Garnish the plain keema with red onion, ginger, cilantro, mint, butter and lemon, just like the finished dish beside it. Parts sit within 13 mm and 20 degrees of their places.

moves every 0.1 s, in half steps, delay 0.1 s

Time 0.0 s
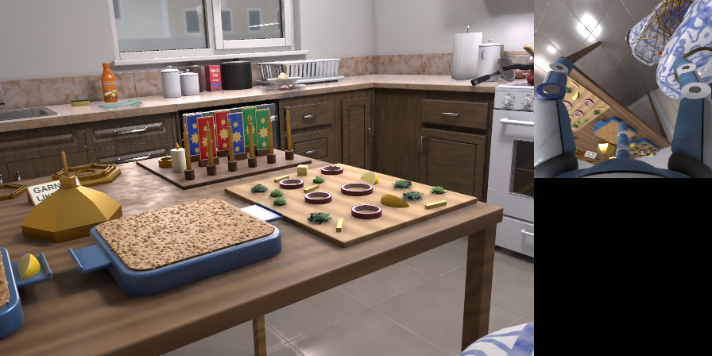C515 R597499386500600501434500425142t500418647i571541647m429541647e597439305

hold
B502497500
B509490500
B517480500
B525471500
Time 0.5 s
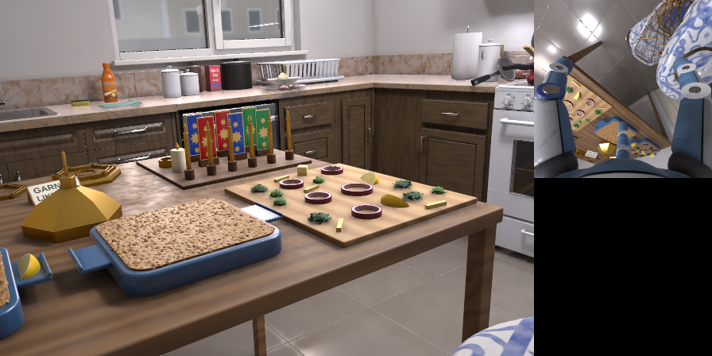C515 R597499390500600501434501425142t500418647i571541647m429541647e597439307

B531463500
B536458500
B539454500
B540453500
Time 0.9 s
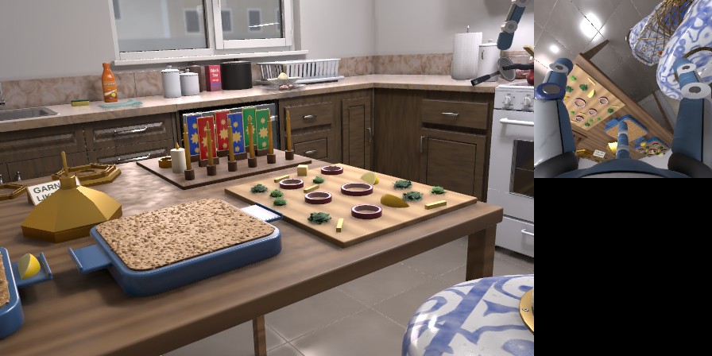C515 R598499416500600501434500425142t500418647i571541647m429541647e597439334

B539454500
B536458500
B531463500
B525470499
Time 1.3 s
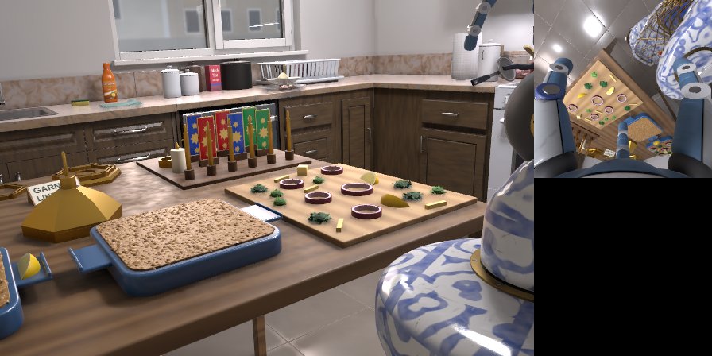C515 R598499439500600501434500425142t500418647i571541647m429541647e598439354

B518479499
B510489500
hold
hold
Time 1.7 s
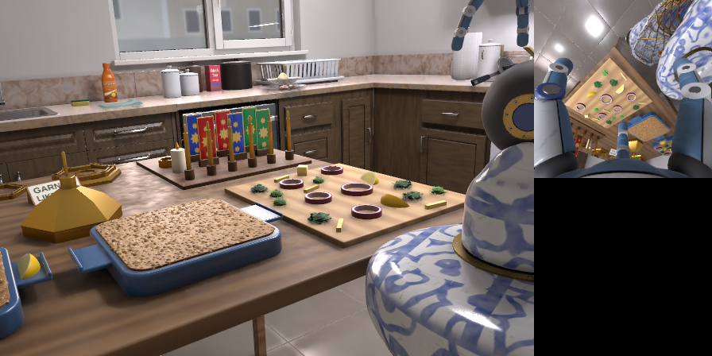C515 R598499449500600501434500425142t500418647i571541647m429541647e598439367

hold
hold
R491508506500506500500t500503500i498499500m502499500
R481518511500512500500t500508500i493496500m507496500
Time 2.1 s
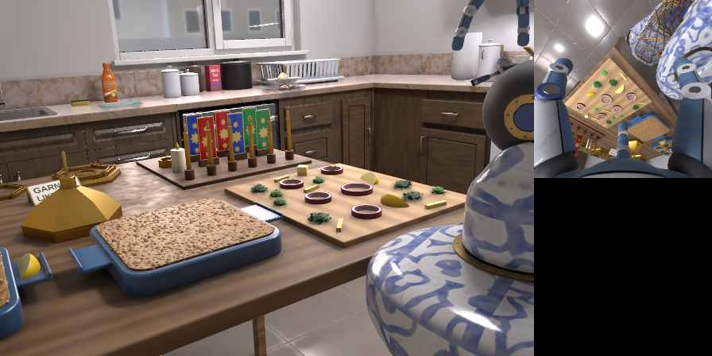C515 R598499449500600501434500425142t500418647i571541647m429541647e598439367

R467532521500516500500t500512500i490494500m510494500
R456546530500520500500t500510500i491495500m509495500
R444556537500524500500t500508500i491495500m509495500
R434564540500524500500t500506500i491495500m509495500
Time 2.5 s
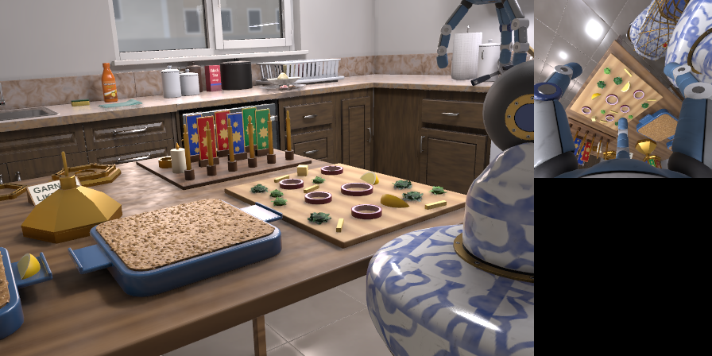C515 R588509455500600500422500437120t500432647i559534647m441534647e589436375

R431568543500524500500t500505500i491495500m509495500
R432568544502524501500t500506500i491495500m509495500
R432566544503524499500t500507500i491495500m509495500
R433566542503524499500t500507500i491495500m509495500
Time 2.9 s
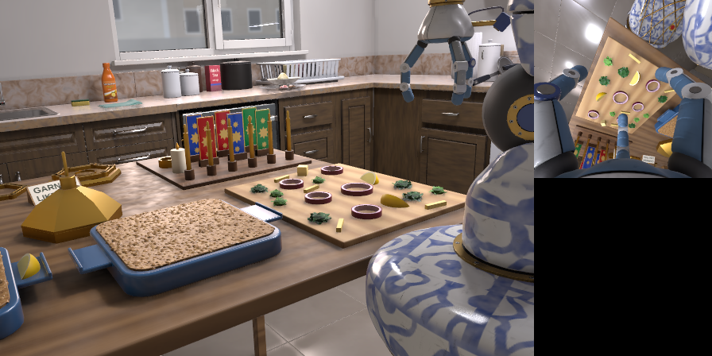C515 R575523464500600500413500450101t500438647i549529647m451528647e576434385

R432568544502524501500t500508500i497498500m503498500
R432568544502524501500t500508500i496498500m504498500
R432568544502524501500t500504500i500500499m500500499
R432566544502524501500i491495499m509495499
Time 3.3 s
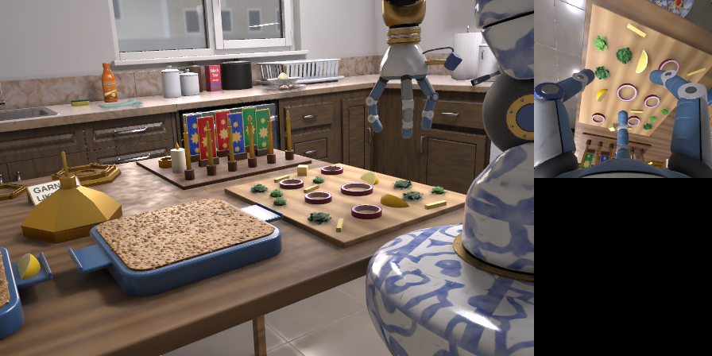C515 R560538473501600500406501467085t500448647i543525647m457525647e557438399

R433566542502524501500t500501500i499499500m501499500
R437566540502524501500t500503500i496498500m504498500
R449560533502524501500i503501500m497501500
R459550525502524501500i502501500m498501500e457536532
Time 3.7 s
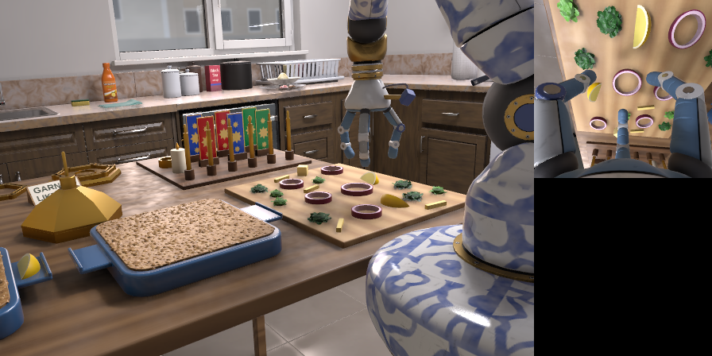C515 R545554483501600499401501488077t500451647i539523647m461523647e539449414

R474536517502518501500e469526520
R488524507502512501500e485514512
R496512502e495506504
R500504500502502501500
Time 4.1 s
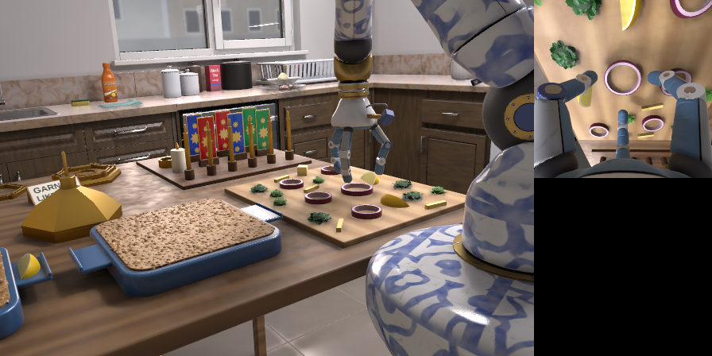C515 R541560485501600500400501498080t500451647i541524647m459524647e534453417

hold
hold
R502516497499500502500
R504534493
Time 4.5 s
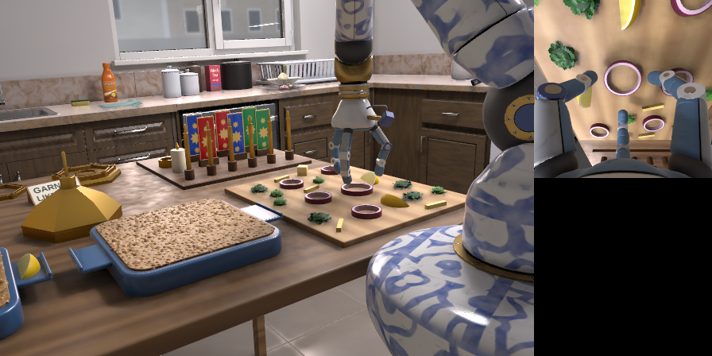C515 R541562485500600500400500498080t500451647i541524647m459524647e534453418

R503534495
R499524497
R500512500
hold
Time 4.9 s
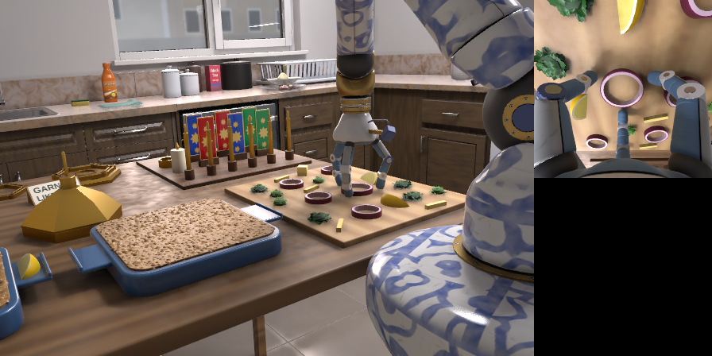C515 R542567484500600500400500498080t500451647i541524647m459524646e534455420

R500502500
Rt500503499i498499500m502499500
Rt500505499i496498500m504497500
Rt500505500
Rt500505500i496497500m504497500
Rt500505500i496497500m504498500
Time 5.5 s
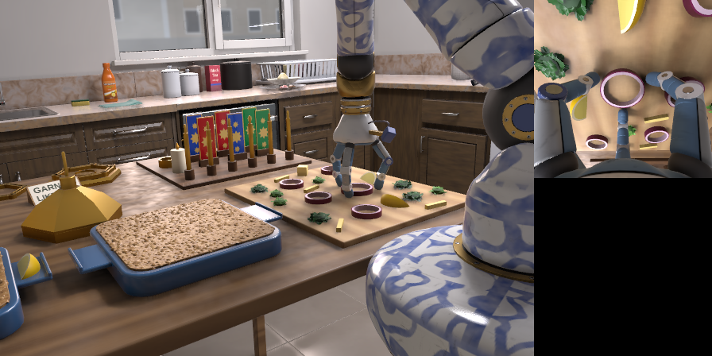C515 R542567484499600500400499498074t500456646i538522647m461523646e534455420

Rt500505500i496497500m504498500
Rt500505500i495498500m504498500
Rt500505500i495498500m504498500
Rt500505500i495498500m504498500
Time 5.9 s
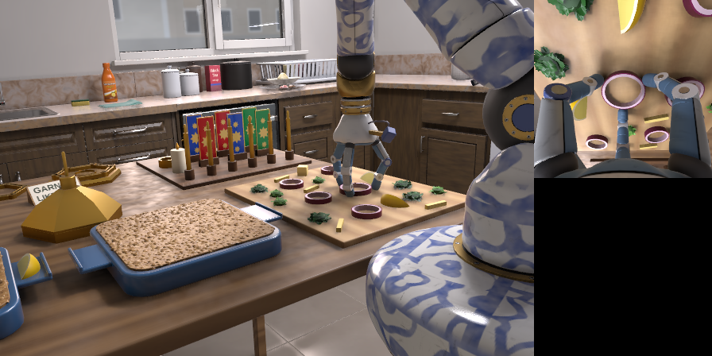C515 R542567484499600500400499498064t500462646i534519647m463521646e534455420

Rt500501500i498499500m502499500
Rt500504499i494496498m506496499
Rt500505499i492495498m508496499
R500500500t500506499m509495499
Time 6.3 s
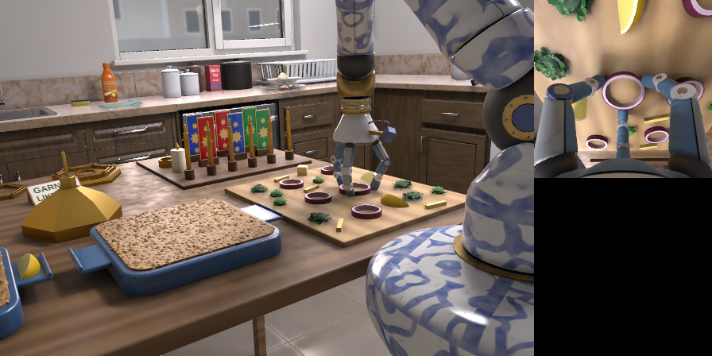C515 R542567484499600500400499498061t500464647i532519646m464521646e534455420

R501490498
R500478500
R500466500
R500462500t500506498
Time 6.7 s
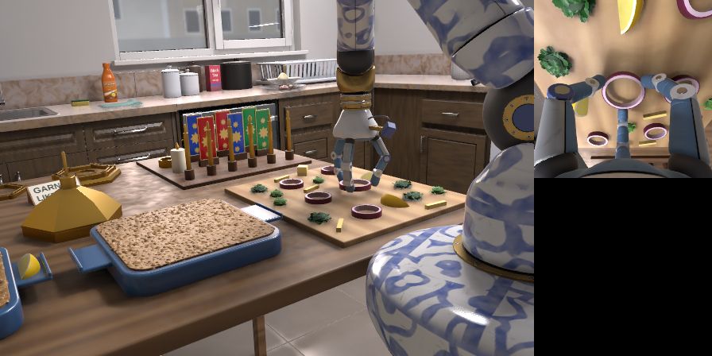C515 R542564484500600500400500498060t500464647i532519647m465520647e534454419

R502476501
hold
hold
hold
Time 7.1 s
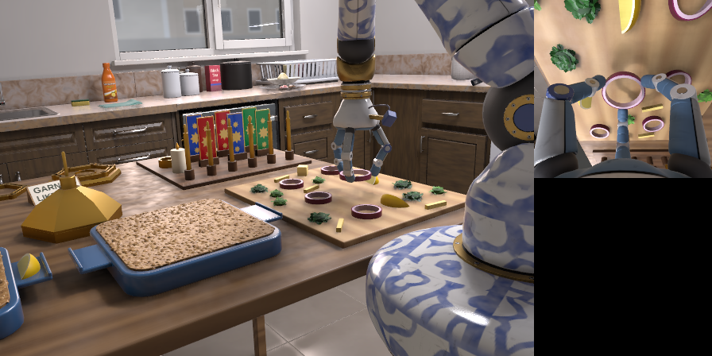C515 R542560484500600500400500498060t500464646i532519647m465520647e536452417

R490496493
R477492484
R458486472e485490468
R443482462
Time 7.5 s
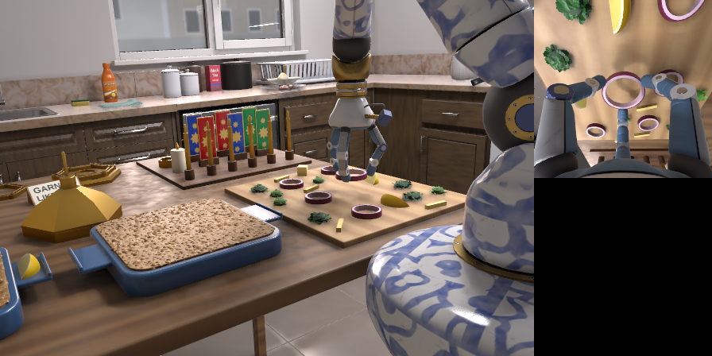C515 R537558481500600500400500498060t500464646i532519647m465520647e534451413

R429484452
R419488445
R414490442500500500500
R414492442e479496452
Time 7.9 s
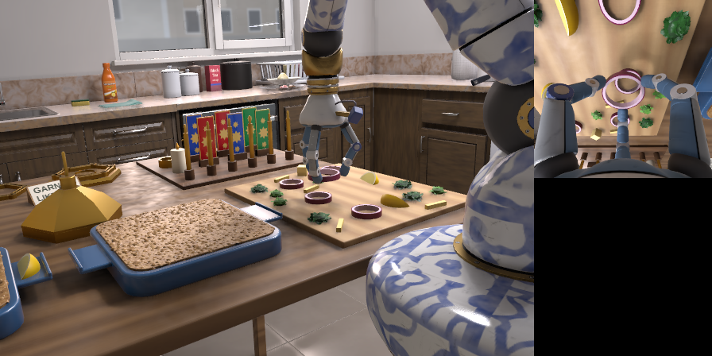C515 R522556471500600500400500498059t500464646i532519647m465520647e532448405

R412494444
R412496444
R415494443
R415494441500500500500
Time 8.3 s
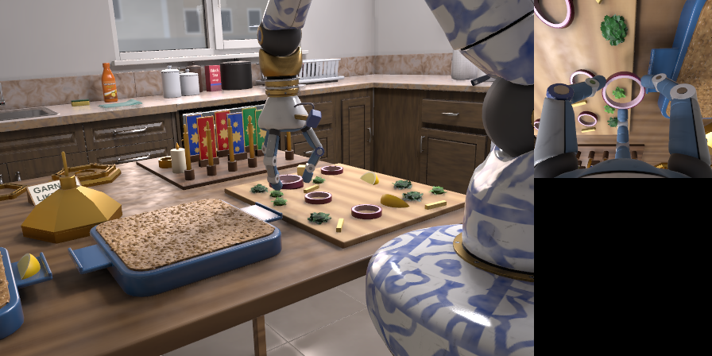C515 R502554458500600500400500498059t500464646i532519647m465520647e528448395

R414494442e477510463
R414494442e473514465
R414496445e475516469
R416496446e475518473
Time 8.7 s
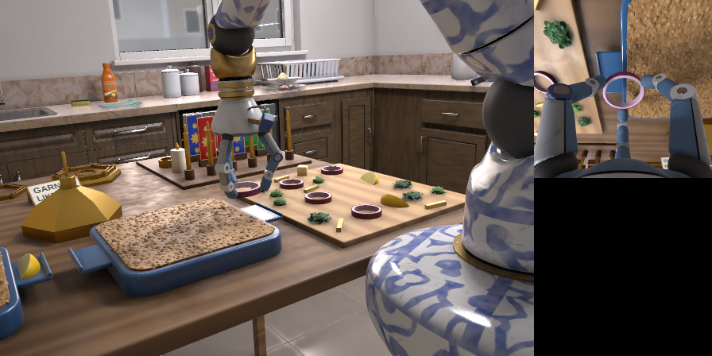C515 R483553445500600500400500499059t500464646i532519647m465520647e523450387

R420496447e475518473
R429498452t500505499i493495498m507497498
R442502461
R455504470
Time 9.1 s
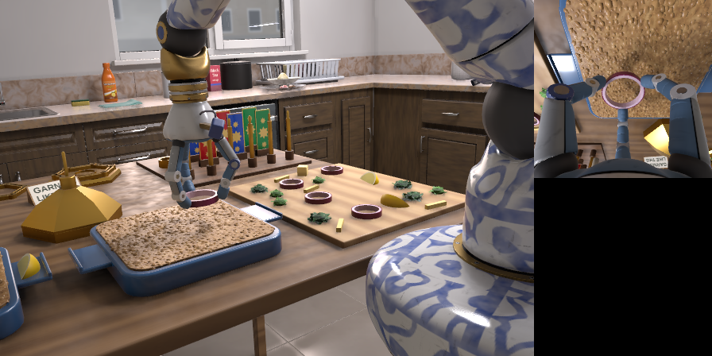C515 R465553433500600500400500499059t500464646i532518646m466520646e516455380

R472508481
R485512490
hold
hold
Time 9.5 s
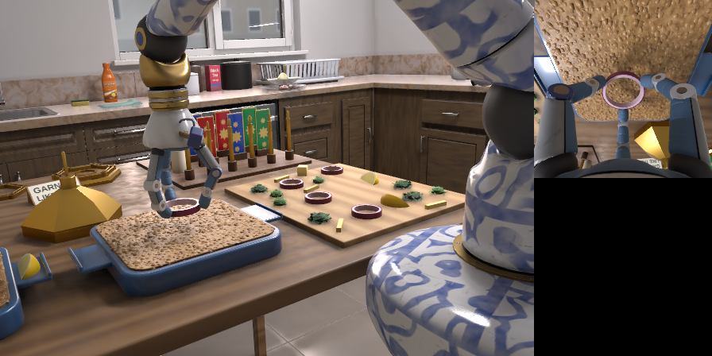C515 R460555429500600500400500499059t500464646i532518646m465521646e514457379

hold
hold
R501506498
R501514496
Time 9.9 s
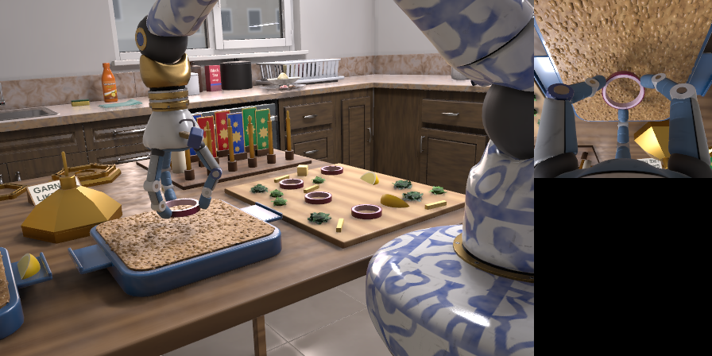C515 R460555429500600500400500499059t500464646i532518646m465521646e514457379

R501522496
R501526496
R501522496
R501514498t500504499i495498499m505496499
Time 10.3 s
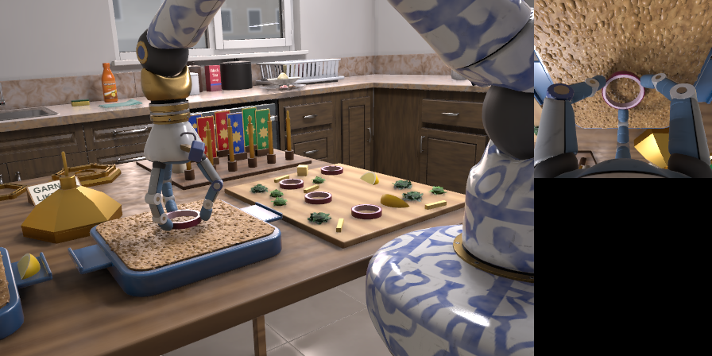C515 R461560428500600500400500498059t500464646i532518646m465521646e512458379

R500506500t500501500i498499500m502499500
Rt500499500i501500500m500501500
Rt500499500i501500500m499501500
Rt500498500i502501500m498501500
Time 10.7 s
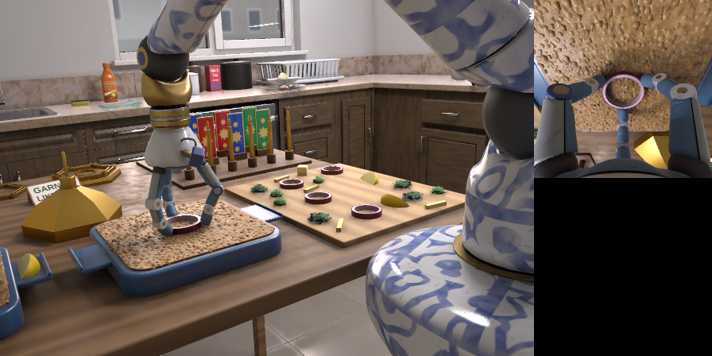C515 R460561428500600500400500499062t500463646i533518647m464521646e512459380

Rt500498500i502501500m498501500
Rt500494500i505503500m496502500
Ri504503500m497501500
Rm499500500
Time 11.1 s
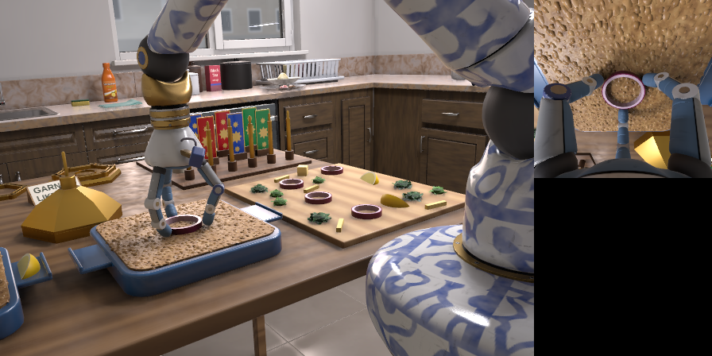C515 R460561428500600500400500498070t500458646i537521647m461523646e512459380

Rm501499500
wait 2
R502486501
R505474503
R522464517
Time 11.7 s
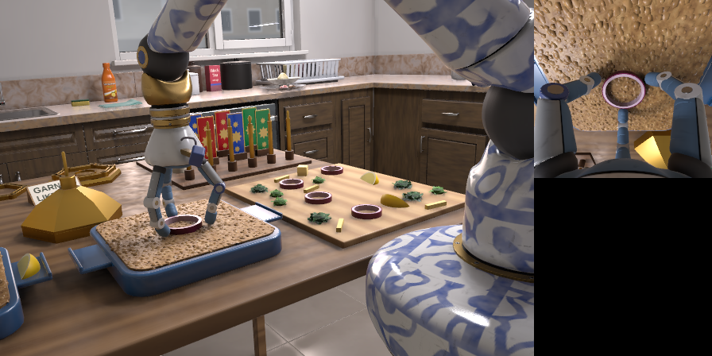C515 R461559428500600500400500498072t500456646i538522647m462522646e513457380

R544464534t500502500i498499500m502499500e526476508
R566476549t500503500i496498500m504498500e529476514
R579490558t500502500i498499500m502499500e527478525
R583500563t500503499i496498499m504498499
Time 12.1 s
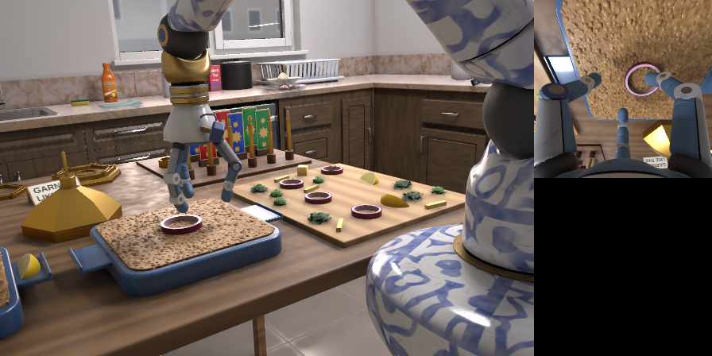C515 R470553435499600500400499498068t500458646i537521647m463521647e518453382

R585504564t500499500i501500500m499500500
R586506562t500499500i501501500m499500500
R585506564
R583506563e515498534
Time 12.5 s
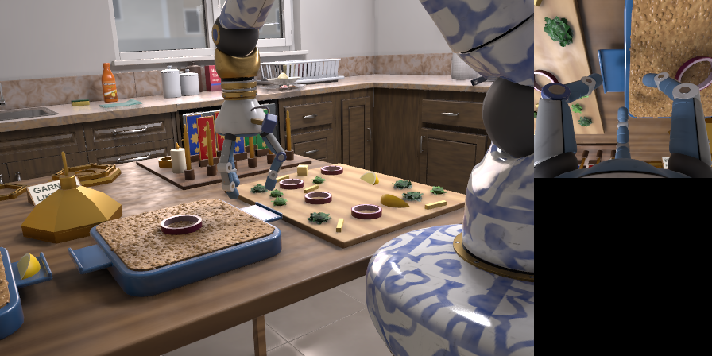C515 R489554449499600500400499498066t500459646i535520647m465520646e524449389

R583506563e513500535
R583506560e512502539
R581508559e511504541
R568510550
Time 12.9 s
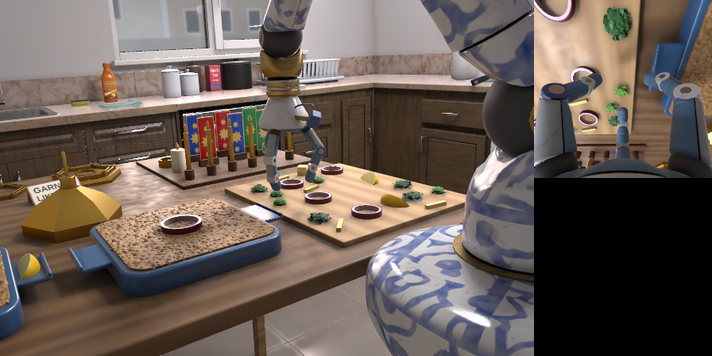C515 R507555463499600500400499498067t500458646i536521647m464520646e527449398

R553514540
R534516525
R516516513
R505510503
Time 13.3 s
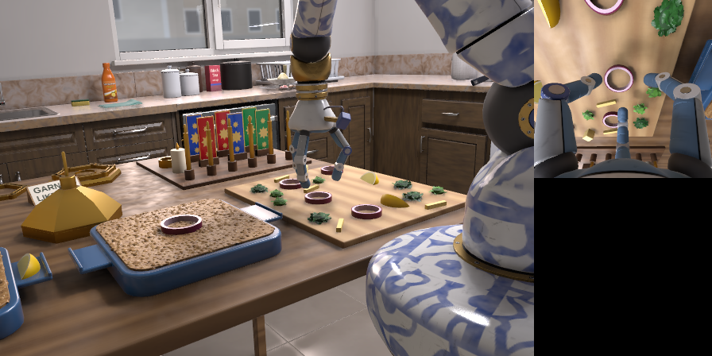C515 R520559473500600500400500498067t500458646i536521647m464520646e529451406

R502504501
hold
hold
R501516498
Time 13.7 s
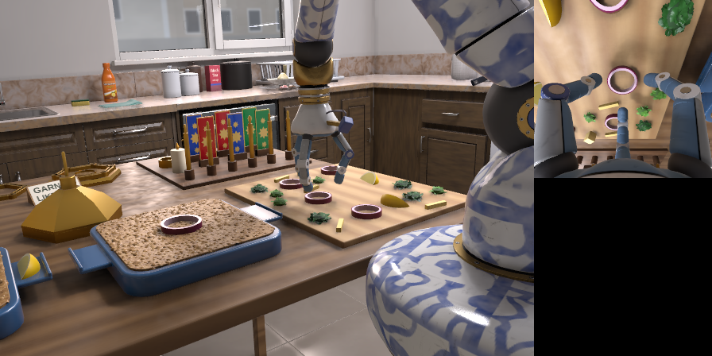C515 R520560473500600500400500498067t500458646i536521647m464520646e529451407

R504534498
R503536499
R500526500
R500512500
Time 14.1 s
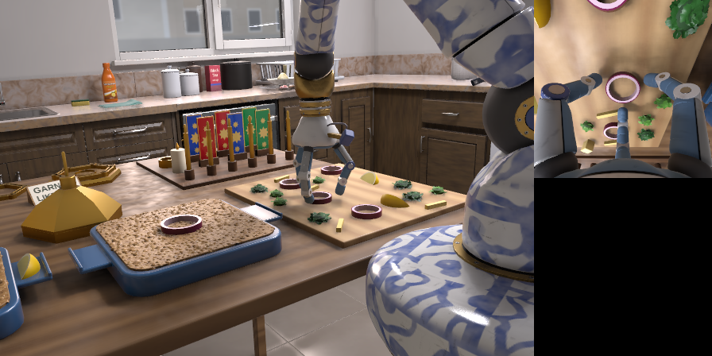C515 R520567473500600500400500499067t500458646i536521647m464520646e527454410

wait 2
R500500500t500502500i498499500m502499500
Rt500505500i496497500m504498500
hold
Rt500504500i496497500m504498500
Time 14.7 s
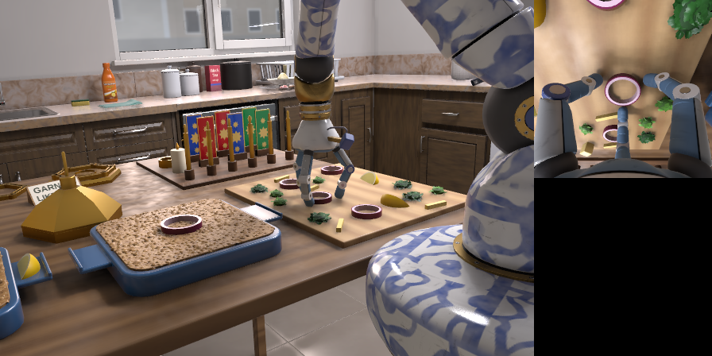C515 R520567473500600500400500499062t500461646i534519647m466519646e527454410

Rt500504500i496498500m504498500
Rt500504500i496498500m504498500
Rt500504500i496498500m504498500
Rt500504500i496498500m504498500
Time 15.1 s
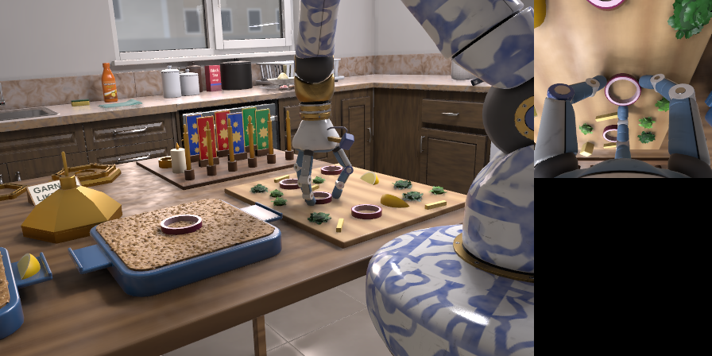C515 R520567473500600500400500499053t500466646i530517647m470517646e527454410

Rt500501500i498499500m502499500
Rt500504499i494496498m506496498
R500498500t500505498i493496497
R500490500t500506498i492496497m508495497
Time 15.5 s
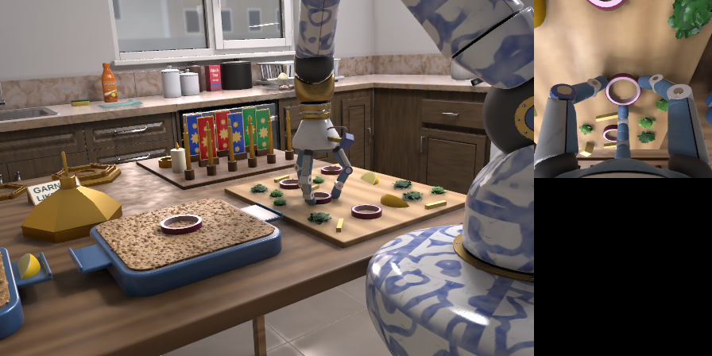C515 R520567473500600500400500499050t500467647i529516647m472517646e527454410

R500478500i492496498m507496498
R500466500
R500462500e507488483
R500476500
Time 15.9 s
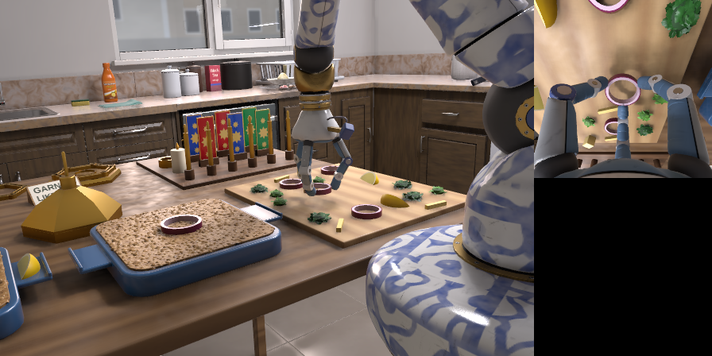C515 R520561473500600500400500499048t500468646i528516646m472516646e528451407

hold
hold
hold
R489494495
R475490491
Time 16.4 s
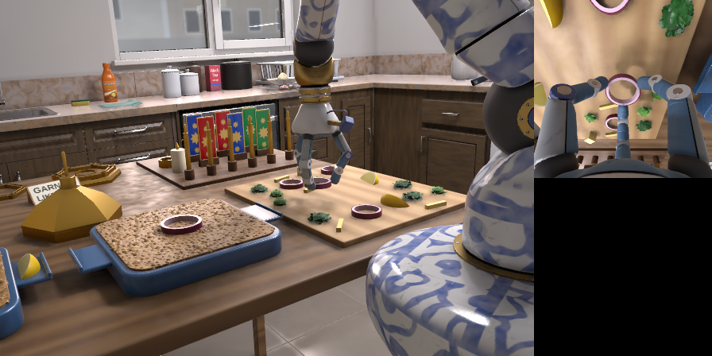C515 R520560473500600500400500499048t500468646i527515646m472516646e528451406

R457484486
R437482479
R420482473
R409484468
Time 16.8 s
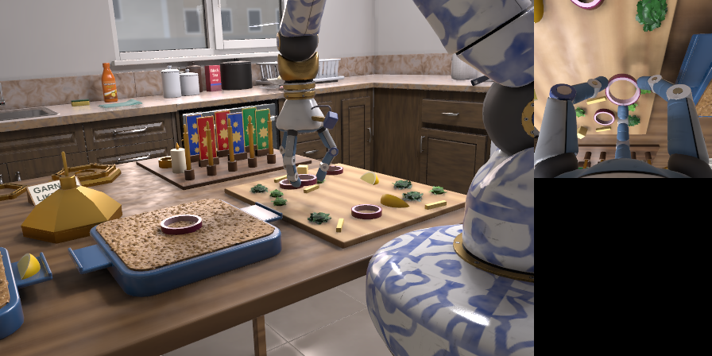C515 R511557470500600500400500498048t500468646i527515646m472516646e527451403

R404488467e467516473
R402494466e461522476
R402496466i494497498m506495498e463524480
R404498467
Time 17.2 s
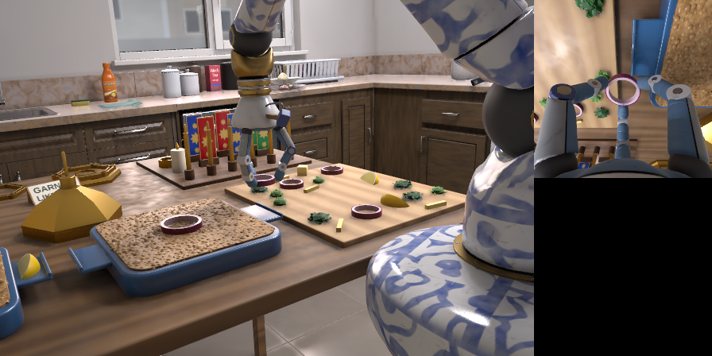C515 R487554461500600500400500499048t500468646i527515646m472516646e518455395

R412500470
R424506473
R447522482
R472534491
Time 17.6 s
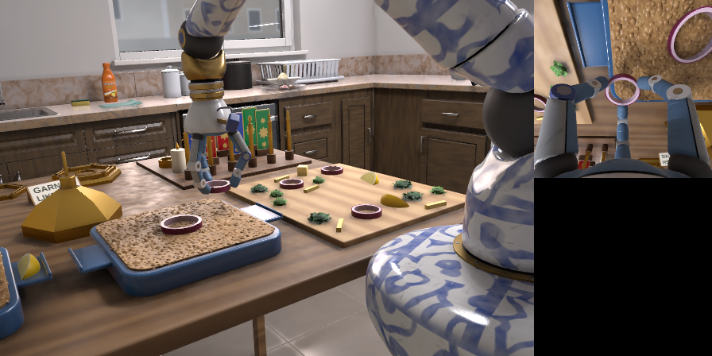C515 R470554455501600500400501498048t500468646i527516646m472516646e512460394

R489530498
R500520500t500504499i495497499m505497499
R502510501t500501500i498499500m502499500
Rt500499500i501500500m499500500
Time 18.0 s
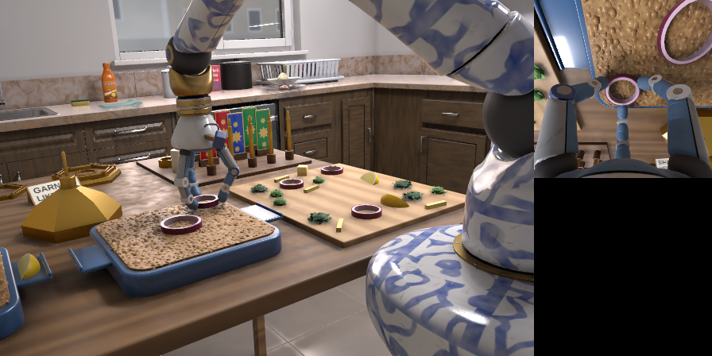C515 R466561454500600500400500499048t500468646i527516646m471516646e509463395

R500500500t500499500i501501500m499501500
Rt500498500i502501500m498501500
Rt500498500i502501500m498501500
Rt500497500i502501500m498501500
Ri503502500m498501500
Rm499501500
Rt500499500m499501500
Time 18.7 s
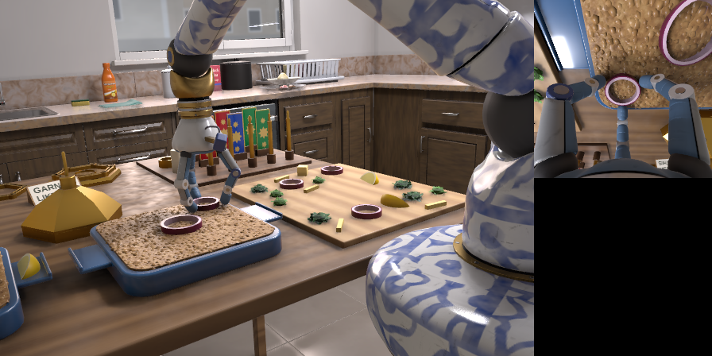C515 R466561454500600500400500498057t500463646i531518647m468518647e509463395

hold
hold
R500488500
R506474499m500501500
R528464497
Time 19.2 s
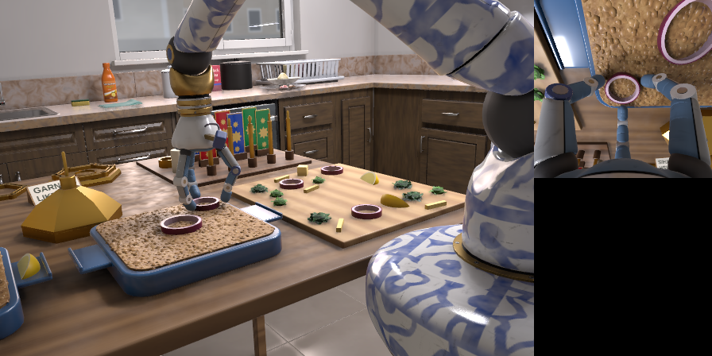C515 R466559454500600500400500498059t500462646i533519647m467518647e510463394

R553464497t500497500i502501500m498502500e532464485
R578476495t500496500i503502500m497502500e540458483
R594490493i503502500e549456487
R603498494m498501500e553458492
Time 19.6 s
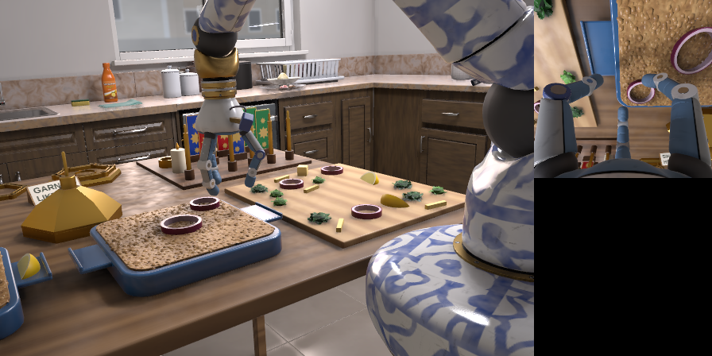C515 R483553453499600500400499498065t500459646i535520647m465520647e520453391

R604502492e553462497
R604506492e553466497
R604506492e552470498
R604504492
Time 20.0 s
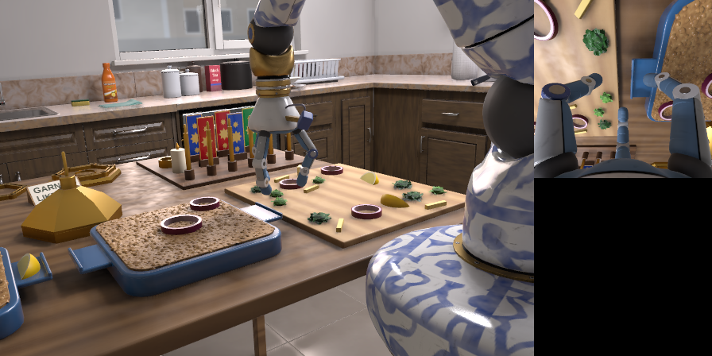C515 R503554452499600500400499498066t500459646i536521647m465521647e529446390

R604506492
R603508494
R595508494
R581510494
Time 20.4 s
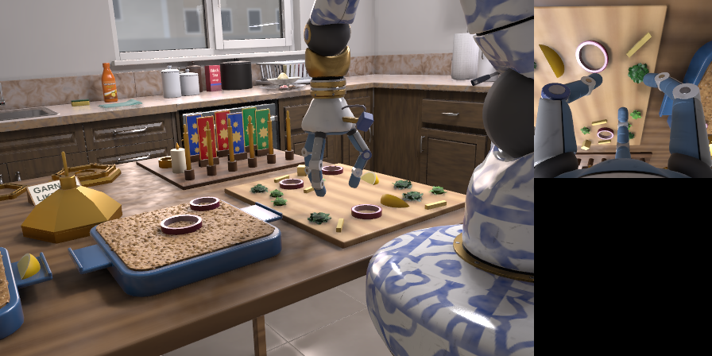C515 R526556450499600500400499498067t500459646i536521647m464521647e542440391

R565514496
R543516497
R520516499
R507510500
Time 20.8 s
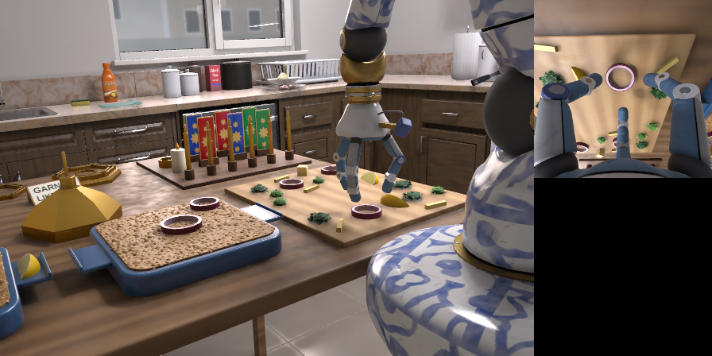C515 R538559449499600500400499499067t500459646i536521647m464521647e548438392

R502504501
hold
hold
R501518498
R504536498
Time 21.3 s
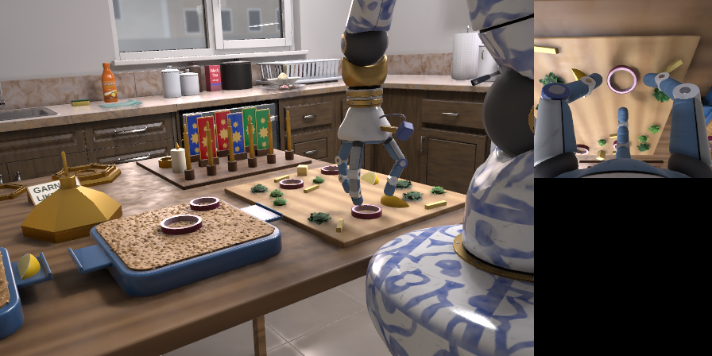C515 R539560449500600500400500498067t500459646i536521647m464521647e547439393

R503534499e469516520
R501524498
R500514500
R500504500499500502500
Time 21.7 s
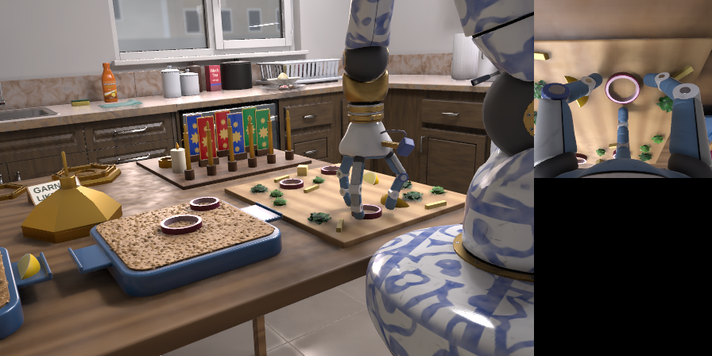C515 R539567449500600500400500498067t500459646i536521647m464521647e541441397

hold
Rt500502500i497498500m502498500
Rt500505500i496497500m504497500
Ri496497500
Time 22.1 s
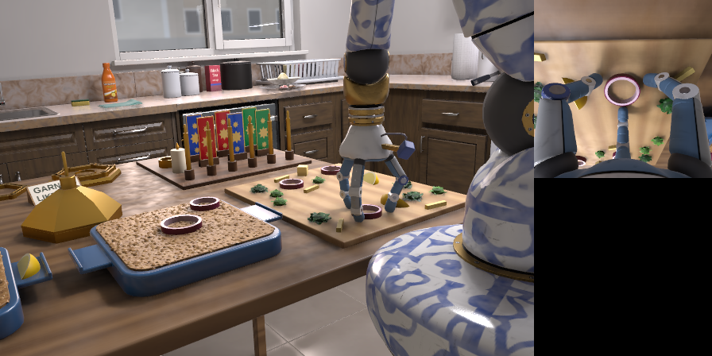C515 R539567449500600500400500498064t500460646i535520647m465520647e541442398

Rt500505500i495497500m504498500
Rt500505500i495498500m504498500
Rt500505500i495498500m504498500
Rt500504500i495497500m504498500
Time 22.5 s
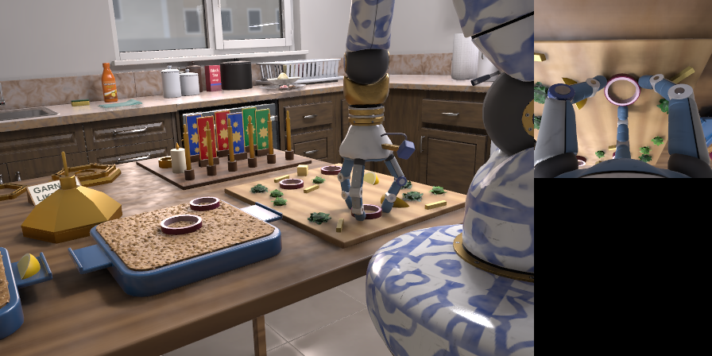C515 R539567449500600500400500498050t500467647i528517647m471517647e541442398

Rt500499500i498499500m501500500
Rt500503499i496497498m504497498
Rt500506498i493496497m508496497
R500498500m507496498
R500490500
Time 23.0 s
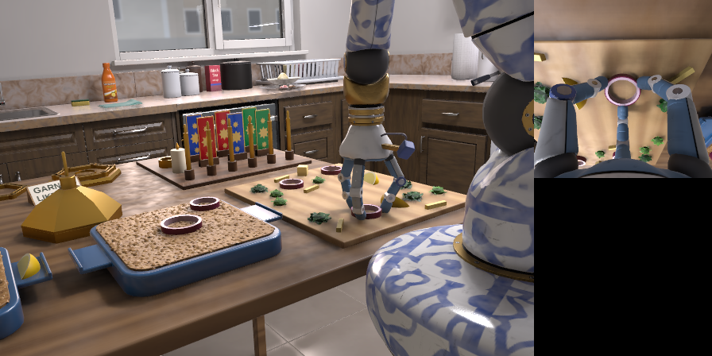C515 R539567449500600500400500498048t500468646i527515646m472516646e542442398

R500478500
R500466500
R502464501
R502476501
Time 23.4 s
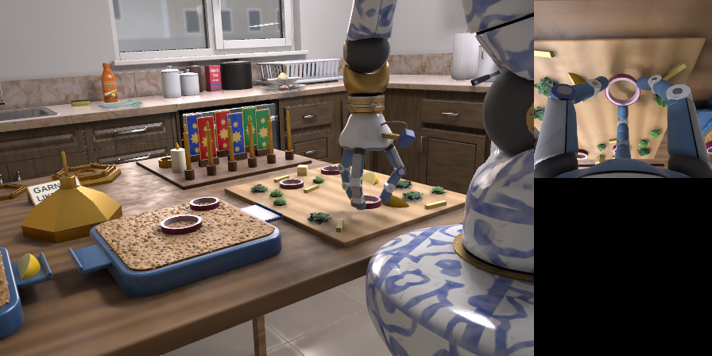C515 R539561449499600500400499498048t500468646i527515646m472516646e547439394

hold
hold
hold
R489496495
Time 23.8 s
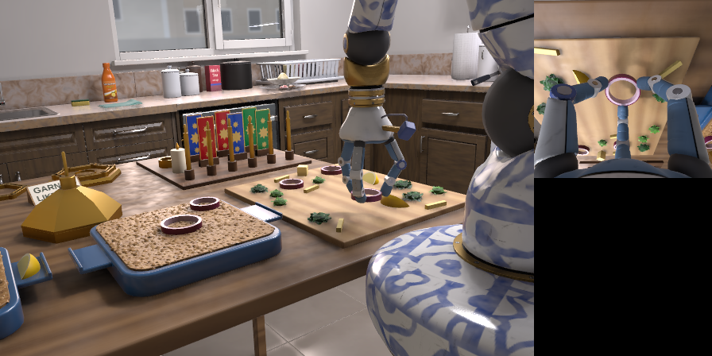C515 R539560449500600500400500498047t500468646i527515646m472516646e547439393

R475490488
R455484477
R437480468
R421482459e494498469
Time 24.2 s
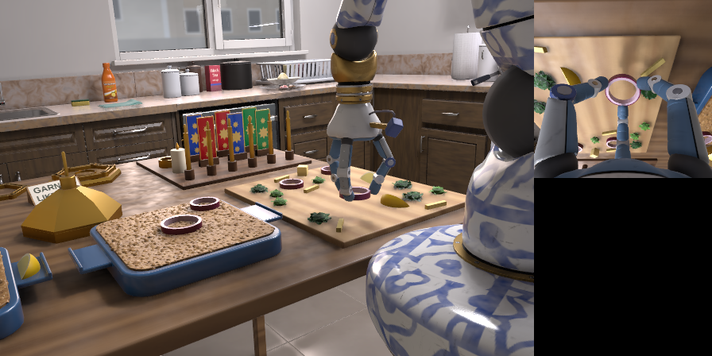C515 R530557444500600500400500498047t500468646i527515646m472516646e549437389

R411484457500500500500e482502469
R406490454e476506474
R406494454500500500500
R404494453
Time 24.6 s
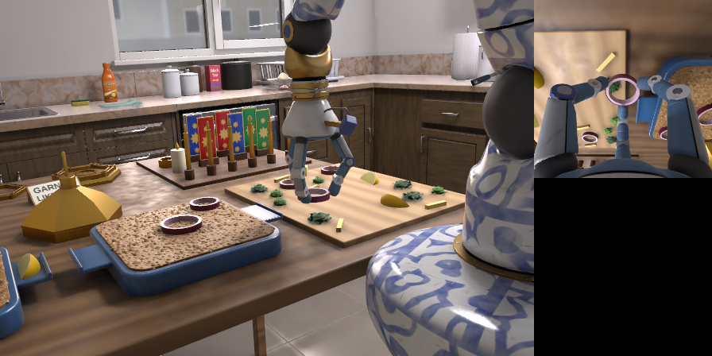C515 R512554435500600500400500499047t500468646i527515646m472516646e545438384

R406496454
R412500455
R423506460
R447522474
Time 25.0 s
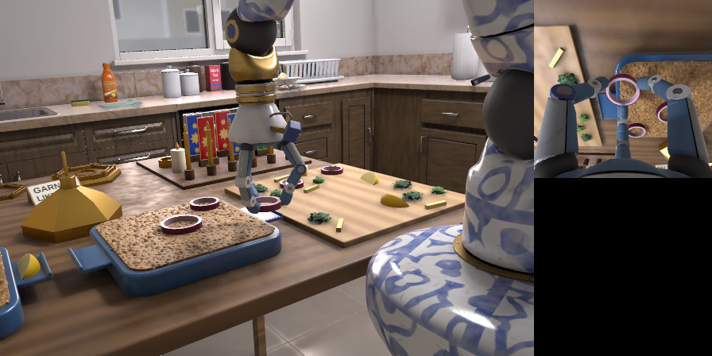C515 R492554425501600500400501498047t500468646i527515646m472516646e537441379

R470534487
R489530495m505495498e472516496
R498522499t500504499i496498499m504496499
Rt500501500i499499500m501499500
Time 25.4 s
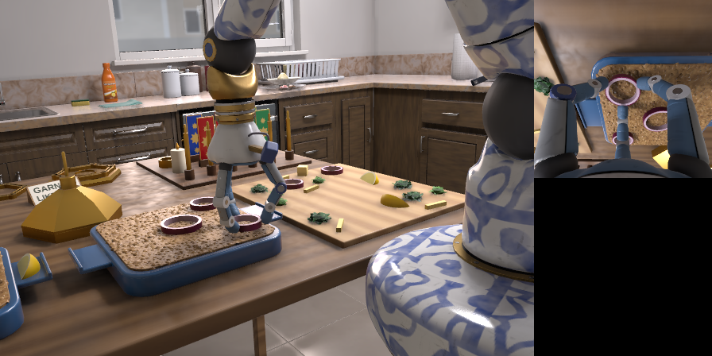C515 R486560422501600500400501498047t500468646i527515646m472516646e529445377

Rt500499500i501500500m500501500
Rt500499500i501501500m499501500
R500500500t500498500i502501500m499501500
Rt500498500i502501500m498501500
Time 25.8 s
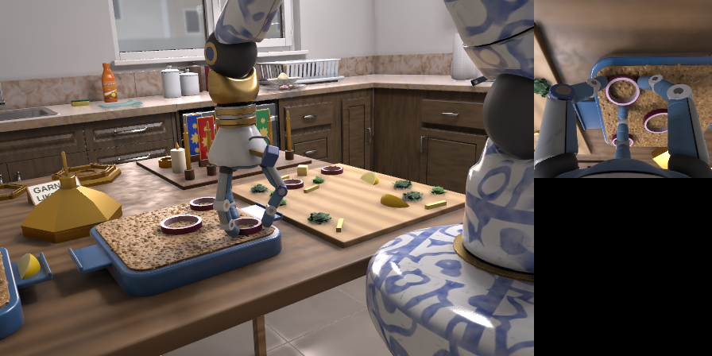C515 R486561422500600500400500498051t500466646i528516646m470517647e528446377

Rt500497500i503501500m498502500
Ri503502500m498502500
Rt500498500i503502500
Rm499501500
Rt500499500
hold
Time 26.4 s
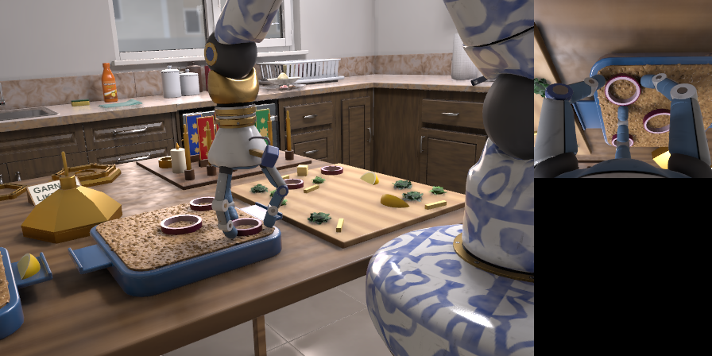C515 R486561422500600500400500498059t500463646i533519647m468519647e528446377

hold
R502488501
R502474504
R508466524
R513464549t500497500i503502500m497501500
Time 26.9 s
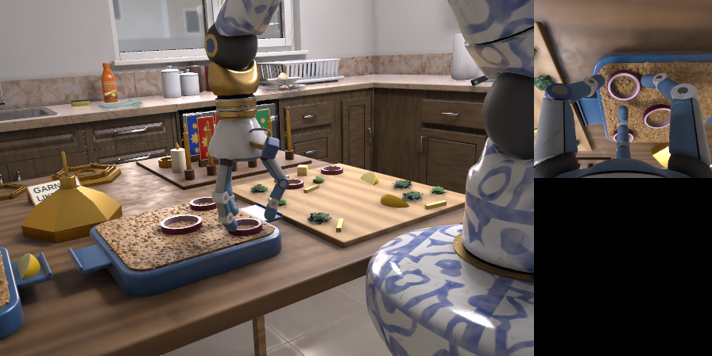C515 R486557423500600500400500498059t500462646i533519647m468519647e530445377

R522476575500504500500t500496500m496502500
R525490592500508500500
R528500598500510500500
R528504598500514500500e467524545
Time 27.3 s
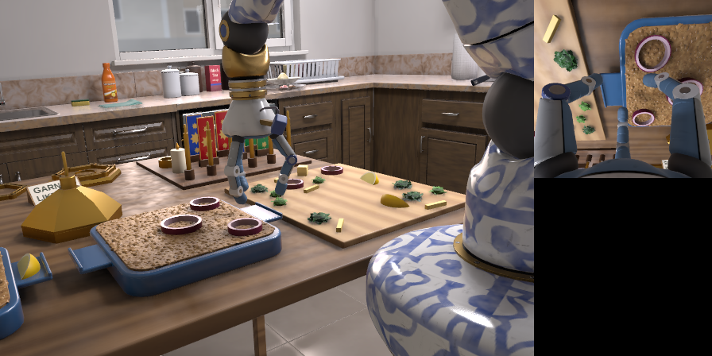C515 R491553440500600499400500502066t500459646i535520646m464521647e530445383

R528504598500516500500
R528506598503516499500
R528506598503514499500
R528504598500514500500
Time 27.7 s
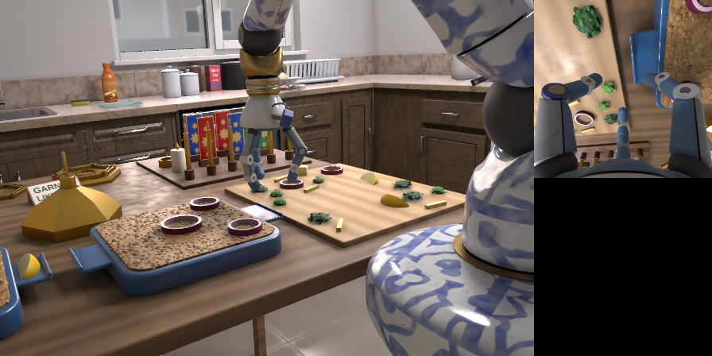C515 R497554463500600500401500514067t500459646i535521646m464521647e523451395

R528504598502516501500
R528506598502516501500e485542565
R528506595502516501500e487548566
R525510592502516501500
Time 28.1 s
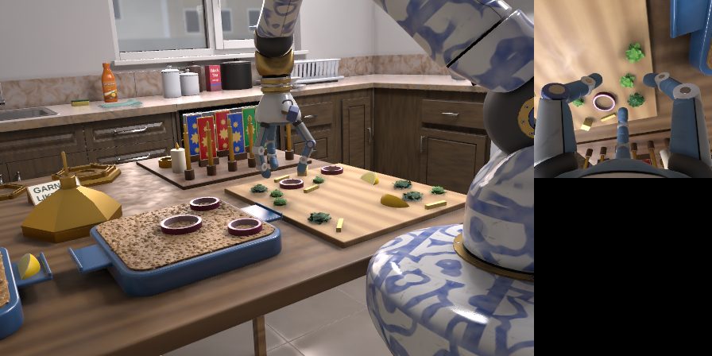C515 R503555484500600499403500525067t500459646i535521646m464521647e520459410

R523512578503516499500
R518514560503514499500
R509516537502512501500
R504516519502508501500
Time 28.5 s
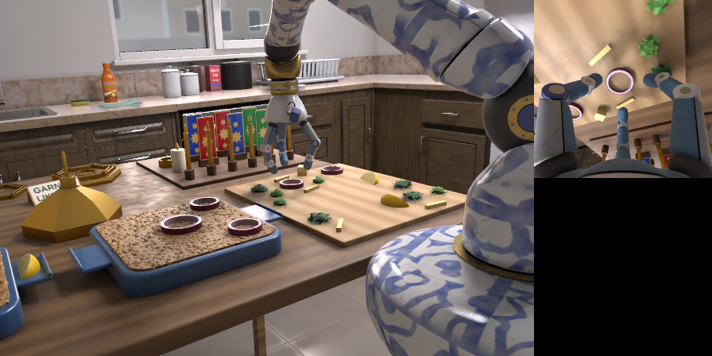C515 R508558500500600499407501536067t500459646i535521646m464521647e519469424

R503510507
R502504501500502500500
hold
hold
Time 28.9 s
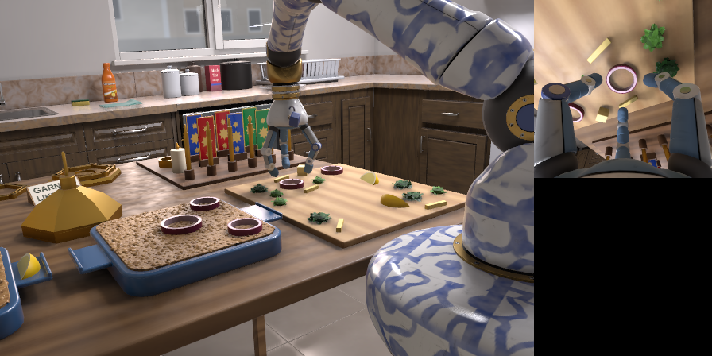C515 R508560502500600499408500539067t500459646i535521646m464521647e519471426

R502506494
R504514491
R503524495
R501530498
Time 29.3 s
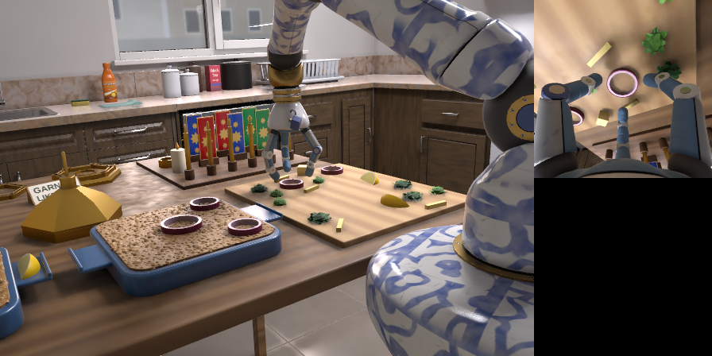C515 R509563501500600500408500539067t500459646i535521646m464521647e519472426

R501524498
R500514500
R500506500
R500502500
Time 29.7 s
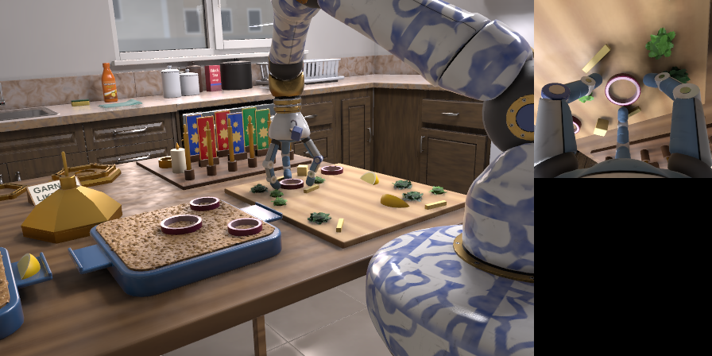C515 R509567501500600499408500539067t500459646i535521646m464521647e518473427

Rt500502500i498499500m502499500
Rt500505500i496498500m504498500
hold
Rt500505500i496497500m504497500
Rt500505500i496497500m504497500
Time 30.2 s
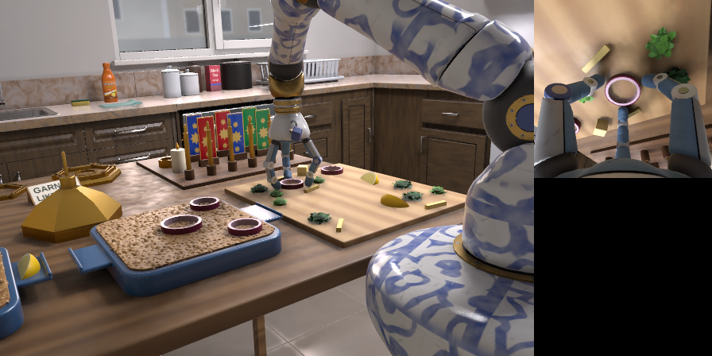C515 R509567501500600500408500539059t500463646i532519647m467519647e518473427

Ri496497500m504497500
Rt500504500i496498500m504498500
Rt500504500i496498500m505498500
Rt500501500i498499500m502499500
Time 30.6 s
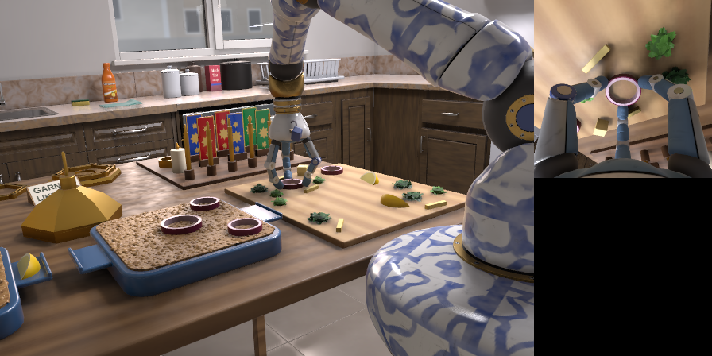C515 R509567501500600500408500539050t500468647i528516647m470517647e518473427

Rt500504499i494497498m506496498
Rt500505498i493496497m508496497
R500490500t500506498i492495497m509495497
R500478500m508496498
R500466500i493496498
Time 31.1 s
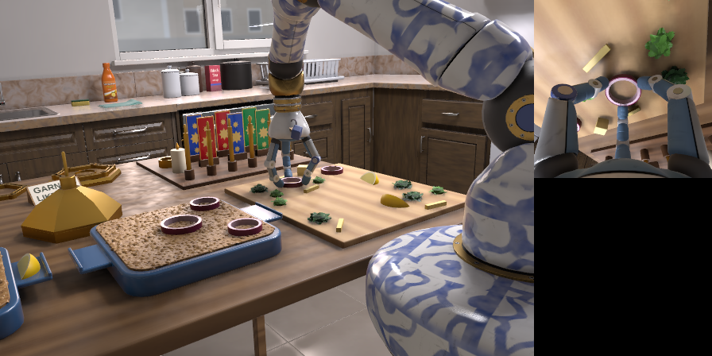C515 R509565501500600499408500539048t500468646i527516646m471516646e519472426

R500462500
R500476500
R500492500
hold
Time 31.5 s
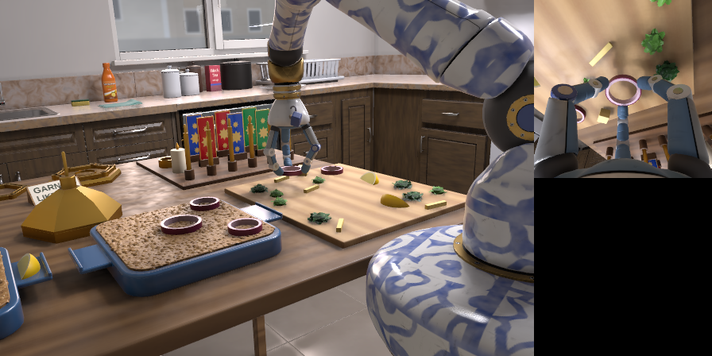C515 R509560501500600500408500539048t500469646i527515646m472516646e520470425

hold
R489496491500498500500e491498489
R477492480500496500500e487494479
R460486463500494500500e486488467
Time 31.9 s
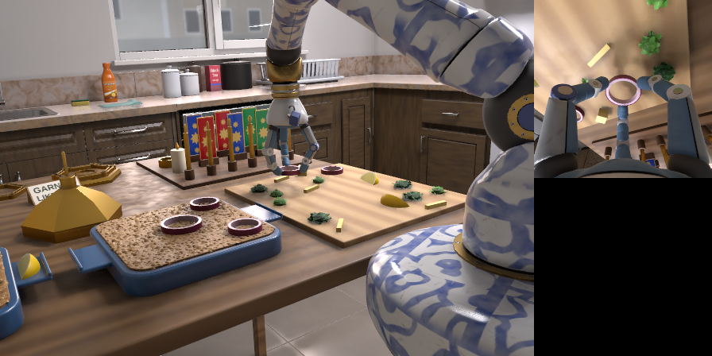C515 R507559499500600500408500538047t500469646i527515646m472516646e519470424

R444482451500492500500
R431486437500490500500
R421488431500490500500
R418492428500492500500
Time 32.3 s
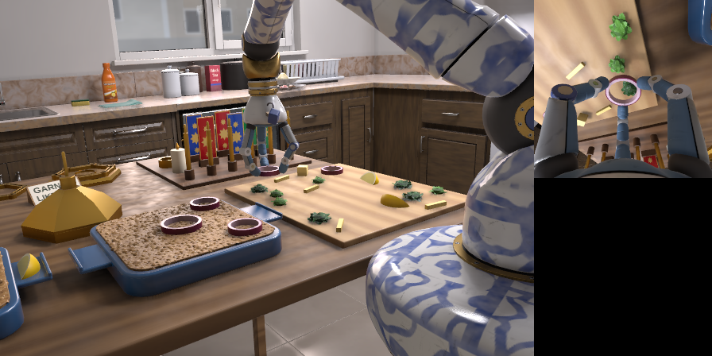C515 R494556487500600500405500532047t500469646i527515646m472516646e516466415

R418494428500492500500e477496448
R418496428500490500500e475502452
R417496426498490499500e477504456
R419496427498492499500e479506459
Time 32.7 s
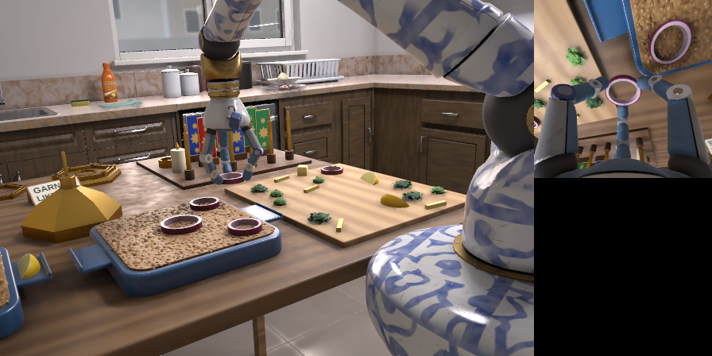C515 R473555469501600500403501525047t500469646i527515646m472516646e510465401

R418496428499492502500e482508462
R418496428499490502500e481512463
R418496428500490500500
R418496428500492500500
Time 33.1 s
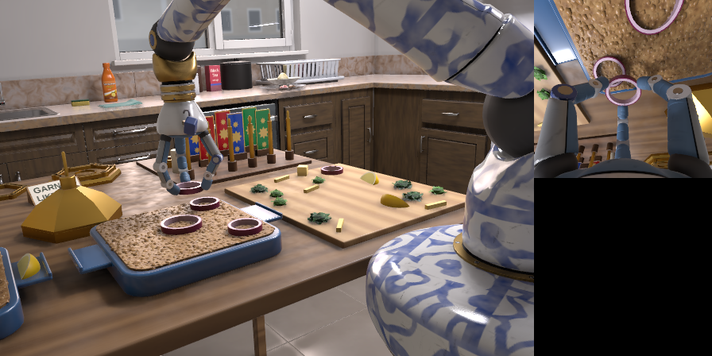C515 R455554453501600500402501518047t500469646i527515646m472516646e505468393

R420498429499492502500
R425500433499492502500
R432506440499494502500
R451520458
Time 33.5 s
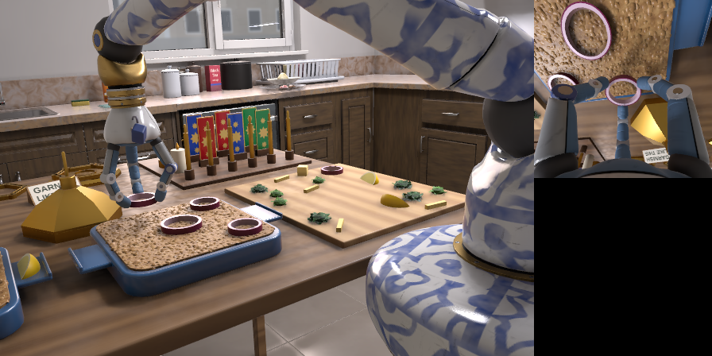C515 R438554438500600500401501513047t500469646i527515646m472516646e500474389

R472532477e483528489
R489532491
R498524496t500504499i495496499m505497499
Rt500501500i498499500m502499500
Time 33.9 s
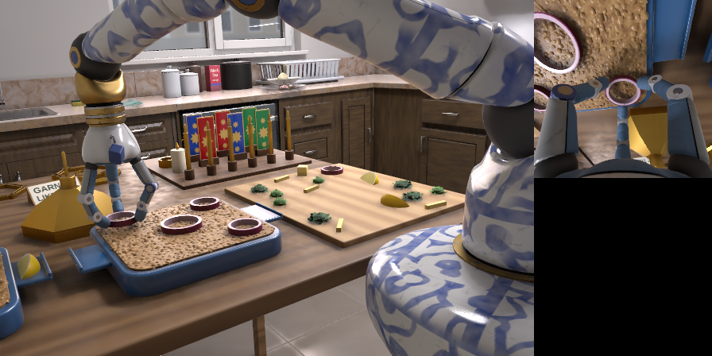C515 R434560434500600500401500512047t500469646i527515646m472516646e498478387

R500502500t500499500i501500500m499500500
Rt500499500i501501500m499501500
Rt500498500i502501500m498501500
Rt500498500i502501500m498501500
Rt500496500i503502500m497502500
hold
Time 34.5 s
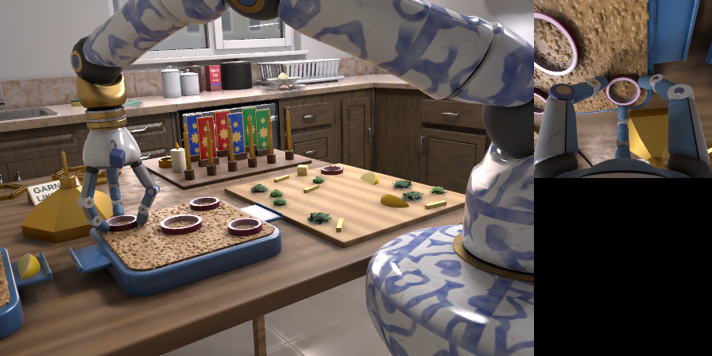C515 R434561434500600499401500512053t500466646i530517647m470517647e498478387

Ri502502500
Rt500499500
Rt500499500i501501500
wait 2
R502486501
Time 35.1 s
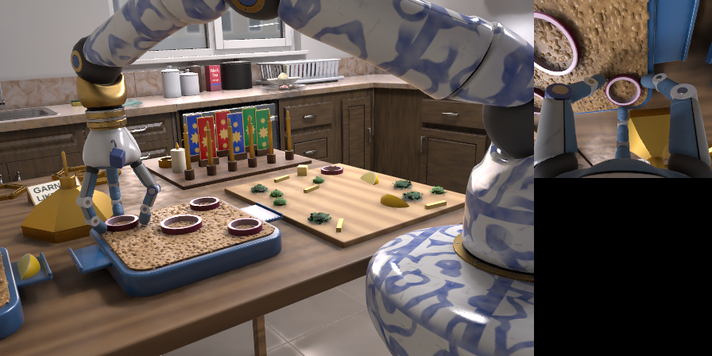C515 R434561434500600499401500512060t500462647i533519647m467519647e498478387

R506472506
R523464520
R544462539t500497500i503501500m498501500
R563474557t500496500i503502500m497502500
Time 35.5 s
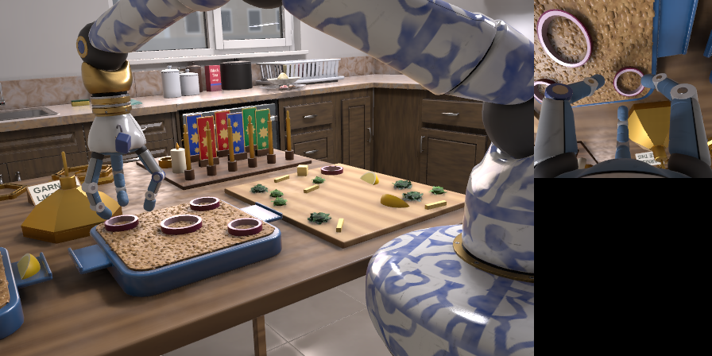C515 R439554439500600500401500512061t500461647i533519647m467519647e501473389

R574488569t500497500
R579498572e522476524
R581502573e519482525
R579502572
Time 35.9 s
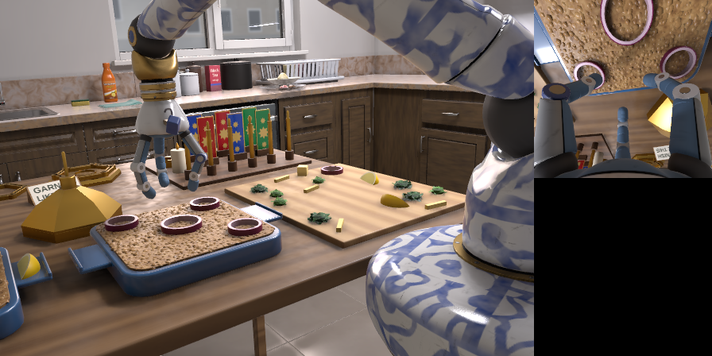C515 R454553452499600499401500512066t500459646i535521647m465520647e505468393

R579502572
R579504572
R579502572
R579502572e518500541
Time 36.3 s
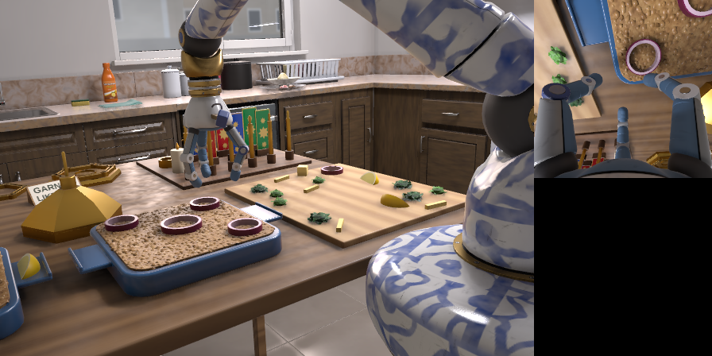C515 R472553469500600500401500512066t500459646i535521647m464521647e510465401

R579504572e515504542
R579504572e519504547
R579502572e523506549
R579502572e523510552
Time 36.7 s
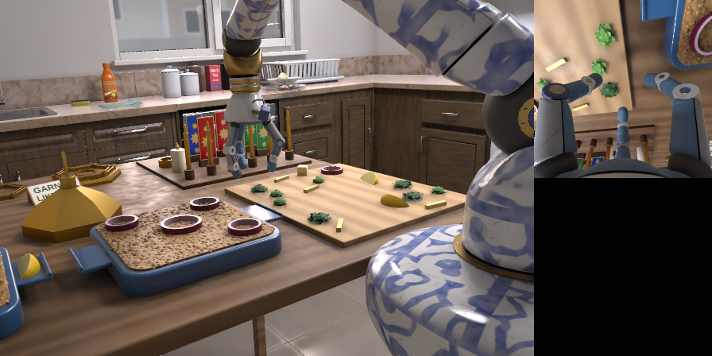C515 R492554487500600500401500512066t500459646i535521647m464521647e516465414

R579504572e525514553
R579504572e528516555
R579504572e530520556
R579502572e532524557
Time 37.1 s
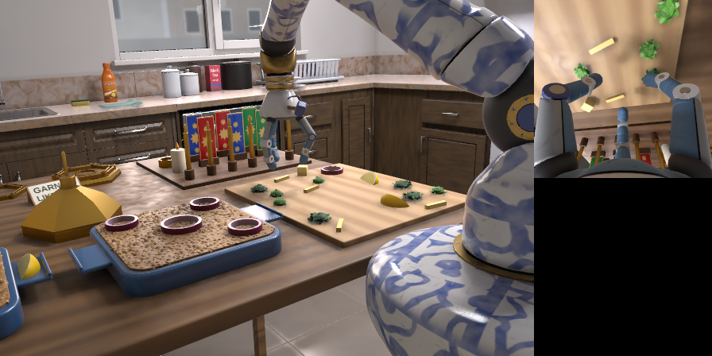C515 R507555501500600500401500512066t500459646i535521647m464521647e520468424

R579504572e536528558
R579504572e540532558
R575506567e543534558
R565510558e539534550
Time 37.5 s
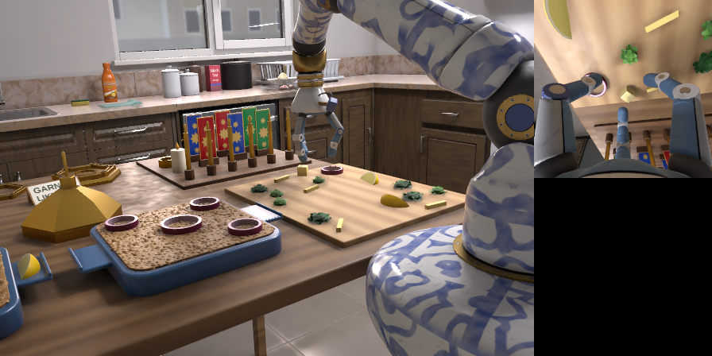C515 R525556518500600499401500512066t500459646i535521647m464521647e529474437

R553512547e533532541
R533516529
R516516516
R506510506
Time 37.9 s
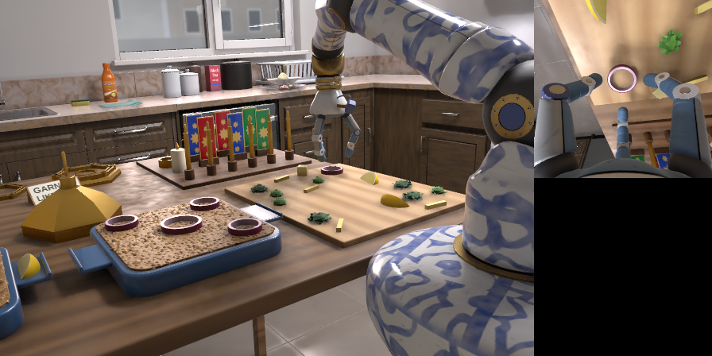C515 R535559526500600500401500512066t500459646i535521647m464521647e536481446

hold
hold
hold
hold
R498518496
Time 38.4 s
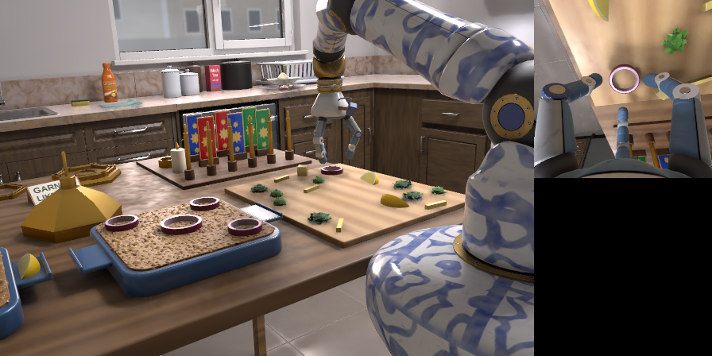C515 R535560527500600500401500512066t500459646i535521647m464521647e537482447

R497534491
R497534493
R499526497
hold
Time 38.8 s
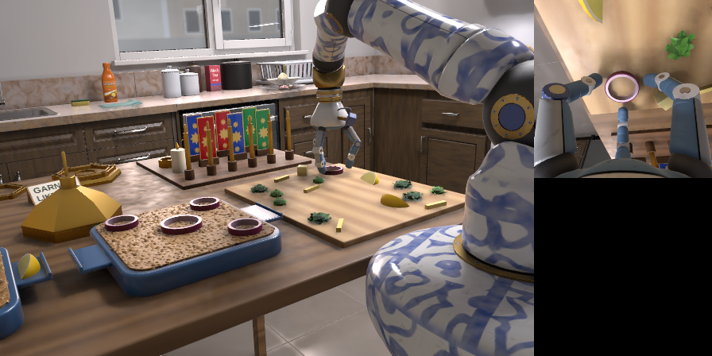C515 R535566526500600500401500512066t500459646i535521647m464521647e535483447

R500504500
hold
Rt500505500i496497500m504497500
hold
Rt500505500i496497500
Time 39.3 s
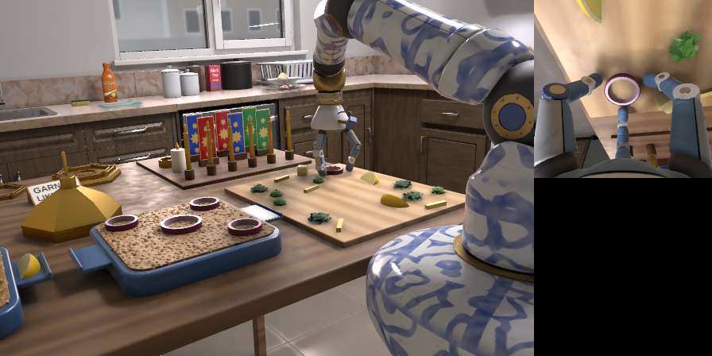C515 R535567526500600501401500512063t500461647i534520647m465520647e535484447

Rt500505500i495497500m505498500
Rt500505500m505498500
Rt500505500i495498500m505498500
Rt500505500i495498500m504497500
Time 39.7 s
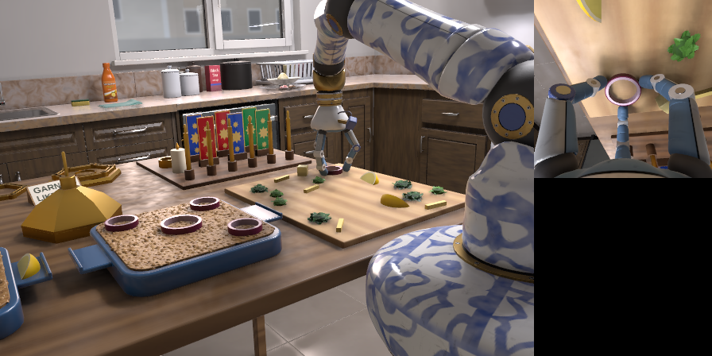C515 R535567526500600501401500512053t500467647i530517647m469518647e535484447

Rt500501500i499500500m501499500
Rt500503499i495497499m505497499
Rt500505498i493495497m508495497
R500496500
R500484500t500506499i492495498m508495498
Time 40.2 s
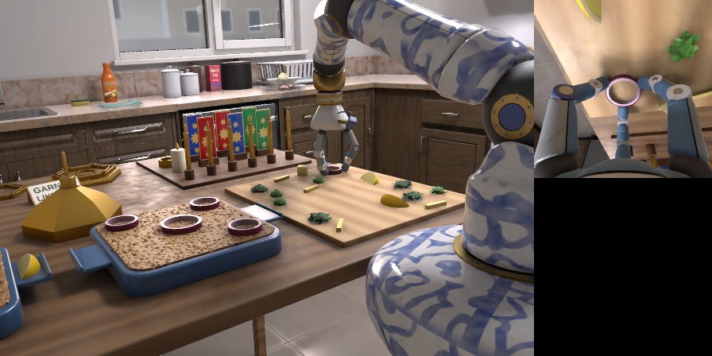C515 R535567526500600500401500512048t500469646i528516646m471517646e535484447

R500470500t500506498i493496498
R500462500
R500468500m507496498
hold
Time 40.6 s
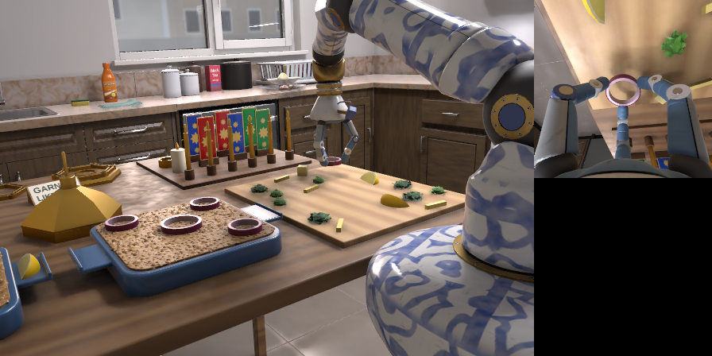C515 R535561526500600500401500512048t500469646i528515646m471517646e536482446

hold
R500500500
hold
R497498493
R489494483499498502500
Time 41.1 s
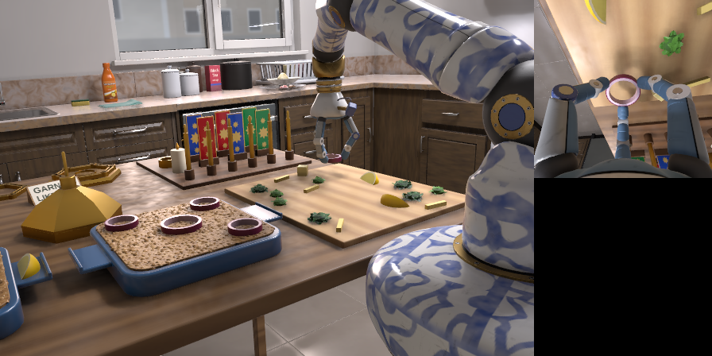C515 R535560526500600500401500512048t500470646i528515646m471517646e536481446

R479488467500496500500
R465484448500494500500e466460453
R452484427500494500500
R446486416498494499500
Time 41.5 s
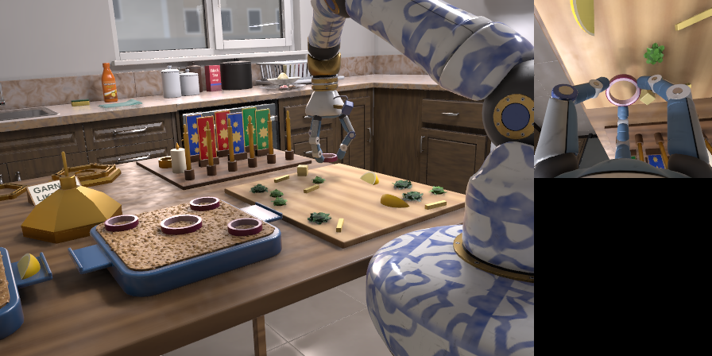C515 R529557517500600500400500509047t500470646i528515646m471517646e530472436

R442490411498494499500
R440494409498494499500t500505499i492497498
R440496409498494499500e476464428
R440496409500494500500e478468428
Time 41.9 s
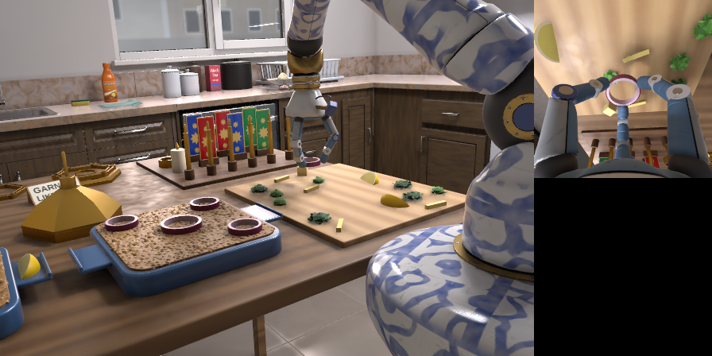C515 R518556499500600500400500505047t500470646i527515646m471517646e526463424

R440496409500494500500e486470431
R440496409497494501500e492472437
R440496409497494501500e495476439
R440496409498494499500
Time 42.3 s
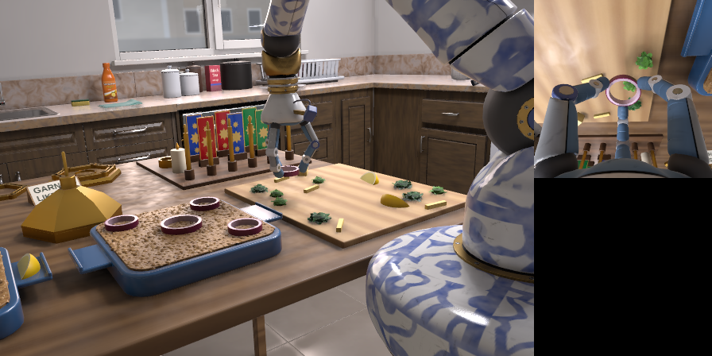C515 R502555476500600500400500500048t500469646i527516646m471517646e522455404

R440496409498494499500
R440498409498494499500
R440498409500494500500
R440496409500494500500e497492447
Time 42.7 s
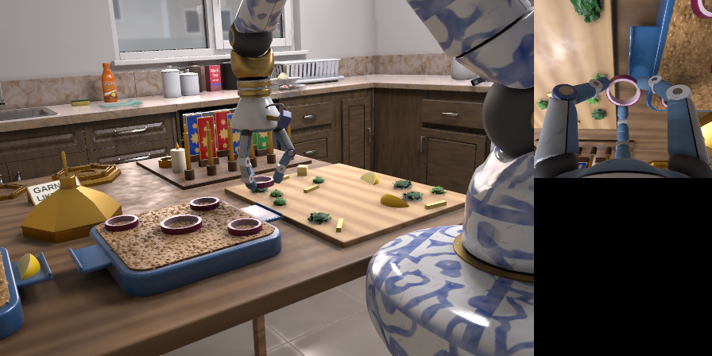C515 R489554456500600500400500495047t500469646i527516646m471517646e522451392

R440496409497494501500e496496449
R440498409497494501500e497498455
R441498412500494500500i494495498e497500457
R441496412500494500500e496502456
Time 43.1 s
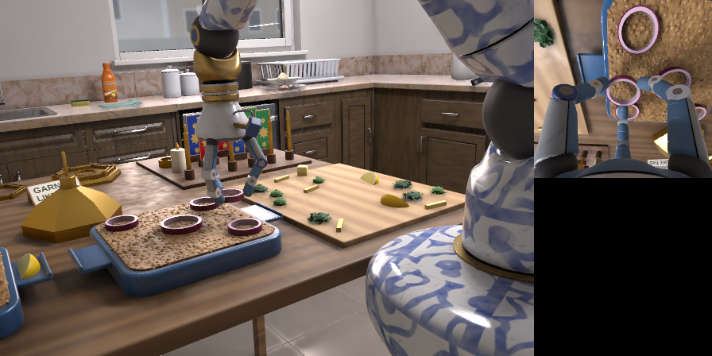C515 R476554435500600500400500491047t500469646i527516646m471517646e521450381

R440496409499494502500e493504459
R440498409499494502500e492508461
R442500413500494500500e488512463
R446504418e486514467
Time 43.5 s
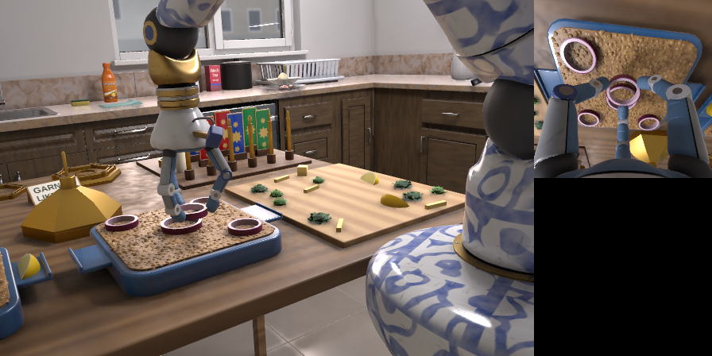C515 R462553415500600500401500486047t500469646i527515646m471517646e519452372

R459514436e485516473
R475528459499498502500e482518483
R487534479
R494528494
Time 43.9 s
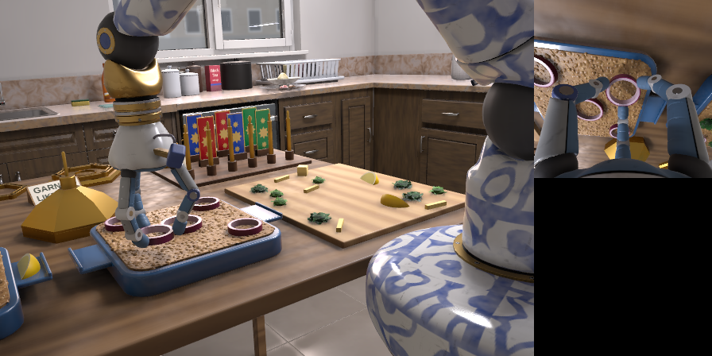C515 R455558403500600500401500484047t500469646i527515646m471517646e516456367

R500516500t500503499i496499499m503498499
Rt500499500i499500500m501500500
Ri501500500m499500500
Rt500498500i502501500m499501500
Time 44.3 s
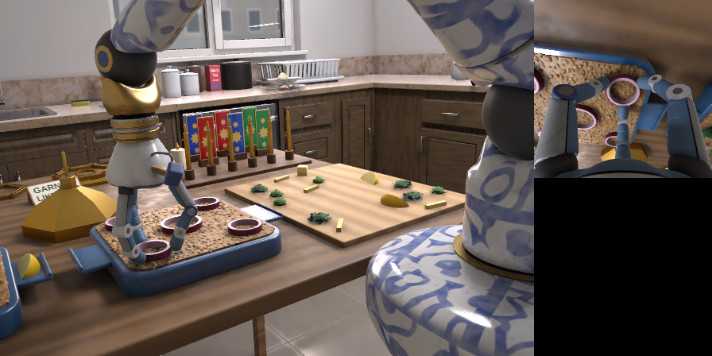C515 R454561402500600500401500484049t500468647i528515647m471517647e515457367

R500500500t500498500i502501500m498501500
Rt500497500i502501500m498501500
Rt500495500i503502500m497502500
Ri503502500m498501500
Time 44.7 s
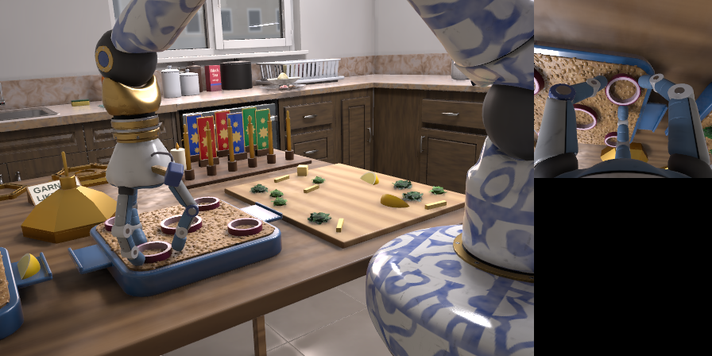C515 R454561402500600500401500484054t500465647i530516647m469518647e515457367

Ri502502500
hold
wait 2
R502488501
R502476504
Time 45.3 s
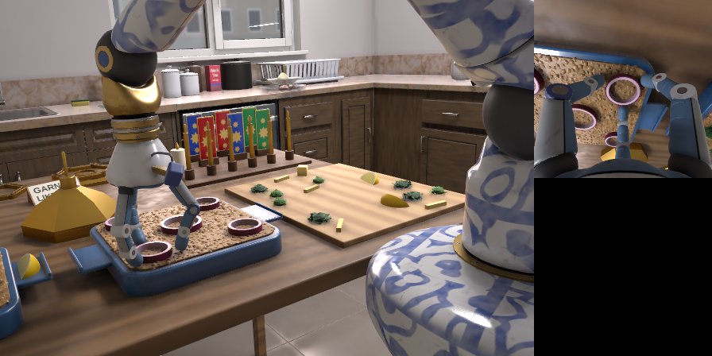C515 R454561402500600500401500484060t500462647i533519647m467519647e515457367

R510464514
R519460525
R527468535
R529480539
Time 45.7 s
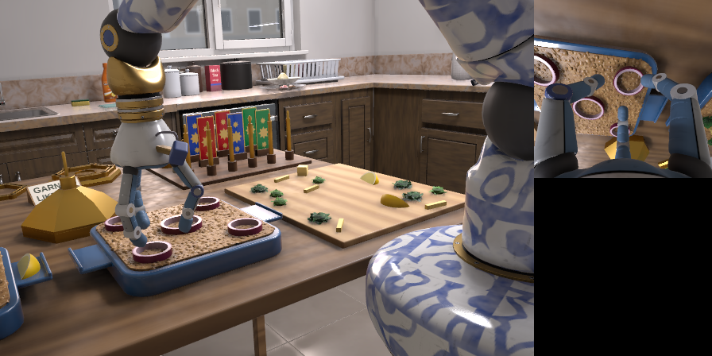C515 R456554405500600500401500484060t500462647i533519647m467519647e519453369

R523490530
R515496520
hold
R502500504
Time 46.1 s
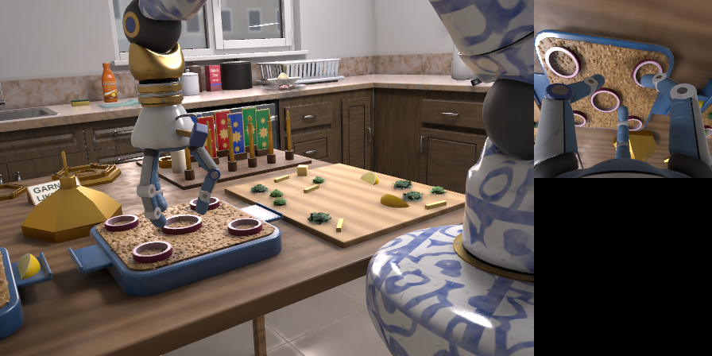C515 R462551412500600500401500484060t500462647i533519647m467519647e522450372

hold
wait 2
Rt500494502i506504502m494503502
Rt500482504i518511504m482510504
Rt500469502i527516502m473515502
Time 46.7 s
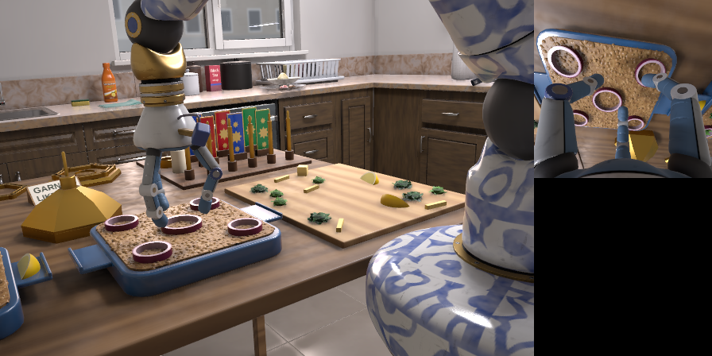C515 R462551412500600500401500484067t500458648i536521648m464521648e522451372

Rt500467499i531518498m472516499
Rt500475496i522513496m478513496
Rt500486497
hold
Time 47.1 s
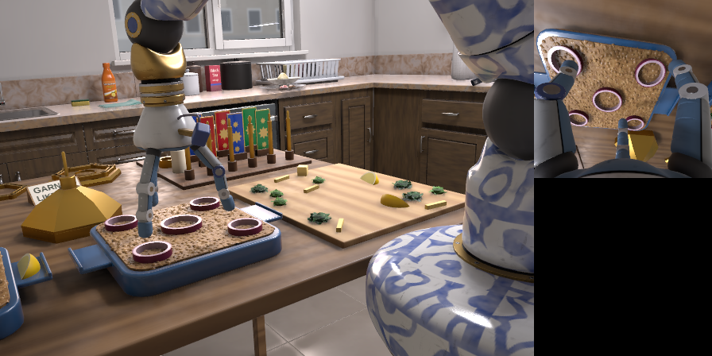C515 R462551412500600500401500484140t500422648i568540648m433539648e522451372

Rt500497499i502501499
Rm499501500
R502500501t500506500i498499500m502499500
R508500510t500514500i493496500m508496500
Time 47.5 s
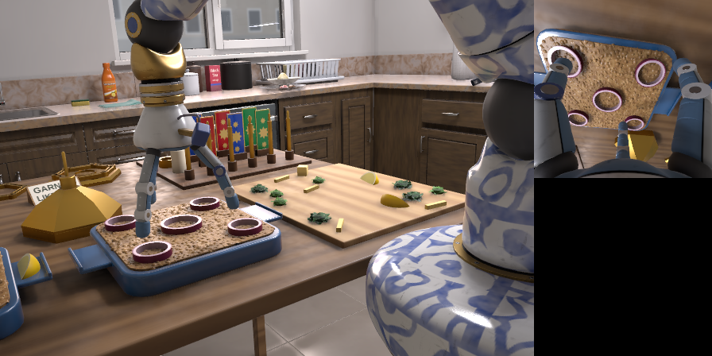C515 R462551412500600500401500484142t500418646i571541647m429541647e522451372

R515502520i490494500m510494500e499500504
R529504536500498500500t500509500i491494500m509494500e502498511
R540506551500496500500t500506500i491494500m509494500e506494523
R551506568498496499500i491494500m509494500e509492533
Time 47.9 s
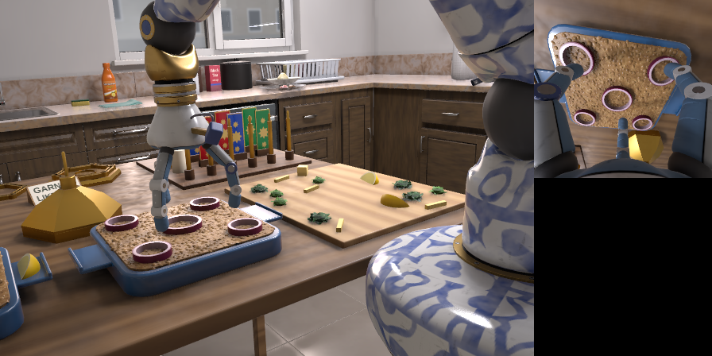C515 R467552419500600500401500483121t500433647i560534647m441534647e522450374

R558508575498496499500t500504500i490495500m509495500e509494537
R560508579500496500500t500505500i490495500m510495500e508494539
R560508579500496500500t500507500i490495500m510495500e505496539
R560508579500496500500t500508500i490494500m510495500e504500541
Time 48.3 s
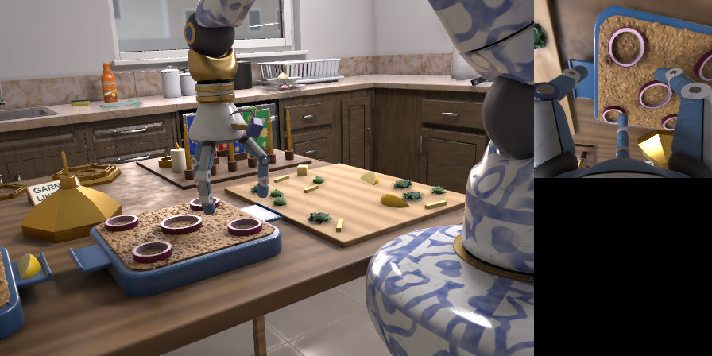C515 R479554435500600499402500480099t500439647i548528647m452528647e524449382

R560510579t500508500i490494498m510494498
R562510580501496498500t500508500i490494494m510494494
R562508580t500508500i490494490m510494490
R560508579502496501500t500508500i489494488m511494488
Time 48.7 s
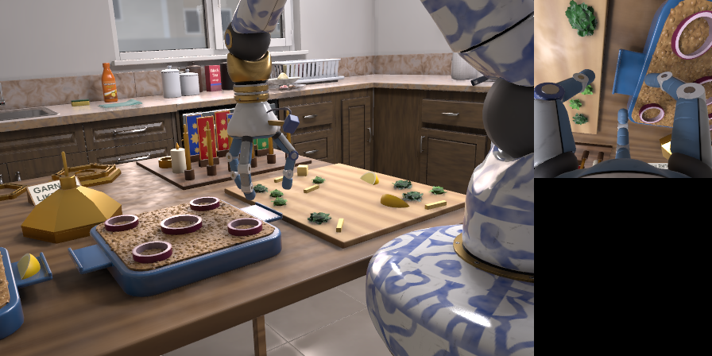C515 R495556456500600499403500477069t500450647i533519641m467519641e525450395

R559510578502496501500t500511494i490494491m510494491e499514548
R560510579501496498500t500512489i491495495m509495495e497518548
R560510579t500512487i492495498m508495498e502518554
R559510578502498501500t500511491i495497500m505497500e507520555
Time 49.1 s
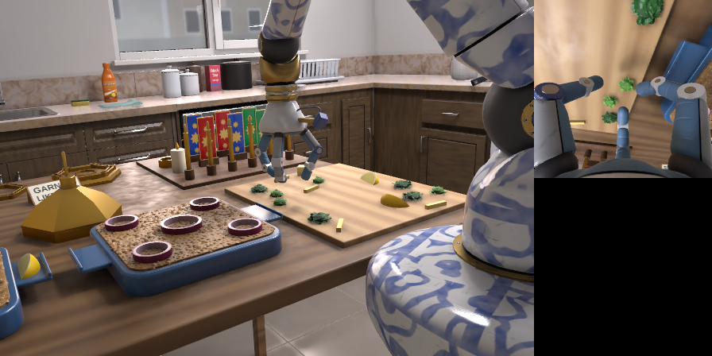C515 R508558473500600499403500474041t500465637i522513633m478513633e526453407

R555510573502496501500t500509496i496497500m504497500e508522553
R546514560500496500500t500507499e507522548
R538516547500496500500t500505500i498499500e505520539
R523518530t500504500e502514526
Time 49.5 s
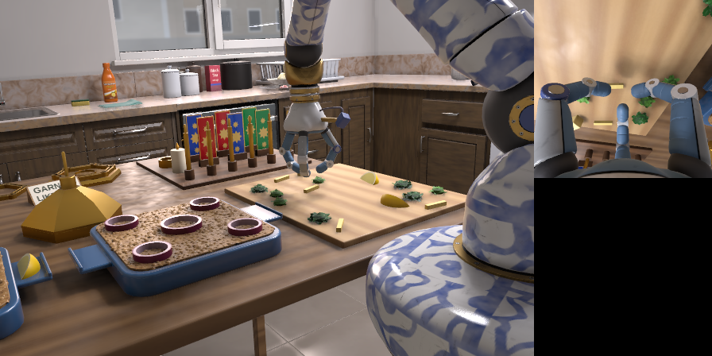C515 R518561486500600499404500472029t500474633i518510633m482510633e527457416

R510516514503498499500
R504510505t500504498i497499498m503499498
Rt500502500i500501500m501500500
Rt500501499i498499499m502499499
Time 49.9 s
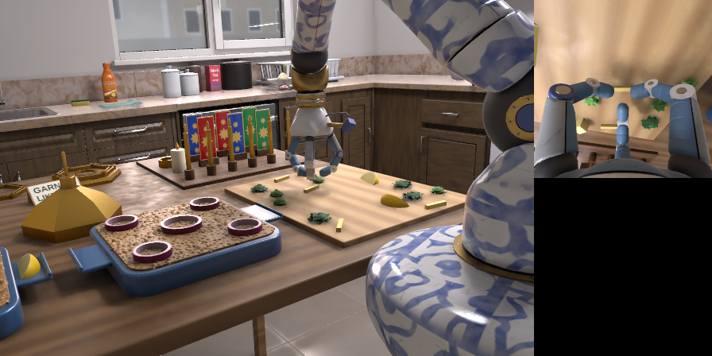C515 R520564489500600500405500470024t500479632i517510632m483510632e527459420

Rt500501501i501500501m499501501
R500502500
R501518503
R502534504
R501534503
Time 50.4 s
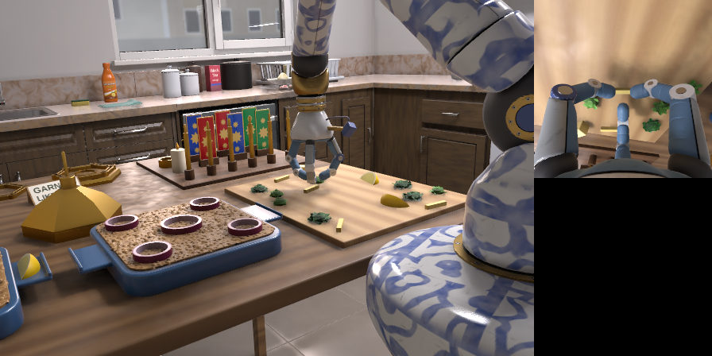C515 R520567490500600500404500470024t500480633i517510633m483510632e527460421

R500524500
R500512500
R500504500
hold
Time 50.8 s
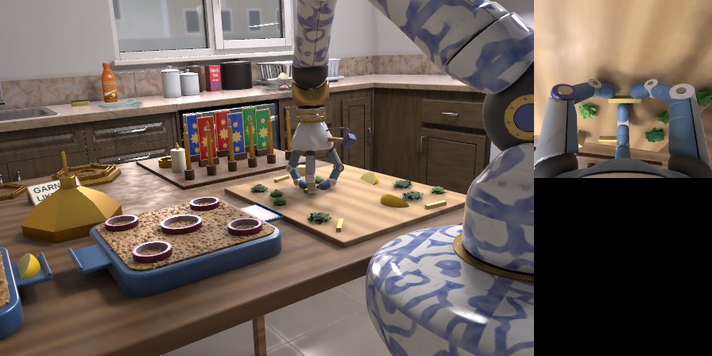C515 R520571490500600500405500470024t500480633i517510633m483510632e526463423

Rt500503500i498499500m502498500
Rt500505500i496498500m504497500
Rt500505500
Rt500504500i496497500m504498500
Rt500504500i496497500m504498500
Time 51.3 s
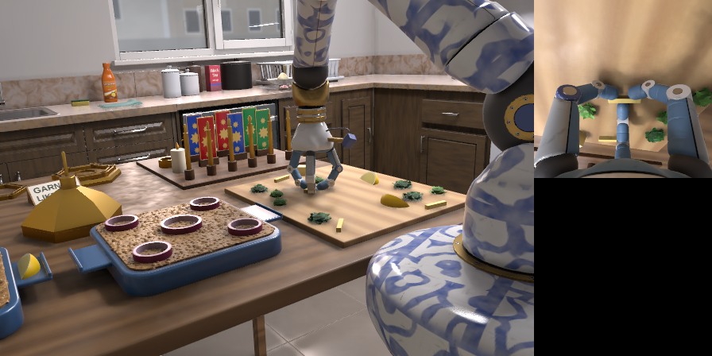C515 R520571490500600500404500470016t500485633i514508633m486508632e526463423

Rt500504500i496497500m504498500
Rt500499500i495498500m499500500
Ri495498500m499500500
Ri495498500
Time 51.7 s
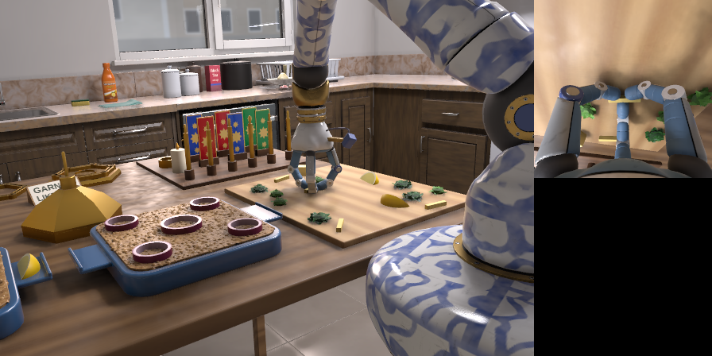C515 R520571490500600500404500470011t500487633i510505633m487507633e526463423

Rt500501499i499500499m502500499
Rt500504498i497499497m505498497
Ri496498496m506497497
R500498500t500503498
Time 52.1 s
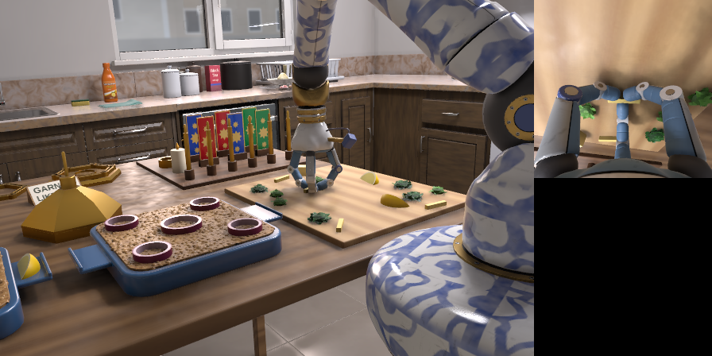C515 R520571490500600500404500470008t500488632i509504632m487507632e526463423

R500488500
R500478500i496500498
R500468500m505498497
R500464500
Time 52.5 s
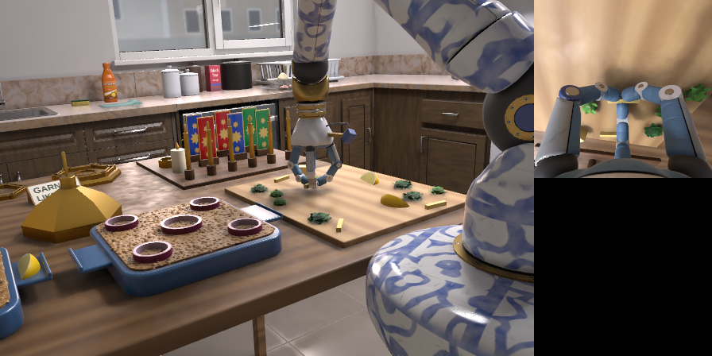C515 R520567490500600500404500470007t500488631i508502632m487507632e527461421

R500476500
hold
hold
hold
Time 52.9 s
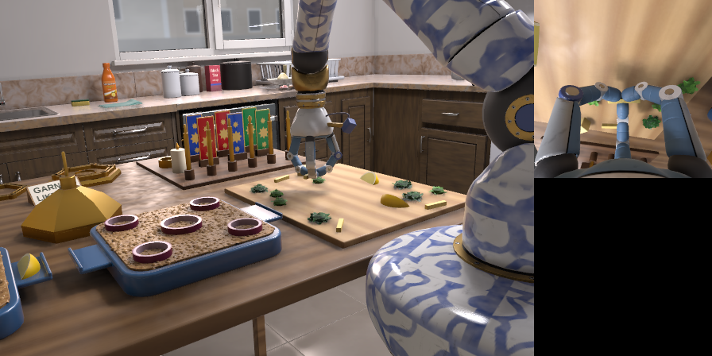C515 R520564490500600500404500470007t500488631i508502632m487507632e528459420

R492494490500508500500
R481490478501516503500t500501500
R467484459503524502500e487482458
R454480443505530503500e483478438
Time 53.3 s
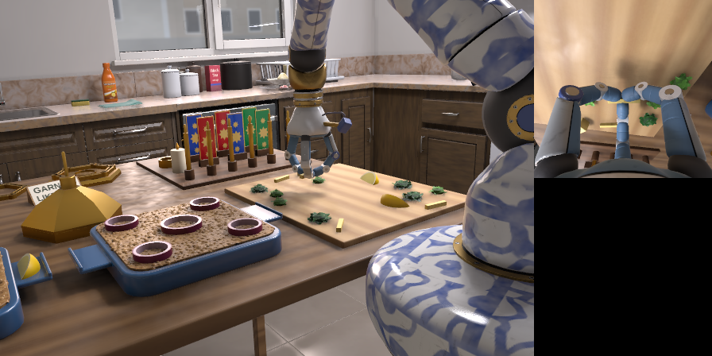C515 R517562486499600501402499479007t500488631i508502632m487507632e527458418

R440482428505534503500
R434486419503534502500
R430490417503534502500
R430494417504534501500
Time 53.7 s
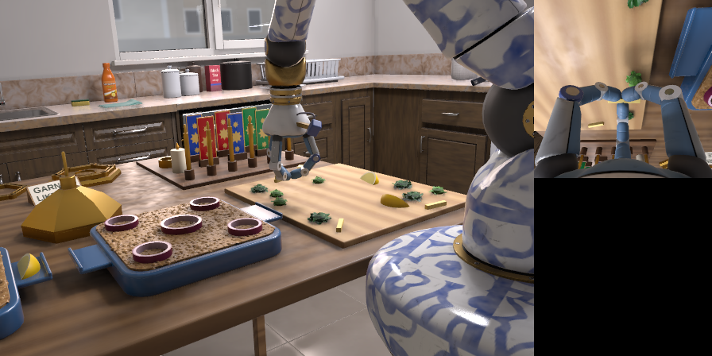C515 R504559470497600505400497504007t500488632i508502632m487507632e524453403

R431496416504534501500e481494425
R431496416506534502500e480500422
R429496416506534502500e483506424
R429496416504534501500t500502499e482512426
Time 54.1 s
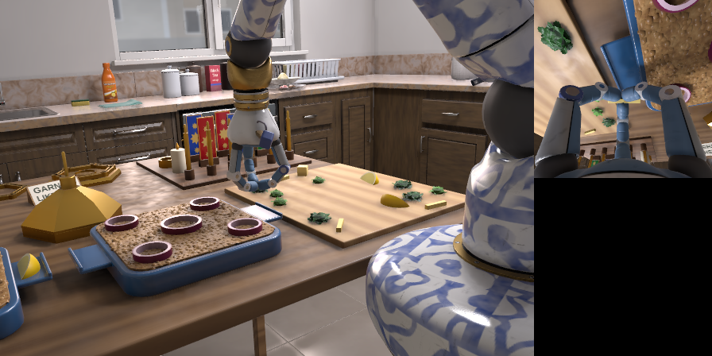C515 R488558451498599510405495530007t500488632i508502632m487507632e520451386

R431496416504534501500e482518426
R430496417506534502500e481522427
R429496416506534502500e480528429
R430496417504532501500e478534432
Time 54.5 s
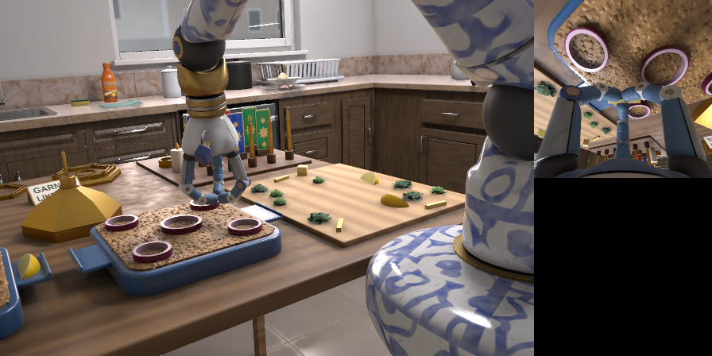C515 R473557433501599515416493553007t500489632i508503632m487507632e516455369

R434500422503526499500
R442506432503518499500m504497498
R460522452502510501500
R477534473
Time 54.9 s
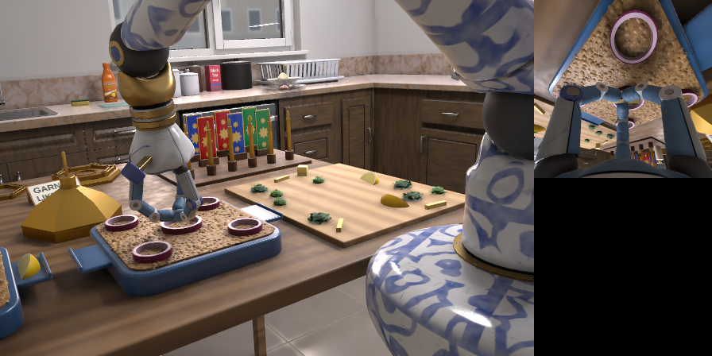C515 R458559415504598517427491567007t500489632i508503632m487507632e511464355

R491530489
R498522499t500501499m504498498
R502512501t500501500i499500500m501499500
Rt500499500i501500500m499500500
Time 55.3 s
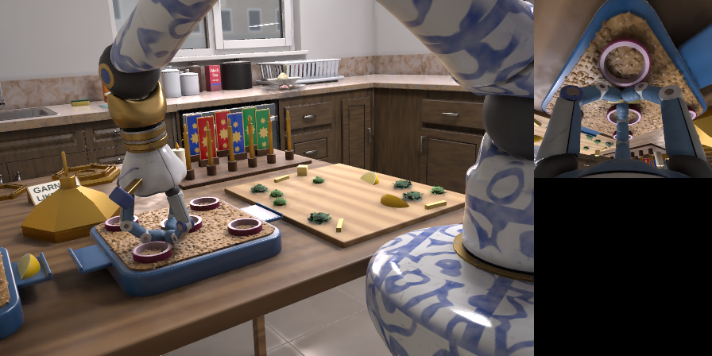C515 R457564414504598517427491568007t500489632i508502632m487507633e509467355

Rt500498500i501501500m499501500
Rt500497500i502501500m499501500
Ri502502500m498501499
hold
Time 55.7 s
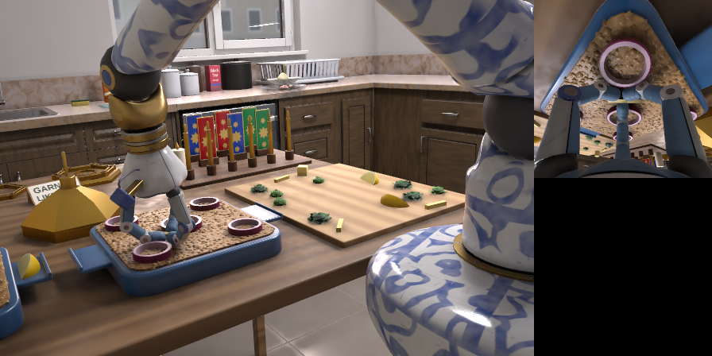C515 R457564414504599517427491567012t500486632i510503632m485508633e509467355

Rt500499500i503503500m499500500
Ri503503500m501500500
Rm502500500
Rt500499501i502502501
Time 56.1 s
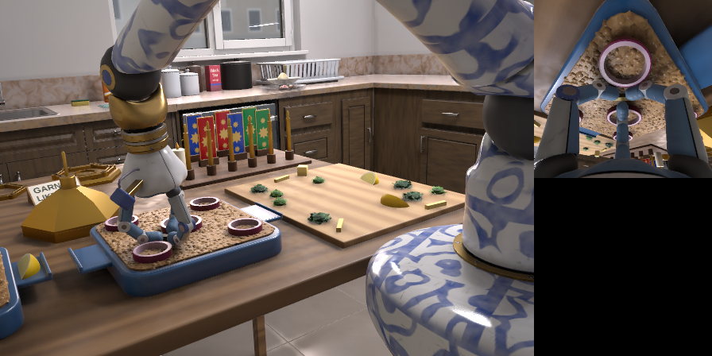C515 R457564414504599517427491567015t500485632i513506632m485508633e509466355

hold
hold
R500486500
R501474506
R513466528
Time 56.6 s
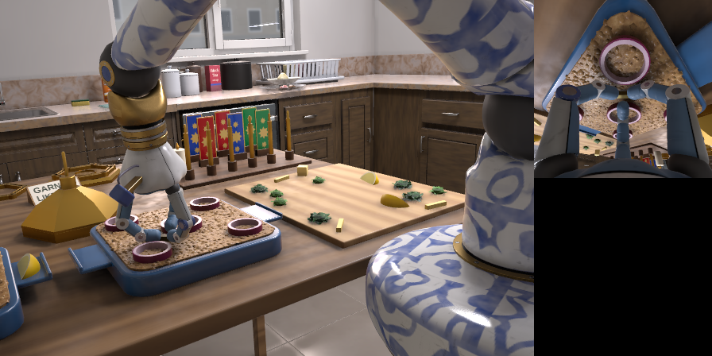C515 R457562414504599517427491567016t500484633i514507632m486508632e510466355

R525464553t500497500i502502500m498501500e506484523
R535476574498500499500t500495500i504503500m496502500e500488536
R539492589498500499500e494490552
R544500597497502501500e492492562
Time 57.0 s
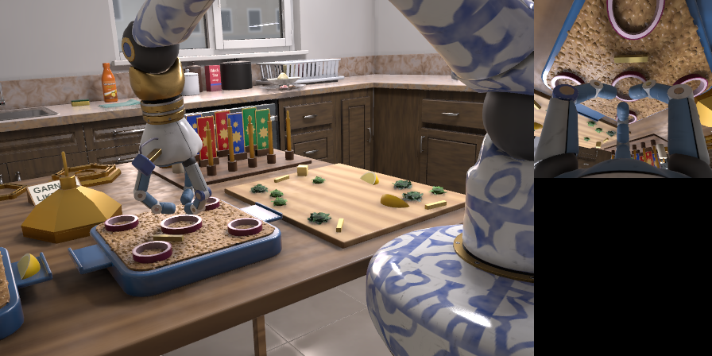C515 R463556427504599516427492567022t500481633i516509632m484509632e511463360

R545502598496502502500e492496567
R545504598494502501500e490502568
R544504597494502501500
R544504597496502502500
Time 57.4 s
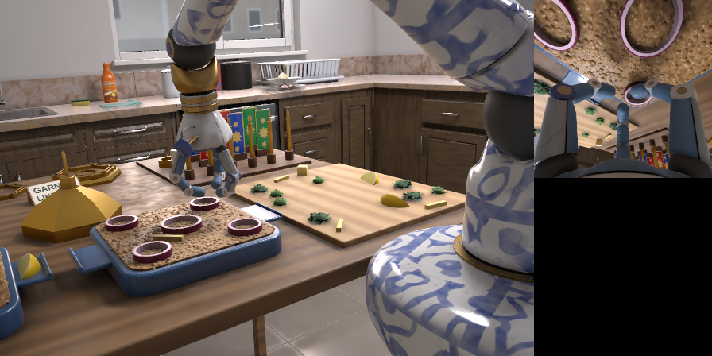C515 R473557449503599512428494569025t500480633i518510633m482510632e509462375

R545504595497502501500
R545504595497502501500
R544504597496502502500e498522578
R544504597496502502500e500528579
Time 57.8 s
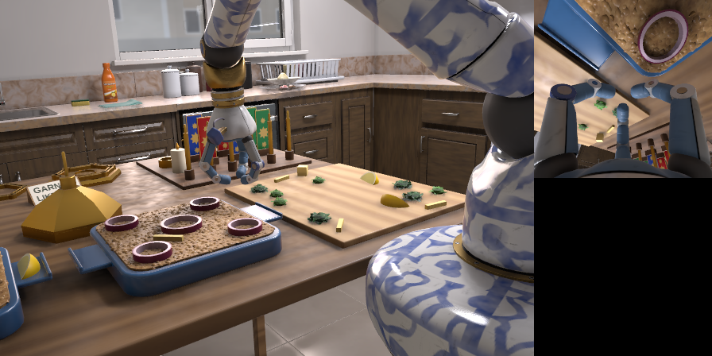C515 R483558470503600509429496570025t500480633i518510633m482510632e508464392

R544504597496502502500e507528584
R544504597496502502500e513532585
R545506595496502502500e517536586
R543506594496502502500e521542587
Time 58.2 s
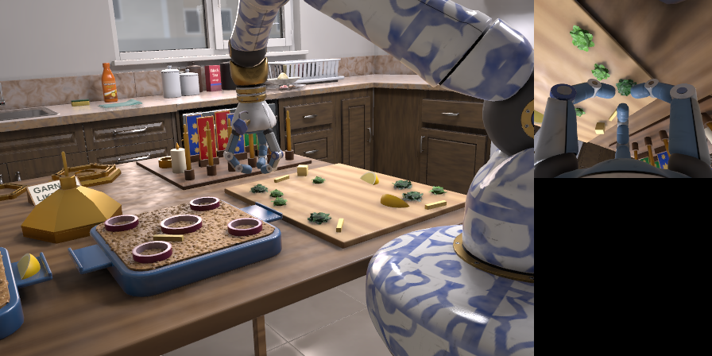C515 R494559494502600504430498571025t500480633i518510633m482510632e511473416

R543508591496502502500
R537512578496502502500
R528514562496502502500
R518516538
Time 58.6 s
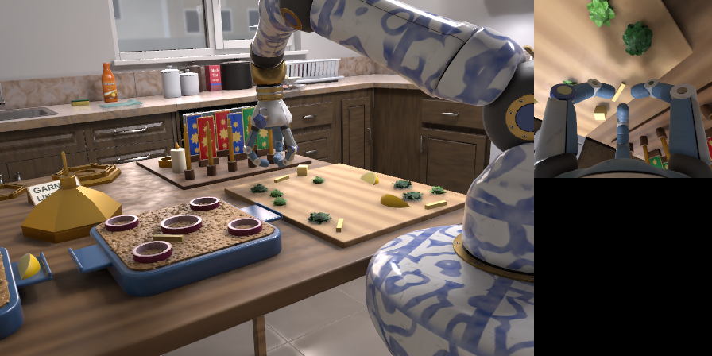C515 R502561512501600500431500573025t500480633i518510633m482510632e517483434

R508518520499502502500
R503510507
hold
hold
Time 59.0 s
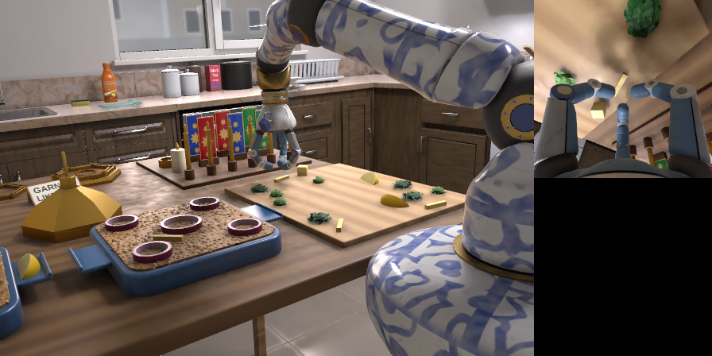C515 R503564515500600499432500573025t500480633i518510633m482510632e519486437

hold
R502518501500496500500
R504534501500492500500
R503534499
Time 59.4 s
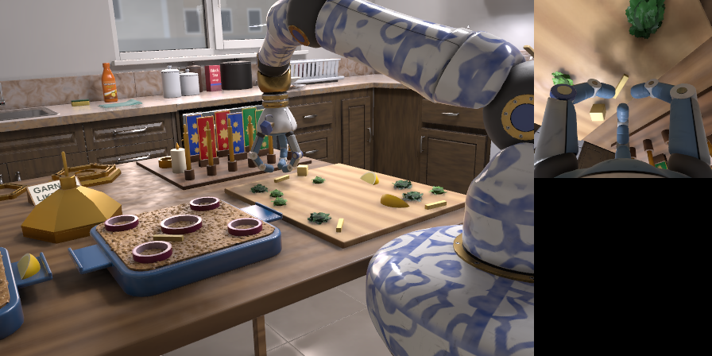C515 R503567515500600500430500572025t500480633i518510633m482510632e519486437

R501526498
R500516500
hold
hold
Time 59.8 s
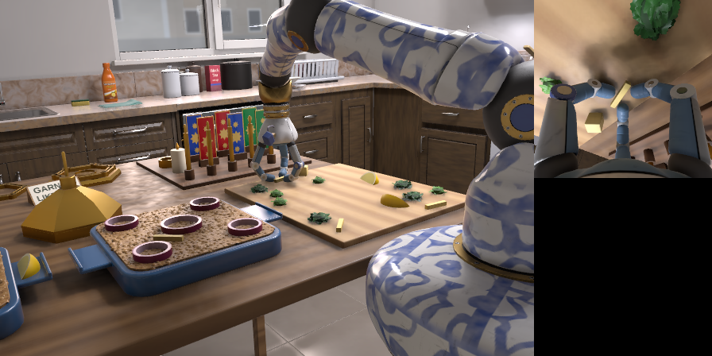C515 R503571515500600500429500571025t500480632i518510632m482510632e518488438

Rt500503500i498499500m502499500
Rt500506500i496498500m504498500
hold
Rt500504500i496498500m504498500
Rt500503500i496498500m504498500
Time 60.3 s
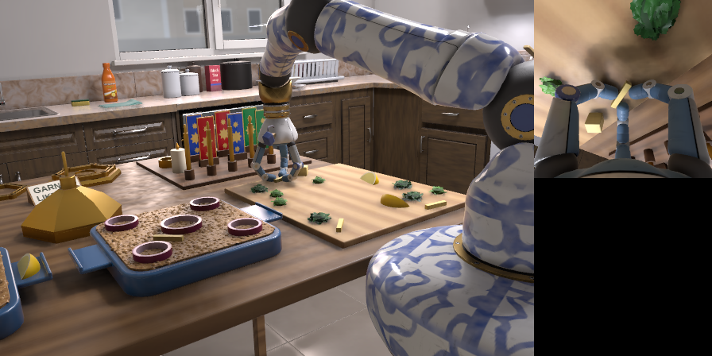C515 R503571515500600500429500571016t500485632i515508632m485508632e518488438

Rt500499500
Ri501500500m504498500
Rm504497500
Rt500501500i499499500m500499500
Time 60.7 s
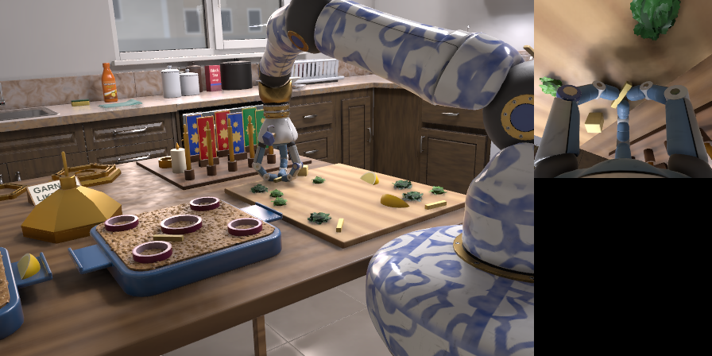C515 R503571515500600500429500571013t500485632i512507632m489507632e518488438

Rt500503499i496497498m501499499
R500498500t500504498i495497498m501499498
R500490500t500504498m502498498
R500478500
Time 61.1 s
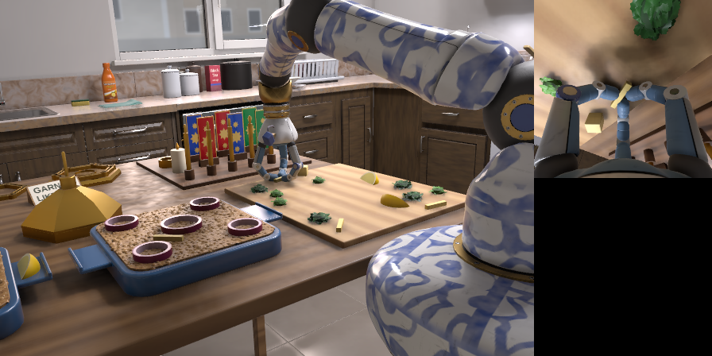C515 R503571515500600500429500571010t500485632i511506632m490506632e518488438

R500466500
R500462500i499497499m502497498
R500476500
R500492500
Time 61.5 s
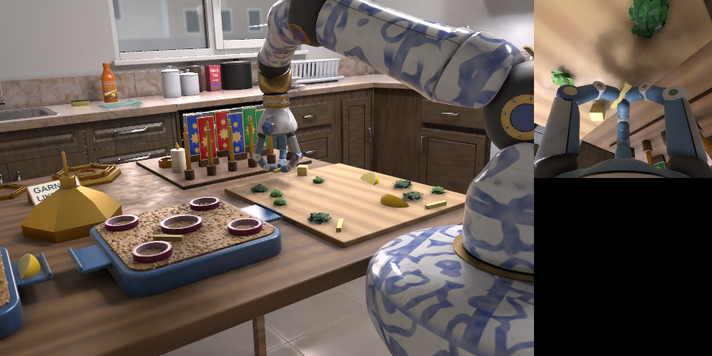C515 R503564515500600500429500571009t500486632i510506631m490506631e519485437

hold
hold
R496496488500496500500
R491490474498490499500e484486477
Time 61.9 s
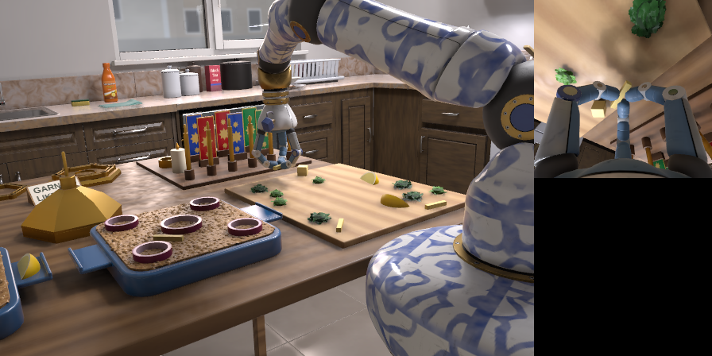C515 R503564514500600500429500570009t500486632i510506631m490506631e519485437

R483484453498486496500
R477480434496484495500
R472482416496482495500m501496499
R469484407496482495500
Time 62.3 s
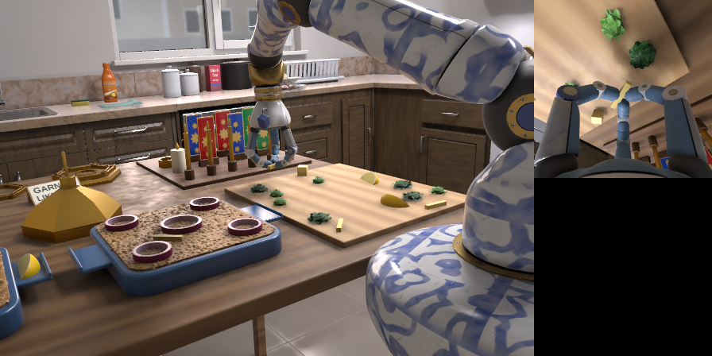C515 R498560500503600498420503560009t500486632i510506631m490506631e514476424

R466488400494482494500
R466492400494482494500e481468425
R466496400496482495500
R465496402497482493500
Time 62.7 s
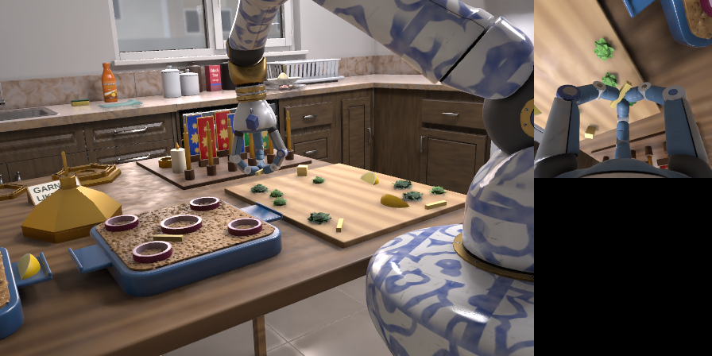C515 R491558478507600496413508549009t500486632i510506631m490506632e510467407

R466494400497482493500i500497499
R464494399496482495500
R466496400494482494500e499484437
R465496402497482493500e499488437
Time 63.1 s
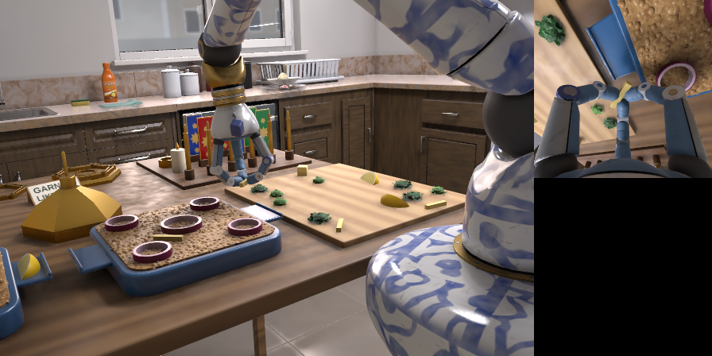C515 R483557455511599496407512536009t500486632i510506631m490506632e510462392

R465496402497482493500e502488439
R466496403496484495500e503488445
R469500410498486496500e505492450
R471506421498490496500
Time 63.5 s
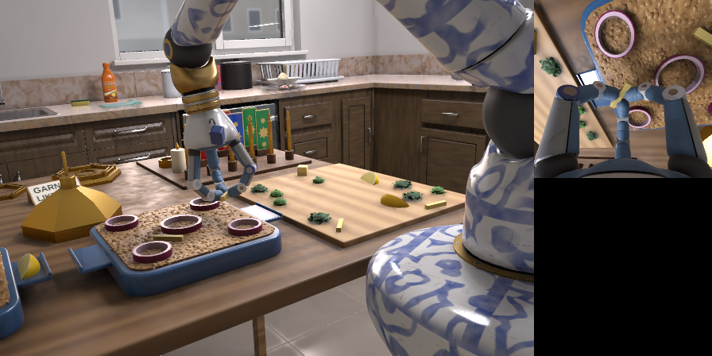C515 R477557436515599496404516525009t500486632i510506631m490506632e511459382

R481520446
R490532472
R496532488
R499524497i500498500m501498499
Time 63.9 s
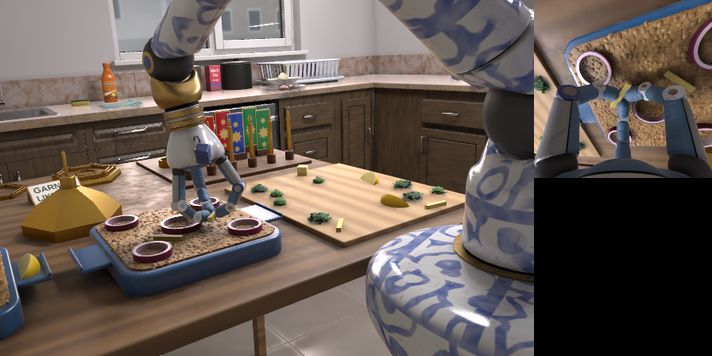C515 R473562426517598496404518522009t500486632i510506631m490506632e510460376

Rt500501500i500499500m500499500
Rt500499500i501500500m499500500
Rt500498500i501501500m499501500
Ri502501500m498501500
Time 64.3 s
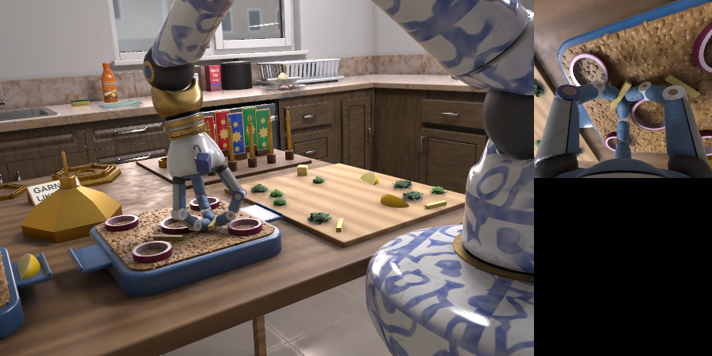C515 R473564426517598496404518522011t500484633i510506632m490506632e509461376

R500500500t500498500m498501500
hold
Rt500499500i502501500m498501500
Rt500501500i502501500m498501500
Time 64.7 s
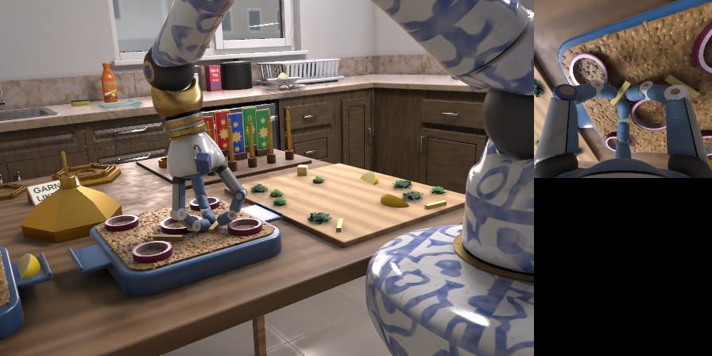C515 R473564426517598496404517522016t500483633i513508632m487508632e509461376

Rm498501500
hold
Ri501500501
hold
R500498500
R500492500
R503484499
R509476501
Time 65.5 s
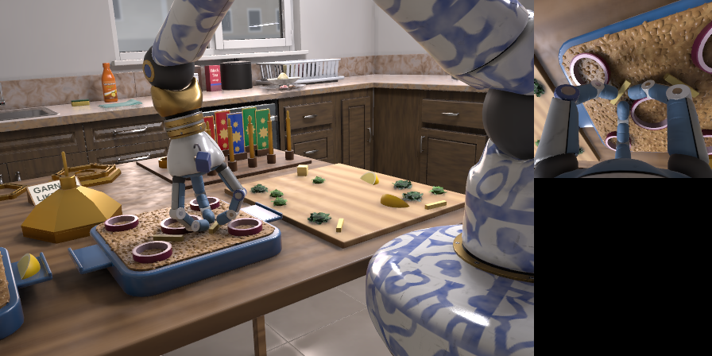C515 R473563426517598496404517522017t500483633i514508633m486508632e509461376

R519470503500498500500t500497500i502502500m497501501
R539474507502492501500t500496500i503502500m496502501
R558482507501484503500
R569492508499474504500m498501500e546462500
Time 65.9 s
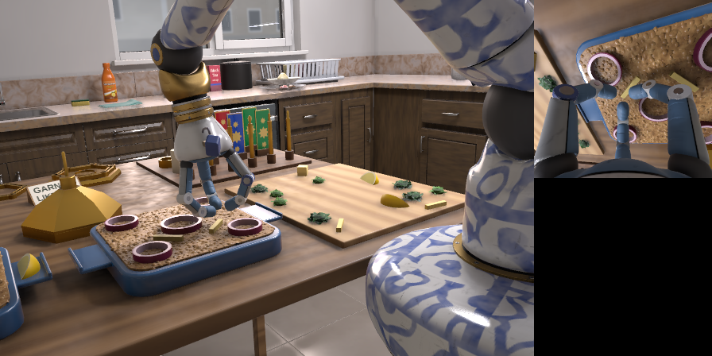C515 R478558426516599497403517519021t500481633i516509633m484509633e515456375

R573498510499468504500
R574502508499466504500
R575504510501464506500
R575506510501464506500
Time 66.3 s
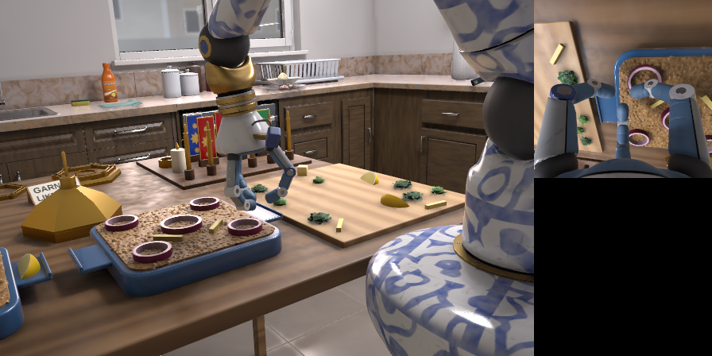C515 R493557428512599500401512497025t500479633i517510633m482510633e526447377

R575506510498464506500
R574506511497464505500
R573508510498466503500
R564510509498466503500
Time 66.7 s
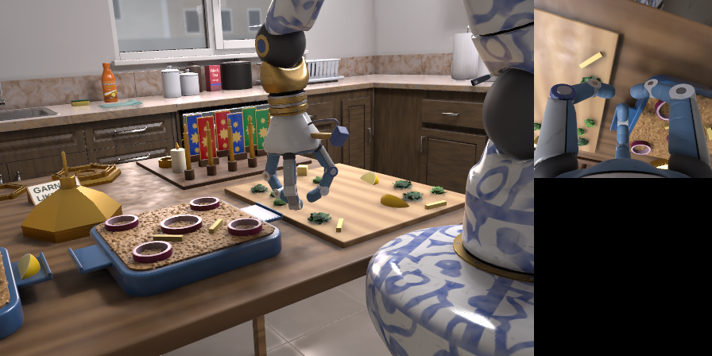C515 R512559431506600502406507466025t500479633i517510633m482510633e543439383

R555510508497464505500
R544512506497464505500
R533514505497466505500
R519514503498472503500
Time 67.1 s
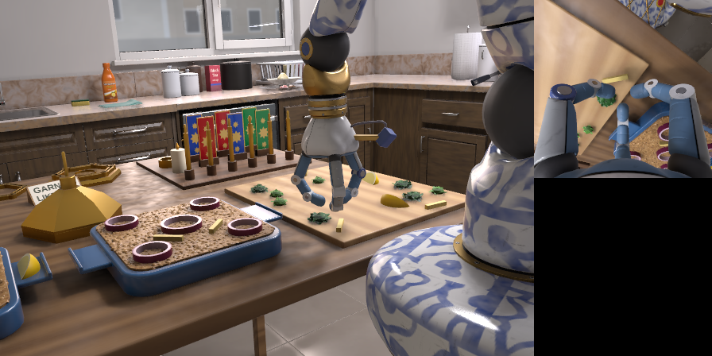C515 R523561432502600501417502444025t500479633i517510633m482510633e549437386

R509512501499480502500
R502506501499490502500
hold
R500500500
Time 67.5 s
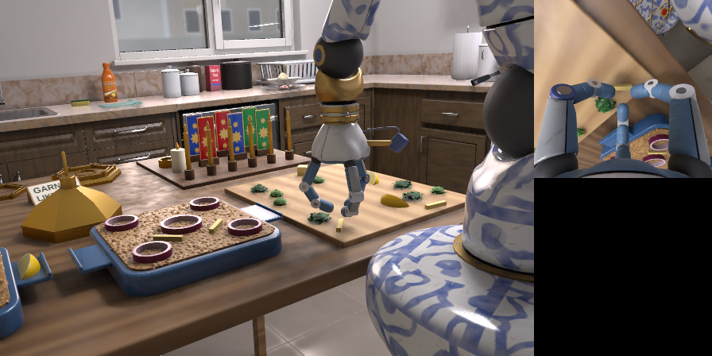C515 R525564433500600500427500432025t500479633i517510633m482510633e549437388

hold
R502502501
R504508505500496500500
R504516508500494500500
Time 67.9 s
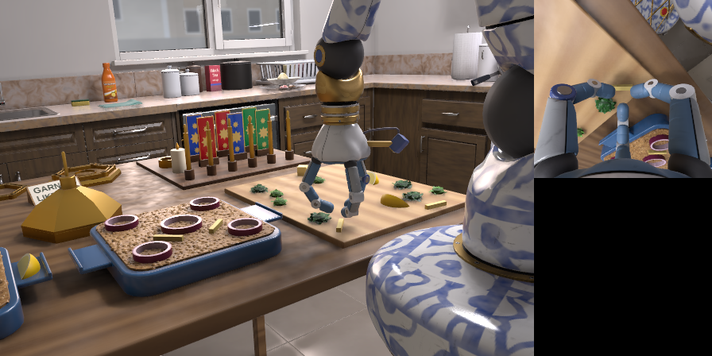C515 R526565433500600500428500431025t500479633i517510633m482510633e548438389

R503524507500496500500
R502530504e463514512
R502526501
R500516500
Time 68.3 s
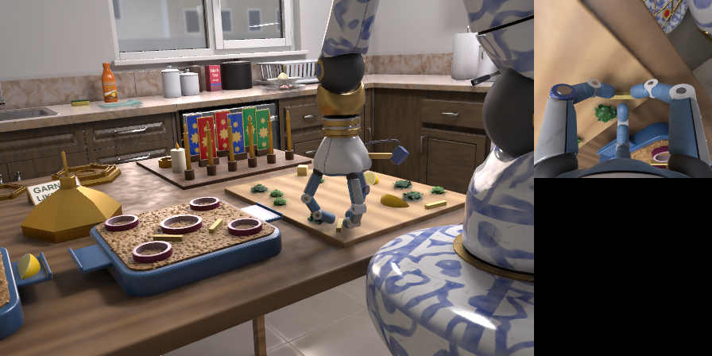C515 R526570434500600500429500430025t500479633i517510633m482510633e543440391

R500506500500500500500
hold
R500500500t500503500i497498500m502499500
Rt500506500i495497500m504498500
R500500500
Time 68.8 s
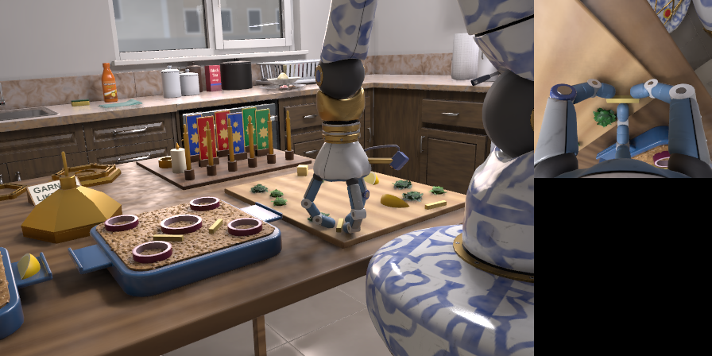C515 R526571434500600500429500430024t500480633i517510633m483510633e541441392

Rt500504500i495497500m504497500
Rt500504500i495497500m504497500
Rt500504500i495497500m504497500
Rt500504500i500500499m500501500
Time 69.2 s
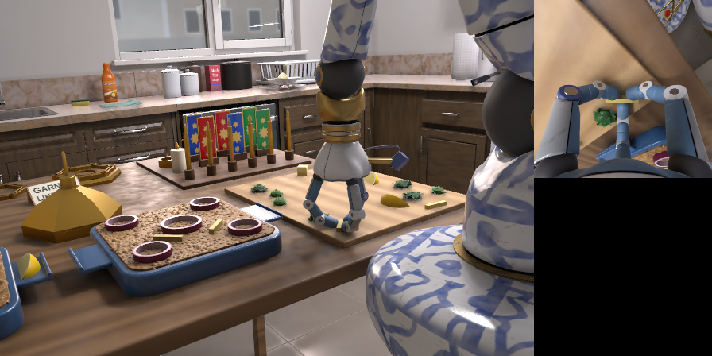C515 R526571434500600500429500430012t500486633i511506633m487507633e541441392

Rt500505499i501501499m500501499
Rt500501499i497499498m503498498
Rt500501497i493497496m507495496
R500498500t500501498
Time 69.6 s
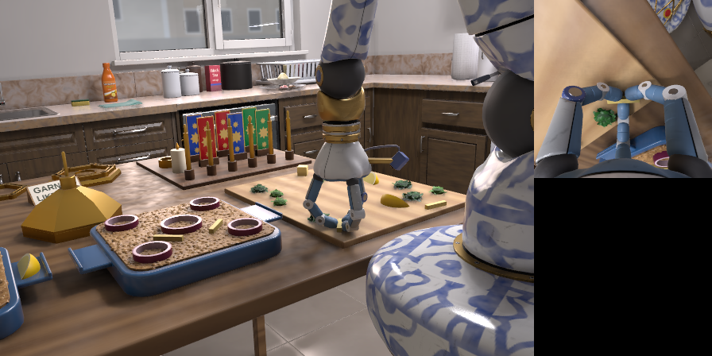C515 R526571434500600500429500430009t500490633i511506632m487508633e541441392

R500490500i495498498m506496497
R500478500i496500499m506497497
R500466500i496501499
R500462500
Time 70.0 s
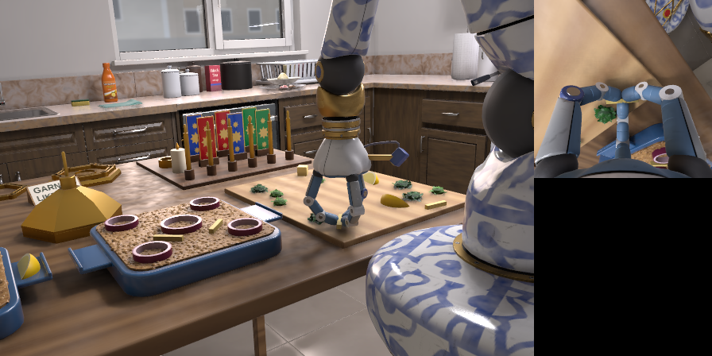C515 R526569434500600500429500430007t500489632i508503632m487507633e543440391

R502476501
hold
hold
hold
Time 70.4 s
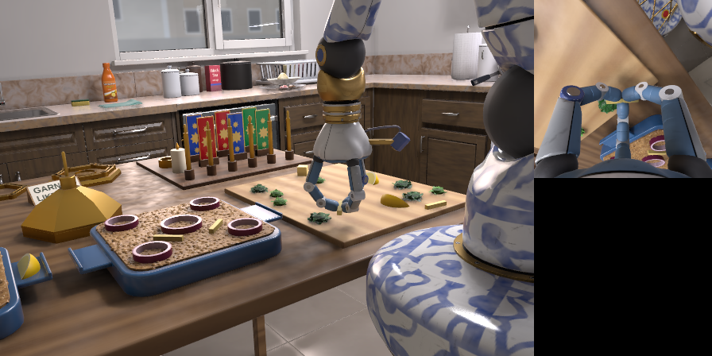C515 R526564435500600500429500430007t500489632i508503632m487507633e548438389

R488494499
R472488498501500503500
R453484498501500506500i496502499m505496497
R437480497501500506500
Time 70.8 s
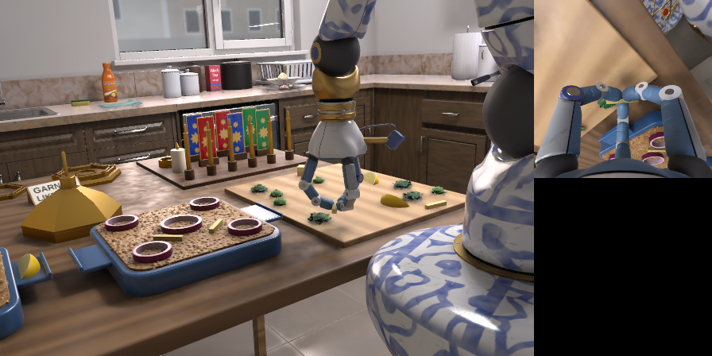C515 R523562434499600500429500430007t500489632i508503632m487507633e548438388

R417480498503500507500
R404482496503500507500i496499497m506497496
R400488495503502507500
R397494496502502508500e447520489
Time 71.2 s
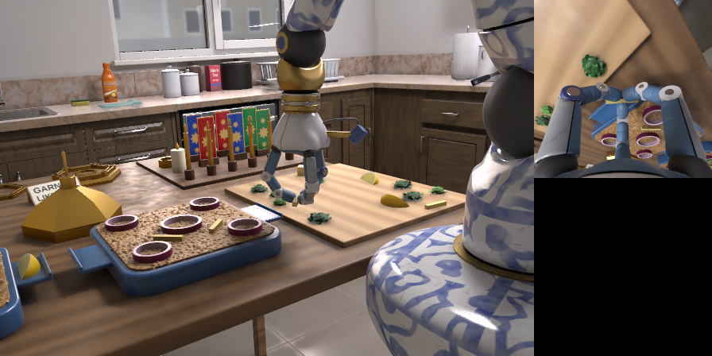C515 R503558434495600502429498430007t500489632i508503632m487507633e541440386

R397496496502500508500
R397496496502500508500
R398496497502500508500
R398496497502500508500
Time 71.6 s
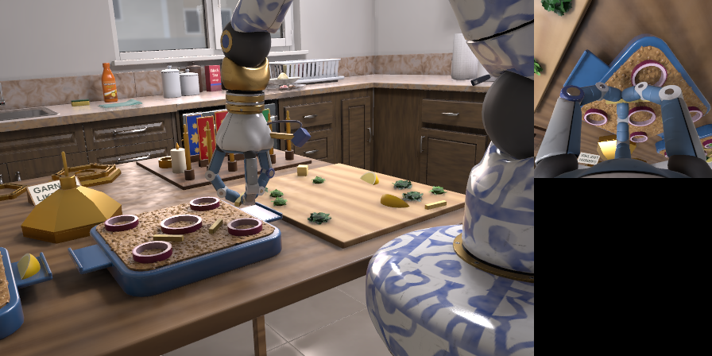C515 R482557433490599503428495430007t500489632i508503632m487507633e532444384

R398496497502502508500
R398498497502502508500
R407502498e450538495
R419508499501500506500e452538497
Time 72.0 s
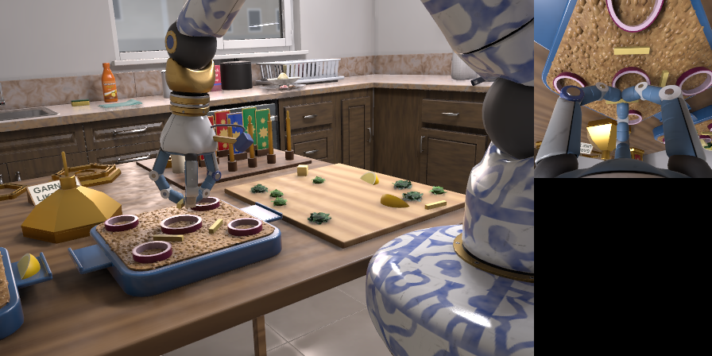C515 R460556432486599504428493431007t500489632i508503632m487507633e521451384

R445522499
R473534501
R489530502
R497520501i497501499m504497498
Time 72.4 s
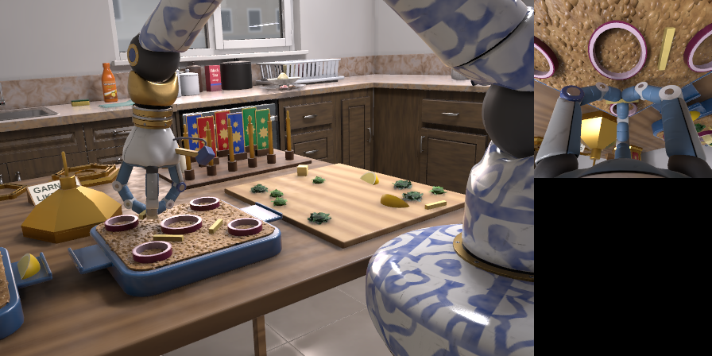C515 R447561431484599505428492431007t500489632i508503632m487507633e512459384

R502510501t500501500i499500500m501499500
Rt500499500i501500500m499500500
Rt500498500i501501500m499501500
R500500500t500498500i502501500m499501500
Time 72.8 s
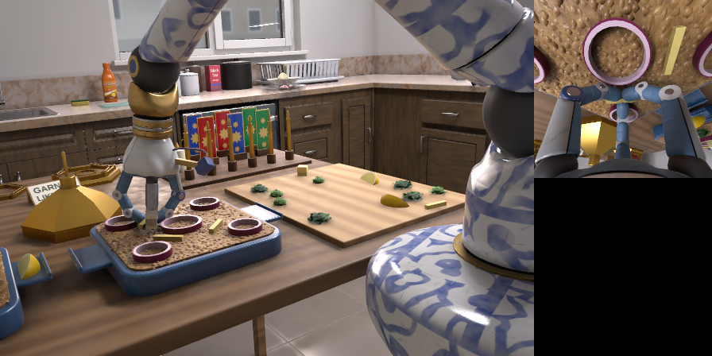C515 R447563431483598505428491431008t500488632i509502632m486508633e511460384

Rt500498500i502502500m499501499
Rm499501499
Rt500499500
Rt500499500i503502500m501500500
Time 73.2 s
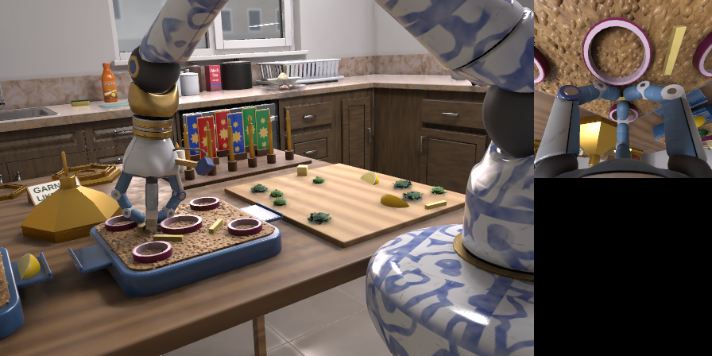C515 R446564431483598505428491431012t500486632i511504632m485509633e511460384

Rt500499500i502503500m502499500
Ri502503501
hold
hold
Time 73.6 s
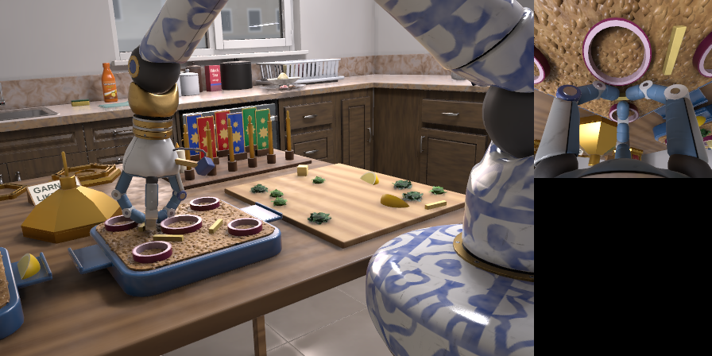C515 R447564431483598505428491431014t500485632i513507632m487508632e511460384

R503486499
R509472501
R534466506
R562468512t500497500i503502500m498501500
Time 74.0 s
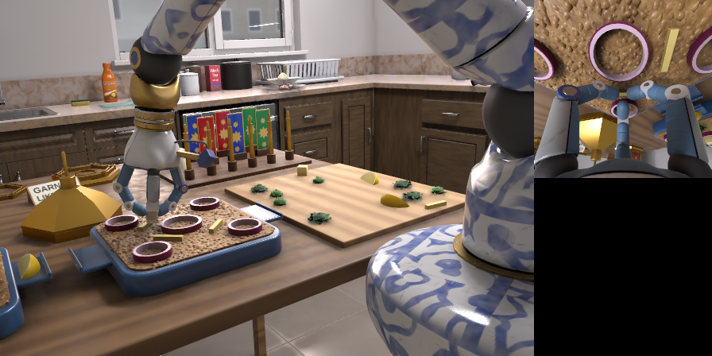C515 R448560431483598505428491431014t500485632i513507633m487508632e512458384

R585480516498498499500t500494500i505503500m496502500
R600492519499496497500m496502500
R606500521501496496500e552466506
R608502519499494494500e548472508
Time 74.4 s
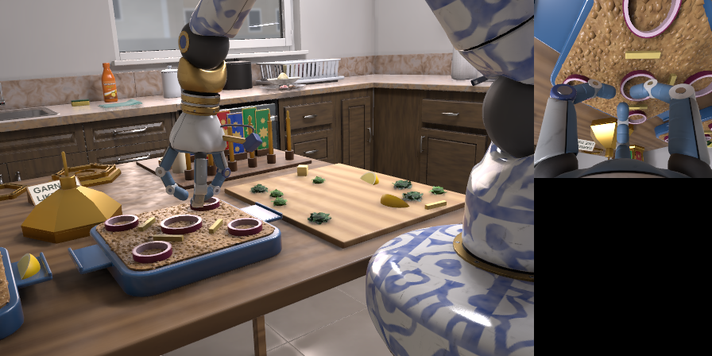C515 R468556435483599505430491430024t500480632i517510633m483510632e524449386

R608504519497494493500e549474513
R608504522497494493500e548478515
R608504519499494494500
R606504521499494494500
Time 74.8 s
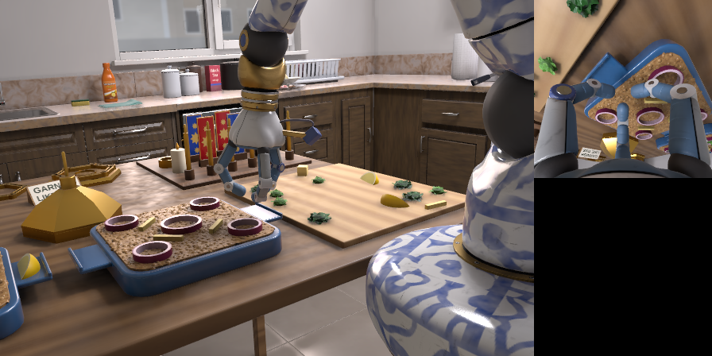C515 R492557440487599503433493426025t500479632i518510633m483510633e535443388

R606504521500492493500
R606504521500494493500
R606502521499494494500
R606502521497494493500
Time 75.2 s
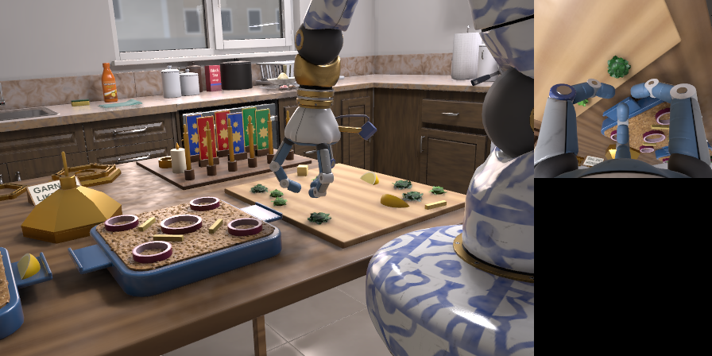C515 R516558444490599502436495423025t500479632i518510633m483510633e547439391

R606504521498494492500
R606504521500494493500
R608504522499494494500
R608504522499494494500e512500515
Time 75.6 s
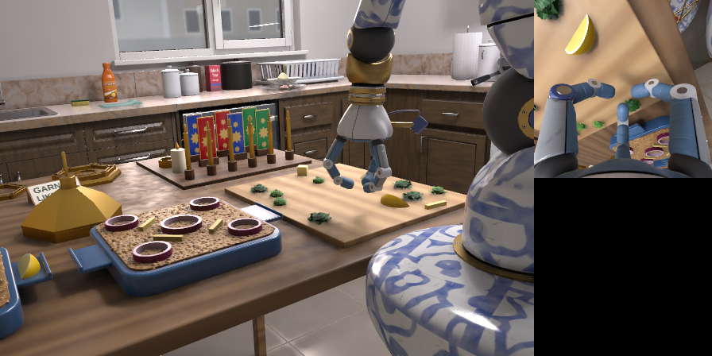C515 R539559448493600501440496420025t500479632i518510633m483510633e555437394

R605506522500494493500
R601506522500492493500
R589510518500494493500
R572514515502494494500
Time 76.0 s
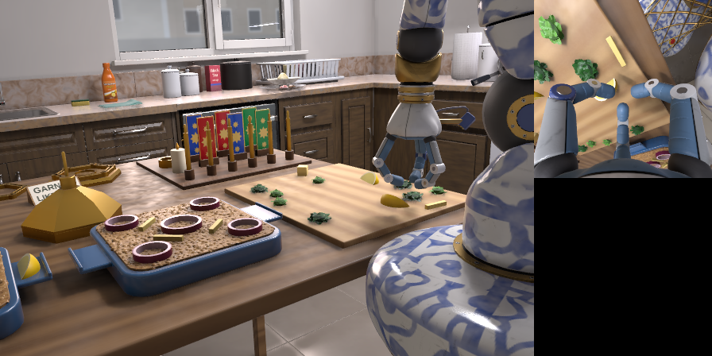C515 R562560453497600500444498417025t500479632i518510633m483510633e558437398

R545518511501494496500
R523518506501496496500
R511510502
hold
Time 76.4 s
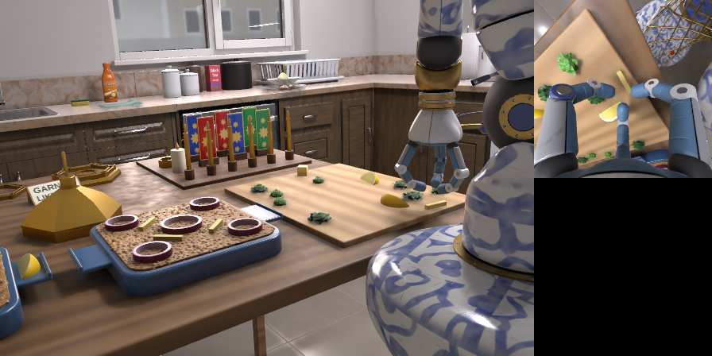C515 R571564455500600500447500415025t500479632i518510633m483510633e557439404

R500500500
hold
hold
hold
R502518501500506500500
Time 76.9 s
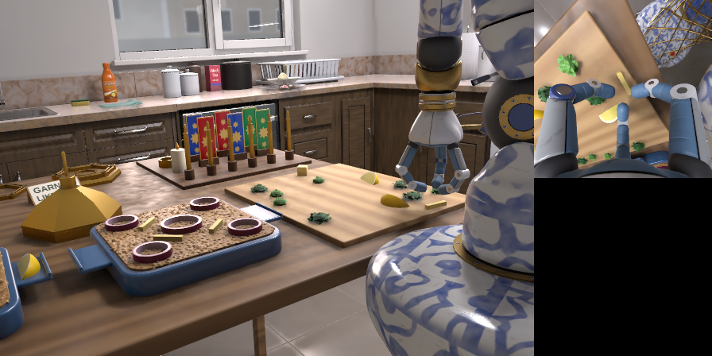C515 R571564455500600500447500415025t500479632i518510633m483510633e557439404

R502536501500510500500e496514535
R501536503500508500500e504512534
R500524500e505508525
R501512498e501504513
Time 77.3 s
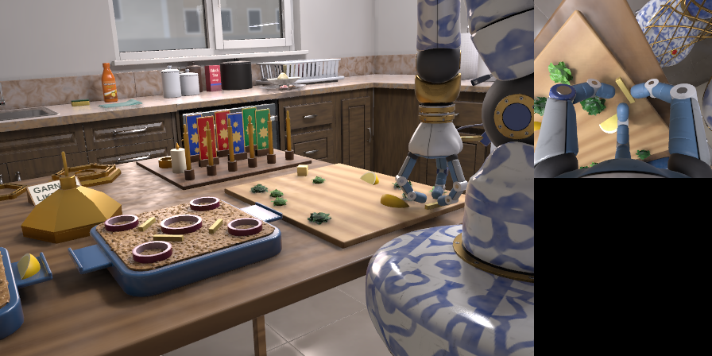C515 R571570455500600500443500418025t500479632i518510633m483510633e556441410

R500504500500500500500e501502503
hold
Rt500503500i498499500m502499500
Rt500505500i496498500m504498500
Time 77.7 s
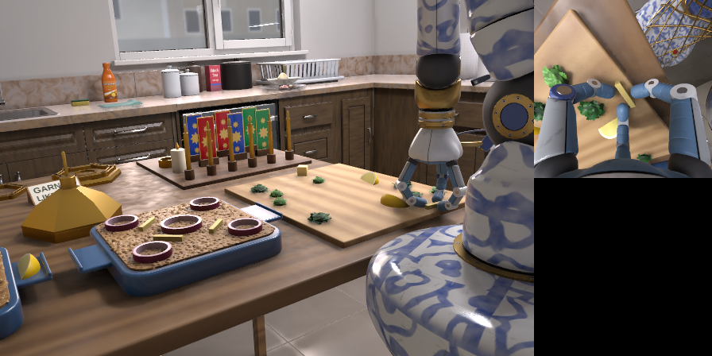C515 R571571455500600500442500418025t500479632i518510632m483510632e556442411

hold
Rt500504500i496498500m504498500
Rt500503500i496498500m504498500
Rt500503500i496498500m504498500
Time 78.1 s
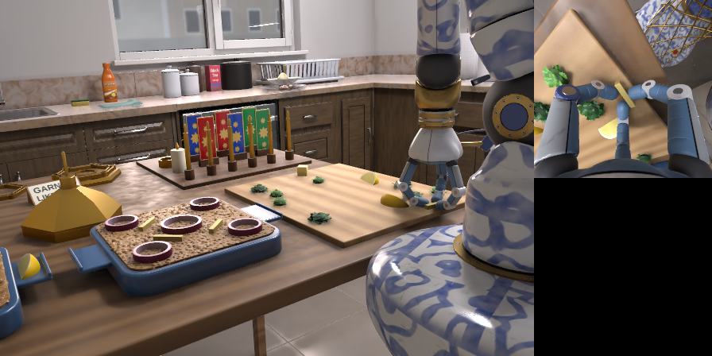C515 R571571455500600500442500418015t500485632i514508632m487508632e556442411

Rt500504500i501500500m504498500
Rt500504500i501500500m499501500
Rt500502500
Rt500500499i495497498m503499498
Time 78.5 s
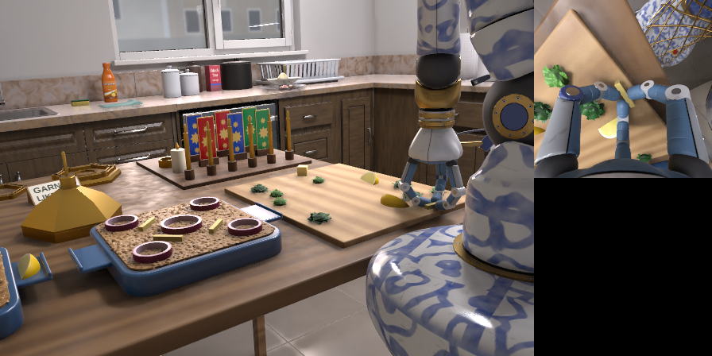C515 R571571455500600500442500418011t500488632i514508633m489506633e556442411

R500498500t500501498i493496496m506497497
R500490500
R500478500i494497497m504498498
R500468500i495497497m503500499e522486471
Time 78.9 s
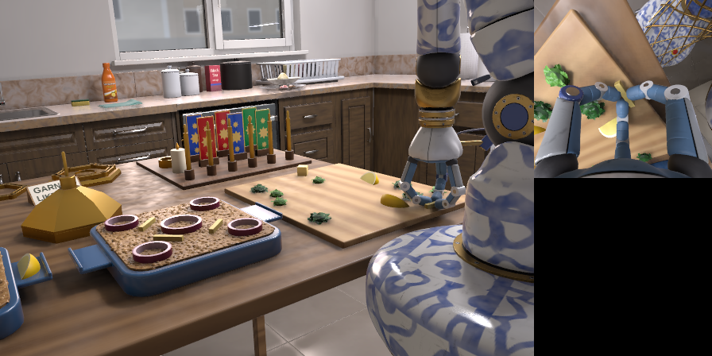C515 R571570455500600500442500418008t500488632i512507632m490504631e556441410

R500464500
R502476501m503501499
R500492500
hold
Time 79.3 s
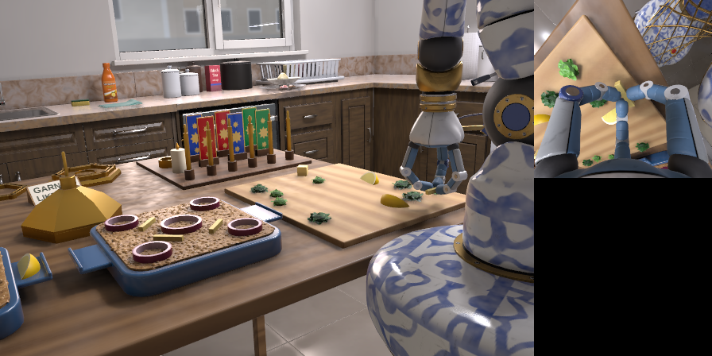C515 R572564455500600500442500418008t500488632i512507632m491504631e560439404

hold
R487494498498504499500
R471488497498508499500
R450484495497512498500
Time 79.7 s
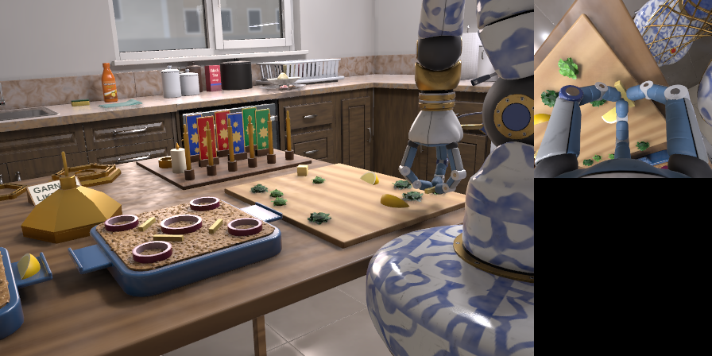C515 R570563455500600500441500419008t500488632i512507632m491504631e560438404

R430480494496516499500i495496497m503502499
R409480492496518499500
R399484490494518498500
R394490489494518498500
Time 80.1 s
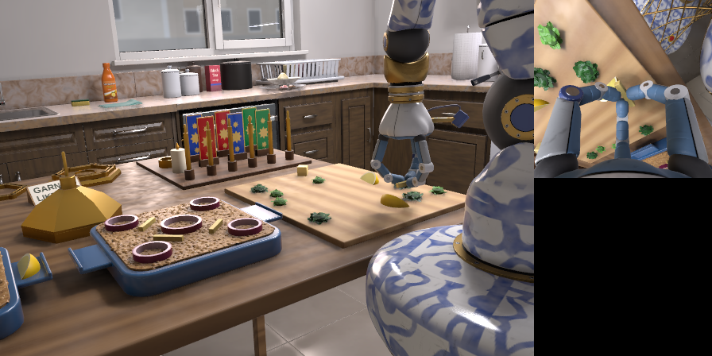C515 R555559453501600497432499426008t500488632i513507632m491504631e557438399

R392496488496518499500
R392498488494518501500
R394496489494520501500
R393496491494518501500
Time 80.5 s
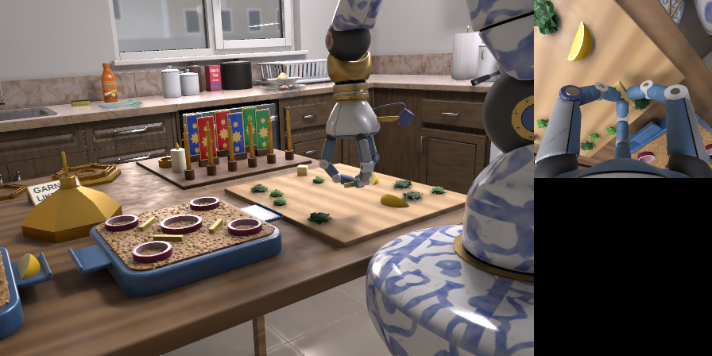C515 R531558450502600493423497436008t500488632i513507632m491504631e548440399

R391498490494518501500e445520499
R394498489496518502500m503503500e443522498
R394498489496518502500
R393498491494518501500i495497497m503499498
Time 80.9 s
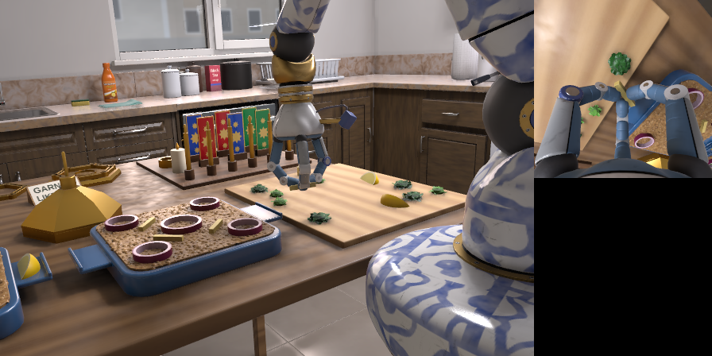C515 R505557447501599488414495449008t500488632i513507633m491505632e533445399

R393498491494518501500
R393496491496518502500
R396498490495518504500
R400502491495516504500
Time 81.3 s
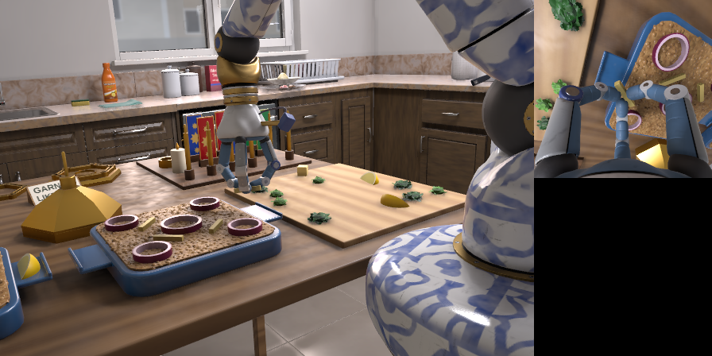C515 R484556445500599485408494461008t500488632i513507632m491504631e525451399

R411508493498510503500
R438522495
R467532499501502503500e472528503
R487530501
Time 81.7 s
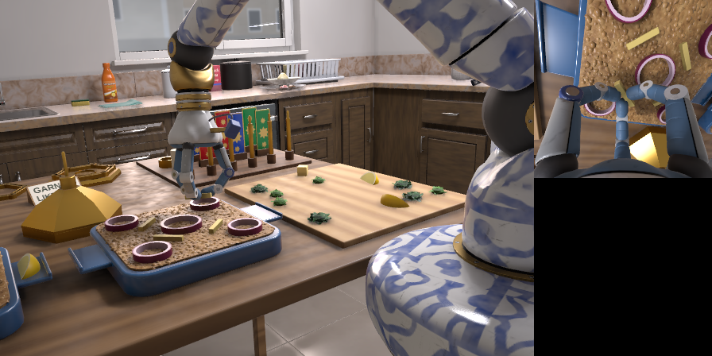C515 R465559443498598483406492468008t500488632i513507632m491504631e515459401

R497524501i496498498m502500499
R502512501t500501500i499499500m501500500
Rt500499500i501500500m499500500
Rt500498500i501501500m499501500
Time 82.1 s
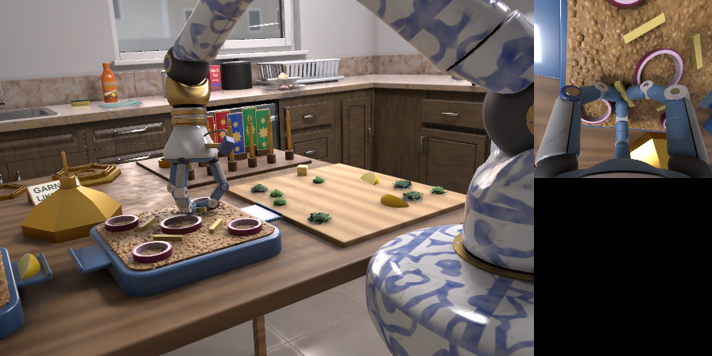C515 R463564443497598483406491468009t500488632i513507633m491503631e512462401

Rt500497500i502501500m498502500
hold
Ri501500499
Rt500499500i499500499m498502500
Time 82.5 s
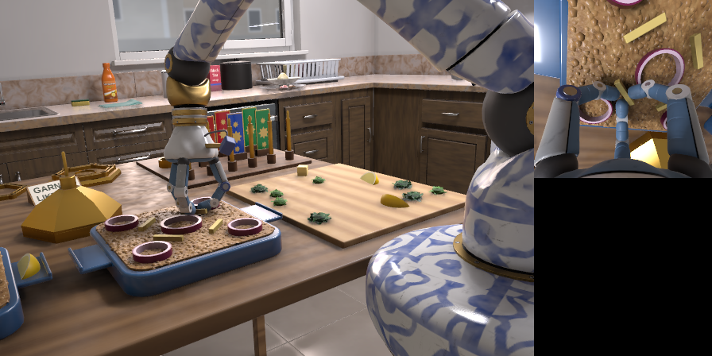C515 R463564443496598483406491468013t500485632i515508633m489505631e513462401

Rm498502501
Rt500499501i499500500m498502501
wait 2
R500490500
R504478501
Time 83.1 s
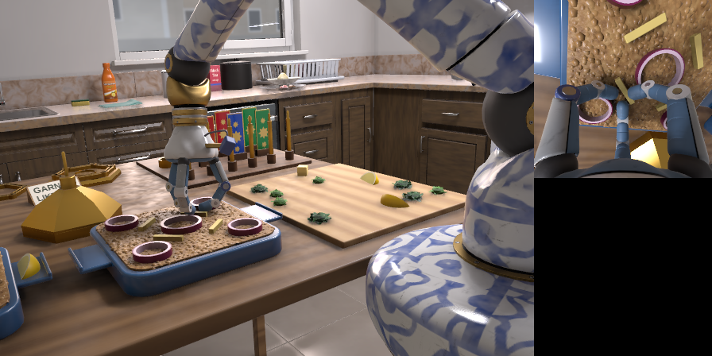C515 R463563443496598483406491468016t500484633i514508632m487507632e513462401

R523470501
R545468501500502500500t500497500i502501500m497502500
R568476502501506498500t500492500i507504500m492505500
R585490502504512498500t500486501i512507500m488507500
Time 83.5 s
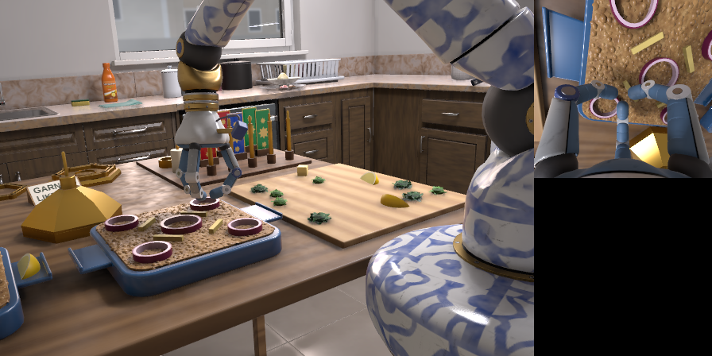C515 R472557443496599484405491471021t500481633i516509632m484509632e520455399

R594500503507520497500t500487500i511507500m489507500
R597504502508526496500
R595506501508528496500t500497499
R593506502508528496500
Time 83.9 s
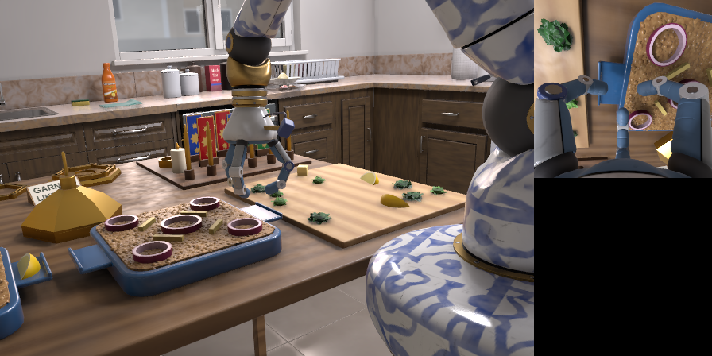C515 R491558444495599489401493485046t500469633i526515632m474515632e528448397

R590508502509528494500i501500500e534480482
R585510502507530493500
R571512502507530493500
R554514502507528493500
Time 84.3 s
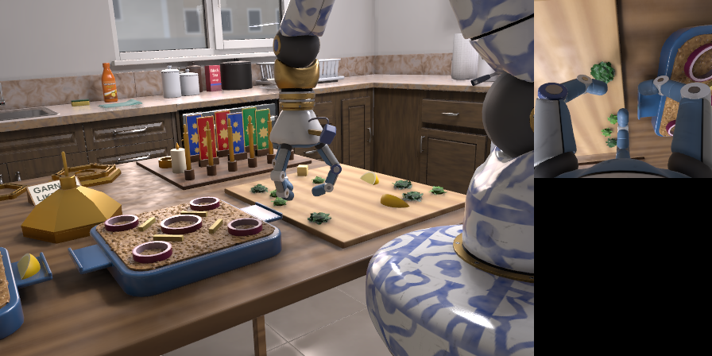C515 R510560445496600496400497508047t500468632i527516632m473516632e537443393

R532516502506522494500
R514516500503516495500
R507510500502508497500
hold
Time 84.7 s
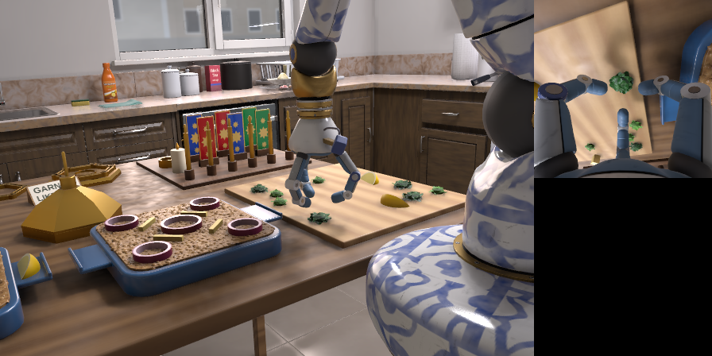C515 R517563445500600500403500523047t500468632i527516632m473516632e538442392

hold
hold
R499518497
R503536495
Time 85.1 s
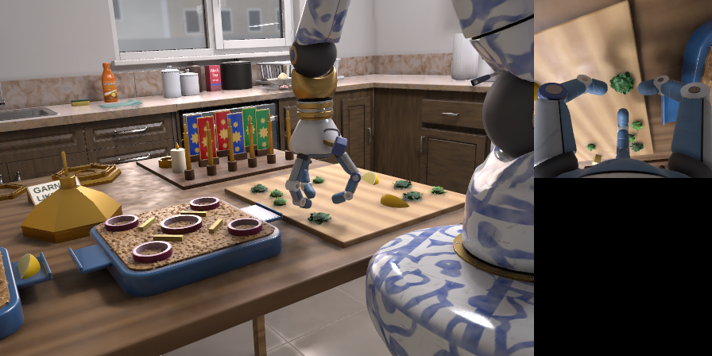C515 R517564445500600500403500523047t500468632i527516632m473516632e538442392

R504536498
R501526498
R500512500
R500504500
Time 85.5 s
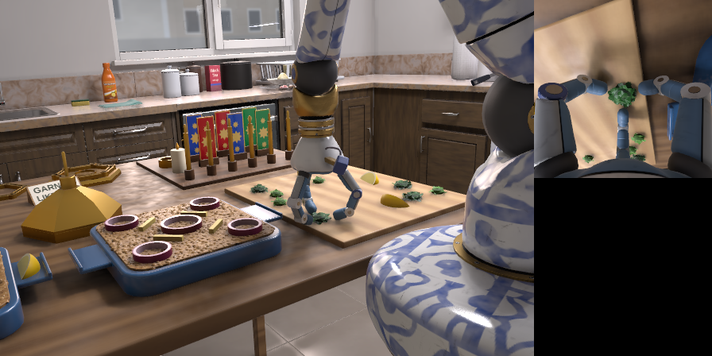C515 R517571444500600500403500523047t500468632i527516632m473516632e533445396

hold
Rt500502500i498499500m502499500
Rt500504500i496498500m504498500
hold
Ri496498500m504498500
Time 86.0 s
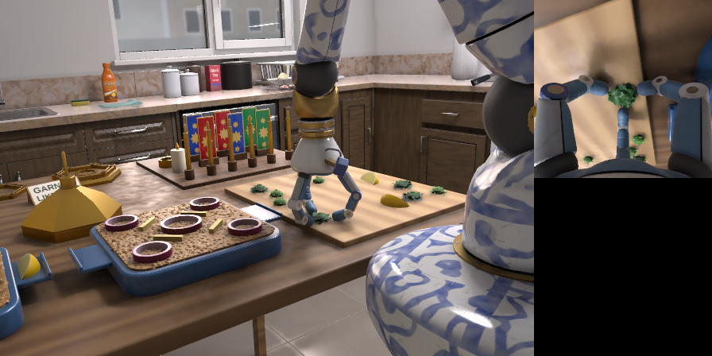C515 R517571444500600500403500523042t500471632i525514632m475515632e533445396

Rt500506500i496498500m504498500
Ri496498500m504497500
Rt500501500i496497500m504497500
Ri498498499m502498499
R500498500t500500499i498498498m502498498
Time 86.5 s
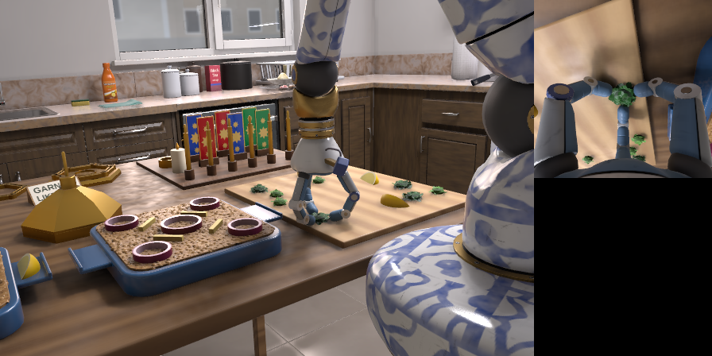C515 R517571444500600500403500523034t500474633i521512633m479512633e533445396

R500490500i498499498m502499498
R500478500t500502499
R500466500
R500462500
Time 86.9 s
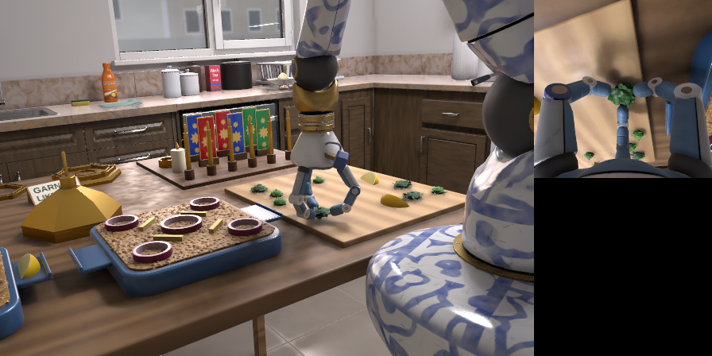C515 R517567444500600500403500523034t500474632i521512632m479512632e535444395

R503476499
hold
R500500500
hold
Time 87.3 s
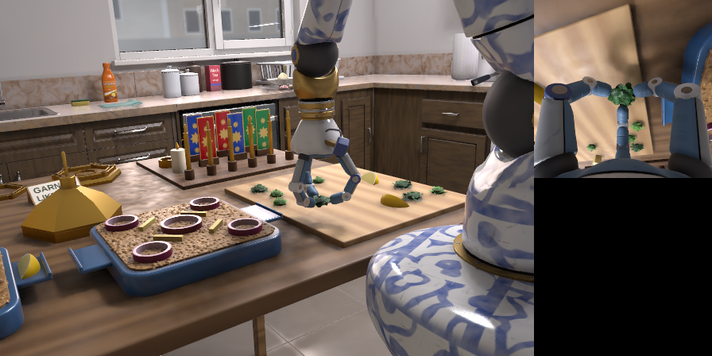C515 R518563444500600500403500523034t500474632i521512632m479512632e539442392

R497500501
R488496499
R478490497m501500500
R462484496
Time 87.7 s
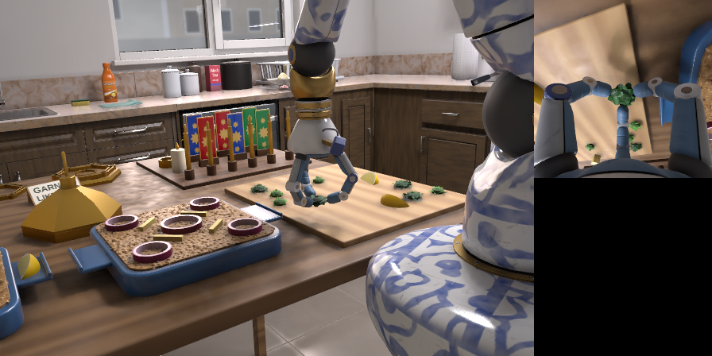C515 R516563444500600500403500523034t500474632i521512632m479512632e538442392

R443480495e478508483
R423480492
R411482489500500500500
R407488491
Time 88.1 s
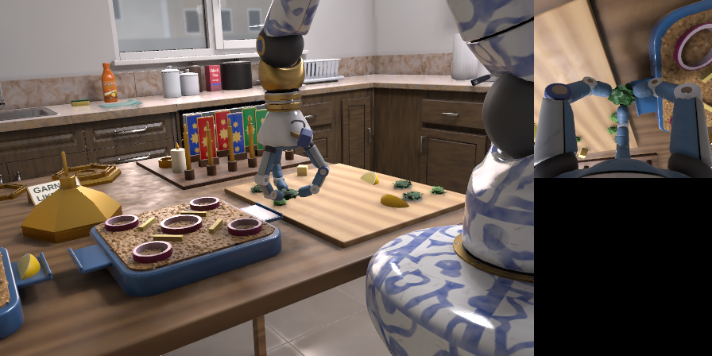C515 R499558442500600500403500523034t500474632i521512632m479512632e532444388

R407494491
R415500491
R428508493
R455522496
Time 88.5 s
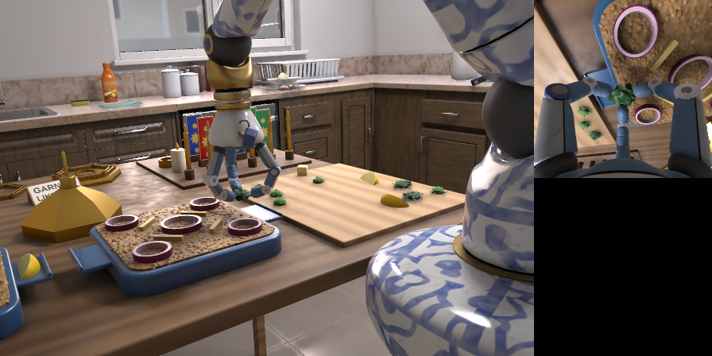C515 R482557440501600500403501523034t500474632i521512632m479512632e524449387

R479534498
R496530499
R500520500i499499499
Rt500501500i499500500
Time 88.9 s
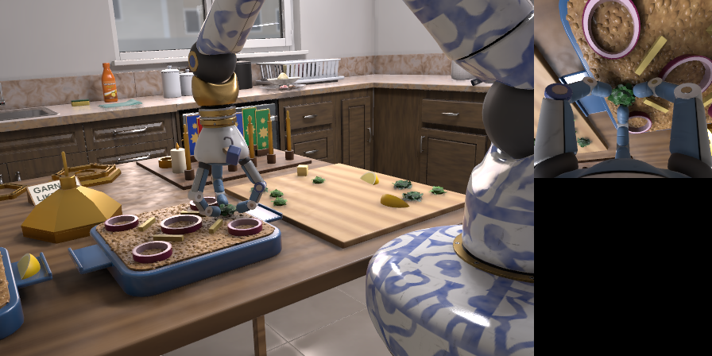C515 R477564440500600500403500523034t500474632i521512632m479512632e518453388

Rt500499500i501500500m499500500
Rt500498500i501501500m499501500
Rt500497500i502501500m498501500
Rt500497500i502501500m497502500
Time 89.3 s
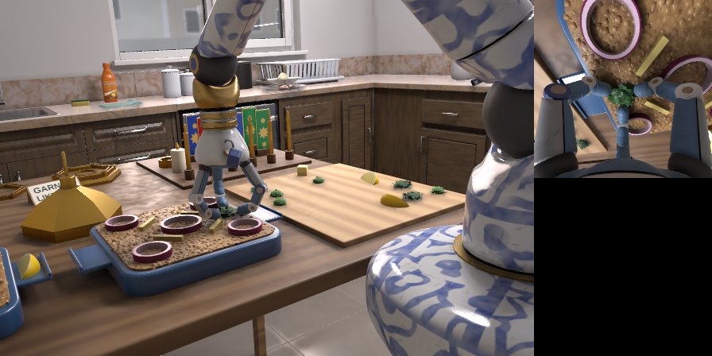C515 R478564440500600500403500523036t500473632i522513632m478513632e518454388

Ri503502500
hold
Rm499501500
hold
hold
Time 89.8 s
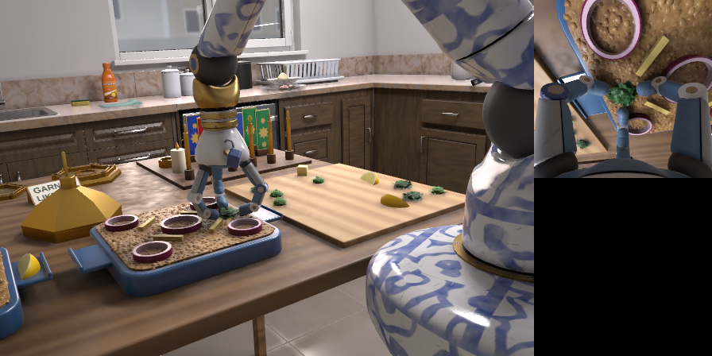C515 R478564440500600500403500523043t500470632i525515632m475515632e518454388

hold
R500488500
R502476504
R506468523
R510466546t500498500i502501500m498501500e503500514
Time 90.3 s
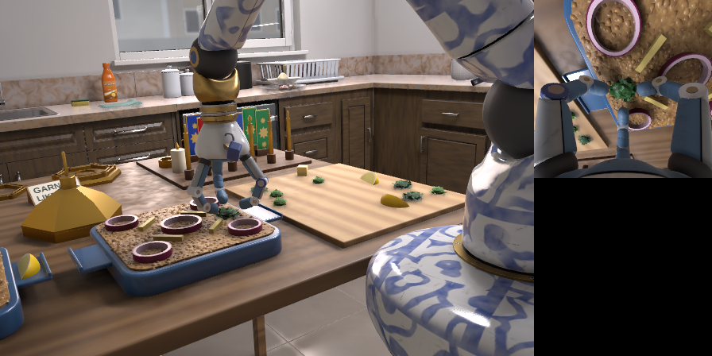C515 R478560442500600500403500523043t500470632i525515632m475515632e520452389

R515476570
R521490587
R523502595
R522506597
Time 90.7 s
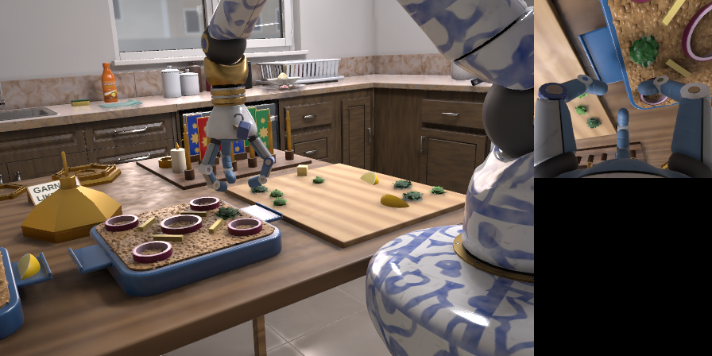C515 R482557460500600500403500523047t500468632i527516632m473516633e518456398

R522508597
R523508595
R523508592e492540559
R521510587
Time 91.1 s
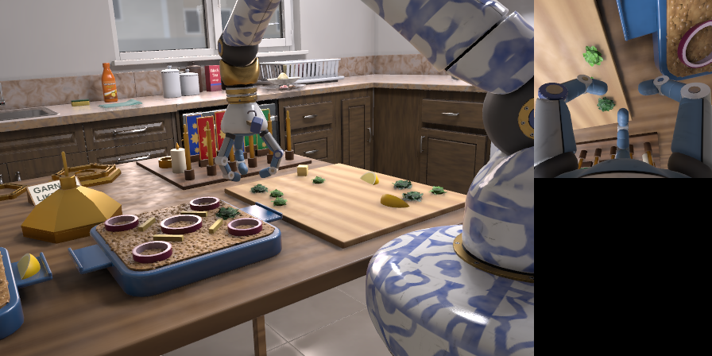C515 R487558479500600499403500523047t500468632i527516632m473516633e517462410

R517514572
R515516556
R508516534
R503516517
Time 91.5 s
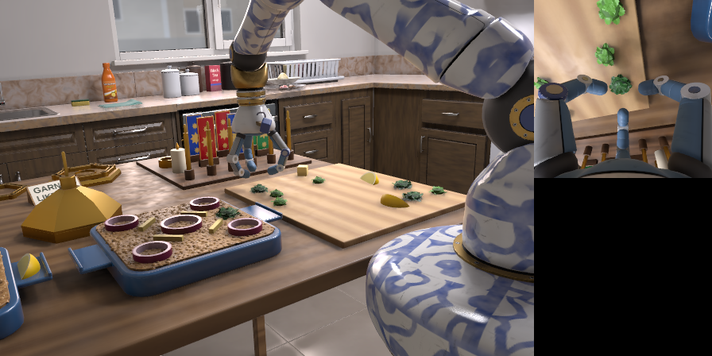C515 R490562494500600500403500523047t500468632i527516632m473516633e516470421

R501510506
hold
hold
R500498500
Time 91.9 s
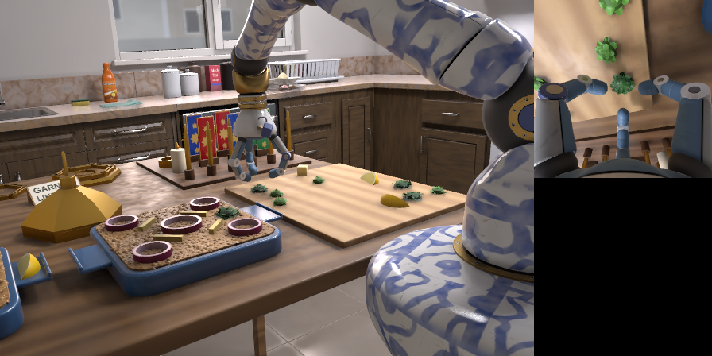C515 R491563495500600500403500523047t500468632i527516632m473516633e516472423

hold
hold
R501518498
R501534496
R499534497
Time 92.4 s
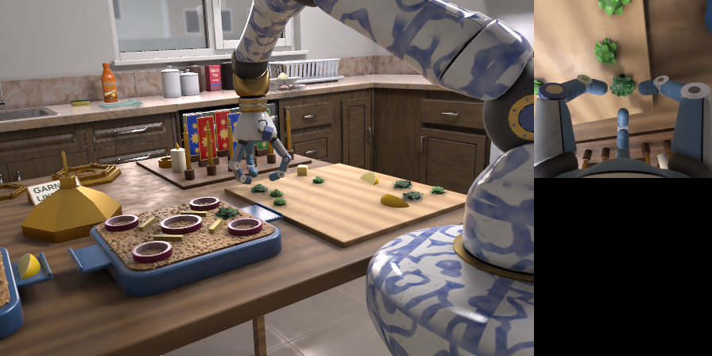C515 R491567494500600500403500523047t500468632i527516632m473516633e516473424

R501526498
hold
R500504500
hold
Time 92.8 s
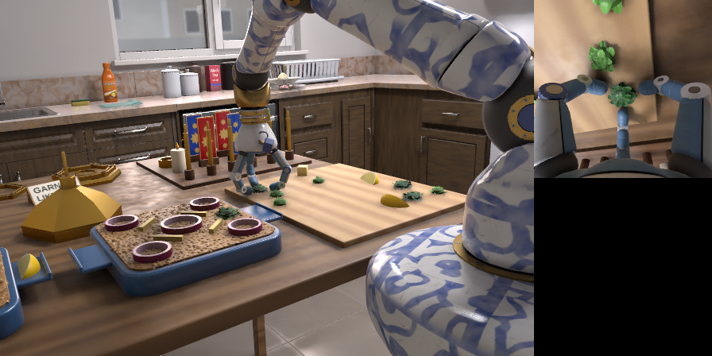C515 R491571494500600500403500523047t500468632i527516632m473516633e515475424

Rt500504500i496498500m504497500
hold
Ri496498500m504498500
Rt500505500i496498500m504498500
Rt500505500i496498500m504498500
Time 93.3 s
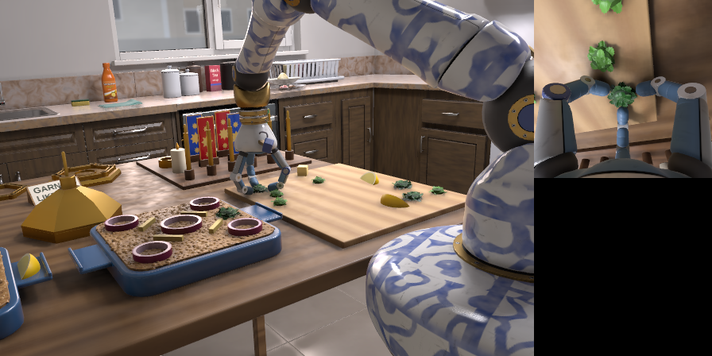C515 R491571494500600500403500523039t500472632i524514632m477513632e515475424

Ri496498500m504497500
Rt500499499i499499499m501499499
Rt500500499i498498498m503498498
R500494500
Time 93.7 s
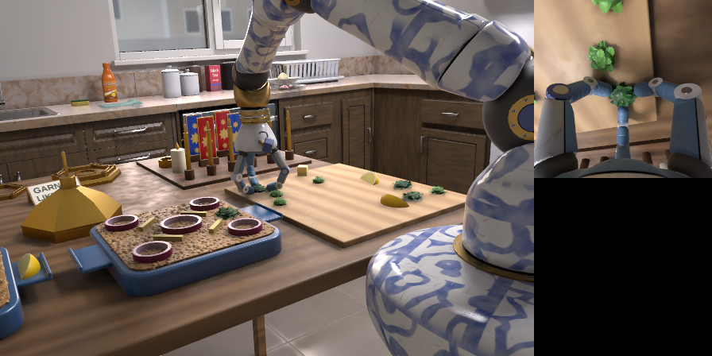C515 R491571494500600500403500523035t500474632i522512632m479512633e515475424

R500484500i498499499m502499499
R500472500
R500462500t500502499
R500468500
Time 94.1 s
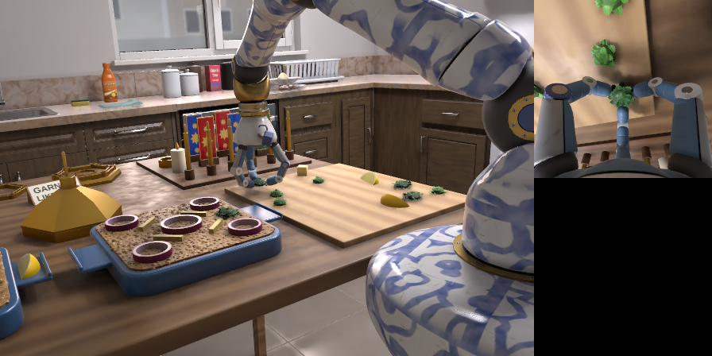C515 R491565494500600500403500523034t500474632i522512632m479512632e516472423

R501484498
hold
R500500500
hold
R495498497
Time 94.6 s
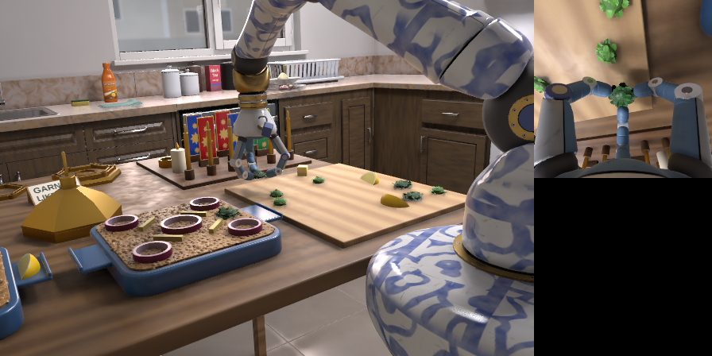C515 R491563494500600500403500523034t500474632i522512632m479512632e517471423

R489494488500496500500
R478490476500492500500e490494479
R465484462500490500500
R453482447500488500500
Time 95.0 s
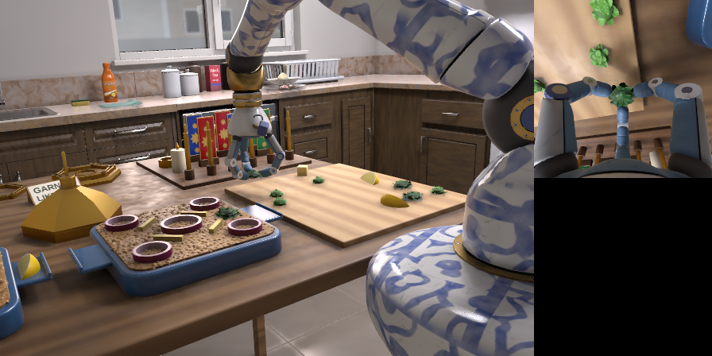C515 R486561489500600500402500518034t500474632i521512632m479512632e515470419

R444482436498488499500
R439486430498488499500
R435492428500488500500
R434494427500488500500t500501500e480496455
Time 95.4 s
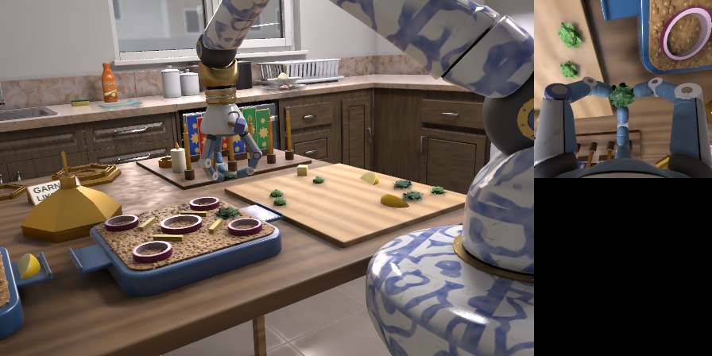C515 R474558476500600500400500510034t500474632i521512632m479512632e513467412

R434494427500488500500e478500457
R435496428499488502500e482502462
R435496428499488502500
R439500433500490500500
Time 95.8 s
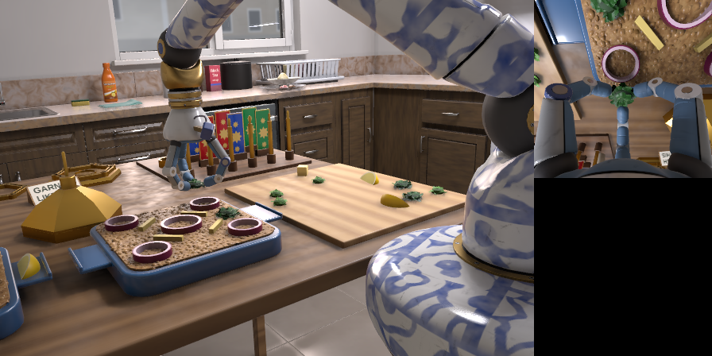C515 R460557460500600500400500501034t500474632i521512632m479512632e509466402

R445504439500492500500
R459514453
R478530476
R491532492
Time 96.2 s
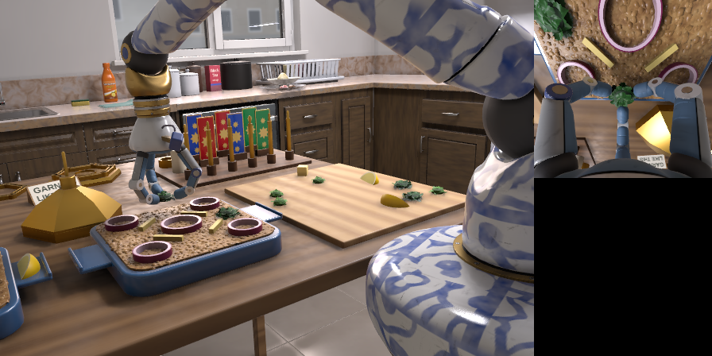C515 R449561447500600500400500496034t500474632i521512632m479512632e505470396

R498526499m502498499
R500516500i499500500m501499500
R500504500500498500500t500501500i499500500m500501500
Rt500499500i501500500m499501500
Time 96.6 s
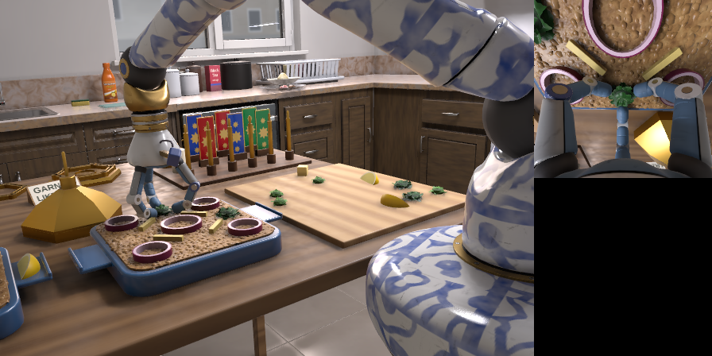C515 R448565447500600500400500496034t500474632i522512632m479512633e504471396

Rt500498500i502501500m498501500
Rt500497500i503501500m498501500
Rt500497500i503502500m498501500
Rm498502500
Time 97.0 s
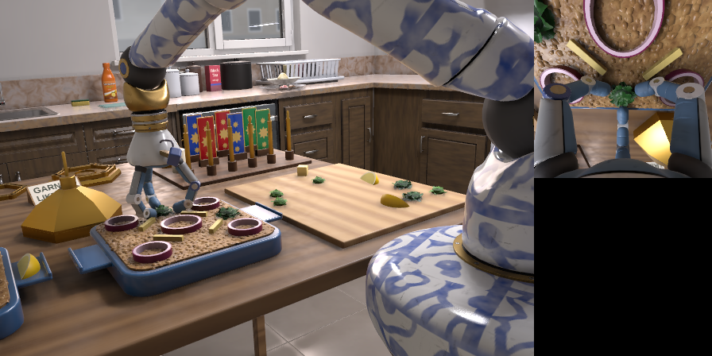C515 R448564447500600500400500495041t500471632i525514632m476514633e504471396

Rm498501500
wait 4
R502488501
R508472503
R529464510
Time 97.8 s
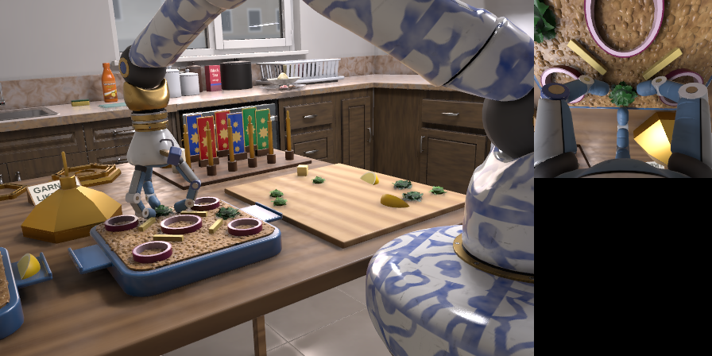C515 R449562447500600500400500495043t500470633i525515632m475514633e505469396

R555464518t500498500i502501500m498501500
R579474529500502500500e536456500
R598488534498504499500e537460503
R602498535498506499500
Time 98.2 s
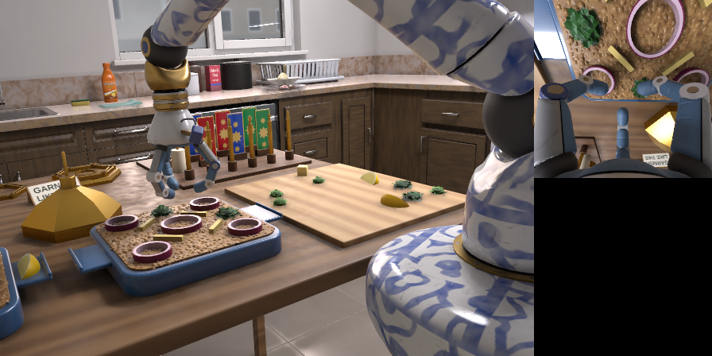C515 R460556451500600500400500495045t500469632i526515632m473515633e511462396

R601502536500506500500
R603502537501506498500
R604502536499508497500
R602504535498508499500
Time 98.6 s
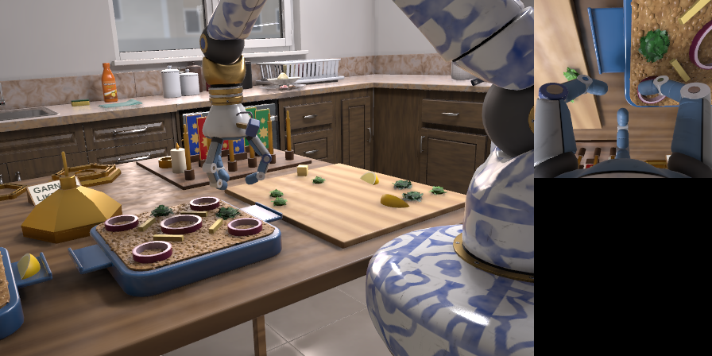C515 R485557460499600500400499501047t500469632i527516632m473515633e522453400

R601504536500508500500
R601502536501508498500e528488519
R601502536499506497500e525492519
R601504536499506497500e527492525
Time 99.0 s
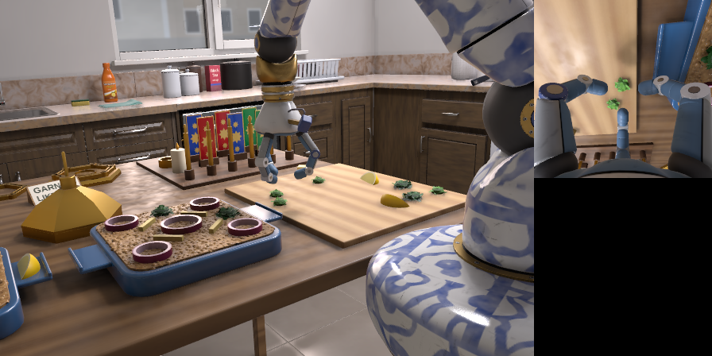C515 R508557468500600500400500507047t500469633i527516632m473515633e530450405

R603502537500508500500e530494527
R601502536500508500500
R602504535501508498500
R601504536501508498500
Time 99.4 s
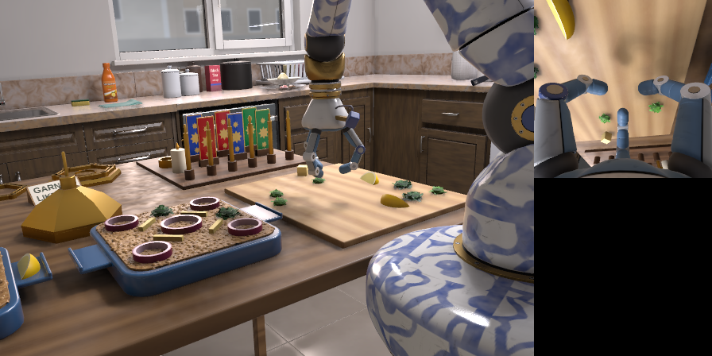C515 R531558477499600500401499512047t500469633i527516632m473515633e537449412

R601502536500508500500
R601504536500506500500
R598506534501506498500
R584508530501508498500e516514537
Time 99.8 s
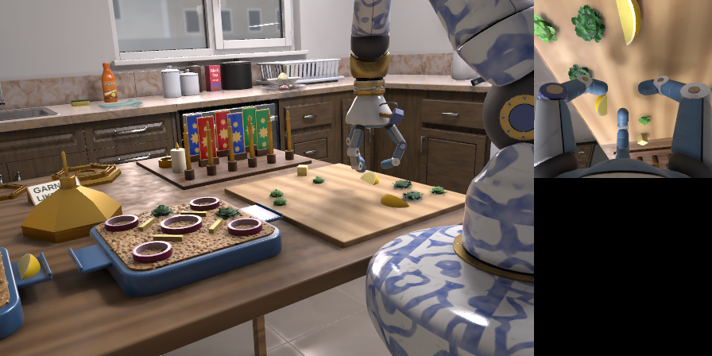C515 R551559484499600500401499517047t500469633i527516632m473515633e542450418

R567512523501508498500
R540516515501506498500
R520518506
R508510503500502500500
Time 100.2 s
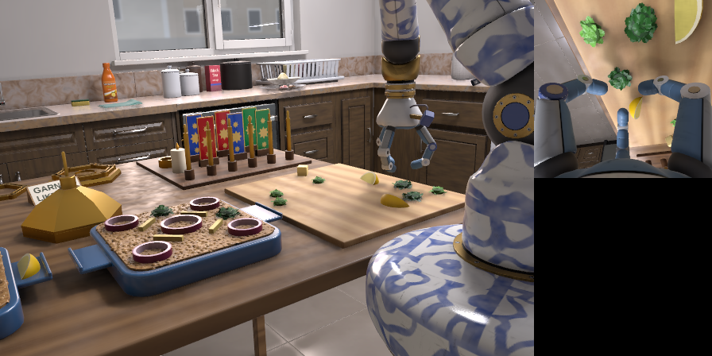C515 R566562489500600500403500522047t500469633i527516632m473515633e546453426

hold
R500500500
hold
hold
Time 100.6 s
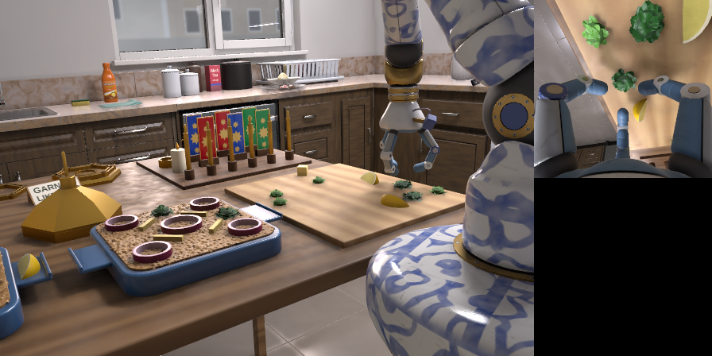C515 R567563489500600500403500523047t500469633i527516632m473515633e546453427

R499508494
R501516488
R501524491
R501530496
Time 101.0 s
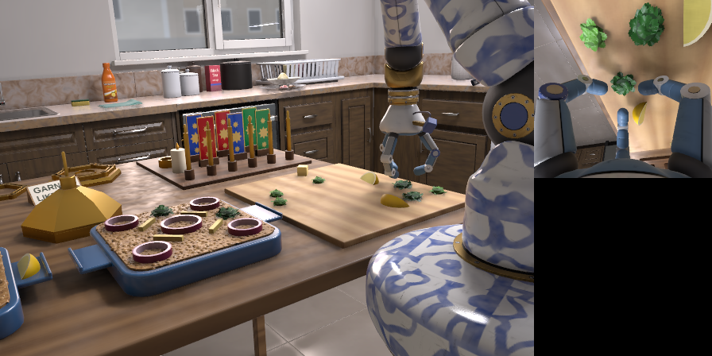C515 R567565488500600500403500523047t500469633i527516632m473515633e546453427

R499526497
R501516498
hold
R500502500
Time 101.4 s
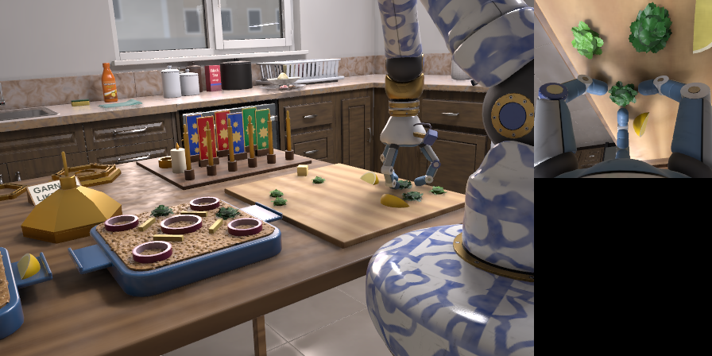C515 R567570488500600500403500523047t500469633i527516632m473515633e546455429

Rt500502500i498499500m503499500
Rt500504500i496498500m505497500
hold
Rt500504500i496498500m505497500
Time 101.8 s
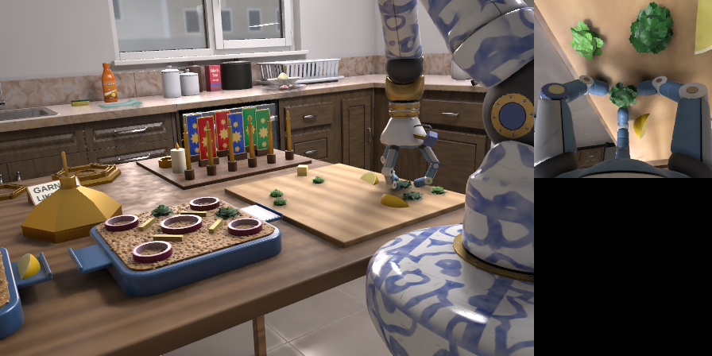C515 R567571488500600500403500523041t500471633i525514632m476514633e546456430

Rt500505500i496498500m505497500
Rt500505500i496497500m505497500
Rt500500499i499499499m502499498
Rt500500498i497498498m503498497
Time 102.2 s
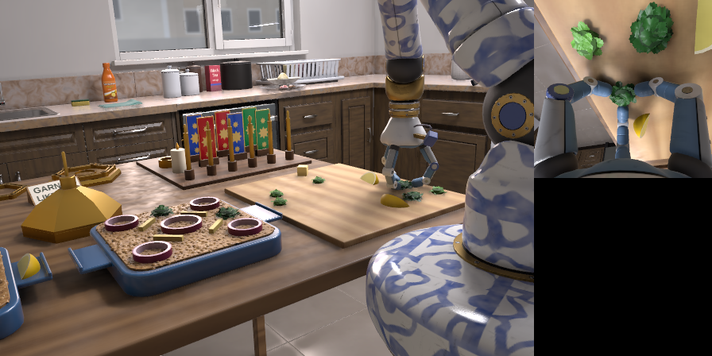C515 R567571488500600500403500523034t500475633i522513633m479512634e546455429

R500498500
R500488500m502499499
R500478500i498499499
R500468500t500501500
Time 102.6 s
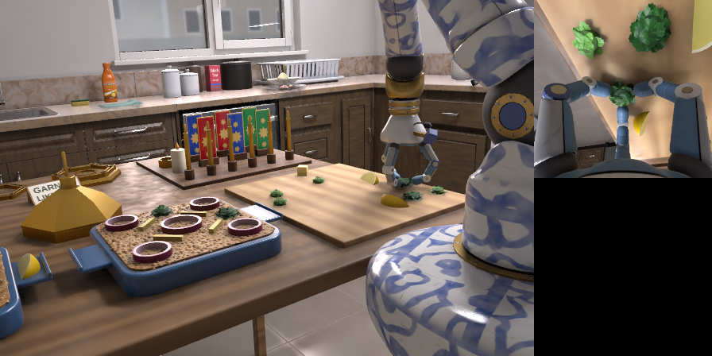C515 R567569488500600500403500523034t500474632i522512632m480511632e546455429

R500464500
R500476500
hold
hold
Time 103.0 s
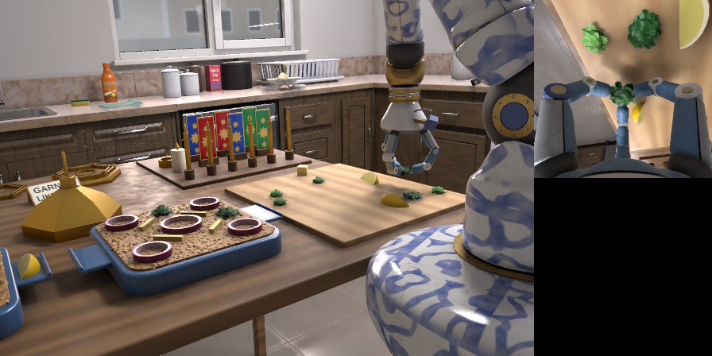C515 R567563488500600500403500523034t500474632i522512632m480511632e547452426

hold
R489494491
R476490482
R459486468e481484463
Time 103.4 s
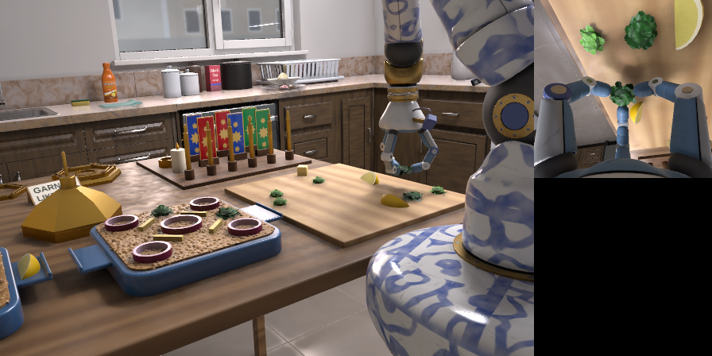C515 R565562486500600500403500523034t500474632i522512632m480511632e547452425

R442484454
R426484441
R420488437
R416492434498500499500
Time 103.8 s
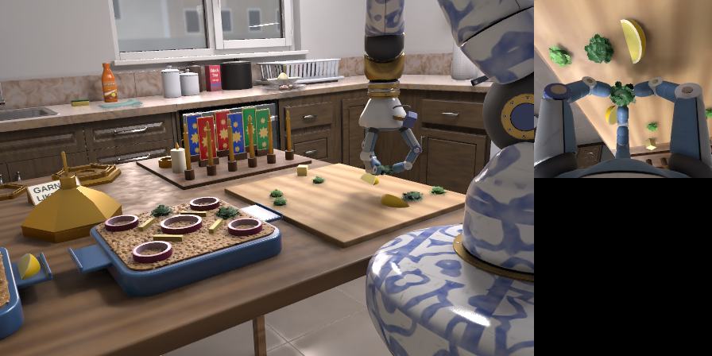C515 R551559475500600500403500523034t500474632i522512632m480511632e543447414

R416496432
R416496432
R415496433e491490448
R415496433e489492452
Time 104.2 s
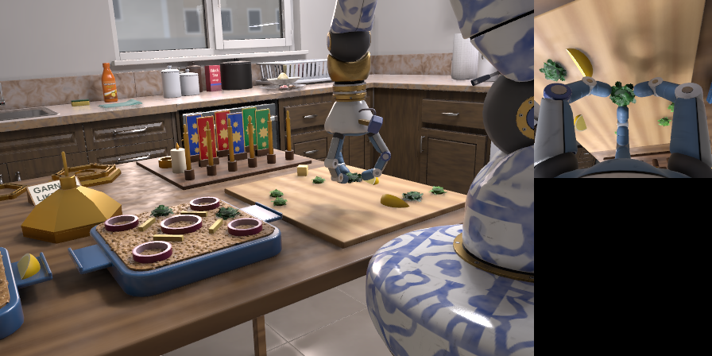C515 R530558458500600500403500523034t500474632i522512632m480511632e541442398

R416498432
R415498433
R415496433m501499500
R416496432500500500500
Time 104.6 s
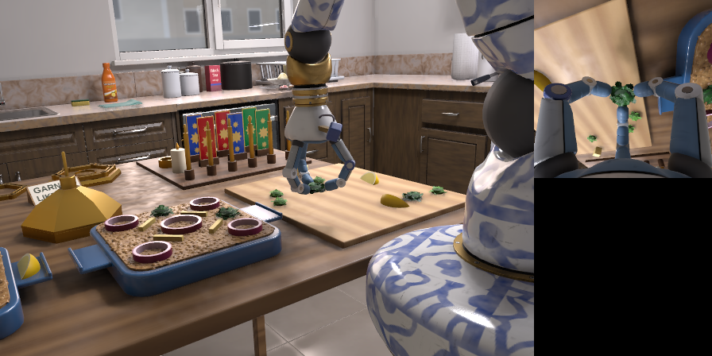C515 R513558445500600500403500523034t500474632i522512632m480511632e539441391

R417496433
R415498433e476508464
R415498433m502499499e473512465
R415496433e473512468
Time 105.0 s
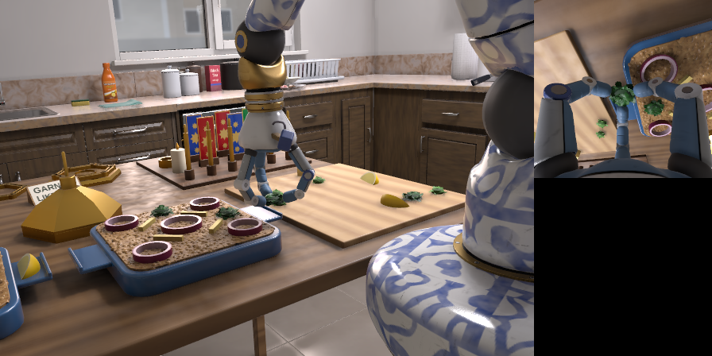C515 R494557430501600500403501523034t500474632i522512632m479511633e535442383

R416496434e472514469
R421502438e468518472
R429508445
R451520462
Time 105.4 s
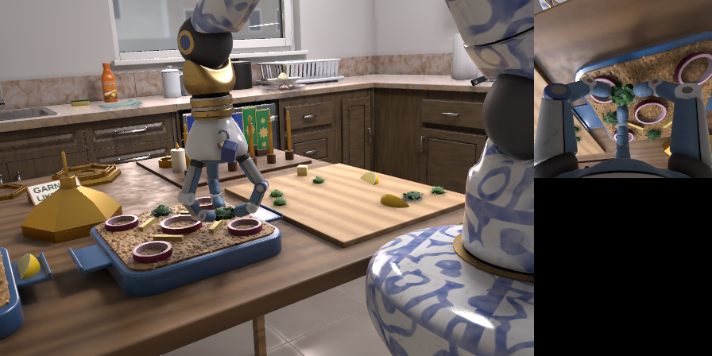C515 R476557415501600500403501523034t500474632i522512632m479511633e529446376

R473532479
R488532492
R498524499m501499499
Ri499500500m501500500
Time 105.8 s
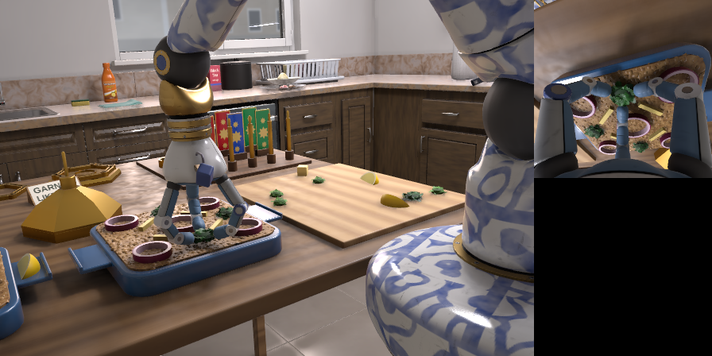C515 R470564411501600500403501523034t500474632i522512632m479511633e522450374

Rt500499500i501500500m499500500
R500500500t500498500i501501500m499501500
Rt500497500i502501500m498501500
Rt500497500i503502500m497502500
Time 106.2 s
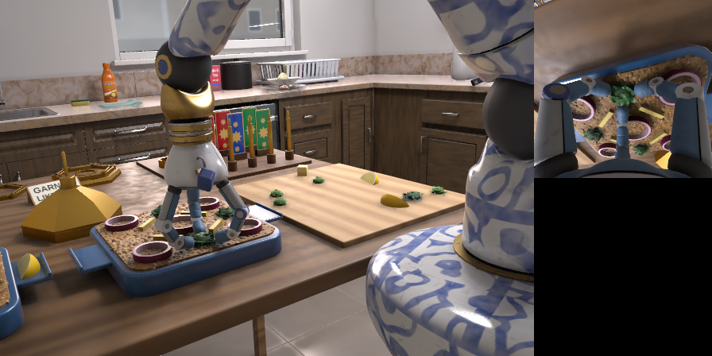C515 R471564411500600500403500523036t500472632i523513632m478512633e522450374

Rm496503500
hold
hold
Rt500501500
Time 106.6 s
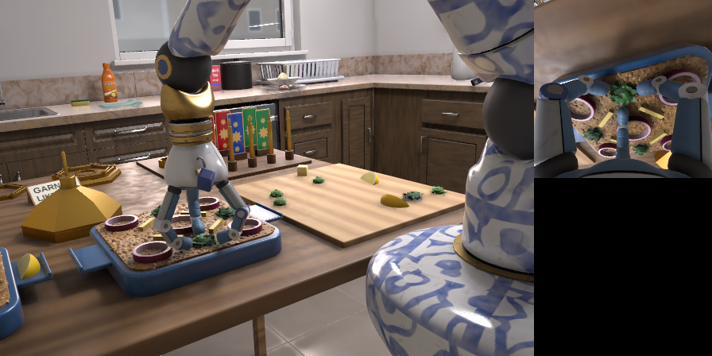C515 R471564411500600500403500523043t500470632i526514632m475515633e522450374

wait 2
R502486501t500500501
R507472504
R526466515
R549466528t500498500i502501500m498501500
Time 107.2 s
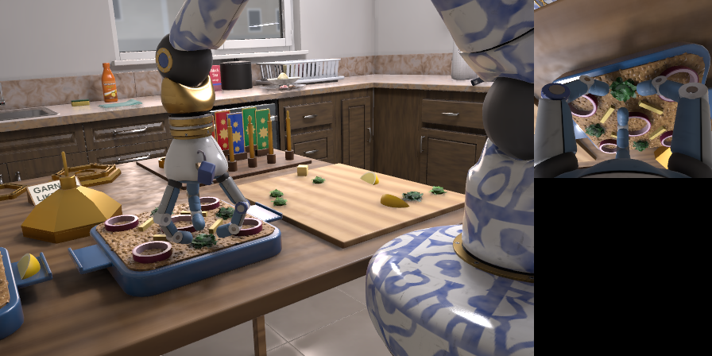C515 R472560412500600500403500523043t500471633i526514632m474515633e526448375

R570474540500496500500
R585488550500494500500
R591498554501492498500e540480522
R593504552501490498500e536484522
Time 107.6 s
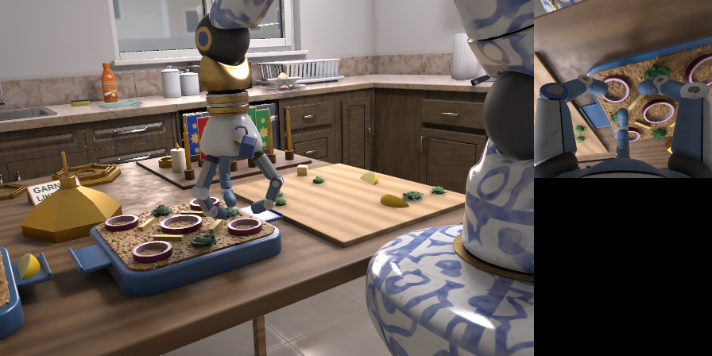C515 R486556420499600500402500521047t500469633i527515632m473516633e534443379

R591504551501488498500e537486524
R591504554498488499500
R593504552498488499500
R593502552501488498500
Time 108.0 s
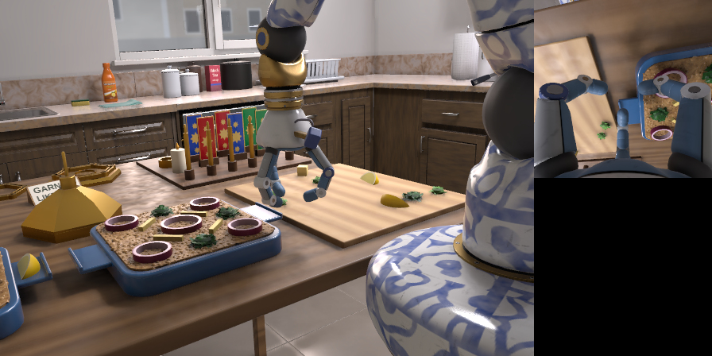C515 R509557433499600499401499511047t500469633i528515632m472516633e545439386

R590502553501488498500
R590504553501488498500
R591504554501488498500
R593504552501488498500
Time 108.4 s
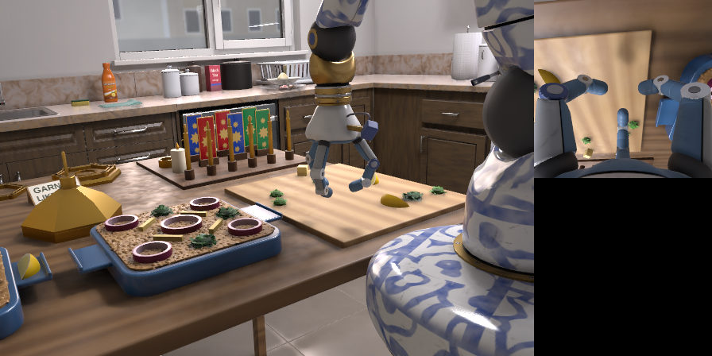C515 R526558443499600500400499503047t500469633i528515632m472516633e550438390

R591504554501488498500
R590504553501488498500e493508536
R590506553501488498500e491512542
R585508552501488498500
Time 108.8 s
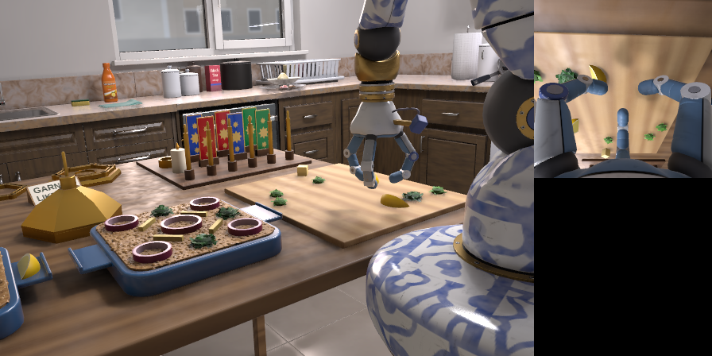C515 R547559455499600500400499493047t500469633i528515632m472516633e551438398

R574510545500488500500
R559512534500490500500
R536516522501492498500
R518518509501492498500
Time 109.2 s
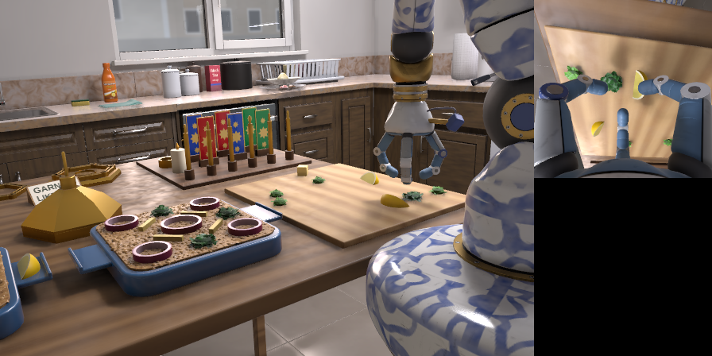C515 R565561465499600499401499484047t500469633i528515632m472516633e551442410

R508510503
R502502501
hold
hold
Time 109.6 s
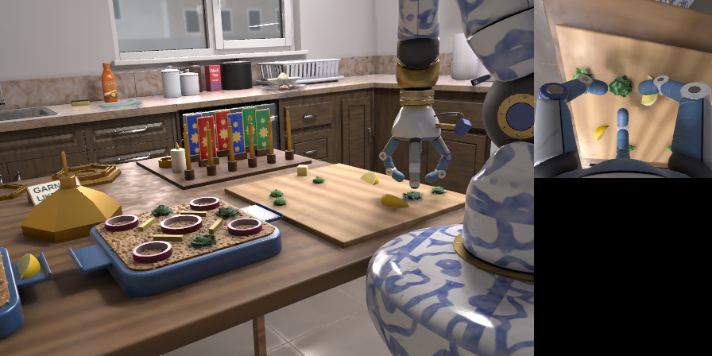C515 R566563466500600500402500481047t500469633i528515632m472516633e551443411

R499518504
R500536507
R500536507
R501524503
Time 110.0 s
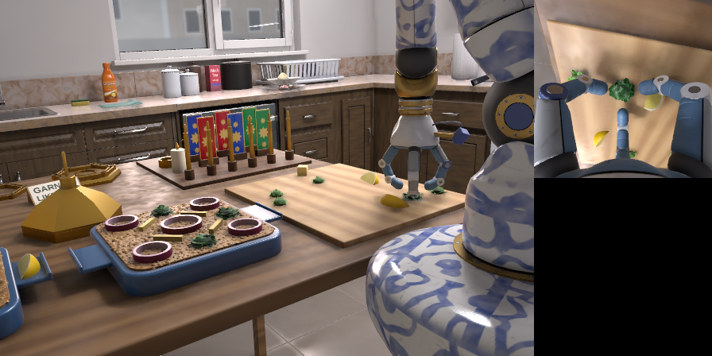C515 R566569467500600499402500481047t500469633i528515632m472516633e549446416

R500512500
hold
hold
Rt500502500i498499500m503499500
R500500500t500504500i496498500m505498500
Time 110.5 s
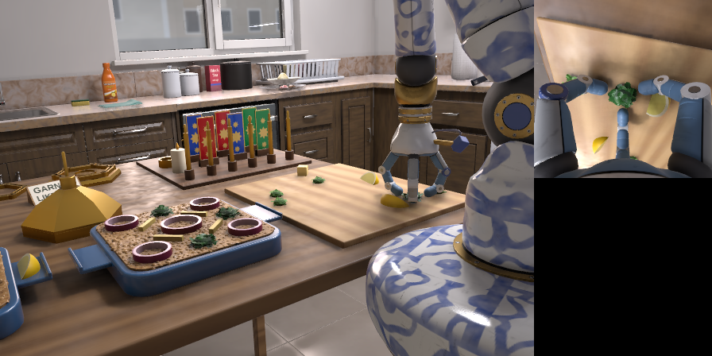C515 R566571467500600500402500481047t500469633i528515632m472516633e549446417

Ri496498500m505497500
Rt500504500i496498500m504497500
Rt500506500i496498500m504497500
Ri496498500m505497500
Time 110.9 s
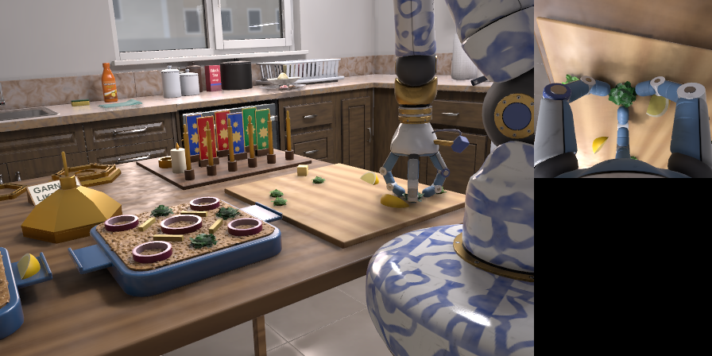C515 R566571467500600500402500481038t500473633i524513632m477513633e549446417

Rt500500499i499500499m501499499
Rt500500498i497498498m503498497
R500498500
R500490500i498499499m503499499
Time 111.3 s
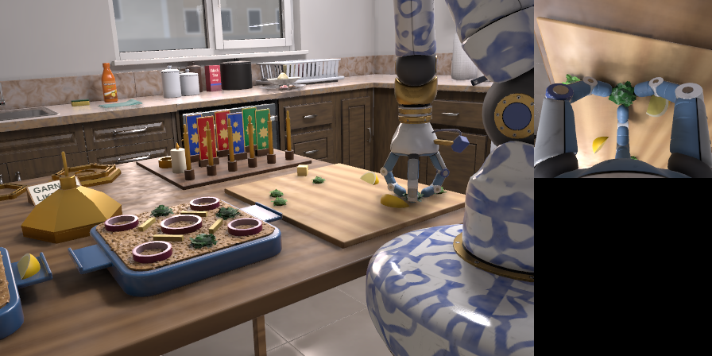C515 R566571467500600500402500481035t500474633i522513632m479512633e549446417

R500478500
R500468500m502499500
R500464500t500501500m502499499
R500476500
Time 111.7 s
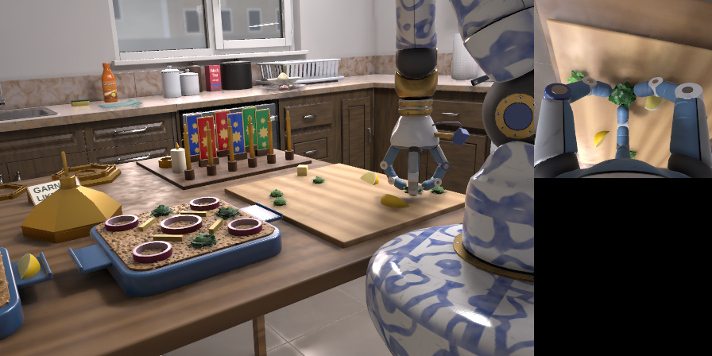C515 R566566467500600500402500481034t500474632i522512632m479512632e550444414

Re494500494
Ri498499499
R500500500
R498498499
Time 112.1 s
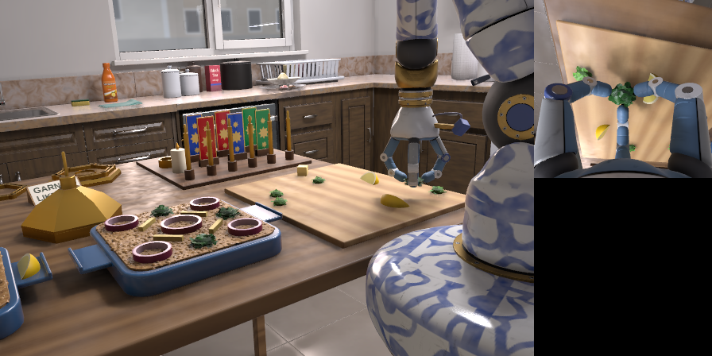C515 R566563467500600500402500481034t500474632i522512632m479512632e550444412

R489496495
R475492491500498500500
R452486482
R431482473500498500500
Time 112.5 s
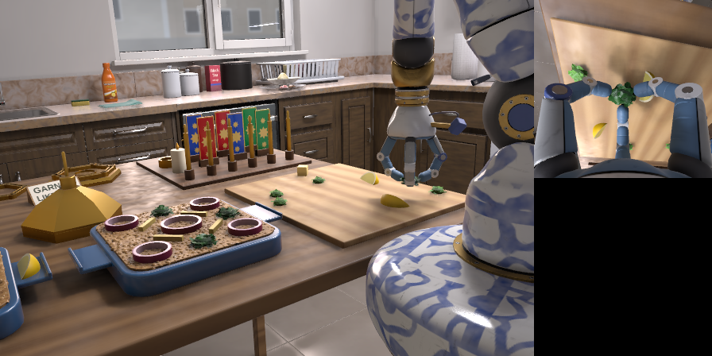C515 R562562466500600500402500480034t500474632i522512632m479512632e550442408

R415484465500496500500
R405488463500496500500
R400492462500496500500
R401496460
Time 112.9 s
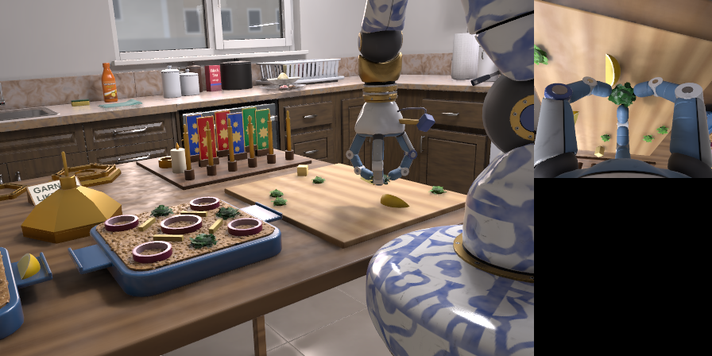C515 R545559459500600500402500478034t500474632i522512632m479512632e548440400

R401498460499498502500e473502472
R399498461499496502500
R399498461
R401496460499496502500
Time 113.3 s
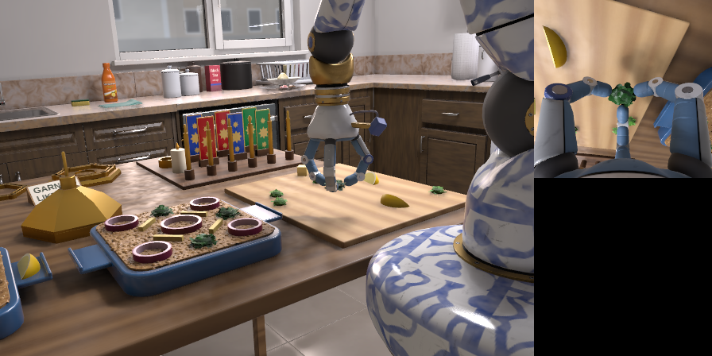C515 R523558450501600500403501476034t500474632i522512632m479512632e543440394

R401496460
R400498462499496502500
R399498461m501499499
R400498459500496500500e455520474
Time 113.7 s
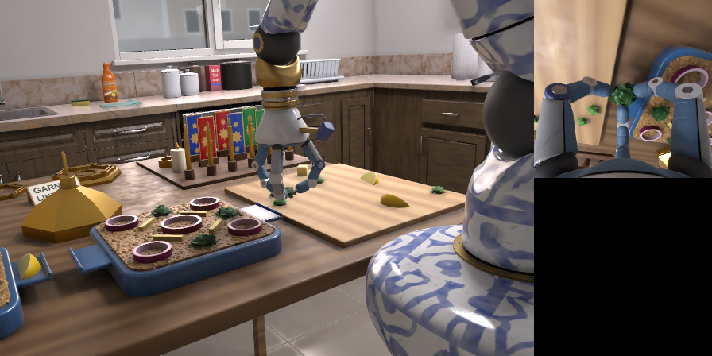C515 R500558441501600500404501473034t500474632i522512632m479512632e535443390

R401498460e452524475
R400498462501498503500e456526480
R400496462501496503500
R400496462
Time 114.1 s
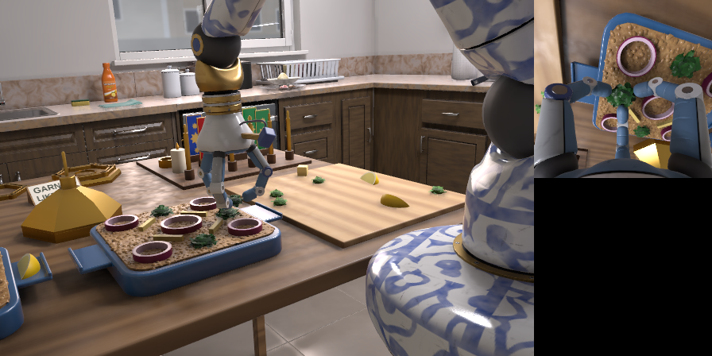C515 R478557432501600500404501471034t500474632i522512632m479511632e524449385

R399498461499496502500i498498499
R400500462
R409502463501498503500
R419508467501498503500i498499499
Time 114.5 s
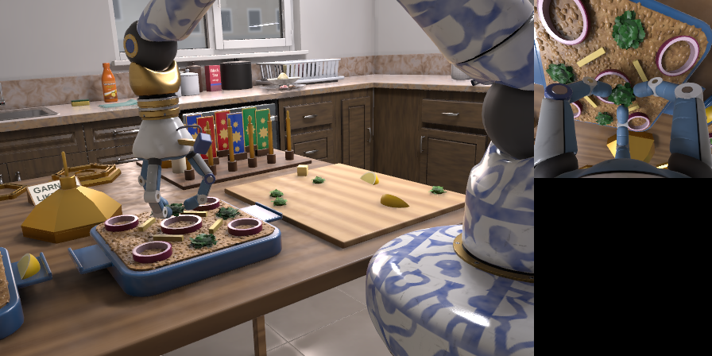C515 R455557423501600500405501469034t500474632i522512632m479511632e514457382

R442520478e462540492
R468532491
R488532497
R498524499
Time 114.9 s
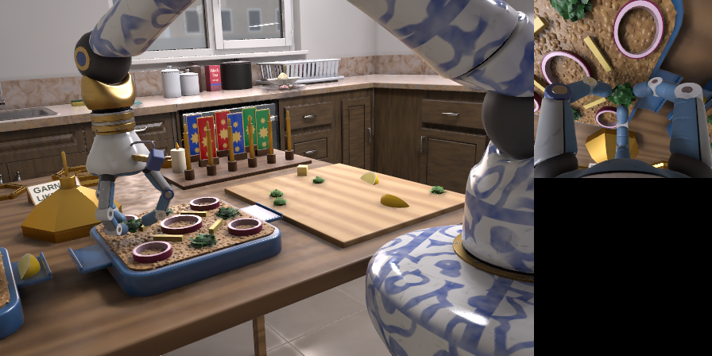C515 R442562418500600500405500468034t500474632i522512632m479511632e505466380

R502512501i499500500m501500500
R502502501500500500500t500499500i501500500m499500500
Rt500498500i501501500m499501500
Rt500497500i502501500m498501500
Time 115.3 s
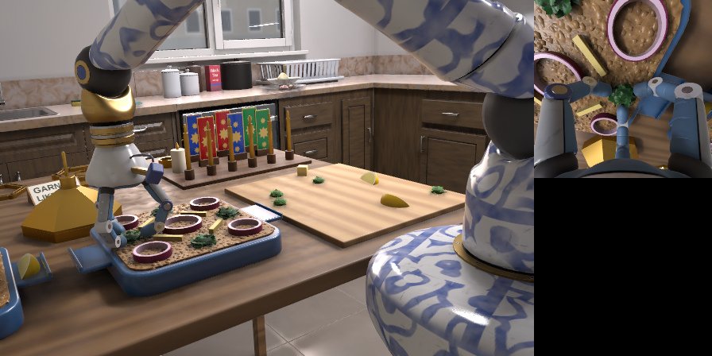C515 R442564418500600500405500468035t500474632i523512632m478512632e505467381

Rt500497500i503501500m497502500
Ri502501500m497502500
Ri501501500
Ri501501500
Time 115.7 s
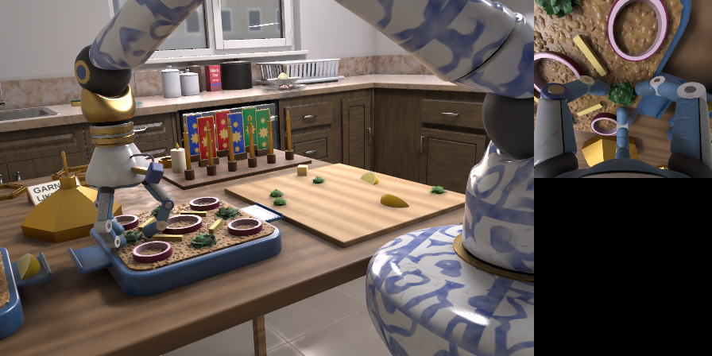C515 R442564418500600500405500468041t500471632i525513632m476513632e505467381

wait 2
Ri500501500
hold
R500498500
R500488500
R504476505
R518466517
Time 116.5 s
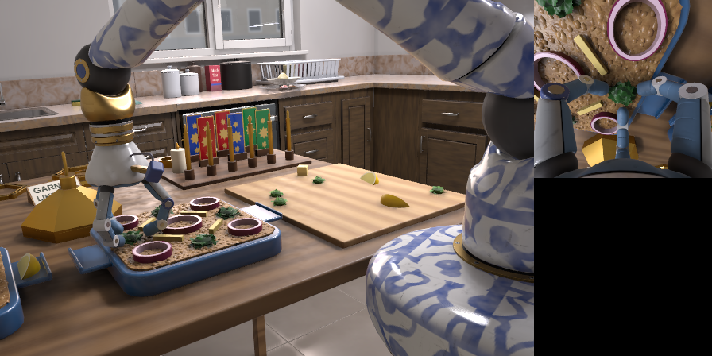C515 R442563418500600500405500468043t500470632i525515632m475514632e505466381

R535464531t500501500
R555474547i499500500
R568488560t500501500
R574498566
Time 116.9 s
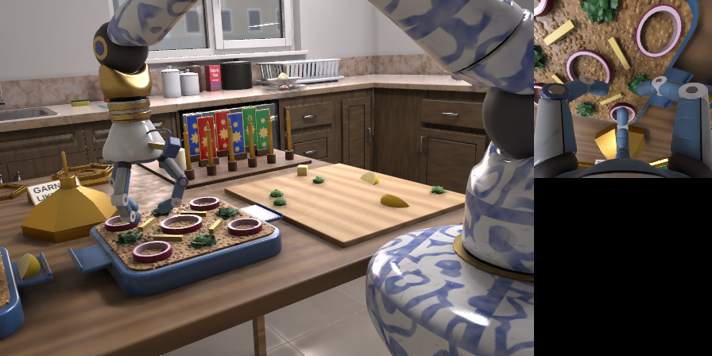C515 R451556426500600500405500468042t500471632i525515632m475514632e512458385

R575504564e525480524
R575504564e522484524
R575504564e522486529
R575504564e522488532
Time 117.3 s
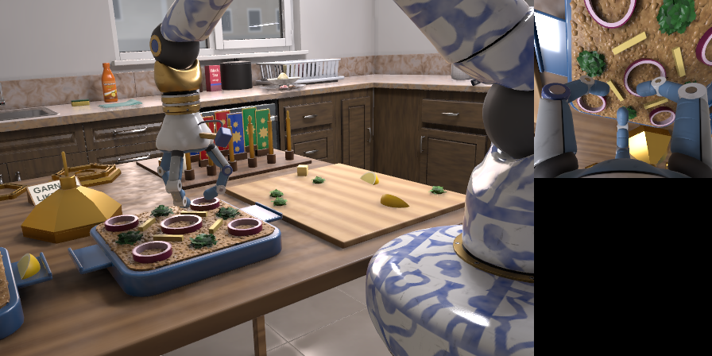C515 R466557439500600500405500468041t500471632i524515632m475514632e517455389

R575504564e521490533
R575504564e518492534
R575504564500500500500e517496536
R573506563
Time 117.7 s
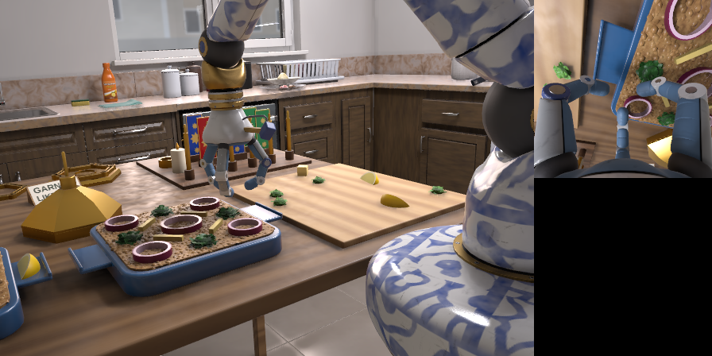C515 R482558454500600500405500468041t500471632i524515632m475514632e522453397

R568508560
R558510551
R545514540
R528516523
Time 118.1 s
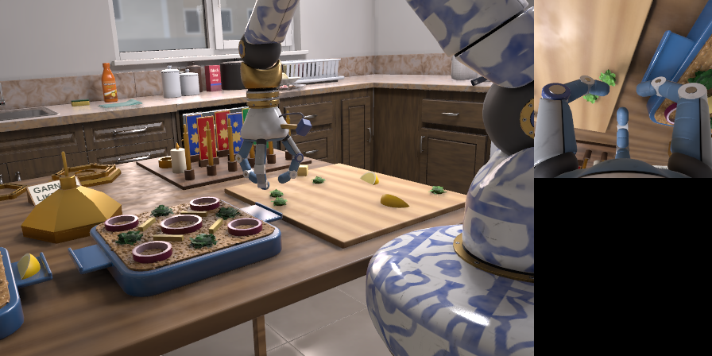C515 R498560468500600500405500468041t500471632i524515632m475514632e526453407

R514516512
hold
R500502500
hold
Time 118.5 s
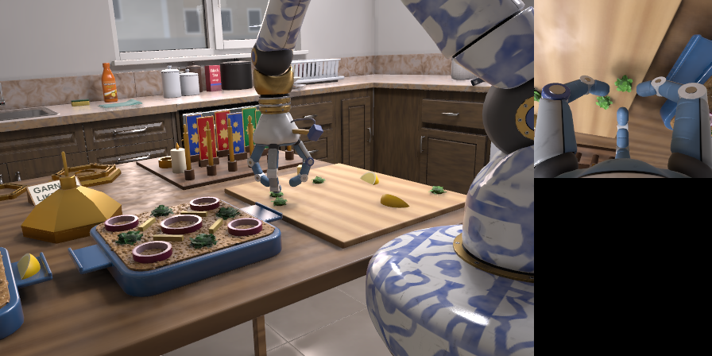C515 R501563470500600500405500468041t500471632i524515632m475514632e525454408

R500500500
R500504500
R498518499
R498532499
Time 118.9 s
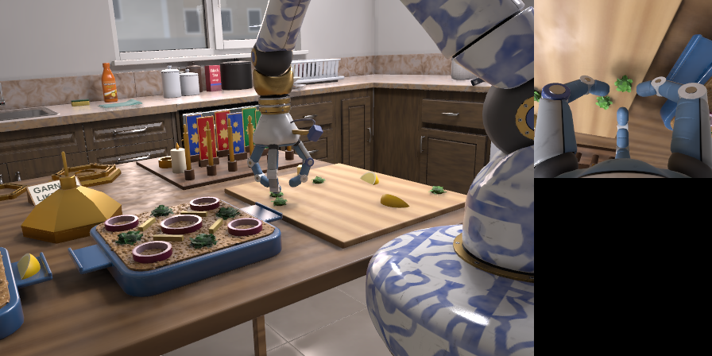C515 R501563470500600500405500468041t500471632i524515632m475514632e525454408

R498534499
R500526500
R501514498
hold
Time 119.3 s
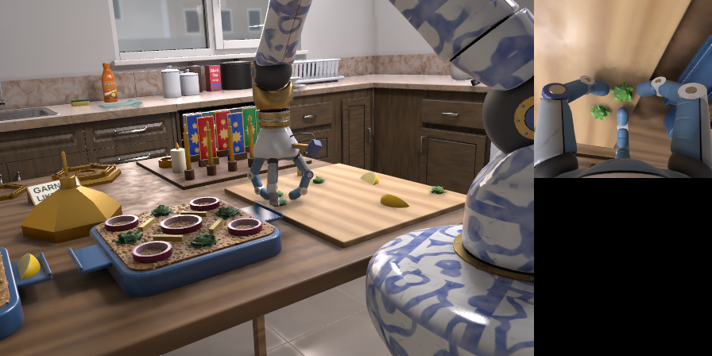C515 R501570470500600500405500468041t500471632i524515632m475514632e523457411

hold
Rt500503500i498499500m502499500
Rt500505500i496497500m504498500
hold
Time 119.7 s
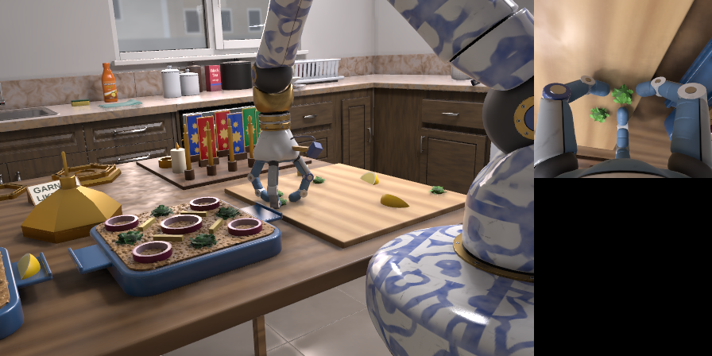C515 R501571470500600500405500468039t500473632i524514632m476514632e523457411

Rt500504500i496497500m504498500
Ri496498500m504498500
Rt500503500i496498500m504498500
Rt500503500i496498500m504498500
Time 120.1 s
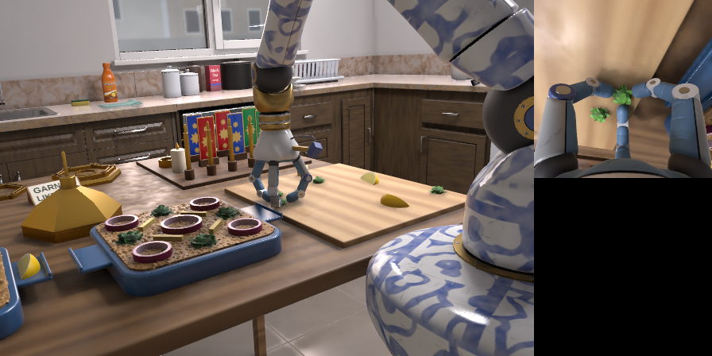C515 R501571470500600500405500468029t500477632i519511632m480511632e523457411

Rt500499500i499499500m501500500
R500498500t500500499i498499498m502499498
R500490500
R500478500e502494489
R500468500i498499499m502499499e504490486
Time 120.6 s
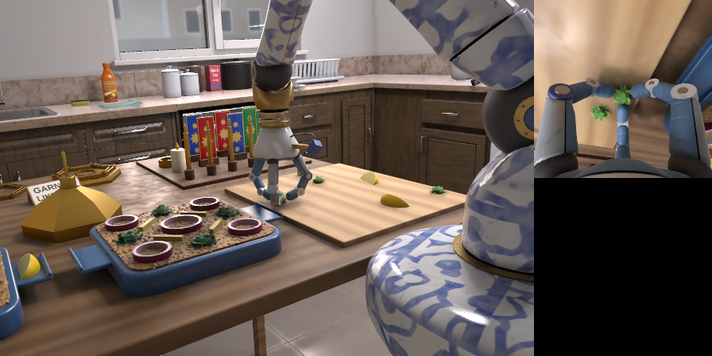C515 R501569470500600500405500468027t500477632i518510632m481511632e523456410

R500464500
R500476500
hold
hold
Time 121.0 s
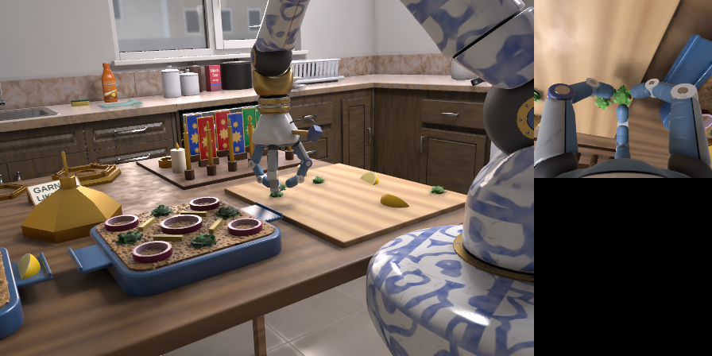C515 R501563470500600500405500468027t500477632i518510632m481510632e525454408

hold
R492494497
R481486492m501499500
R467478485
R452474478
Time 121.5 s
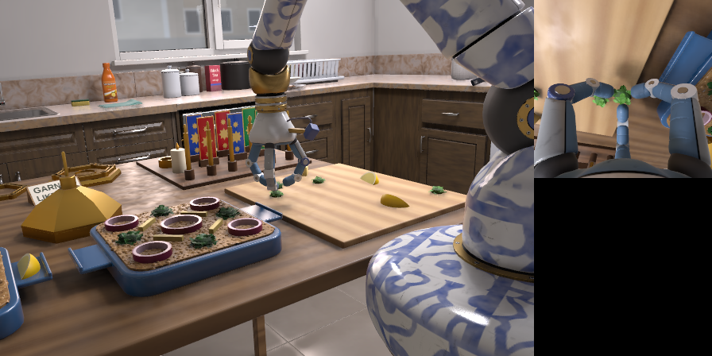C515 R498561469500600500405500468027t500477632i518510632m481510632e524454406

R435474471
R422476465
R417482462
R417490462e467520478
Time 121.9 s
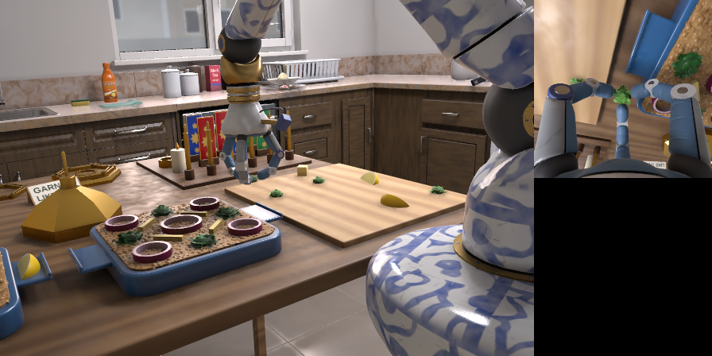C515 R483556462500600500405500468027t500477632i518510632m481510632e520455401

R424500466
R437510472i499499500
R461522483
R484532492
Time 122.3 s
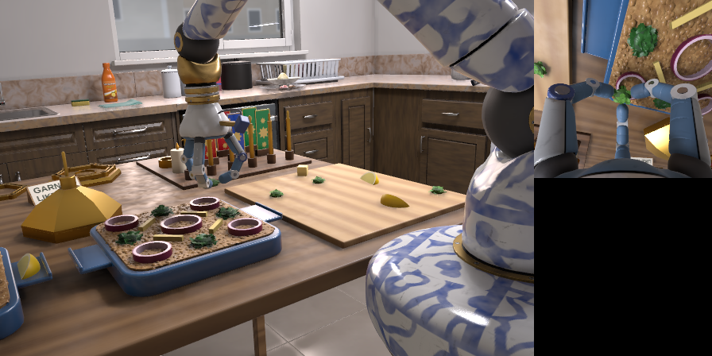C515 R469556455500600500405500468027t500477632i518510632m481510632e515459398

R497530498t500502499i498499499m503499499
R500520500m502499499
Rt500501500i499500500m501500500
R500502500t500499500i501500500m499500500
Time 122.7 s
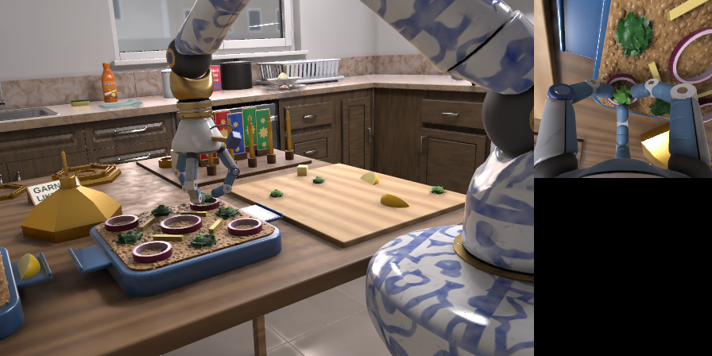C515 R466562454500600500405500468027t500478632i518510632m481510632e512462399

Rt500498500i501501500m498501500
Rt500497500i502501500m498501500
Rt500497500i503502500m497502500
Ri504502500
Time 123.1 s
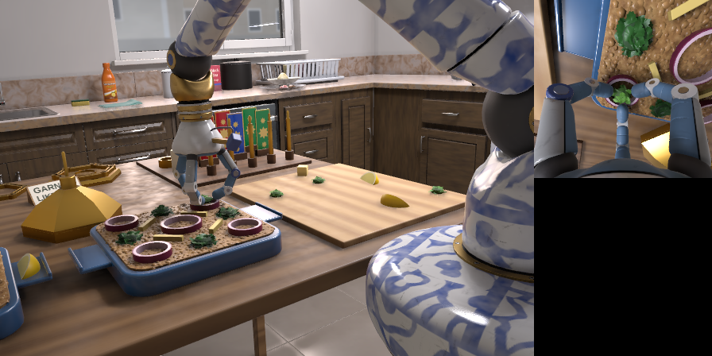C515 R466562454500600500405500468031t500475632i520511632m480511632e512462399

hold
Rm499501500
hold
Ri500501500
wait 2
R502490501
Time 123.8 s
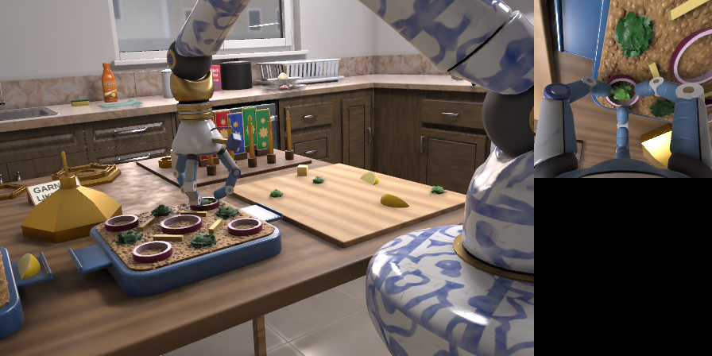C515 R466562454500600500405500468037t500474632i523513633m477513632e512462399

R507478504
R521474519
R538476533t500498500i502501500m498502500
R554486548
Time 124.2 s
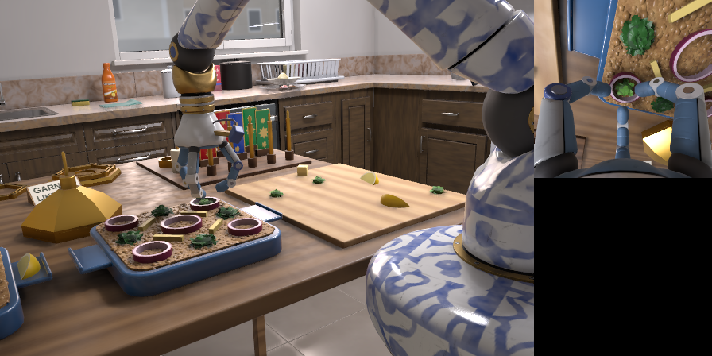C515 R469558457500600500405500468037t500474632i523513633m477513632e516459400

R566496559e517494528
R573504563m499500500e515500532
R571508562
R570508561
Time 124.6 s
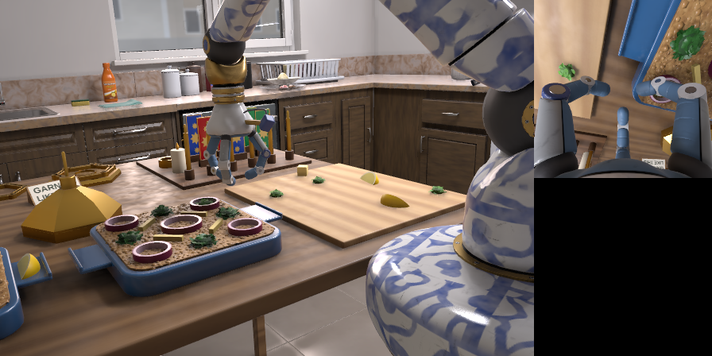C515 R484557470500600500405500468041t500472632i525514633m475514633e520458408

R565510558
R553514547
R540516537
R526518522
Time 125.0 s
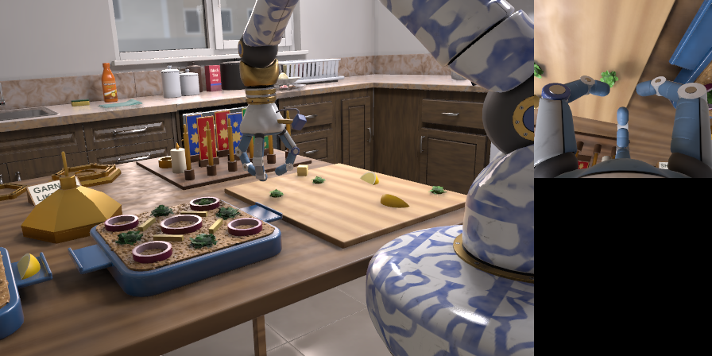C515 R497560482500600500405500468041t500472632i525514633m475514633e523460415

R512516511
R503508502
R502502501
hold
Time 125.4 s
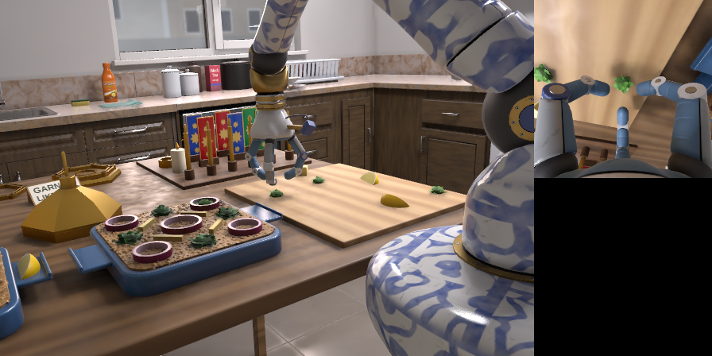C515 R500563484500600500405500468041t500472632i525514633m475514633e523461417

hold
R501518498
R501534498
R500534500
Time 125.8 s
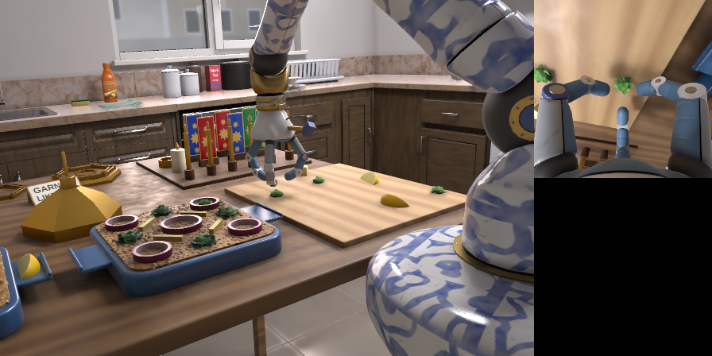C515 R500565484500600500405500468041t500472632i525514633m475514633e523461417

R500526500
R500514500
Re492504497
hold
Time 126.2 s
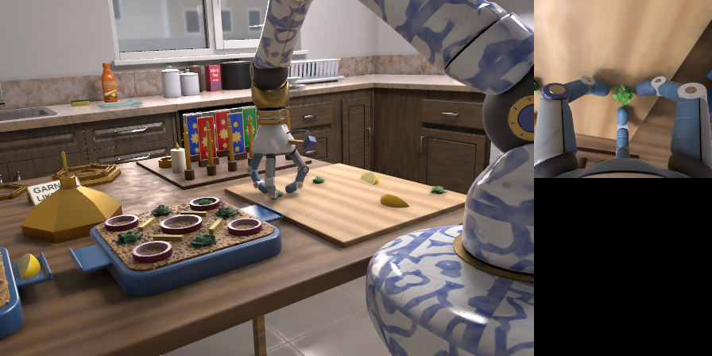C515 R500570484500600500405500468041t500472632i525514633m475514633e521464419

R501500498t500503500i498498500m502499500
Rt500505500i496497500m504498500
Rm504498500
Rt500503501i495498500m504498500
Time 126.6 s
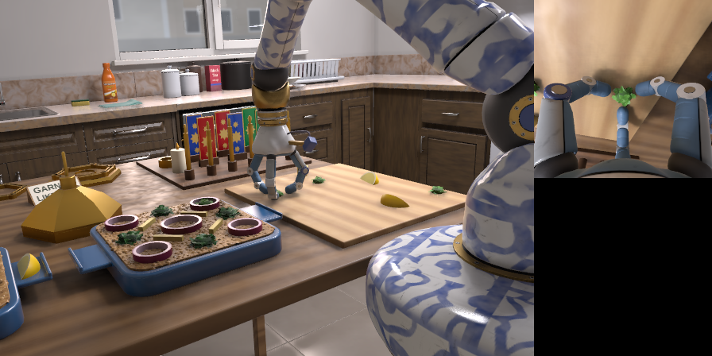C515 R500571484500600500405500468035t500475632i522513633m477513633e521464419

Rt500502501i495498500m504498500
Rt500503500i496498500m504498500
Rt500503500i498499500m504498500
Rt500500499i498499499m502499499
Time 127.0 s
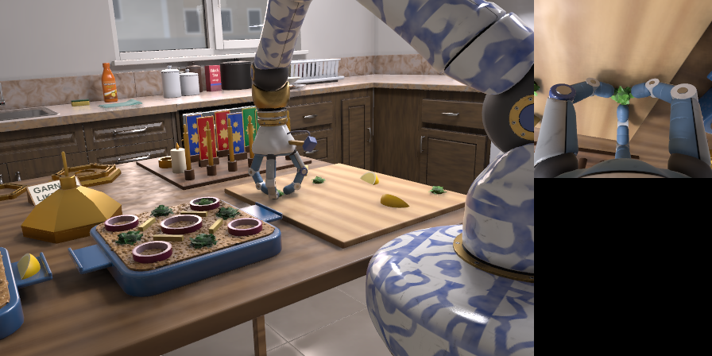C515 R500570484500600500405500468028t500478633i519511633m481511633e521464419

R500498500i497498498m503499498
R500490500
R500478500t500501499m502499498
R500466500
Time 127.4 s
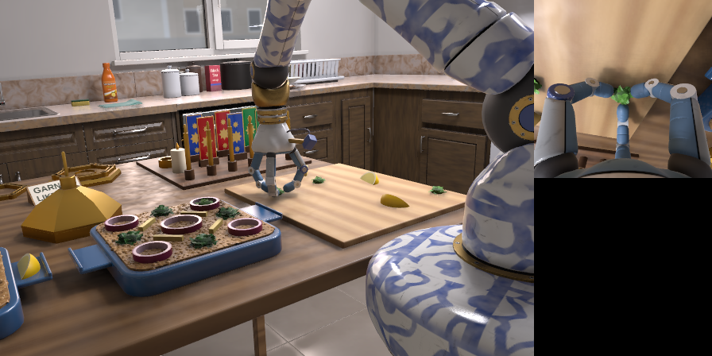C515 R500569484500600500405500468027t500477632i518510633m482511632e521463418

R499462502m501499499
R500476500
hold
hold
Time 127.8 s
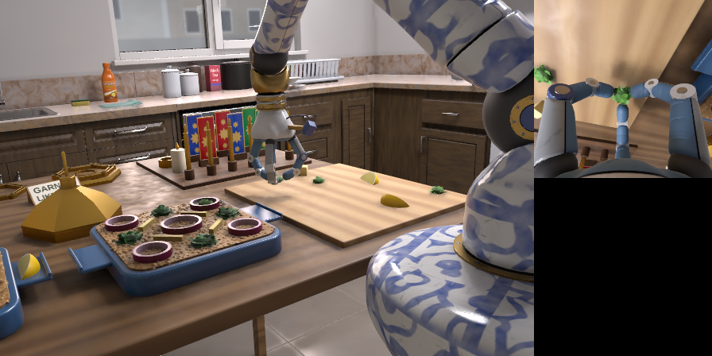C515 R500563484500600500405500468027t500477632i518510632m481510632e523461417

R498494492
R496488478
R489480459
R486476442
R482476426
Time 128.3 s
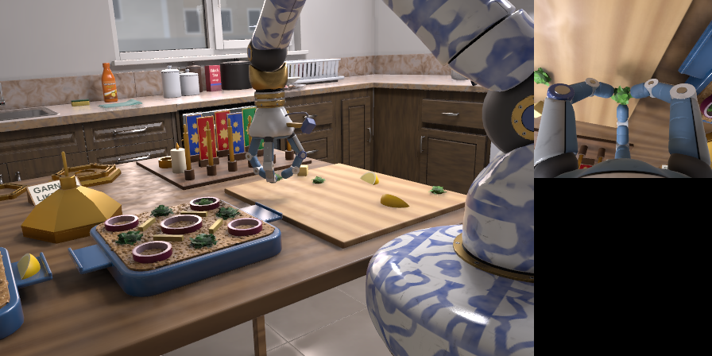C515 R499561479500600500405500468027t500477632i518510632m481510632e524457413

R480478412
R477484405498500499500e513470437
R478490403e513474441
R478494403e517476446
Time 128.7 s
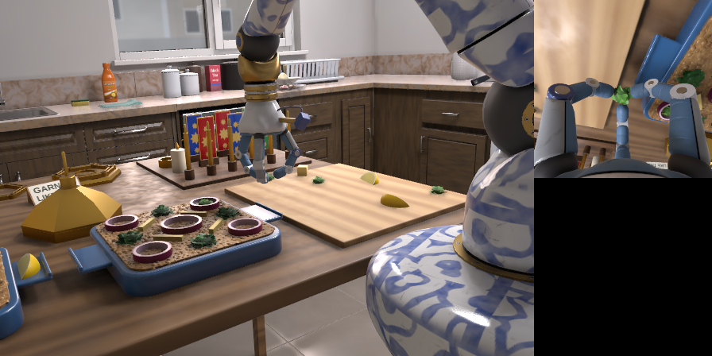C515 R494556460500600501405500468027t500477632i518510632m481510632e527450400

R477494405
R477496405
R477498408
R480502415
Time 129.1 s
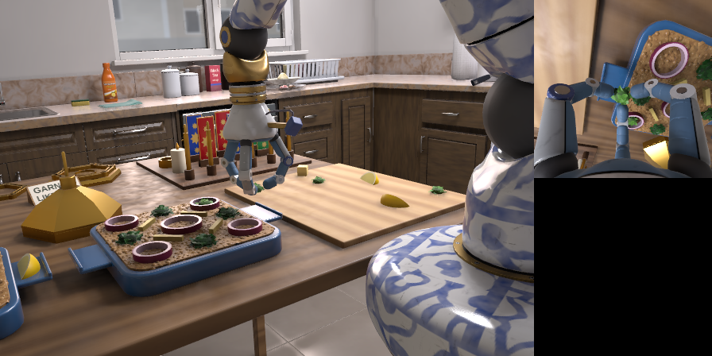C515 R489555439500600500405500468027t500477632i518510632m481510632e532445388

R482508426
R489520452
R496532478
R497530493
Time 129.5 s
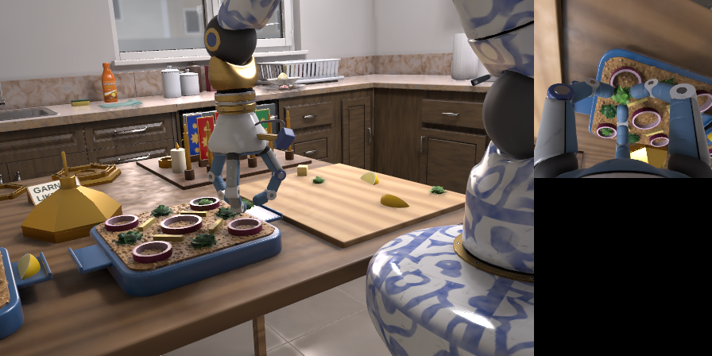C515 R486557423500600500405500468027t500477632i518510632m481510632e534443382

R498520499500500500500i498499499m501499500
R500510500t500501500i499500500
Rt500499500i501500500m499500500
Rt500498500i501501500m499501500
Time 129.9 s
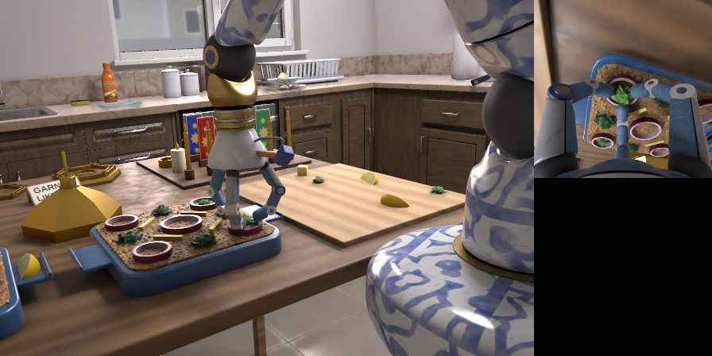C515 R485562422500600500405500468027t500477632i518510632m481510632e530445383

Rt500497500i502501500m498502500
Rt500497500i503502500m498502500
Ri504502500m498502500
Ri503502500m498501500
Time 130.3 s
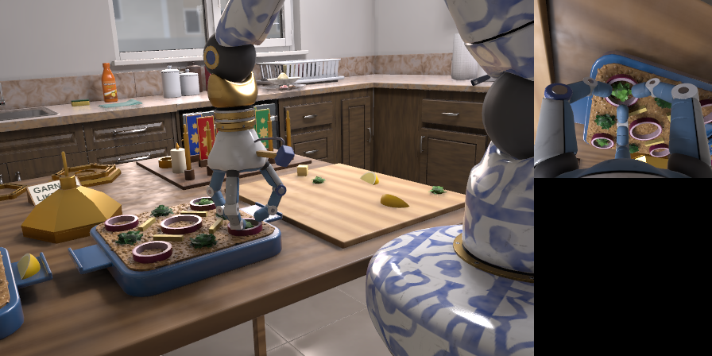C515 R485562422500600500405500468032t500474632i520511633m479511632e530445383

hold
Rm499501500
hold
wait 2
R502488501
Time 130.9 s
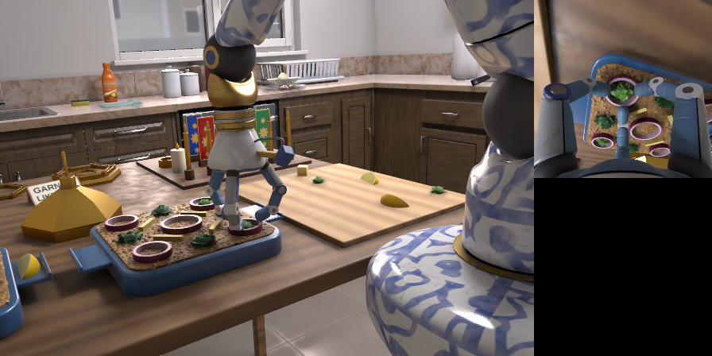C515 R485562422500600500405500468037t500473632i523513633m477513632e530445383

R504476508
R513472528
R523476552t500498500i502501500m498501500
R534484571e502500523
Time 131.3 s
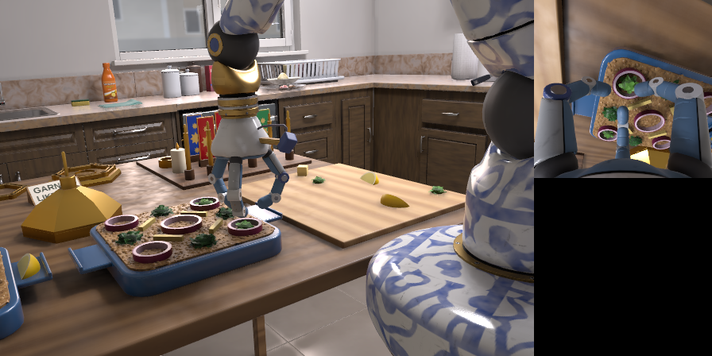C515 R488557428500600500405500468038t500473632i523513633m477513632e534443385

R541494585500502500500i502501500e493506529
R543500591500504500500
R543504591500504500500
R543504591500504500500
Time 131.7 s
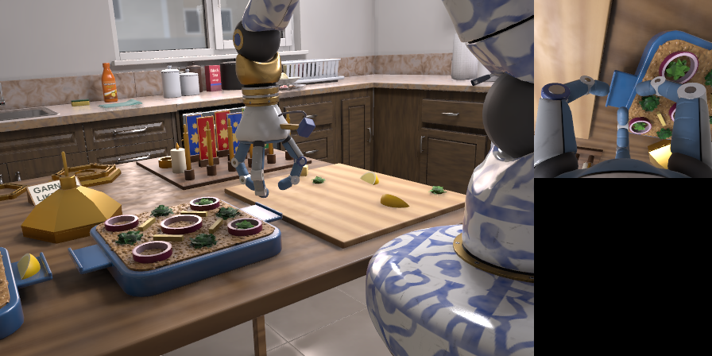C515 R497556448500600499405500470041t500471632i525514633m475514633e532445393

R544504589501504498500
R542504588503504499500
R542504588502506501500
R544504589500506500500e488528554
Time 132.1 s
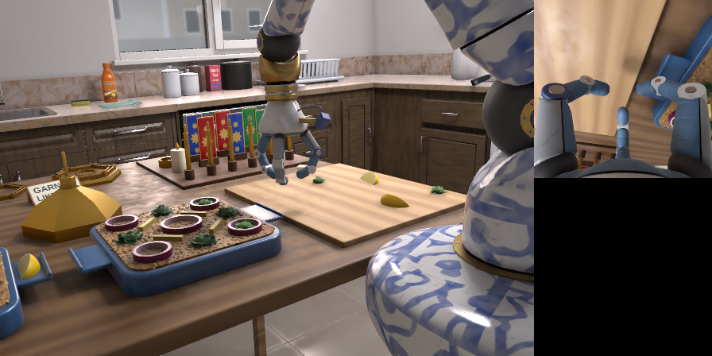C515 R506557465500600500404500473041t500471632i525514633m475514633e530448402

R543506591500504500500e489532555
R541506590502504501500e497532558
R543504591503504499500e500532560
R542504588503504499500e505536561
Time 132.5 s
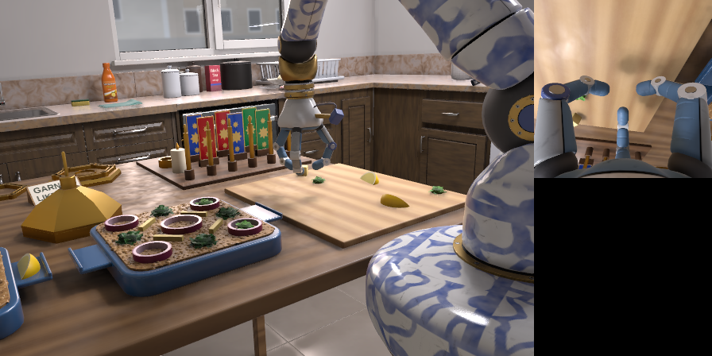C515 R516558488500600499403500476041t500471632i525514633m475514633e529457418

R541508583502506501500e509538559
R534510571502506501500
R525514556502504501500
R517516533
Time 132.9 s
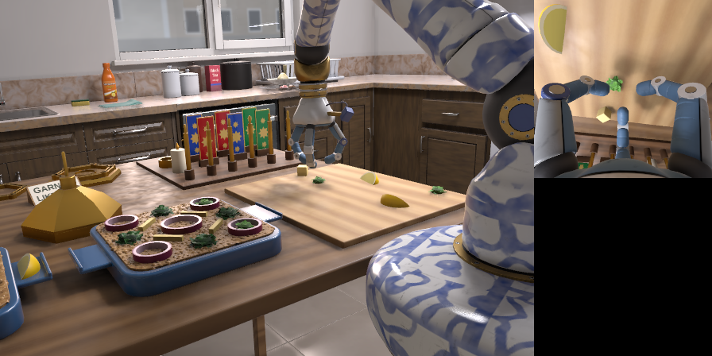C515 R524561504500600499402500480041t500471632i525514633m475514633e531465431

R509516516503502499500
hold
R499502502500502500500
hold
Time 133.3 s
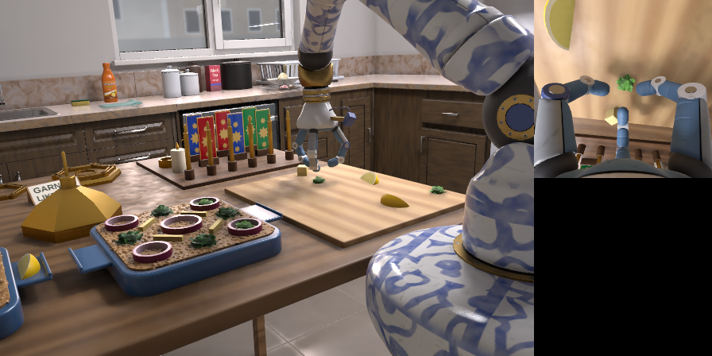C515 R525563506500600500402500481041t500471632i525514633m475514633e531467432

hold
R497518493
R496536492
R496536495
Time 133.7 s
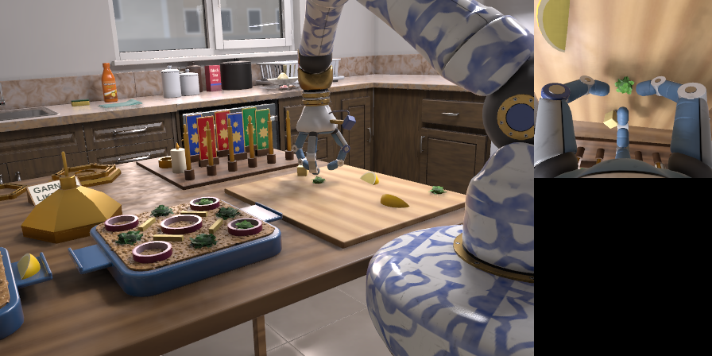C515 R525566506500600500402500481041t500471632i525514633m475514633e531468433

R499526497
R500512500
R500504500
hold
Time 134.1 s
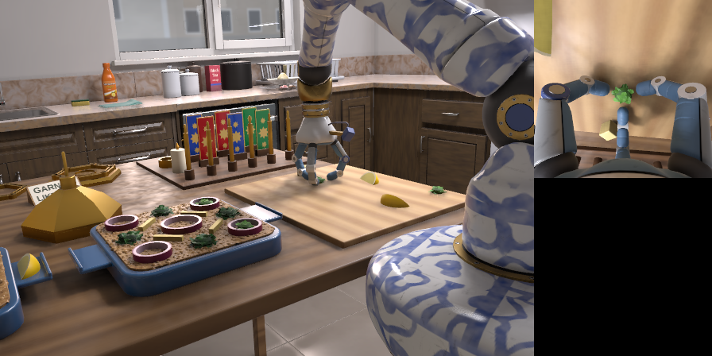C515 R524571505500600500402500482041t500471632i525514633m475514633e530470434

Rt500504500i497499500m502499500
Rt500506500i495498500m504498500
hold
Rt500504500i496497500m504498500
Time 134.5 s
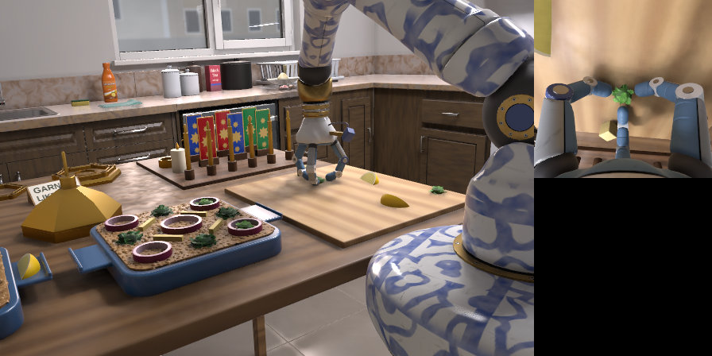C515 R524571505500600500402500481033t500476632i521513633m478513633e530470434

Ri496497500m504497500
Rt500502500i496497500m504497500
Rt500498500i499500500m501500500
Rt500500499i497499498m503499498
R500498500
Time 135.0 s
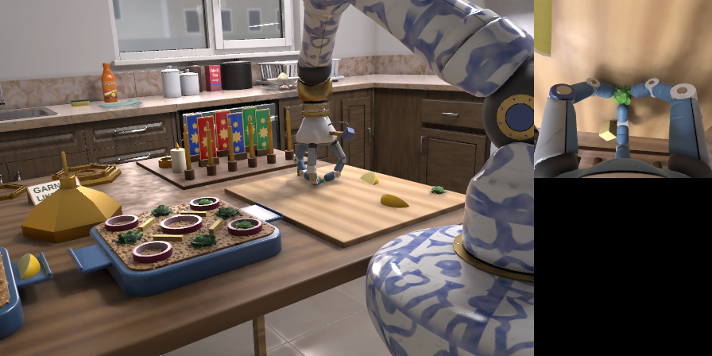C515 R524571505500600500402500481029t500477633i519511633m481511633e530470434

R500488500
R500478500m502499499
R500468500
R500462500
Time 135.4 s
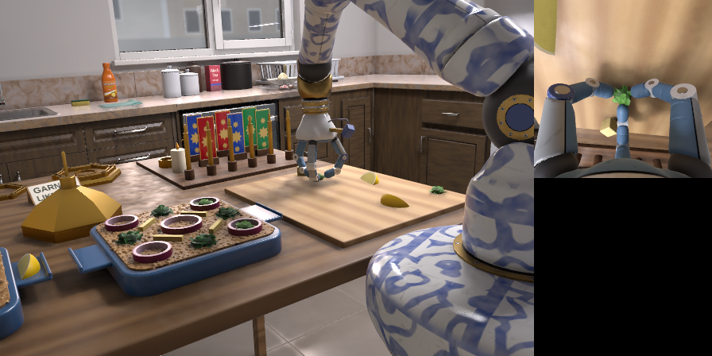C515 R524567505500600500402500481027t500477632i518510632m481511632e530468433

R500474500
hold
hold
Ri498499499
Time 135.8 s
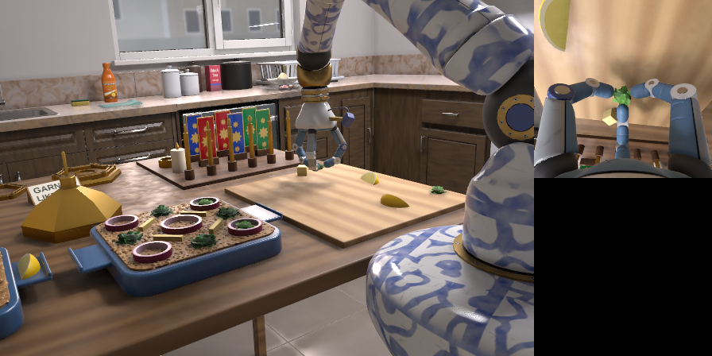C515 R524563505500600500402500481027t500477632i518510632m481511632e531466432

R498498499
R492494494
R481490485e487494484
R464484471
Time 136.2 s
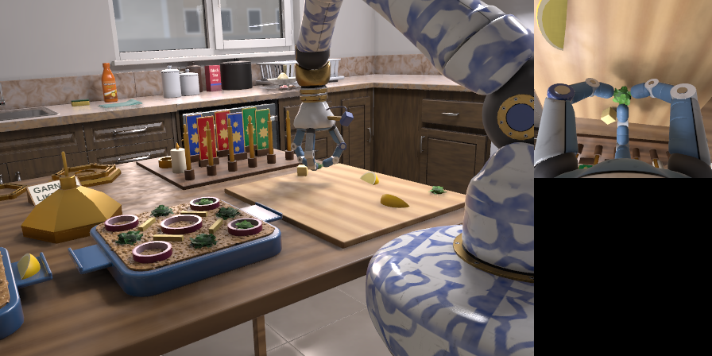C515 R522562504500600500402500481027t500477632i518510632m481510632e530466430

R448478458
R435478447
R425482440
R419488438
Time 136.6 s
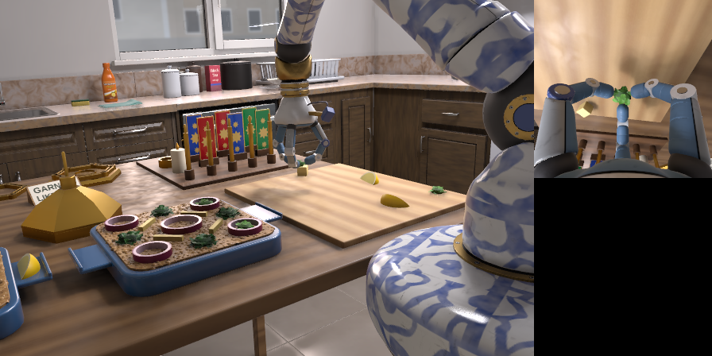C515 R510558494500600500402500481027t500477632i518510632m481510632e527462423

R418494436e469494453
R418496436
R420496437
R420496437
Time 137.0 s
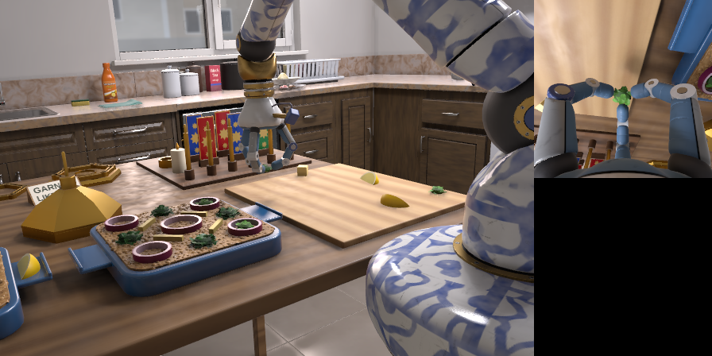C515 R492556480500600500402500481027t500477632i518510632m481510632e521460413

R420498437
R420498437500500500500
R420496437e471510461
R418496436
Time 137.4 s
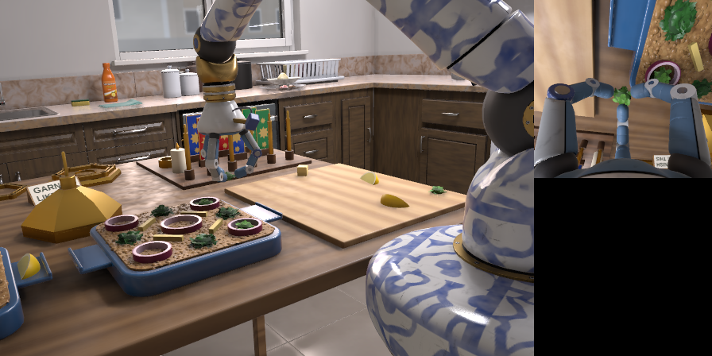C515 R474556466500600500402500482027t500477632i518510632m481510632e516460405

R418498436
R420498437
R420496437
R419496438
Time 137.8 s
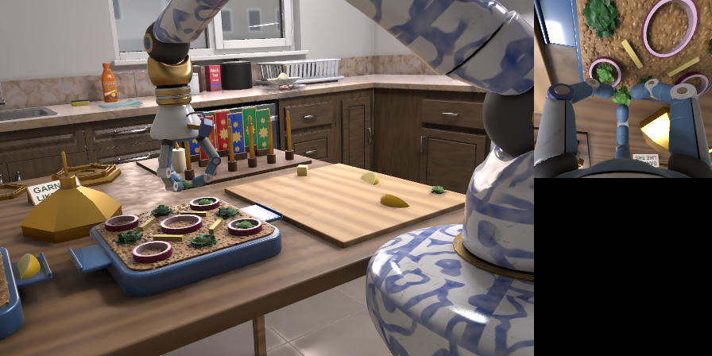C515 R454555449500600500402500482027t500477632i518510632m481510632e508465396

R420498439i499499499e470534473
R428502442
R438508449
R457522467
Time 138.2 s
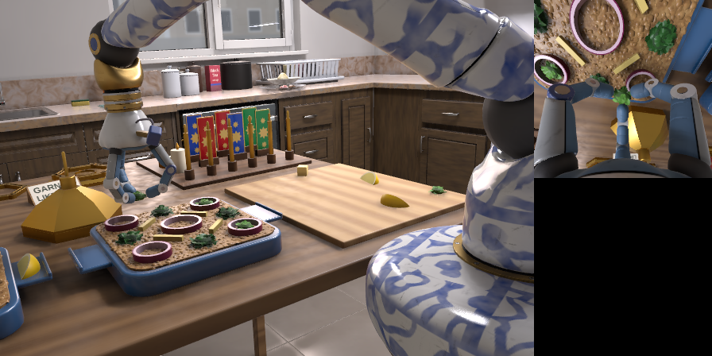C515 R438555436501600500402500482027t500477632i518510632m481510632e501473391

R478534483
R490532493
R498520499i499500500
R502510501m501500500
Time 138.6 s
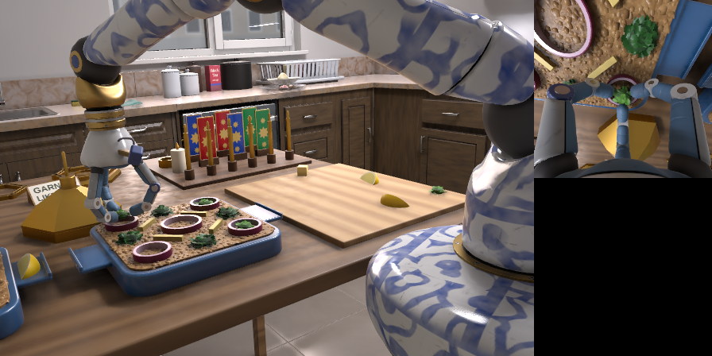C515 R434561434500600499402500481027t500477632i518510632m481510632e499476391

Rt500499500i501500500m499500500
R500500500t500498500i501501500m499501500
Rt500497500i502501500m498501500
Rt500497500i502502500m497502500
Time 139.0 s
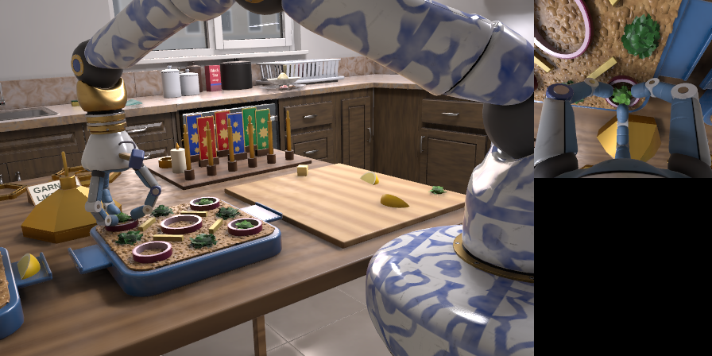C515 R434562434500600499402500481030t500476632i519510632m480511632e499477391

Ri502501500
Ri503502500
Rm499501500
hold
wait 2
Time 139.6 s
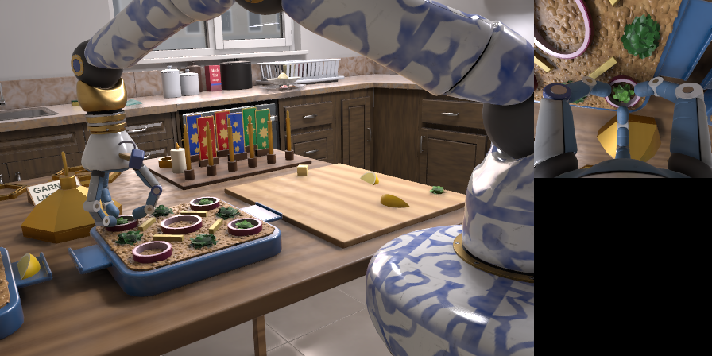C515 R434562434500600499402500481037t500473632i523513632m477513632e499477391

R503486499
R511474502
R537470510
R564474519t500498500i502501500m498501500
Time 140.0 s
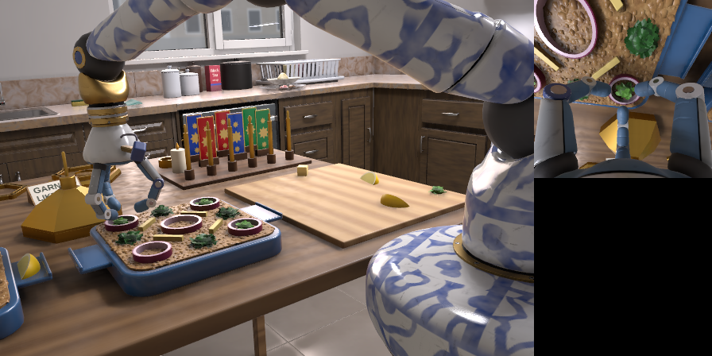C515 R436559434500600499402500481037t500473632i523513632m477513632e500475391

R587482525
R602492527t500498501i501501500e546444492
R606500528
R606502528
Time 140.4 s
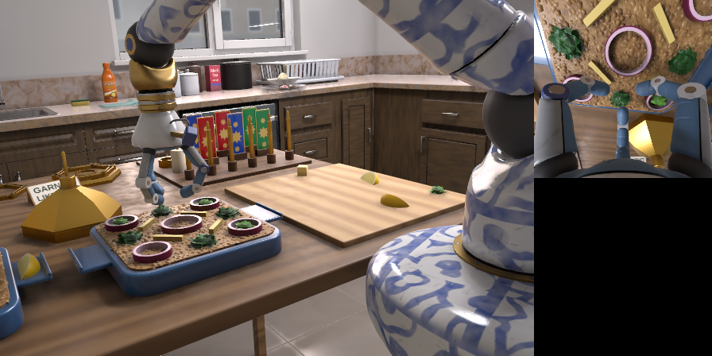C515 R456556440499600500402499481041t500471632i525514633m476514632e509462389

R605502530
R605502530
R605500530
R605500530
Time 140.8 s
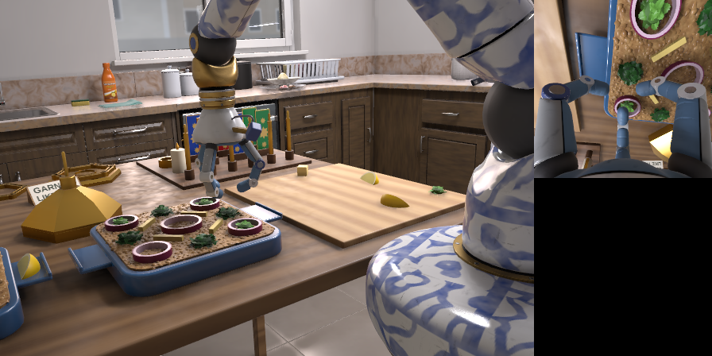C515 R483557448499600500402499481041t500471633i524514633m475514632e523450392

R605502530e538476511
R605502530e537478510
R604502528
R605502527
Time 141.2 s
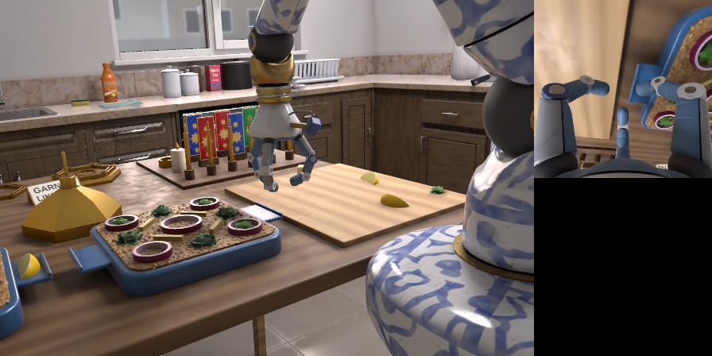C515 R503557453499600500402499481041t500471633i524514633m475514633e531446394

R604502528
R605502530
R605502530
R604502528
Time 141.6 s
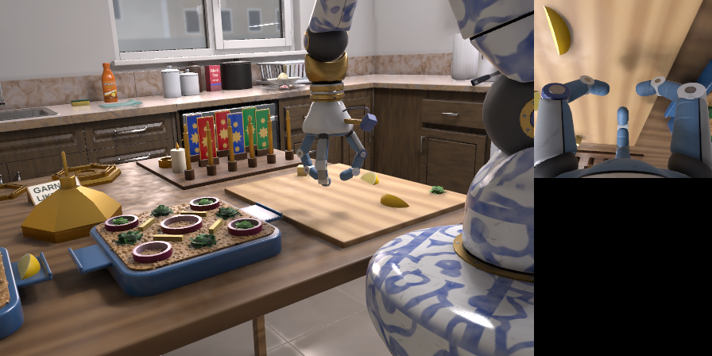C515 R530558461500600500402499481041t500471633i524514633m475514633e542442400

R604502528e522498524
R604502528e518502527
R604504528e522504532
R605504530500500500500e524506536
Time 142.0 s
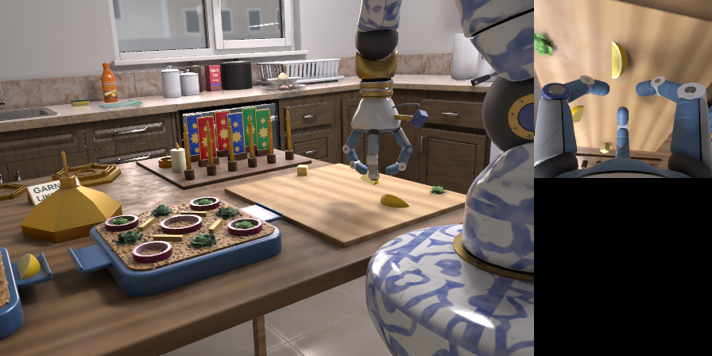C515 R553559467500600500402500481041t500471633i524514633m475514633e548442407

R604502528e522508539
R599504528e521512541
R585508523
R569512520
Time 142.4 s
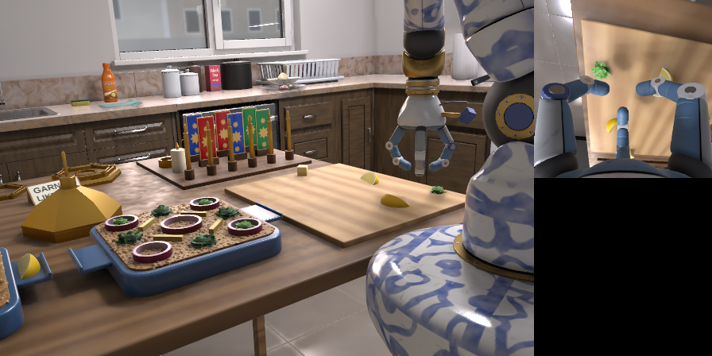C515 R573559472499600500402499481041t500471633i524514633m475514633e552444413

R544516513
R521518504
R506510502
R502502501
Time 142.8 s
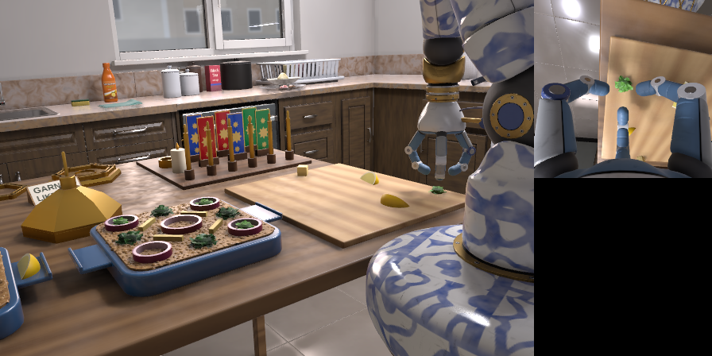C515 R581563475500600500402500481041t500471633i524514633m475514632e555447420

hold
hold
R497518501
R496536499
R497536501
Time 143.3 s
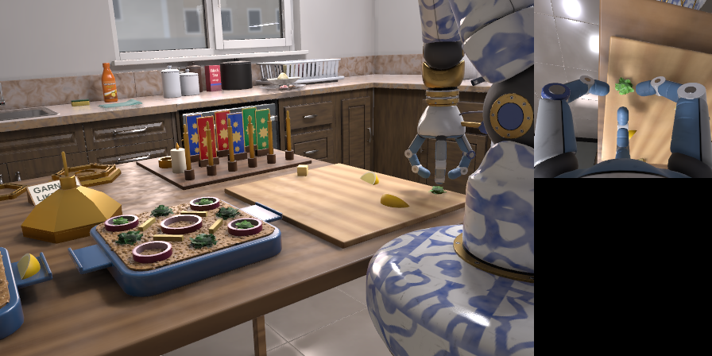C515 R581567475500600500402500481041t500471633i524514633m475514632e554448423

R498524499
R498514499
R500504500
hold
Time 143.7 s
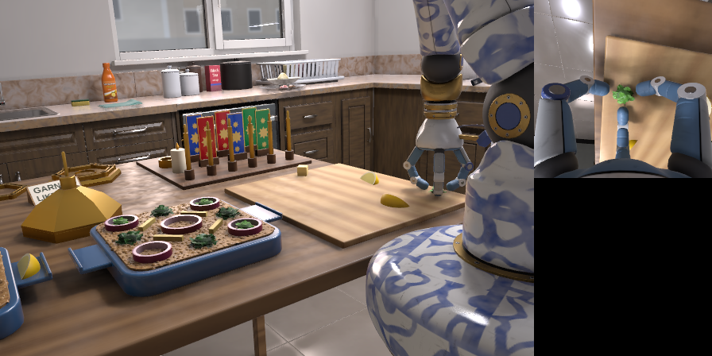C515 R581571475500600500402500481041t500471633i524514633m475514632e554450425

Rt500504500i498499500m502499500
Rt500506500i496498500m504498500
Rt500506500i496498500m504498500
Ri496498500m504498500
Rt500503500i496498500m504498500
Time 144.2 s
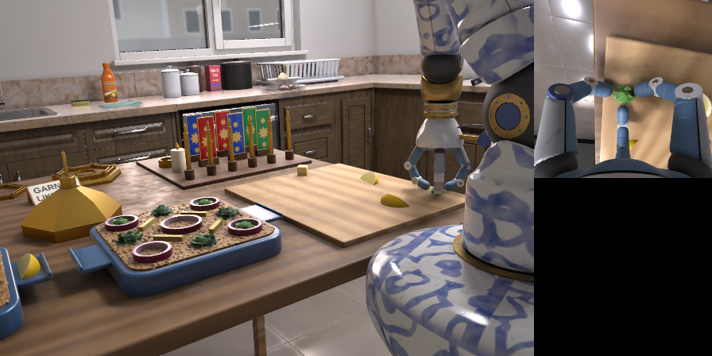C515 R581570475500600500402500481033t500476633i522512633m478512633e554450425

Rt500503500i496498500m504498500
Rt500503500i498499500m504497500
Rt500500499i498499499m502499499
R500498500t500500498i497498498m502499498
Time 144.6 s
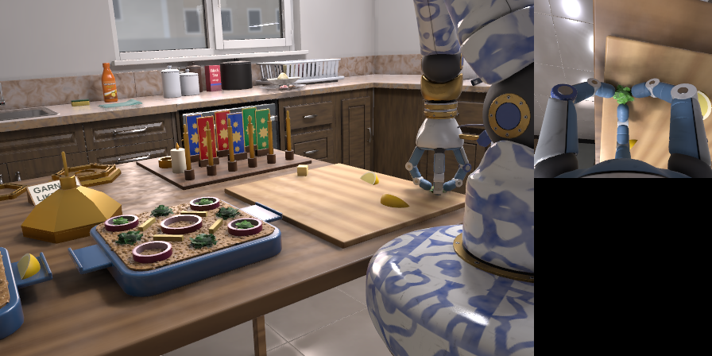C515 R581570475500600500402500481027t500479633i519511633m481511633e554450425

R500490500
R500478500
R500468500i498499499
R500464500
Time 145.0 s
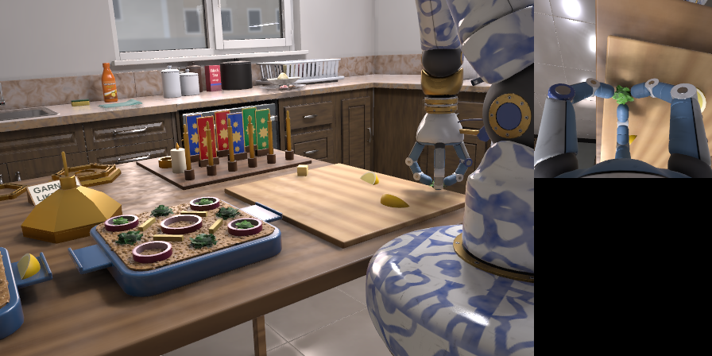C515 R581566475500600500402500481027t500478632i518510632m482511632e554448422

R501476498
R500492500
hold
hold
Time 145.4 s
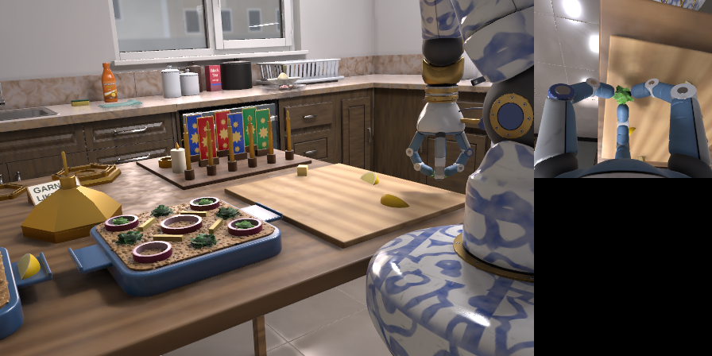C515 R581563475500600500402500481027t500478632i518510632m482511632e555446420

R490494493
R476488486
R455482474e485484461
R437476465e483478446
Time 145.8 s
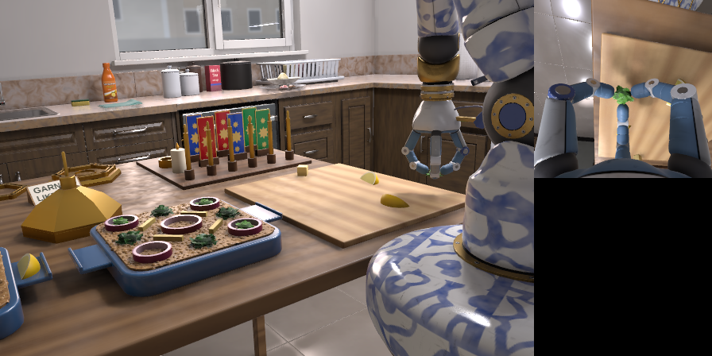C515 R575561472500600500402500481027t500478632i518510632m482511632e553444415

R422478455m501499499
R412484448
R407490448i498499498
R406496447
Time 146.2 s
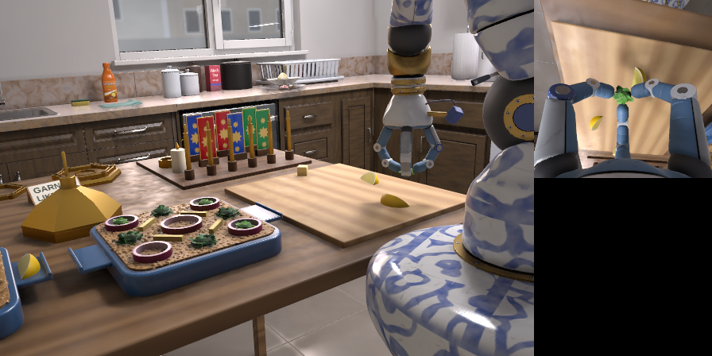C515 R559557462500600500402500481027t500478632i518510632m481510632e552440404

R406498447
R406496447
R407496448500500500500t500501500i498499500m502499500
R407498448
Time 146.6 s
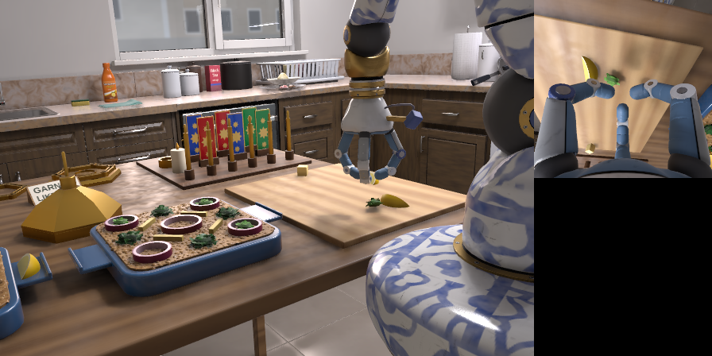C515 R535556449501600501402501481024t500479632i517509631m483510631e553437393

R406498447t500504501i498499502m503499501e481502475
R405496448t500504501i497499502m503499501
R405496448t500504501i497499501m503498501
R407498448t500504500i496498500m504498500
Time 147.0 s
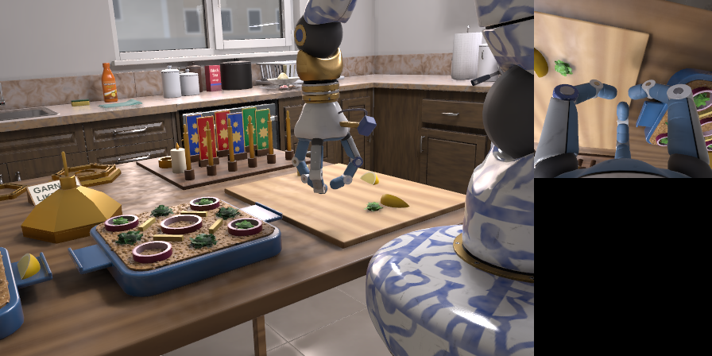C515 R517556438501600501402501481018t500483632i514508633m485509632e549438389

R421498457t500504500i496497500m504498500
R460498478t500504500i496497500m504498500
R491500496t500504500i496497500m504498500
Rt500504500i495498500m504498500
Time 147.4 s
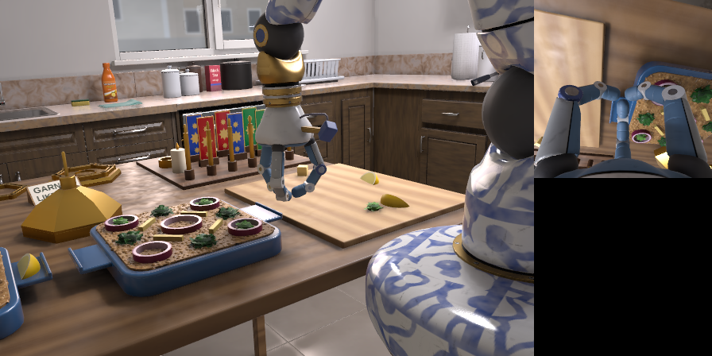C515 R504556431501600500402501481008t500487633i510505633m490506633e544439385

Rt500505500i495498500m504497500
R500500500t500502500i498499500m502499500
R507500504500502500500t500493500i508504500m494504500
R519502511500508500500t500487500i513507499m488507499
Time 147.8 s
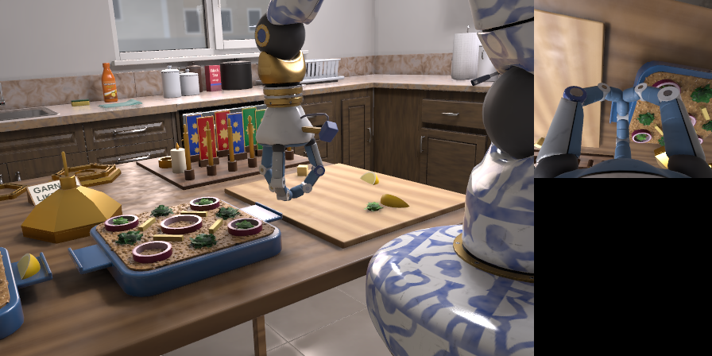C515 R504556431500600500402500482001t500491633i507504633m492504633e544439386

R539502521500514500500t500483501i516509500m484509500
R559504534500518500500t500487501i512507500
R575506546500520500500
R588508552500522500500
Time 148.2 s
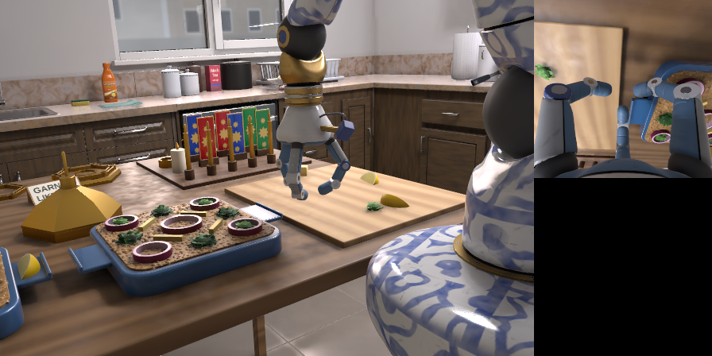C515 R516557438500600500400500495038t500473634i523513633m477513633e548438389

R591508554501522498500t500499499
R591510554501522498500i501501500
R581512547500522500500
R568516538501522498500
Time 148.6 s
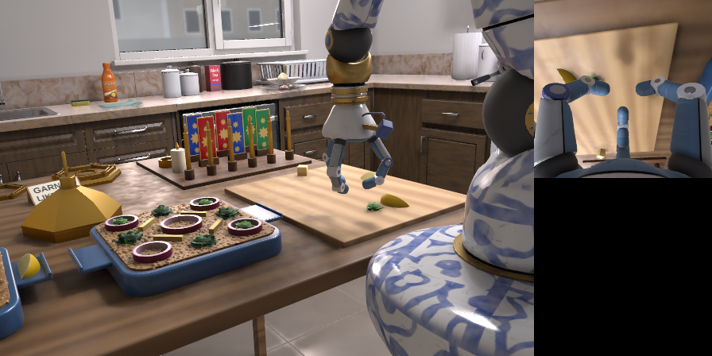C515 R534559449499600500400499510040t500472633i524514633m476514633e550438393

R547518527501518498500e479512524
R526518515501514498500
R512514508501508498500
hold
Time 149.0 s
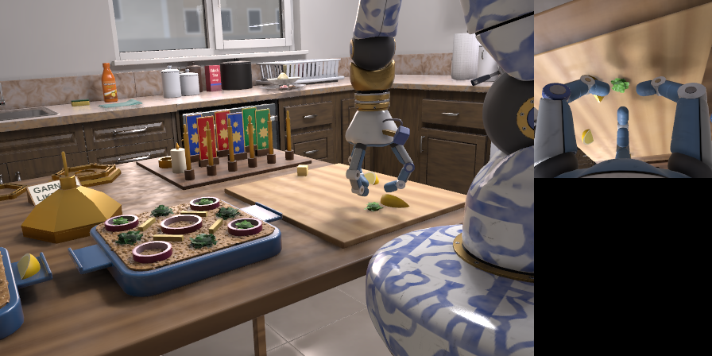C515 R543563454500600500402500522041t500472633i525514633m476514633e546440399

R500500500500502500500
R500500500
hold
hold
R501510503
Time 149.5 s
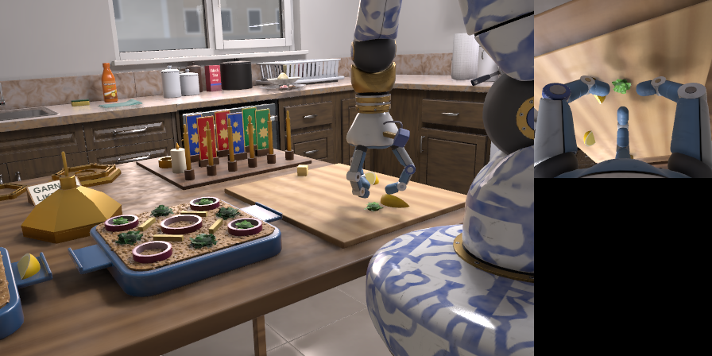C515 R543563454500600500403500523041t500472633i525514633m476514633e546441399

R502528504
R502536504
R502530501
R502518501
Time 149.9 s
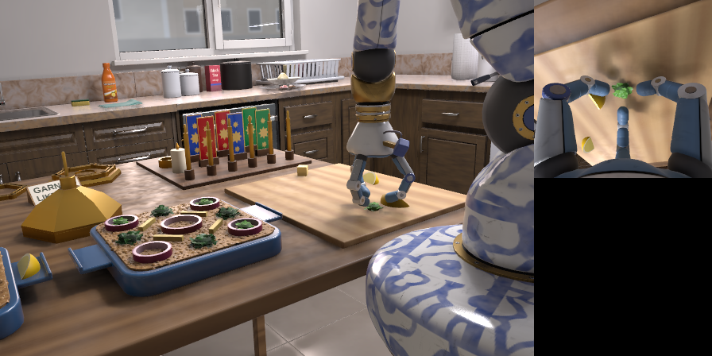C515 R544568455500600500403500523041t500472633i525514633m476514633e543443403

hold
hold
Rt500501500i499500500m501500500
Rt500506500i496497500m505497500
hold
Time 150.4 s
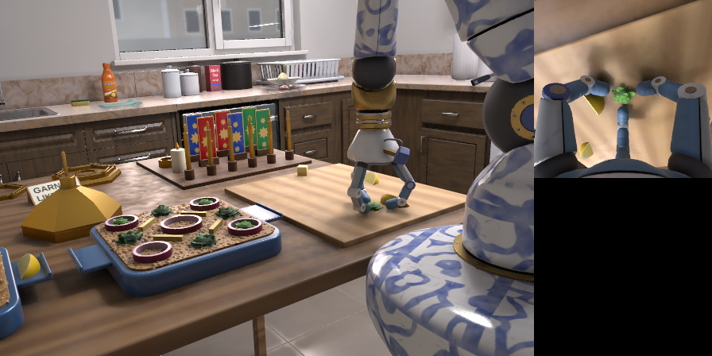C515 R544571455500600500403500523040t500472633i524514633m476514633e542444405

Ri496497500m505497500
Rt500503500i495498500m505497500
Ri495498500m505497500
Rt500503500i499500500m501500500
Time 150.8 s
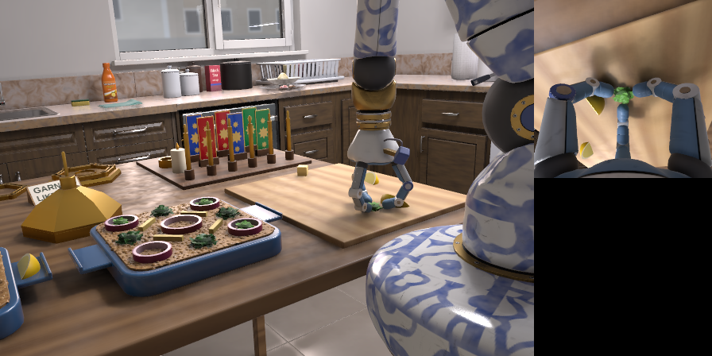C515 R544571455500600500403500523029t500478633i520511633m481511633e542444405

Rt500500499i497498498m503499498
Rm503498497
R500494500
R500482500
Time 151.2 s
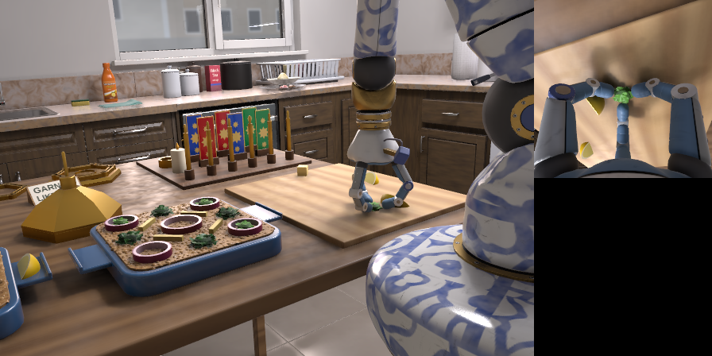C515 R544570455500600500403500523027t500477632i519510633m482510632e542443405

R500472500m502499499
R500464500t500501499
R500470500
R500486500
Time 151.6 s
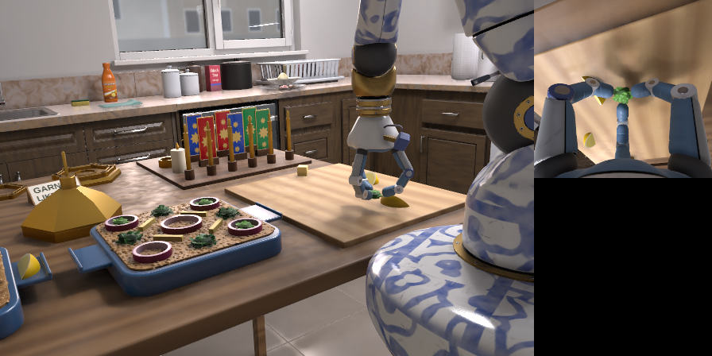C515 R544564455500600500403500523027t500477632i519510633m482509632e545441401

hold
hold
R498498499
R490494493500496500500
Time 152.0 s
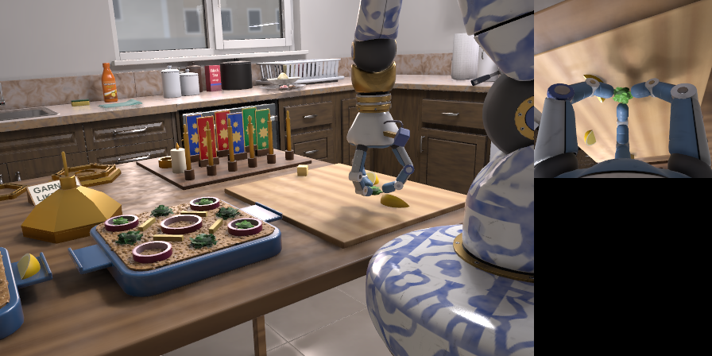C515 R544563455500600500403500523027t500477632i519510633m482509632e546441400

R479488488500494500500
R461482476500492500500
R443478467500488500500
R425480457500488500500
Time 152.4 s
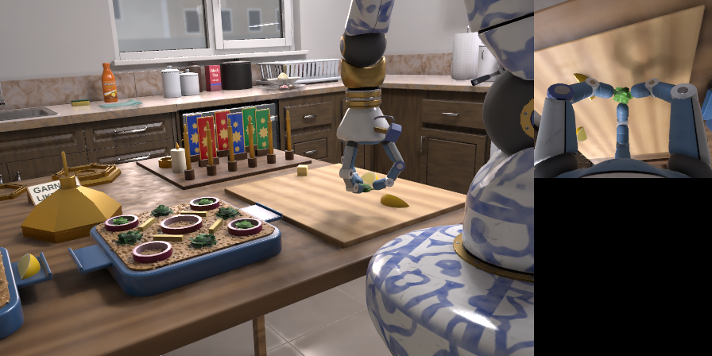C515 R537560451500600500402500518027t500477632i519510632m482509632e547439396

R415484450500488500500
R412488448500488500500
R409492449499488502500e479504474
R409496449499488502500
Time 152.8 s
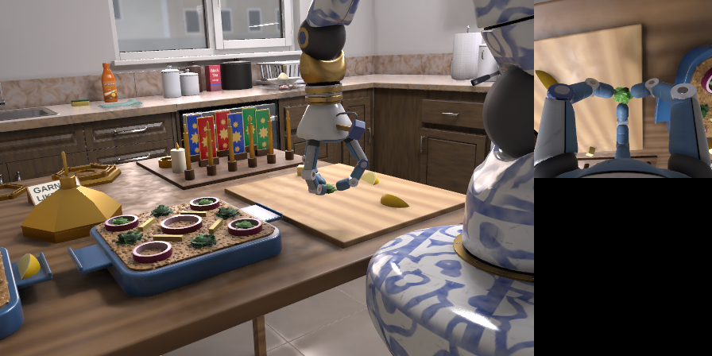C515 R518557440501600501400500509027t500477632i519510632m482509632e548438389

R410498447499488502500
R412496448499488502500
R411496450499488502500
R409496449499488502500
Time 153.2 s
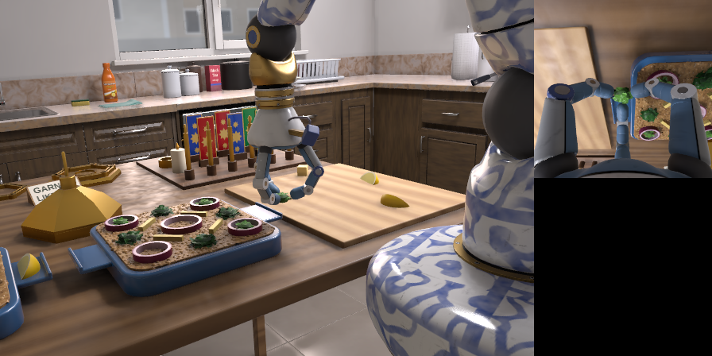C515 R495556427500600500400500498027t500477632i519510632m482509632e539441383

R410498447500488500500
R410498447500488500500
R409496449499488502500e457522474
R411496450499488502500e456526473
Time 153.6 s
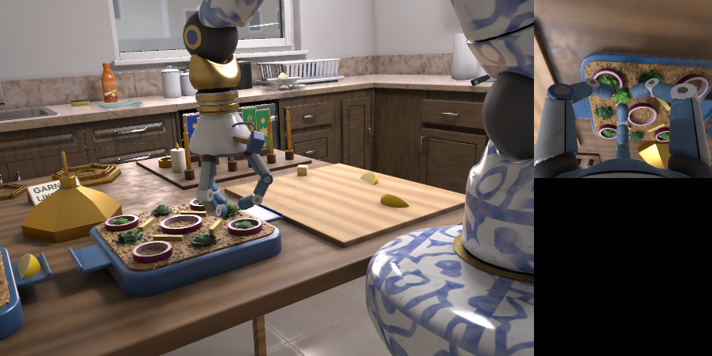C515 R478555416501600500400501490026t500477632i519510632m482509632e532444380

R414498449499488502500
R419502453499490502500
R429508459499494502500
R451522472501496503500
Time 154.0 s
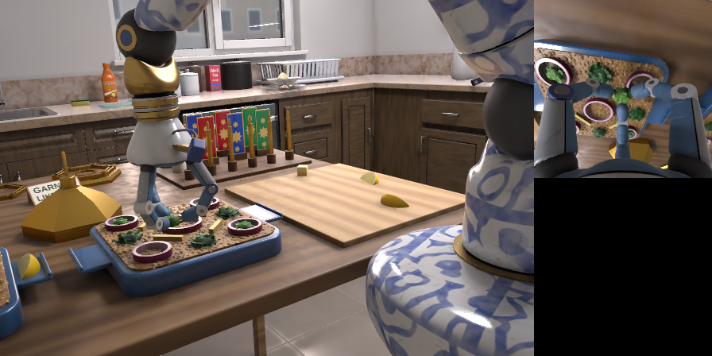C515 R459555405501600500402501482026t500477632i519510632m482509632e522450375

R474532485
R489530495m501499500
R498522499i499499499
R502510501m501500500
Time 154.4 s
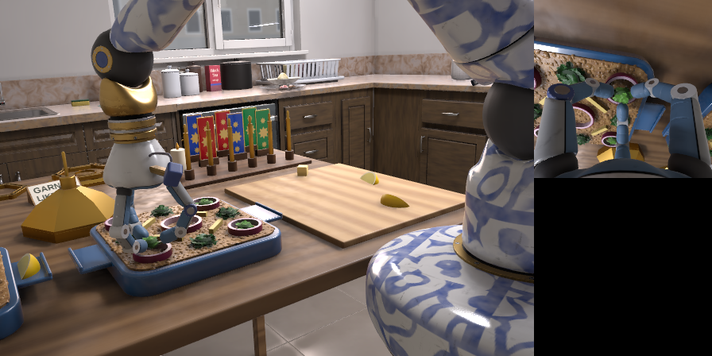C515 R453562402500600500402500481027t500477632i519510632m482509633e516456373

R502502501t500499500i501500500m500500499
Rt500498500i501501500m499501499
Rt500497500i502501500m498501500
Rt500497500i502502500m497502500
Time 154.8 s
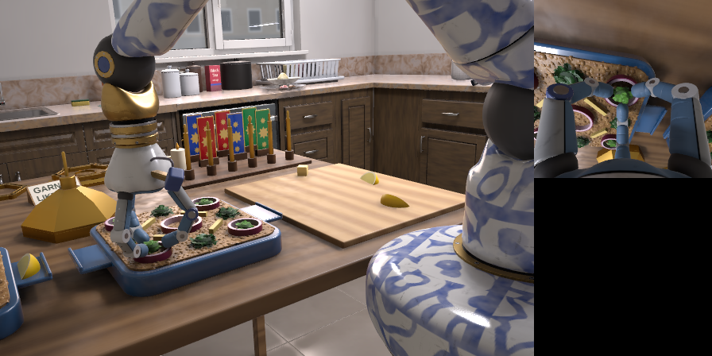C515 R454562402500600500402500481029t500476632i520510632m482510632e515456373

Ri503502500m496503500
hold
hold
Ri501501500
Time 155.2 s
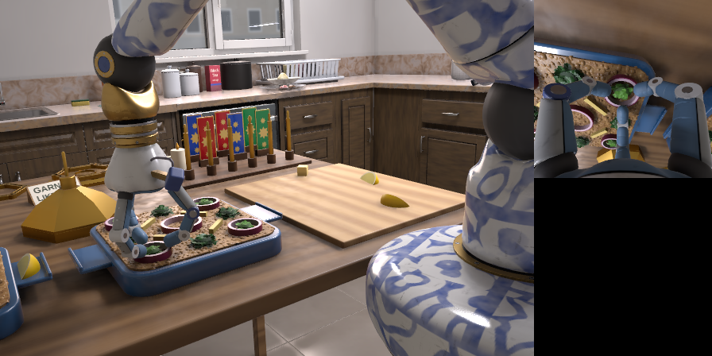C515 R454562402500600500402500481037t500473632i523513632m477513632e516455373

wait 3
R501486503
R504474508
R518470531
R532474557t500499500i501501500m498501500
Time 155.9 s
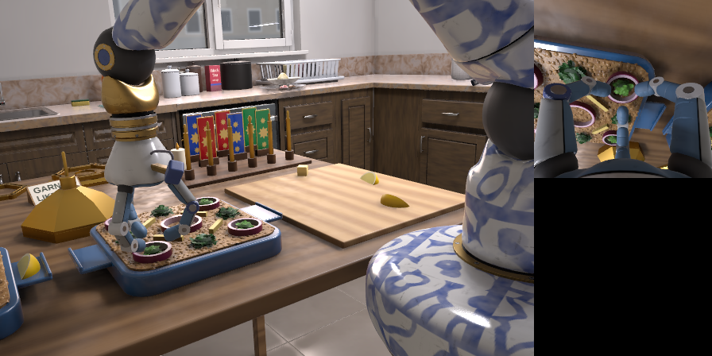C515 R454559403500600500402500481037t500473632i523513633m477513632e517454374

R540484577498502499500e513488528
R546494589498506499500
R549498593500508500500
R552498595500510500500
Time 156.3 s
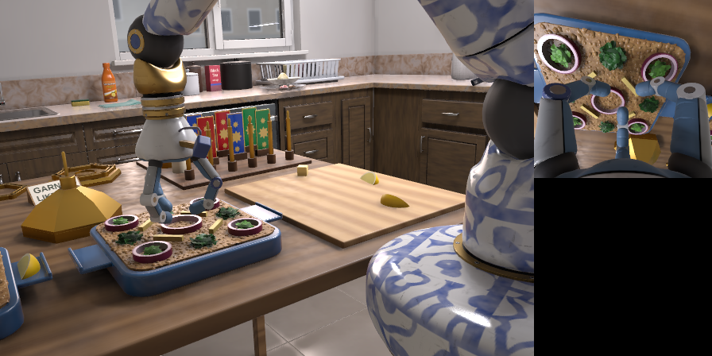C515 R462556419500600500401500483039t500473632i524514633m476514632e520451380

R552500595501510498500
R549500595501510498500
R548500594500510500500e498508539
R550500594500510500500
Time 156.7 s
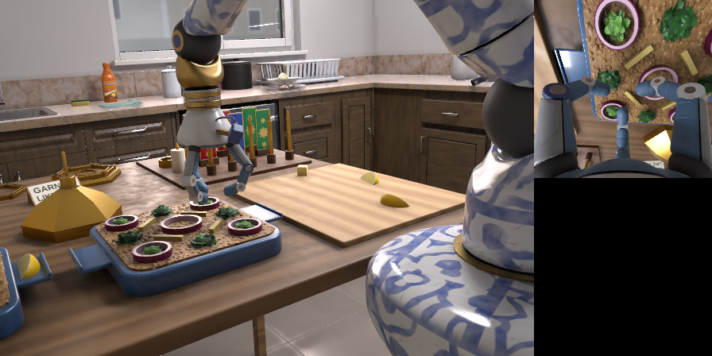C515 R475556443500600499400500492040t500472632i524514633m475514632e521452393

R550502594503510499500
R549502595503510499500
R549500593500512500500
R549500593500512500500
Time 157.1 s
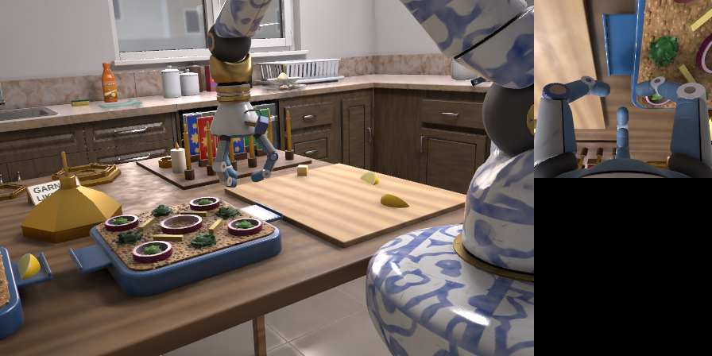C515 R486556464500600500400500500040t500472632i524514633m475514632e521455404

R550500594502510501500e500526553
R550502594502510501500
R549502593500510500500
R550500594501510498500
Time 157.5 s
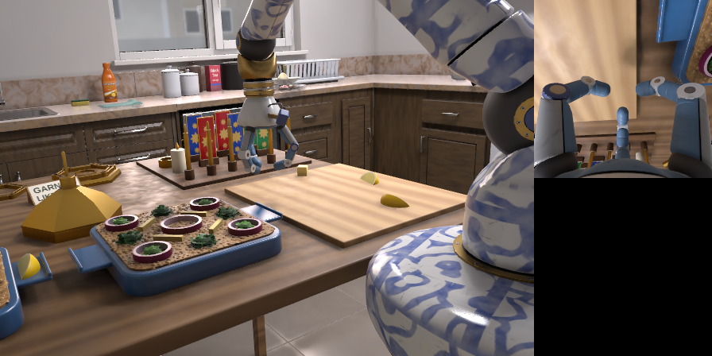C515 R495556482500600500400500507040t500472632i524514633m475514632e522460414

R550500594503510499500
R549500593502510501500
R549502593502512501500
R546504589502512501500
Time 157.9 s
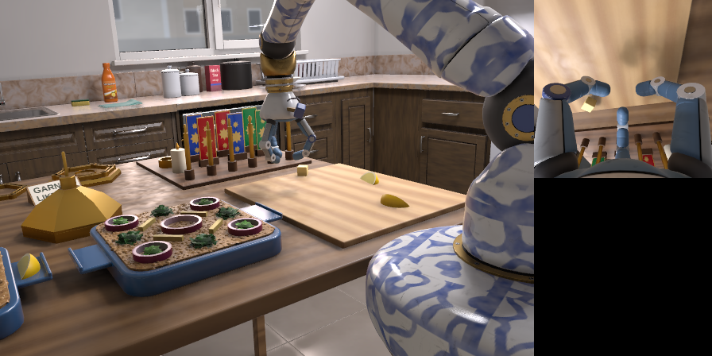C515 R507556504500600499401500514040t500472632i524514633m475514632e525469429

R540508577502510501500
R531512562502510501500e517550547
R519516539502508501500
R511518519503506499500
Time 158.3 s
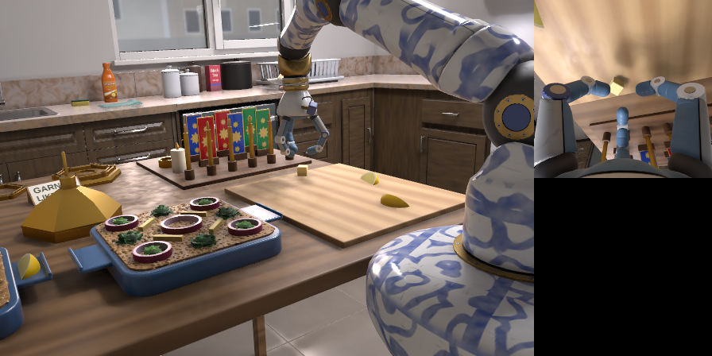C515 R516558521500600499403500523040t500472632i524514633m475514632e531481443

R506510506
hold
R498500499500500500500
hold
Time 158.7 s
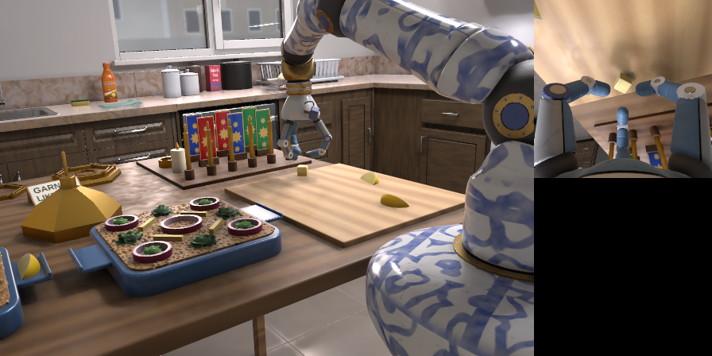C515 R517560523500600500403500526040t500472632i524514633m475514632e531483445

R500502500
R500516500
R501534498
R501534498
R500524500
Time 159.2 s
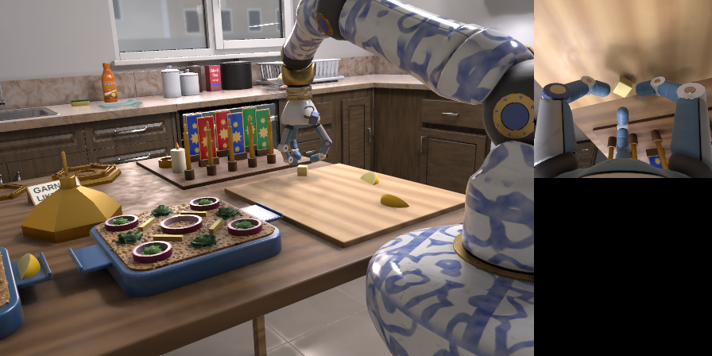C515 R517564523500600500403500526040t500472632i524514633m475514632e531485445

R500514500
hold
hold
Rt500503500i498499500m502499500
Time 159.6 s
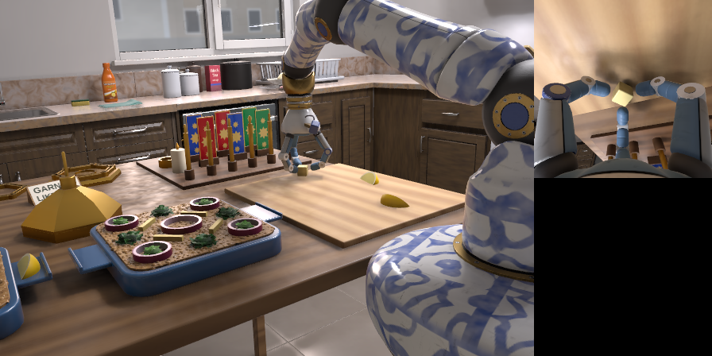C515 R517568523500600500403500526040t500472632i524514633m475514632e530486445

Rt500509500i493496500m507496500
Rt500512500i490494500m510495500
Rt500501500i498499499m503499500
Rt500499499i498499498m502499498
Rt500498499m501500498
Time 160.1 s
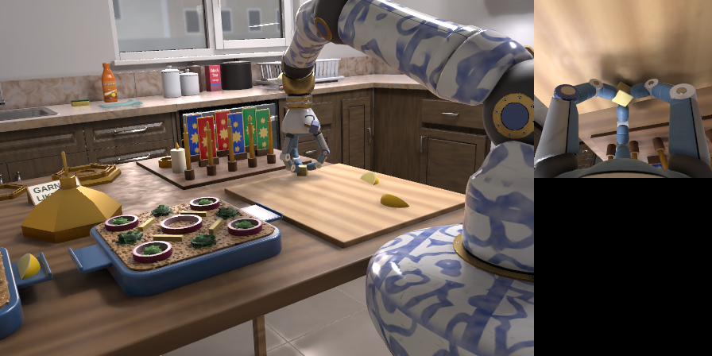C515 R517568523500600500403500526026t500480632i519511633m481511633e530486445

R500498500t500501500i497498499m502499499
R500488500t500501500
R500478500
R500466500
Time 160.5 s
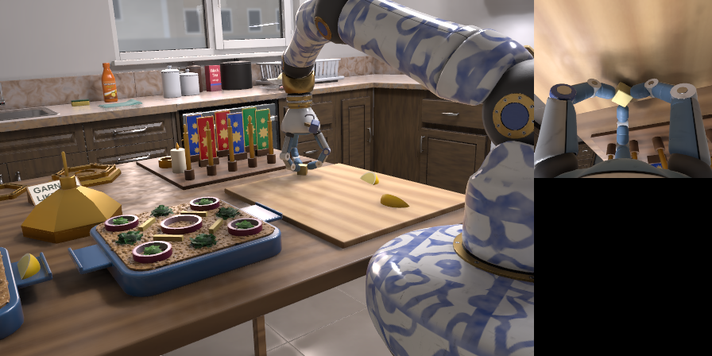C515 R517566523500600500403500526025t500480632i518509632m482510632e531485445

R500462500
R501476498i498500499
R501492498
hold
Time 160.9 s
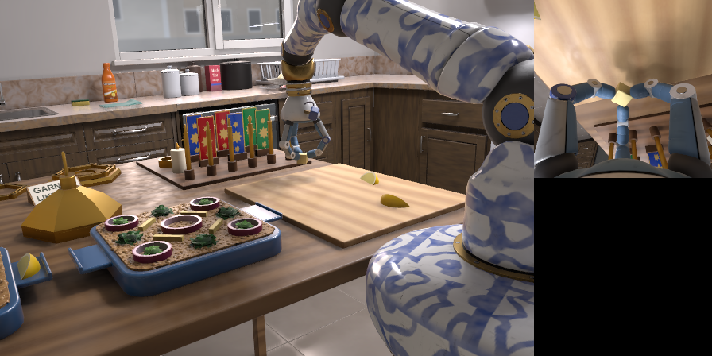C515 R517560523500600500403500526025t500480632i518509632m482510632e531483444

hold
R493496488500494500500
R485492476500488500500
R472486455500482500500
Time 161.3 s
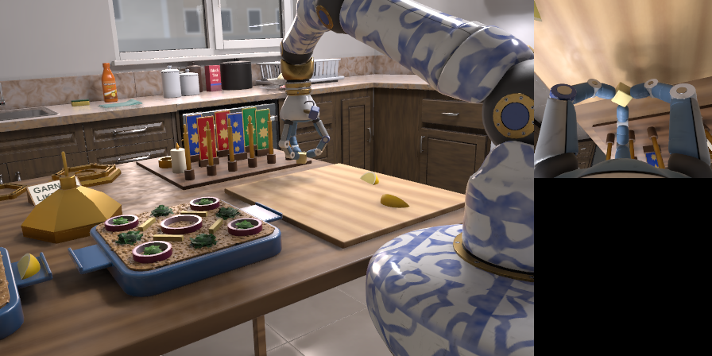C515 R516560521500600500403500523025t500480632i518510632m482510632e531482444

R463484437500478500500
R452484420500476500500
R445486410498476499500e472450431
R444492407498474499500e475456430
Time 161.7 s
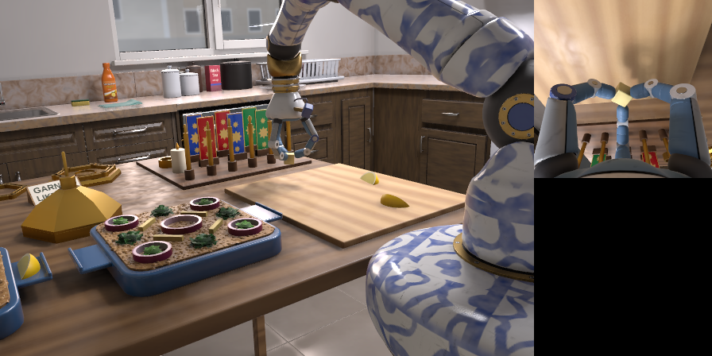C515 R507557506500600501400500506025t500480632i517510632m482510632e527471433

R444494407498474499500e482460433
R445494406498476499500
R444496407498476499500
R444496407498476499500
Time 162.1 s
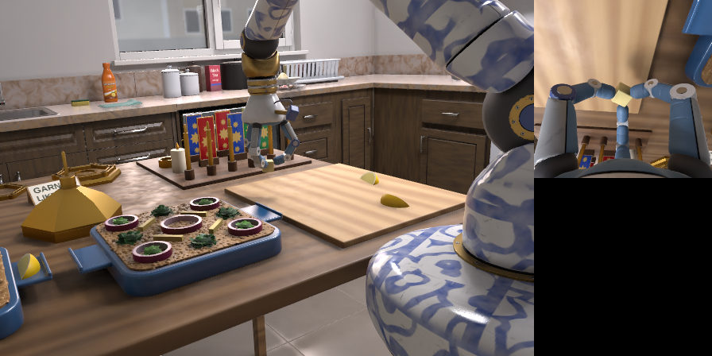C515 R494555485500600501401500486025t500480632i517510632m482510632e522461418

R444496407499476502500
R444496407499476502500
R444496407498476499500e493486450
R445496410498476499500e491490448
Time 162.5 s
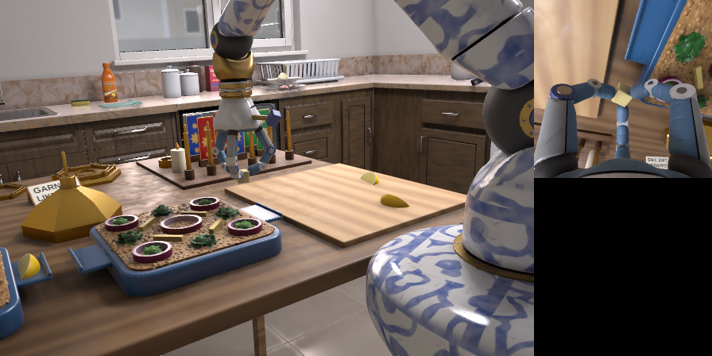C515 R482555464500600501405500468025t500480632i517510632m482510632e522455405

R446496408498476499500
R444496407500476500500
R443496409500476500500
R449500415497480501500
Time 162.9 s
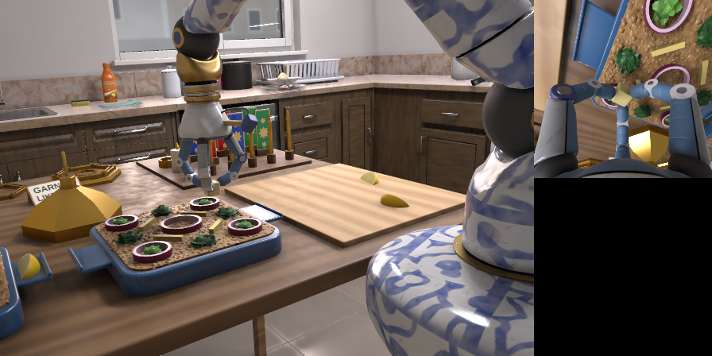C515 R469554444500600501413501451025t500480632i517510632m482510632e521453395

R455506424497486501500
R469520446
R482534469500498500500
R493532488
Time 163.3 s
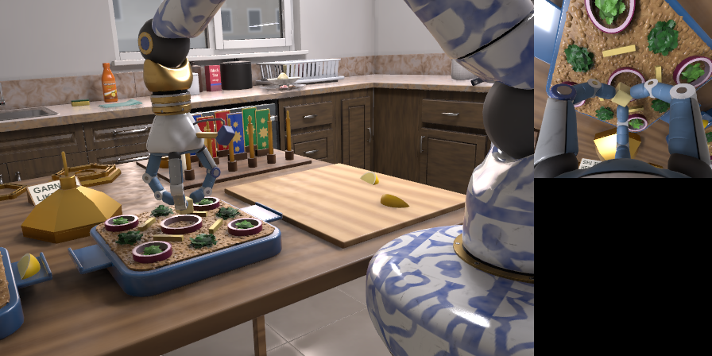C515 R461557429500600500417500444025t500480632i517510632m482510632e519453389

R498522496
R500512500t500499501i500500499m501500500
Rt500497500i502502500m498502500
Rt500495501i504503501m497502501
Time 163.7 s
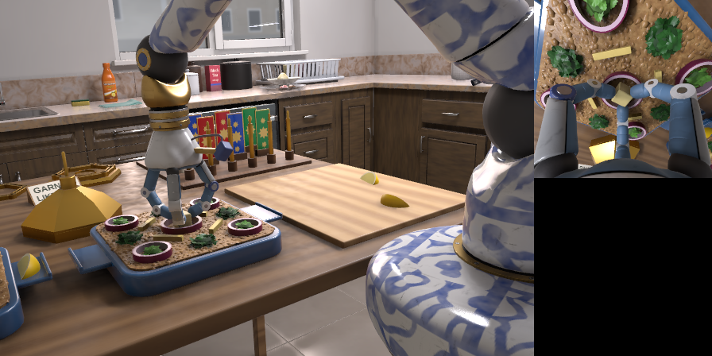C515 R460562428500600500418500443026t500479632i518510632m481510632e516455389

Ri504503501m497502501
hold
Rm499501500
hold
hold
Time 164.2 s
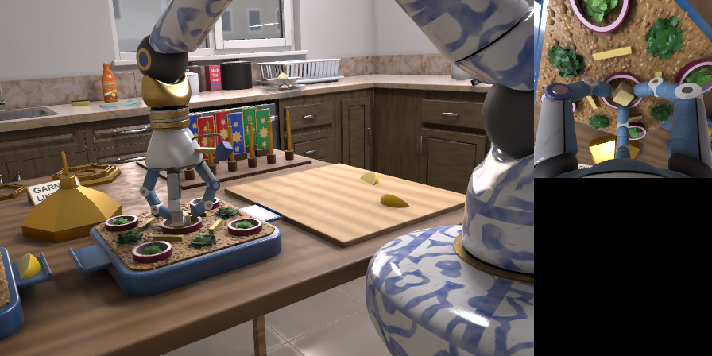C515 R460561428500600500417500443035t500475633i522513633m478513633e516455389

hold
R502488501
R507476507
R526474522e519484501
R548480537t500498500i502501500m498501500e524480507
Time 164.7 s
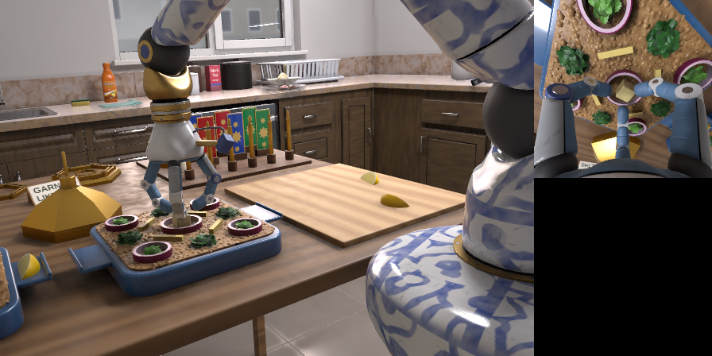C515 R463558431500600500418500443035t500475633i522513633m478513633e519453389

R566488552500502500500t500495500i504502500m495503500e529480517
R577496561500504500500i504502500
R580500563500506500500
R579502562500508500500
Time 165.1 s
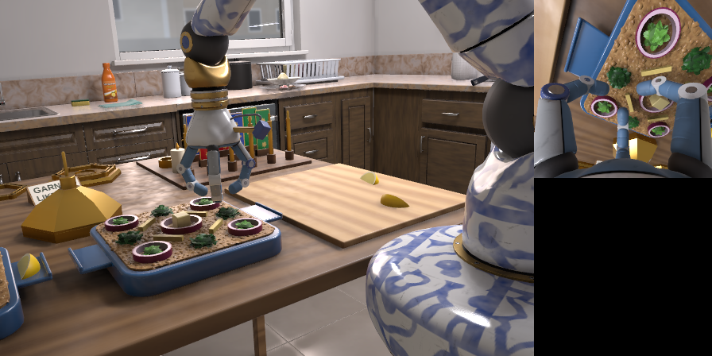C515 R479556443499600500416499446044t500470633i526515633m474515633e526449394

R579502562501508498500
R580502563499508497500
R580504563498508499500
R580504563500508500500e514500529
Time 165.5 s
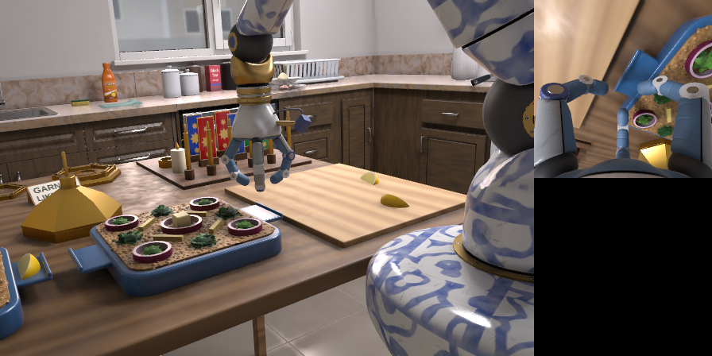C515 R494557456500600500413500450045t500470633i526515633m473516633e530448399

R580502563501508498500
R579502562501508498500
R579504562500510500500
R579504562500510500500
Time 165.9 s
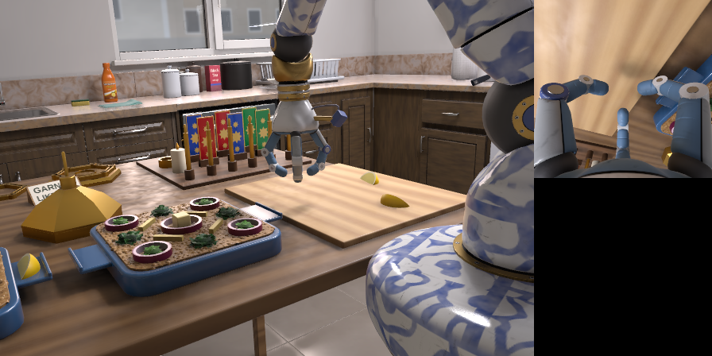C515 R515558472500600499410499457045t500470633i526515633m473516633e535448409

R579504562501508498500
R580502563503508499500
R580502563502508501500e513518542
R579504562500508500500
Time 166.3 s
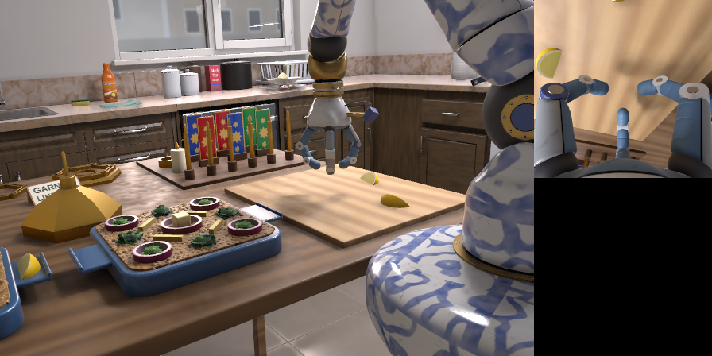C515 R533558486499600500407499463045t500470633i526515633m473516633e539451418

R577506561501508498500
R574506559501510498500
R562510551500510500500
R548514539502508501500
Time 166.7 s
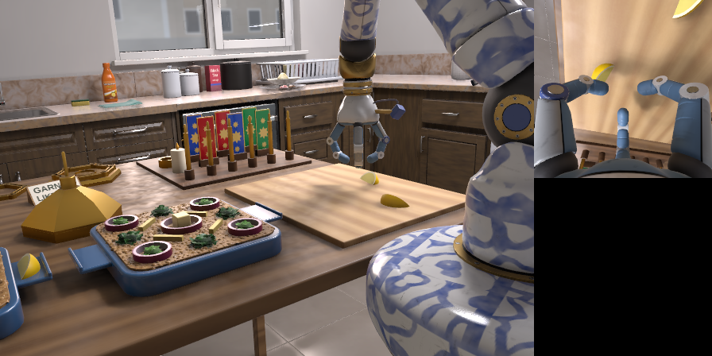C515 R547560497500600499405500469045t500470633i526515633m473516633e542455427

R530516523503506499500
R517514511501504498500
R504508505
hold
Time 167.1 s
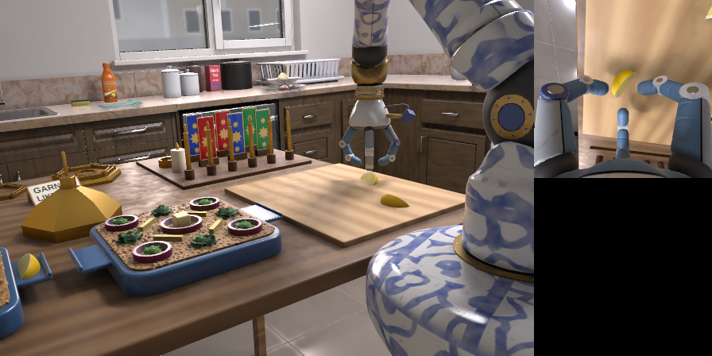C515 R553563502500600500404500472045t500470633i526515633m473516633e544459433

R501500498
hold
R500504500
R498518499
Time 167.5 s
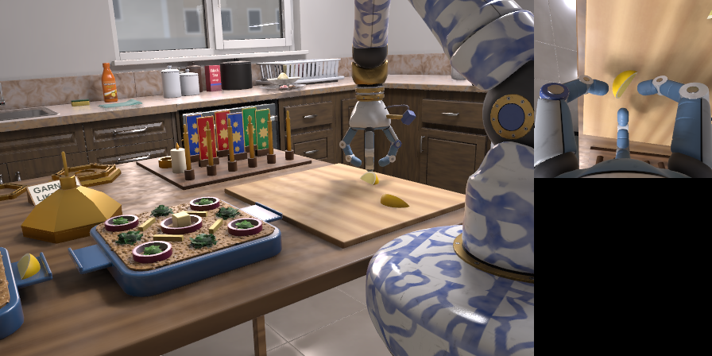C515 R553564502500600500404500472045t500470633i526515633m473516633e544459433

R499532497
R501534498
R500526500
R498514499
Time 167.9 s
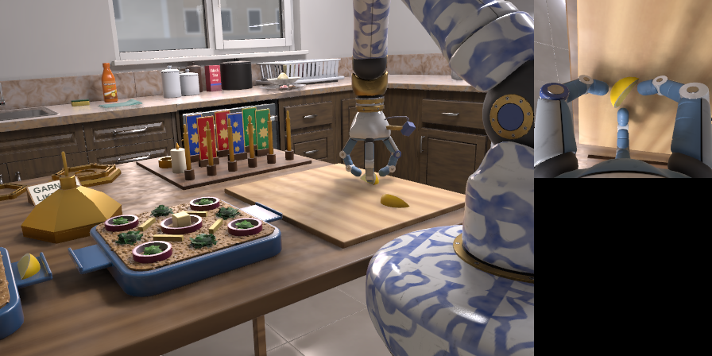C515 R553570502500600500404500472045t500470633i526515633m473516633e544461435

hold
hold
Ri497499500m502498500
Rt500506500i495498500m504497500
Rt500509500i495497500m504497500
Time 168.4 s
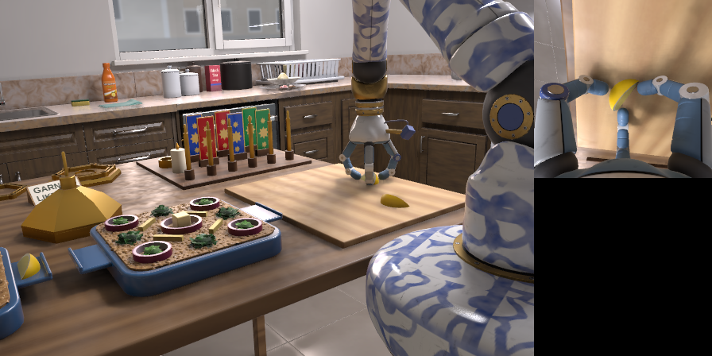C515 R553571502500600500404500472045t500470633i526515633m474515633e544462436

Rt500506500i496497500m505498500
Rt500504500i496497500m505498500
Rt500498500m505497500
Rt500500498i498498498m502499498
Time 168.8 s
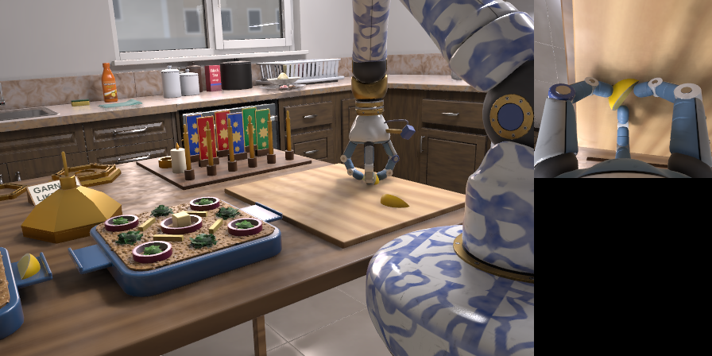C515 R553571502500600500404500472033t500476633i521513633m479513633e544462435

hold
Rt500503499i497498499m501499499
R494500498500498500500
R483500496500496500500i498499500
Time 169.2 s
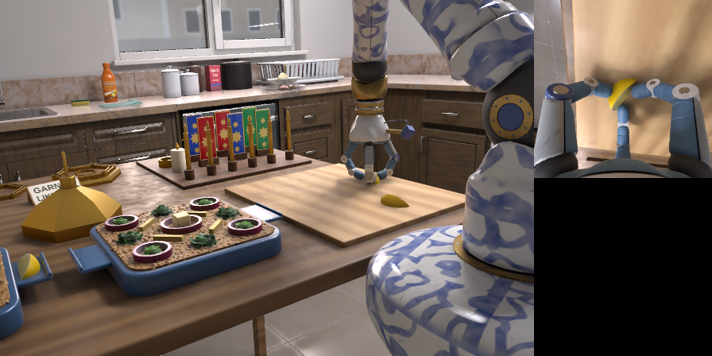C515 R553571502500600500404500472029t500476632i518511632m481511631e543462435

R470500492500492500500
R457500488500492500500e477498487
R443502484500492500500t500503499m501499500e471498483
R431502480500492500500e470498480
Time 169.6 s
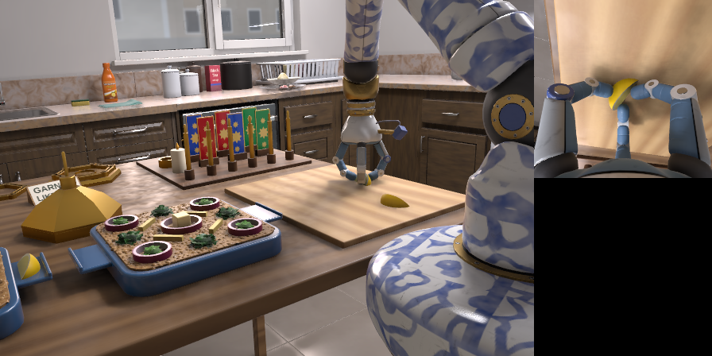C515 R546570500500600500405500468027t500476633i517511632m482511631e541462434

R427502480500490500500e470500480
R424502480500490500500e470502480
R424502480500492500500e472504481
R424502480500492500500e472504481
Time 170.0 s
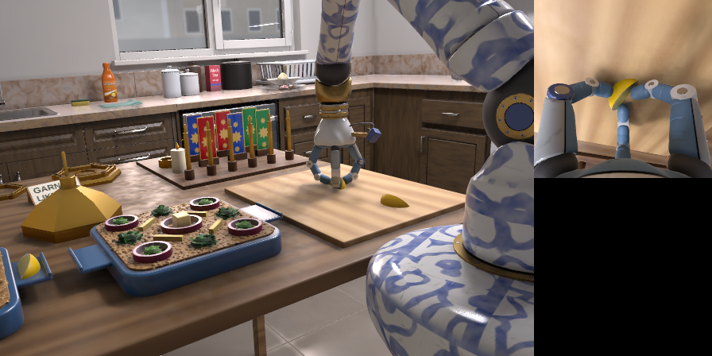C515 R529571495501600500408501461027t500477633i517511631m482511631e532462428

R423502478499492502500e471506483
R422502479499492502500
R422502479500490500500
R422502479500490500500
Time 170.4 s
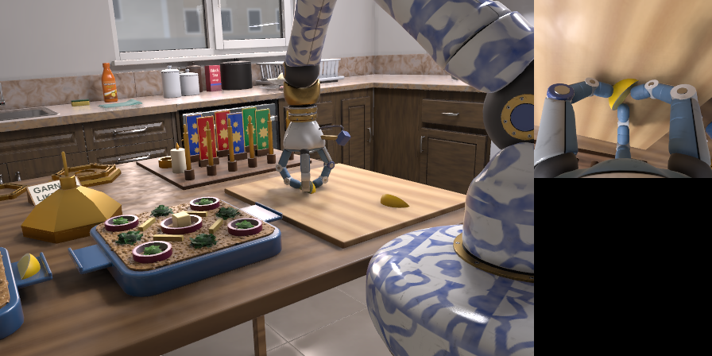C515 R514571491500600500410500456027t500477633i517511631m482511631e528463425

R424502480502492501500
R427502480499492502500
R435502478499494502500
R446502480500496500500
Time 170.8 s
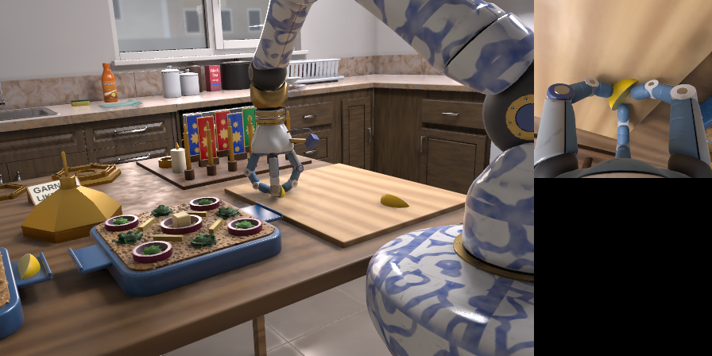C515 R497570486500600500414500450027t500477633i517511631m482511631e522465422

R456502480
R465502484
R475502488
R486502493
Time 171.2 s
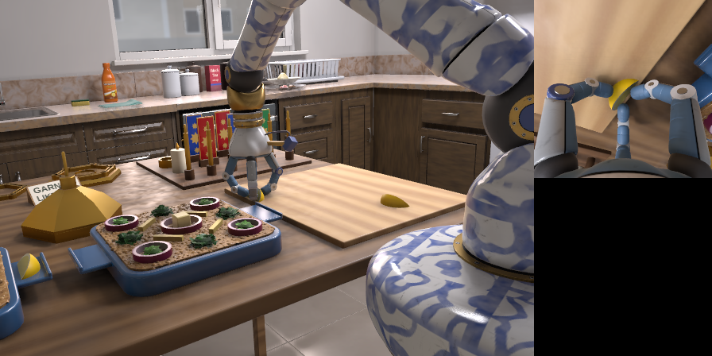C515 R487571482501600500415500448027t500477633i517511631m482511631e518467419

R493502496
hold
hold
hold
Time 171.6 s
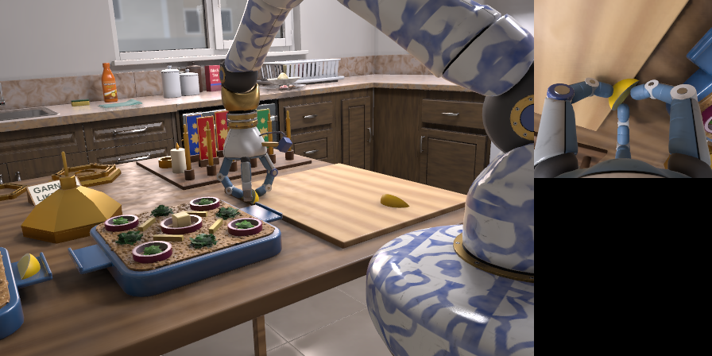C515 R486571481500600500415500448027t500477633i517511631m482511631e517467419

R500502500504500493500t500502499m500499500e484506487
R498502499509500487500t500499500i503501501m497501501e472512477
R497504501514500478500t500495500i507503501m494503501
R499504502517500471500t500495500i508503501m493503501
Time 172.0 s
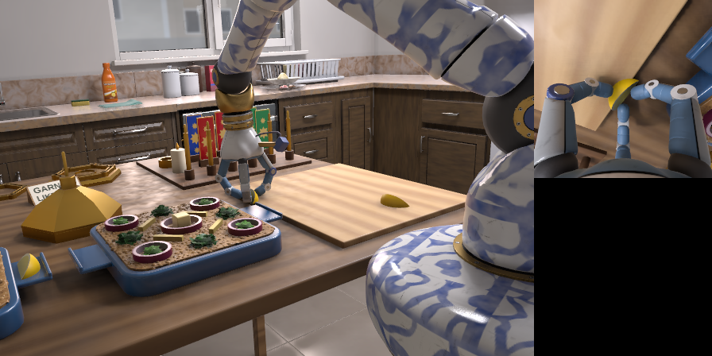C515 R485571481507600504415508448028t500476633i517511631m482512632e514468416

R498504499518500469500t500495500i508503501m493503501
R497502498519500472500t500498500i504501500m497501500
R498500499512500482500
hold
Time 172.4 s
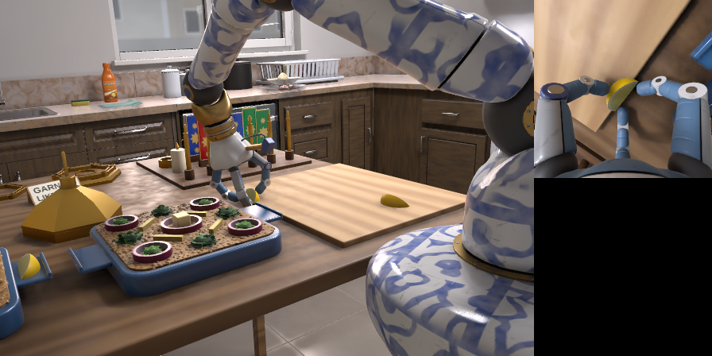C515 R485571481529594517420534451042t500471633i526514632m475514633e504476408

hold
Rt500505500i498499500m502499500
Rt500507500i493496500m504498500
Ri496498500
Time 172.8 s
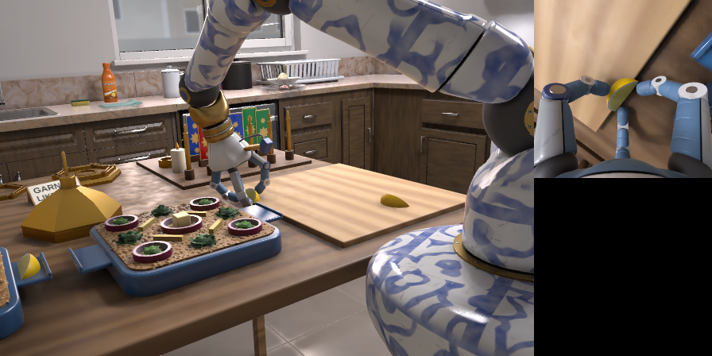C515 R485571481529594518420534451039t500473633i525514632m476514632e504476408

Rt500499500i496498500m504498500
Ri496497500m504497500
Rm504497500
Rt500501499i499500499m501499499
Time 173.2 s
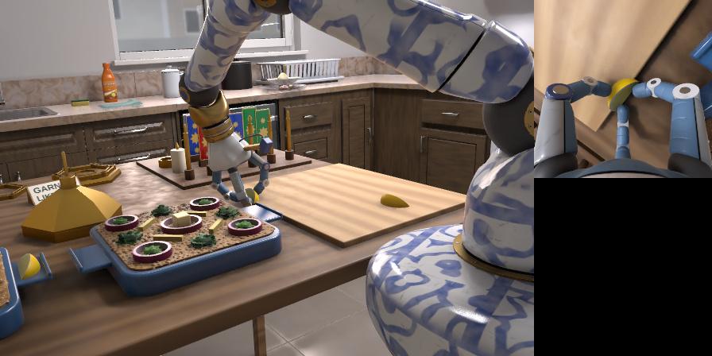C515 R485571481529594517420534451031t500474633i519511632m481511633e504476408

Rt500502499i499500499m501499499
hold
R500494500t500503499i498499499m502499499
R500486500
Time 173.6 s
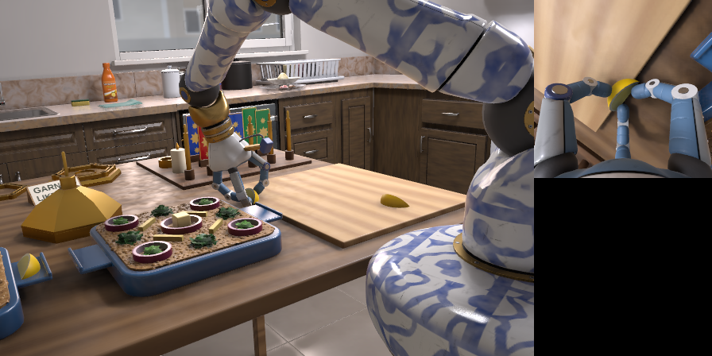C515 R485571481529594517420534451029t500475632i518511632m482511632e504475407

R500474500
R500466500t500502500
R502466501i499498500
R502474501t500502500
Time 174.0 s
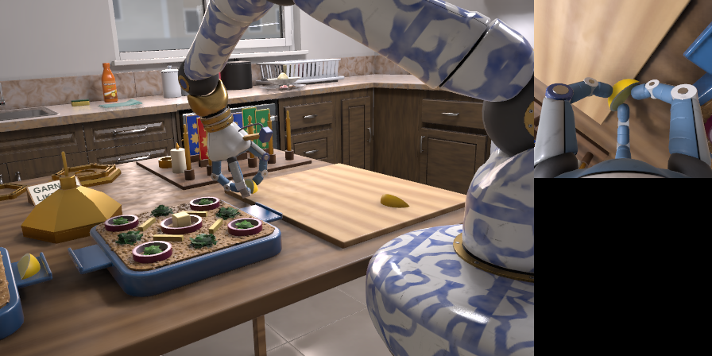C515 R486565481529594518420534451028t500476632i517511632m483511632e506472407

R500486500
hold
hold
R502494489497500505500
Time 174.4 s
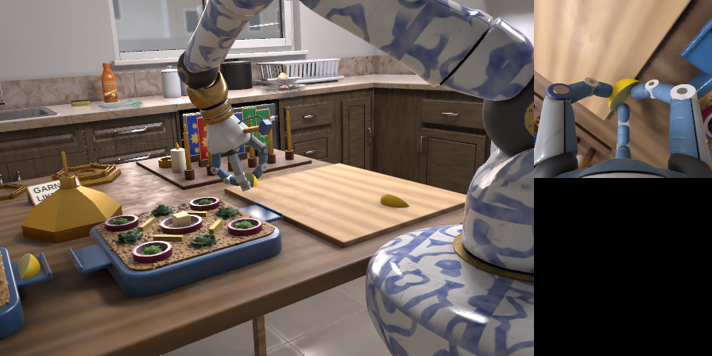C515 R486563481529594517420534451028t500476632i517511632m483511632e507472406

R505488474492500512500
R507482454489500519500
R510478435487500523500
R513478415483498525500e557432466
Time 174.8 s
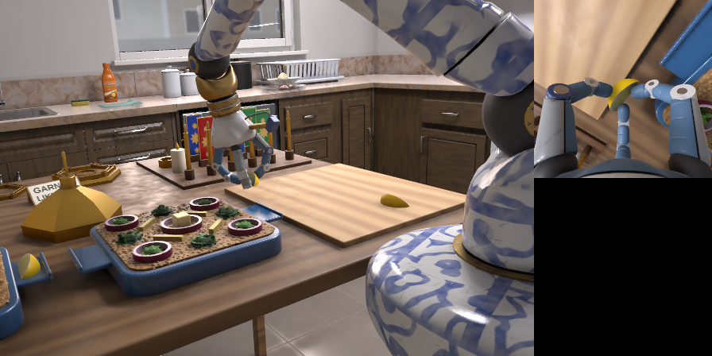C515 R486560473518598512417522449027t500476632i517511632m483511632e511465404

R513484405483498525500
R513494408487500520500
R511504418488500514500
R508520445
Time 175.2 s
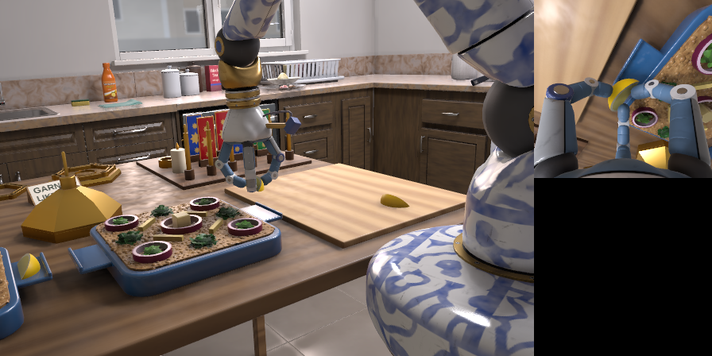C515 R489558451501600501415501447027t500476632i517511632m483511632e527449396

R503534473
R501534491
R501522498i499498499
R500510500i500499499m500499500
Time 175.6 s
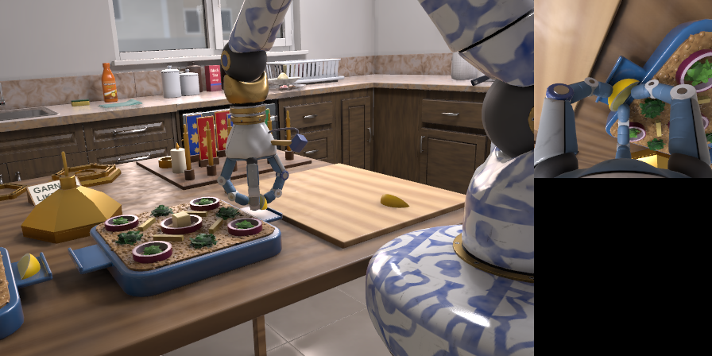C515 R490564447500600500415500447027t500476632i517511632m483511632e525450396

Rt500500499i503500500m497500501
Rt500499500i504501500m496501501
Ri505501501m496501501
Rm496501501
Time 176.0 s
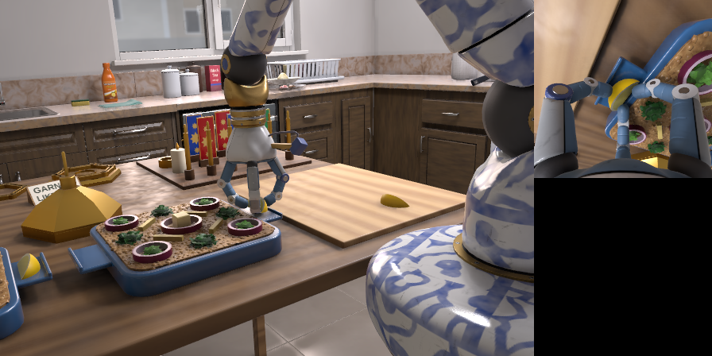C515 R490565447500600500415500447031t500475632i520512632m480512632e525450396

Rt500498500i503501500m497501500
Rt500497500i503502500m497501500
Ri502501500
Ri501501500
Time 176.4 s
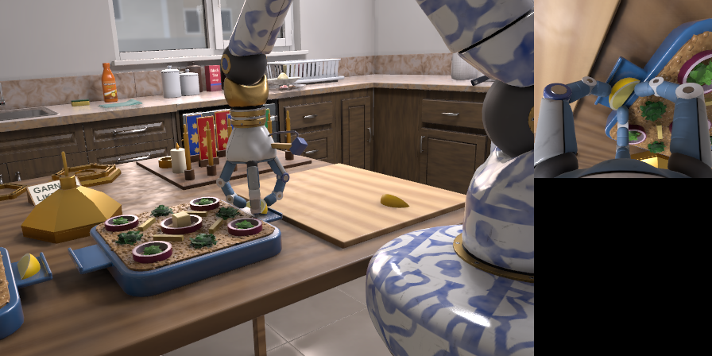C515 R490565447500600500415500447038t500473632i523513633m477513633e525450396

R500498500t500498500i501501500m498501500
Rt500498500i502502500m498502500
R500498500t500498500i502501500
Rm499501500
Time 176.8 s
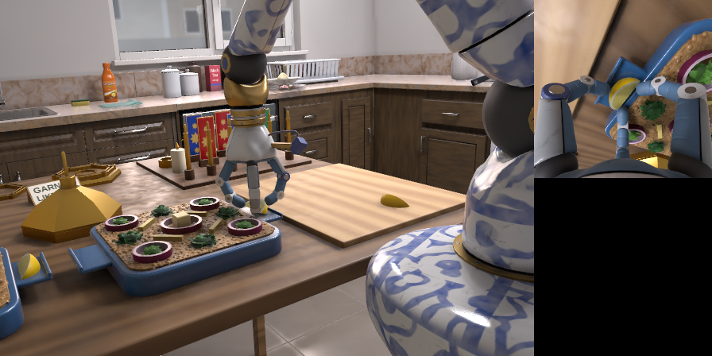C515 R490565447500600500415500447043t500471632i525515633m475515633e525450396

hold
hold
R501490498
R504480501
R519474503
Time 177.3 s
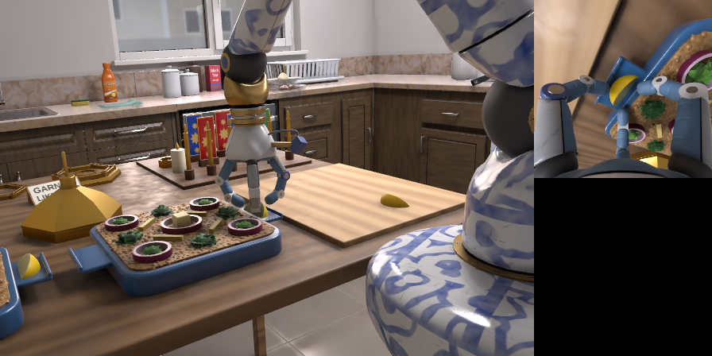C515 R490563447500600500415500447044t500470632i526515633m474515633e526449395

R536474507500502500500t500499500
R557478512500508500500
R574486516500516500500
R583496517500526500500e532484499
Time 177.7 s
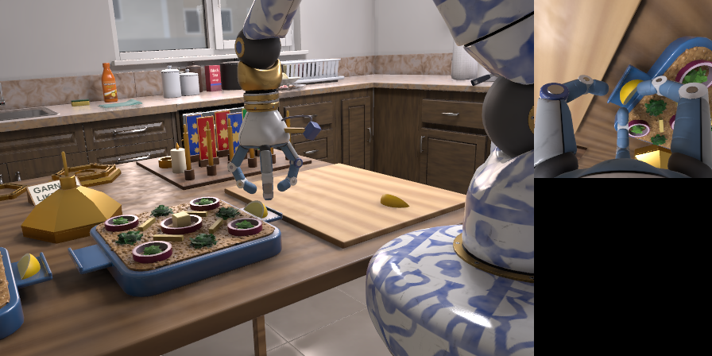C515 R497559449500600500414500449044t500470632i526515633m474515633e532446395

R586500519500534500500
R584502518500538500500
R584502518501538498500
R585502516499536497500
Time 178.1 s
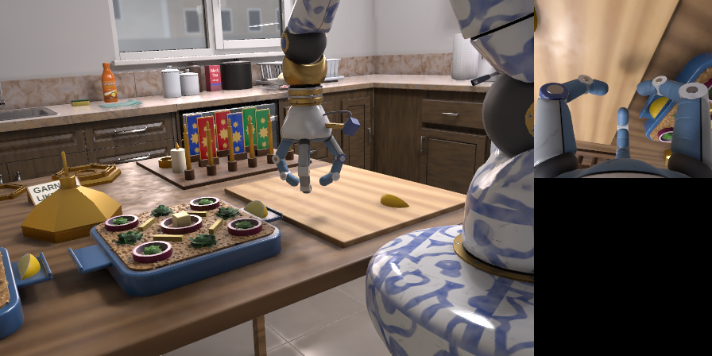C515 R518558453499600500403499475044t500469632i526515633m474515633e541442396

R585502516498536499500
R584502518500536500500
R583502520501538498500
R578504516499538497500
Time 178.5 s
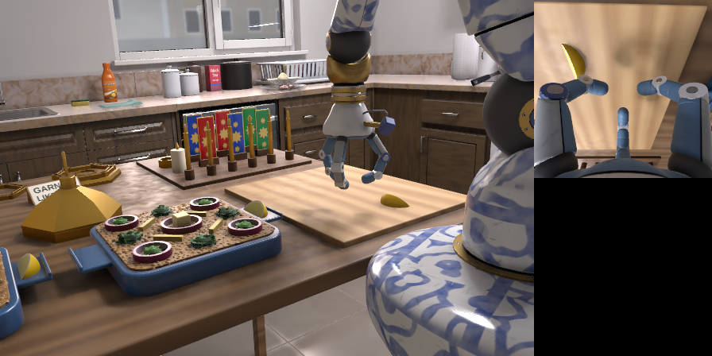C515 R535559457499600500400499499044t500469632i526515633m474515633e545440398

R572508515499536497500e499504516
R559512513501536498500e492508516
R544514510501536498500
R527514506500528500500
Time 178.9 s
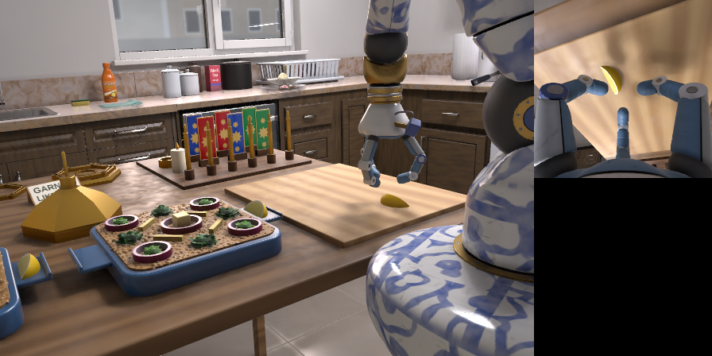C515 R552561460500600500405500531044t500469632i526515633m474515633e546442403

R513512502500520500500
R504508501
R500502500501504498500
hold
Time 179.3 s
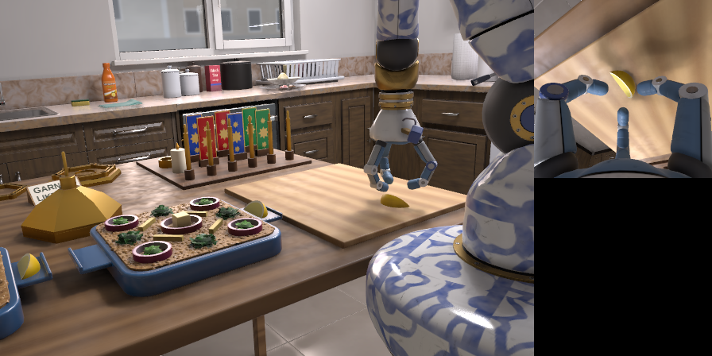C515 R555563461500600500410500543044t500469632i526515633m474515633e545443405

hold
R498518499500494500500
R497536501500490500500
R497536501
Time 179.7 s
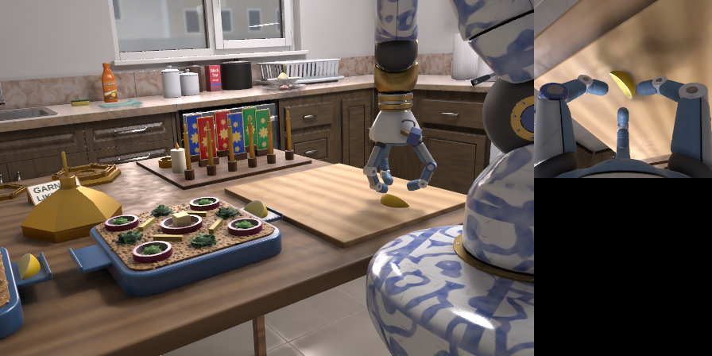C515 R555565461500600500409500542044t500469632i526515633m474515633e544443406

R498526499499498502500t500501500i497499500m503498500
R501512498t500507500i495498500m505497500
R502502501500500500500t500510500i495497500
R500500500t500505500i496497500m505497500
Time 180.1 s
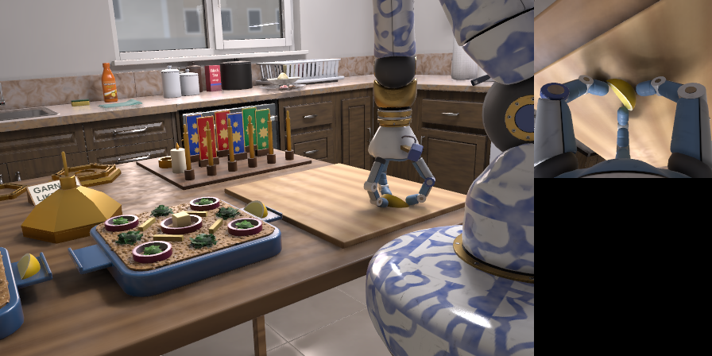C515 R555571461500600500408500540040t500471632i524514633m476514633e542446410

Rt500503500i496497500
Rt500498500i499499499m501499499
Rt500499499i497499498m502499498
hold
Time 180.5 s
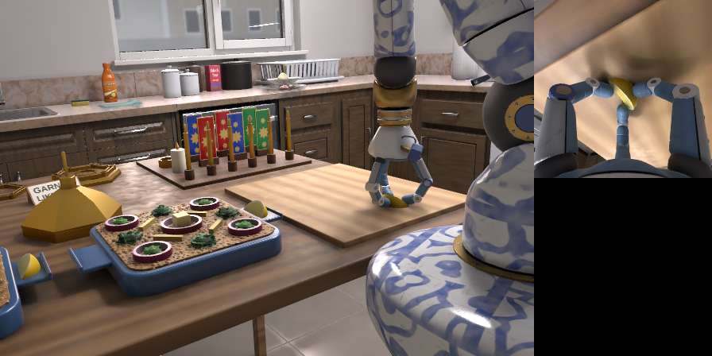C515 R555571461500600500408500540030t500477632i520512633m480511632e542446410

R500500500500502500500t500501500i497498499m503499499
R498500499500512500500
R495500497500524500500
R493500493500538500500t500502500i497498499
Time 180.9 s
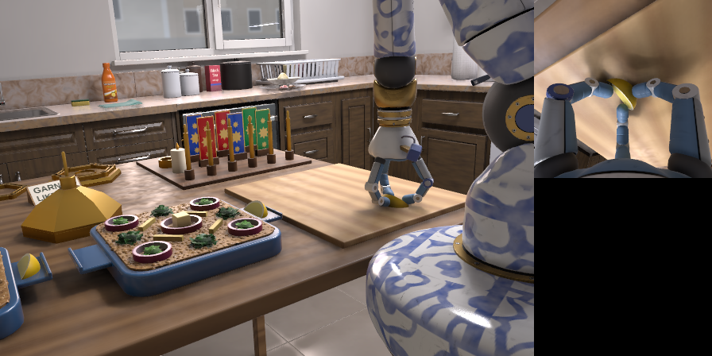C515 R554571461500600500410500543029t500477632i520511632m482510631e542446410

R493500493500550500500e475506491
R489500491500556500500
R486500488501556498500
R484500487501556498500
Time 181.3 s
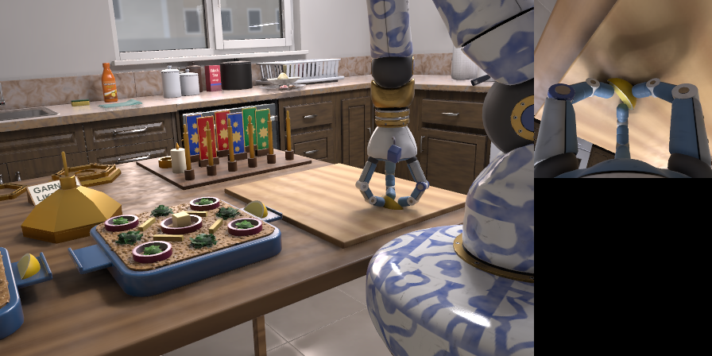C515 R552571459500600500435500576027t500478632i519511633m482509631e536447407

R481502485500556500500
R479502481500554500500t500501500i497498499m502500500
R477502480500554500500
R474502478500556500500e470508473
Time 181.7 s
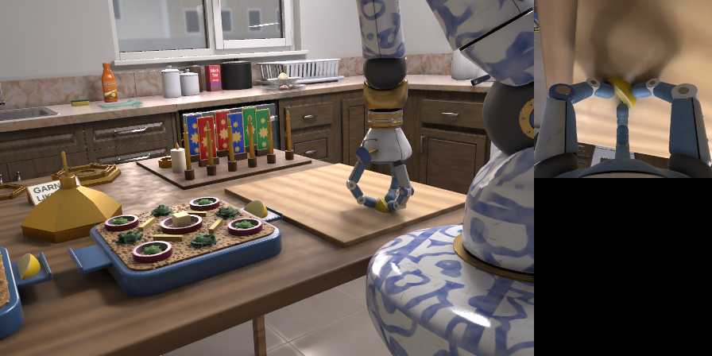C515 R548570455500600500472500596026t500478632i519511633m482509631e531448402

R473502475500556500500e468510469
R472502474500556500500e471510468
R471502476500556500500e472510467
R472502474500556500500e473512465
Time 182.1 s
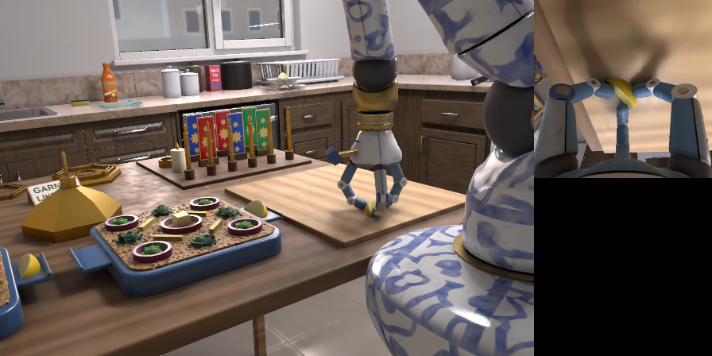C515 R542571450500600500515500599026t500479632i519511633m483509631e525450394

R472502474500554500500e473512465
R471502476500554500500e473514465
R471502476499556502500e474516463
R473502475499556502500e473518461
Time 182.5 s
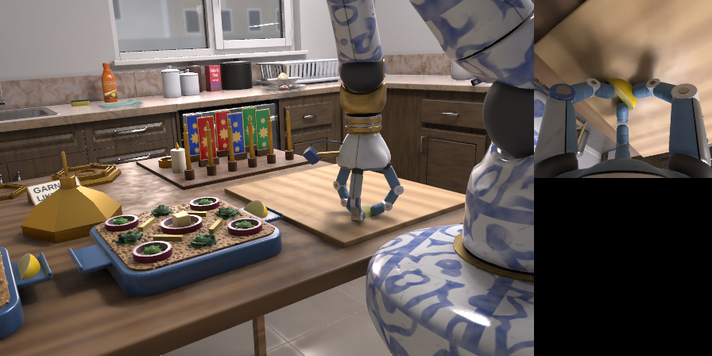C515 R537571445500600501550499587026t500479632i519511633m483509631e520452388

R473502475500556500500
R472502474500556500500
R471502476500554500500
R472502477500554500500
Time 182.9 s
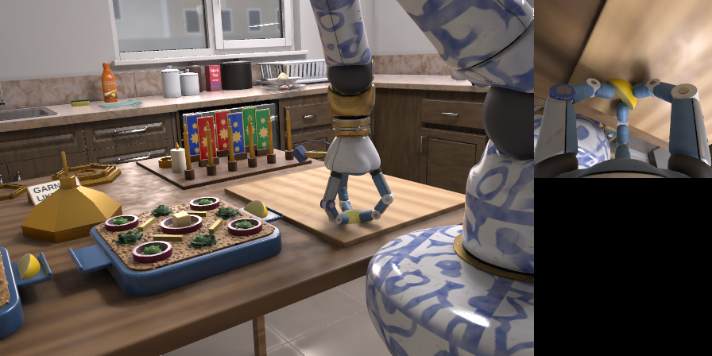C515 R530571439500600501585500553026t500479632i519511633m483509631e514457376

R476500479500556500500
R477500480499556502500
R478502483499556502500t500501500i496498498m502500500e479528467
R480502484500556500500
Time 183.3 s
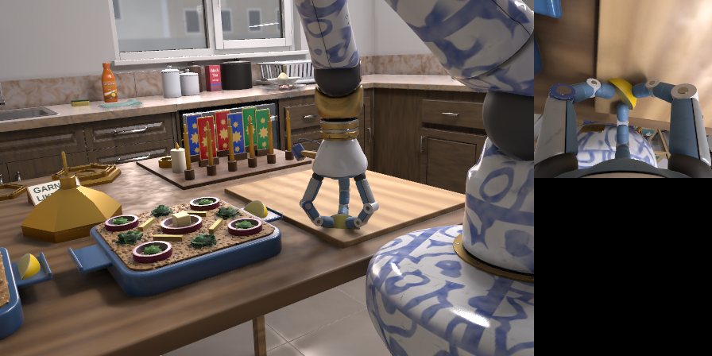C515 R525570435500600500598500518025t500479632i519511633m483509631e511460370

R481502485498554499500
R483502489500554500500
R484502492500554500500m501500500
R485502490500544500500i497498498
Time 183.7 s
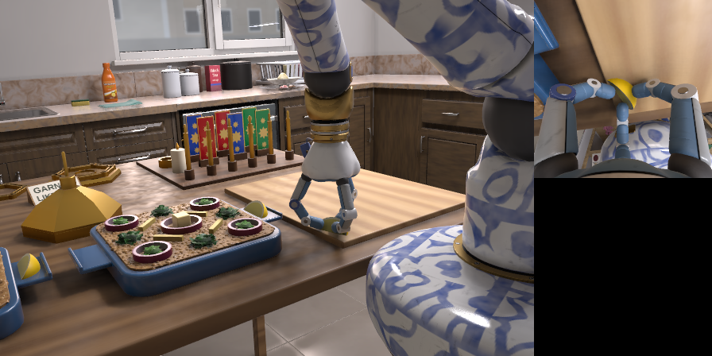C515 R521570432500600500597500476025t500479632i519511633m483509631e507466363

R488502492500532500500
R492502494500516500500
R492502497i497498499m500501501
R494502498
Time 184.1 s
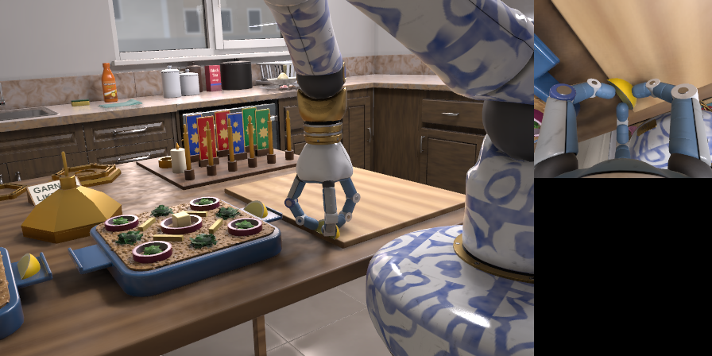C515 R518571430500600501588500452025t500479632i519511633m484508631e506469359

R497502498
Rt500499501i498498499
hold
R500502500i498499499
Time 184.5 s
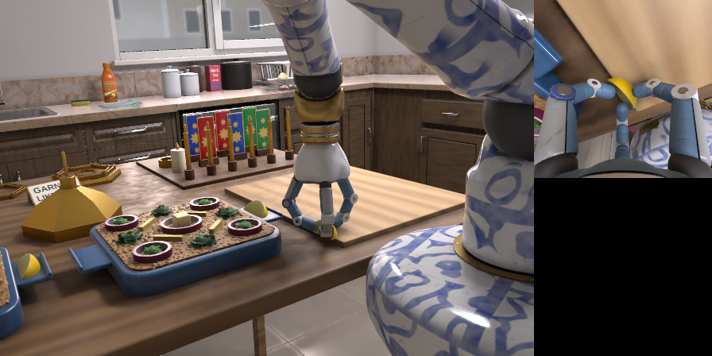C515 R517570429500600501588500452025t500479632i519511633m483508632e506469359

hold
Rm500502500
R500502500502500494500t500497500i500500499m498503501
R498502499507500486500t500494501i503502500m494505501
R498502499513498477500t500492502i506503500m492506501
R498504499517498471500t500495500e485564437
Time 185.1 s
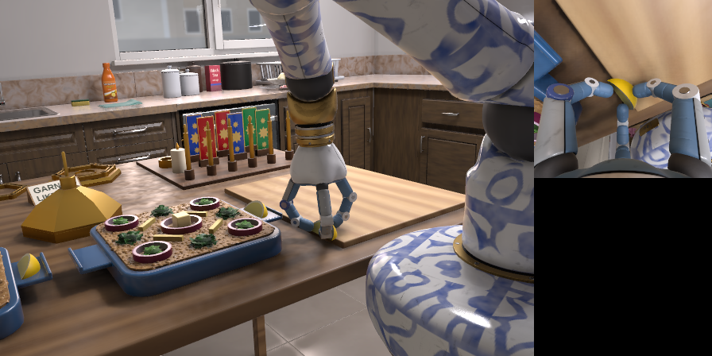C515 R517571429508600504587495452032t500475633i521512633m480511632e505472355

R497504498520500470500
R496504499519500472500t500499499
R499502502511500483500
hold
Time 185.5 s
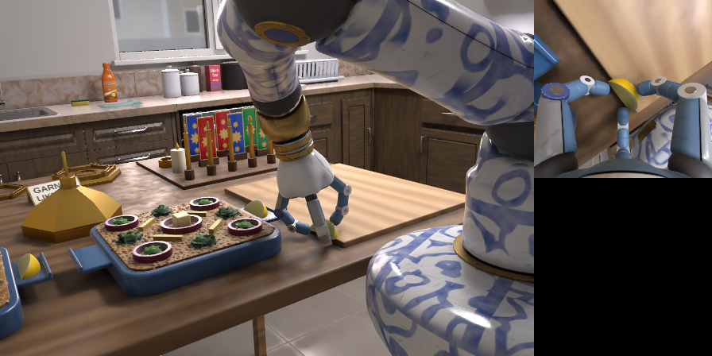C515 R517571430528594518585484450042t500471632i525514633m475515633e503486342

hold
Rt500504500i497498500m502499500
Rt500506500i495497500m504497500
hold
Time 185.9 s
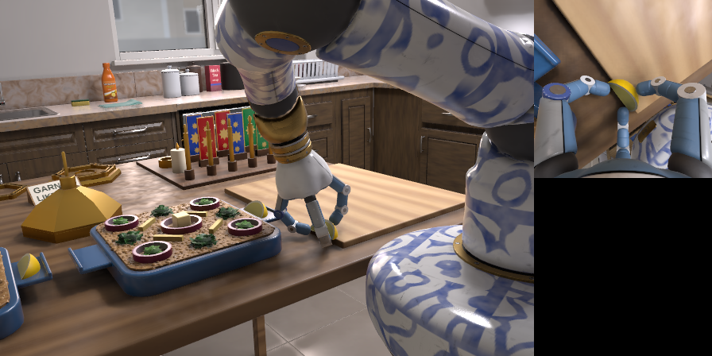C515 R517571430529594518585484450039t500473632i524514633m476514633e503487341

Rt500504500i495497499m504498500
Ri499500499m504498500
Rt500503500m504498500
Rt500503500m504498500
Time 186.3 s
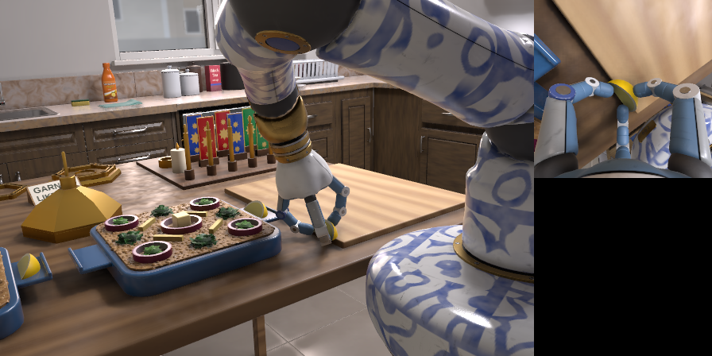C515 R517571430529594518585484450031t500477633i521512633m480511633e503487341

Rt500500499i497498499m502499499
Ri496498499
R501494498t500501498i495497498m503499498
R501486498499500497500i495497499
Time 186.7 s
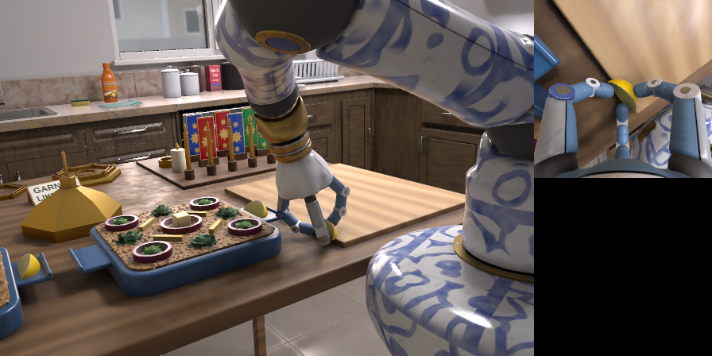C515 R517571430529594518585484450029t500478632i520512632m481509632e503487341

R500474500t500502499
R499466502500500500500i496498499
R500468500
R501474498
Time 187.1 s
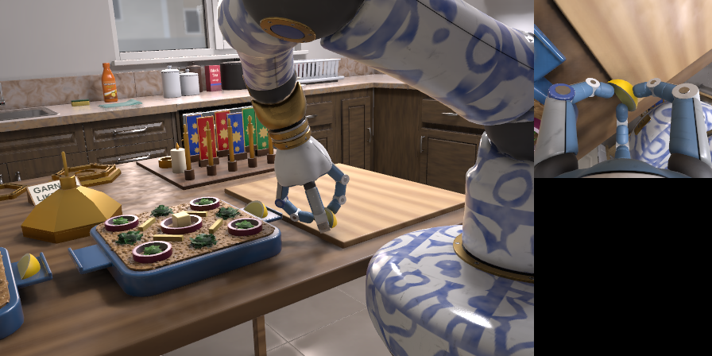C515 R517564430529594518585483450028t500478632i520511633m481509632e505485340

R500486500
hold
hold
hold
R496498499499486502500
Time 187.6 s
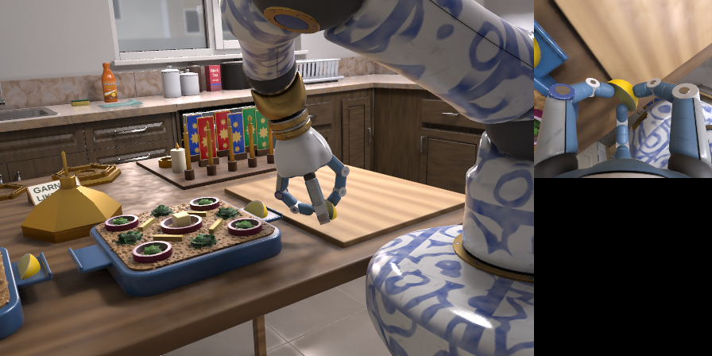C515 R517563430529594518585483450028t500478632i520511633m481509632e505484340

R489494498498472503500
R483490493498458503500
R476486493495448504500e532464485
R465484491495444504500e536458490
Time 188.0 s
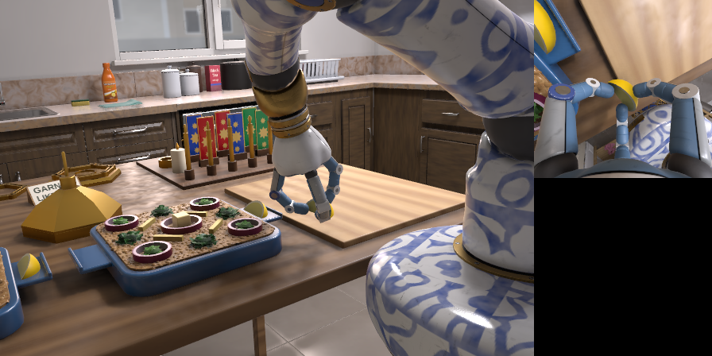C515 R514561429522595523595484473028t500478632i520511633m481509632e511477337

R455484492495442504500e538454497
R447484489495442504500e535456502
R441486487493442503500
R438490485493442503500
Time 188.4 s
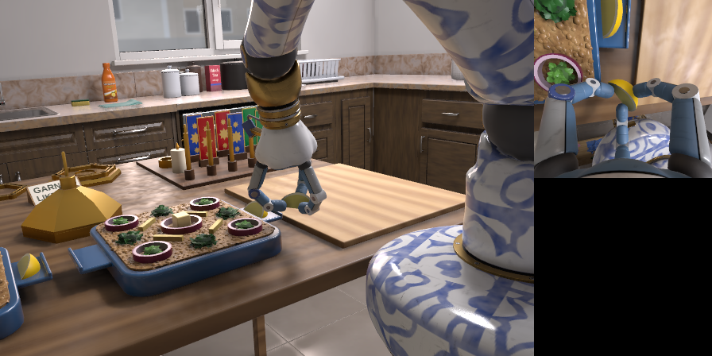C515 R503558426509596526597486518028t500478632i520511633m481509632e518468338

R437492487493442503500
R437494487493442500500
R437496487493442500500
R436496488493442500500
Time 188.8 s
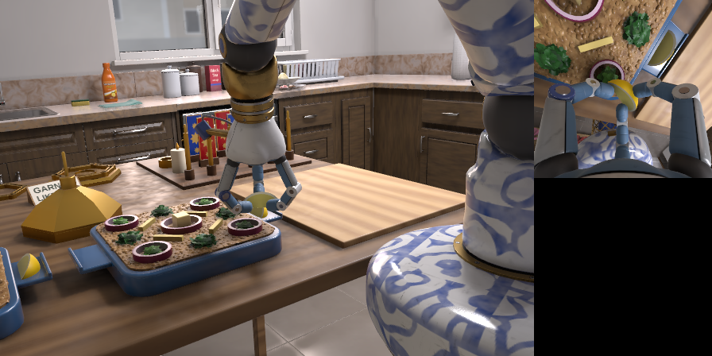C515 R489556423498598522580488559028t500478632i520511633m481509632e522460344

R437496489493442500500
R437498487494442498500e493488536
R437496487494442498500e487496534
R435496485494442498500
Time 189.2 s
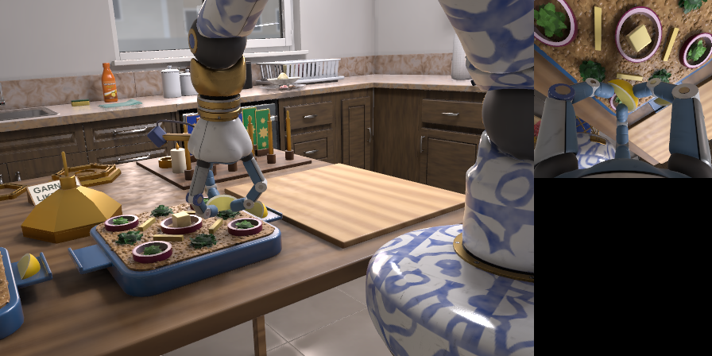C515 R474556420491599515545490589028t500478632i520511633m481509632e520457352

R436498488493442496500
R436498488493442496500
R434498487495442497500
R436496488495442497500
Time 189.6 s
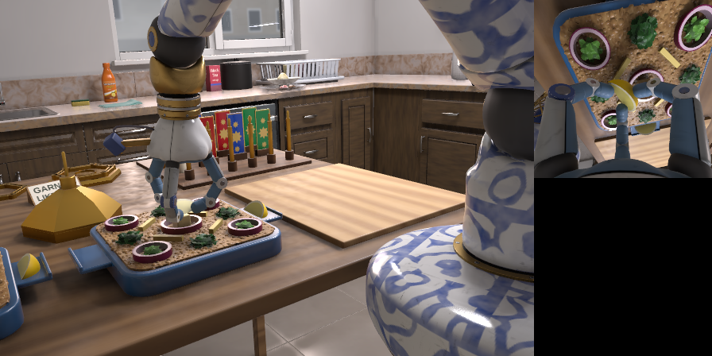C515 R459555417490599507502494600028t500478632i520511633m481509632e515459360

R436496488496442495500e468524527
R434498487499444494500
R435500485499444494500
R438502488498442496500
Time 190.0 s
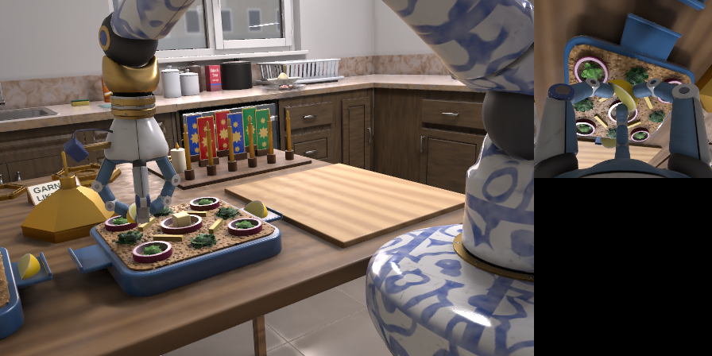C515 R446554414493600502463496593028t500478632i520511633m481509632e509464364

R440504489498442496500
R449512490501442496500
R460522492501444496500
R477530494501456496500e479534510
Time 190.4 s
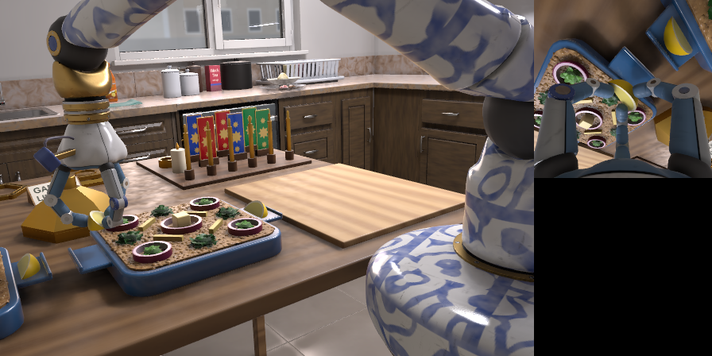C515 R433556411498600499426499567028t500478632i520511633m481509632e502471371

R492534497501468498500
R498528499500482500500
R502522501500496500500
R502516501
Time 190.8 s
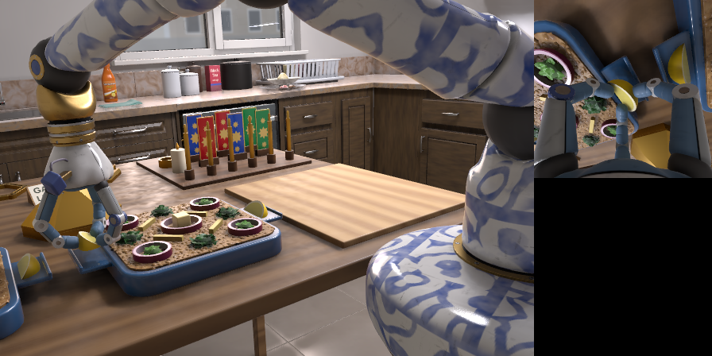C515 R430563410500600500411500546028t500478632i520511633m481509632e498477372

R500510500
R500504500t500501500i497498499m502501499
Rt500499500i500500499m499502500
Rt500498500i501501500m498503500
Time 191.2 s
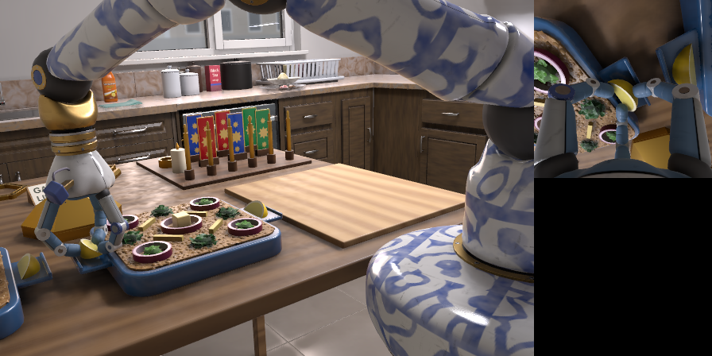C515 R430565410500600500411500546028t500478632i520511633m481509632e498478372

Ri501501500m498503500
Rt500498500i501501500m498503500
Rt500497500i502501500m497503500
Rt500496500i503501500
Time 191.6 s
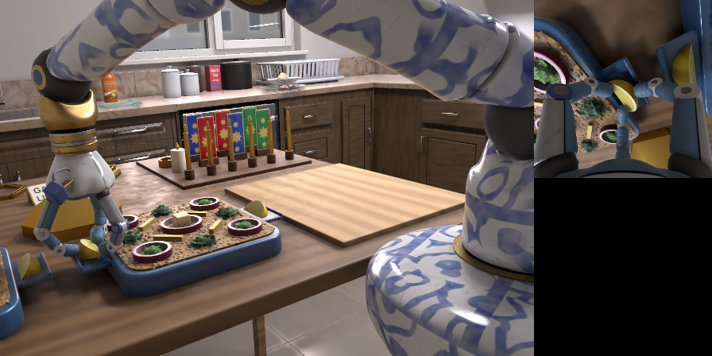C515 R430565410500600500412500547033t500476633i521513633m479512632e498478372

Rt500498500i502501500m498501500
R500498500
Rt500498500i502501500m498501500
Ri502501500m498501500
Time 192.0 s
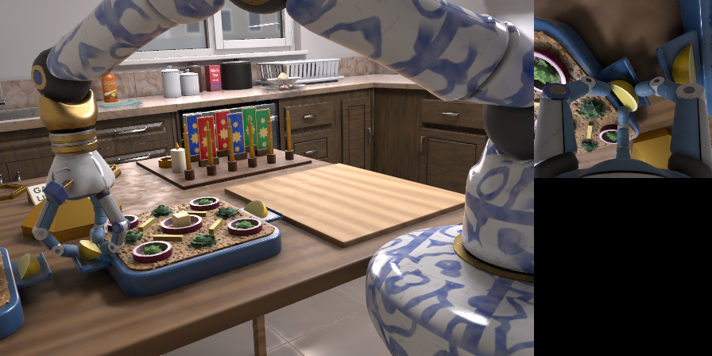C515 R430565410500600500412500547039t500473633i524514633m476514633e498478372

R500498500t500498500i502501500
hold
hold
hold
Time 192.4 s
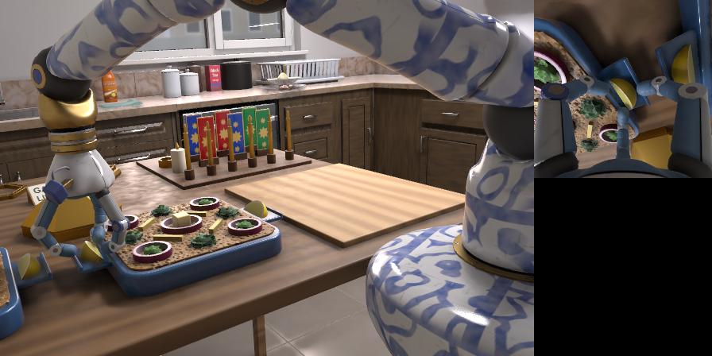C515 R430565410500600500412500547043t500471632i526515633m474515633e498478372

R502488501
R502472501
R504452501
R512436503t500498500i502501500m498501500
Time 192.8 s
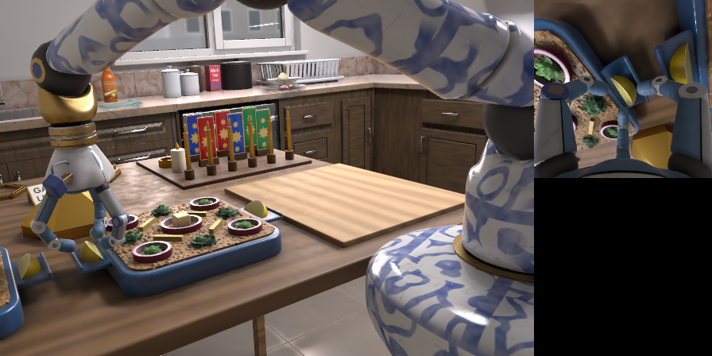C515 R431562410500600500412500547043t500470632i526515633m474515633e499476373

R530424506t500494504i507504506m493504506
R548420511t500489511i511507513m489506513
R565426515t500484513i511506511m489506511e549440487
R574434518t500483509i515508507m485508507
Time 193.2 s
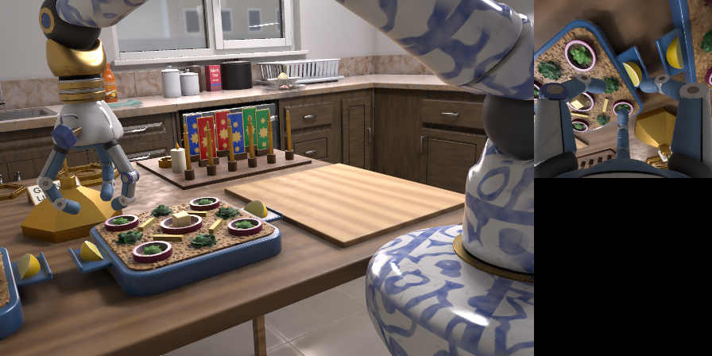C515 R437546412499600500411500547058t500464637i532519639m468519639e506466372

R575440517t500483504i514508503m486508503
R575444517
R565452515
R552462513
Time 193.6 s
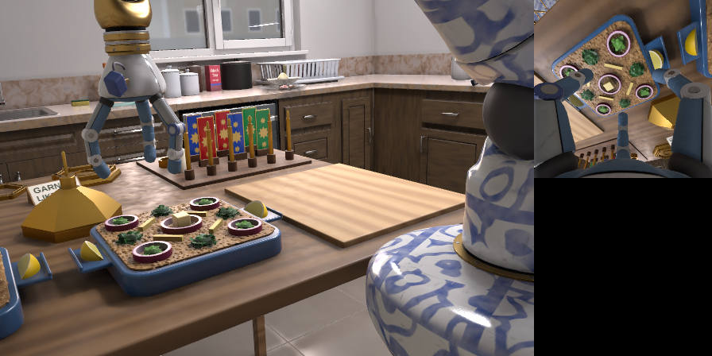C515 R455531416499600500412499547098t500443647i549528647m451528647e522450371

R535474509
R521484504
R511494502
hold
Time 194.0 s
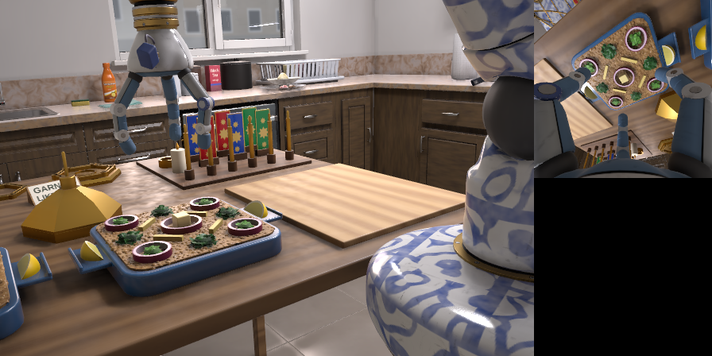C515 R462526418500600500411500547100t500442647i550529647m450529647e526447371

hold
hold
hold
hold
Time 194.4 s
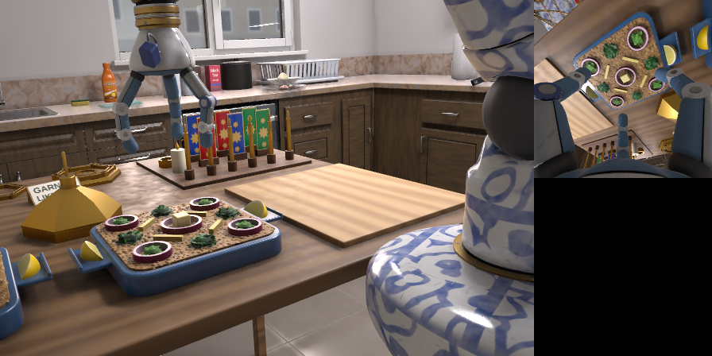C515 R462526418500600500411500547100t500442647i550529647m450529647e527447371

hold
hold
hold
hold
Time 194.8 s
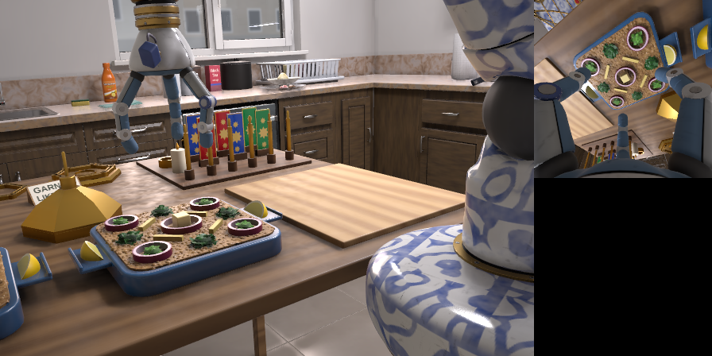C515 R462526418500600500412500547100t500442647i550529647m450529647e527447371

done
